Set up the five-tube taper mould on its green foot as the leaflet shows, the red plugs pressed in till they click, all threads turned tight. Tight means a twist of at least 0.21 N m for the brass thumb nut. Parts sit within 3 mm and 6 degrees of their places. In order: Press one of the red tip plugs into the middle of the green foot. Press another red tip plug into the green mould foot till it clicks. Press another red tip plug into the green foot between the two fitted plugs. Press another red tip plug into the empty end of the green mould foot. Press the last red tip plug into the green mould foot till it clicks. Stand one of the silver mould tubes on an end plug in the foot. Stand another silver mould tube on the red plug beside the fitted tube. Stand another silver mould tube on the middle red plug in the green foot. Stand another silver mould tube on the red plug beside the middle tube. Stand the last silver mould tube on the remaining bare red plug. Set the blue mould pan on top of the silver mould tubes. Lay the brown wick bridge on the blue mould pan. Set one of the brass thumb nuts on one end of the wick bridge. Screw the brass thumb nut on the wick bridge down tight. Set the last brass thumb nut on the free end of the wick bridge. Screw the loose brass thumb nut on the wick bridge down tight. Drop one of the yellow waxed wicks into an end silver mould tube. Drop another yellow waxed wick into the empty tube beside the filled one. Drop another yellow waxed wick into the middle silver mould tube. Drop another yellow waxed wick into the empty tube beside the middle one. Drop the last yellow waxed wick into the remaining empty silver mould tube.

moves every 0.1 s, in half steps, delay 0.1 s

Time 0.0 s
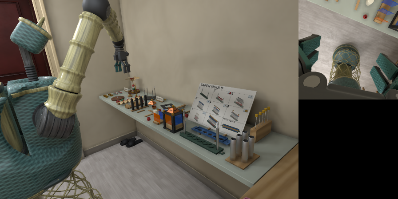C518 R446547577500600500562500421112e448459460

hold
R500496500
R500488500e500488500
R498478501e500476500
R498466501e500466500
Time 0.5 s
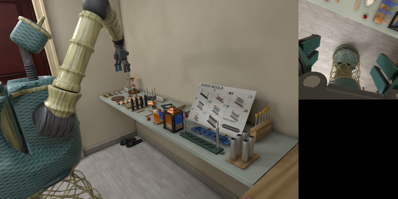C518 R446545577500600500562500421112e448458460

R498458501e499460498
R500448500e498456499
R499450498e498458499
R500458500e499460498
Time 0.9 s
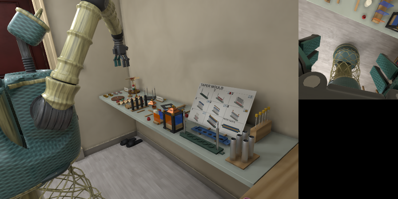C518 R446534577500600500562500421112e448447459

R500464500e501462502
R500462500e500460500
R498460501e500460500
R498460501e501460502
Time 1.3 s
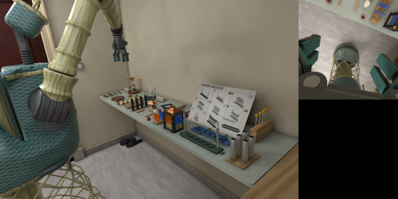C518 R446525577500600500562500421112e448438459

R500460500e500460500
R500460500e500460500
R500460500e500460500
R500460500e500460500
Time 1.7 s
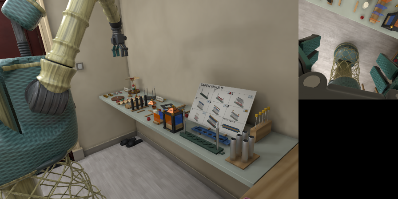C518 R446517577500600500562500421112e448431459

R498462501e500460500
R498462501e500460500
R500460500e500460500
R500460500e500460500
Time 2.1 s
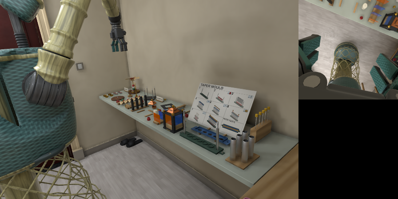C518 R446507577500600500562500421112e448420460

R500462500e500460500
R500468500e502462501
R500480500e503470503
R500492500
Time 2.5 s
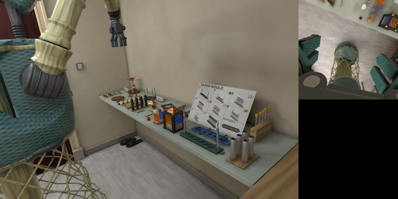C518 R446500577500600500562500421112e448412460

hold
hold
hold
hold
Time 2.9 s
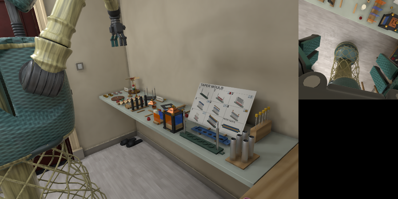C518 R446501577500600500562500421112e448412460

R498498501
B500500508
B500500523
R497500503 B500500540
B500500553
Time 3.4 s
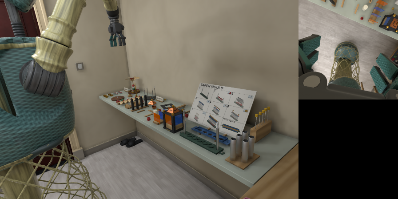C518 R442500579500600500564500423112e448412463

B500500561
B500500564
R498498499 B500500562
B500500555
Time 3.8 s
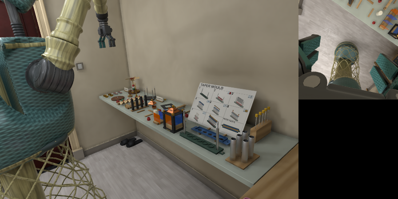C518 R414500597500600500578500438112e442412486

R500500500 B500500543
B500500527
R503498497 B501500511
R505498496 B506500502
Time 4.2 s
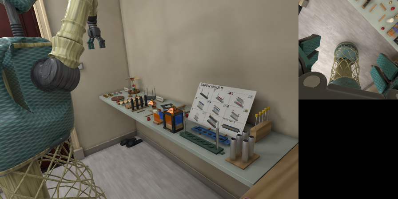C518 R397501604500600499585499447112e439412494

B515500501
B525500504
B535500506
B543500508
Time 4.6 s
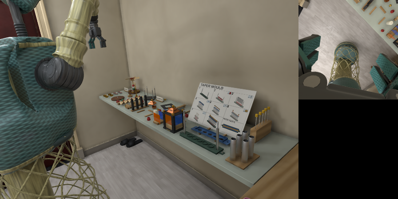C518 R400500611500600500585500448112e444412504

B550500510
B555501511
B559501511
B562501510
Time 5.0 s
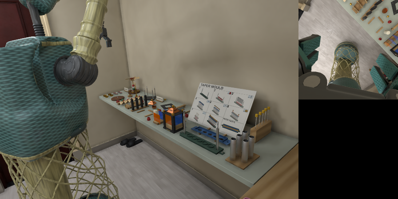C518 R407500629500600500587500450112e452412521

B563501511
B561501511
B558500509
B553500509
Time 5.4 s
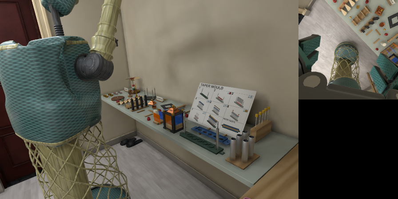C518 R416501658500600500589500454112e467412555

B547500510
B539500508
B530500506
B521500504
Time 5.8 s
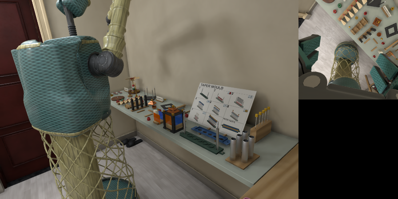C518 R421501676500600499590500456112e473412572

B511500502
hold
hold
hold
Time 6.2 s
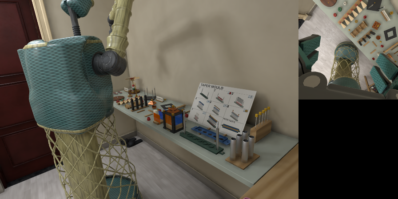C518 R422501680500600499590500456112e474412575

hold
R503504503500500500460
R509520504500502500460
R516540506500502500460
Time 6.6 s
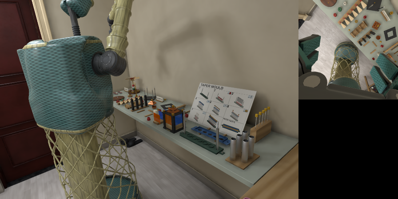C518 R422501680500600500590500456112e475412576

R528566513500504500500
R538582518500506500500e518522528
R543590519500506500460e522526533
R543592519500506500460e520528534
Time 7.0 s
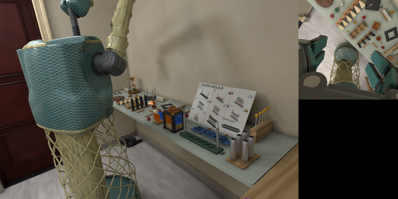C518 R429517683500600499588500453067e478417582

R540590518502506499469e516528535
R540590516502506499500e514528536
R542592517502506499500e515532537
R543590519502506499500e513534538
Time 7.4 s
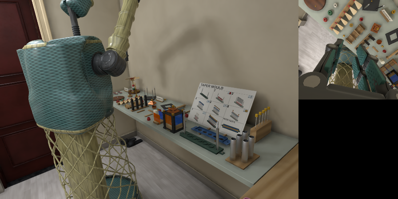C518 R437535686500600499586500449033e481422588

R540590518500506500500e513536540
R540590518500506500500e514540542
R540592518502506499500e511542540
R540592518502506499500e511544540
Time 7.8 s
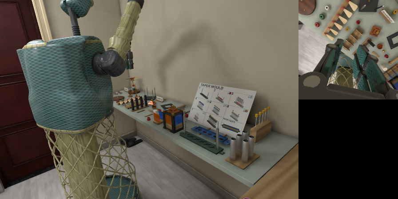C518 R448558691500600499584500445033e485433600

R540590516500506500500e512546542
R540592516500508500500e510548543
R535594515502508499500e509550541
R535594515501506498500e509554541
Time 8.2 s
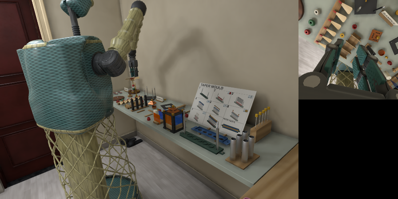C518 R457579695499600499580500440033e488444609

R533594514501506498500
R530594512502506499500
R528596511502506499500
R524596510500506500500e506564538
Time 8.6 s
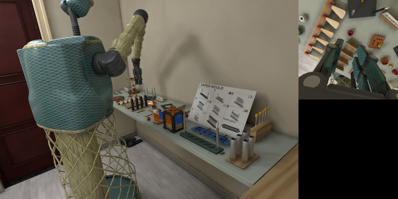C518 R464600698500600500578500437033e489457618

R516592506500504500500e504564536
R508580506502504499500e496554532
R502556501e494538522
R500534500
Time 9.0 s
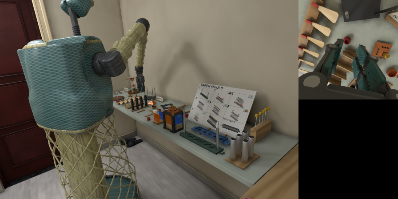C518 R467618699500600499575500434033e490468624

R499520498
R499512498
hold
hold
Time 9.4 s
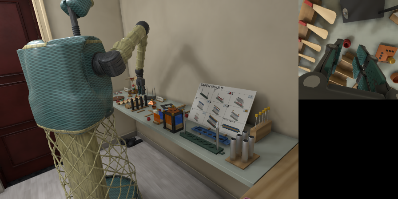C518 R467623699500600500575500434033e489471626

hold
R500500500
hold
R499500502
hold
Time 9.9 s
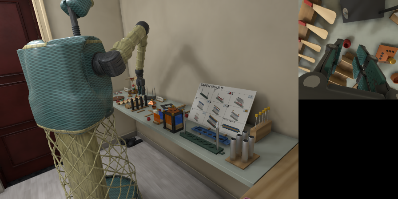C518 R467624699500600500575500434033e489472626

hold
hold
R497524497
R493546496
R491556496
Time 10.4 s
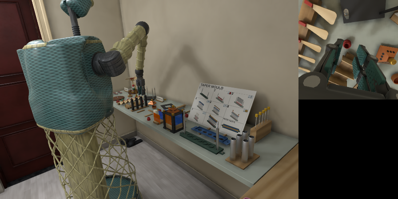C518 R466627699500600500575500434033e488475628

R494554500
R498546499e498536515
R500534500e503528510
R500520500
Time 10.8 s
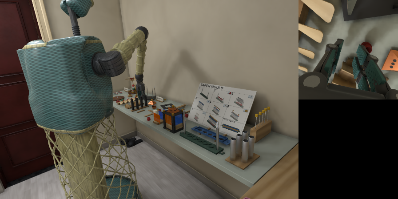C518 R465638698500600500575500434033e487483632

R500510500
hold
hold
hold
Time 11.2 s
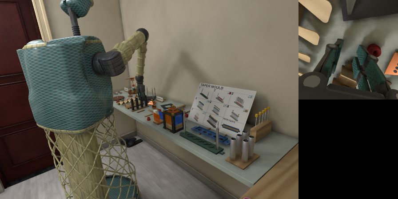C518 R465640699500600500575500434033e487484632

R500478500
R499452498500502500500
R501426498500510500500
R509412495500518500500e506434469
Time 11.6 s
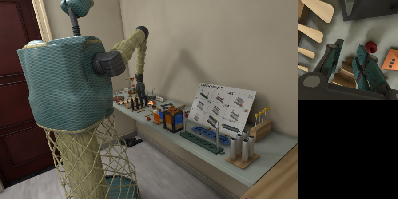C518 R465631698500600500573500432033e486476629

R534420488500524500500e521438463
R558440478498526501500
R566476476498524501500
R556506478498518501500
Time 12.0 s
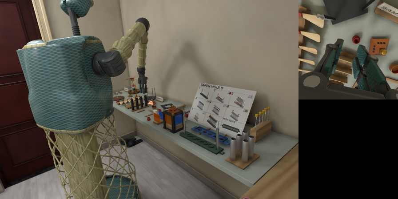C518 R476618694500600500559500419033e492465622

R532522489500510500500
R510526497
R500520500
R498512501
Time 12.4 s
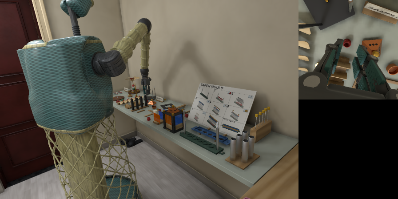C518 R480623693500600500556500417033e493467622

hold
hold
hold
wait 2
R496522499
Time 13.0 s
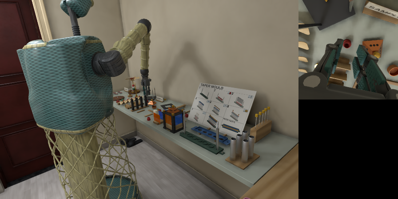C518 R480624693500600500556500417033e493468623

R493546498e497534518
R494556500e498542521
R496554501e495540520
R498544499e494532516
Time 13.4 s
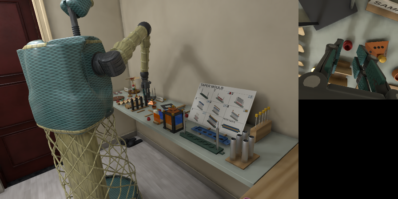C518 R479632693500600500556500417033e493474626

R499534498e497526511
R500518500e498514507
R498512499e499510504
hold
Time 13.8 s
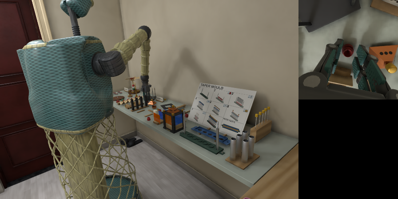C518 R479640693500600500556500417033e492480629

hold
hold
hold
R500500500500500500467
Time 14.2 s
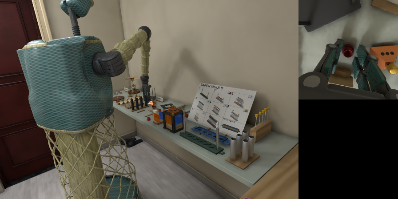C518 R479640693500600500556500417033e492481629

hold
hold
hold
R500496500
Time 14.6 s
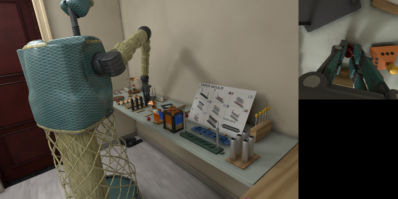C518 R479641693500600500556500417017e492481629

R500478500
R500456500500496500500
R499432498500490500500
R501414498500486500500
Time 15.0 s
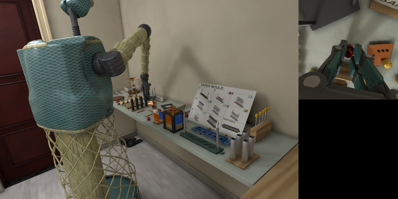C518 R479631693500600501559500419017e492473626

R503406495498482501500e524438458
R503404495498480501500e529442455
R507404490498480501500e528442451
R511406487498482501500e527442449
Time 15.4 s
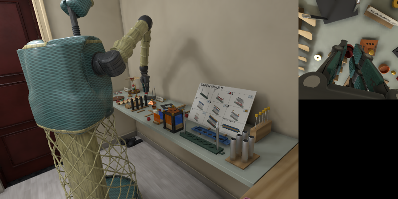C518 R480613692500600500568500427017e496463619

R517408479500482500500e530444444
R523416471500480500500e533448439
R535434455498480501500e540456435
R548452441498482501500e548464435
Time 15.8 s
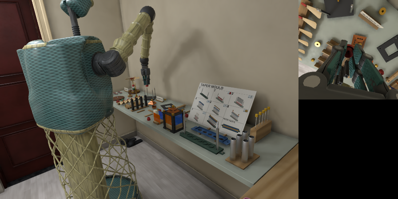C518 R486592684500600500580500439017e505448602

R556476433500482500500e553474436
R556494433500482500500e550484442
R545502444498486501500e540492456
R532500460498490499500e526494468
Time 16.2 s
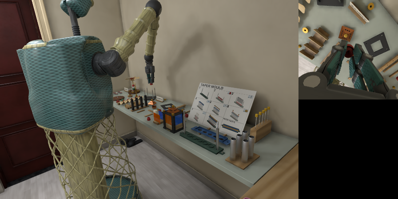C518 R496589672499600501586501449017e513444592

R517500479
hold
hold
hold
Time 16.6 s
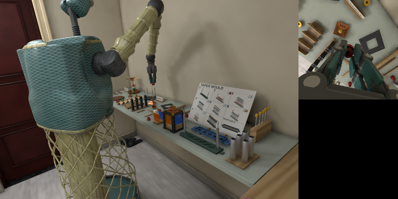C518 R500589668500600500588500452017e517443587

hold
B500500495
B500500487
B501500477
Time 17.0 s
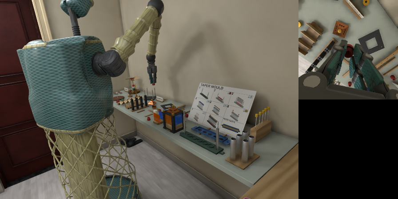C518 R502589666500600499587499450017e518443585

R501500498 B501500467
R503500497 B500500458
B500500450
B500500443
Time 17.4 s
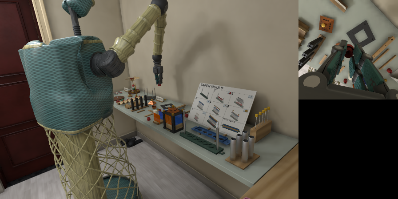C518 R519589650500600499580500440017e525443568

B500500436
R499500498 B500500430
B500500426
B500500424
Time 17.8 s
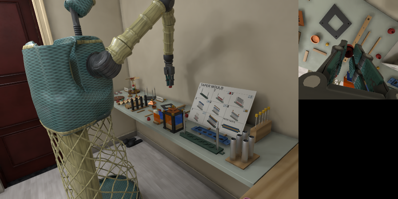C518 R543589619500600499565500424017e531443538

B500500422
B500500421
B500500422
B500500424
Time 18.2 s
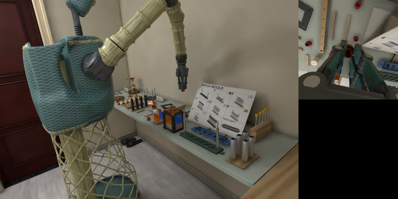C518 R561589579500600500545500411017e530443503

B500500427
B500500431
B499500436
B500500443
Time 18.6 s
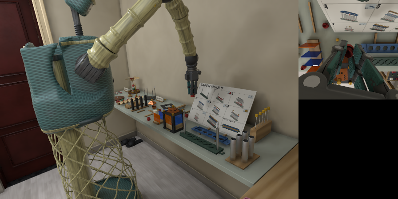C518 R568589544500600500527500404017e524443479

B500500450
B500500458
R501500504 B500500467
B500500477
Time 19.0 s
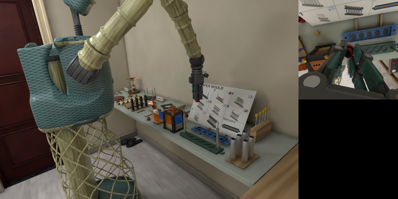C518 R569589516500600500512500401017e514443455

R499500504 B500500486
R499500504
hold
hold
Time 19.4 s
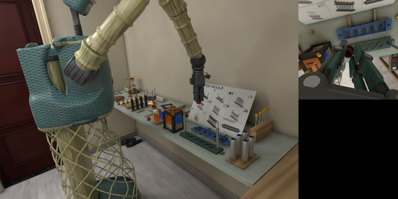C518 R569589512500600500510500400017e512443452

hold
hold
R494500477500494500500
R484502450500486500500
R477504423500478500500
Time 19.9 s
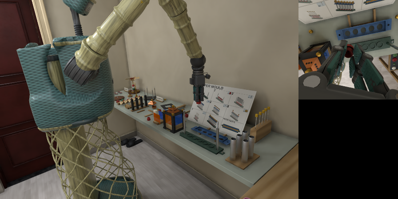C518 R568589508500600499513499401017e511442448

R474510407500474500500e478506415
R473532410500470500500
R475556418500470500500
R484578442500470500500
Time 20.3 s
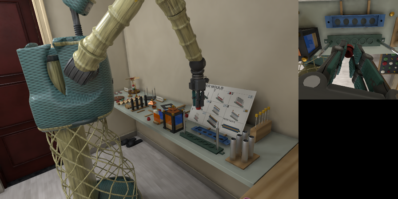C518 R562594489500600500534500406017e508446431

R490594465498470501500e538556487
R495596483498474501500e545560504
R497590490500478500500e542554515
R497564497e532540518
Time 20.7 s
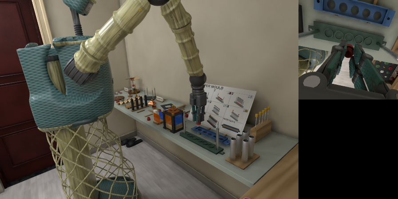C518 R560615482499600500553500415017e517459431

R498540501e521524515
R501520502499500498500e511512511
R499512502e506508507
R501504502e503502503
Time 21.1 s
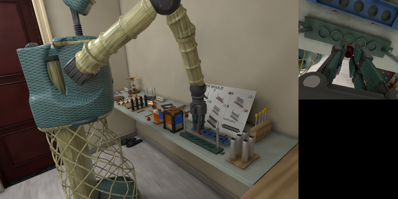C518 R560623481500600500555500417017e520463433

Re501500502
hold
hold
hold
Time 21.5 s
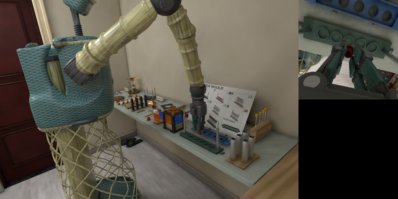C518 R560624481500600500555500417017e520463433

hold
R498500501
R498498499
hold
hold
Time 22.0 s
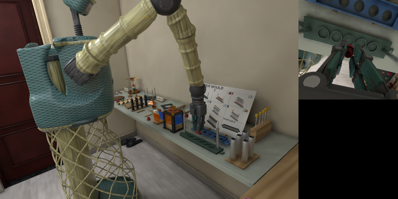C518 R560624481500600500555500417017e520463433

hold
R504516505
R508532506
R508540506
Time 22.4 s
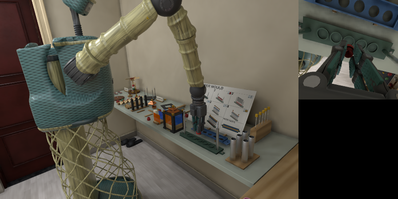C518 R561627482500600500555500417017e522465435

R505540505
R503532503
R501524502
R498518501
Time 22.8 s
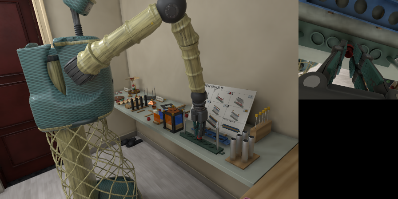C518 R562635483500600500555500417017e526470439

R498514501e506512500
R501510502
R500510500
R500506500
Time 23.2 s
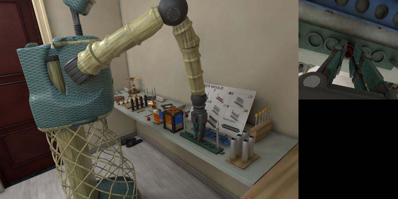C518 R562638483500600500555500417017e527472439

hold
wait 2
R500508500
R500516500
R500522500
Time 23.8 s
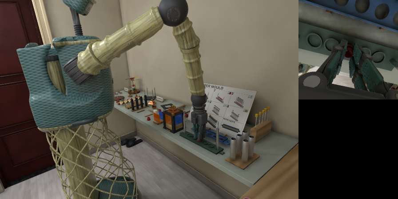C518 R562638483500600500555500417017e527473439

R500526500
R500528500
R500530500
hold
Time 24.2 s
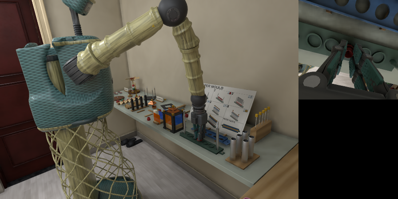C518 R562638483500600500556500417017e527473440

hold
hold
R499516498
R500504500500502500510
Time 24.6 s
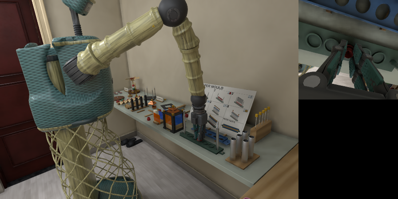C518 R562638483500600500556500417017e527473440

R500502500500502500509
hold
R498498499
R498492499500500500500
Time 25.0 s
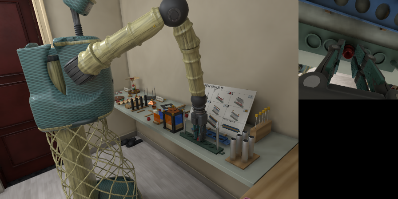C518 R562638483500600500556500417026e527473440

R500474500
R501452502500500500506e478470473
R499424504
R496406507500502500500
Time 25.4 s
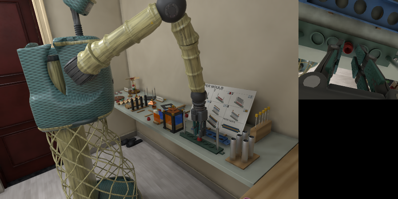C518 R562628483500600500556500417032e523466436

R492398517500506500500e456436475
R488402530501506502500e458440483
R484410546501506502500e464444504
R477420560499508502500e471450523
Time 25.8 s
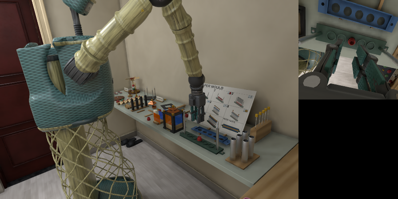C518 R560609487500600500552500415032e515455433

R473434574498508501500e478452539
R467446584500506500500
R464458589500506500500
R464466595501506502500
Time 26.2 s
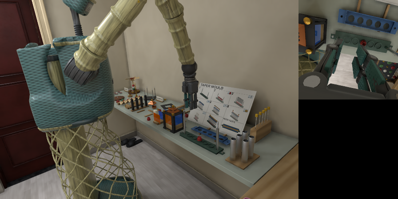C518 R553595504501600500548500412032e510444441

R465476597501506502500e498480569
R465482597500506500500e501484570
R463488598502506499500
R463492598502506499500
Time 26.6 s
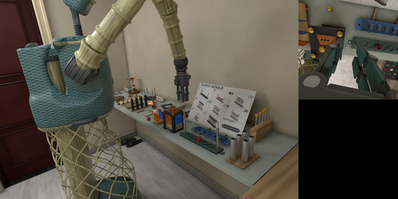C518 R544590528500600500543500410032e508437463

R463496598501508502500
R463498599501508502500e497500580
R465500597502506499500e497502578
R462500596502506499500e493502579
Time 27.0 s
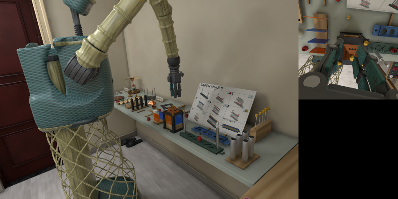C518 R537589547500600499538499408032e507436478

R461500598502506499500e489502582
R463500599502506499500e487506580
R465500599500506500500e486508578
R463502598501506502500e486510577
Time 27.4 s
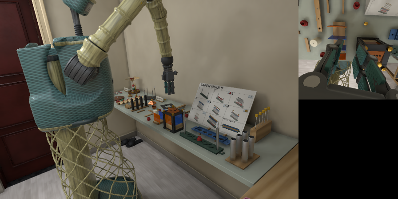C518 R527589572500600499533499406032e504437501

R462504596502506501500e484512577
R463510598502508499500e485516579
R463518598502508499500e485524581
R464526595500506500500e483530581
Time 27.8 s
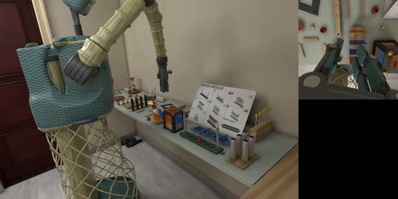C518 R519592594500600500528500404032e500440519

R466538588500506500500e499544571
R469550581502506499500e525564551
R476568569502506499500e545584535
R481584553502506499500e555598526
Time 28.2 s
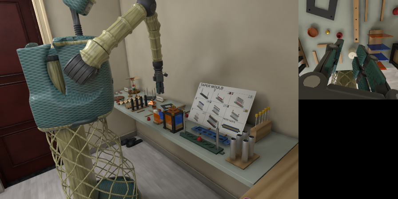C518 R512603612500600499523499403032e505455532

R488588532502506499500e559600511
R494584514502506499500e559598496
R499564504e548580487
R502540499e535556484
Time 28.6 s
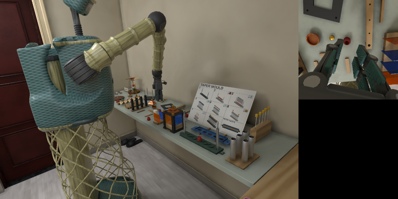C518 R509619617500600500520500402032e514471534

R501522498e525536485
R499512498e516524489
R499506498e509514493
hold
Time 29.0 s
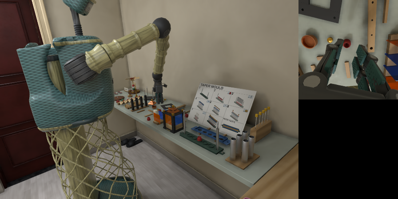C518 R510624617500600500520500402032e520481531

R500500500
hold
R498504501
R497522503e510528499
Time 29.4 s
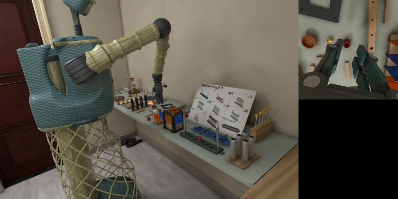C518 R510624617500600500520500402032e520482531

R493544504e522556496
R493554504e526570495
R497554503e523568494
R496546501e514552498
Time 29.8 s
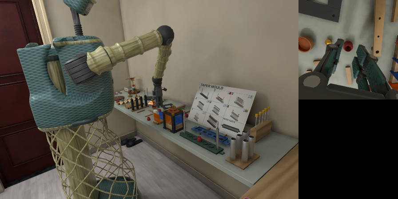C518 R509633618500600500520500402032e524492530

R498534499e504528505
R500520500e500514506
R500510500e499508504
R500504500e501506502
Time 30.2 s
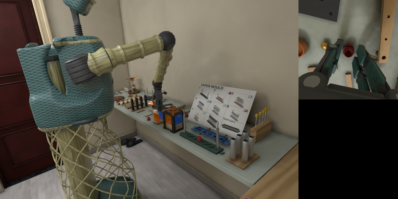C518 R508640618500600500520500402032e526500530

hold
hold
hold
R500500500500500500468
hold
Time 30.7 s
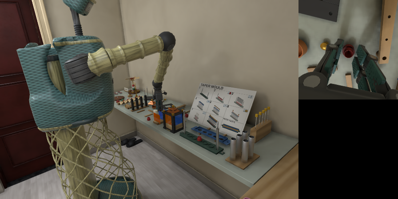C518 R508640618500600500520500402032e526500530

hold
hold
R500486500
R500462500
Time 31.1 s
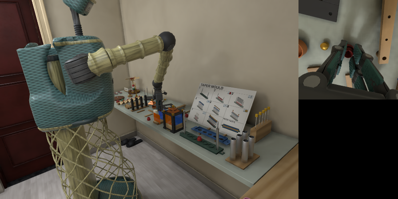C518 R508640618500600500519500402017e526500530

R499434498500502500500e498456484
R499410496500504500500e498440471
R502396491500508500500e496430464
R505394482498512501500e496428455
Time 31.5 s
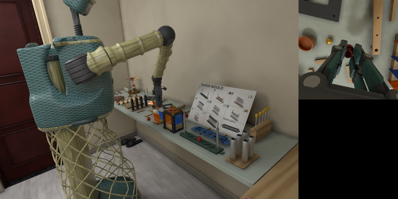C518 R508627617500600501518501402017e526490526

R510400468498514501500e499430442
R518408452501516502500e500432432
R524418435501516502500e500436419
R528430422498516501500e503444412
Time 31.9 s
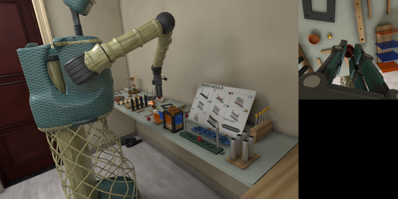C518 R512602609501600501506501400017e525471509

R530444413498516501500e502452408
R533456408498514501500e501458406
R535466403498516501500e499466405
R537474401501516502500e496470404
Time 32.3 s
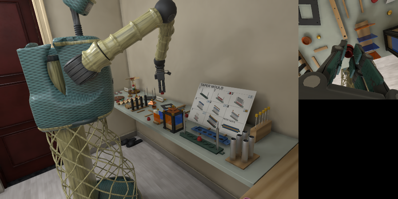C518 R517592592501600500496500400017e525463494

R536482399501514502500e496478402
R536486399498516501500e493482407
R536494399498516501500e491488409
R536496399498514501500e489490408
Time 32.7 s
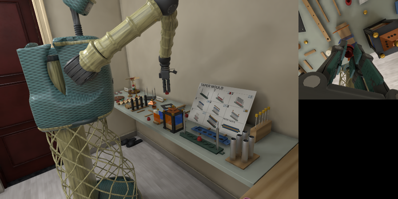C518 R525587569500600501484501401017e524457472

R538498396498516501500e487494408
R536500397498516501500e484496411
R537500401499514498500e480498412
R537500401499514498500e478500413
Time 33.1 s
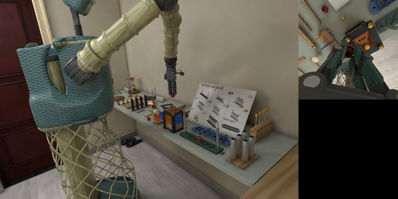C518 R535586544500600501471501404017e519456445

R534502399498516501500e476504413
R536504399498516501500e475508416
R537510401498516501500e476512420
R535518401498516501500e477516425
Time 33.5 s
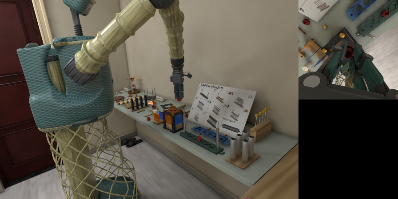C518 R542587524500600501462501408017e515457430

R532532406498514499500e482522436
R532550414499514498500e490528449
R527570432500514500500e505536472
R517588456498514501500e522542496
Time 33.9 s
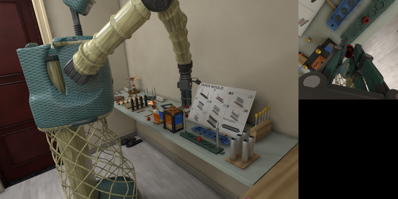C518 R551596501500600501450501413017e512465414

R508596477498512499500e533546516
R504596493e538546525
R500580500e534540524
R499554502
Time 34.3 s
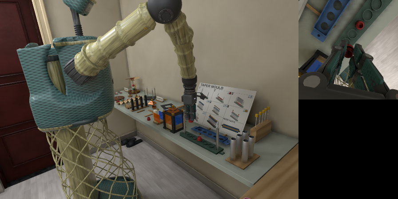C518 R552617496500600500444500417017e520475418

R499530502
R499516502
R499508502
hold
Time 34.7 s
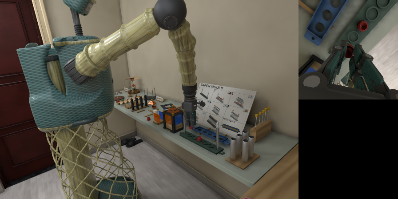C518 R552624496500600500444500417017e522477420

R500500500
hold
hold
R494514508
R489530513
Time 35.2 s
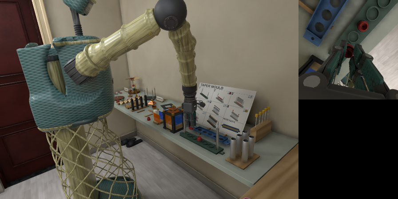C518 R552624496500600500444500417017e522477420

R490538515e518524520
R493538512
R495532505
R498524501
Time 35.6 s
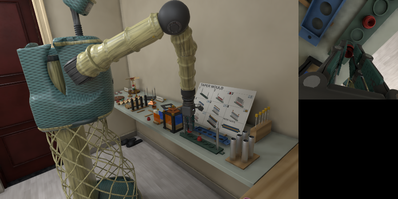C518 R550633499500600500445500417017e526483426

R498518501
R500514500
R500510500
R500510500
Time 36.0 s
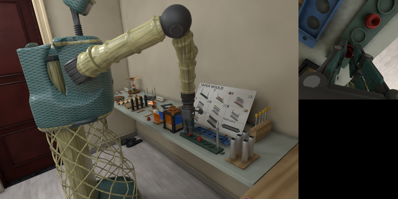C518 R550637499500600500444500417017e527485427

hold
hold
R498500501
hold
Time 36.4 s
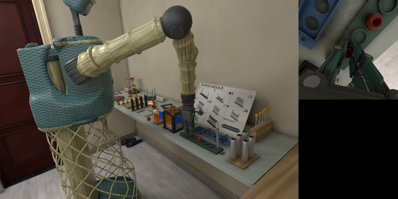C518 R550638499500600500444500417017e528485427

hold
R498508501
R498516501e506518498
R500522500e506520498
R499526498
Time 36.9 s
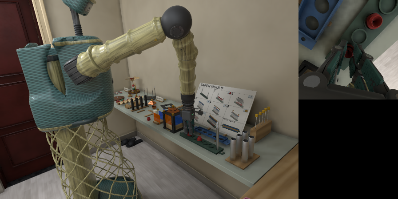C518 R550638499501600500444500417017e528486427

R499528498
R498530499
hold
hold
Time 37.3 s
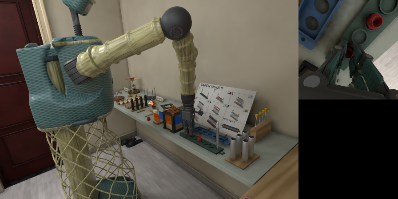C518 R550638499501600500444501417017e528486427

R498516499
R498504499501500502510
R498502499501500502509
hold
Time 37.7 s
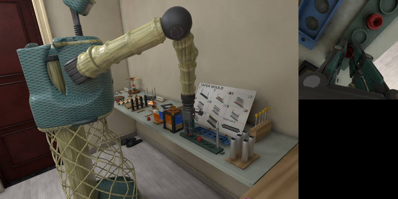C518 R550638499500600501444500417026e528486427

hold
R501494502
R501474502
R501448502e483468484
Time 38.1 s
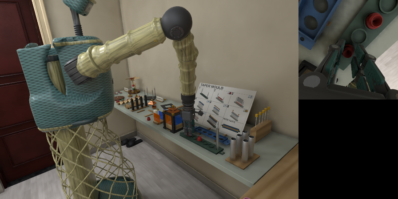C518 R550637499500600500444500417026e527484426

R498420501e472452473
R498400501e462442469
R501392502e455436467
R499392502e455442467
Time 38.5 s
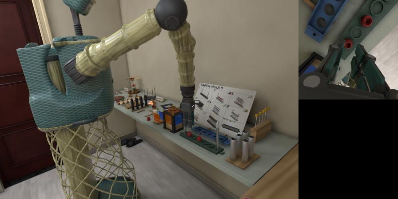C518 R550618499500600501444501417026e519472419

R498392501498500501500e455450465
R495394505498498501506e457450472
R475416530500494500500e471454500
R454442560500488500500e491460527
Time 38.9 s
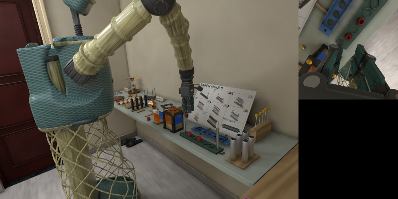C518 R549595500501600500445501416032e510461414

R438470577499486502500e508470552
R434490585499486502500e518476566
R432500583500486500500e523482575
R430500584500486500500e523484577
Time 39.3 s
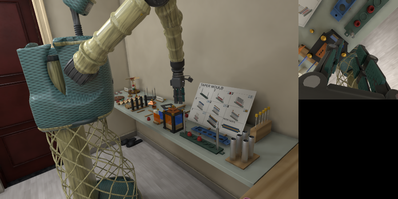C518 R537589515500600500453500412032e512456424

R430500586501486502500e521486581
R431500588501486502500e520488586
R433500587502486499500e518490586
R430502586502486499500e515492591
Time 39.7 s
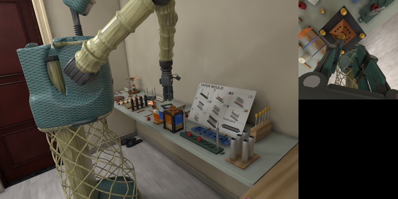C518 R522589533500600499463499407032e516452443

R430504586501486502500e512496596
R430506586501486502500e510498597
R432514585502486501500e509504601
R434524583502486499500e509512606
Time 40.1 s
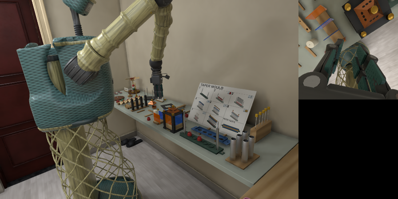C518 R506590552500600499473499404032e519450465

R437536580500486500500e508522612
R440548577501486502500e508530612
R448564566502486501500e509542607
R459580553502486499500e509552599
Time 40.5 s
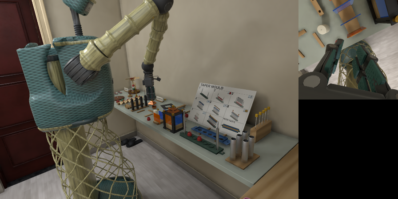C518 R492598570500600499484499401032e520454490

R474590532502488499500e511560584
R488588516502490499500e513560563
R497570505
R499544498500498500500
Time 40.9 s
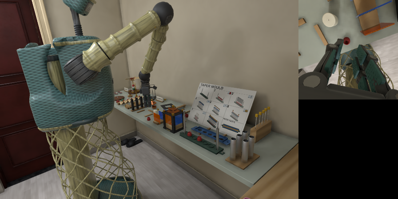C518 R485617578500600500493500400032e523467510

R499524498
R500514500
hold
hold
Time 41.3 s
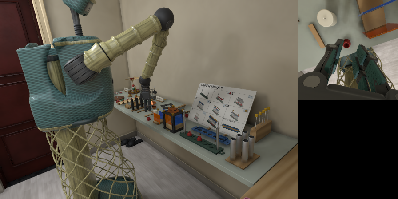C518 R485624578500600500494500400032e523471514

hold
R496522501
R493546504e507536525
R493556506e509546526
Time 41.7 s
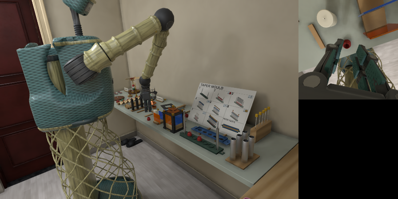C518 R485626578500600500494500400032e524473515

R495552505
R499542502
R498534499
R500522500
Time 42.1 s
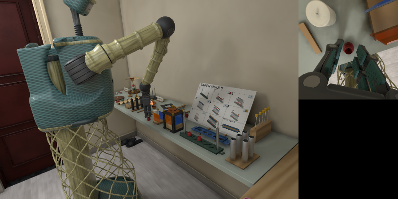C518 R484637579500600500494500400032e525482521

R500510500
hold
R500500500
hold
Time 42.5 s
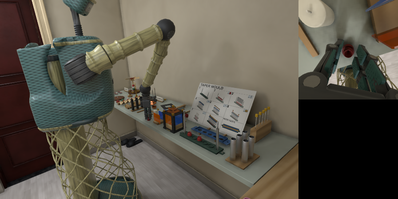C518 R484640579500600500494500400032e525484522

hold
R500500500500500500468
hold
hold
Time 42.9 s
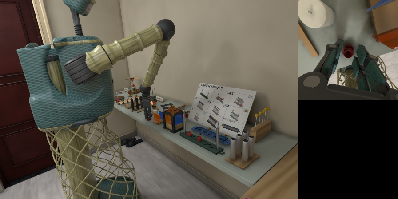C518 R484640579500600500494500400026e525484522

hold
R500496500
R500476500500498500500
R499450498e497462476
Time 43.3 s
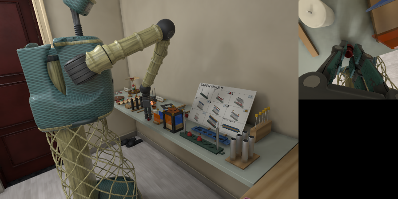C518 R484640579500600500494500400016e525484522

R501424496500494500500e495442460
R504406493500490500500e490428449
R511398487501488502500e488424433
R515398479501488502500e489430422
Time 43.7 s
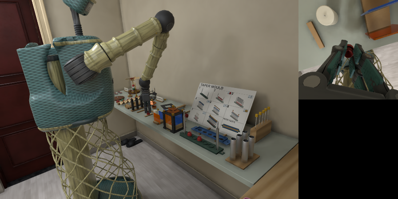C518 R485621578501600500500500400016e523467510

R525402470498488501500e493438408
R532406460498488501500e493446400
R538416450498488501500e495456391
R546428442500488500500e495466385
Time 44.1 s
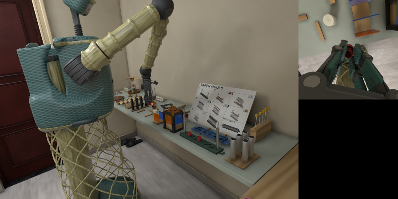C518 R491600570500600500509500400016e521455489

R552440434500486500500e494476379
R559450428498488501500e492486380
R562460425498488501500e492496382
R565470422498488501500e491502386
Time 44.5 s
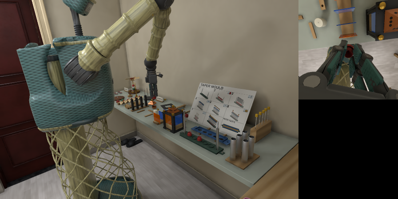C518 R503587556500600501519501402016e519451461

R567482419498488501500e488508391
R566490417500488500500e484514399
R566496417499488498500e483518403
R567500419498488499500e485522409
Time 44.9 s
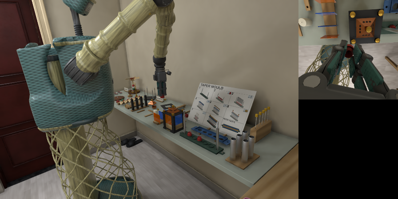C518 R516583540499600501527501404016e517453443

R567504419498488499500e484526413
R567508419498488499500e481528418
R566516417498488501500e482530426
R567522419500488500500e483534432
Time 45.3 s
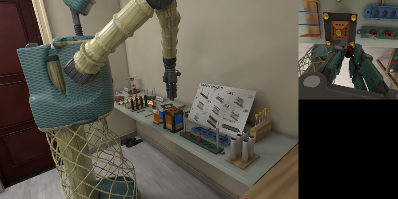C518 R531584522500600500536500407016e513459422

R564530422499488498500e487536439
R562540425498488499500e494542450
R558552432498488499500
R553566438499488498500
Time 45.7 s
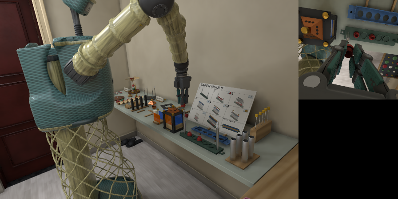C518 R545590504499600500545501411016e510468408

R542578451499488498500e512548482
R531590462499490498500e521554494
R521594478499490498500e527550507
R510586491499490498500e529544515
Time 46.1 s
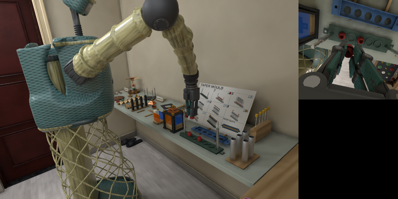C518 R555607492500600500553501415016e513479404

R502564499e523532516
R499540502e516522514
R498522501
R500512500
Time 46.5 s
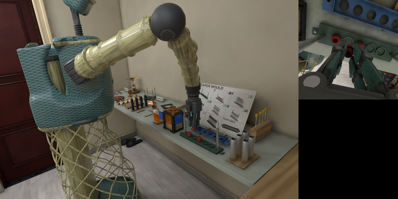C518 R556622491500600500556500417016e518486407

hold
hold
R499500502
hold
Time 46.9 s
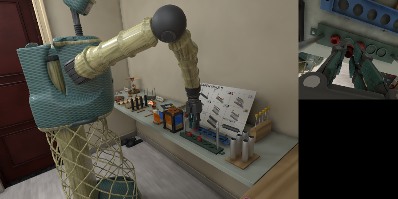C518 R556624491500600500556500417016e519487407

hold
hold
R500514500
R500530500
R498538501
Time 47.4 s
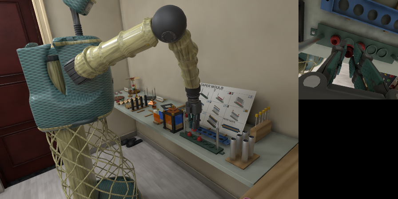C518 R556625491500600500556500417016e519488408

R498540501e513528509
R500532500
R500522500
R500516500
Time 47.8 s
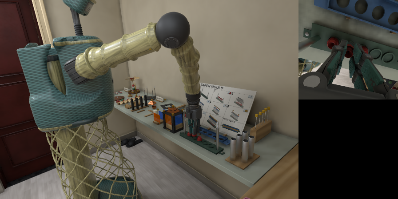C518 R556633491500600500556500417016e522493410

R500514500
R499510502
R499510502
hold
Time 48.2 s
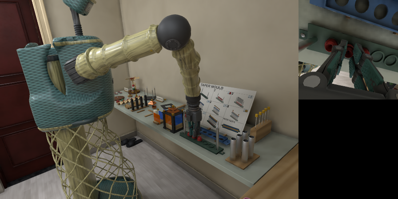C518 R556637491500600500556500417016e523494411

hold
hold
hold
R500508500
R500516500
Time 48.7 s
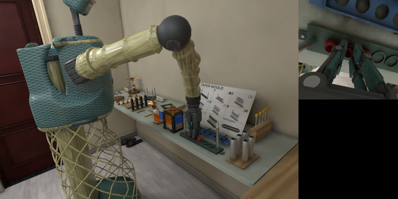C518 R556637491500600500556500417016e523495411

R499522498
R499526498
R499530498
R499530498
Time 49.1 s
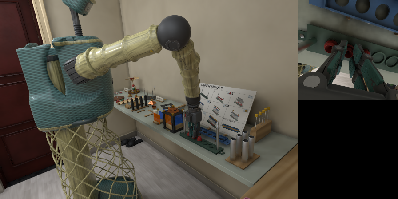C518 R556638491501600500556500417016e523495412

hold
hold
R499516498e501514498
R499504498499500502510
R499502498
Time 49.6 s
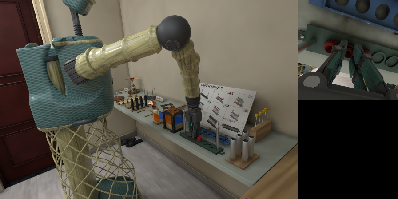C518 R556638491501600500556500417016e523495411

hold
R498498501
R498494501
R500476500
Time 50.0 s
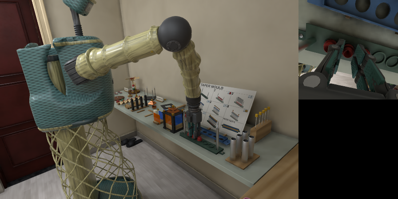C518 R556638491500600500556500417027e523495411

R501452502e483470482
R499422502502496499500e475462478
R499404502500490500506e467450472
R497396505500480500500e466448474
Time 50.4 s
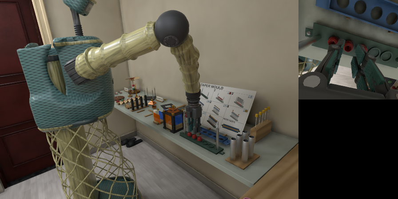C518 R556625491500600501558500419026e518486406

R494396510500472500500e464450477
R490398517500470500500e469452484
R486400525500468500500e473454491
R482404538500468500500e480456501
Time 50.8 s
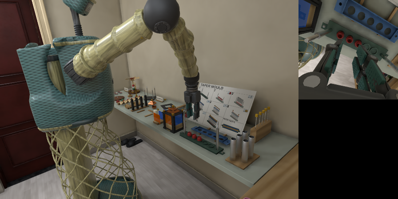C518 R555605493501600501571500430033e512478403

R481414551499468498500e490460515
R481426567500468500500e503464532
R485438581498470501500e516470550
R493454593498470501500e528478565
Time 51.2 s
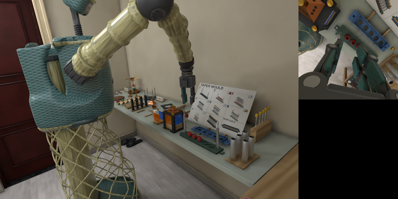C518 R550584506501600501588499452033e510467409

R501468599500468500500e535484573
R507482602502468499500e539492581
R516490603501470498500e540502584
R523496604499470498500e542512586
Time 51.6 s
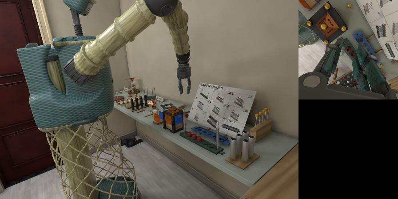C518 R551577528502600501597499475033e519465427

R528498602499468498500
R534500601502468499500
R535500598501470498500e533524582
R539500597501470498500e531528581
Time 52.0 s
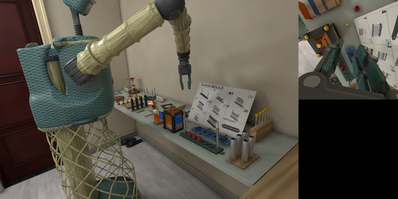C518 R557577551502600501600498499033e527469447

R543502596501468498500e529530581
R547502595501468498500e525532582
R547502593501470498500e521534583
R550504592501470496500e519538584
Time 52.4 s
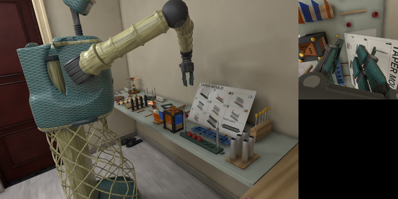C518 R566577572502600502597498523033e533476466

R552506591501468496500e516538587
R554514589499468496500e514546587
R553520587499470496500e512556588
R552536581501470496500
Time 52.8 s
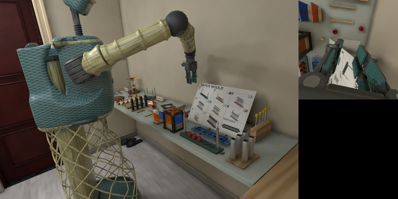C518 R576579590503600502590497543033e535483481

R547554572501470496500
R531576545501478498500
R515596517501486498500e507560527
R508604500e510564514
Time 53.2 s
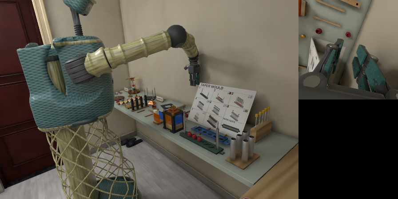C518 R585593606503600503578496562033e537501499

R503606497e508562512
R501600498e505556509
R499588498e503548510
R499564498499500498500e500536508
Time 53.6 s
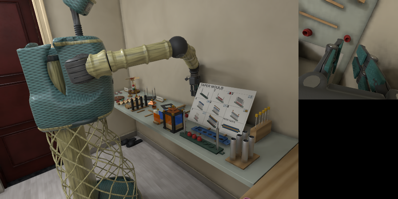C518 R586613606503600503577495563033e538511501

R499540498e500524506
R500520500
R500512500
R500504500
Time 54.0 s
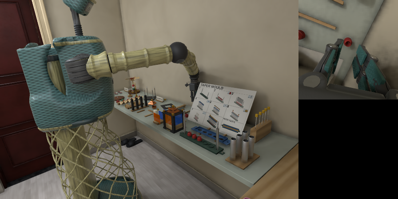C518 R586623606504600503577495563033e538517503

hold
hold
R500522500
R500546500
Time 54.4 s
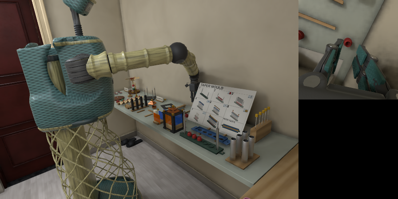C518 R586624606504600503577495563033e538518504

R500556500e500540506
R502554499
R502544499
R501534502
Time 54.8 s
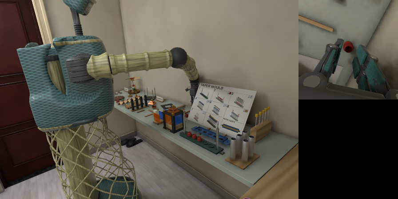C518 R586636606504600503577495563033e538526506

R501520502
R500512500
hold
hold
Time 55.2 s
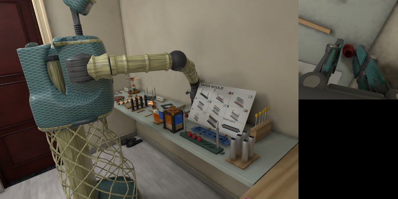C518 R586641606504600503577495563033e537528507

hold
R498500501500500500468
hold
hold
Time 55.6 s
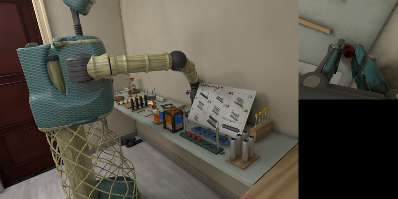C518 R586641606504600503577495563018e537528507

hold
R500486500
R500462500
R500432500e504458484
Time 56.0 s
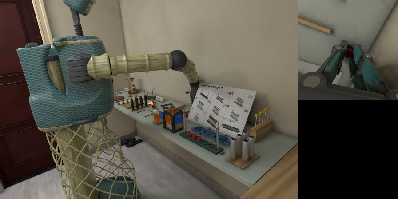C518 R586637606504600503577495563016e538525506

R500408500e505448480
R500394500e502438479
R500390500e499430480
R498390501e498436486
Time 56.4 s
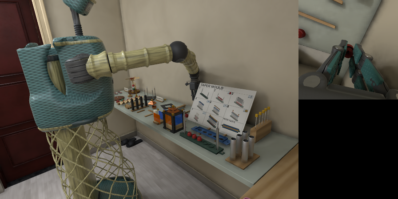C518 R586618606505600503577494563016e538516502

R500390500e496438485
R500390500e494440485
R500390500e492442486
R498392494e491442484
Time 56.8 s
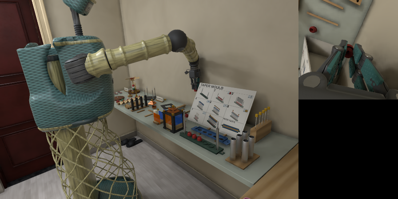C518 R586593606505600503577495563016e537501499

R496396485500498500500e491440475
R496406462500496500500e493444454
R491424432499494502500e495448429
R489446410e496454410
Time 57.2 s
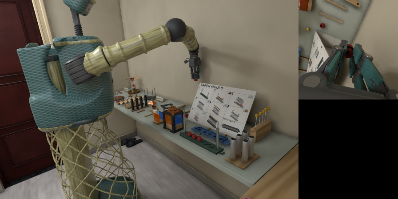C518 R585572600505600503576494565016e535488492

R488466397499496502500e497468399
R489480393499496502500e494476396
R488492391499496502500e492484396
R486498390499494502500e488488397
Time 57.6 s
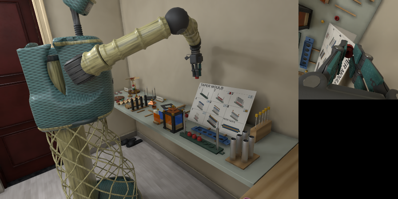C518 R583564574504600503574495568016e534479464

R486502390499494502500e484492399
R488502389499496502500e482496399
R488502391499496502500e479498402
R487504392499496502500e473498404
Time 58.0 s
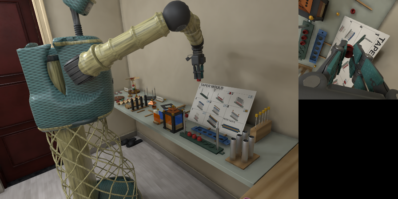C518 R580564553503600503571496570016e531477447

R486504390498496501500e469502405
R487502392498494501500e468506407
R487506392499494502500e464506408
R487512392499496502500e463512411
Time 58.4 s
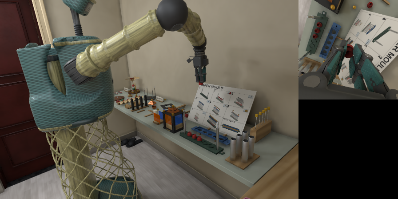C518 R577565526503600502568497573016e522478420

R487516394499496502500e461518413
R487522394496496501500e459520418
R488530396496496501500e458524422
R487538402499494502500e458530424
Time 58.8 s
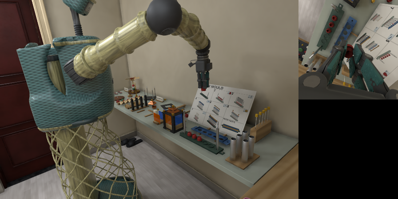C518 R574570502502600501566498575016e513482401

R488546406e460532430
R489558410498496501500e461534436
R490568418498494501500e469540448
R491578432e476540459
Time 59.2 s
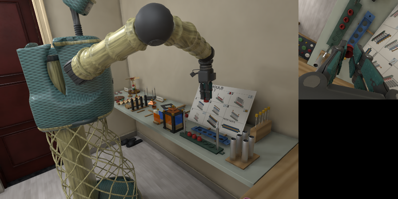C518 R572582481501600501563499578016e504491387

R492588442498496501500e483540467
R493596454498496501500e492542477
R497600468500496500500e504542493
R498602478500496500500e511538501
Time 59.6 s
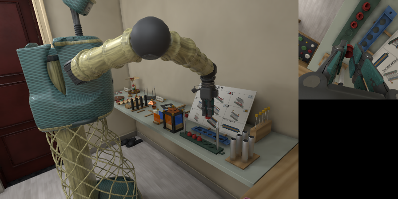C518 R571601471500600500561500580016e502498382

R497596488500496500500e517536510
R497578497499496498500e518534512
R500552500499498498500e513524509
R500530500e508514506
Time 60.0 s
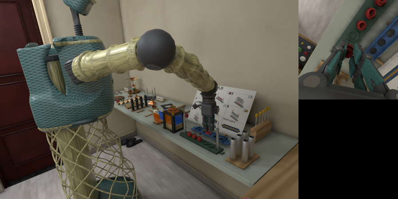C518 R571621469500600500558500581016e506507384

R499518502
R499508502
hold
hold
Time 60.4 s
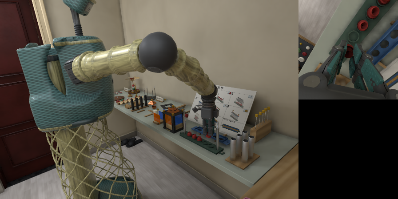C518 R571624469500600500558500581016e507508384

R505514495
R509530489
R511538489
R509538489e508520506
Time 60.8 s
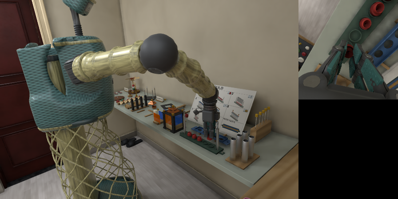C518 R572628467500600500558500581016e507509385

R505532495e505518503
R500522500e505512505
R501516502e505510505
R501512502
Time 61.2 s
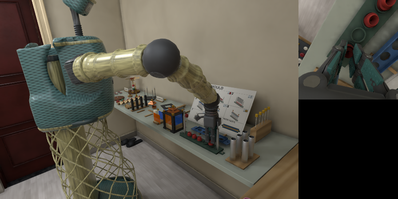C518 R573635466500600500558500581016e509512386

R498512501
R498510501
R500506500
hold
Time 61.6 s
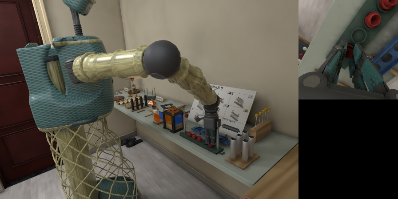C518 R573637466500600500558500581016e510514387

hold
R500512500
R500518500
R500524500
R502524499
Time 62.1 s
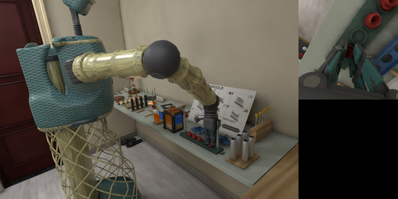C518 R573638466500600500558500581016e510514387

R502522499
hold
hold
R502512499
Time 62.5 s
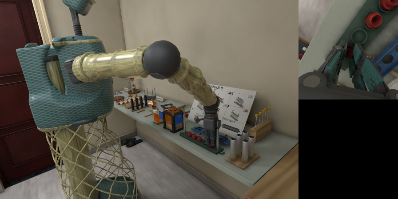C518 R573638466500600500558500581016e510514387

R502504499500500500510
R502502499
hold
R499498502
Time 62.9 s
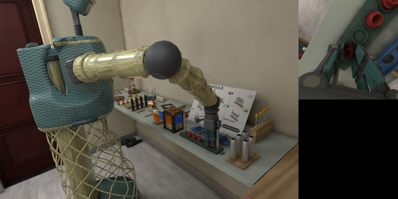C518 R573639466500600500558500581027e510514387

R498492501
R498472501e492490492
R500448500e486480487
R498422501e478470479
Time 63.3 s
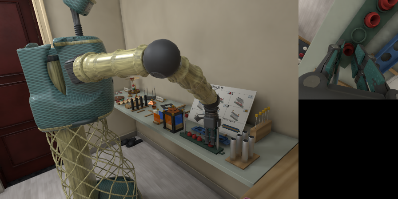C518 R573633466500600500558500581026e508512386

R501400502e476462480
R499392502e474458480
R499390502e475456484
R501390502e475462484
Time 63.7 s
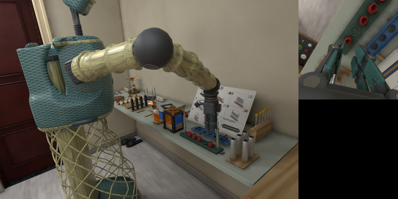C518 R573613466501600500558499581026e504505382

R500394508499502502506e481462491
R496416538499504502500e504462513
R492442575500506500500e527466536
R490468598500508500500e545474556
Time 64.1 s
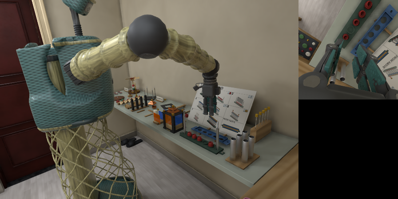C518 R572592472500600500560500580032e501496381

R490488607498510501500e551478563
R488498607500510500500e556484574
R489500609500508500500e551482573
R487500610500508500500e551486579
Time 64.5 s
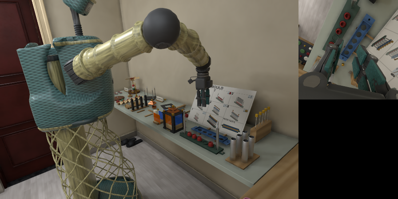C518 R570589498500600499566500575032e514490399

R487500611502508499500e550490582
R489498611502508499500e546490585
R489498609500508500500e543490588
R487500610500508500500e539492589
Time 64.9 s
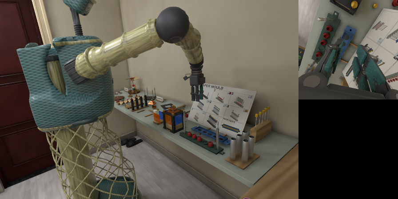C518 R567589519500600499570500571032e522488413

R489500609502508499500e537498589
R489504609502508499500e533500590
R489508609502508499500e531502595
R488514607502508499500e529510596
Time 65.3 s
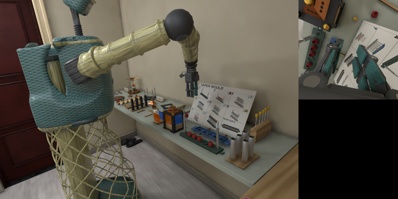C518 R565590544500600500574500567032e531487434

R488522605500508500500e525512599
R488534601500508500500e522520596
R489546596502508499500e520530594
R491566581502508499500e517540584
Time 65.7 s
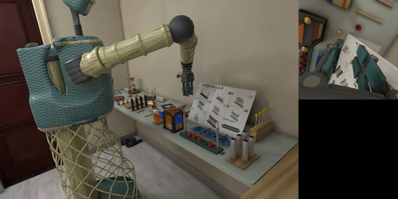C518 R562598569499600499579501561032e538492461

R493580564502508499500e515550570
R497590540502508499500e512554553
R499590519501506498500e510552535
R500570506501504498500e507542517
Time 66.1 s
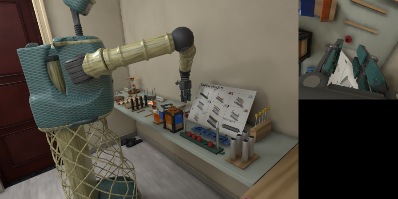C518 R561617580499600500582501557032e540503474

R500544500e504528507
R499524498
R499514498
hold
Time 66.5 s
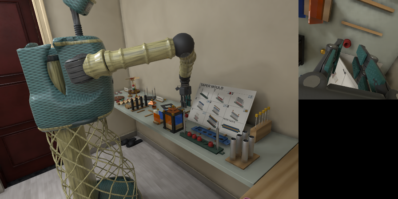C518 R560624580500600500583500556033e541507476

hold
hold
R501522496
R500546494
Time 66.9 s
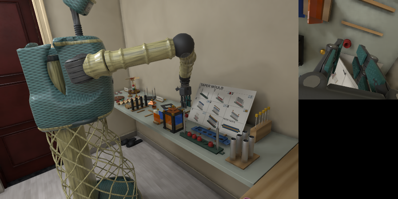C518 R561626579500600500583500556032e541508476

R498556494e504538507
R501552496e503536503
R499544496e502528508
R500534500e501524504
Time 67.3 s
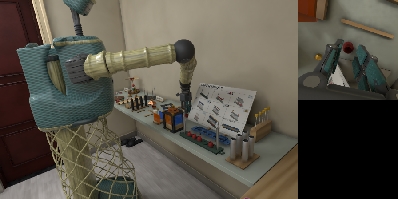C518 R561636578500600500583500556032e542514477

R501522502e501516502
R498512501
hold
hold
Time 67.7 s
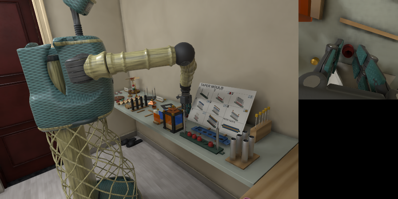C518 R561641578500600500583500556032e542518478

R500498500
hold
R500500500500500500468
hold
hold
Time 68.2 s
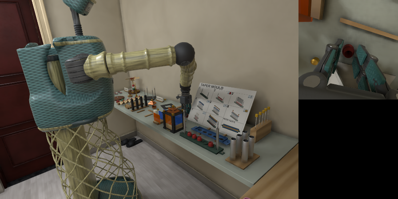C518 R561640578500600500583500556028e542518478

hold
R500496500
R500476500
R500450500
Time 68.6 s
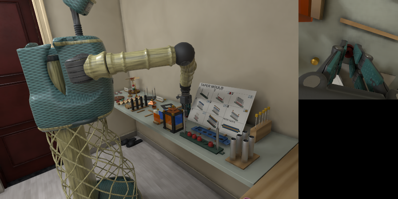C518 R561640578500600500583500556017e542516477

R498424501e497456482
R498406501e495446481
R500398500e492440479
R500396500499502502500e490438480
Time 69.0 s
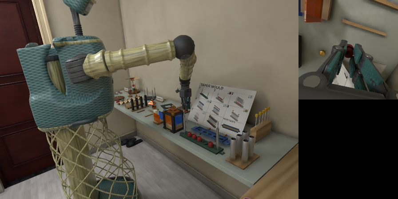C518 R560625578501600500583499556017e541507474

R500398492499514502500e489440476
R501402481500526500500e487440466
R503412458500532500500e484442448
R505426434500534500500e481446433
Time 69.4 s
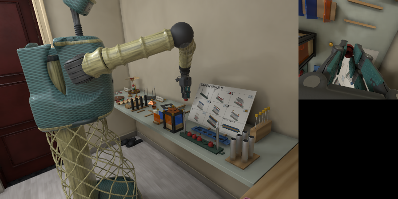C518 R561600575501600500590499545017e537490465

R504444418501534502500e480456420
R505460407499534502500e477462417
R506474401499536502500e476474413
R505484399500536500500e473480412
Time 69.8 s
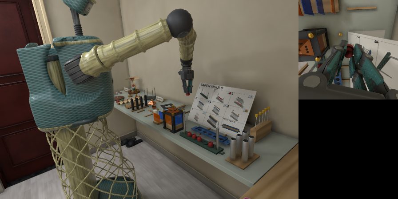C518 R562588556500600500598500519017e532482446

R507492396500536500500e472484412
R507496398498534501500e471490417
R505500397498534501500e467494418
R505500399498534501500e465494418
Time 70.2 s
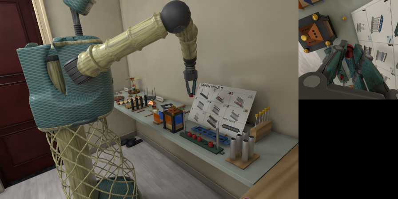C518 R563586533500600500600500492017e525479427

R505502399499536502500e464498421
R505506399500536500500e460498422
R507512398500534500500e460506424
R505516399498534501500e461510428
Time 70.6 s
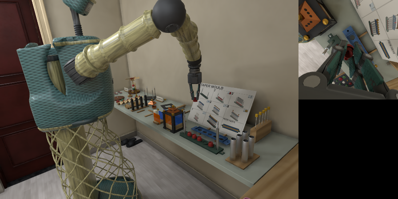C518 R565587510500600501594500465017e516480408

R506524403498534501500e463516435
R505532407498534501500e464520439
R505546412500536500500e469524446
R505558420500536500500e475526455
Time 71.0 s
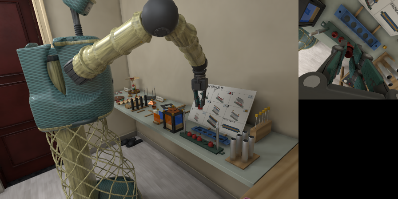C518 R566592491500600500583500445017e510483397

R505574434498534501500e490534472
R503586451498534501500e502538485
R503588472499530498500e513536501
R501580487499524498500e517532508
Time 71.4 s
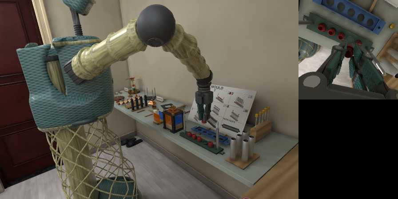C518 R567608476499600500565501424017e508490390

R496558495500514500500e515526508
R498536499e510516506
R501520502e508510506
R501512504e505506505
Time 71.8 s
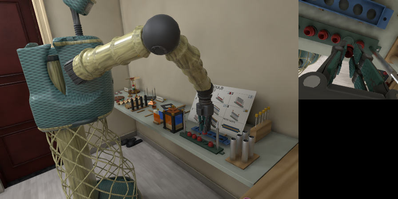C518 R567623474499600500556501417017e511496392

Re503504503
hold
R498498501
hold
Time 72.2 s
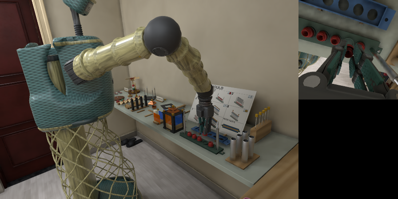C518 R567624474500600500556500417017e511497393

R498502501
R500514500
R500528500
R500536500
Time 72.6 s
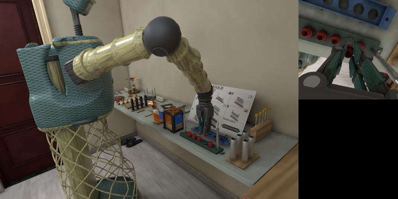C518 R567625474500600500556500417017e512497393

R500536500
R498530501e507518504
R498522501e504516501
R498516501e505510505
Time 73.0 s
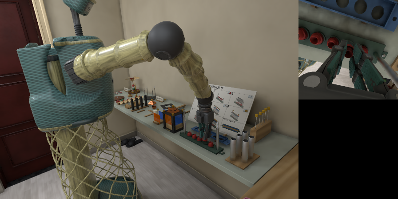C518 R567634474499600500556501417017e514502395

R500512500e502506501
R500510500e502508501
R499510502
hold
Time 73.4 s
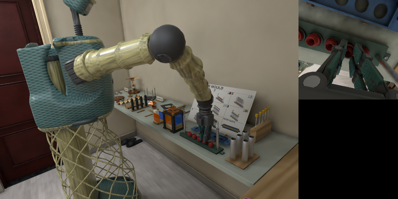C518 R567637474500600500556501417017e515503396

R500502500
hold
hold
R498510501
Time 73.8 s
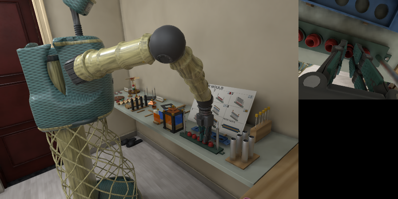C518 R567637474500600500556501417017e515503396

R498516501
R499522498
R499520498
R499522498
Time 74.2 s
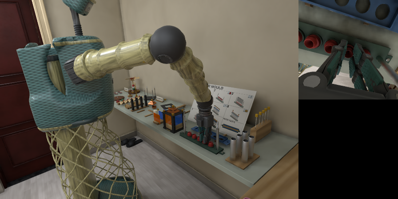C518 R567638474500600501556500417017e516504396

R499524498
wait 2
R499514496
R499504496498500501510
R499502498
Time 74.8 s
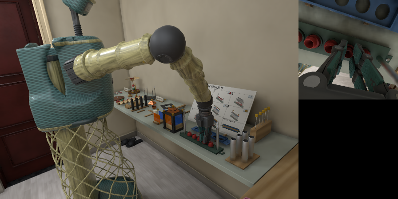C518 R567638474500600501556500417017e516503397

R499502498
R499502496
hold
hold
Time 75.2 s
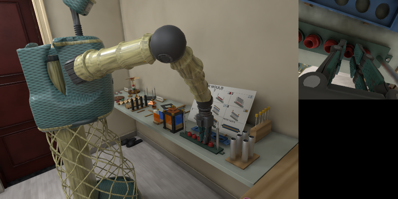C518 R567638474500600500556500417027e516503397

R499494502
R499476504e490494488
R501452502500498500508
R500426500500494500500
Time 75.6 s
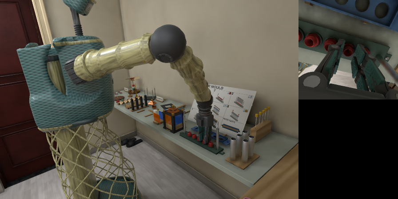C518 R567636474500600500556500417027e515503396

R500408500500490500500e470458475
R503400495500484500500e465460470
R507400490500480500500e466462474
R515402479501478502500e463466471
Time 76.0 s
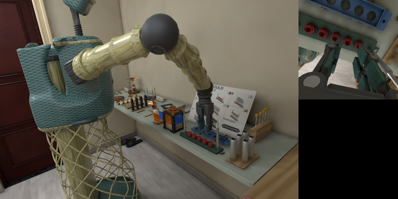C518 R568614473501600500564500423035e506492389

R520410467501478502500e463474471
R530422450500478500500e462482469
R540438435498478501500e467492470
R549462424498478501500e474506472
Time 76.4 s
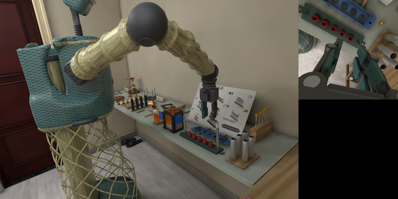C518 R572597466500600500575500433035e500488383

R554486417500478500500e481514476
R553498413500478500500e486518481
R552504417498478501500e492520486
R541520432498482499500
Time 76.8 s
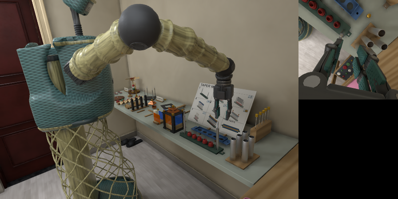C518 R584592448500600501585501447035e495490378

R532534450499486498500
R516536475
R503530495
R499520502498500499500
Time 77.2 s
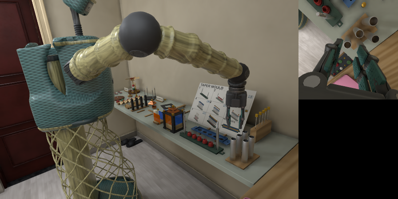C518 R591599436500600501590501456035e496495377

R499512502
hold
hold
hold
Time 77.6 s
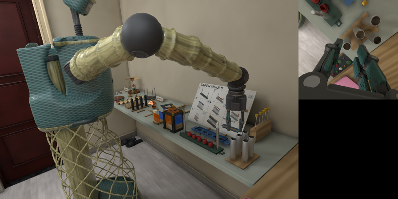C518 R591602436500600500590500456035e497495378

R496524499
R493550498e506524498
R495560495
R496558495
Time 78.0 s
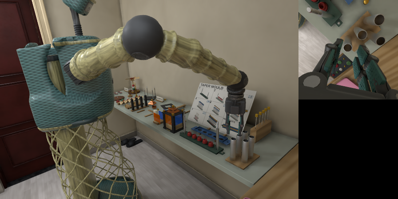C518 R590609436500600500590500456035e498499378

R498548499
R497536503
R499522502
R500512500
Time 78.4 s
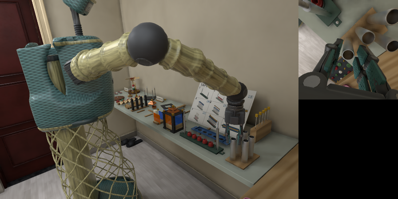C518 R589619435500600500590500456035e500502379

hold
hold
R499498502
hold
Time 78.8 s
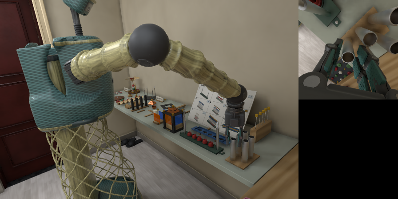C518 R590620435500600500590500456035e501502379

hold
hold
R498498501500500500465
hold
hold
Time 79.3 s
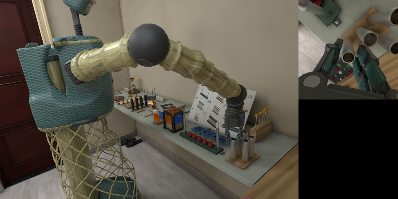C518 R589620435500600500590500456023e500502379

hold
hold
hold
R501486502
R501462502e490492493
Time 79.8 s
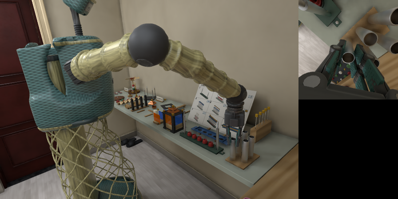C518 R589620435500600500590500456022e500502379

R499432502500496500500e479482485
R497408503500490500500e475472484
R496394509500482500500e473464487
R492392515501474502500e476466490
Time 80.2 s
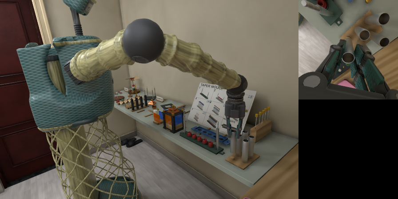C518 R589603435501600500592499461022e495496376

R485396527499470502500e479466493
R476402540498470501500e482466497
R467412555500470500500e485466500
R459426568501470502500e493470506
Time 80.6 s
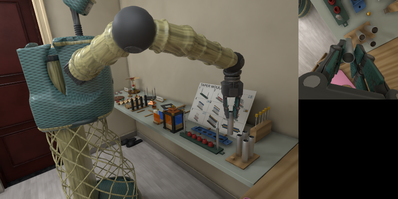C518 R586584440501600500598499480022e491490374

R452442580501470502500e501474510
R448460589501470502500e509476516
R445476592500470500500e514478521
R443488595500470500500e520480526
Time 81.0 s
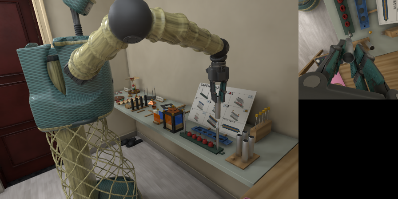C518 R576571457500600500600500503022e491484376

R443496595501470502500e525482528
R443502595501470502500e528482534
R443508595502470501500e531484537
R443514593502470501500e535488542
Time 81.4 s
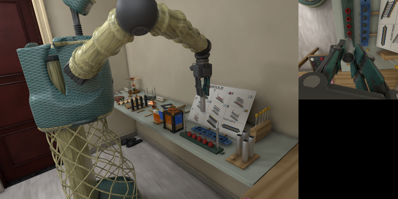C518 R563569477500600499597500526022e496479383

R447530587500470500500e539494545
R453550579500470500500e544502546
R465572560501474502500e545518542
R480592533502480499500e539534529
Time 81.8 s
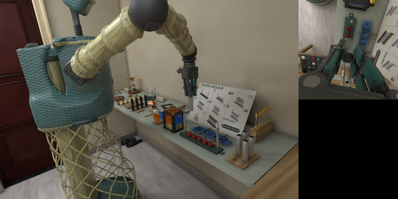C518 R552576496500600499588500547022e504478393

R493604512502488499500e534544520
R499600502e528544513
R500582500e522536511
R500556500e514524506
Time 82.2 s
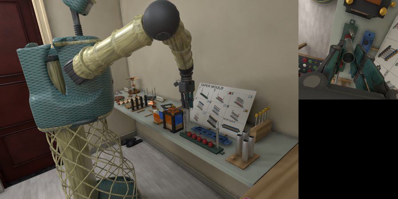C518 R549600501500600500583500556022e514488400

R498532501
R500516500
R500508500500498500500
R500504500
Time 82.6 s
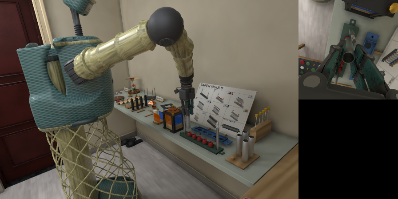C518 R549606501500600500583500556022e515490401

R498502501500500500500
hold
hold
R503508495
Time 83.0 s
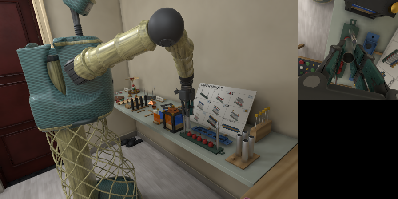C518 R549607501500600500583500556022e515490401

R506518492
R506520492
R503516495
R502514499
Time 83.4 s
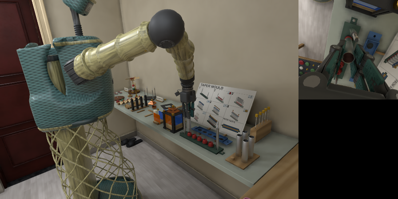C518 R550610499500600500583500556022e516492401

R501514502e504512501
R501512502
R500510500
hold
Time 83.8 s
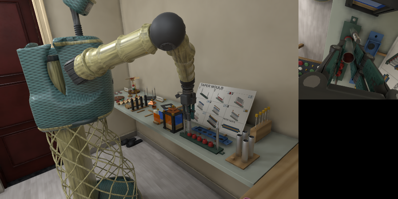C518 R550613499500600500583500556022e517494401

hold
hold
R500506500
R500510500
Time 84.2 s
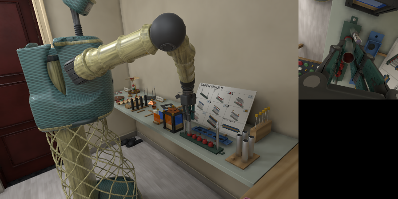C518 R550614499500600500583500556022e517494401

R500510500
R499506502500500500512
R499502502
hold
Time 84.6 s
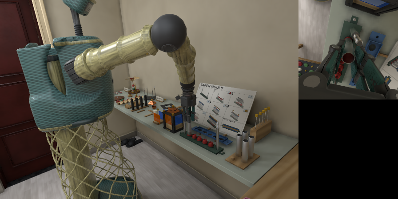C518 R550616499500600500583500556035e517495402

hold
R500496500
R498478501
R500454500e486482487
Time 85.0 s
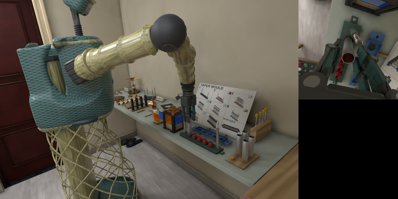C518 R550614499500600500583500556034e517494401

R505430495e478472479
R511418487e470464473
R530430465e466474468
R550454442e467494462
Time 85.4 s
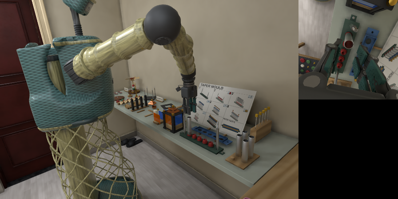C518 R554598495500600500583500556034e510487395

R564478430e473508464
R567492426e476512467
R565498426e479514470
R565498428e486514479
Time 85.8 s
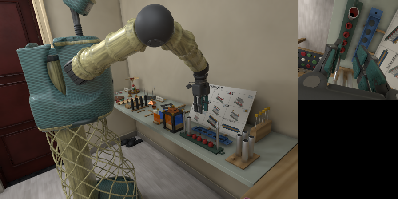C518 R566595481500600501583500556034e506489389

R565500426e489512484
R567500426e489514484
R567500426e492514488
R565500426e495512491
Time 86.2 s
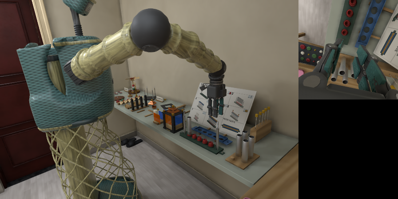C518 R581595464499600501583500556034e503492385

R565498428e498512494
R564500430e504514499
R554508439e507514502
R541516453e507514502
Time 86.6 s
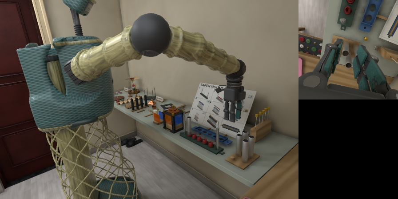C518 R597596447499600501583500556034e503496383

R523522477
R505522496
R499516502
R499510502
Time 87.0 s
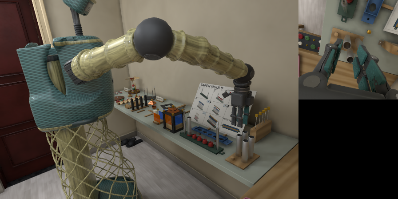C518 R600600443500600500583500556034e504498384

R499506502
hold
hold
hold
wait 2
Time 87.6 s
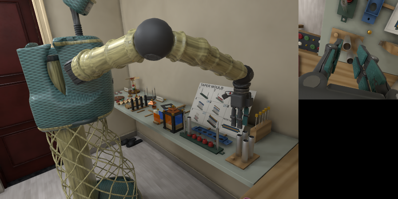C518 R600602444500600500583500556034e504498384

R499524498
R500550494
R500562494e512528505
R501558496e512530505
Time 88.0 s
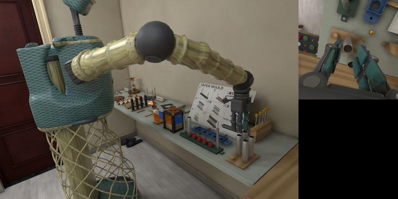C518 R600611443500600500583500556034e506502385

R499548498e510524506
R498536501
R499520502
R499510502
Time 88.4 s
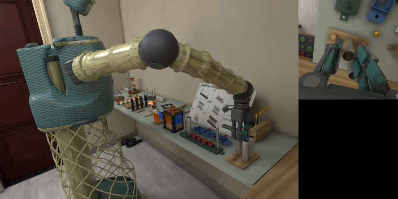C518 R600619442500600500583500556034e508506386

R501504502
hold
hold
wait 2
R498498501500500500466
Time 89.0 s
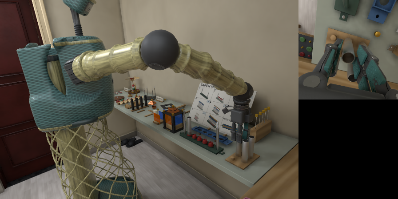C518 R600620442500600500583500556034e508506387

hold
hold
hold
R501494502
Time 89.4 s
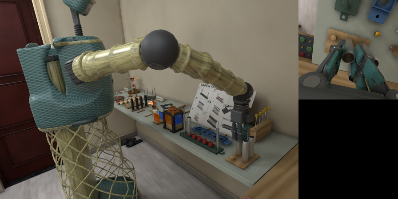C518 R600620442500600500583500556023e508506386

R499474502
R499448502
R499418502e482472486
R497400503e477466484
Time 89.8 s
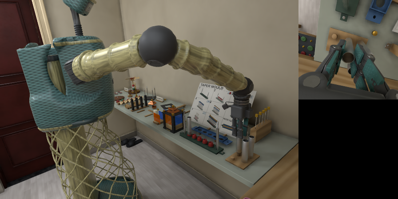C518 R600612442500600500583500556023e507503386

R490394509e478460487
R483396519e479458491
R472400533e479458493
R460408544e479462493
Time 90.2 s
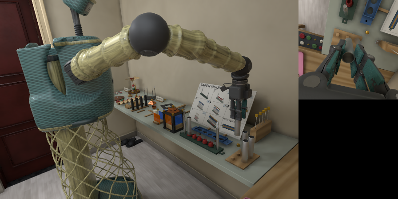C518 R597589445501600500583499556023e501495382

R450424558e484468496
R440442568
R434464576
R429480582
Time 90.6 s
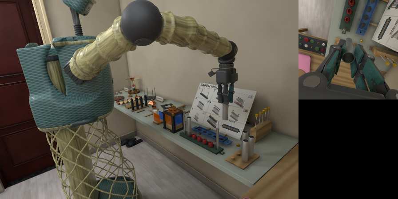C518 R586574458501600500583499556023e497487381

R426490585e506484513
R426498585e508488512
R427504582e514486521
R427510582e518484526
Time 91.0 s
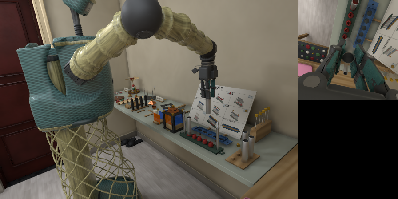C518 R570572476501600500583500556023e498482383

R431528579e525492530
R439548571e532502533
R464576543e532516526
R484598517e533534520
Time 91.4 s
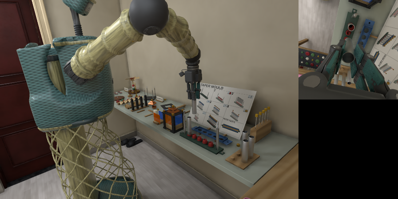C518 R556580492500600499583500556023e503480390

R497604503e528540513
R500596500e527540513
R500568500e519532509
R498542501e512522507
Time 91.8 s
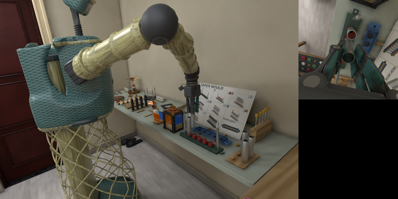C518 R555603493500600500583500556023e511490395

R498524501
R498514501
hold
hold
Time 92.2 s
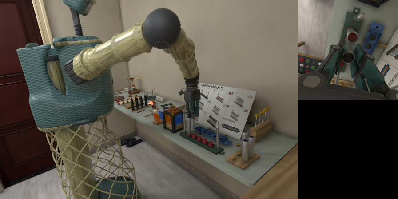C518 R555607492500600500583500556023e512491395

hold
R503510497
R506520492
R506522492
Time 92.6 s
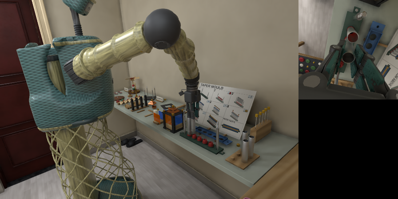C518 R555609492500600500583500556023e512492395

R505518495
R501514498
R498512501
R499512502
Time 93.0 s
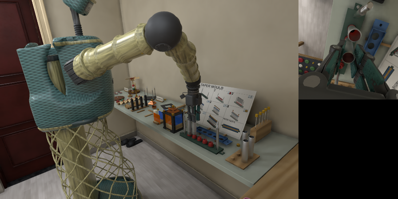C518 R556613491500600500583500556023e513494396

R501510502
R500506500
hold
hold
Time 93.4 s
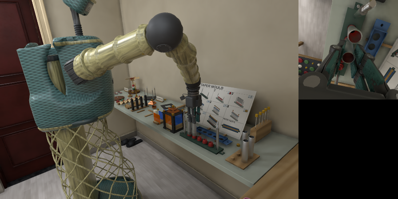C518 R556614491500600500583500556023e513494396

hold
R501504502e502510499
R501508502
R498508501
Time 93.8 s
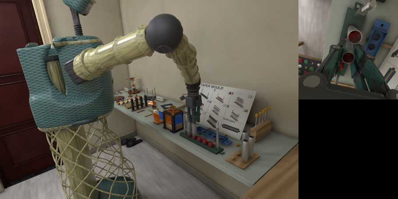C518 R556615491500600500583500556023e514495396

R498506501500500500511
hold
hold
hold
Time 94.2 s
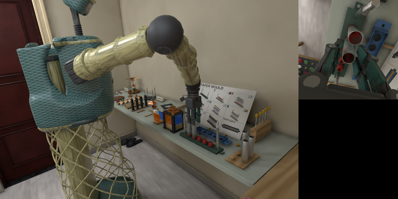C518 R556616491500600500583500556034e514496396

R500496500
R500476500
R500452500
R505428496e479474485
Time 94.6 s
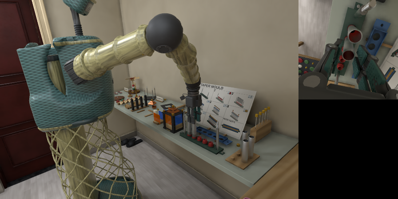C518 R556612491500600500583500556034e513495396

R518416489e473472478
R543432467e475480478
R567456450e480492479
R581480440e490504488
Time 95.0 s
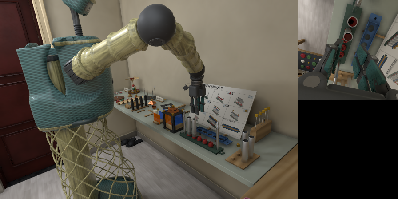C518 R565596484500600500583500556034e507489390

R583492440e495510491
R583496440e501514496
R583498440e504514499
R583500440e507514502
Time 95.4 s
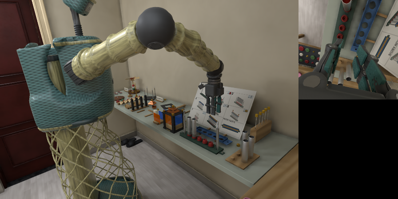C518 R584595470499600500583500556034e507492389

R583502440e510514506
R583500440e513514511
R581500440e516516514
R570506447e516518514
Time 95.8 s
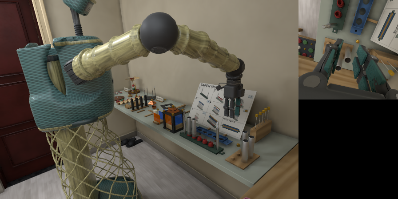C518 R602595457499600501582500557034e510495391

R557512459e516518514
R531522477
R509526495
R499522502
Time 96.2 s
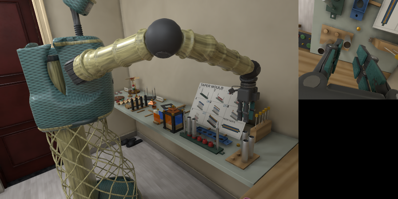C518 R610599451499600501583500556034e512498393

R499512502
hold
hold
hold
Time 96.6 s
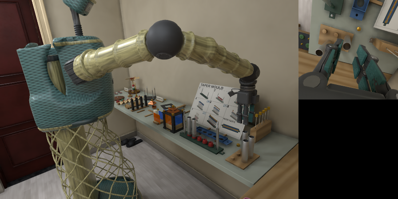C518 R610602451500600500583500556034e513499394

R499524498
R500550494
R500562494e509530504
R501560496e509532504
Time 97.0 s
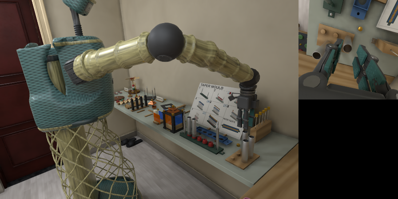C518 R610611450500600500583500556034e515503395

R499550498e507526504
R498536501
R499522502
R499510502
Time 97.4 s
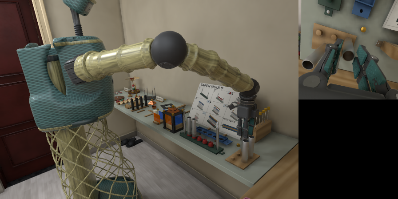C518 R610620449500600500583500556034e516508396

hold
R499500502
hold
hold
R500498500500500500466
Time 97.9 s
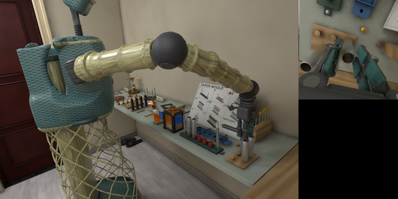C518 R610620449500600500583500556034e516508396

hold
hold
hold
R499496502
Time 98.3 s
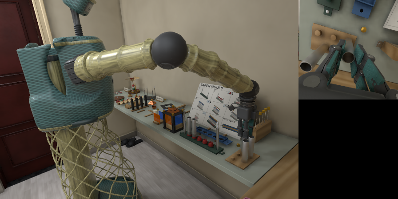C518 R610620449500600500583500556023e516508396

R499476502
R499452502
R499424502e486472487
R495408504
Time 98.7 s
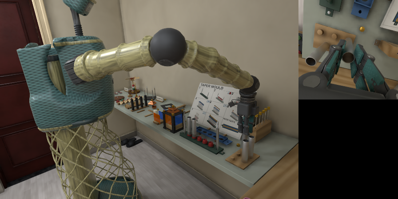C518 R610610450500600500583500556023e514503394

R490400507
R483400513e477456486
R471406523e475458484
R459414530e472460483
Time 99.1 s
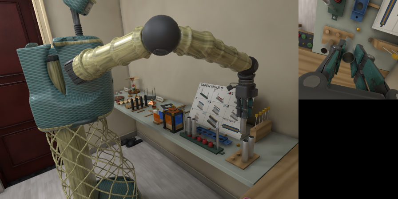C518 R607591451500600500583499556023e510496392

R443428541
R430444548
R424464556
R419480560e482484488
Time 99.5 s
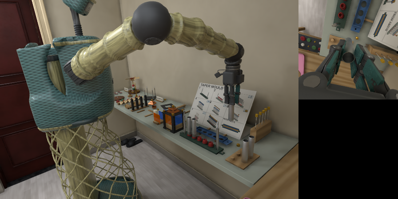C518 R594577461501600500583499556023e504487388

R417494560e487490491
R415500561e490488494
R415502561e493488498
R417508560e496490501
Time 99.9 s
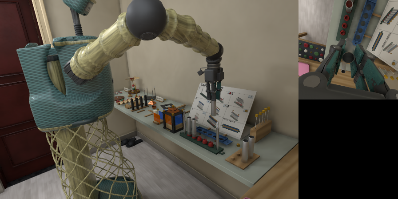C518 R576575473500600500583500556023e500484386

R424526556e507498509
R438550544e513508511
R465576524e519522509
R488594508e527536513
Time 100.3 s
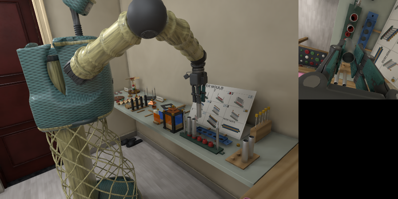C518 R561583484500600500583500556023e501483387

R499592502e527536513
R500582500e522532511
R500558500e514524506
R499534502e509516504
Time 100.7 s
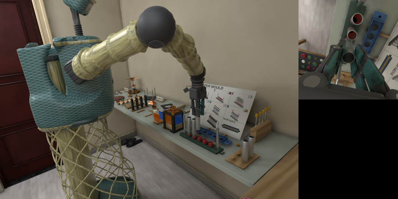C518 R560604484499600500583500556023e508491390

R499518502
R500510500
R500504500
hold
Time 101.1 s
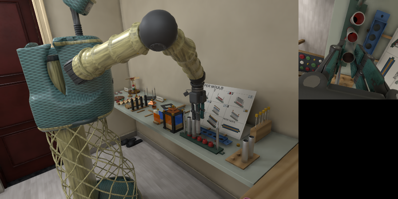C518 R560607484500600500583500556023e509493391

hold
R503508495
R508520492
R506522492
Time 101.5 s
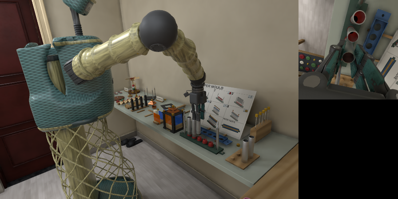C518 R561609483500600500583500556023e509493391

R503518495
R502514499
R501512502
R501512502
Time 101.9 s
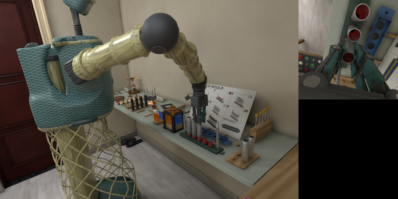C518 R562612483500600500583500556023e510495391

R500510500
hold
hold
hold
R499504502e499508496
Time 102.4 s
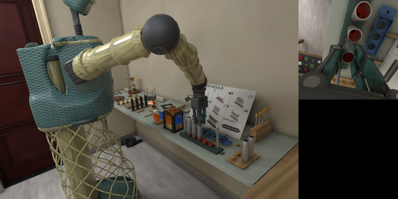C518 R562614482500600500583500556023e510495392

R499510502
R498510501
R500506500500500500512
hold
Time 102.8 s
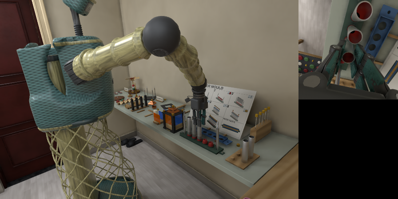C518 R562616483500600500583500556023e511497392

hold
hold
R500496500
R499476502
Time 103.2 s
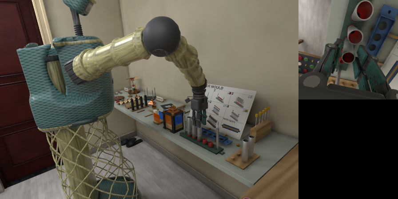C518 R562616483500600500583500556035e511497392

R498454501
R503430495e479474485
R512416484e470474475
R531430460e470484473
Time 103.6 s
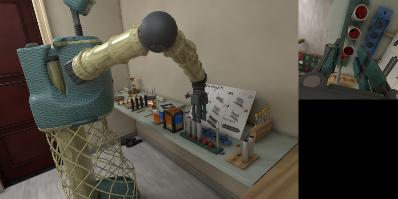C518 R562604482500600500583500556035e506491388

R547456437e471496471
R558478424e473504470
R561492421e481510478
R561498421e487514483
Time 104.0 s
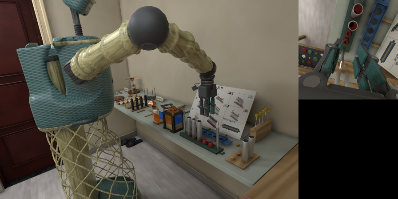C518 R572595470500600501583500556035e501491383

R561498421e489514484
R561500419e492514488
R561500419e496512493
R561500421e499512496
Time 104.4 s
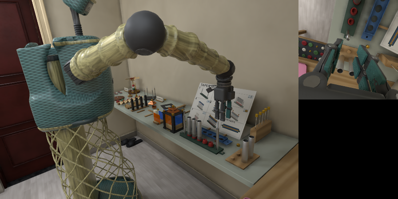C518 R587595449499600501582500557035e498495379

R560500423e501512498
R550506434e504512501
R537514448e509516504
R521520471
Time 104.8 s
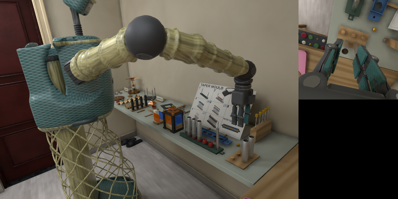C518 R599597433499600501583500556035e499498379

R507524494
R499520502
R499510502
R499504502
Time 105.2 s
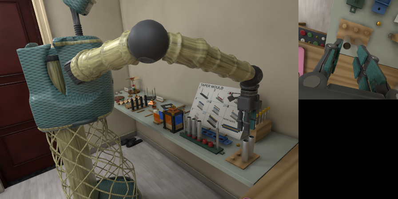C518 R601601431499600500583500556035e500500380

hold
hold
hold
hold
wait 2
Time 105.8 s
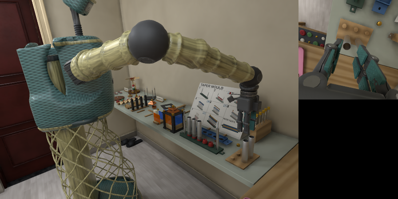C518 R601602431500600500583500556035e501500380

R499498502
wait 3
R499524498
R498550494
R500562494
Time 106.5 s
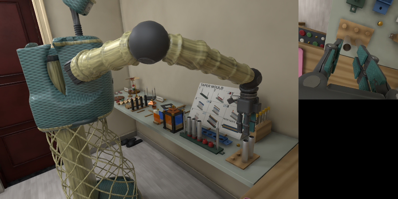C518 R601605431500600500583500556035e501500380

R501558496e512528505
R499550498
R498536501
R499520502
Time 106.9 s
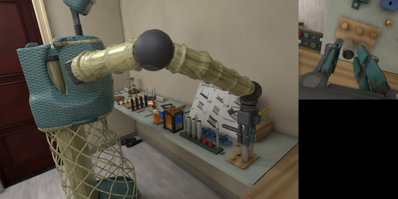C518 R601618430500600500583500557035e504506382

R498510501
R498504501
hold
hold
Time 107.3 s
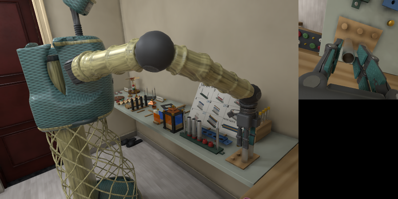C518 R601620430500600500583500556035e504507382

R500498500500500500465
hold
hold
R499500502
R499496502
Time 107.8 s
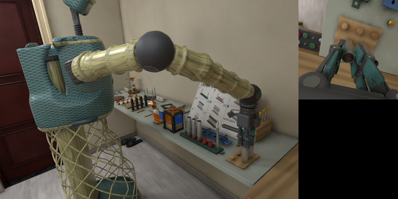C518 R601620429500600500583500556023e504507382

R499476502
R500452500
R499424502e482474488
R495406505e477468486
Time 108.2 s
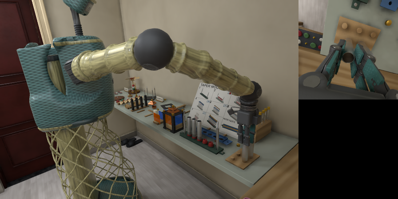C518 R601613429500600500583500556023e502503380

R494398510e478464487
R490398515e478462489
R482402526e479464491
R475406536e479464493
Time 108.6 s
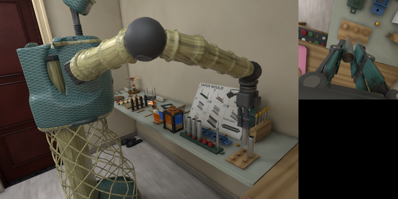C518 R599591432500600500583500556023e496495378

R463420552e482466497
R454434565e485468498
R446456573e492474502
R441474581e497478505
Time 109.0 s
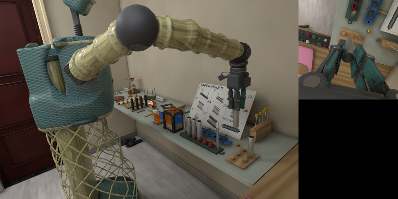C518 R590574443500600500583500556023e493488377

R441488585e502484508
R439498586e508486512
R439506586e511486516
R439514581e516490519
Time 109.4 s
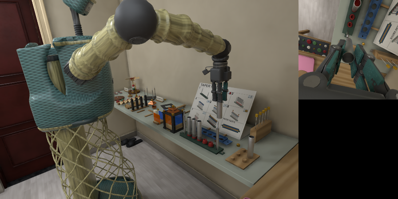C518 R579572459500600500583500556023e494485378

R446538573e522498521
R456562560e527508522
R477584536e528522517
R493596512e527532513
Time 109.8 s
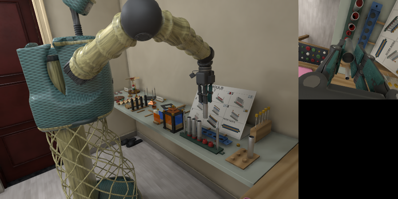C518 R566583476500600500583500556023e500486384

R500594500e524536510
R499582498e522532511
R498558501499500498500e514522506
R498536501
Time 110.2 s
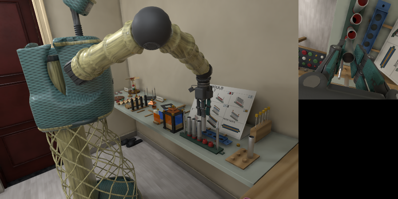C518 R566601476499600500583501556023e504491386

R498520501
R500512500
hold
hold
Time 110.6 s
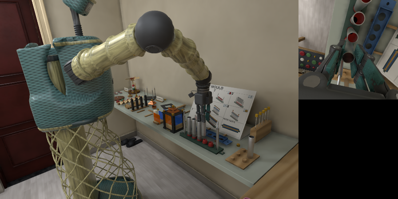C518 R566607476500600500583500556023e506494387

hold
R501508498
R504518493
R507520494
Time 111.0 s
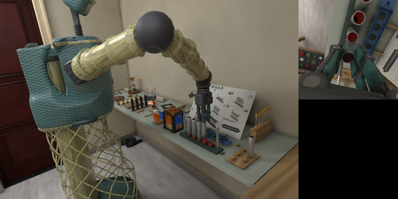C518 R566608476500600500583500556023e506494387

R503516497
R500516500
R498514501
R498512501
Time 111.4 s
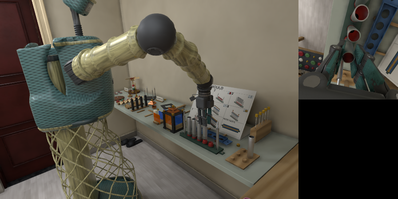C518 R567612475500600500583500556023e507495388

R500510500e501510498
R500506500
hold
R499498502
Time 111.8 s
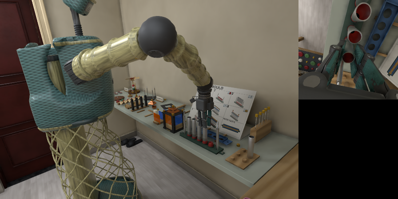C518 R567614475500600500583500556023e507497388

hold
hold
R500504500
R500510500
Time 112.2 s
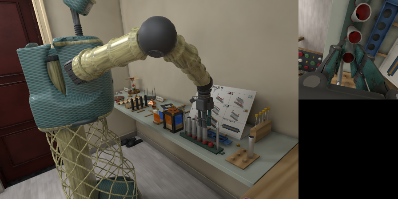C518 R567614475500600500583500556023e507497388

R501510502
R499506502500500500511
hold
hold
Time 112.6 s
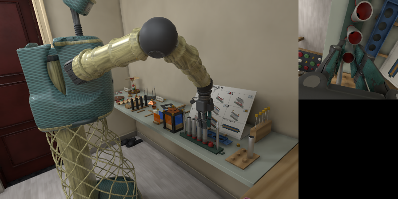C518 R567616475500600500583500556029e508498389

hold
R500496500
R500476500
R500450500
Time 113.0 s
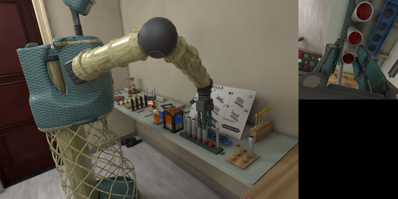C518 R567615475500600500583500556034e507497388

R507426496e479476485
R519416484e474476480
R544430465e479484483
R564458447
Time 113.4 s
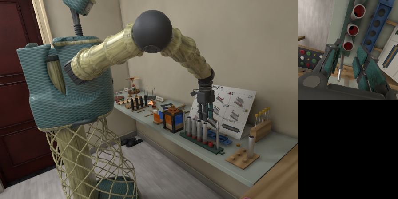C518 R570599472500600500583500556034e502492384

R577480435
R581492432
R579498434e509516504
R579500434e512520505
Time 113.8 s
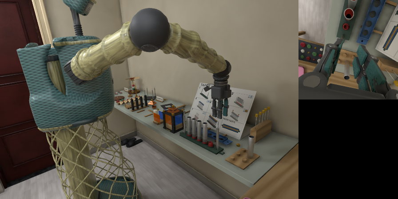C518 R587595458499600500583500556034e503493384

R581500434e515518510
R579500434
R571506441
R558512455
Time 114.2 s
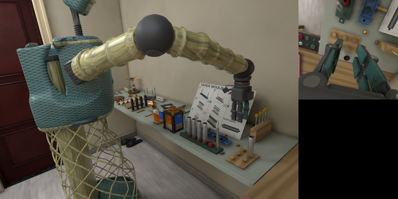C518 R605595443499600501583500556034e507497387

R532520474
R509526493
R501522502
R499512502
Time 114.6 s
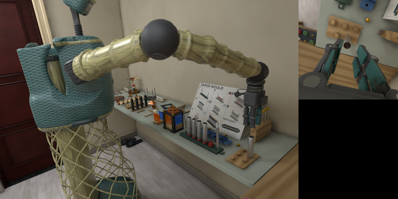C518 R611600438500600500583500556034e509499389

R499506502
hold
hold
hold
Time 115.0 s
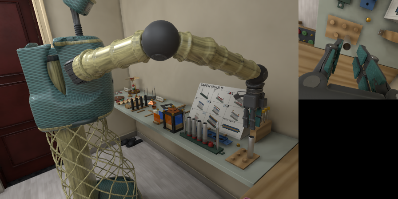C518 R611602438500600500583500556034e509500390

R499524498e504518499
R500550494e506528500
R502562493e507526504
R501558496e510528506
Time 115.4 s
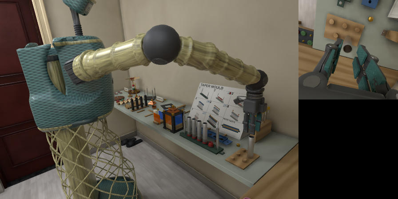C518 R611609437500600500583500556034e510503390

R499548498
R498536501
R499522502
R498512501
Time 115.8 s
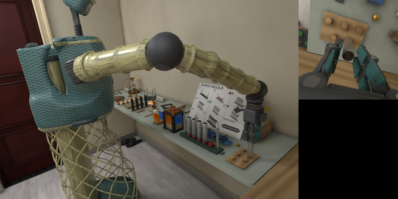C518 R611619437500600500583500556034e512508391

hold
hold
hold
hold
R501500502500500500466
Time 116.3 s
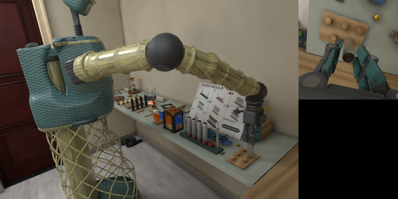C518 R611620436500600500583500556034e513508391

hold
hold
hold
R498494501
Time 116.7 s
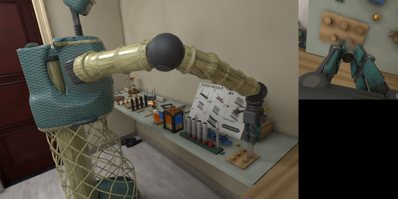C518 R611620437500600500583500556023e513509391

R498474501
R499448502
R499420502e484468488
R497402503e479462485
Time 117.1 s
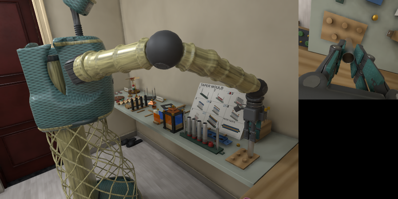C518 R611612437500600500583500556022e510504390

R492396508e477458486
R487394514e478456487
R477398521e475458486
R462404529
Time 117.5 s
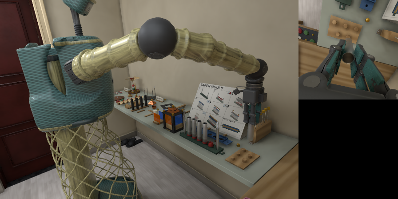C518 R609590438501600500583500556022e505494386

R447420542
R436436553
R426462562e475478484
R419482568e479488485
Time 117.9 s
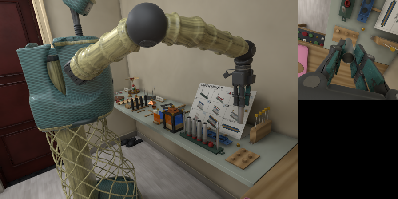C518 R599575446501600500583499556022e500488383

R415500567e484492488
R417512567e490494493
R424532563
R434554556
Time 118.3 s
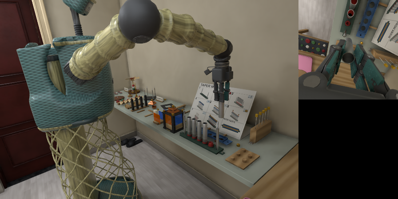C518 R579574462501600499583500556022e496485380

R460580534
R485598513e522538506
R497600503
R500590500
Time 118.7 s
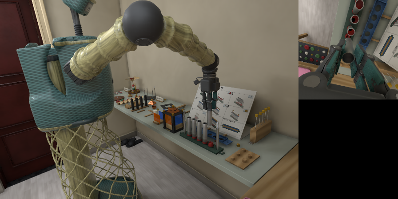C518 R572590468500600499583501556022e499489382

R498564501
R497540503
R499520502
R500512500e501512498
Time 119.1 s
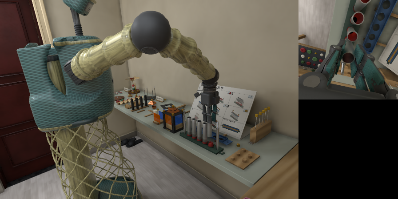C518 R572605468500600500583500556022e503494384

hold
hold
R499498502
hold
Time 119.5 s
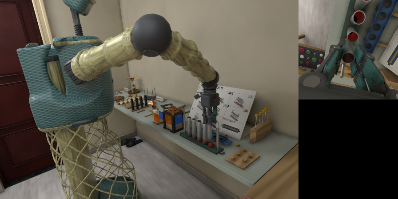C518 R572607468500600500583500556022e503495384

hold
R503508497
R508518492
R506520492
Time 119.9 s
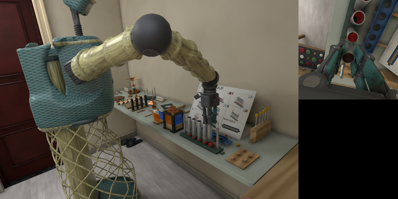C518 R572608467500600500583500556022e504496384

R503518495
R499516498
R500514500
R501512502
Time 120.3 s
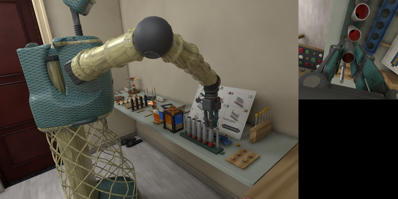C518 R573612466500600500583500556022e505498385

R501510502
hold
hold
hold
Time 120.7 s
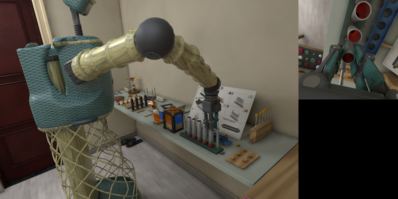C518 R573614466500600500583500556022e505498385

R498504501
R500510500
R500510500
R501506502500500500512
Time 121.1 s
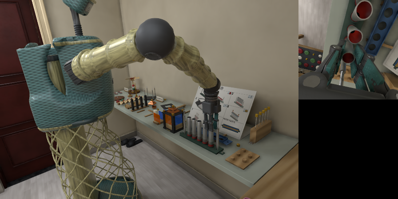C518 R573616466500600500583500556022e506499385

hold
hold
hold
R498496501
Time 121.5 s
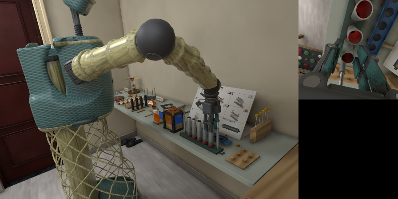C518 R573616466500600500583500556035e506499386

R498476501e492496492
R500456508500500500529e490486493
R507444533e506476513
R516444564e525472537
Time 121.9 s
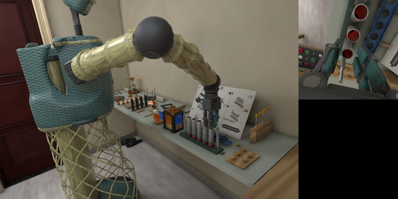C518 R573610467500600500583500556039e505497385

R520464586e543478559
R522488596e553488570
R522512596e556498576
R520532586e554510574
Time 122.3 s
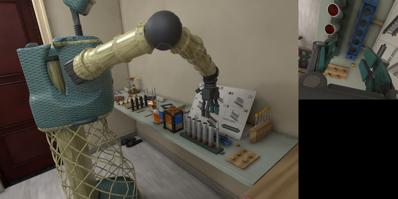C518 R578605489499600500583501556064e516493401

R515552560e543524557
R508566535e532534539
R501558512e518528520
R500538500e508520506
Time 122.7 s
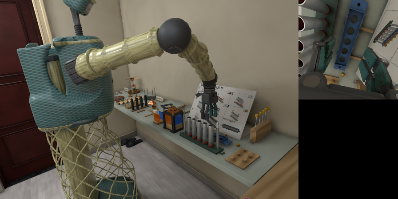C518 R580617498499600500583501556064e524498411

R500520500e502510499
R498510501e502508501
R498504501
hold
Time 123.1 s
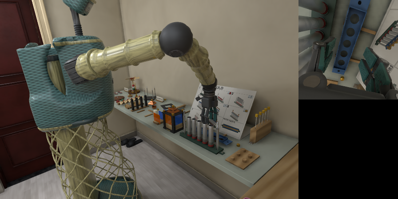C518 R581620498500600500583500556064e524500411

R500500500
hold
hold
hold
R499530496
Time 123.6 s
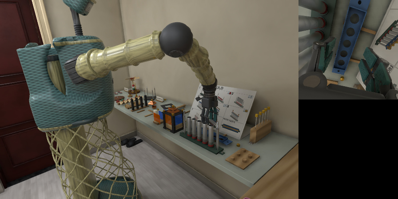C518 R581620498500600500583500556064e524500411

R502560491
R502572493e510538507
R503568495e511540509
R501556496e508532508
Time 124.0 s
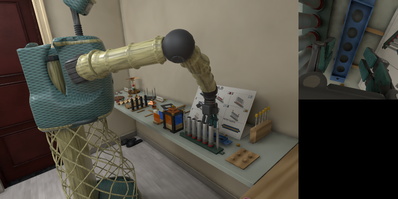C518 R581633497499600500583500556064e526506413

R499542498499500498500e506522507
R499526502e507518509
R499514502
hold
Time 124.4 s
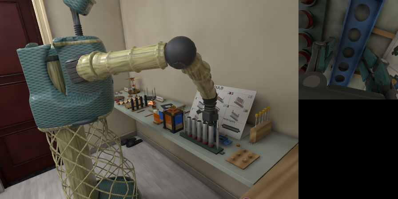C518 R581641496500600500583500556064e528512415

hold
hold
R500500500500500500481
hold
hold
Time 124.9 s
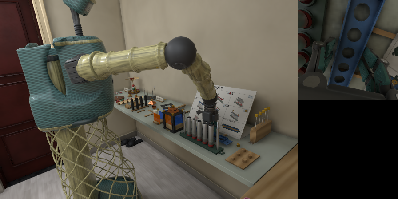C518 R581642496500600500583500556060e528512415

hold
hold
R499500502500500500492
R499488502
R499468502
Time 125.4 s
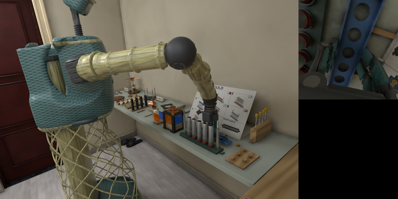C518 R581642496500600500583500556052e528512415

R500440500
R498416499e484458481
R496406499e478454473
R495402497e476452473
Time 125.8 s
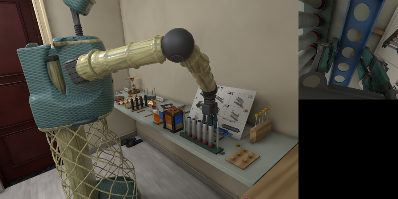C518 R581625496501600500583499556052e524502410

R493402496e474450474
R490402494e472452473
R483402490e469454471
R473406485e463456465
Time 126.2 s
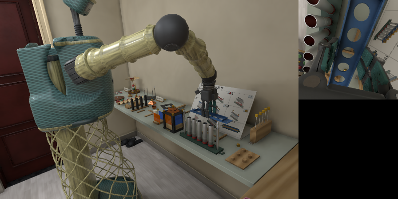C518 R578603494501600500583499556052e518492404

R457426472e456464452
R438454457e451482443
R435484454
R444508462
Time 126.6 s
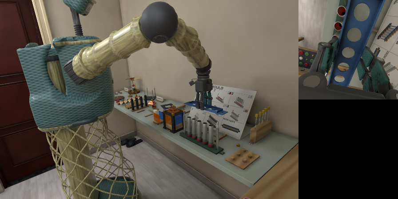C518 R567592486501600500583499556052e507487392

R464520475
R485526490
R496522499
R500514500
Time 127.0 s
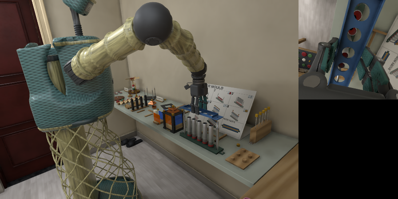C518 R562597483500600500583500556052e505488389

R500506500
hold
R499500502
hold
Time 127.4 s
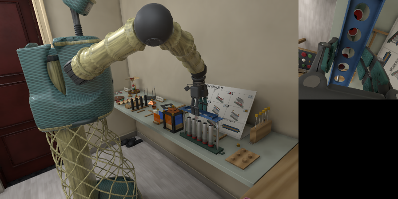C518 R562598482500600500583500556052e505488389

hold
R499502502
R499508502
R501508502e501508498
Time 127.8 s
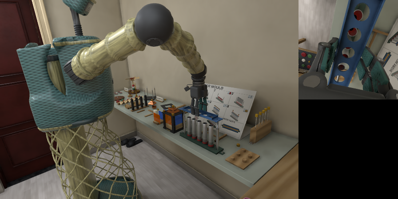C518 R562599483500600500583500556052e506488389

R500506500e501510498
R498506501
R499506502
R499504502
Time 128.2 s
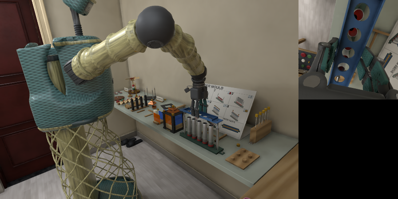C518 R562601483500600500583500556052e506490389

R500504500
hold
hold
R499498502
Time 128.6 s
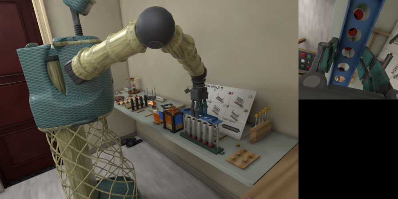C518 R562602483500600500583500556052e507490389

hold
hold
R500504500
R500508500
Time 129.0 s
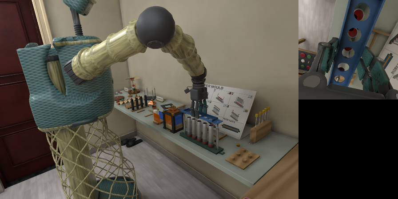C518 R562602483500600500583500556052e507490390

R501510502
R499510502
R498508501
R498508501
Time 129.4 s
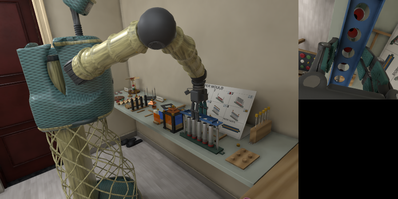C518 R562604483500600500583500556052e507491390

R500510500
R500510500
R499508502
R499508502
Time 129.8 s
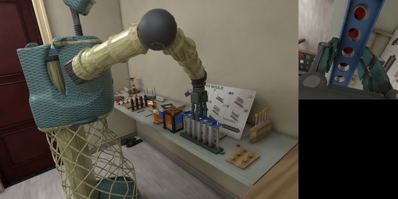C518 R562607483500600500583500556052e508492390

R500508500
R500508500
R499510502e501508498
R499510502e501510498
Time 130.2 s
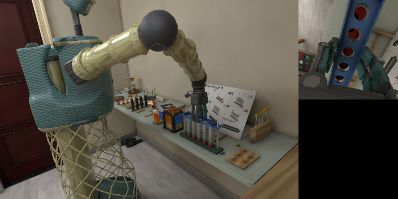C518 R562609483500600500583500556052e509493391

R500510500
R500508500
hold
hold
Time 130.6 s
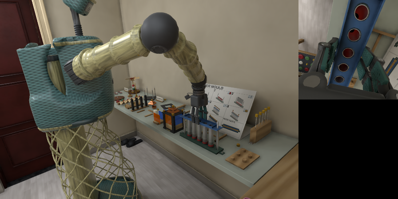C518 R562611483500600500583500556052e509494391

hold
hold
R500502500500500500512
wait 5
R499498502
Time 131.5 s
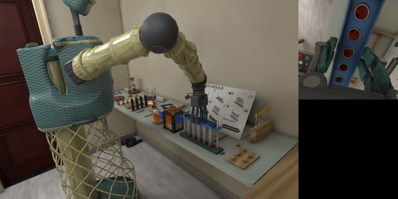C518 R562611483500600500583500556065e509494391

R499498502
R499486502
R500462500
R497440513500506500467e488474495
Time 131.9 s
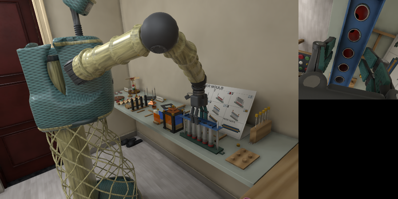C518 R562609483500600500583500556064e508492391

R493426535500514500500e496468507
R490438561500522500500e516468535
R487466589500530500500e536468561
R486488606498534501500e549472580
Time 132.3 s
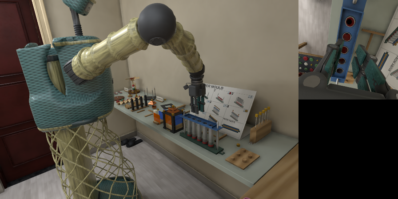C518 R560595492500600500589499545031e511485397

R484498608500534500500e551482587
R484500608500532500500e549488588
R484500606500532500500
R485498610502534499500
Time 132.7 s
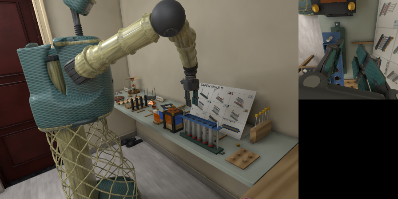C518 R557595513500600499597500524031e520482412

R483500611502534499500e536490594
R484500608502532499500e533498590
R484500606502532499500e529494596
R484498606500532500500e523492599
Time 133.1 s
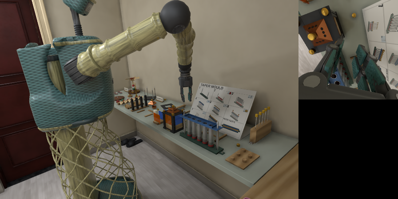C518 R553595541500600500600500495031e530479440

R484498606500532500500e520496600
R484498608502534499500e515496600
R484500608502534499500e511498601
R484502606502532499500e507500602
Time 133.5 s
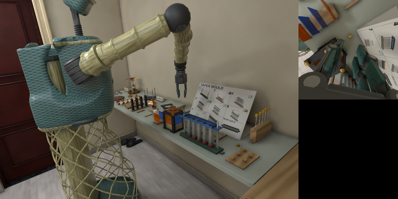C518 R549595564500600499595500470031e533478463

R484500606502532499500e503502599
R484498608502532499500e499504600
R484502608502532499500e497510601
R486508606502534499500e493512602
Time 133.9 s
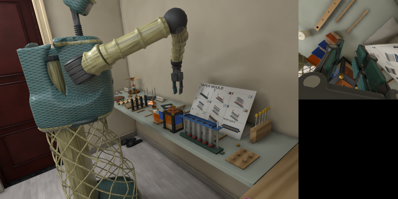C518 R546595585500600500586500450031e534479480

R485518604500534500500e489518603
R485536597500532500500e490532598
R487556587501532498500e490540590
R492574562501530498500e493548572
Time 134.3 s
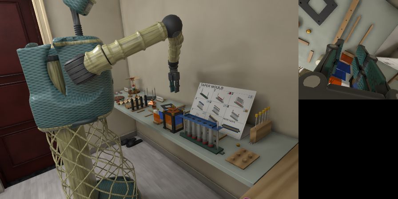C518 R542601611499600499568500427031e531486509

R498586530502522499500e499550548
R500580506502512499500e503544526
R499556498e503530512
R501532498e504522505
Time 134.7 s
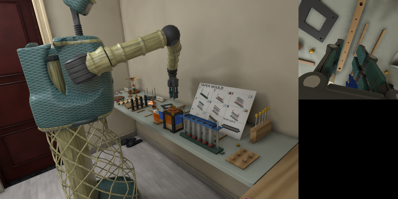C518 R541618617499600499557500418031e531496517

R502518499
R499510498
R499504498
hold
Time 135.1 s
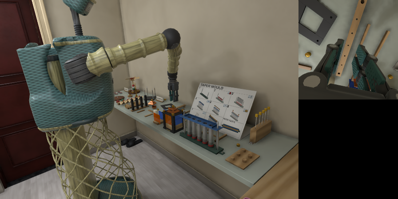C518 R541622617500600500557500418031e531498517

hold
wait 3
R501500498
hold
hold
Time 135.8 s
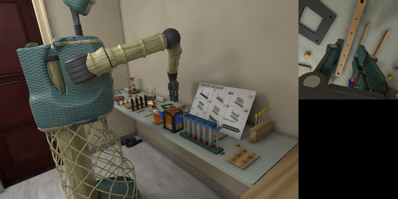C518 R542622617500600500557500418031e531498517

hold
R496528499500502500500
R491556498
R491568498e502540514
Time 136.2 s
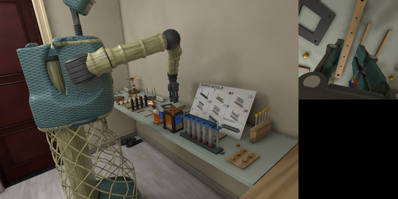C518 R541626617500600500557500418031e531499517

R495564497e503544512
R498556499e501536510
R498542501e499526511
R498526501e500518506
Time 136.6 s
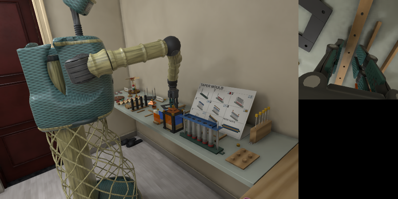C518 R540640616500600500557500418031e532509521

R498512501500502500500e501510502
R500504500e501506502
hold
hold
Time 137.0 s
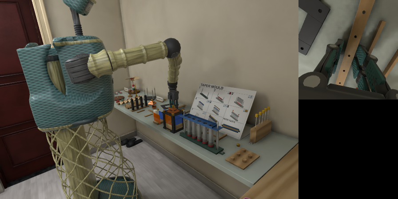C518 R540642616500600500556500417031e532511521

hold
R500498500
R500498500500500500482
hold
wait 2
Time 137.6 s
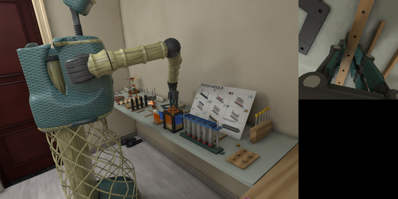C518 R540642617500600500556500417019e532510521

R500496500
R500476500
R500450500
R498422499e499446482
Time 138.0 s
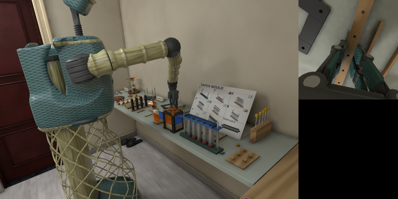C518 R540639617500600500556500417019e532506520

R498402499e499438473
R500392500500500500500e496434472
R500394500e493434475
R500394500500496500500e493438473
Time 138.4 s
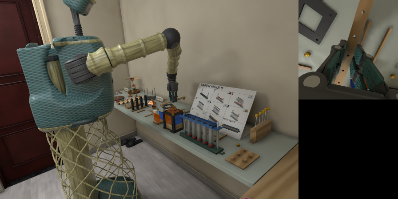C518 R540620616500600500556500417019e531495516

R500396494498490501500e495444466
R504406468499480502500e500448446
R511420441501470502500e504450424
R514446415500466500500e510466408
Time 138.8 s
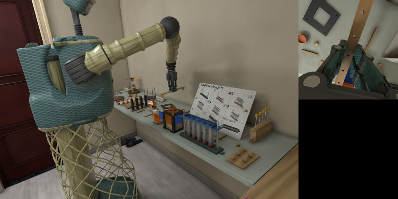C518 R541595612500600500565500424019e530479503

R516468400498466501500e512478401
R517484396498466501500e511488397
R517494396498466501500e509494398
R516500394498466501500e505498399
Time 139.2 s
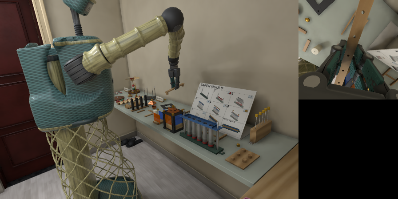C518 R544589593501600500581500441019e532476486

R516500394499468502500e501500398
R516502394499466502500e498504397
R516500394498466501500e493502400
R518500393498466501500e489504399
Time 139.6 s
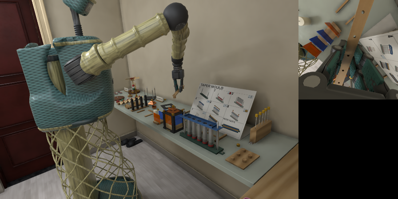C518 R548589570500600500593500464019e532476463

R517500396500468500500e484508399
R517500396500468500500e480508400
R517500396498466501500e477510403
R517500396498466501500e472510406
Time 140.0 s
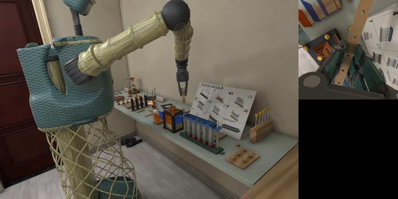C518 R552589546500600501599500489019e529477440

R515500396498466501500e468512405
R515500396498466501500e466518406
R517500396499468498500e460516407
R517500396500468500500e457516412
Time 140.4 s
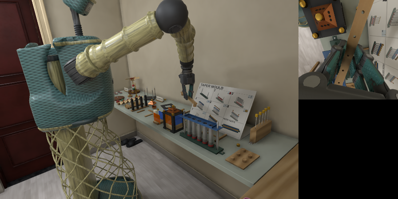C518 R556589522500600500599500516019e522480418

R517498396498466501500e454516415
R517498396498466501500e450516418
R515502398498468501500e451524422
R514506409498470501500
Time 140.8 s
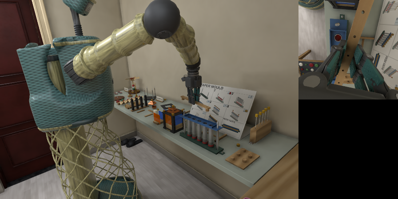C518 R559589499500600501591500540019e511484398

R512512424499474498500
R507520457499486498500
R501526489
R501522504498500501500
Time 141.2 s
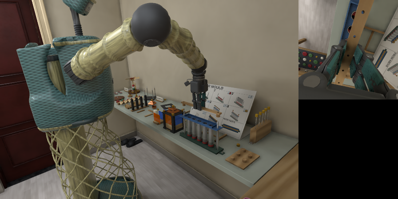C518 R562592482500600501583500556019e504489387

R501512504
R498504501
R498500501
hold
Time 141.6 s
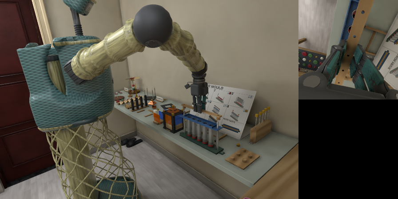C518 R562595482500600500583500556019e505489387

hold
hold
hold
R497500503
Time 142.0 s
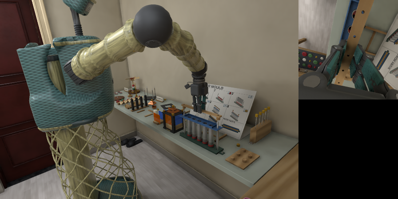C518 R562595482500600500583500556019e505489388

hold
hold
R500498500
hold
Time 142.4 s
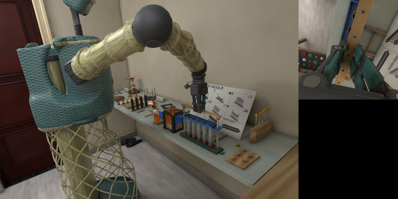C518 R562595483500600500583500556019e505489388

hold
R499504502e502508499
R497508503500498500500e502510499
R499506502
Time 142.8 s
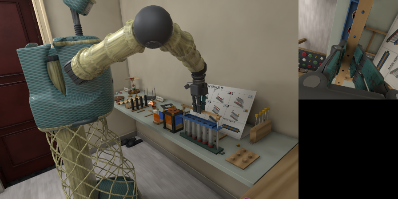C518 R562596483500600500583500556019e505490388

hold
hold
hold
R498502501
R500504500
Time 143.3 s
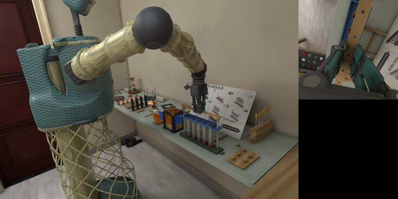C518 R562596483500600500582500557019e505491388

R500504500
R498506501
R499506502
R501506502
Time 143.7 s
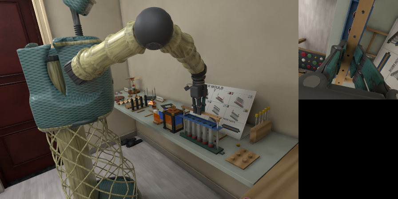C518 R562598483500600500582500557019e505491388

R500506500
R498506501
hold
hold
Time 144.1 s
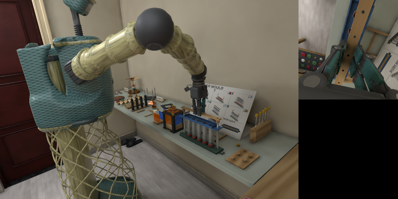C518 R562599483500600500582500557019e506491388

hold
R501502502
R501506502
R500510500
R498510501
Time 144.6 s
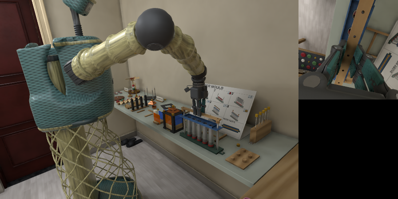C518 R562601483500600500582500557019e506492388

R498510501
R501510502
R501510502
R498510501
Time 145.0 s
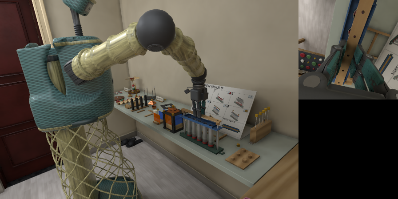C518 R562603483500600500582500557019e507493389

R498510501
R501510502e504510501
R501510502e504512501
R501510502
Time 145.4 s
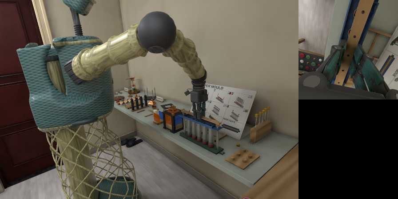C518 R562605483500600500582500557019e508494389

R498510501
R498508501
R498508501
hold
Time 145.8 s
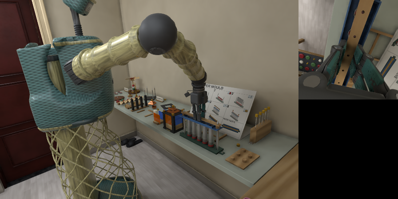C518 R562607483500600500582500557019e508495389

hold
R500500500
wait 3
R499500502500500500513
hold
hold
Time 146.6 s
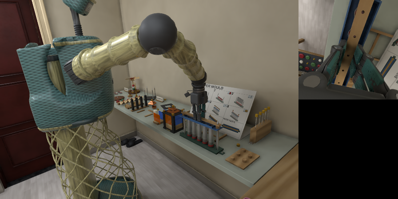C518 R562607483500600500582500557022e508495389

R500500500
R500492500
R500472500
R496452509500502500506
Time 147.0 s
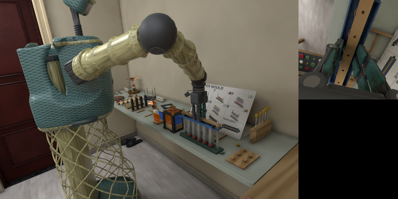C518 R562606483500600500582500557032e507493389

R490438532500504500500e498472509
R487442558500506500500e514472527
R482466584500508500500e533474551
R479486597498510501500e546480568
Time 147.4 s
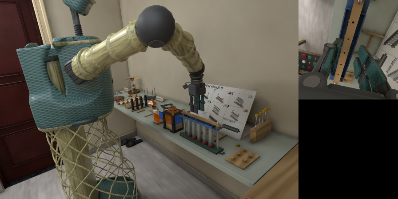C518 R559594492500600500584500554038e510487395

R476496602500510500500e549484578
R474498603500508500500e547486578
R474500601500508500500e543486581
R476500600502510499500e540488584
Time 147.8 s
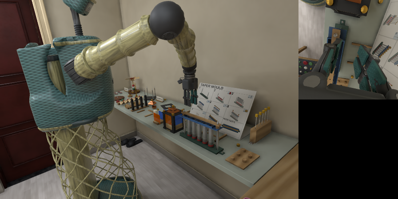C518 R555593511500600499587500549038e518485408

R476500600502510499500e538492583
R476500602500508500500e537494587
R476500602500508500500e533494590
R476500600502510499500e527494590
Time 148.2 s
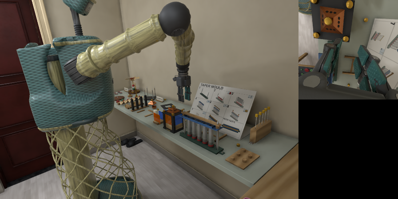C518 R549593536500600499591500541038e529482433

R476498600502510499500e524498587
R477498589502508499500
R482500571502506499500
R489500549
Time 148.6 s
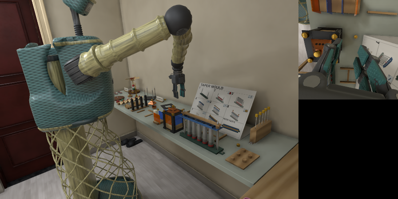C518 R544593555500600500593500536038e532481448

R496498522
hold
R499500498
hold
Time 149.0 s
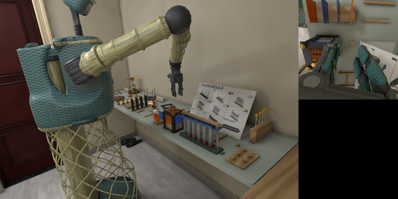C518 R542593562500600500594499534038e533480454

hold
hold
B500500506
B500500517
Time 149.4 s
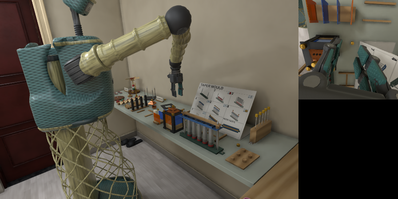C518 R542593562500600500594499534038e533481454

B500500531
R499500504 B500500545
R499500504498500501500 B500500556
R499500504 B500500563
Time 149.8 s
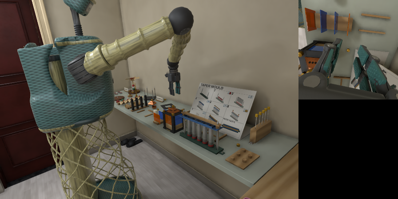C518 R537593579500600500589500545038e542481475

B500500569
B500500572
B500500571
B500500568
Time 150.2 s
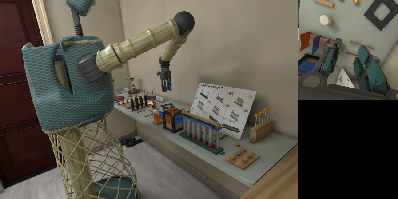C518 R522593610500600500578500563038e548481510

B500500562
B500500552
B500500540
B500500528
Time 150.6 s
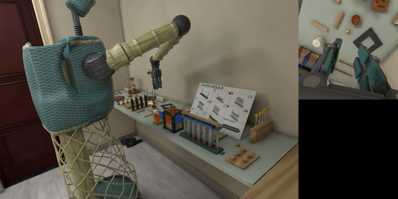C518 R506593631500600500567500574038e549480532

R501498498 B500500514
R503500495
hold
hold
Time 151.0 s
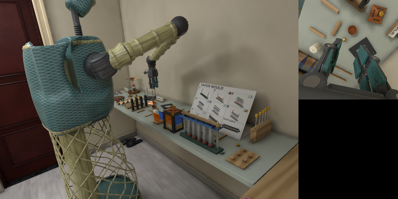C518 R501593637500600500563500578038e548480540

hold
R482500517500502500500
R463500537500504500500
R445502557500506500500e469504567
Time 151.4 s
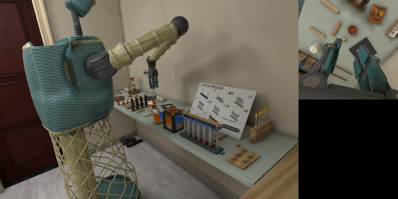C518 R499593639500600500564500577038e546480545

R432502571500508500500e462510579
R425502575500508500500e455510585
R423502575500508500500e451510584
R423502575502508499500e448510581
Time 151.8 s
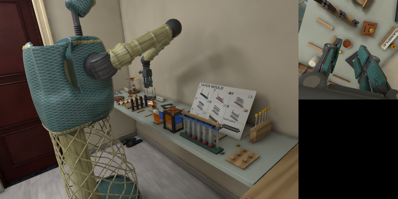C518 R484594654500600499568500573038e536482563

R423502575502508499500e445512578
R425504575500508500500e442516576
R425506575500508500500e440520575
R425510575502508499500e437520571
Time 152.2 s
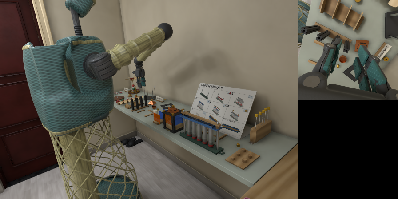C518 R469595669500600499572501570038e527485577

R425518575502508499500e434526570
R429530572502508499500e434536568
R436544568502508499500e436542561
R447564556502508501500e444550553
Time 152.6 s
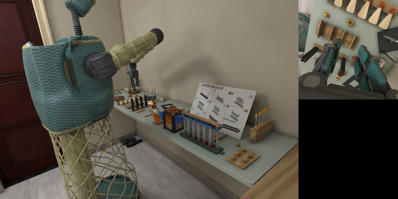C518 R450600687501600499577500564038e508494597

R459580540502508501500e456560543
R477588523502506499500e469560531
R492586508e484556519
R501566502502502499500
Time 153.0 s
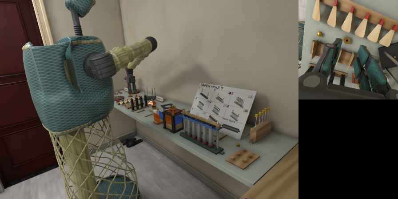C518 R443615695500600499580501560038e501504604

R501544498
R502524499
R500512500
R502504499
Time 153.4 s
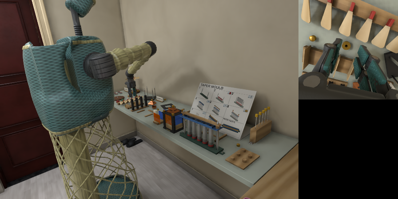C518 R442626695500600500580500560038e499511605

hold
hold
hold
R502524493
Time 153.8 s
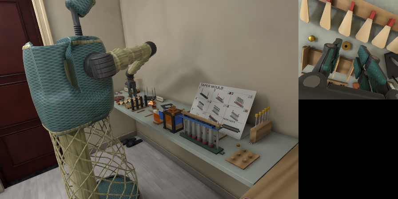C518 R443627695500600500580500560038e499511605

R503548487
R501558487e502536501
R500556492e501538502
R501548496e497532503
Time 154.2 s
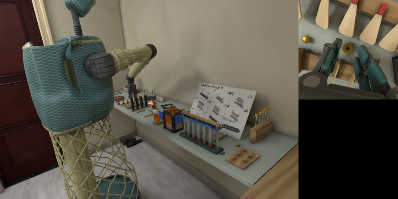C518 R443637693500600500580500560038e499516606

R499536498
R499522498
R500510500
R500504500
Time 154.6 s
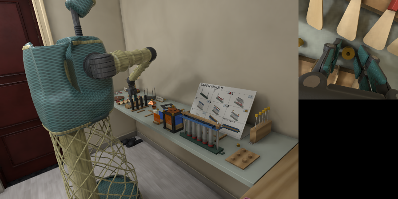C518 R443644693500600500580500560038e498521607

hold
hold
R500500500500500500481
hold
hold
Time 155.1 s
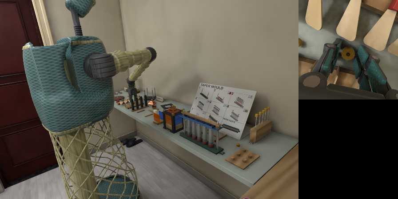C518 R443644693500600500580500560036e498522607

hold
R500496500
R500474500
R499448498e510466493
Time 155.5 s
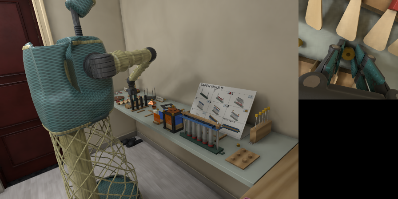C518 R443643693500600500580500560025e499520606

R499420498e515448487
R499400496500498500500e515434486
R505392488500496500500e523428477
R511394478498494501500e531430469
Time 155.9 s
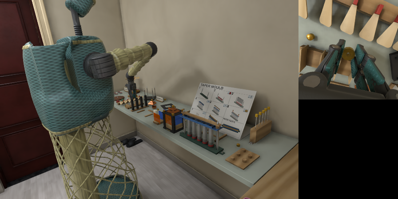C518 R443625692501600500580499561025e503506603

R520400466498494501500e537428461
R526408451498494501500e543430453
R532418437e552434442
R538430427498496501500e553438438
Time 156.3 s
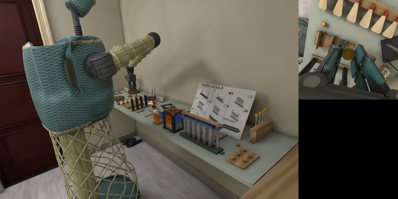C518 R448603683501600500577499564025e512490592

R544442419498494501500e557444430
R548454412498494501500e558452426
R551466407498494501500e559460421
R552474405498494501500e558464417
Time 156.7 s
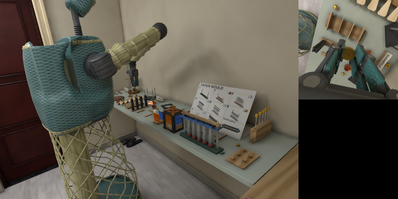C518 R456592668500600501575499567025e521481580

R550480405498496501500e554470417
R552484405498496501500e553476413
R552492403498494501500e550480411
R552494403498494501500e548482410
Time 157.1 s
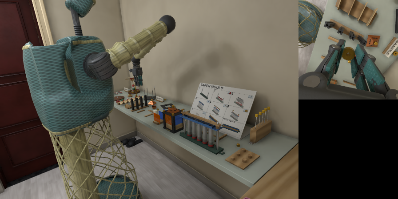C518 R469587644500600501572499570025e536472556

R552498403498494501500e545488409
R552500403498494501500e542492405
R552502403e539494402
R552502403498496499500e536496399
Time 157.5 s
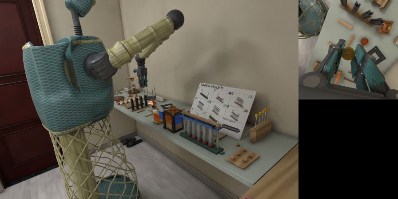C518 R479586625500600501569500573025e544470540

R552502403498494499500e531498396
R552500403498494501500e529502388
R551500401498494501500e526504383
R552502403498494501500e521508380
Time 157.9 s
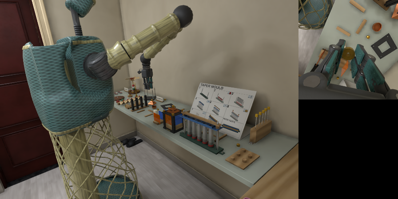C518 R493586601500600501566500575025e553470510

R552502403498494501500e514512378
R552502403e508514373
R552500403499496498500e503520368
R549500401498494499500e496526366
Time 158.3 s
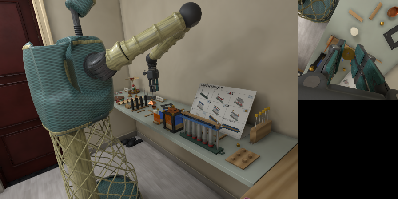C518 R504586580500600501563500578025e555474481

R552502403498494499500e489530362
R552502403498494501500e481538358
R552500403498494501500e473546358
R550502403498494499500e465554358
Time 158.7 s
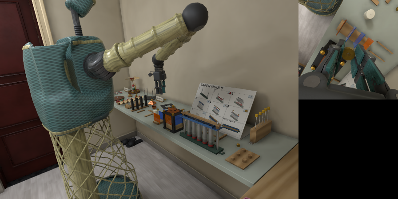C518 R514586561499600501559500580025e552480457

R550502405498496499500e457564358
R549502408498496499500e450576364
R548502412498496499500
R547502414498496499500
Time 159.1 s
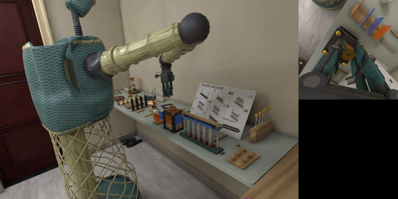C518 R527586538500600501556500583025e539500419

R544502417498494499500
R542502418
R542506420498496501500
R540522427498496501500
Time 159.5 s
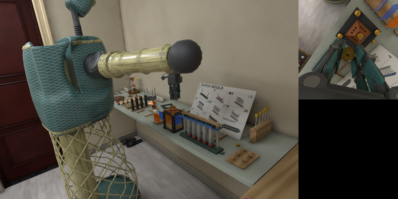C518 R537586519500600501553499585025e524525397

R532536441498496499500
R518538468
R506532490
R500522500
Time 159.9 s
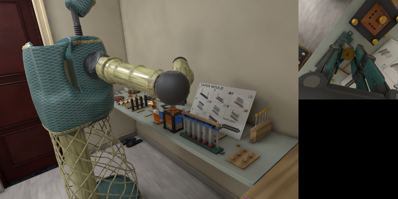C518 R542593509500600501551500586025e516538392

R498512501
R498506501
hold
hold
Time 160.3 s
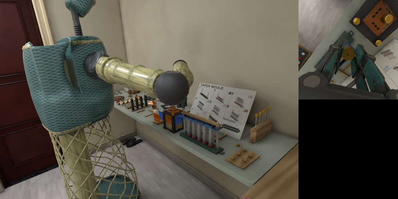C518 R542596509500600500551500586025e516538392

R499498502
hold
hold
R502502499
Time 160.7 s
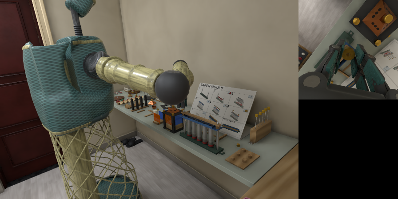C518 R542596509500600500551500586025e516537392

R505504496
R505506495
R505506495
R507506494
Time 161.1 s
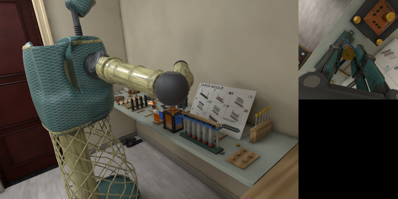C518 R543597508500600500551500586025e515539391

R505506495
R503506497
R502508499
R500510500
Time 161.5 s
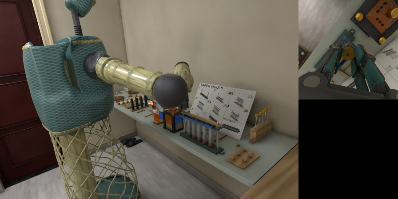C518 R545598507500600500551500586025e514540391

R498510501
R498510501
R498510501
R498508501
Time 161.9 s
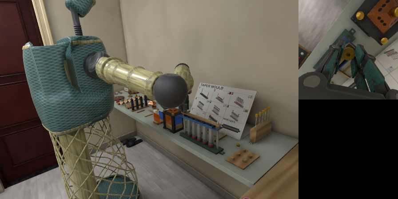C518 R545601507500600500551500586025e514539391

R498506501
hold
hold
R498502501500514500500
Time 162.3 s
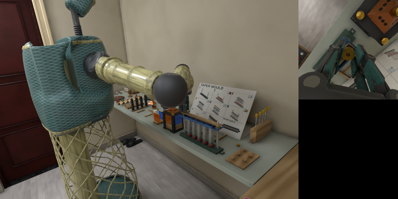C518 R545602507500600500551500586025e515539391

R498500501500528500500
R498500501500540500500
R498500501500552500500
R498500501500570500500
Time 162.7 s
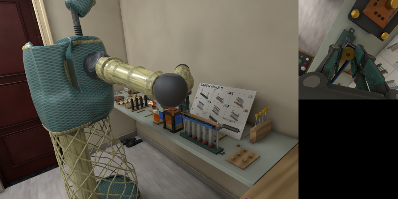C518 R545602507500600500567500575025e515539391

R498500501500588500500
R498500501501598502500
R498500501501600502500
R498500501500598500500
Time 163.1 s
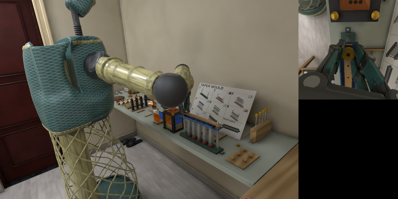C518 R545602507500600500599500511025e515539391

R498500501500598500500e498510501
R498500501501598502500
R498500501501598502500
R498500501500598500500
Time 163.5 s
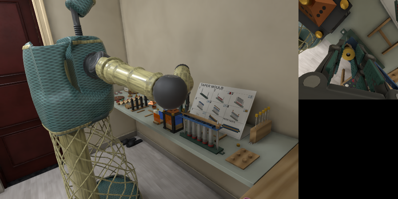C518 R545602507500600500580500440025e514540391

R498500501500598500500
R500500500501600502500
R500500500501600502500e498510501
R500500500500598500500
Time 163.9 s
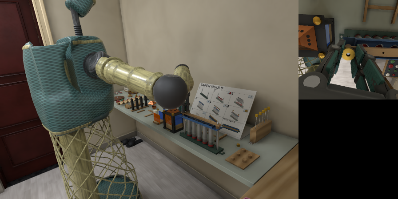C518 R545602507500600500516500401025e514541391

R500500500500598500500
R500500500500598500500
R500500500500598500500e498508499
R500500500500600500500
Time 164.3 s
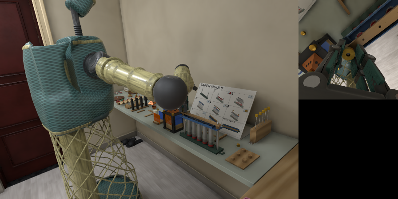C518 R545602507500600500444500417025e514542391

R500500500500600500500
R500500500500594500500e495514497
R500500500500576500500
R498500501500550500510
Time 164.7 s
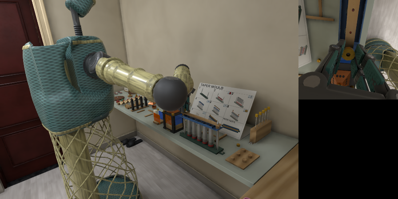C518 R545602507500600500403500475025e514543391

R498500501500504500508
R498500501500458500500
R500500500500424500500
R499500502500406500500
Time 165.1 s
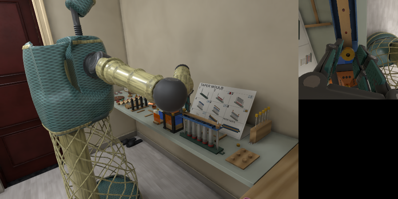C518 R545602507500600500406500466033e514542391

R499498502500400500500e502496499
R500498500500400500500
R500500500500402500500
R498500501500402500500
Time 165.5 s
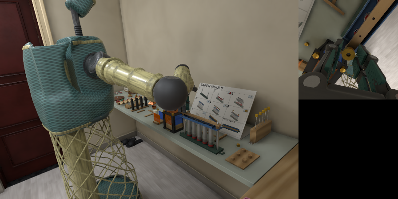C518 R545602507500600500455500411033e515541391

R499498502500404500500
R498498501500402500500e501500502
R499500498499402498500
R500500500499402498500
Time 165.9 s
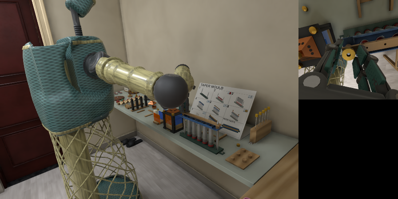C518 R545602507500600500528500404033e514541391

R498500501500402500500
R499498502500404500500
R498498501500404500500
R500498500500402500500e498506499
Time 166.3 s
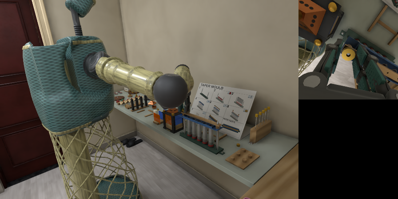C518 R545602507500600500586500449033e515539391

R500500500500402500500
R501500502500402500500
R498500501500402500500
R498498501500402500500
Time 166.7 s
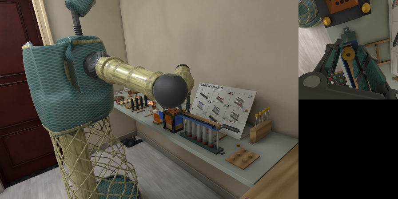C518 R545602507500600500599500512033e515539391

R498498501499402498500
R500500500499404498500
R500500500500402500500
R499498502500402500500e500504500
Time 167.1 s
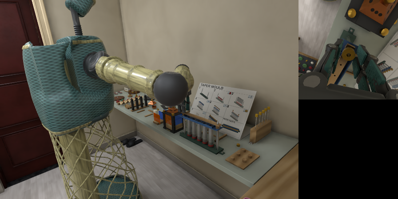C518 R545602507500600500557500582033e515538391

R499498502500402500500
R500500500500402500500
R500500500500402500500
R498498501500404500500
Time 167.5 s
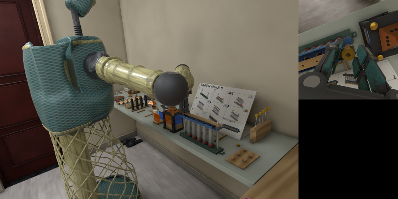C518 R545602507500600500485500599033e515538391

R498500501500402500500
R498500501500402500500
R501498502500414500500
R501498502500434500500
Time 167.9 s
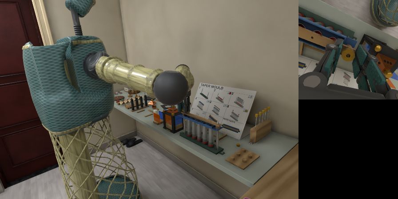C518 R545602507500600500422500563033e515537391

R498500501500458500500
R498500501500482500500
hold
hold
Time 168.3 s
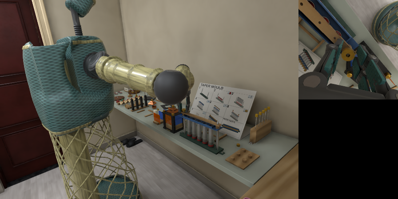C518 R545602507500600500408500540033e515536391

hold
hold
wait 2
R499500502500524500486
R499500502500550500500
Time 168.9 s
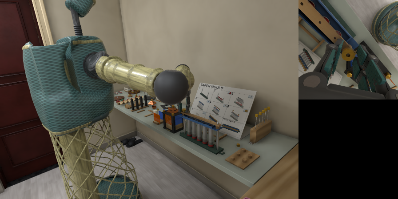C518 R545602507500600500412500547030e515536391

R501498502500572500500e498512499
R499498502500588500500
R499498502500596500500
R499498502500598500500
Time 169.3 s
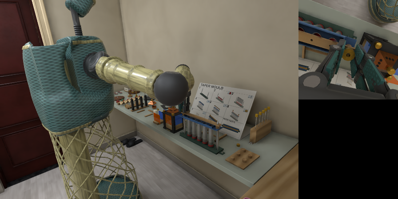C518 R545602507500600500457500590023e515538391

R499498502500598500500
R499498502500598500500
R499498502500596500500
R499498502500596500500
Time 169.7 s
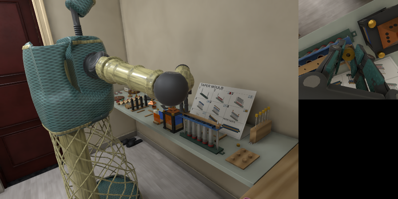C518 R545602507500600500521500598023e515538391

R499498502500598500500
R499498502500598500500
R499498502500598500500
R499498502500598500500e501504502
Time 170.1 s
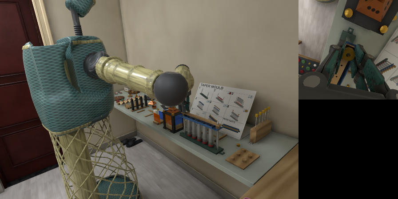C518 R545602507500600500587500549023e515538391

R499498502500598500500
R499498502501598502500
R499498502501598502500
R499498502500598500500
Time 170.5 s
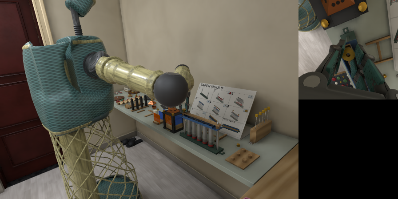C518 R545602507500600500597500476023e515539391

R499498502500598500500e498512499
R499498502500598500500
R499498502500598500500
R499498502500598500500
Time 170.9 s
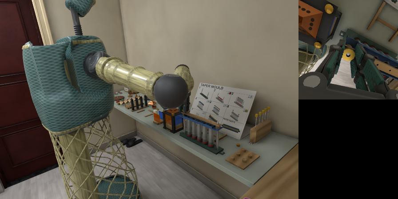C518 R545602507500600499554499416023e515540391

R499498502502598499500
R499498502502598499500
R499498502501598502500
R499498502501598502500
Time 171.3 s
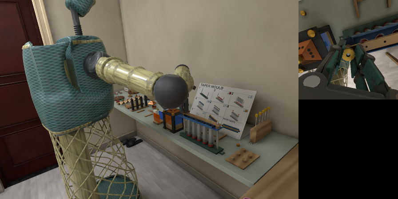C518 R545602507500600500482500402023e515540391

R499498502500598500500e498512499
R499498502500598500500
R499498502500598500500
R499498502500598500500
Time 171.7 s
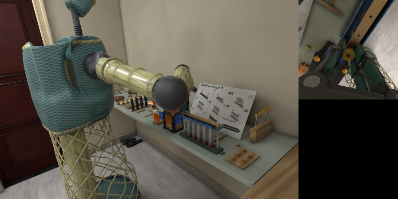C518 R545602507500600500420500440023e515541391

R499498502500588500500
R499498502500570500500
R499498504500538500510
R499498504500490500500e499508498
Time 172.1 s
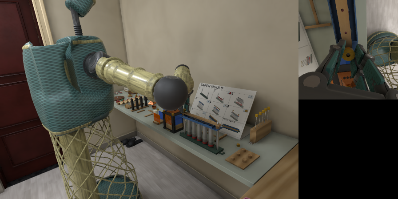C518 R545602507500600500401500486023e515541391

R499500502500448500500e498510499
R498500499500422500500
R499500498500408500500
R500500500500402500500
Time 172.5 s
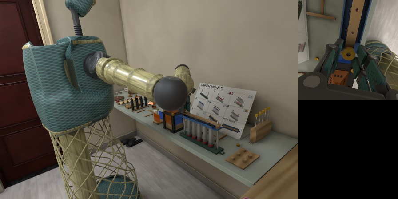C518 R545603507500600500422500438033e515542391

R498498501500402500500
R498498501500402500500
R498500501500402500500
R501500502500402500500e499504498
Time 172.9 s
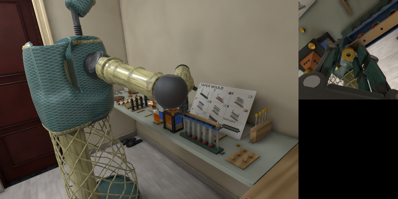C518 R545602507500600500476500403033e515540391

R501498502500402500500
R498498501500402500500
R498500501499404498500
R498500501501404498500
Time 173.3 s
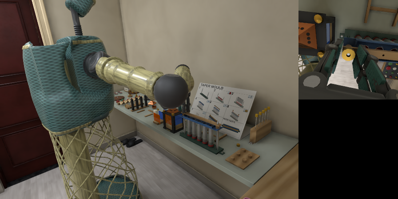C518 R545603507500600500556500417033e515540391

R498498501500402500500
R500498500500402500500
R501500502500402500500
R499500502500402500500e503500503
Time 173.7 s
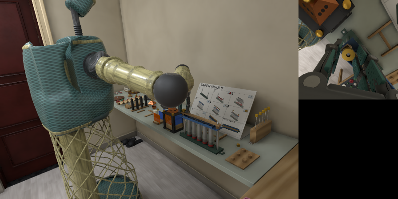C518 R545602507500600500595500469033e515539391

R498498501499402498500
R500498500499404498500
R500500500500404500500
R498500501500402500500
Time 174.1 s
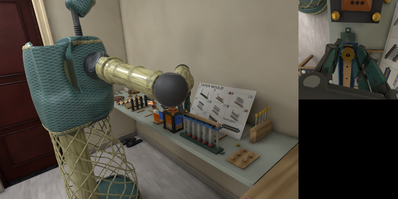C518 R545602508500600500591500542033e515539391

R498498501500400500500
R500498500500402500500
R500500500499402498500
R499500502499402498500
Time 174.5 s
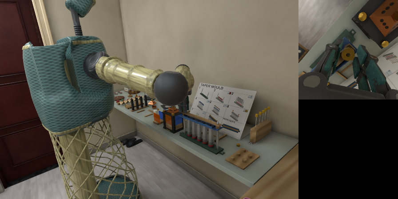C518 R545602507500600500537500593033e515538391

R499498502500402500500e500504500
R498498501500402500500
R500500500500402500500
R500500500500404500500
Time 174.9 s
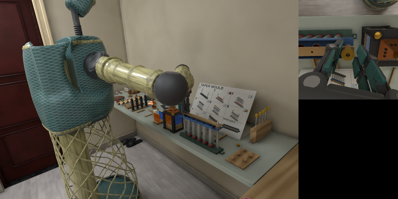C518 R545602507500600500454500589033e515537391

R499500502500404500500
R498500501500416500500
R500498500500436500500
R500498500500464500500
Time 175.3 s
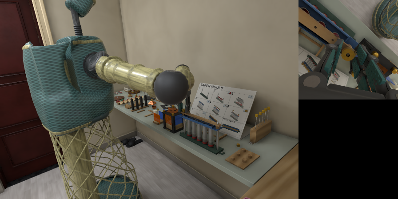C518 R545603507500600500413500550033e515537391

hold
R499500502500498500500
hold
R498498501499502498486
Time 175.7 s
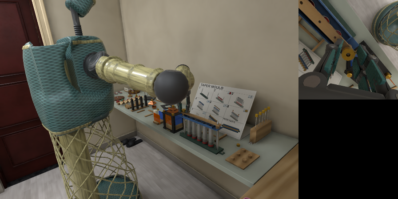C518 R545602508500600500408500540033e515536391

R498498501500520500500
R498500501500542500500
R498500501500566500500
R498500501500586500500
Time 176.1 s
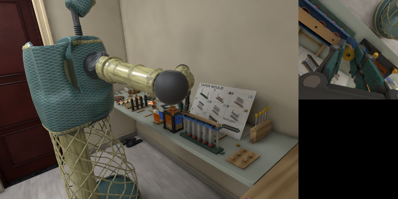C518 R545602507500600500425500566023e515537391

R498500501500596500500
R499500502500598500500e500508500
R499500502500598500500
R499500502500598500500
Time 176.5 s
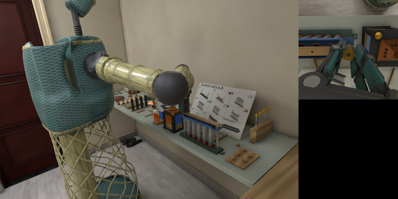C518 R545602507500600500480500598023e515537391

R499500502500598500500
R499500502500598500500
R499500502500598500500
R499500502501596502500
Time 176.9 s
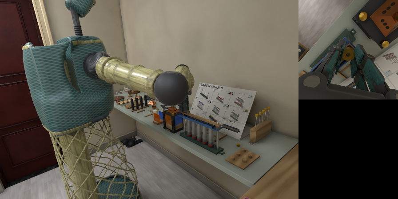C518 R545602507500600500560500580023e515538391

R499500502500596500500
R499500502500598500500
R499500504500598500500e500508500
R499500504502598499500
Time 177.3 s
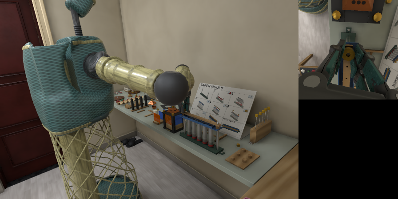C518 R545602507500600499596500527023e515538391

R499500502502598499500
R499500502500598500500
R499500504500598500500
R499500502502598499500
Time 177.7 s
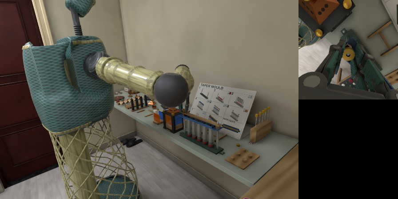C518 R545603507500600499589500454023e515539391

R499500502502598499500
R499500502500598500500
R499500502501600502500
R499500502502598501500e496510501
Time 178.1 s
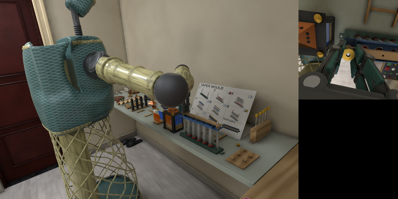C518 R545603507500600499533499406023e515539391

R499500502500598500500
R499500502500598500500e498514501
R499500502502598499500
R499500502502598499500
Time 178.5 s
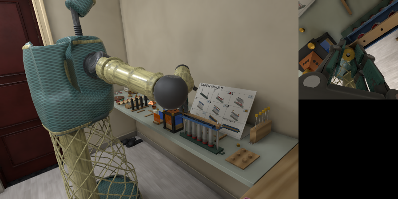C518 R545603507500600499459499409023e515541391

R499500502500598500500
R499500502500598500500
R499500502500592500500
R499500502500576500500
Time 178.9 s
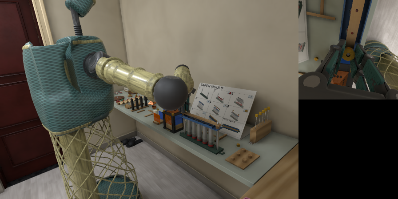C518 R545603507500600499408500460023e515541391

R499500502502548499510
R499500502502500499500
R499500502500454500500e503498503
R500498500500422500500
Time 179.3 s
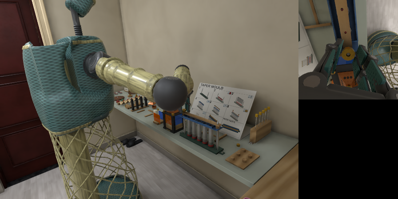C518 R545603508500600500404500472033e515542391

R500498500500406500500
R498500501500400500500
R498500501500400500500e501500502
R498498501500402500500
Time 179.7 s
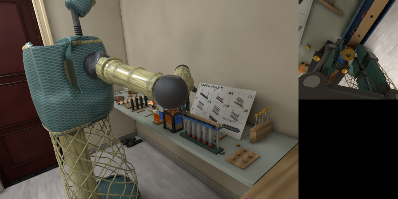C518 R545603507500600500441500419033e515541391

R500498500499404498500
R500500500499402498500
R499500502500402500500
R499498502500402500500e500502500
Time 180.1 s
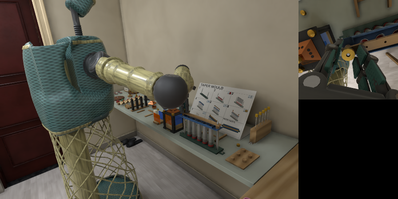C518 R545603507500600500521500402033e515540391

R498498501500402500500
R500500500500402500500
R500500500500404500500
R499498502500404500500
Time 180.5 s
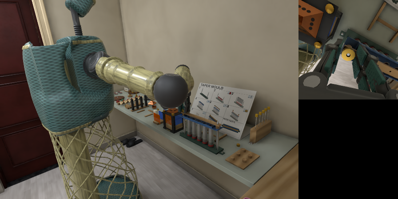C518 R545603507500600500576500436033e515540391

R498500501499402498500
R500500500499402498500
R498498501500402500500e501502502
R498498501500402500500
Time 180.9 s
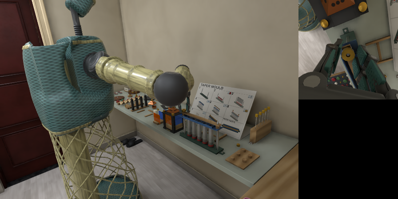C518 R545603507500600500599500514033e515538391

R500500500500402500500
R500500500500402500500
R499500502500404500500
R499498502499402498500
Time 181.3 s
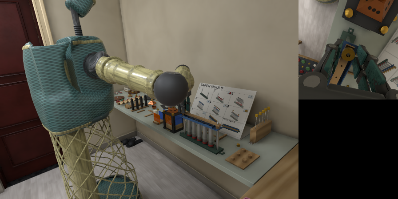C518 R545603508500600500563500578033e515538391

R498498501499402498500
R498500501500402500500
R500500500500402500500
R501498502500404500500e497508497
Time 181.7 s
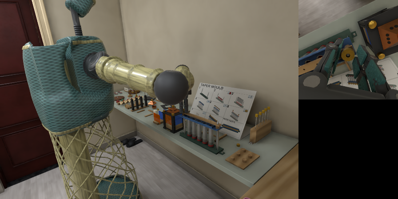C518 R545603507500600500492500600033e515537391

R499498502500402500500
R500498500500402500500
R498500501500402500500
R498500501500416500500
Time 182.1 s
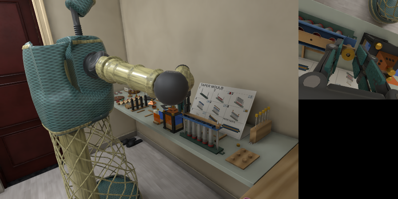C518 R545603507500600500433500574033e515537391

R498500501500434500500
R500500500500462500500
R501498502500486500500
hold
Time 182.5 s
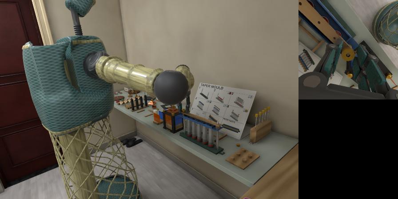C518 R545603507500600500409500541033e515537391

hold
R498500501500524500486
R498500501500550500500
R498500501500572500500
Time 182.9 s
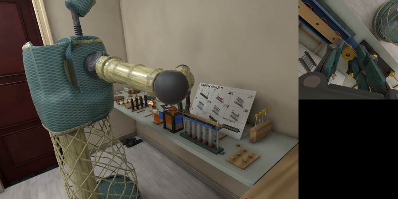C518 R545603507500600500414500552024e515537391

R498498501500588500500
R498500501500596500500
R499500502500598500500
R499500502500598500500e500506500
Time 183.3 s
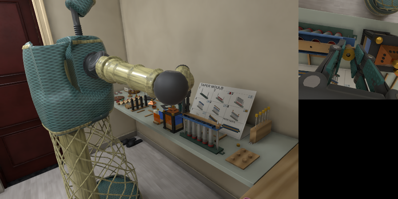C518 R545603507500600500474500597023e515537391

R499500502500598500500
R499500502500598500500
R499500502500598500500
R499500502500598500500
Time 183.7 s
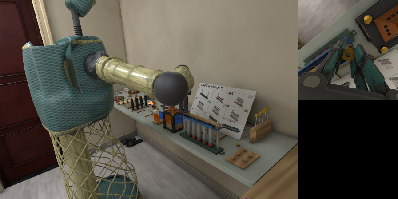C518 R545603507500600500539500592023e515538391

R499500502500598500500
R499500502501598502500
R499500502501598502500
R499500504500598500500e500510500
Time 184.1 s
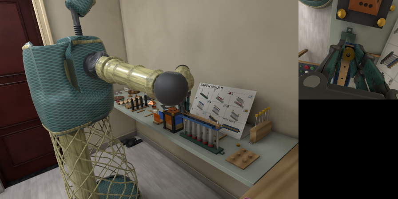C518 R545603507500600500595500532023e515538391

R499500504500598500500
R499500502500596500500
R499500502500598500500
R499500502500598500500
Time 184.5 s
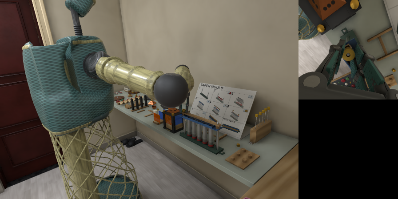C518 R545603507500600499591500459023e515539391

R499500504502598499500
R499500502502598499500
R499500502500598500500
R499500504501598502500
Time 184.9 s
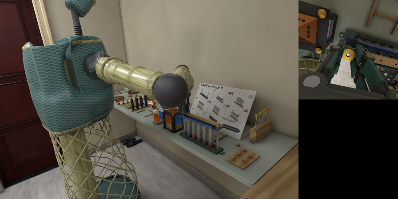C518 R545603507500600500538499408023e515539391

R499500502501598502500e498510499
R499500502502598499500
R499500502502598499500
R499500502500598500500
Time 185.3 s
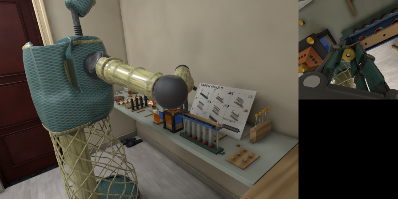C518 R545603507500600500465500407023e515541391

R499500502500598500500
R499500502500600500500e498512499
R499500502500600500500
R499500502502590499500
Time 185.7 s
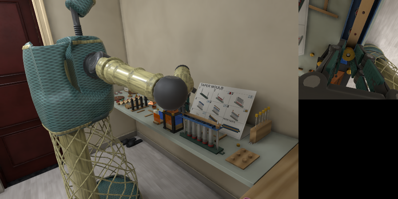C518 R545603507500600499414500449023e515542391

R499500502502572499500
R499500502500534500510
R499500502500486500500
R499500502500444500500
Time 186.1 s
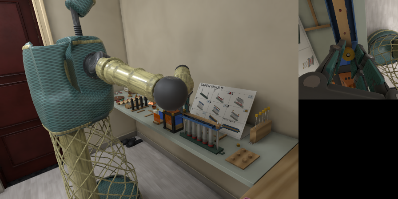C518 R545603507500600500401500485028e515542391

R498498501500416500500
R500498500500402500500e498506499
R500498500500400500500
R500500500500402500500
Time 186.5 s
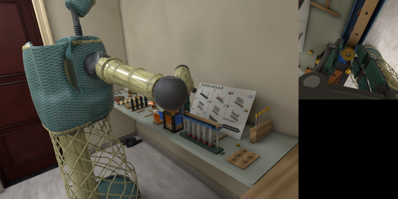C518 R545603507500600500430500428033e515542391

R498500501500402500500
R499498502500402500500
R499498502500402500500
R498500501500402500500
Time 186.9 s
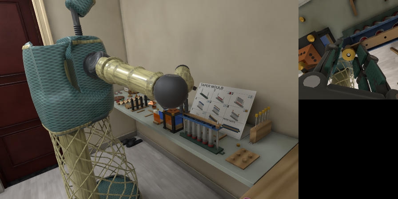C518 R545603508500600500508500400033e515539391

R500500500500402500500e497506497
R500500500500404500500
R501498502500402500500
R498500501500402500500
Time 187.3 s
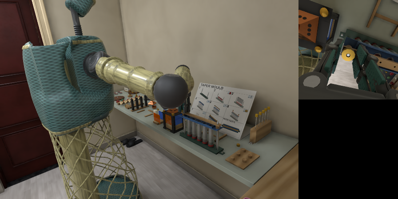C518 R545603507499600500574500433033e515539391

R498498501499402498500
R498500501499402498500
R498500501500402500500
R501498502500402500500
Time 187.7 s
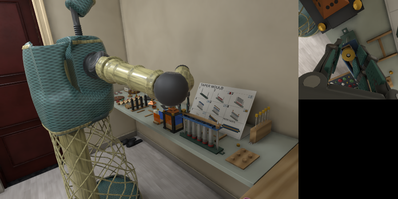C518 R545603507500600500600500492033e515538391

R500498500500404500500e497506497
R498500501500404500500
R498500501500402500500
R498500501500402500500
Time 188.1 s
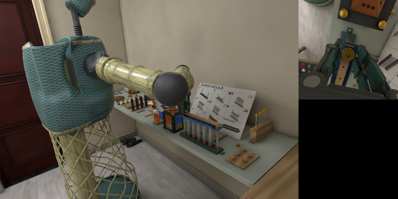C518 R545603507500600500578500562033e515538391

R499498502500402500500
R501498502500402500500
R500500500500402500500
R498500501502404499500
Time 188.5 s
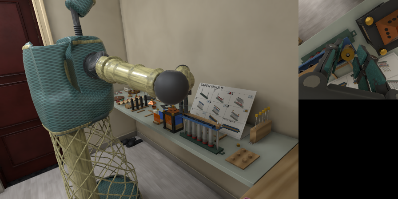C518 R545603507499600500505500600033e516537391

R498498501501404498500
R500498500499402498500e501502502
R501500502500402500500
R501500502500404500500
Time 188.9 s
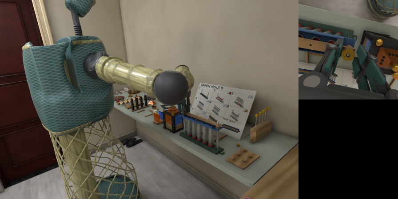C518 R545603508500600500436500577033e515537391

R498498501500420500500
R498498501500442500500
R498500501500468500500
hold
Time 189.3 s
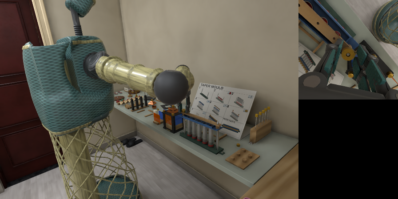C518 R545603507500600500409500542033e515537391

hold
R500498500500522500486
R498498501500548500500
R499500502500572500500
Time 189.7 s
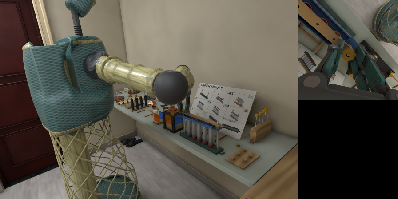C518 R545603507500600500414500551024e515537391

R499500502500592500500
R499500502500602500500
R499500502500602500500e501506502
R499500502500602500500
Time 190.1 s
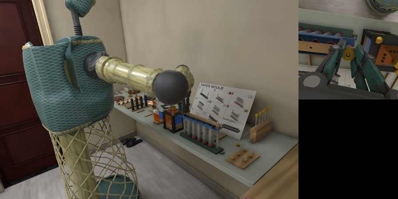C518 R545603507500600500467500594023e515537391

R499500502500602500500
R499500502500602500500
R499500502501602502500
R499500502501602502500
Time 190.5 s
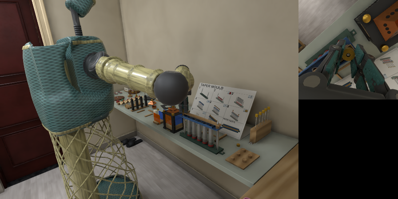C518 R545603507500600500552500586023e515537391

R499500502500602500500
R499500502500602500500e498510501
R499500502500602500500
R499500502500602500500
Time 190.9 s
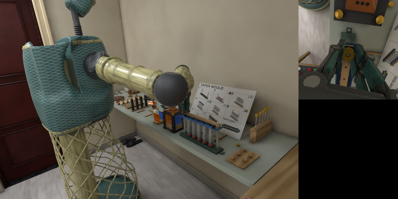C518 R545603507500600500597500524023e515539391

R499500502500602500500
R499500502500602500500
R499500502500602500500
R499500502500602500500
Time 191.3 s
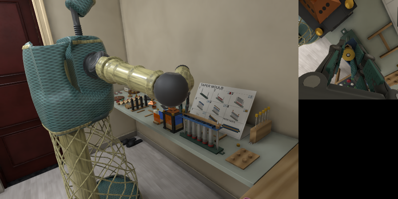C518 R545603507500600500586500448023e515538391

R499500502500602500500e498514499
R499500502500602500500
R499500502502602499500
R499500502502602499500
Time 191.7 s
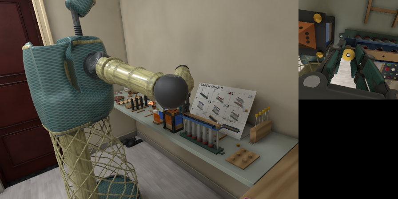C518 R545603507500600499534499406023e515540391

R499500502501600502500
R499500502501582502500
R499500502500562500500
R499500502500548500500
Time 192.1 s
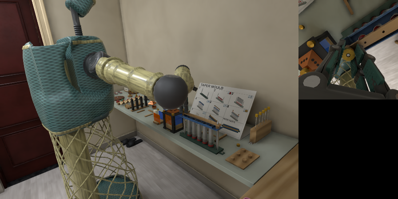C518 R545603507500600500464500407024e515541391

R499500502500540500500
R499500502500532500500
R499500502500524500500
R499500502502516499500
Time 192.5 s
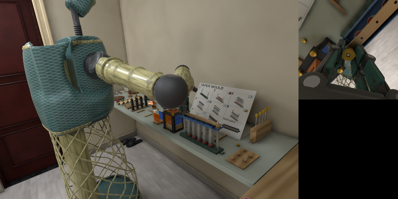C518 R545603507500600499446499416025e515540391

hold
hold
R499498502500504500511
hold
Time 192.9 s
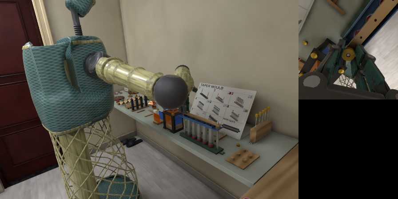C518 R545603507500600500442500418026e515540391

hold
hold
R498496501
R500476500
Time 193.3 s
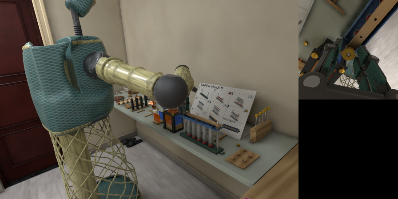C518 R545603507500600500441500419036e515540391

R500454506500498500500
R495444533500492500503
R492446560499486498500
R494464574499486498500
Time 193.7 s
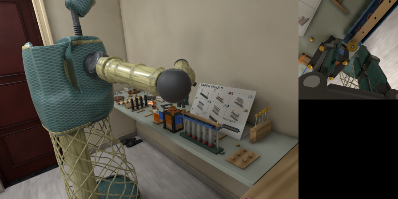C518 R544593512500600500445500417039e518536393

R492486577500486500500
R492494575502486499500
R490498577502486499500e558400590
R492498583502486499500
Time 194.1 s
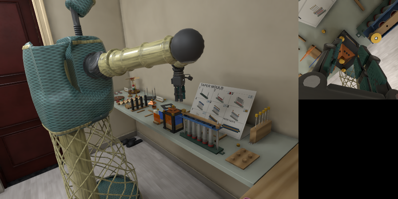C518 R542590529501600500454501411039e534506409

R491500594502484499500
R489500603502482499500
R486500608502482499500e546440628
R488498607504482499500e537454625
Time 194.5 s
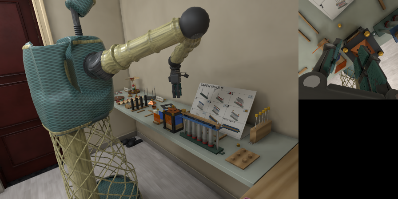C518 R540590553502600500467501406039e548483443

R490500607503480497500e532464622
R490500607501480498500e527472621
R489500609502482499500e520480619
R489500609502482499500e515484614
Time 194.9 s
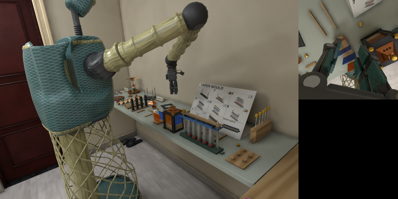C518 R537590576503600501481501402039e554476470

R489500609501480498500e511488613
R490500607501480498500e507494606
R490500607503482497500e502500603
R490500607501482498500e499502600
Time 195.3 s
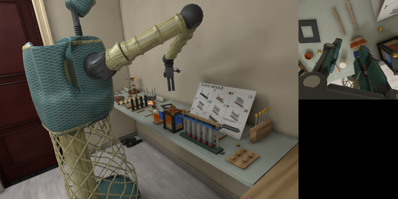C518 R535590600504600502495502400039e556474495

R488500607501480498500e495504601
R488500607502480499500e492510598
R489500609502482499500e489514596
R491500608501482498500e487516595
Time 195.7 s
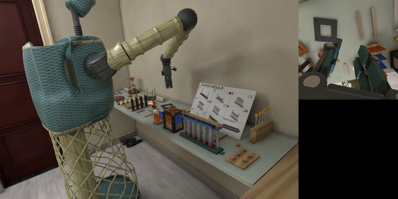C518 R532590620504600502508502400039e554475512

R490500607501482496500e484518592
R490500607501482498500e481520588
R490502607501480498500e477522589
R490502607501480498500e474524586
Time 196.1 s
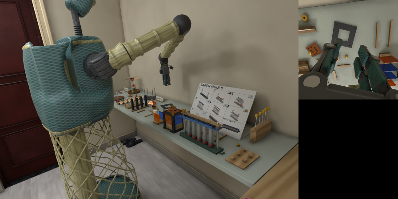C518 R530590644505600503522502402039e551479533

R490504607501482498500e472532587
R490510607501482498500e468534588
R490516607503482495500e466540586
R490524605503480495500
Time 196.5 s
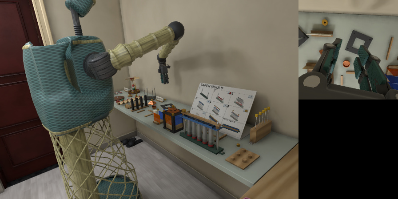C518 R527592671506600504537501407039e542488558

R492538600501480498500
R493550593501482498500e458560580
R493566581501482496500e462570571
R495580566501482496500e465576562
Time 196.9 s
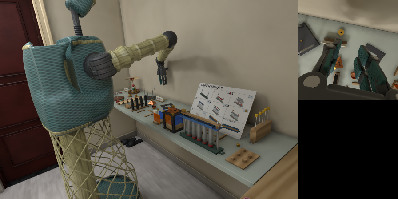C518 R525601689507600504549500413039e535498572

R498590546501482496500e471572545
R499592525501484498500e481564528
R501576510503490497500e490548517
R502552501501496498500e494532510
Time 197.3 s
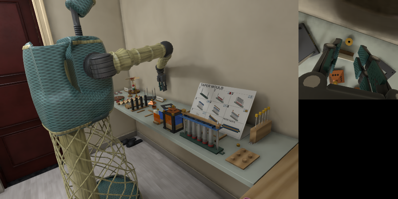C518 R524620698508600505559499419039e528514583

R502530499e498518501
R499518498
R503508497
hold
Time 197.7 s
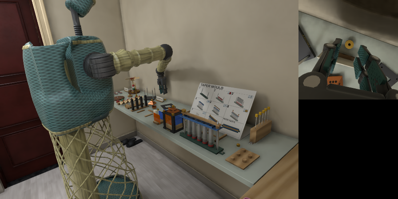C518 R524626698508600505560499420039e527519584

R500500500
hold
hold
hold
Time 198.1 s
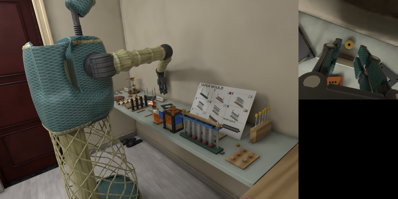C518 R524626698509599506560499420039e527519584

R504524499499502502500
R506548500496506507500
R506562500496506507500e491556507
R506558500497504505500e491552507
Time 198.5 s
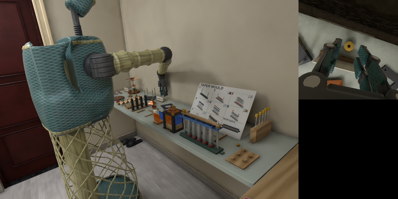C518 R525635698505600503557500418039e526527586

R504548499e491542507
R502536499
R501520502
R500512500
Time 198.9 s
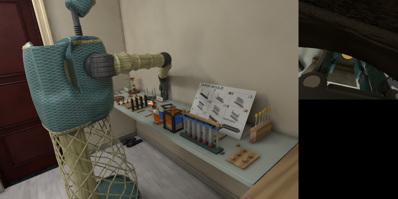C518 R526643698503600502557500418039e524534587

R500504500
hold
hold
R500498500500500500480
hold
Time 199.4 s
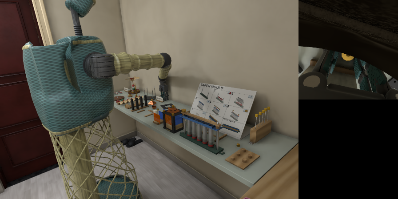C518 R526644698504600502557500418039e524534587

hold
hold
R498496501
R498474501
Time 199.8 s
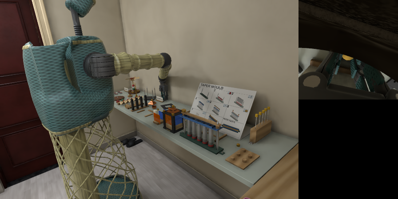C518 R526644698504600502557500418023e524534587

R500448500
R500420500e515446486
R498402499500498500500e517438485
R501392496498490501500e516434483
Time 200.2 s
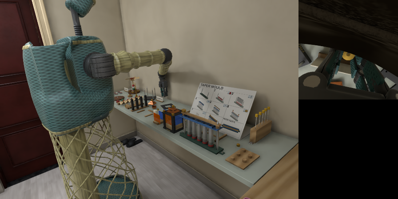C518 R526628698504600503557500418023e527522585

R503392489498480501500e521438478
R507398473498472501500
R514404455496468501500
R518418439496466501500e543442436
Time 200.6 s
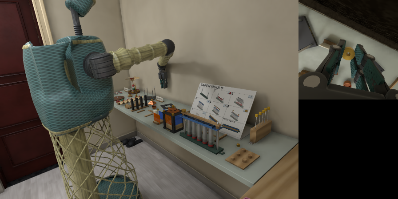C518 R527608693504600503570499428023e531511580

R523430425498464501500e551450422
R529448411497464503500e553458413
R531460402497466503500e552464409
R532472400496466501500e549472406
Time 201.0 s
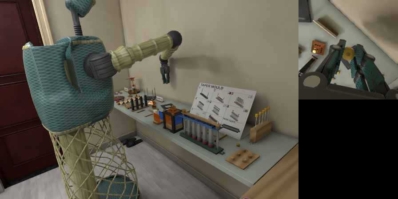C518 R534593673503600502588499452023e545497558

R534480397496466501500e546480402
R533490395496466501500e543486399
R533494395498466501500e539490400
R533498395498466501500e534494399
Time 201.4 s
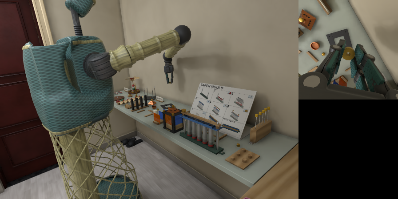C518 R541589651503600502597498476023e554493536

R533500393496464501500e530498398
R533502393496464501500e526502399
R533502395496466501500e522502399
R533502395496466501500e517504398
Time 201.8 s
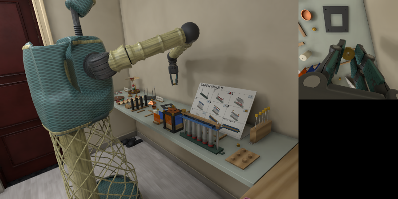C518 R547589631502600502600498500023e559492519

R531502396498466501500e513508397
R531502396498466501500e508506394
R533500395498466501500e503508398
R532500398498466501500e498510397
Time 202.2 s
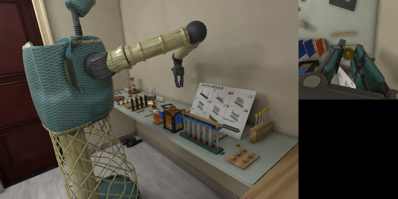C518 R556589604501600501596498529023e562494489

R532500398498466501500e494514396
R532500398498466501500e490516397
R532500398496466501500e486516398
R530500400496466501500e482514403
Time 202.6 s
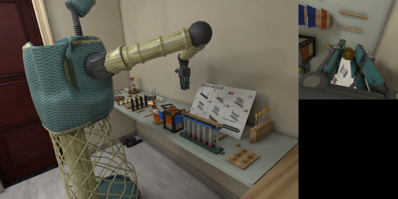C518 R563589582501600501585499553023e560497465

R530502405498468501500e478520404
R523512427498474501500
R514520453498480501500
R505516480
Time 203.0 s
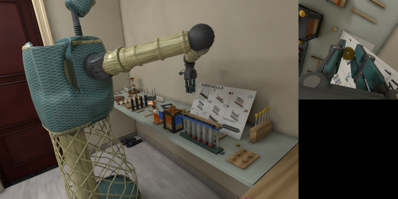C518 R569592565500600500572500570023e556501449

hold
hold
hold
hold
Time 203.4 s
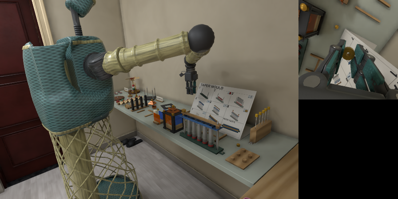C518 R569593564500600500571500570023e556502449

B501500491
B504500475
R499498496 B506500458
B507500446
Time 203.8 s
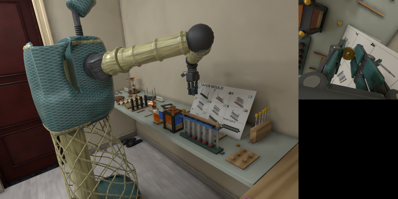C518 R572593552500600499576500565023e551501438

R501500496 B508500438
R499498498 B509500436
B508500440
B507500449
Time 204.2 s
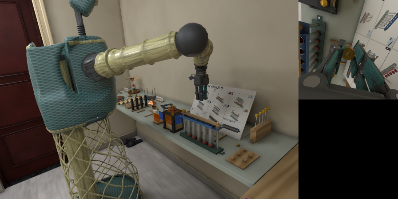C518 R577593518500600500587500550023e534502410

B505500464
R499500504 B503500481
R500500506
R500498508
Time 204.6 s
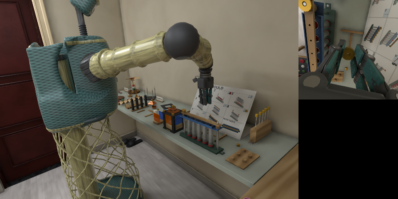C518 R578593505500600500590500543023e527502401

hold
hold
hold
hold
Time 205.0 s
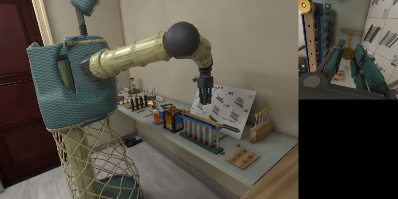C518 R578593506500600500590500543023e528501401

R499496498500498500500
R498488484500492500500
R497480466500484500500
R496484435500476500500
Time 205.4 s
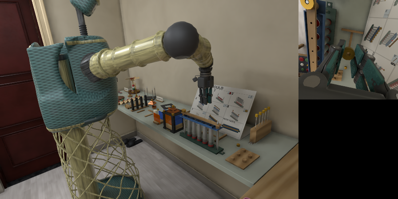C518 R577590502500600500587500549023e525501398

R498494409500468500500
R497500399500466500500e435534429
R496500397498464501500e431536430
R494498398498464501500e430540436
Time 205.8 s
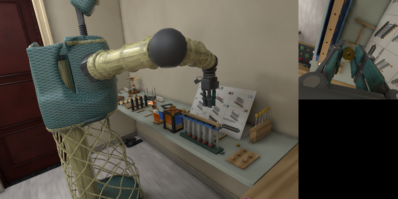C518 R577590481500600500572500570023e511508383

R496498402498466501500
R496506410498468501500
R496512424498474501500
R498522457498486499500
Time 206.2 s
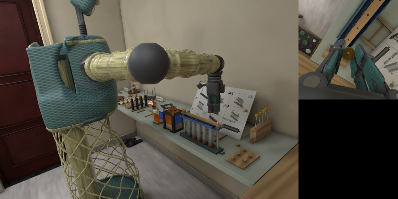C518 R576591461500600500553500585023e497516372

R501526487
R501520504
R499512504500500500500
hold
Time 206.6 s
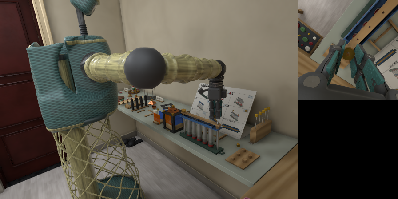C518 R577596459500600500551500586023e496516371

hold
R501500504
R501500504
hold
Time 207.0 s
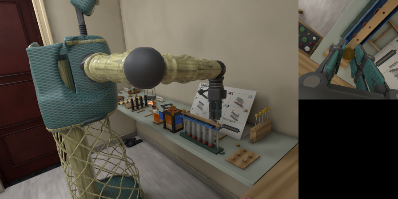C518 R577596459500600500551500586023e496516371

R500500500
R503504497
R507506496
R508506498
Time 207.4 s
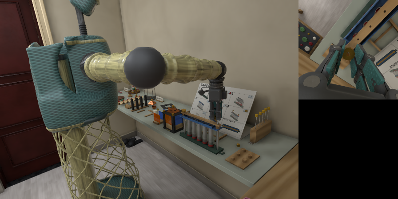C518 R578597458500600500551500586023e497516372

R506506498
R504506499
R504506499
R502508499
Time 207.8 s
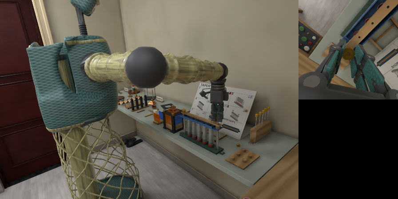C518 R579599458500600500551500586023e497516372

R500510500
R501510502
R499512502
R499510502
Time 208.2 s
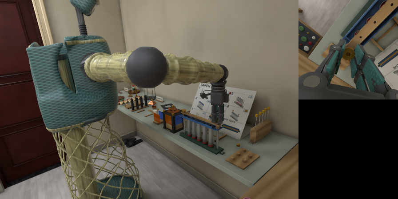C518 R579601457500600499551500586023e498516372

R499508502
hold
hold
R499504504500514500500
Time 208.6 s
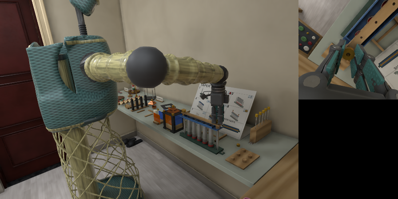C518 R579602457500600499551500586023e498516372

R499500504500528500500
R499500504502540499500
R499500504502552499500
R499500504502574499500
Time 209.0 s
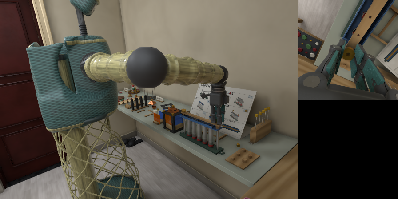C518 R579602457500600499574500567023e498516372

R499500504502592499500
R499500504502600499500e500506500
R499500504502602499500
R499500504502602499500
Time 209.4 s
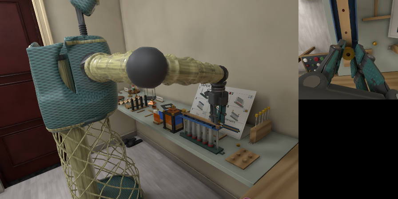C518 R579602457500600500600500500023e498517372

R499500504502602499500
R499500504500602500500
R499500504500602500500
R499500504502604499500e500506500
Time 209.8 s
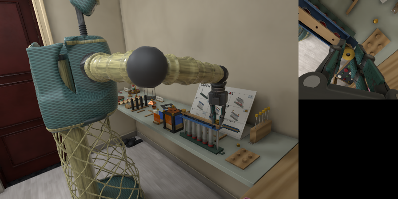C518 R579602457500600499578500438023e498516372

R499500504502602499500
R499500504502602499500
R499500504500602500500
R499500504500602500500
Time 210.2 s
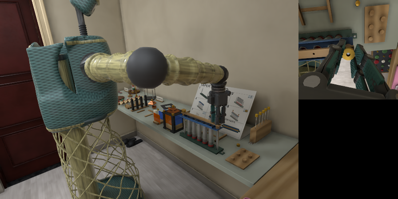C518 R579602457500600499502499400023e498516373

R499500504502602499500
R499500504501604498500e500506500
R499500504499604498500
R499500504502602499500
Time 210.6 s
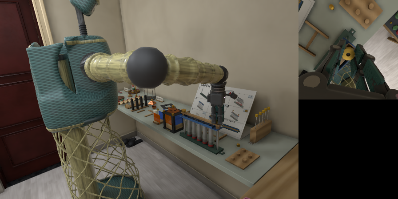C518 R579602457500600499431499428023e498517372

R499500504502600499500
R499500504502602499500
R499500504502602499500
R499500504502600499500e500506500
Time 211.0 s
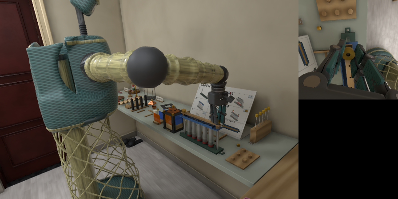C518 R579602457500600499400500496023e498516373

R499500504502582499500
R499500504502556499510
R499500504500510500500
R499500504500464500500
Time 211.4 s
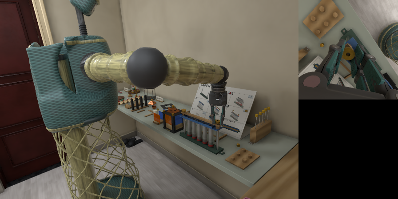C518 R579602458500600500407500537031e498517372

R498500501499430498500
R498498499500412500500
R498498499500404500500
R500500500500402500500
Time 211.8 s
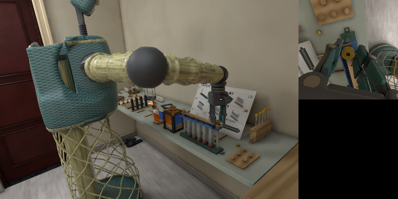C518 R579602457500600500404500473033e498516372

R501500502500402500500e497506497
R499498502500402500500
R499498502500402500500
R501498502500402500500
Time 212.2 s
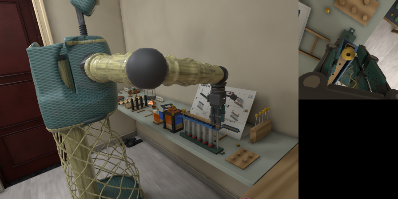C518 R579602458500600500441500419033e498517372

R499500502498402501500
R499498502498402501500
R501498502500402500500
R500498500500402500500e497508497
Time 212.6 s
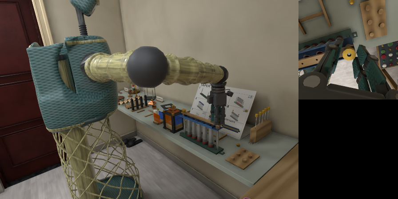C518 R579602458500600500512500401033e498516373

R498500501500402500500
R498500501500402500500
R501498502499402498500
R499498502499402498500
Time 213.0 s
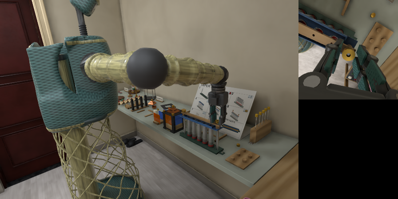C518 R579602458500600500582500443033e498517372

R499498502500404500500
R498500501500402500500
R500500500498402501500
R500498500498402501500
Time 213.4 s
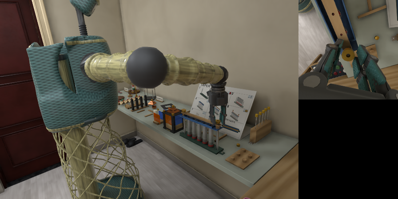C518 R579602458500600500599500515033e498516372

R499498502500402500500
R499500502500402500500e497506497
R498500501500402500500
R500500500500402500500
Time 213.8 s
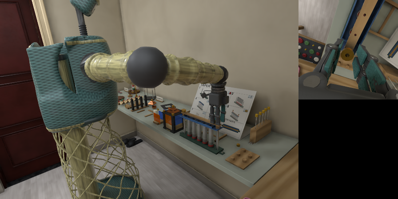C518 R579602458500600500562500579033e498517372

R501498502500404500500
R499498502500404500500
R499498502500402500500
R498498501500402500500
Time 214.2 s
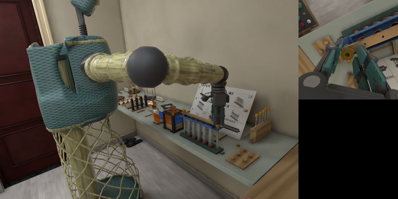C518 R579602458500600500501500600033e498516373

R500498500500410500500e497506497
R500500500499428498500
R498500501499452498500
R499498502500478500500
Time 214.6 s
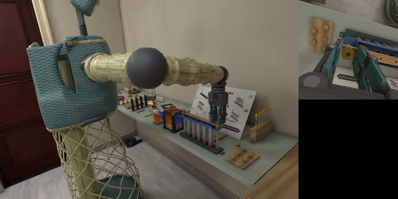C518 R579602458501600500444500583033e498517372

hold
hold
hold
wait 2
R498498501
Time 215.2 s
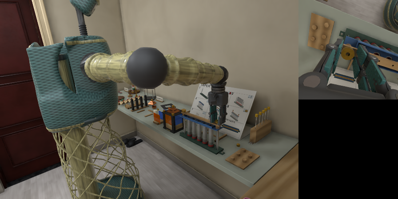C518 R579602458500600500439500579033e498517372

R498498499
hold
hold
hold
R499500502500524500486
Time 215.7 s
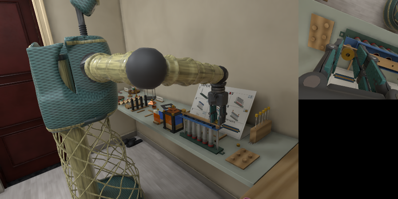C518 R579602457500600500439500579033e497517372

R499500502500550500500
R500498500500572500500
R499498502500588500500
R499498502500596500500
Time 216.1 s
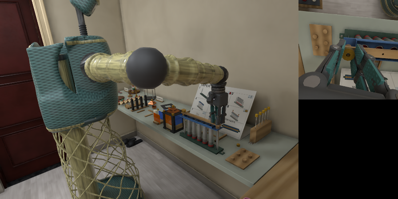C518 R579602457500600500469500595023e498517372

R499498502500598500500
R499498502500598500500
R499498502500598500500e497504497
R499498502500598500500
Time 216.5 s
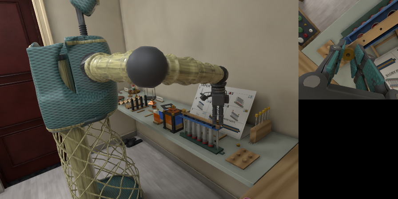C518 R579602457500600500542500591023e498516372

R498498501500598500500
R499498502500598500500
R499498502500598500500
R498498501502598499500
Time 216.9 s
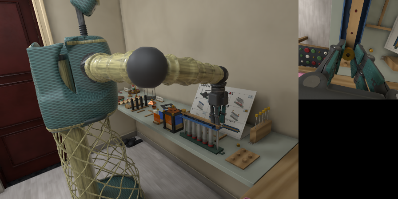C518 R579602457500600499596500529023e498516372

R498498501500598500500e497508497
R498498501500598500500
R499498502500600500500
R496498501500598500500
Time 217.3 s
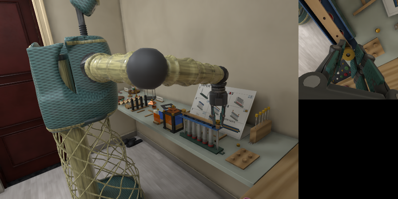C518 R579602457500600500589500455023e498517372

R496498501500598500500
R496498501500598500500
R497498503500598500500
R497498503500598500500
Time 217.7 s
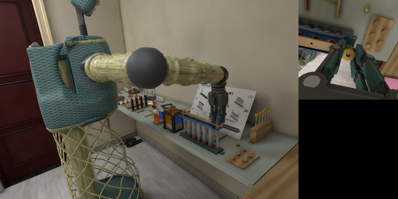C518 R579602457500600500543500410023e498517372

R497498503500598500500
R497498503500598500500e497506497
R496498501500598500500
R496498501502598499500
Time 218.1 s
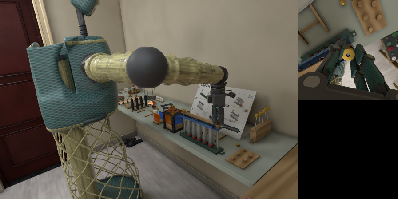C518 R579602457500600500470500405023e498517372

R497498503502598499500
R497498503500598500500
R499498502501598502500
R499498502502598501500
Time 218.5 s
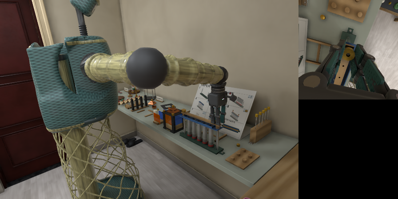C518 R579602457500600499409500459023e498517372

R497498503500598500500
R497498503500590500500e499508498
R499498502500572500500
R499498502500538500510
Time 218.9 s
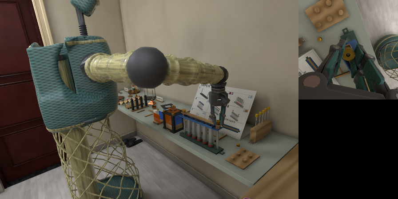C518 R579602457500600500404500528023e498517372

R499498502500490500500
R499498502500448500500
R498498501500422500500
R498498501500408500500
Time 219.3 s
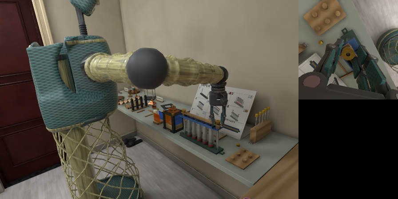C518 R579602458500600499402500519033e498517372

R498498501500402500500
R501498502500402500500
R501500502500402500500
R498500501500402500500
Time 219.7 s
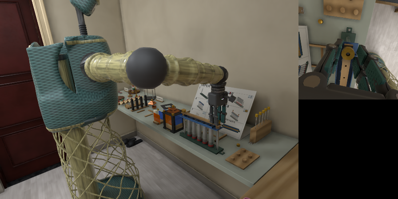C518 R579602457500600500414500449033e498517372

R498498501498402501500e502506501
R499498502498402501500
R499500502500402500500
R501498502500402500500
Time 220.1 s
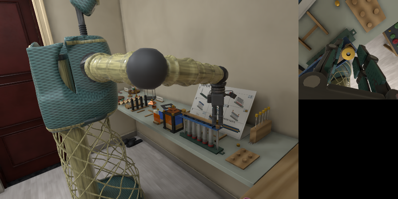C518 R579602457500600500472499404033e498517372

R500498500500404500500
R498498501500404500500
R498500501500402500500
R498500501500402500500
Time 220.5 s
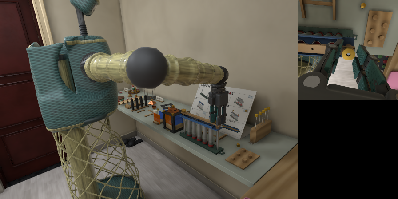C518 R579602457500600500553500415033e498517372

R501498502499402498500
R501498502499402498500e500506500
R499498502498402501500
R498500501498402501500
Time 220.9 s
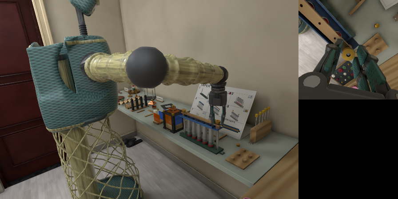C518 R579602457500600500597500475033e498517372

R500498500500402500500
R498498501500404500500
R499498502500402500500
R501500502500402500500
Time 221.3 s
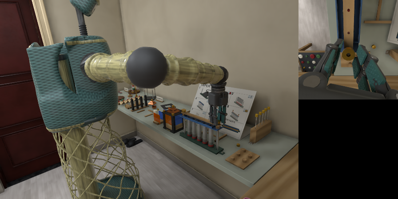C518 R579602457500600500588500548033e498516372

R500500500500402500500e500504500
R498498501500402500500
R498498501500402500500
R501498502499404498500
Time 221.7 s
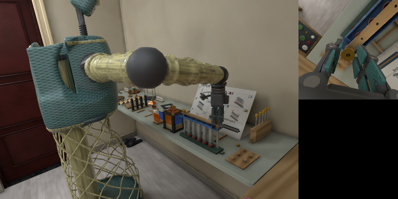C518 R579602457500600500540500592033e498517372

R499500502500404500500
R499500502498404501500e499504498
R500498500500418500500
R498500501500436500500
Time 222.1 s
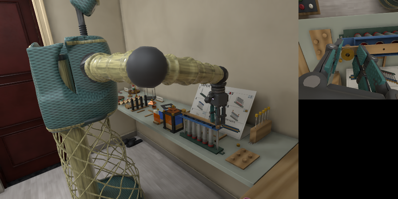C518 R579602458500600500460500592033e498517372

R499498502500462500500
R499498502
hold
hold
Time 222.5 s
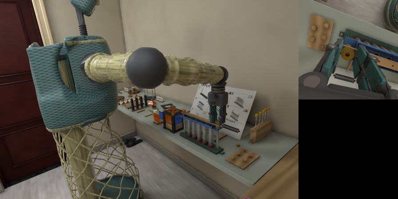C518 R579602458500600500440500580033e498517372

R500500500500524500486
R500498500500550500500
R499498502500572500500
R499498502500588500500
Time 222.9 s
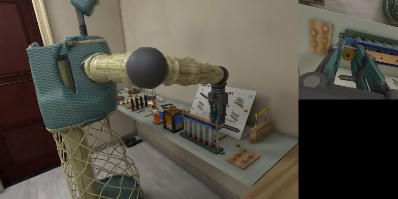C518 R579602457500600500456500590024e498517372

R499498502500596500500
R499498502500598500500
R499498502500598500500e497506497
R499498502500598500500
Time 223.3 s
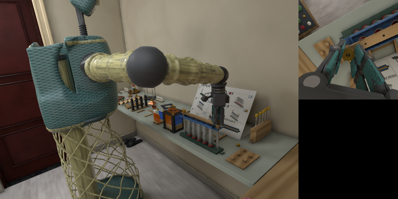C518 R579602457500600500534500594023e498517372

R498498501500598500500
R499498502500598500500
R499498502500598500500
R499498502500598500500
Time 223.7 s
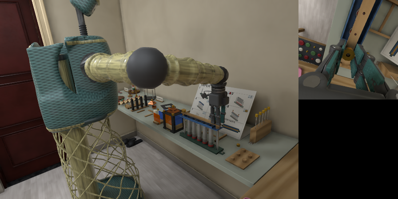C518 R579602457500600500589500546023e498517372

R498498501500598500500
R498498501500598500500e497508497
R498498501500598500500
R498498501500598500500
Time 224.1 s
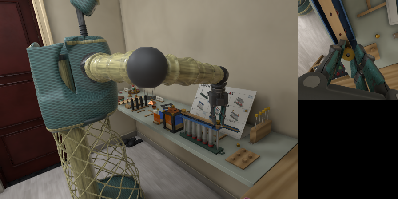C518 R579603457500600500596500473023e498517372

R497498503500598500500
R496498501500598500500
R496498501500598500500
R496498501500598500500
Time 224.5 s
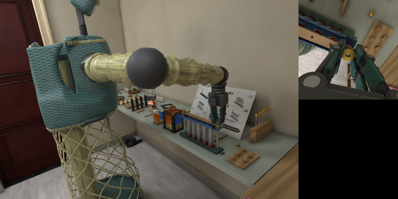C518 R579603457500600500551500414023e498517372

R497498503500598500500
R497498503500598500500
R497498503500598500500e502506501
R497498503500598500500
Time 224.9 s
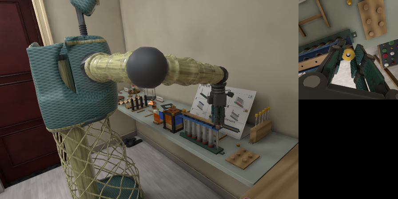C518 R579603457501600500479500402023e498517372

R497498503500598500500
R497498503501598502500
R497498503502598499500
R497498503502596499500
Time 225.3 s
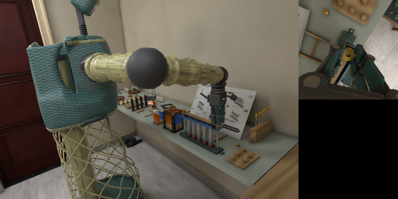C518 R579603457500600500417500444023e498517372

R497498503500598500500
R499498502500598500500
R499498502502590499500e498504499
R499498502502572499500
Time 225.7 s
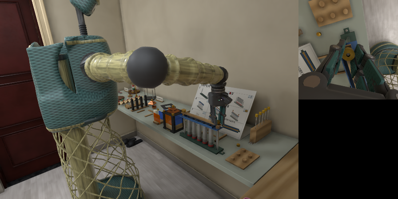C518 R579603457500600499400500505023e498516372

R499498502500538500510
R499498502500490500500
R499496502500448500500
R498498501500420500500
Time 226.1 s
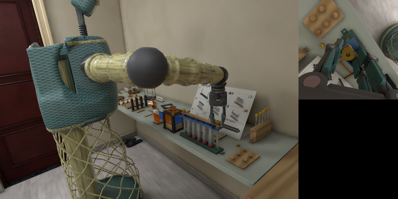C518 R579603457500600500405501532033e498517372

R498500501500408500500
R498500501500402500500e500504500
R501498502500402500500
R498500501498402501500
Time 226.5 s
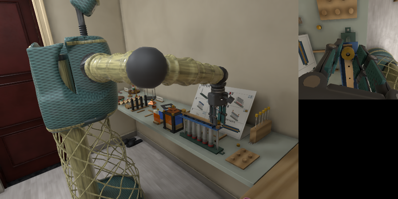C518 R579602457500600500406500466033e498517372

R498498501498402501500
R501498502500402500500e502506501
R501498502500402500500
R498500501500402500500
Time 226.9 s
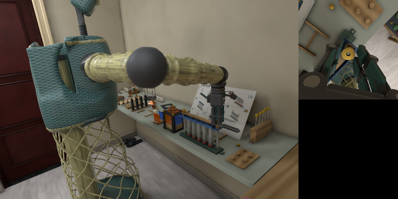C518 R579602458500600500455500411033e498517372

R498498501500402500500
R499498502500404500500
R499498502500404500500
R500500500498402501500
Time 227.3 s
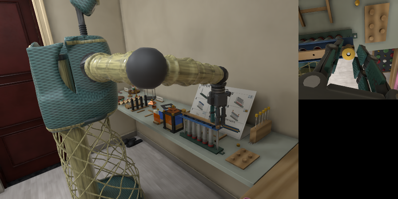C518 R579602457500600500528500404033e498517372

R500500500498402499500
R501498502500402500500e497506497
R499498502500402500500
R498500501500402500500
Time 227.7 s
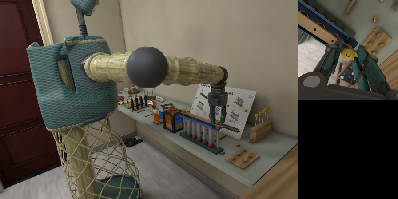C518 R579602457500600500586500449033e498517372

R498498501500402500500
R498498501500404500500
R501498502500404500500
R501498502500402500500
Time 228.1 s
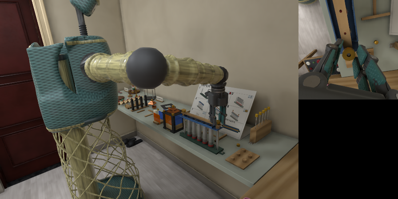C518 R579603457500600500598500521033e498517372

R501500502499402498500
R498500501499402498500e500508500
R498500501498402501500
R498500501500404500500
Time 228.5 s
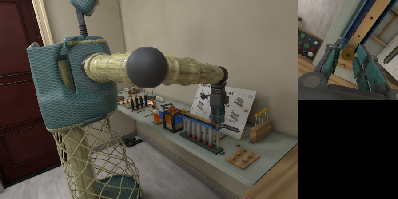C518 R579603457500600500548500588033e498517372

R501498502500404500500
R499498502500402500500
R499498502500402500500
R498498501500418500500
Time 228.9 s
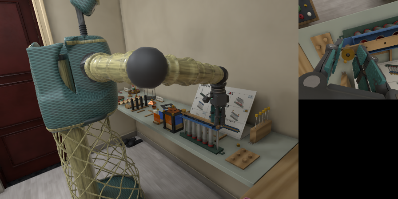C518 R579603457500600500485500599033e498517372

R500498500500438500500
R501498502500462500500
hold
R498500501
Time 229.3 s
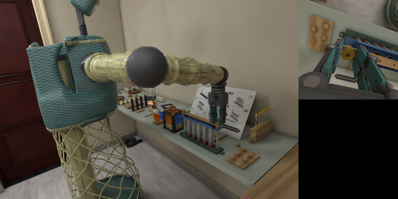C518 R579602457500600500440500580033e498516372

hold
hold
hold
R499498502500522500486
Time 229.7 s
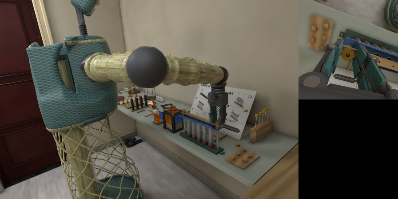C518 R579603457500600500440500580033e498516372

R499498502500548500500e500504500
R501500502500572500500
R499500502500590500500
R499500502500598500500
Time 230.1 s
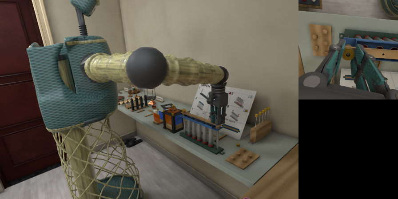C518 R579602457500600500469500595024e498517372

R499500502500598500500
R499500502500598500500e502506501
R499500502500598500500
R499500502500598500500
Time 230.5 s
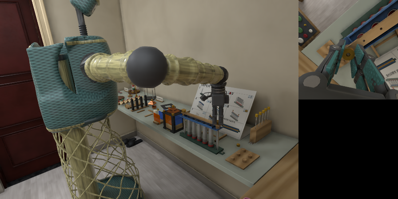C518 R579602457500600500543500590024e498517372

R499500502500598500500
R499500502500598500500
R499500502500598500500
R498500501502598499500
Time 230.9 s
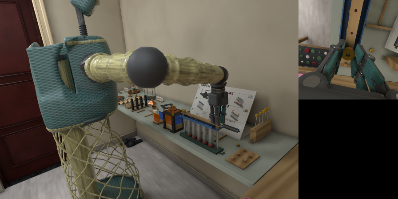C518 R579603457500600499596500528024e498516373

R498500501502598499500e495508495
R499500502500598500500
R499500502500598500500
R498500501500598500500
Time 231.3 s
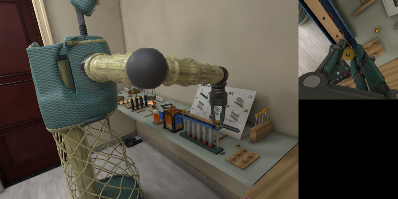C518 R579603457500600500589500455023e498517372

R496500501500598500500
R499500502500598500500
R499500502500598500500
R498500501500598500500e497506497
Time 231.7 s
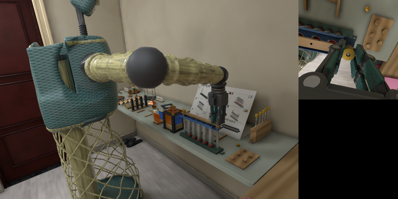C518 R579603457500600500543500410023e498517372

R499500502500598500500
R499500502500598500500
R499500502502598499500
R499500502502598499500
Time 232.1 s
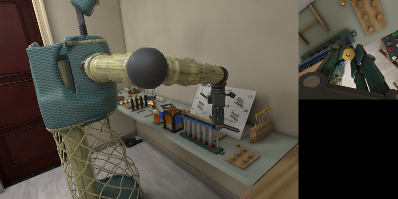C518 R579603457500600499461500408023e498517372

R498500501500596500500
R499500502500598500500
R499500502502598499500e500506500
R499500502502598499500
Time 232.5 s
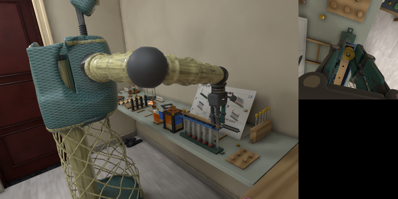C518 R579603457500600499413500451023e498516372

R498500501500598500500
R499500502500590500500
R499500502500572500500
R499500502500538500510
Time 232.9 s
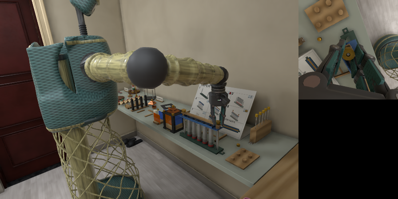C518 R579603457500600500402500522023e498517372

R499500502500490500500
R498498501500448500500
R498498501500420500500
R499498502500408500500e497508497
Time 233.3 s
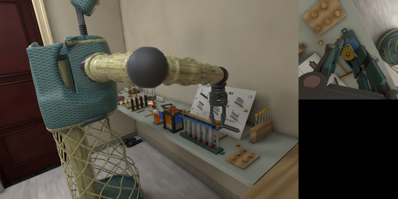C518 R579603457500600500401500512034e498516372

R501498502500404500500
R500500500500402500500
R501498502500402500500
R499498502500402500500
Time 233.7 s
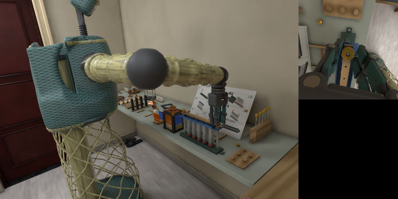C518 R579603457500600500419500441034e498517372

R498498501500402500500
R498500501500402500500
R500500500499402498500
R501498502499402498500
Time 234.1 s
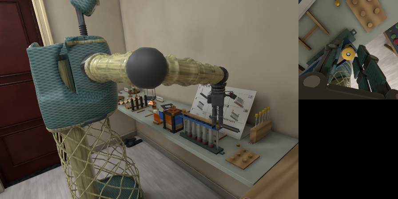C518 R579603457500600500481500402034e498517372

R499498502498402501500e499504498
R499500502498402501500
R500500500500402500500
R500498500500404500500
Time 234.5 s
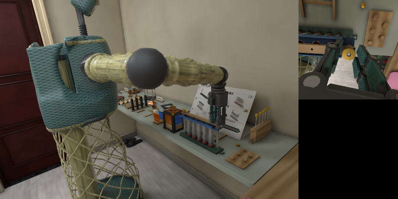C518 R579603457500600500554500416034e498517372

R498498501500404500500
R499498502500402500500
R499498502500402500500
R501498502499402498500
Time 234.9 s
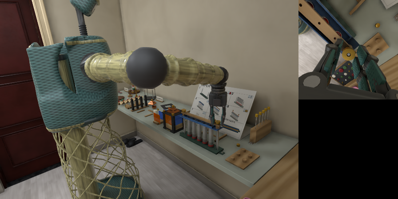C518 R579603457500600500597500475034e498517372

R500500500499402498500e500506500
R498500501498402501500
R498500501498402501500
R499498502500402500500
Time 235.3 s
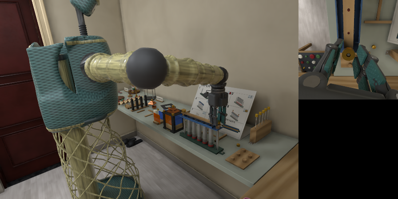C518 R579603457500600500588500548034e498517372

R499498502500402500500
R501498502500402500500
R500498500500402500500
R498500501500404500500e500506500
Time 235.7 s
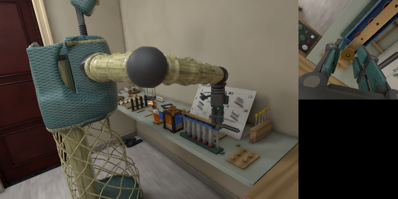C518 R579603457500600500540500592034e498516372

R498500501500404500500
R498500501500404500500
R501498502500416500500
R501498502500436500500
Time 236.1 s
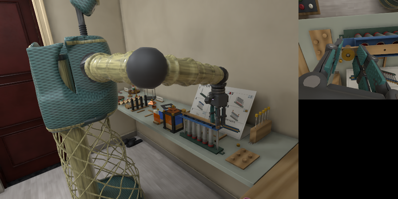C518 R579603457500600500468500595034e498517372

R499498502500464500500
hold
R498498501499498498500
hold
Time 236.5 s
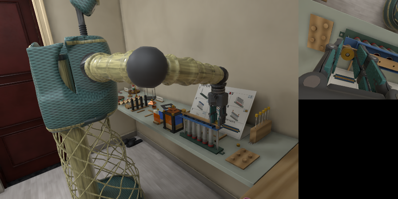C518 R579603457500600500440500580034e498516372

R501500502500500500500
R501500502500502500486
R498500501500518500500
R498498501500538500500
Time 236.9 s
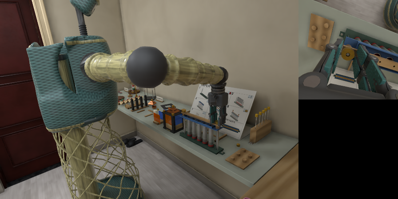C518 R579603457500600500440500580032e498516372

R497498503500564500500
R499498502500588500500e502506501
R499498502501598502494
R497498503500600500500
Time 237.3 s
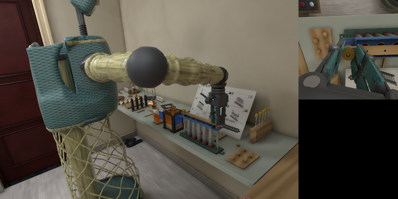C518 R579603457500600500482500598025e498517372

R497498503500598500500
R497498503500600500500
R497498503502600499500
R497498503502600499500
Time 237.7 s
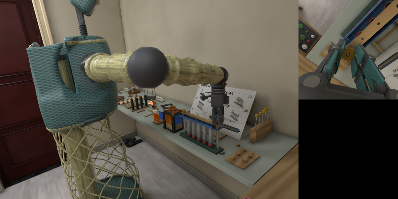C518 R579603457500600499556500583025e498516373

R497498503500598500500e497504497
R497498503500598500500
R497498503500600500500
R497498503502600499500
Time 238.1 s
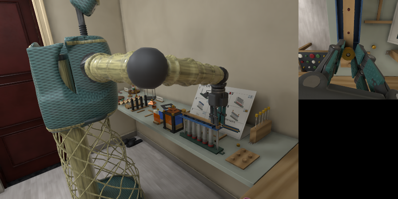C518 R579603457500600500598500522025e498517372

R499498502502600499500
R499498502500600500500
R499498502500598500500e502506501
R499498502500598500500
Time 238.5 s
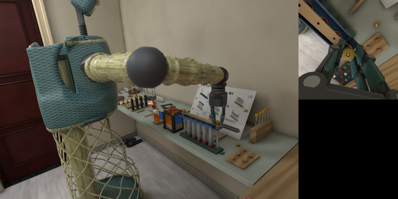C518 R579603457500600500585500448025e498516372

R499498502500600500500
R499498502500600500500
R499498502500598500500
R499498502500598500500
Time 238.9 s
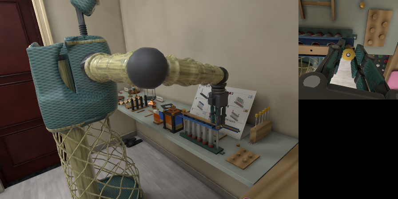C518 R579603457500600500516500401025e498517372

R499498502500584500500
R499498502500564500500
R499498502502548499500
R499498502500540500500
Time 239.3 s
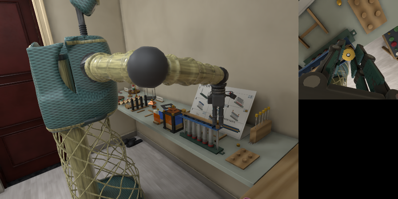C518 R579603457500600500461500408023e498516372

R499498502500532500500e497508497
R499498502500522500500
R499498502500514500500
hold
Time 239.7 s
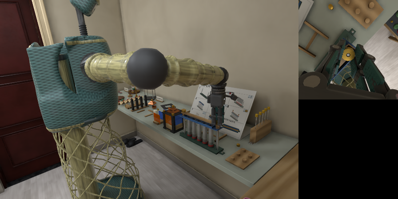C518 R579603457500600500443500418023e498517372

hold
R499496502500502500513
hold
hold
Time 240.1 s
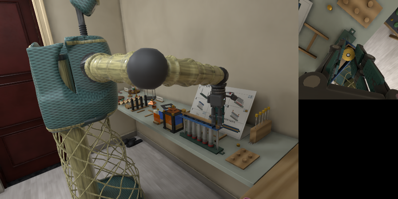C518 R579603457500600500442500419026e498517372

hold
R498498501
R498480501
R500456500500500500487
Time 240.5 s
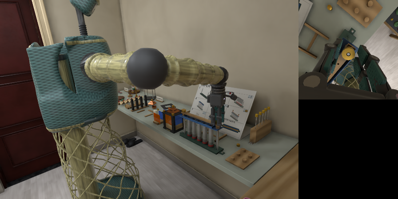C518 R579601457500600500441500419037e498517372

R516436506500504500500
R538426510500510500500
R567440517500512500500
R588464519500514500500
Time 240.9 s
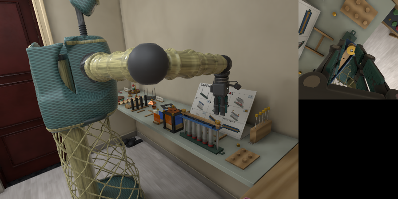C518 R587587459500600500437500423024e502512375

R601484520500516500500
R603494521499516498500e571472563
R604498523499514498500e571478568
R603500526499514498500e570482572
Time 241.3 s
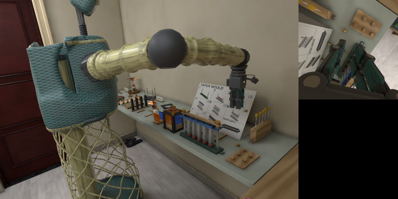C518 R607585463499600500429500430024e514506385

R604500525499514498500e569486576
R604500525499516498500e565494577
R593504522499514498500
R580510517499512498500
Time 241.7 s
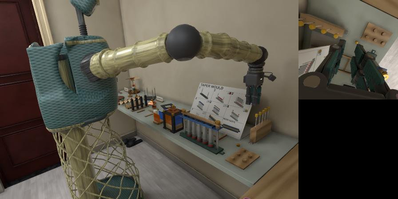C518 R630585469499600501421499438024e529503403

R551518511
R518528503
R499526498
R496516499
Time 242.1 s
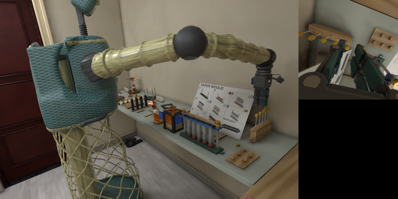C518 R639590471499600500419500441024e537504413

hold
hold
hold
hold
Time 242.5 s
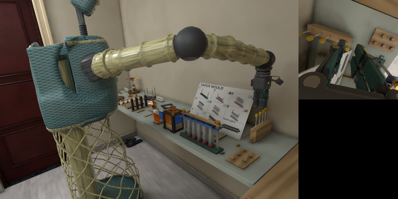C518 R639591471500600500419500441024e537505413

R501520498e502514499
R501540498e505520503
R501548498e505520505
R500544500e505518505
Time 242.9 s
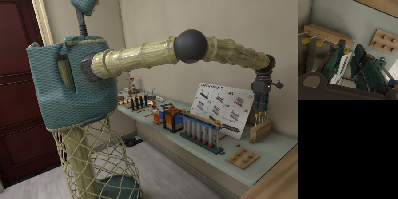C518 R639599470500600500419500441024e537508414

R499536502e505516505
R499528502
R499518502
R498510501
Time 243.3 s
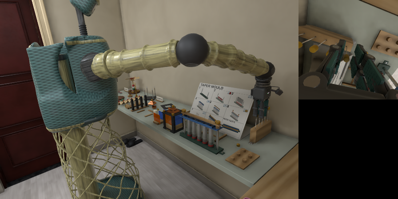C518 R639606470500600500419500441024e538511414

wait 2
R499498502
hold
R498498501500500500484
R498498501
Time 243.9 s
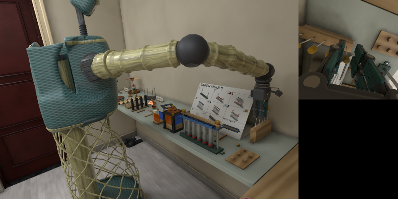C518 R639606470500600500419500441024e538511414

hold
hold
R501496502
R501476502
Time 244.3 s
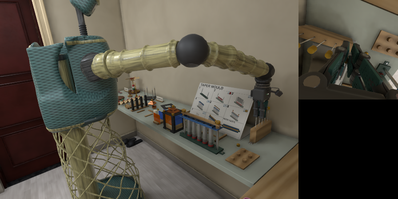C518 R639606470500600500419500441007e539511415

R498450501
R499426502498490501500e489476491
R499410504498478501500e492474494
R500406506500472500500e490466494
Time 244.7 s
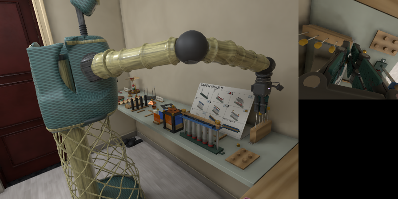C518 R640594470500600500422500437007e537506413

R498406507500468500500e490468494
R486408510500466500500e487470489
R473412514500464500500e483470484
R456422521498464501500e480474479
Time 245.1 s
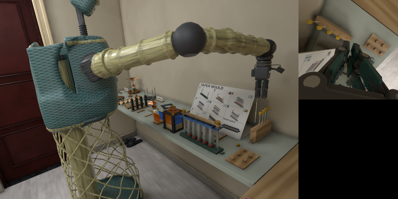C518 R638573472500600500440501420007e533499410

R443432526498466501500
R433446529501466502500
R426456531501464502500
R418468533501464502500
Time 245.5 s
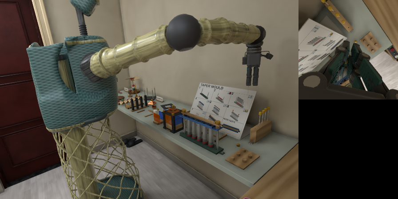C518 R627561476501600500461500408007e529495405

R414478534501466502500e474502468
R412486535501466502500e474508468
R413494537501466502500e478506473
R411496537501466502500e479502477
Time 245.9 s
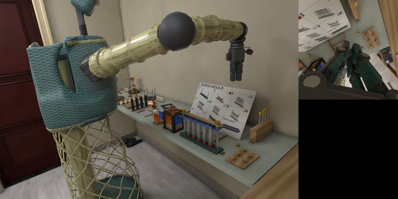C518 R608555483501600500487500401007e523494398

R411498537501464502500e482504480
R410502535499464502500e484508481
R408502536501466502500
R410502535501466502500
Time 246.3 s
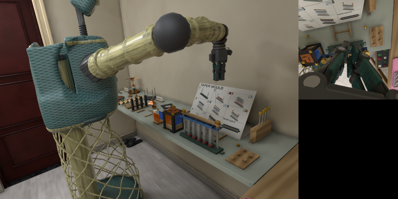C518 R589554491501600500515499401007e518495393

R408500536501464502500
R407502538501464502500
R411506537501466502500e496506495
R426520531501472502500
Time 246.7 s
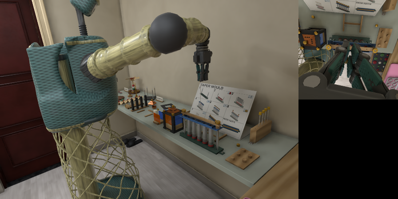C518 R566555500501600500544499410007e515496390

R444536522501476502500
R470540512501486502500
R491532505
R499520502
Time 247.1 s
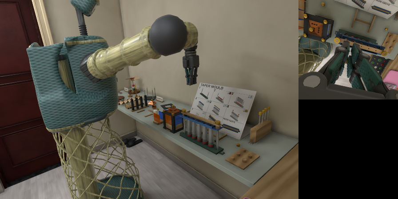C518 R557562503501600500556499417007e516497390

R498512501
R498506501
hold
hold
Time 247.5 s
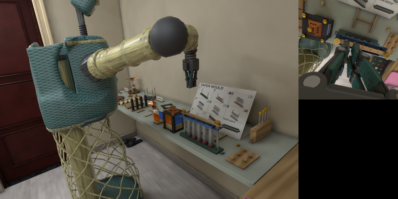C518 R556564503500600500556500417007e516498390

hold
R496500499
R493502496
R492502494
R492504494
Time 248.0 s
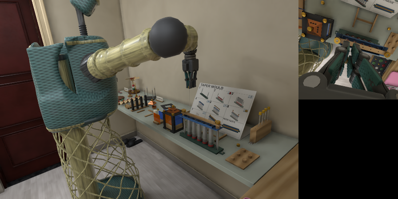C518 R556565502500600500556500417007e515498389

R492504494
R493506496
R496506499
R498508501
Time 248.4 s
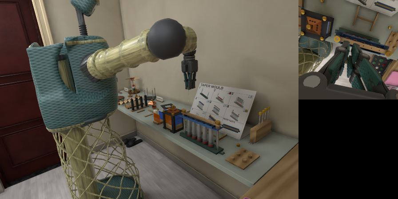C518 R554566501500600500556500417007e514499387

R501510502
R501510502
hold
R498500501
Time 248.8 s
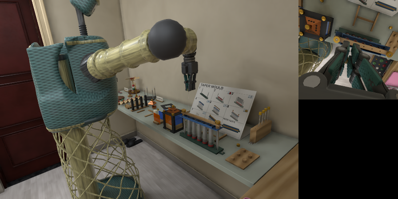C518 R554568501500600500556500417007e514500388

hold
hold
R498512501
R496528501499500498500
R496548501499500496500e504518499
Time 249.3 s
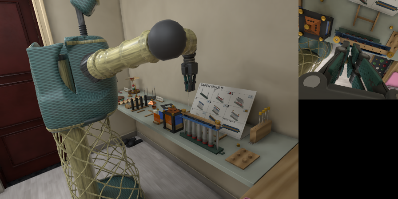C518 R554570501500600500556500417007e514500387

R496562501e506522500
R496574501e509524504
R499582502e512522505
R499580502e512520505
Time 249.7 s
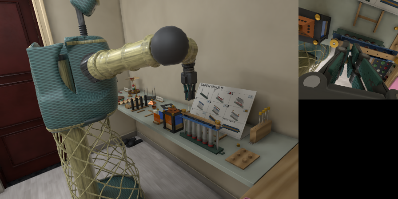C518 R553585501502600499556499417007e516504388

R498568501e510518506
R498552501e507516504
R498540501
R501530502
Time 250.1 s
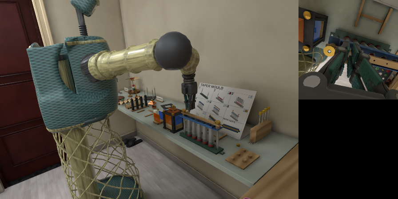C518 R553600501502600500556499417007e519509390

R501522502
hold
R498502501
hold
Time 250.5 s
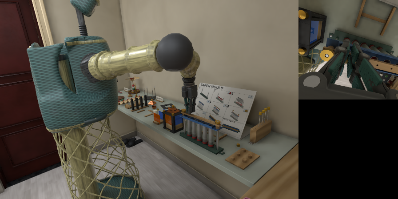C518 R553603501502600500556499417007e520510391

R500500500
hold
hold
R498498501500500500515
hold
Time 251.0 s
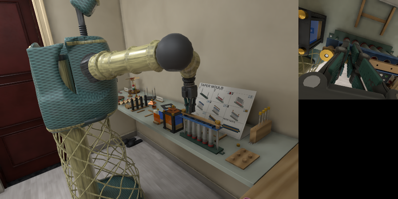C518 R553603501502600500556499417014e520510391

hold
R501500502
R501488502
R498466501
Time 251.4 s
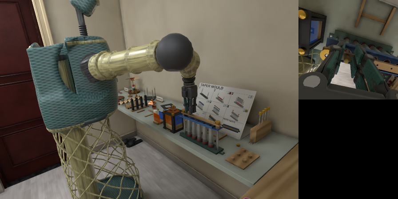C518 R553603501502600500556499417023e520510391

R504442499499506498500
R512426497500518500500e486484487
R529426492501528502500e490486493
R550440486501534502500e496488499
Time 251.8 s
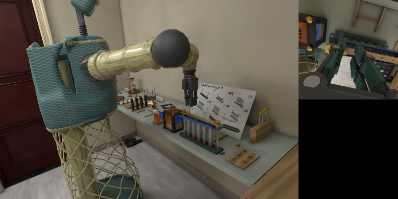C518 R557587500502600500545499411023e517506388

R566456484500534500500
R574468482500534500500
R580478480500536500500
R581486479500534500500
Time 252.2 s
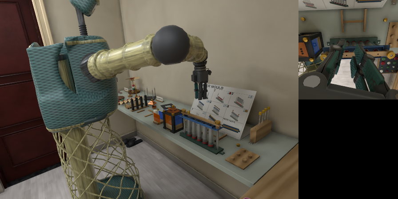C518 R573580496501600500520500402023e517503390

R581492479500534500500
R581496479499534498500e517500518
R581500479499534498500
R581500478500534500500
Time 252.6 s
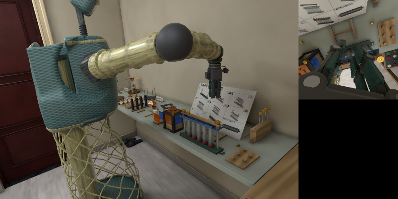C518 R591579491501600500494500400023e521502394

R581500478500534500500
R580500480499534498500
R580498480499536498500e525500528
R580498480499534498500e525504528
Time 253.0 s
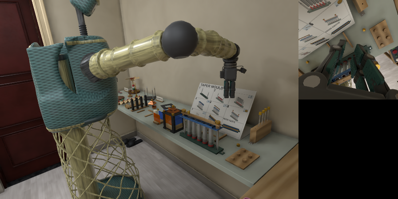C518 R609579486500600500467500406023e527501400

R579502478499534498500
R580500480499534498500
R578498481499534498500
R578498482499534498500e530506541
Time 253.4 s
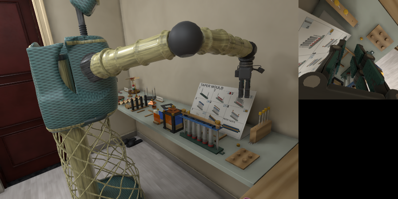C518 R625579482500600500446500416023e531501406

R578504481499534498500
R578510481499534498500
R566524484499532498500
R547540489499528498500
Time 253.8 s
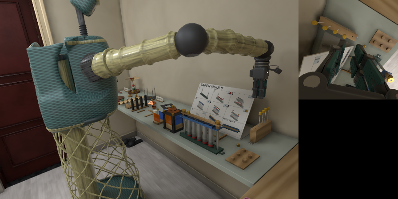C518 R642580477499600500426500433023e538502416

R525548493499518498500
R510540497499508498500
R500528500e504516501
R499514502e502510499
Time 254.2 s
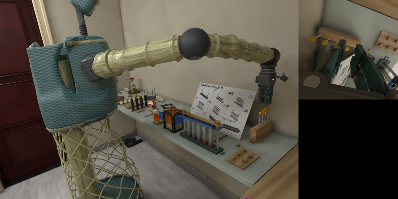C518 R648590476500600500419500442023e542505422

R499508502e499508498
R499502502
hold
hold
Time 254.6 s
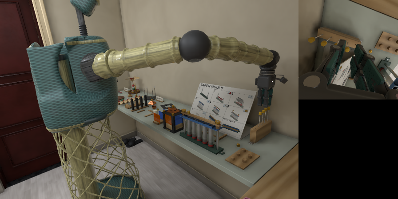C518 R648592476500600500419500441023e542507422

R498518501
R498538501
R498546501
R498546501
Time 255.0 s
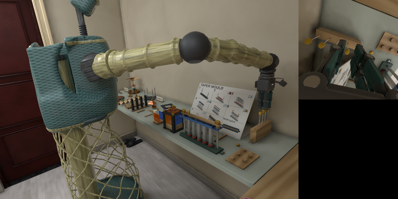C518 R647598476500600500419500441023e543510423

R498538501
R499526502
R499516502
R499508502e502512499
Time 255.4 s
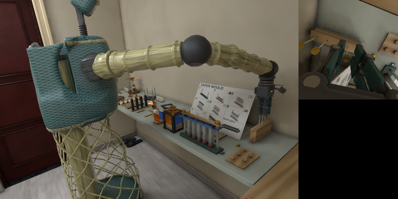C518 R647605476500600500419500441023e544512424

hold
hold
hold
hold
R498498501500500500485
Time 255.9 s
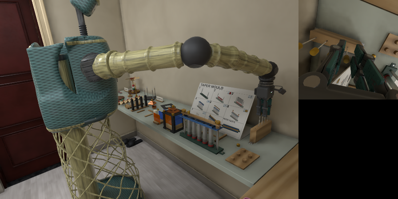C518 R647606476500600500419500441023e544513424

R500500500
hold
hold
R499486502
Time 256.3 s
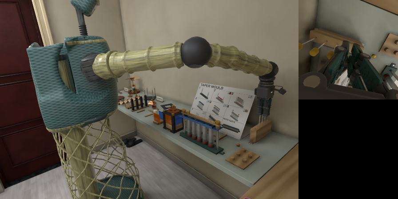C518 R648606476500600500419500441008e544513424

R499464502
R499438502500494500500
R499418502498484501500e492472492
R499406502498476501500
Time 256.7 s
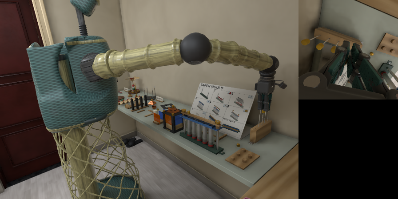C518 R648596476500600500421500439007e543510423

R499406504500470500500
R491408507500466500500
R479412508500464500500e485468483
R463418510500464500500e480474472
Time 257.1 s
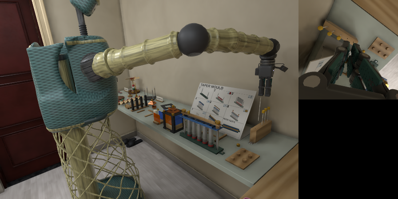C518 R646576477500600500438500421007e541502421

R449428512498466501500e474474466
R438438517499466502500e471476464
R427450520501466502500e467482457
R419462521501466502500e466492453
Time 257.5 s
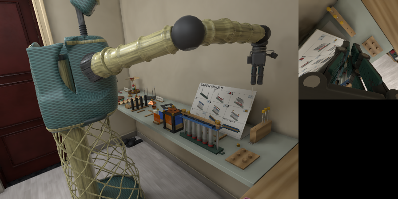C518 R635561480500600500461500408007e535496414

R412472520501464502500
R410482521501464502500
R408490521501466502500
R408496521501466502500
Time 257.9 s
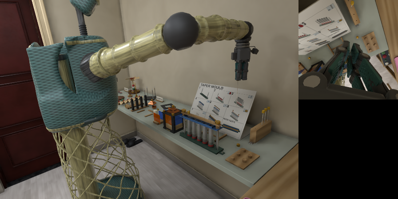C518 R616555484501600500488500401007e527494403

R408498521501464502500e471510464
R406500522499466502500e474516466
R406502522499466502500
R406502522501464502500
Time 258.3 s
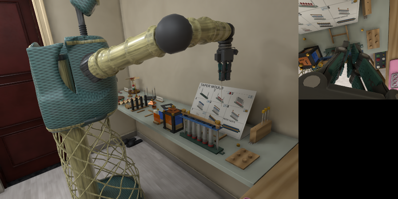C518 R595554488501600500514499401007e520496395

R406500522501464502500
R406500522501466502500
R406504522501466502500e479514477
R414514520501468502500e484520481
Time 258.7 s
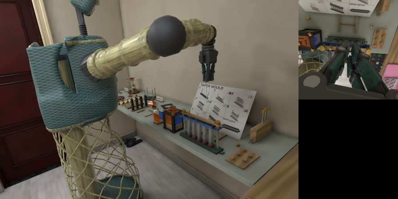C518 R572555493501600500544499410007e513498387

R431530515499472502500
R455536510499480502500
R479536506
R495528504
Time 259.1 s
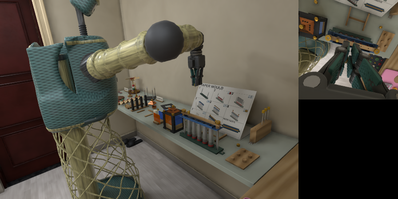C518 R562561495501600499557499418007e512501385

R501518502
R500508500
hold
hold
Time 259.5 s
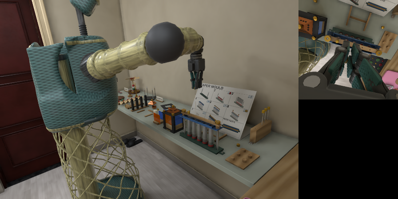C518 R562564495500600499556499417007e512502385

hold
R496500501
R492502500
R489502499
R489502499
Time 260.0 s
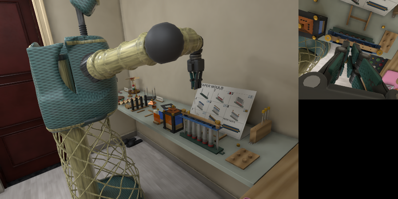C518 R561564495500600499556499417007e512502385

R489504499
R491506498
R494506500
R498508501
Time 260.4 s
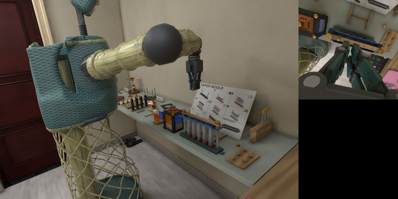C518 R559566494500600500556499417007e511503384

R501510502
R499510502
R498506501
hold
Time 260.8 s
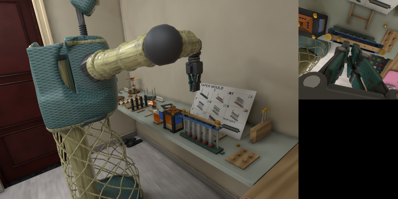C518 R559568494500600499556499417007e511503384

hold
hold
R500512500502500499500
R499530498504500499500
R499548496
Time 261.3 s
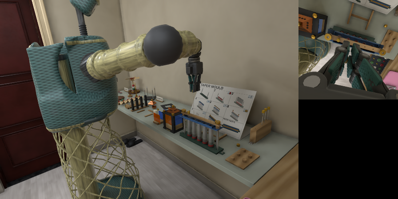C518 R559569494500600500556500417007e511504383

R499560496502500499500
R499574498502500499500e501526496
R500582500e506528500
R500580500
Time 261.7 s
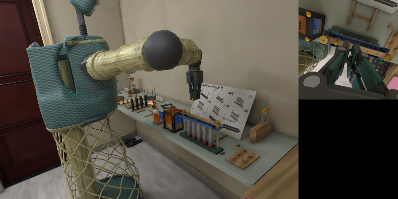C518 R559585493500600502556501417007e511509383

R498568501
R498552501
R498540501
R499530502
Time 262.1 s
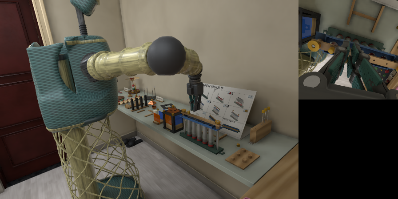C518 R559599493501600502556501417007e513512384

R499522502
R500512500
R498502501
hold
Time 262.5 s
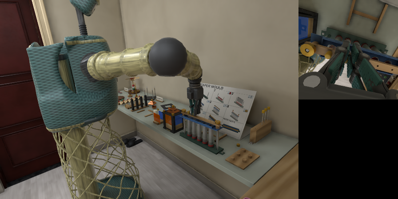C518 R559603493501600502556501417007e514512385

hold
R501498502500500500515
hold
hold
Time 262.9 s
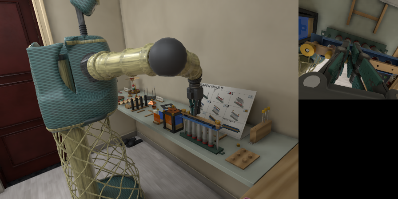C518 R559603493501600502556501417022e514512385

R498500501
R498496501
R498476501
R501452502500502500500
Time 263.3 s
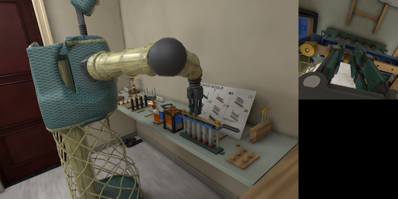C518 R559602493501600502556501417023e513512384

R510434499500512500500e489494491
R520426497500524500500
R540434493499532502500
R560444494499534502500
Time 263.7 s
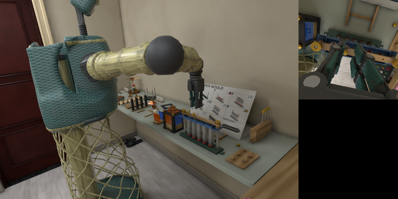C518 R561590492501600502548502412023e511510383

R575460494500534500500
R578474491500534500500
R580484488498536501500
R582490490498536501500e529492529
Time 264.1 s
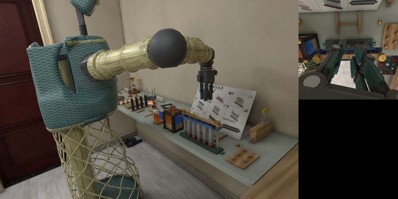C518 R577580490500600502524502403023e515506387

R583496492500534500500
R583500492500534500500
R582498490499534498500
R582498490498534499500
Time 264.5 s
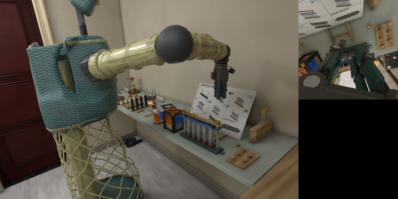C518 R595579488499600502497502400023e521503394

R583500492498534499500e531498537
R581500492499534498500
R580500490499534498500
R580498490499534498500
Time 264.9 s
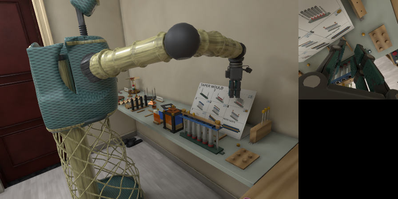C518 R614579486499600501470501404023e528502402

R581500492499534498500e534500547
R581500492499534498500e534504549
R580500490498534499500e533504551
R580500490498534499500e534506557
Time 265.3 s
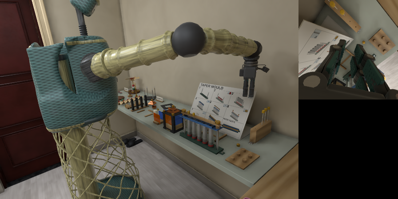C518 R632579484499600501446501416023e536501413

R579506493499534498500
R575514494499534498500
R557530495498530499500
R538548496498524499500
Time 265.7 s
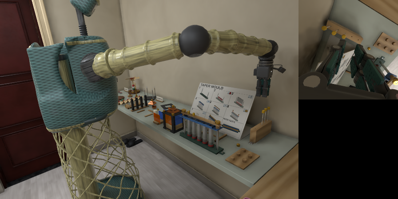C518 R650580482499600501426500433023e544503427

R518546497e511526516
R504534499499504496500e501520498
R498520499
R497510503
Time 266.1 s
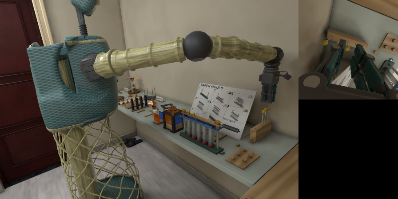C518 R655591481500600500419500442023e547509432

R499504502
hold
hold
hold
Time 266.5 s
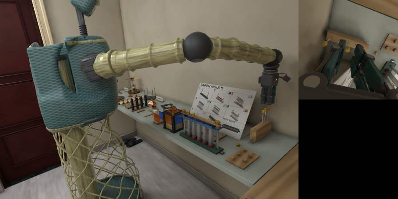C518 R655592481500600500419500442023e547509432

R499518502
R497538503
R498548501
R500546500
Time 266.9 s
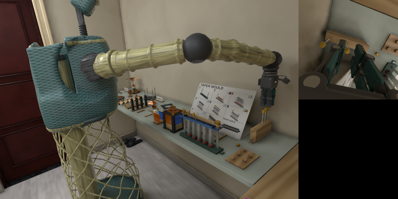C518 R655596481500600500419500442023e547511432

R498536501
R496526501e504518501
R498518501e502518499
R500508500
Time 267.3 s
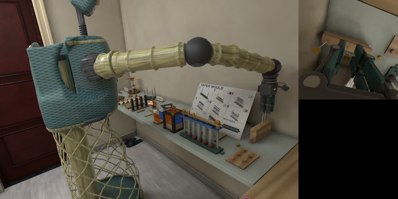C518 R655605481500600500419500442023e548515433

R498502501
hold
hold
hold
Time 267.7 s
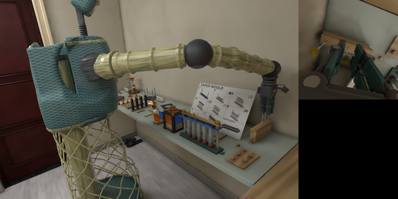C518 R655606481500600500419500442023e548516433

R501498502500500500485
hold
hold
hold
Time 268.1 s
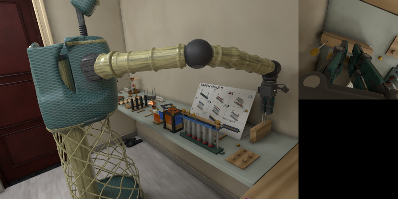C518 R655606481500600500419500442009e548516433

R498496501
R498476501
R498452501500498500500
R499426502500488500500
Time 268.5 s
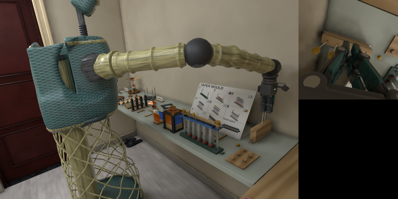C518 R655601481500600500419500441007e548513432

R499410504500480500500e496466495
R500404506500472500500e495464495
R497406505500466500500e492464494
R487410504498464501500e488466487
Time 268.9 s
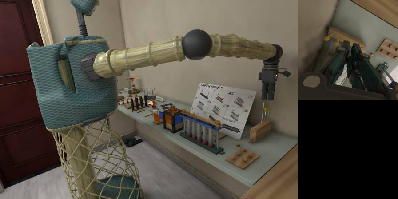C518 R655581481501600500433501426007e546505430

R472414506499466502500e481464478
R456422506501466502500e476464465
R441432506500466500500e468468451
R427444506500464500500e463476442
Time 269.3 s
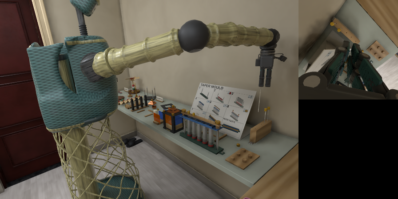C518 R646563482501600500455500411007e540497422

R419456506501464502500e463484442
R415468507501466502500e461490440
R411478508501466502500e461496442
R408486507499466502500e462500446
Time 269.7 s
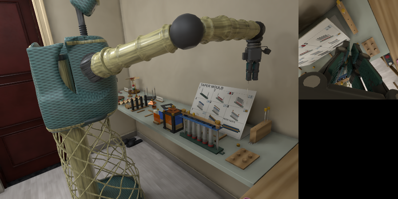C518 R630556483501600500477500403007e534495412

R407492507499466502500e460504447
R407496507501466502500e461508449
R404500506501464502500e461512451
R405500508501464502500e465516456
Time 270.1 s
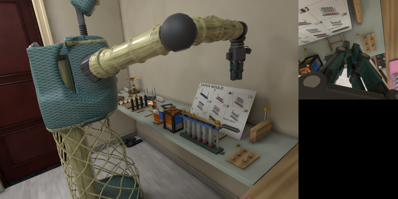C518 R607555484501600500508499400007e523496397

R405500510501466502500
R405502508501466504500
R405502508501466504500
R404502506499464502500
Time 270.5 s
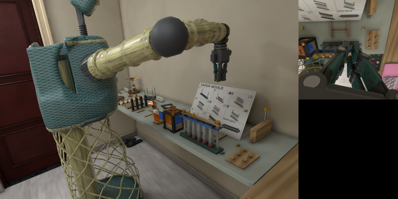C518 R589554486501600500531500405007e516498390

R407506507499466502500e470524467
R421520507501470502500e476526473
R441536504501476502500
R468538503501486502500
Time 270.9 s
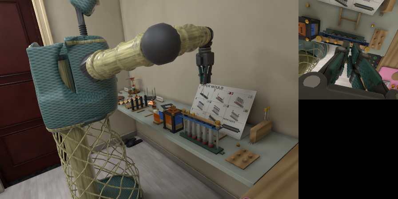C518 R570557486501600500553499415007e510502383

R488532503
R499522502
R501514502
hold
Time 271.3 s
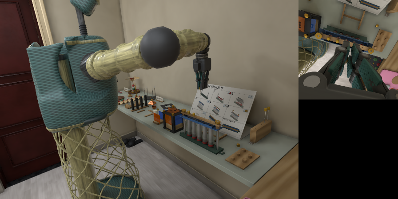C518 R568564487500600500556500417007e508505381

hold
hold
R496500501
R491502498
R489502497
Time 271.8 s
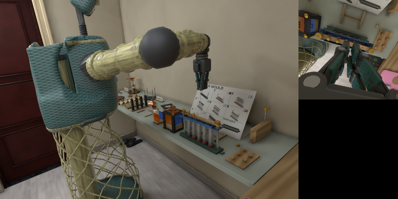C518 R567564486500600500556500417007e508505381

R489502499
R489504499
R491506498
R494506500
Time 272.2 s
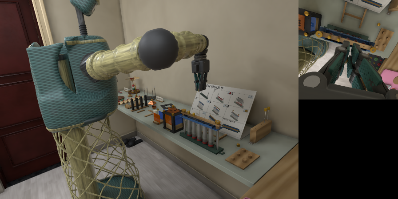C518 R565565486500600500556500417007e507506380

R498508501
R500510500
R500510500
R498506501
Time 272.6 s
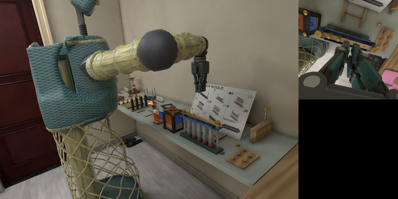C518 R565568486500600500556500417007e507506380

hold
hold
R500512500
R499528498502500499500
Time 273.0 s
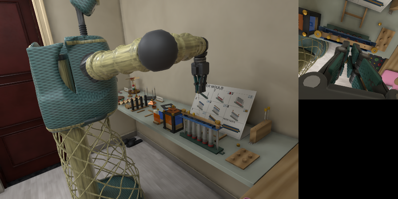C518 R565568486500600500556500417007e507506380

R499548496504500499500
R499562498
R498574501502500499500e501524498
R498582501
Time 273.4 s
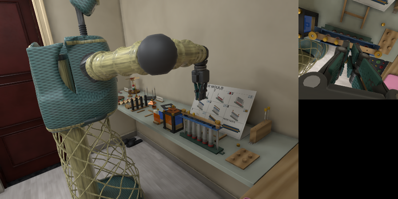C518 R565580485501600502556501417007e506509379

R498578501
R500566500
R498554501
R499540502
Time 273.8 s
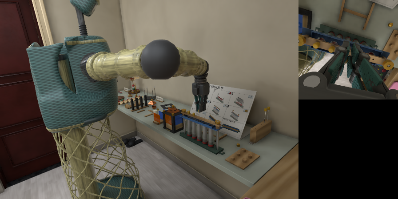C518 R565598485500600502556502417007e508513380

R498530501
R500522500
R501510502
hold
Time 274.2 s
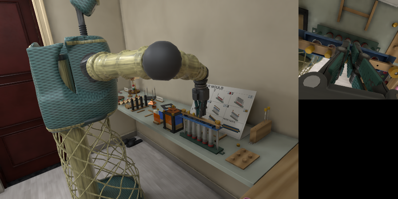C518 R565603485501600502556502417007e509514381

hold
hold
R500500500500500500515
R500500500
hold
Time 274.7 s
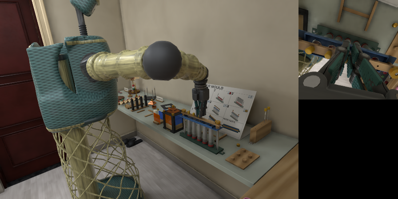C518 R565603485501600502556502417019e509514381

hold
R498486501
R498464501
R502438501500506500500
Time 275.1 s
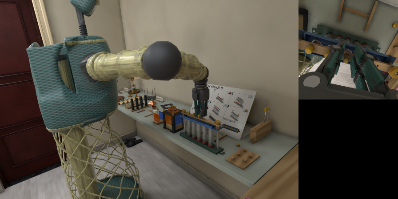C518 R565601484501600502556502417022e508513380

R506418500501520502500e490492493
R516412500501528502500
R533416499498532501500
R554424502498534501500
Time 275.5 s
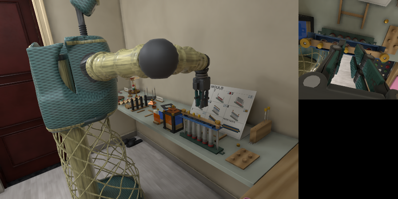C518 R567586484501600503545502411023e507512379

R569438504499534502500
R579450501499536502500
R587462501498536501500
R590472502499534498500e541480543
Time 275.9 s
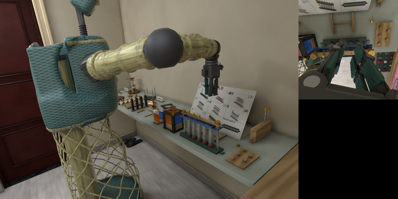C518 R584570484500600502516502401023e514503387

R593480505499534498500e541486543
R595488505500534500500e542484546
R594494503500534500500e543484550
R594498503498534499500e541488551
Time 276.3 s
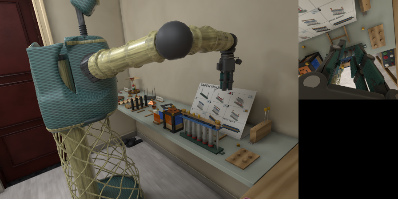C518 R602567485499600502493502400023e521500394

R592500503498534499500e545490558
R594500503499534498500e543492559
R594500503499534498500e542494561
R592504502498534499500e540498564
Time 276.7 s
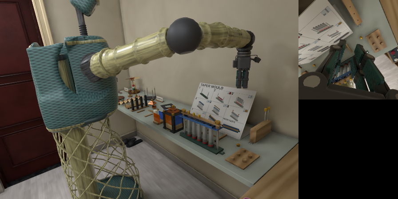C518 R626566485499600501464501407023e534498411

R592508503498534499500e542504569
R590516504499534498500e543508573
R590524504499536496500e544516577
R584536502497536497500e542526578
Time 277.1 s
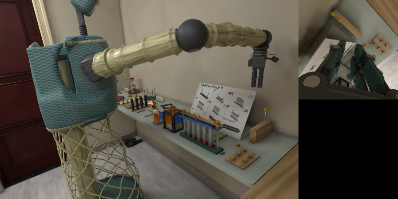C518 R644568486499600501444500417023e541498423

R571554501498534499500
R552568502499530498500
R529576500499526496500
R510568497497520497500
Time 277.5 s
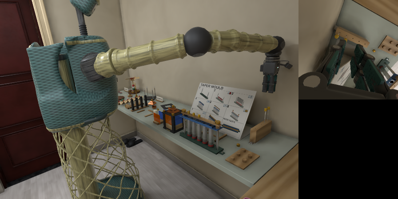C518 R660579487499600501424500435023e550505440

R501550498e505528503
R499530502
R499518502
R498508501
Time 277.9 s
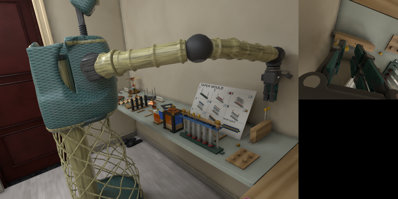C518 R661591486500600500419500442023e551511442

hold
hold
hold
R498520501
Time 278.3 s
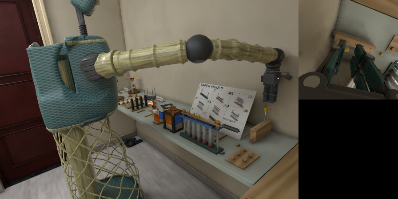C518 R661591486500600500419500441023e551511442

R499540502
R501548502
R501544502
R499536502
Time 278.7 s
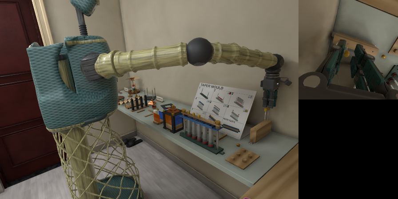C518 R661601486500600500419500441023e552516443

R499526502
R498516501
R498508501
hold
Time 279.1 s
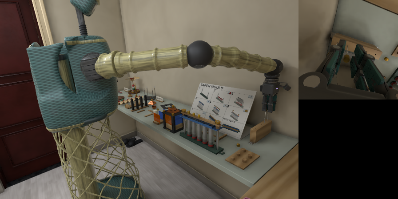C518 R661606487500600500419500441023e552517444

hold
hold
R500500500500500500485
hold
hold
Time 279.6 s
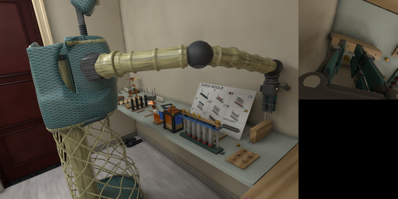C518 R661606486500600500419500441013e552518444

R499498502
R499486502e499500496
R499464502e495490491
R498438501500494500500e498474492
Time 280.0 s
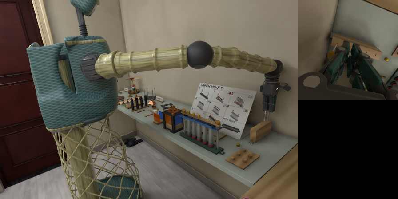C518 R661605487500600500419500441007e552518444

R499416502500484500500e493462491
R499404504500476500500e494460493
R497404505500470500500e495458495
R490408503500466500500e490456488
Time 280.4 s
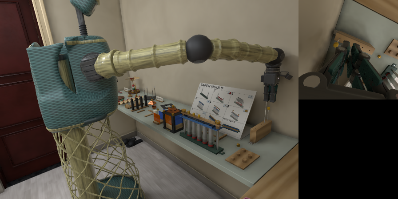C518 R661586487500600500428500431007e550508441

R477410500500464500500e487460475
R462416498501464502500e479460460
R445426497501466502500e470460446
R432438496500466500500e467468434
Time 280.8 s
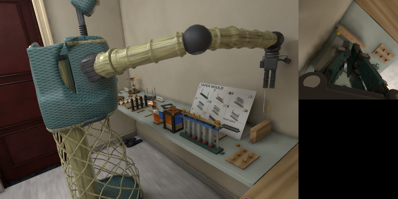C518 R657569487500600500447500415007e547501436

R422452495498464501500e459476428
R415464492501464502500e459482428
R411474492501466502500e457490427
R409482492501466502500e458498431
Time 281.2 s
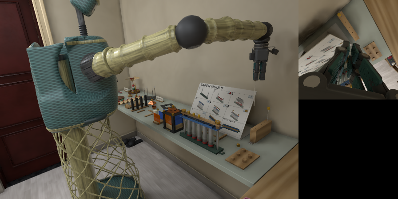C518 R638557485501600500474500403007e536494415

R407490495501464502500e457504433
R407496493501466502500e458510437
R405498493499466502500
R404500491499464502500
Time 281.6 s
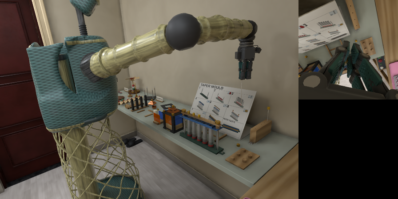C518 R621555483501600500497500400007e528495404

R405502493501464504500
R403502494501466504500e456522448
R403502494501466502500e454528446
R404502491501466502500
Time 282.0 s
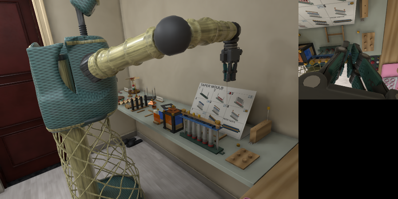C518 R597555481501600500528500404007e515500389

R404502491501464502500
R411512494499466502500
R428528495499472502500
R454536498501482502500
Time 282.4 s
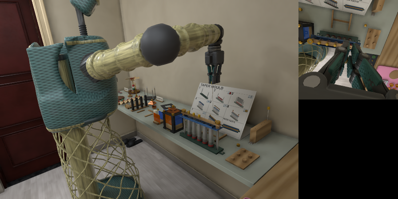C518 R577556479501600500551499414007e506505380

R481536499501492502500
R496528501
R499518502
R498508501
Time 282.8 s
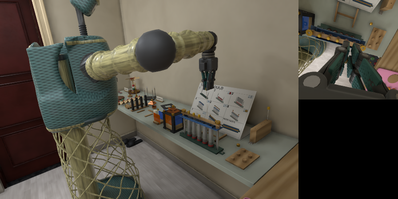C518 R574563478500600500556500417007e505507378

R499502502
hold
hold
hold
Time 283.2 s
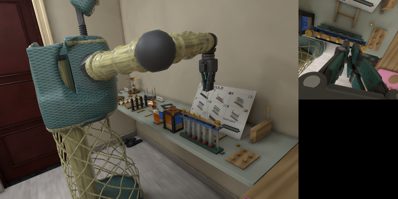C518 R573564478500600500556500417007e505507378

R496500499
R493500498
R491502496
R489502497
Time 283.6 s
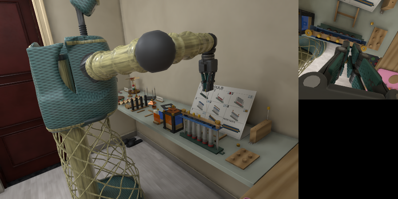C518 R573564478500600500556500417007e505507378

R489502497
R489502497
R489502497
R494504500
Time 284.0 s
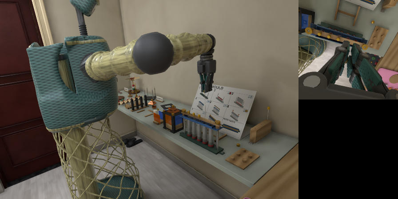C518 R570565477500600500556500417007e502508376

R496508501
R499510502
R501510502
R501506502
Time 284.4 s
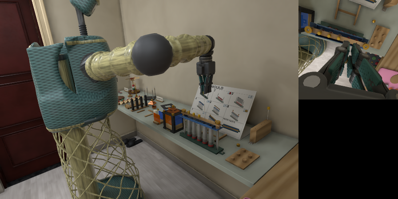C518 R570567477500600500556500417007e502509376

R498502501
hold
hold
hold
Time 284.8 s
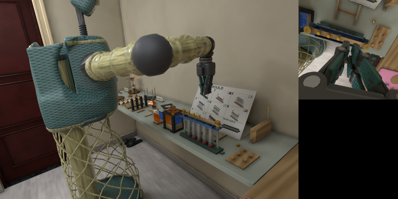C518 R570568477500600500556500417007e502509376

R502512501501500502500
R502528501e505510503
R502548501501500502500e504516501
R502562499
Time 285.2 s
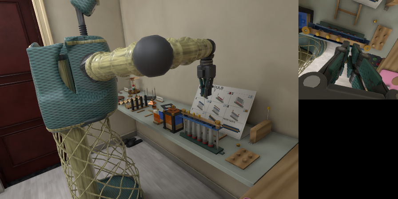C518 R570572477499600500556501417007e503510376

R500576500
R500582500
R500578500
R498568501
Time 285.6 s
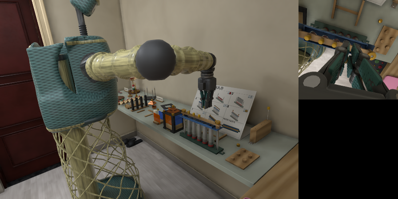C518 R571592476498600500556501417007e505513377

R498552501502500499500
R498540501
R499530502
R499522502
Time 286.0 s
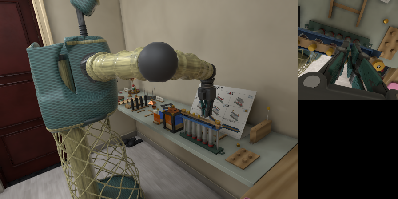C518 R570602476498600501556502417007e506515378

R500512500
hold
hold
hold
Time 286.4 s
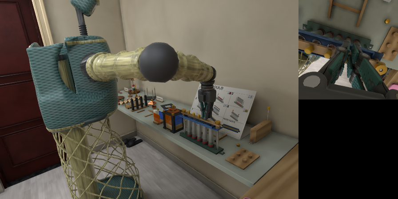C518 R571603476499600501556502417007e506515378

R499500502500500500515
Re500508500
hold
R500498500
R500492500
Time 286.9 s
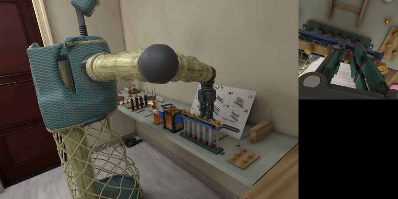C518 R570603476498600501556502417022e506516378

R499474502
R501450502500502500500
R504426501500514500500
R508410500500524500500
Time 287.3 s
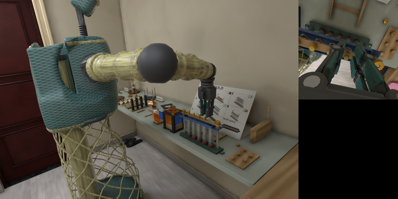C518 R571598476499600501556502417023e505515378

R523406502500530500500
R541412505498534501500
R561426510498534501500e533474528
R576438512499534498500
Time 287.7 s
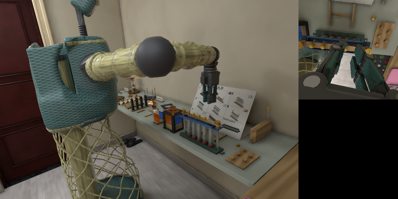C518 R578576477499600502533502406023e507508380

R584452512499534498500
R587462513500534500500
R594472516499534498500
R596480517499534498500e550480555
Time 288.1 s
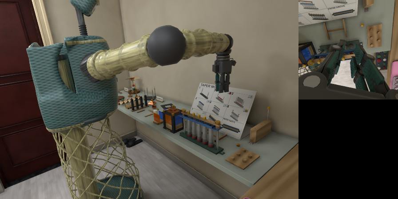C518 R597566479500600502507502400023e518501390

R596488517501534498500
R595496515501534498500
R595496515499534498500
R596498517499534498500e550494567
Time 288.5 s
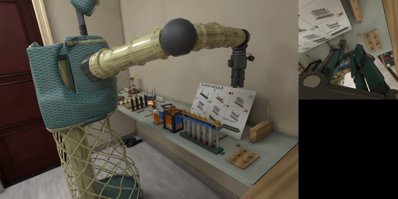C518 R616563482500600502484502401022e526498400

R596502517501534496500e550500569
R595504515501534496500e546500570
R595506515501534496500e546504575
R594514516501534498500e548510582
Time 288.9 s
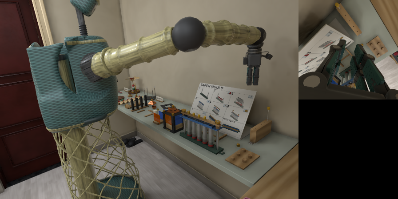C518 R640564486501600503456503410022e540497420

R592524516499536498500e547518589
R587536515499534496500e543524588
R576554512501534496500e539534581
R561568510501534498500e532544572
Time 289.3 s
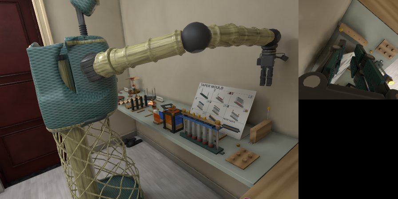C518 R658569489502600503436504423023e547501436

R539578506501530498500e521546546
R519580503499524496500e510540520
R506564498499514496500e507534504
R499540498
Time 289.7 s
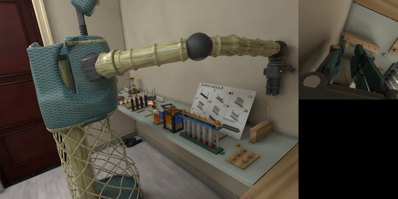C518 R667587491504600503420505441023e553512448

R498522501
R498512501
R498506501
hold
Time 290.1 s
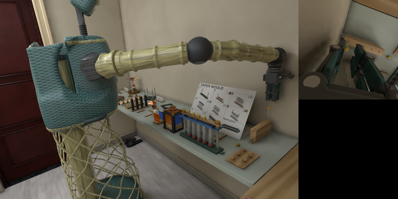C518 R667591491504600503419505441023e553514447

hold
R498498501
R498500501
R501518504
R504538507
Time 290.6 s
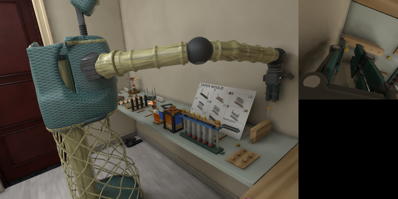C518 R667592490505600503419505441022e553514448

R504548507
R503544503
R500536500
R498526501
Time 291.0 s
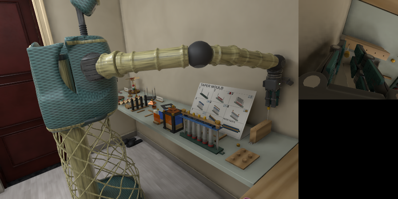C518 R668601491504600503419505441023e554518450

R499516502
R499508502
hold
hold
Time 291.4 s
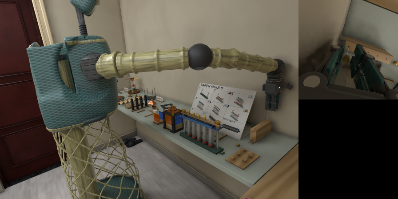C518 R668606491504600503419505441022e554521451

hold
R501500502500500500485
hold
hold
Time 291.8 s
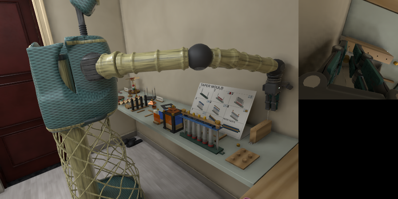C518 R668606491504600503419505441013e554521451

hold
R501486502
R498464501e499490490
R498434501
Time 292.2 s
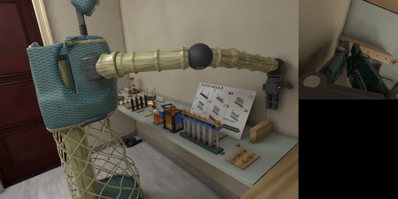C518 R668604491504600503419505441008e554520452

R498410501
R499394502
R499394502e495454495
R496398501498492501500e495458497
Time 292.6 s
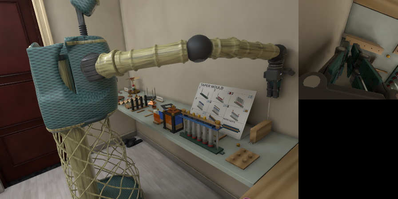C518 R668581492505600503419506441008e553509449

R491408496498480501500e491458490
R480418495498472501500e488460478
R465426493498468501500
R450436493498466501500
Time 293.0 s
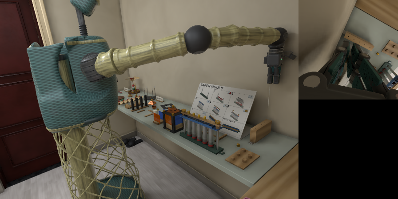C518 R665565491504600502430505429007e551502446

R439448488498466501500
R430462486499466502500e465480425
R423472486499464502500
R421482485499464502500
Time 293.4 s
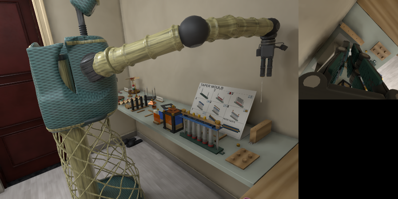C518 R649553487504600502454503411007e542494427

R419488483499466502500
R417492484499466502500e460502430
R417496484499466502500e460510432
R419500483499466502500e460510436
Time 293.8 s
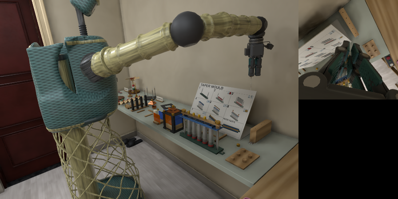C518 R631551483503600501479502402007e532493411

R419502483499466502500e459508441
R417500486499466502500e460512445
R415500486499466502500e460516447
R417500484499466502500e458518447
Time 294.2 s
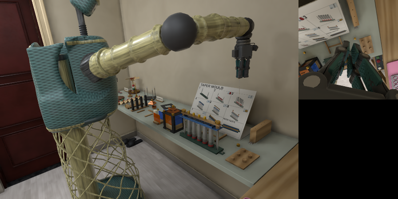C518 R613551479503600501505501400007e523496397

R417502484499466502500e457516450
R417502484499466504500e458518454
R415500484499466504500e456524452
R415504484499466502500
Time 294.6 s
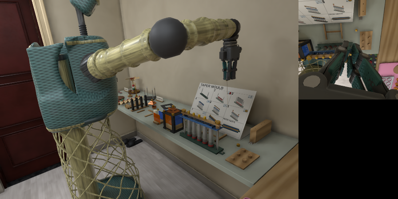C518 R595551475502600500531500405007e513500386

R415510484499466502500
R426524487499468502500
R445542490499472504500
R470548496501480504500
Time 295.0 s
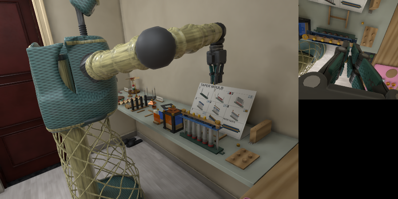C518 R579556472501600500553499415007e504506378

R487542499
R496530501
R498518501
R498508501
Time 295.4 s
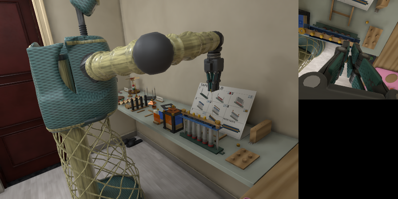C518 R578564472500600500556500417007e503508377

R499502502
hold
R501498502
hold
hold
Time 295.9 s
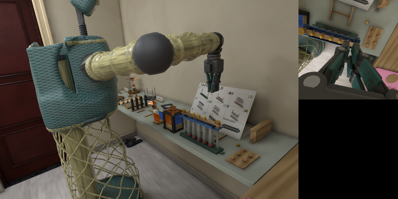C518 R578564472500600500556500417007e503508377

hold
R496500499
R491502496
R490502494
R490502494
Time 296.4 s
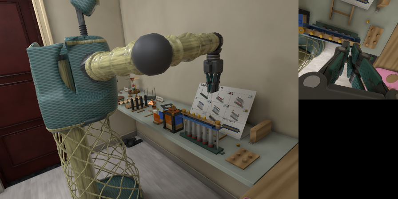C518 R577565471500600500556500417007e502508376

R491502496
R491504496
R491504496
R495506497
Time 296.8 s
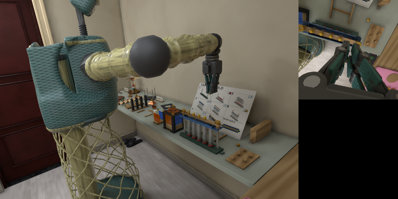C518 R575566470500600500556500417007e500510374

R498508501
R501510502
R501508502
R499504502
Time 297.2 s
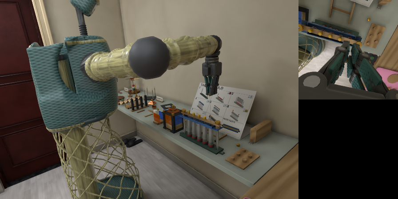C518 R575568469500600500556500417007e500510374

hold
hold
R500502500
R503512497501500502500
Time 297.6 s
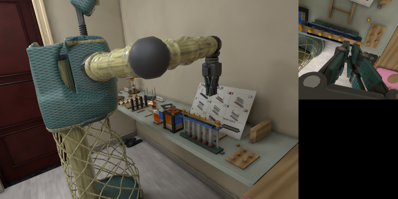C518 R575568470500600500556500417007e500510374

R505526495503500503500
R505546496505500505500
R503564497e502520499
R501576498502500501500
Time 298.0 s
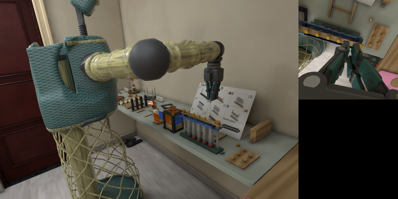C518 R576578468497600503556504417007e500513374

R500582500
R500576500
R500566500
R499552502
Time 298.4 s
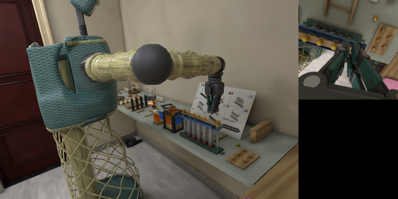C518 R576593468496600504556505417007e501515375

R499540502
R498530501
R498522501
R498512501
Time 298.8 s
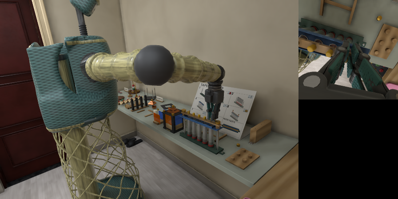C518 R576602468496600504556505417007e503516376

hold
hold
R501500502
hold
hold
R498500501
hold
R501500502
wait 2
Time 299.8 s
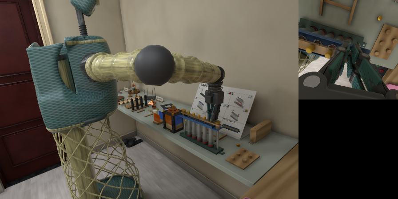C518 R576603468497600504556505417007e503516376

R498500501500500500515
hold
hold
R501498502
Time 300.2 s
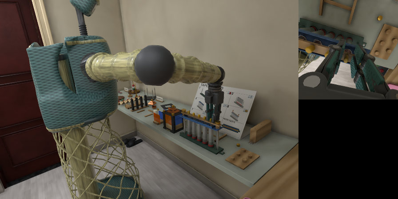C518 R576603468496600504556505417023e503516376

R501492502
R498472501
R492450500500500500540
R477434500500500500540
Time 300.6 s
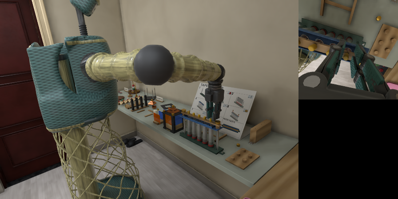C518 R576599468496600504556505417023e503516376

R459428501500500500540
R434444500500500500540
R415462499500500500540
R411470500501500502535
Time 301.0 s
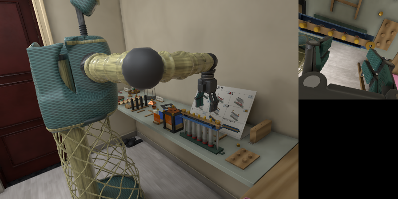C518 R562585468497600504556505417088e492518369

R415474501499500502500
R432480500
R451486501
R473492501
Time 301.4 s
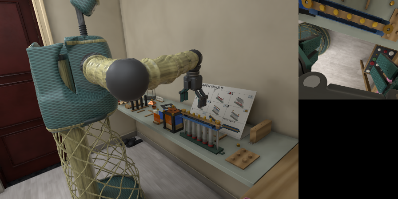C518 R547580467497600503556504417112e483523364

hold
hold
hold
hold
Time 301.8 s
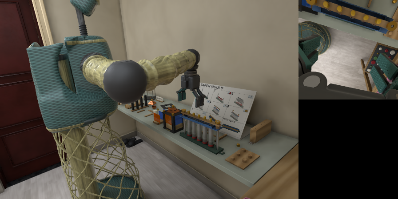C518 R546580467496600503556505417112e483523364

hold
hold
hold
hold
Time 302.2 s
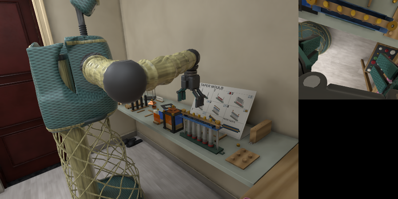C518 R546580467496600503556505417112e483523364

hold
hold
hold
hold
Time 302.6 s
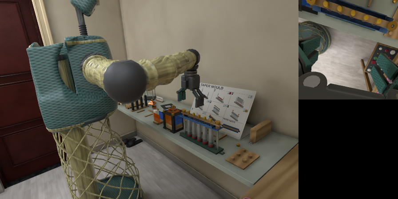C518 R546580467496600503556505417112e483523364

done
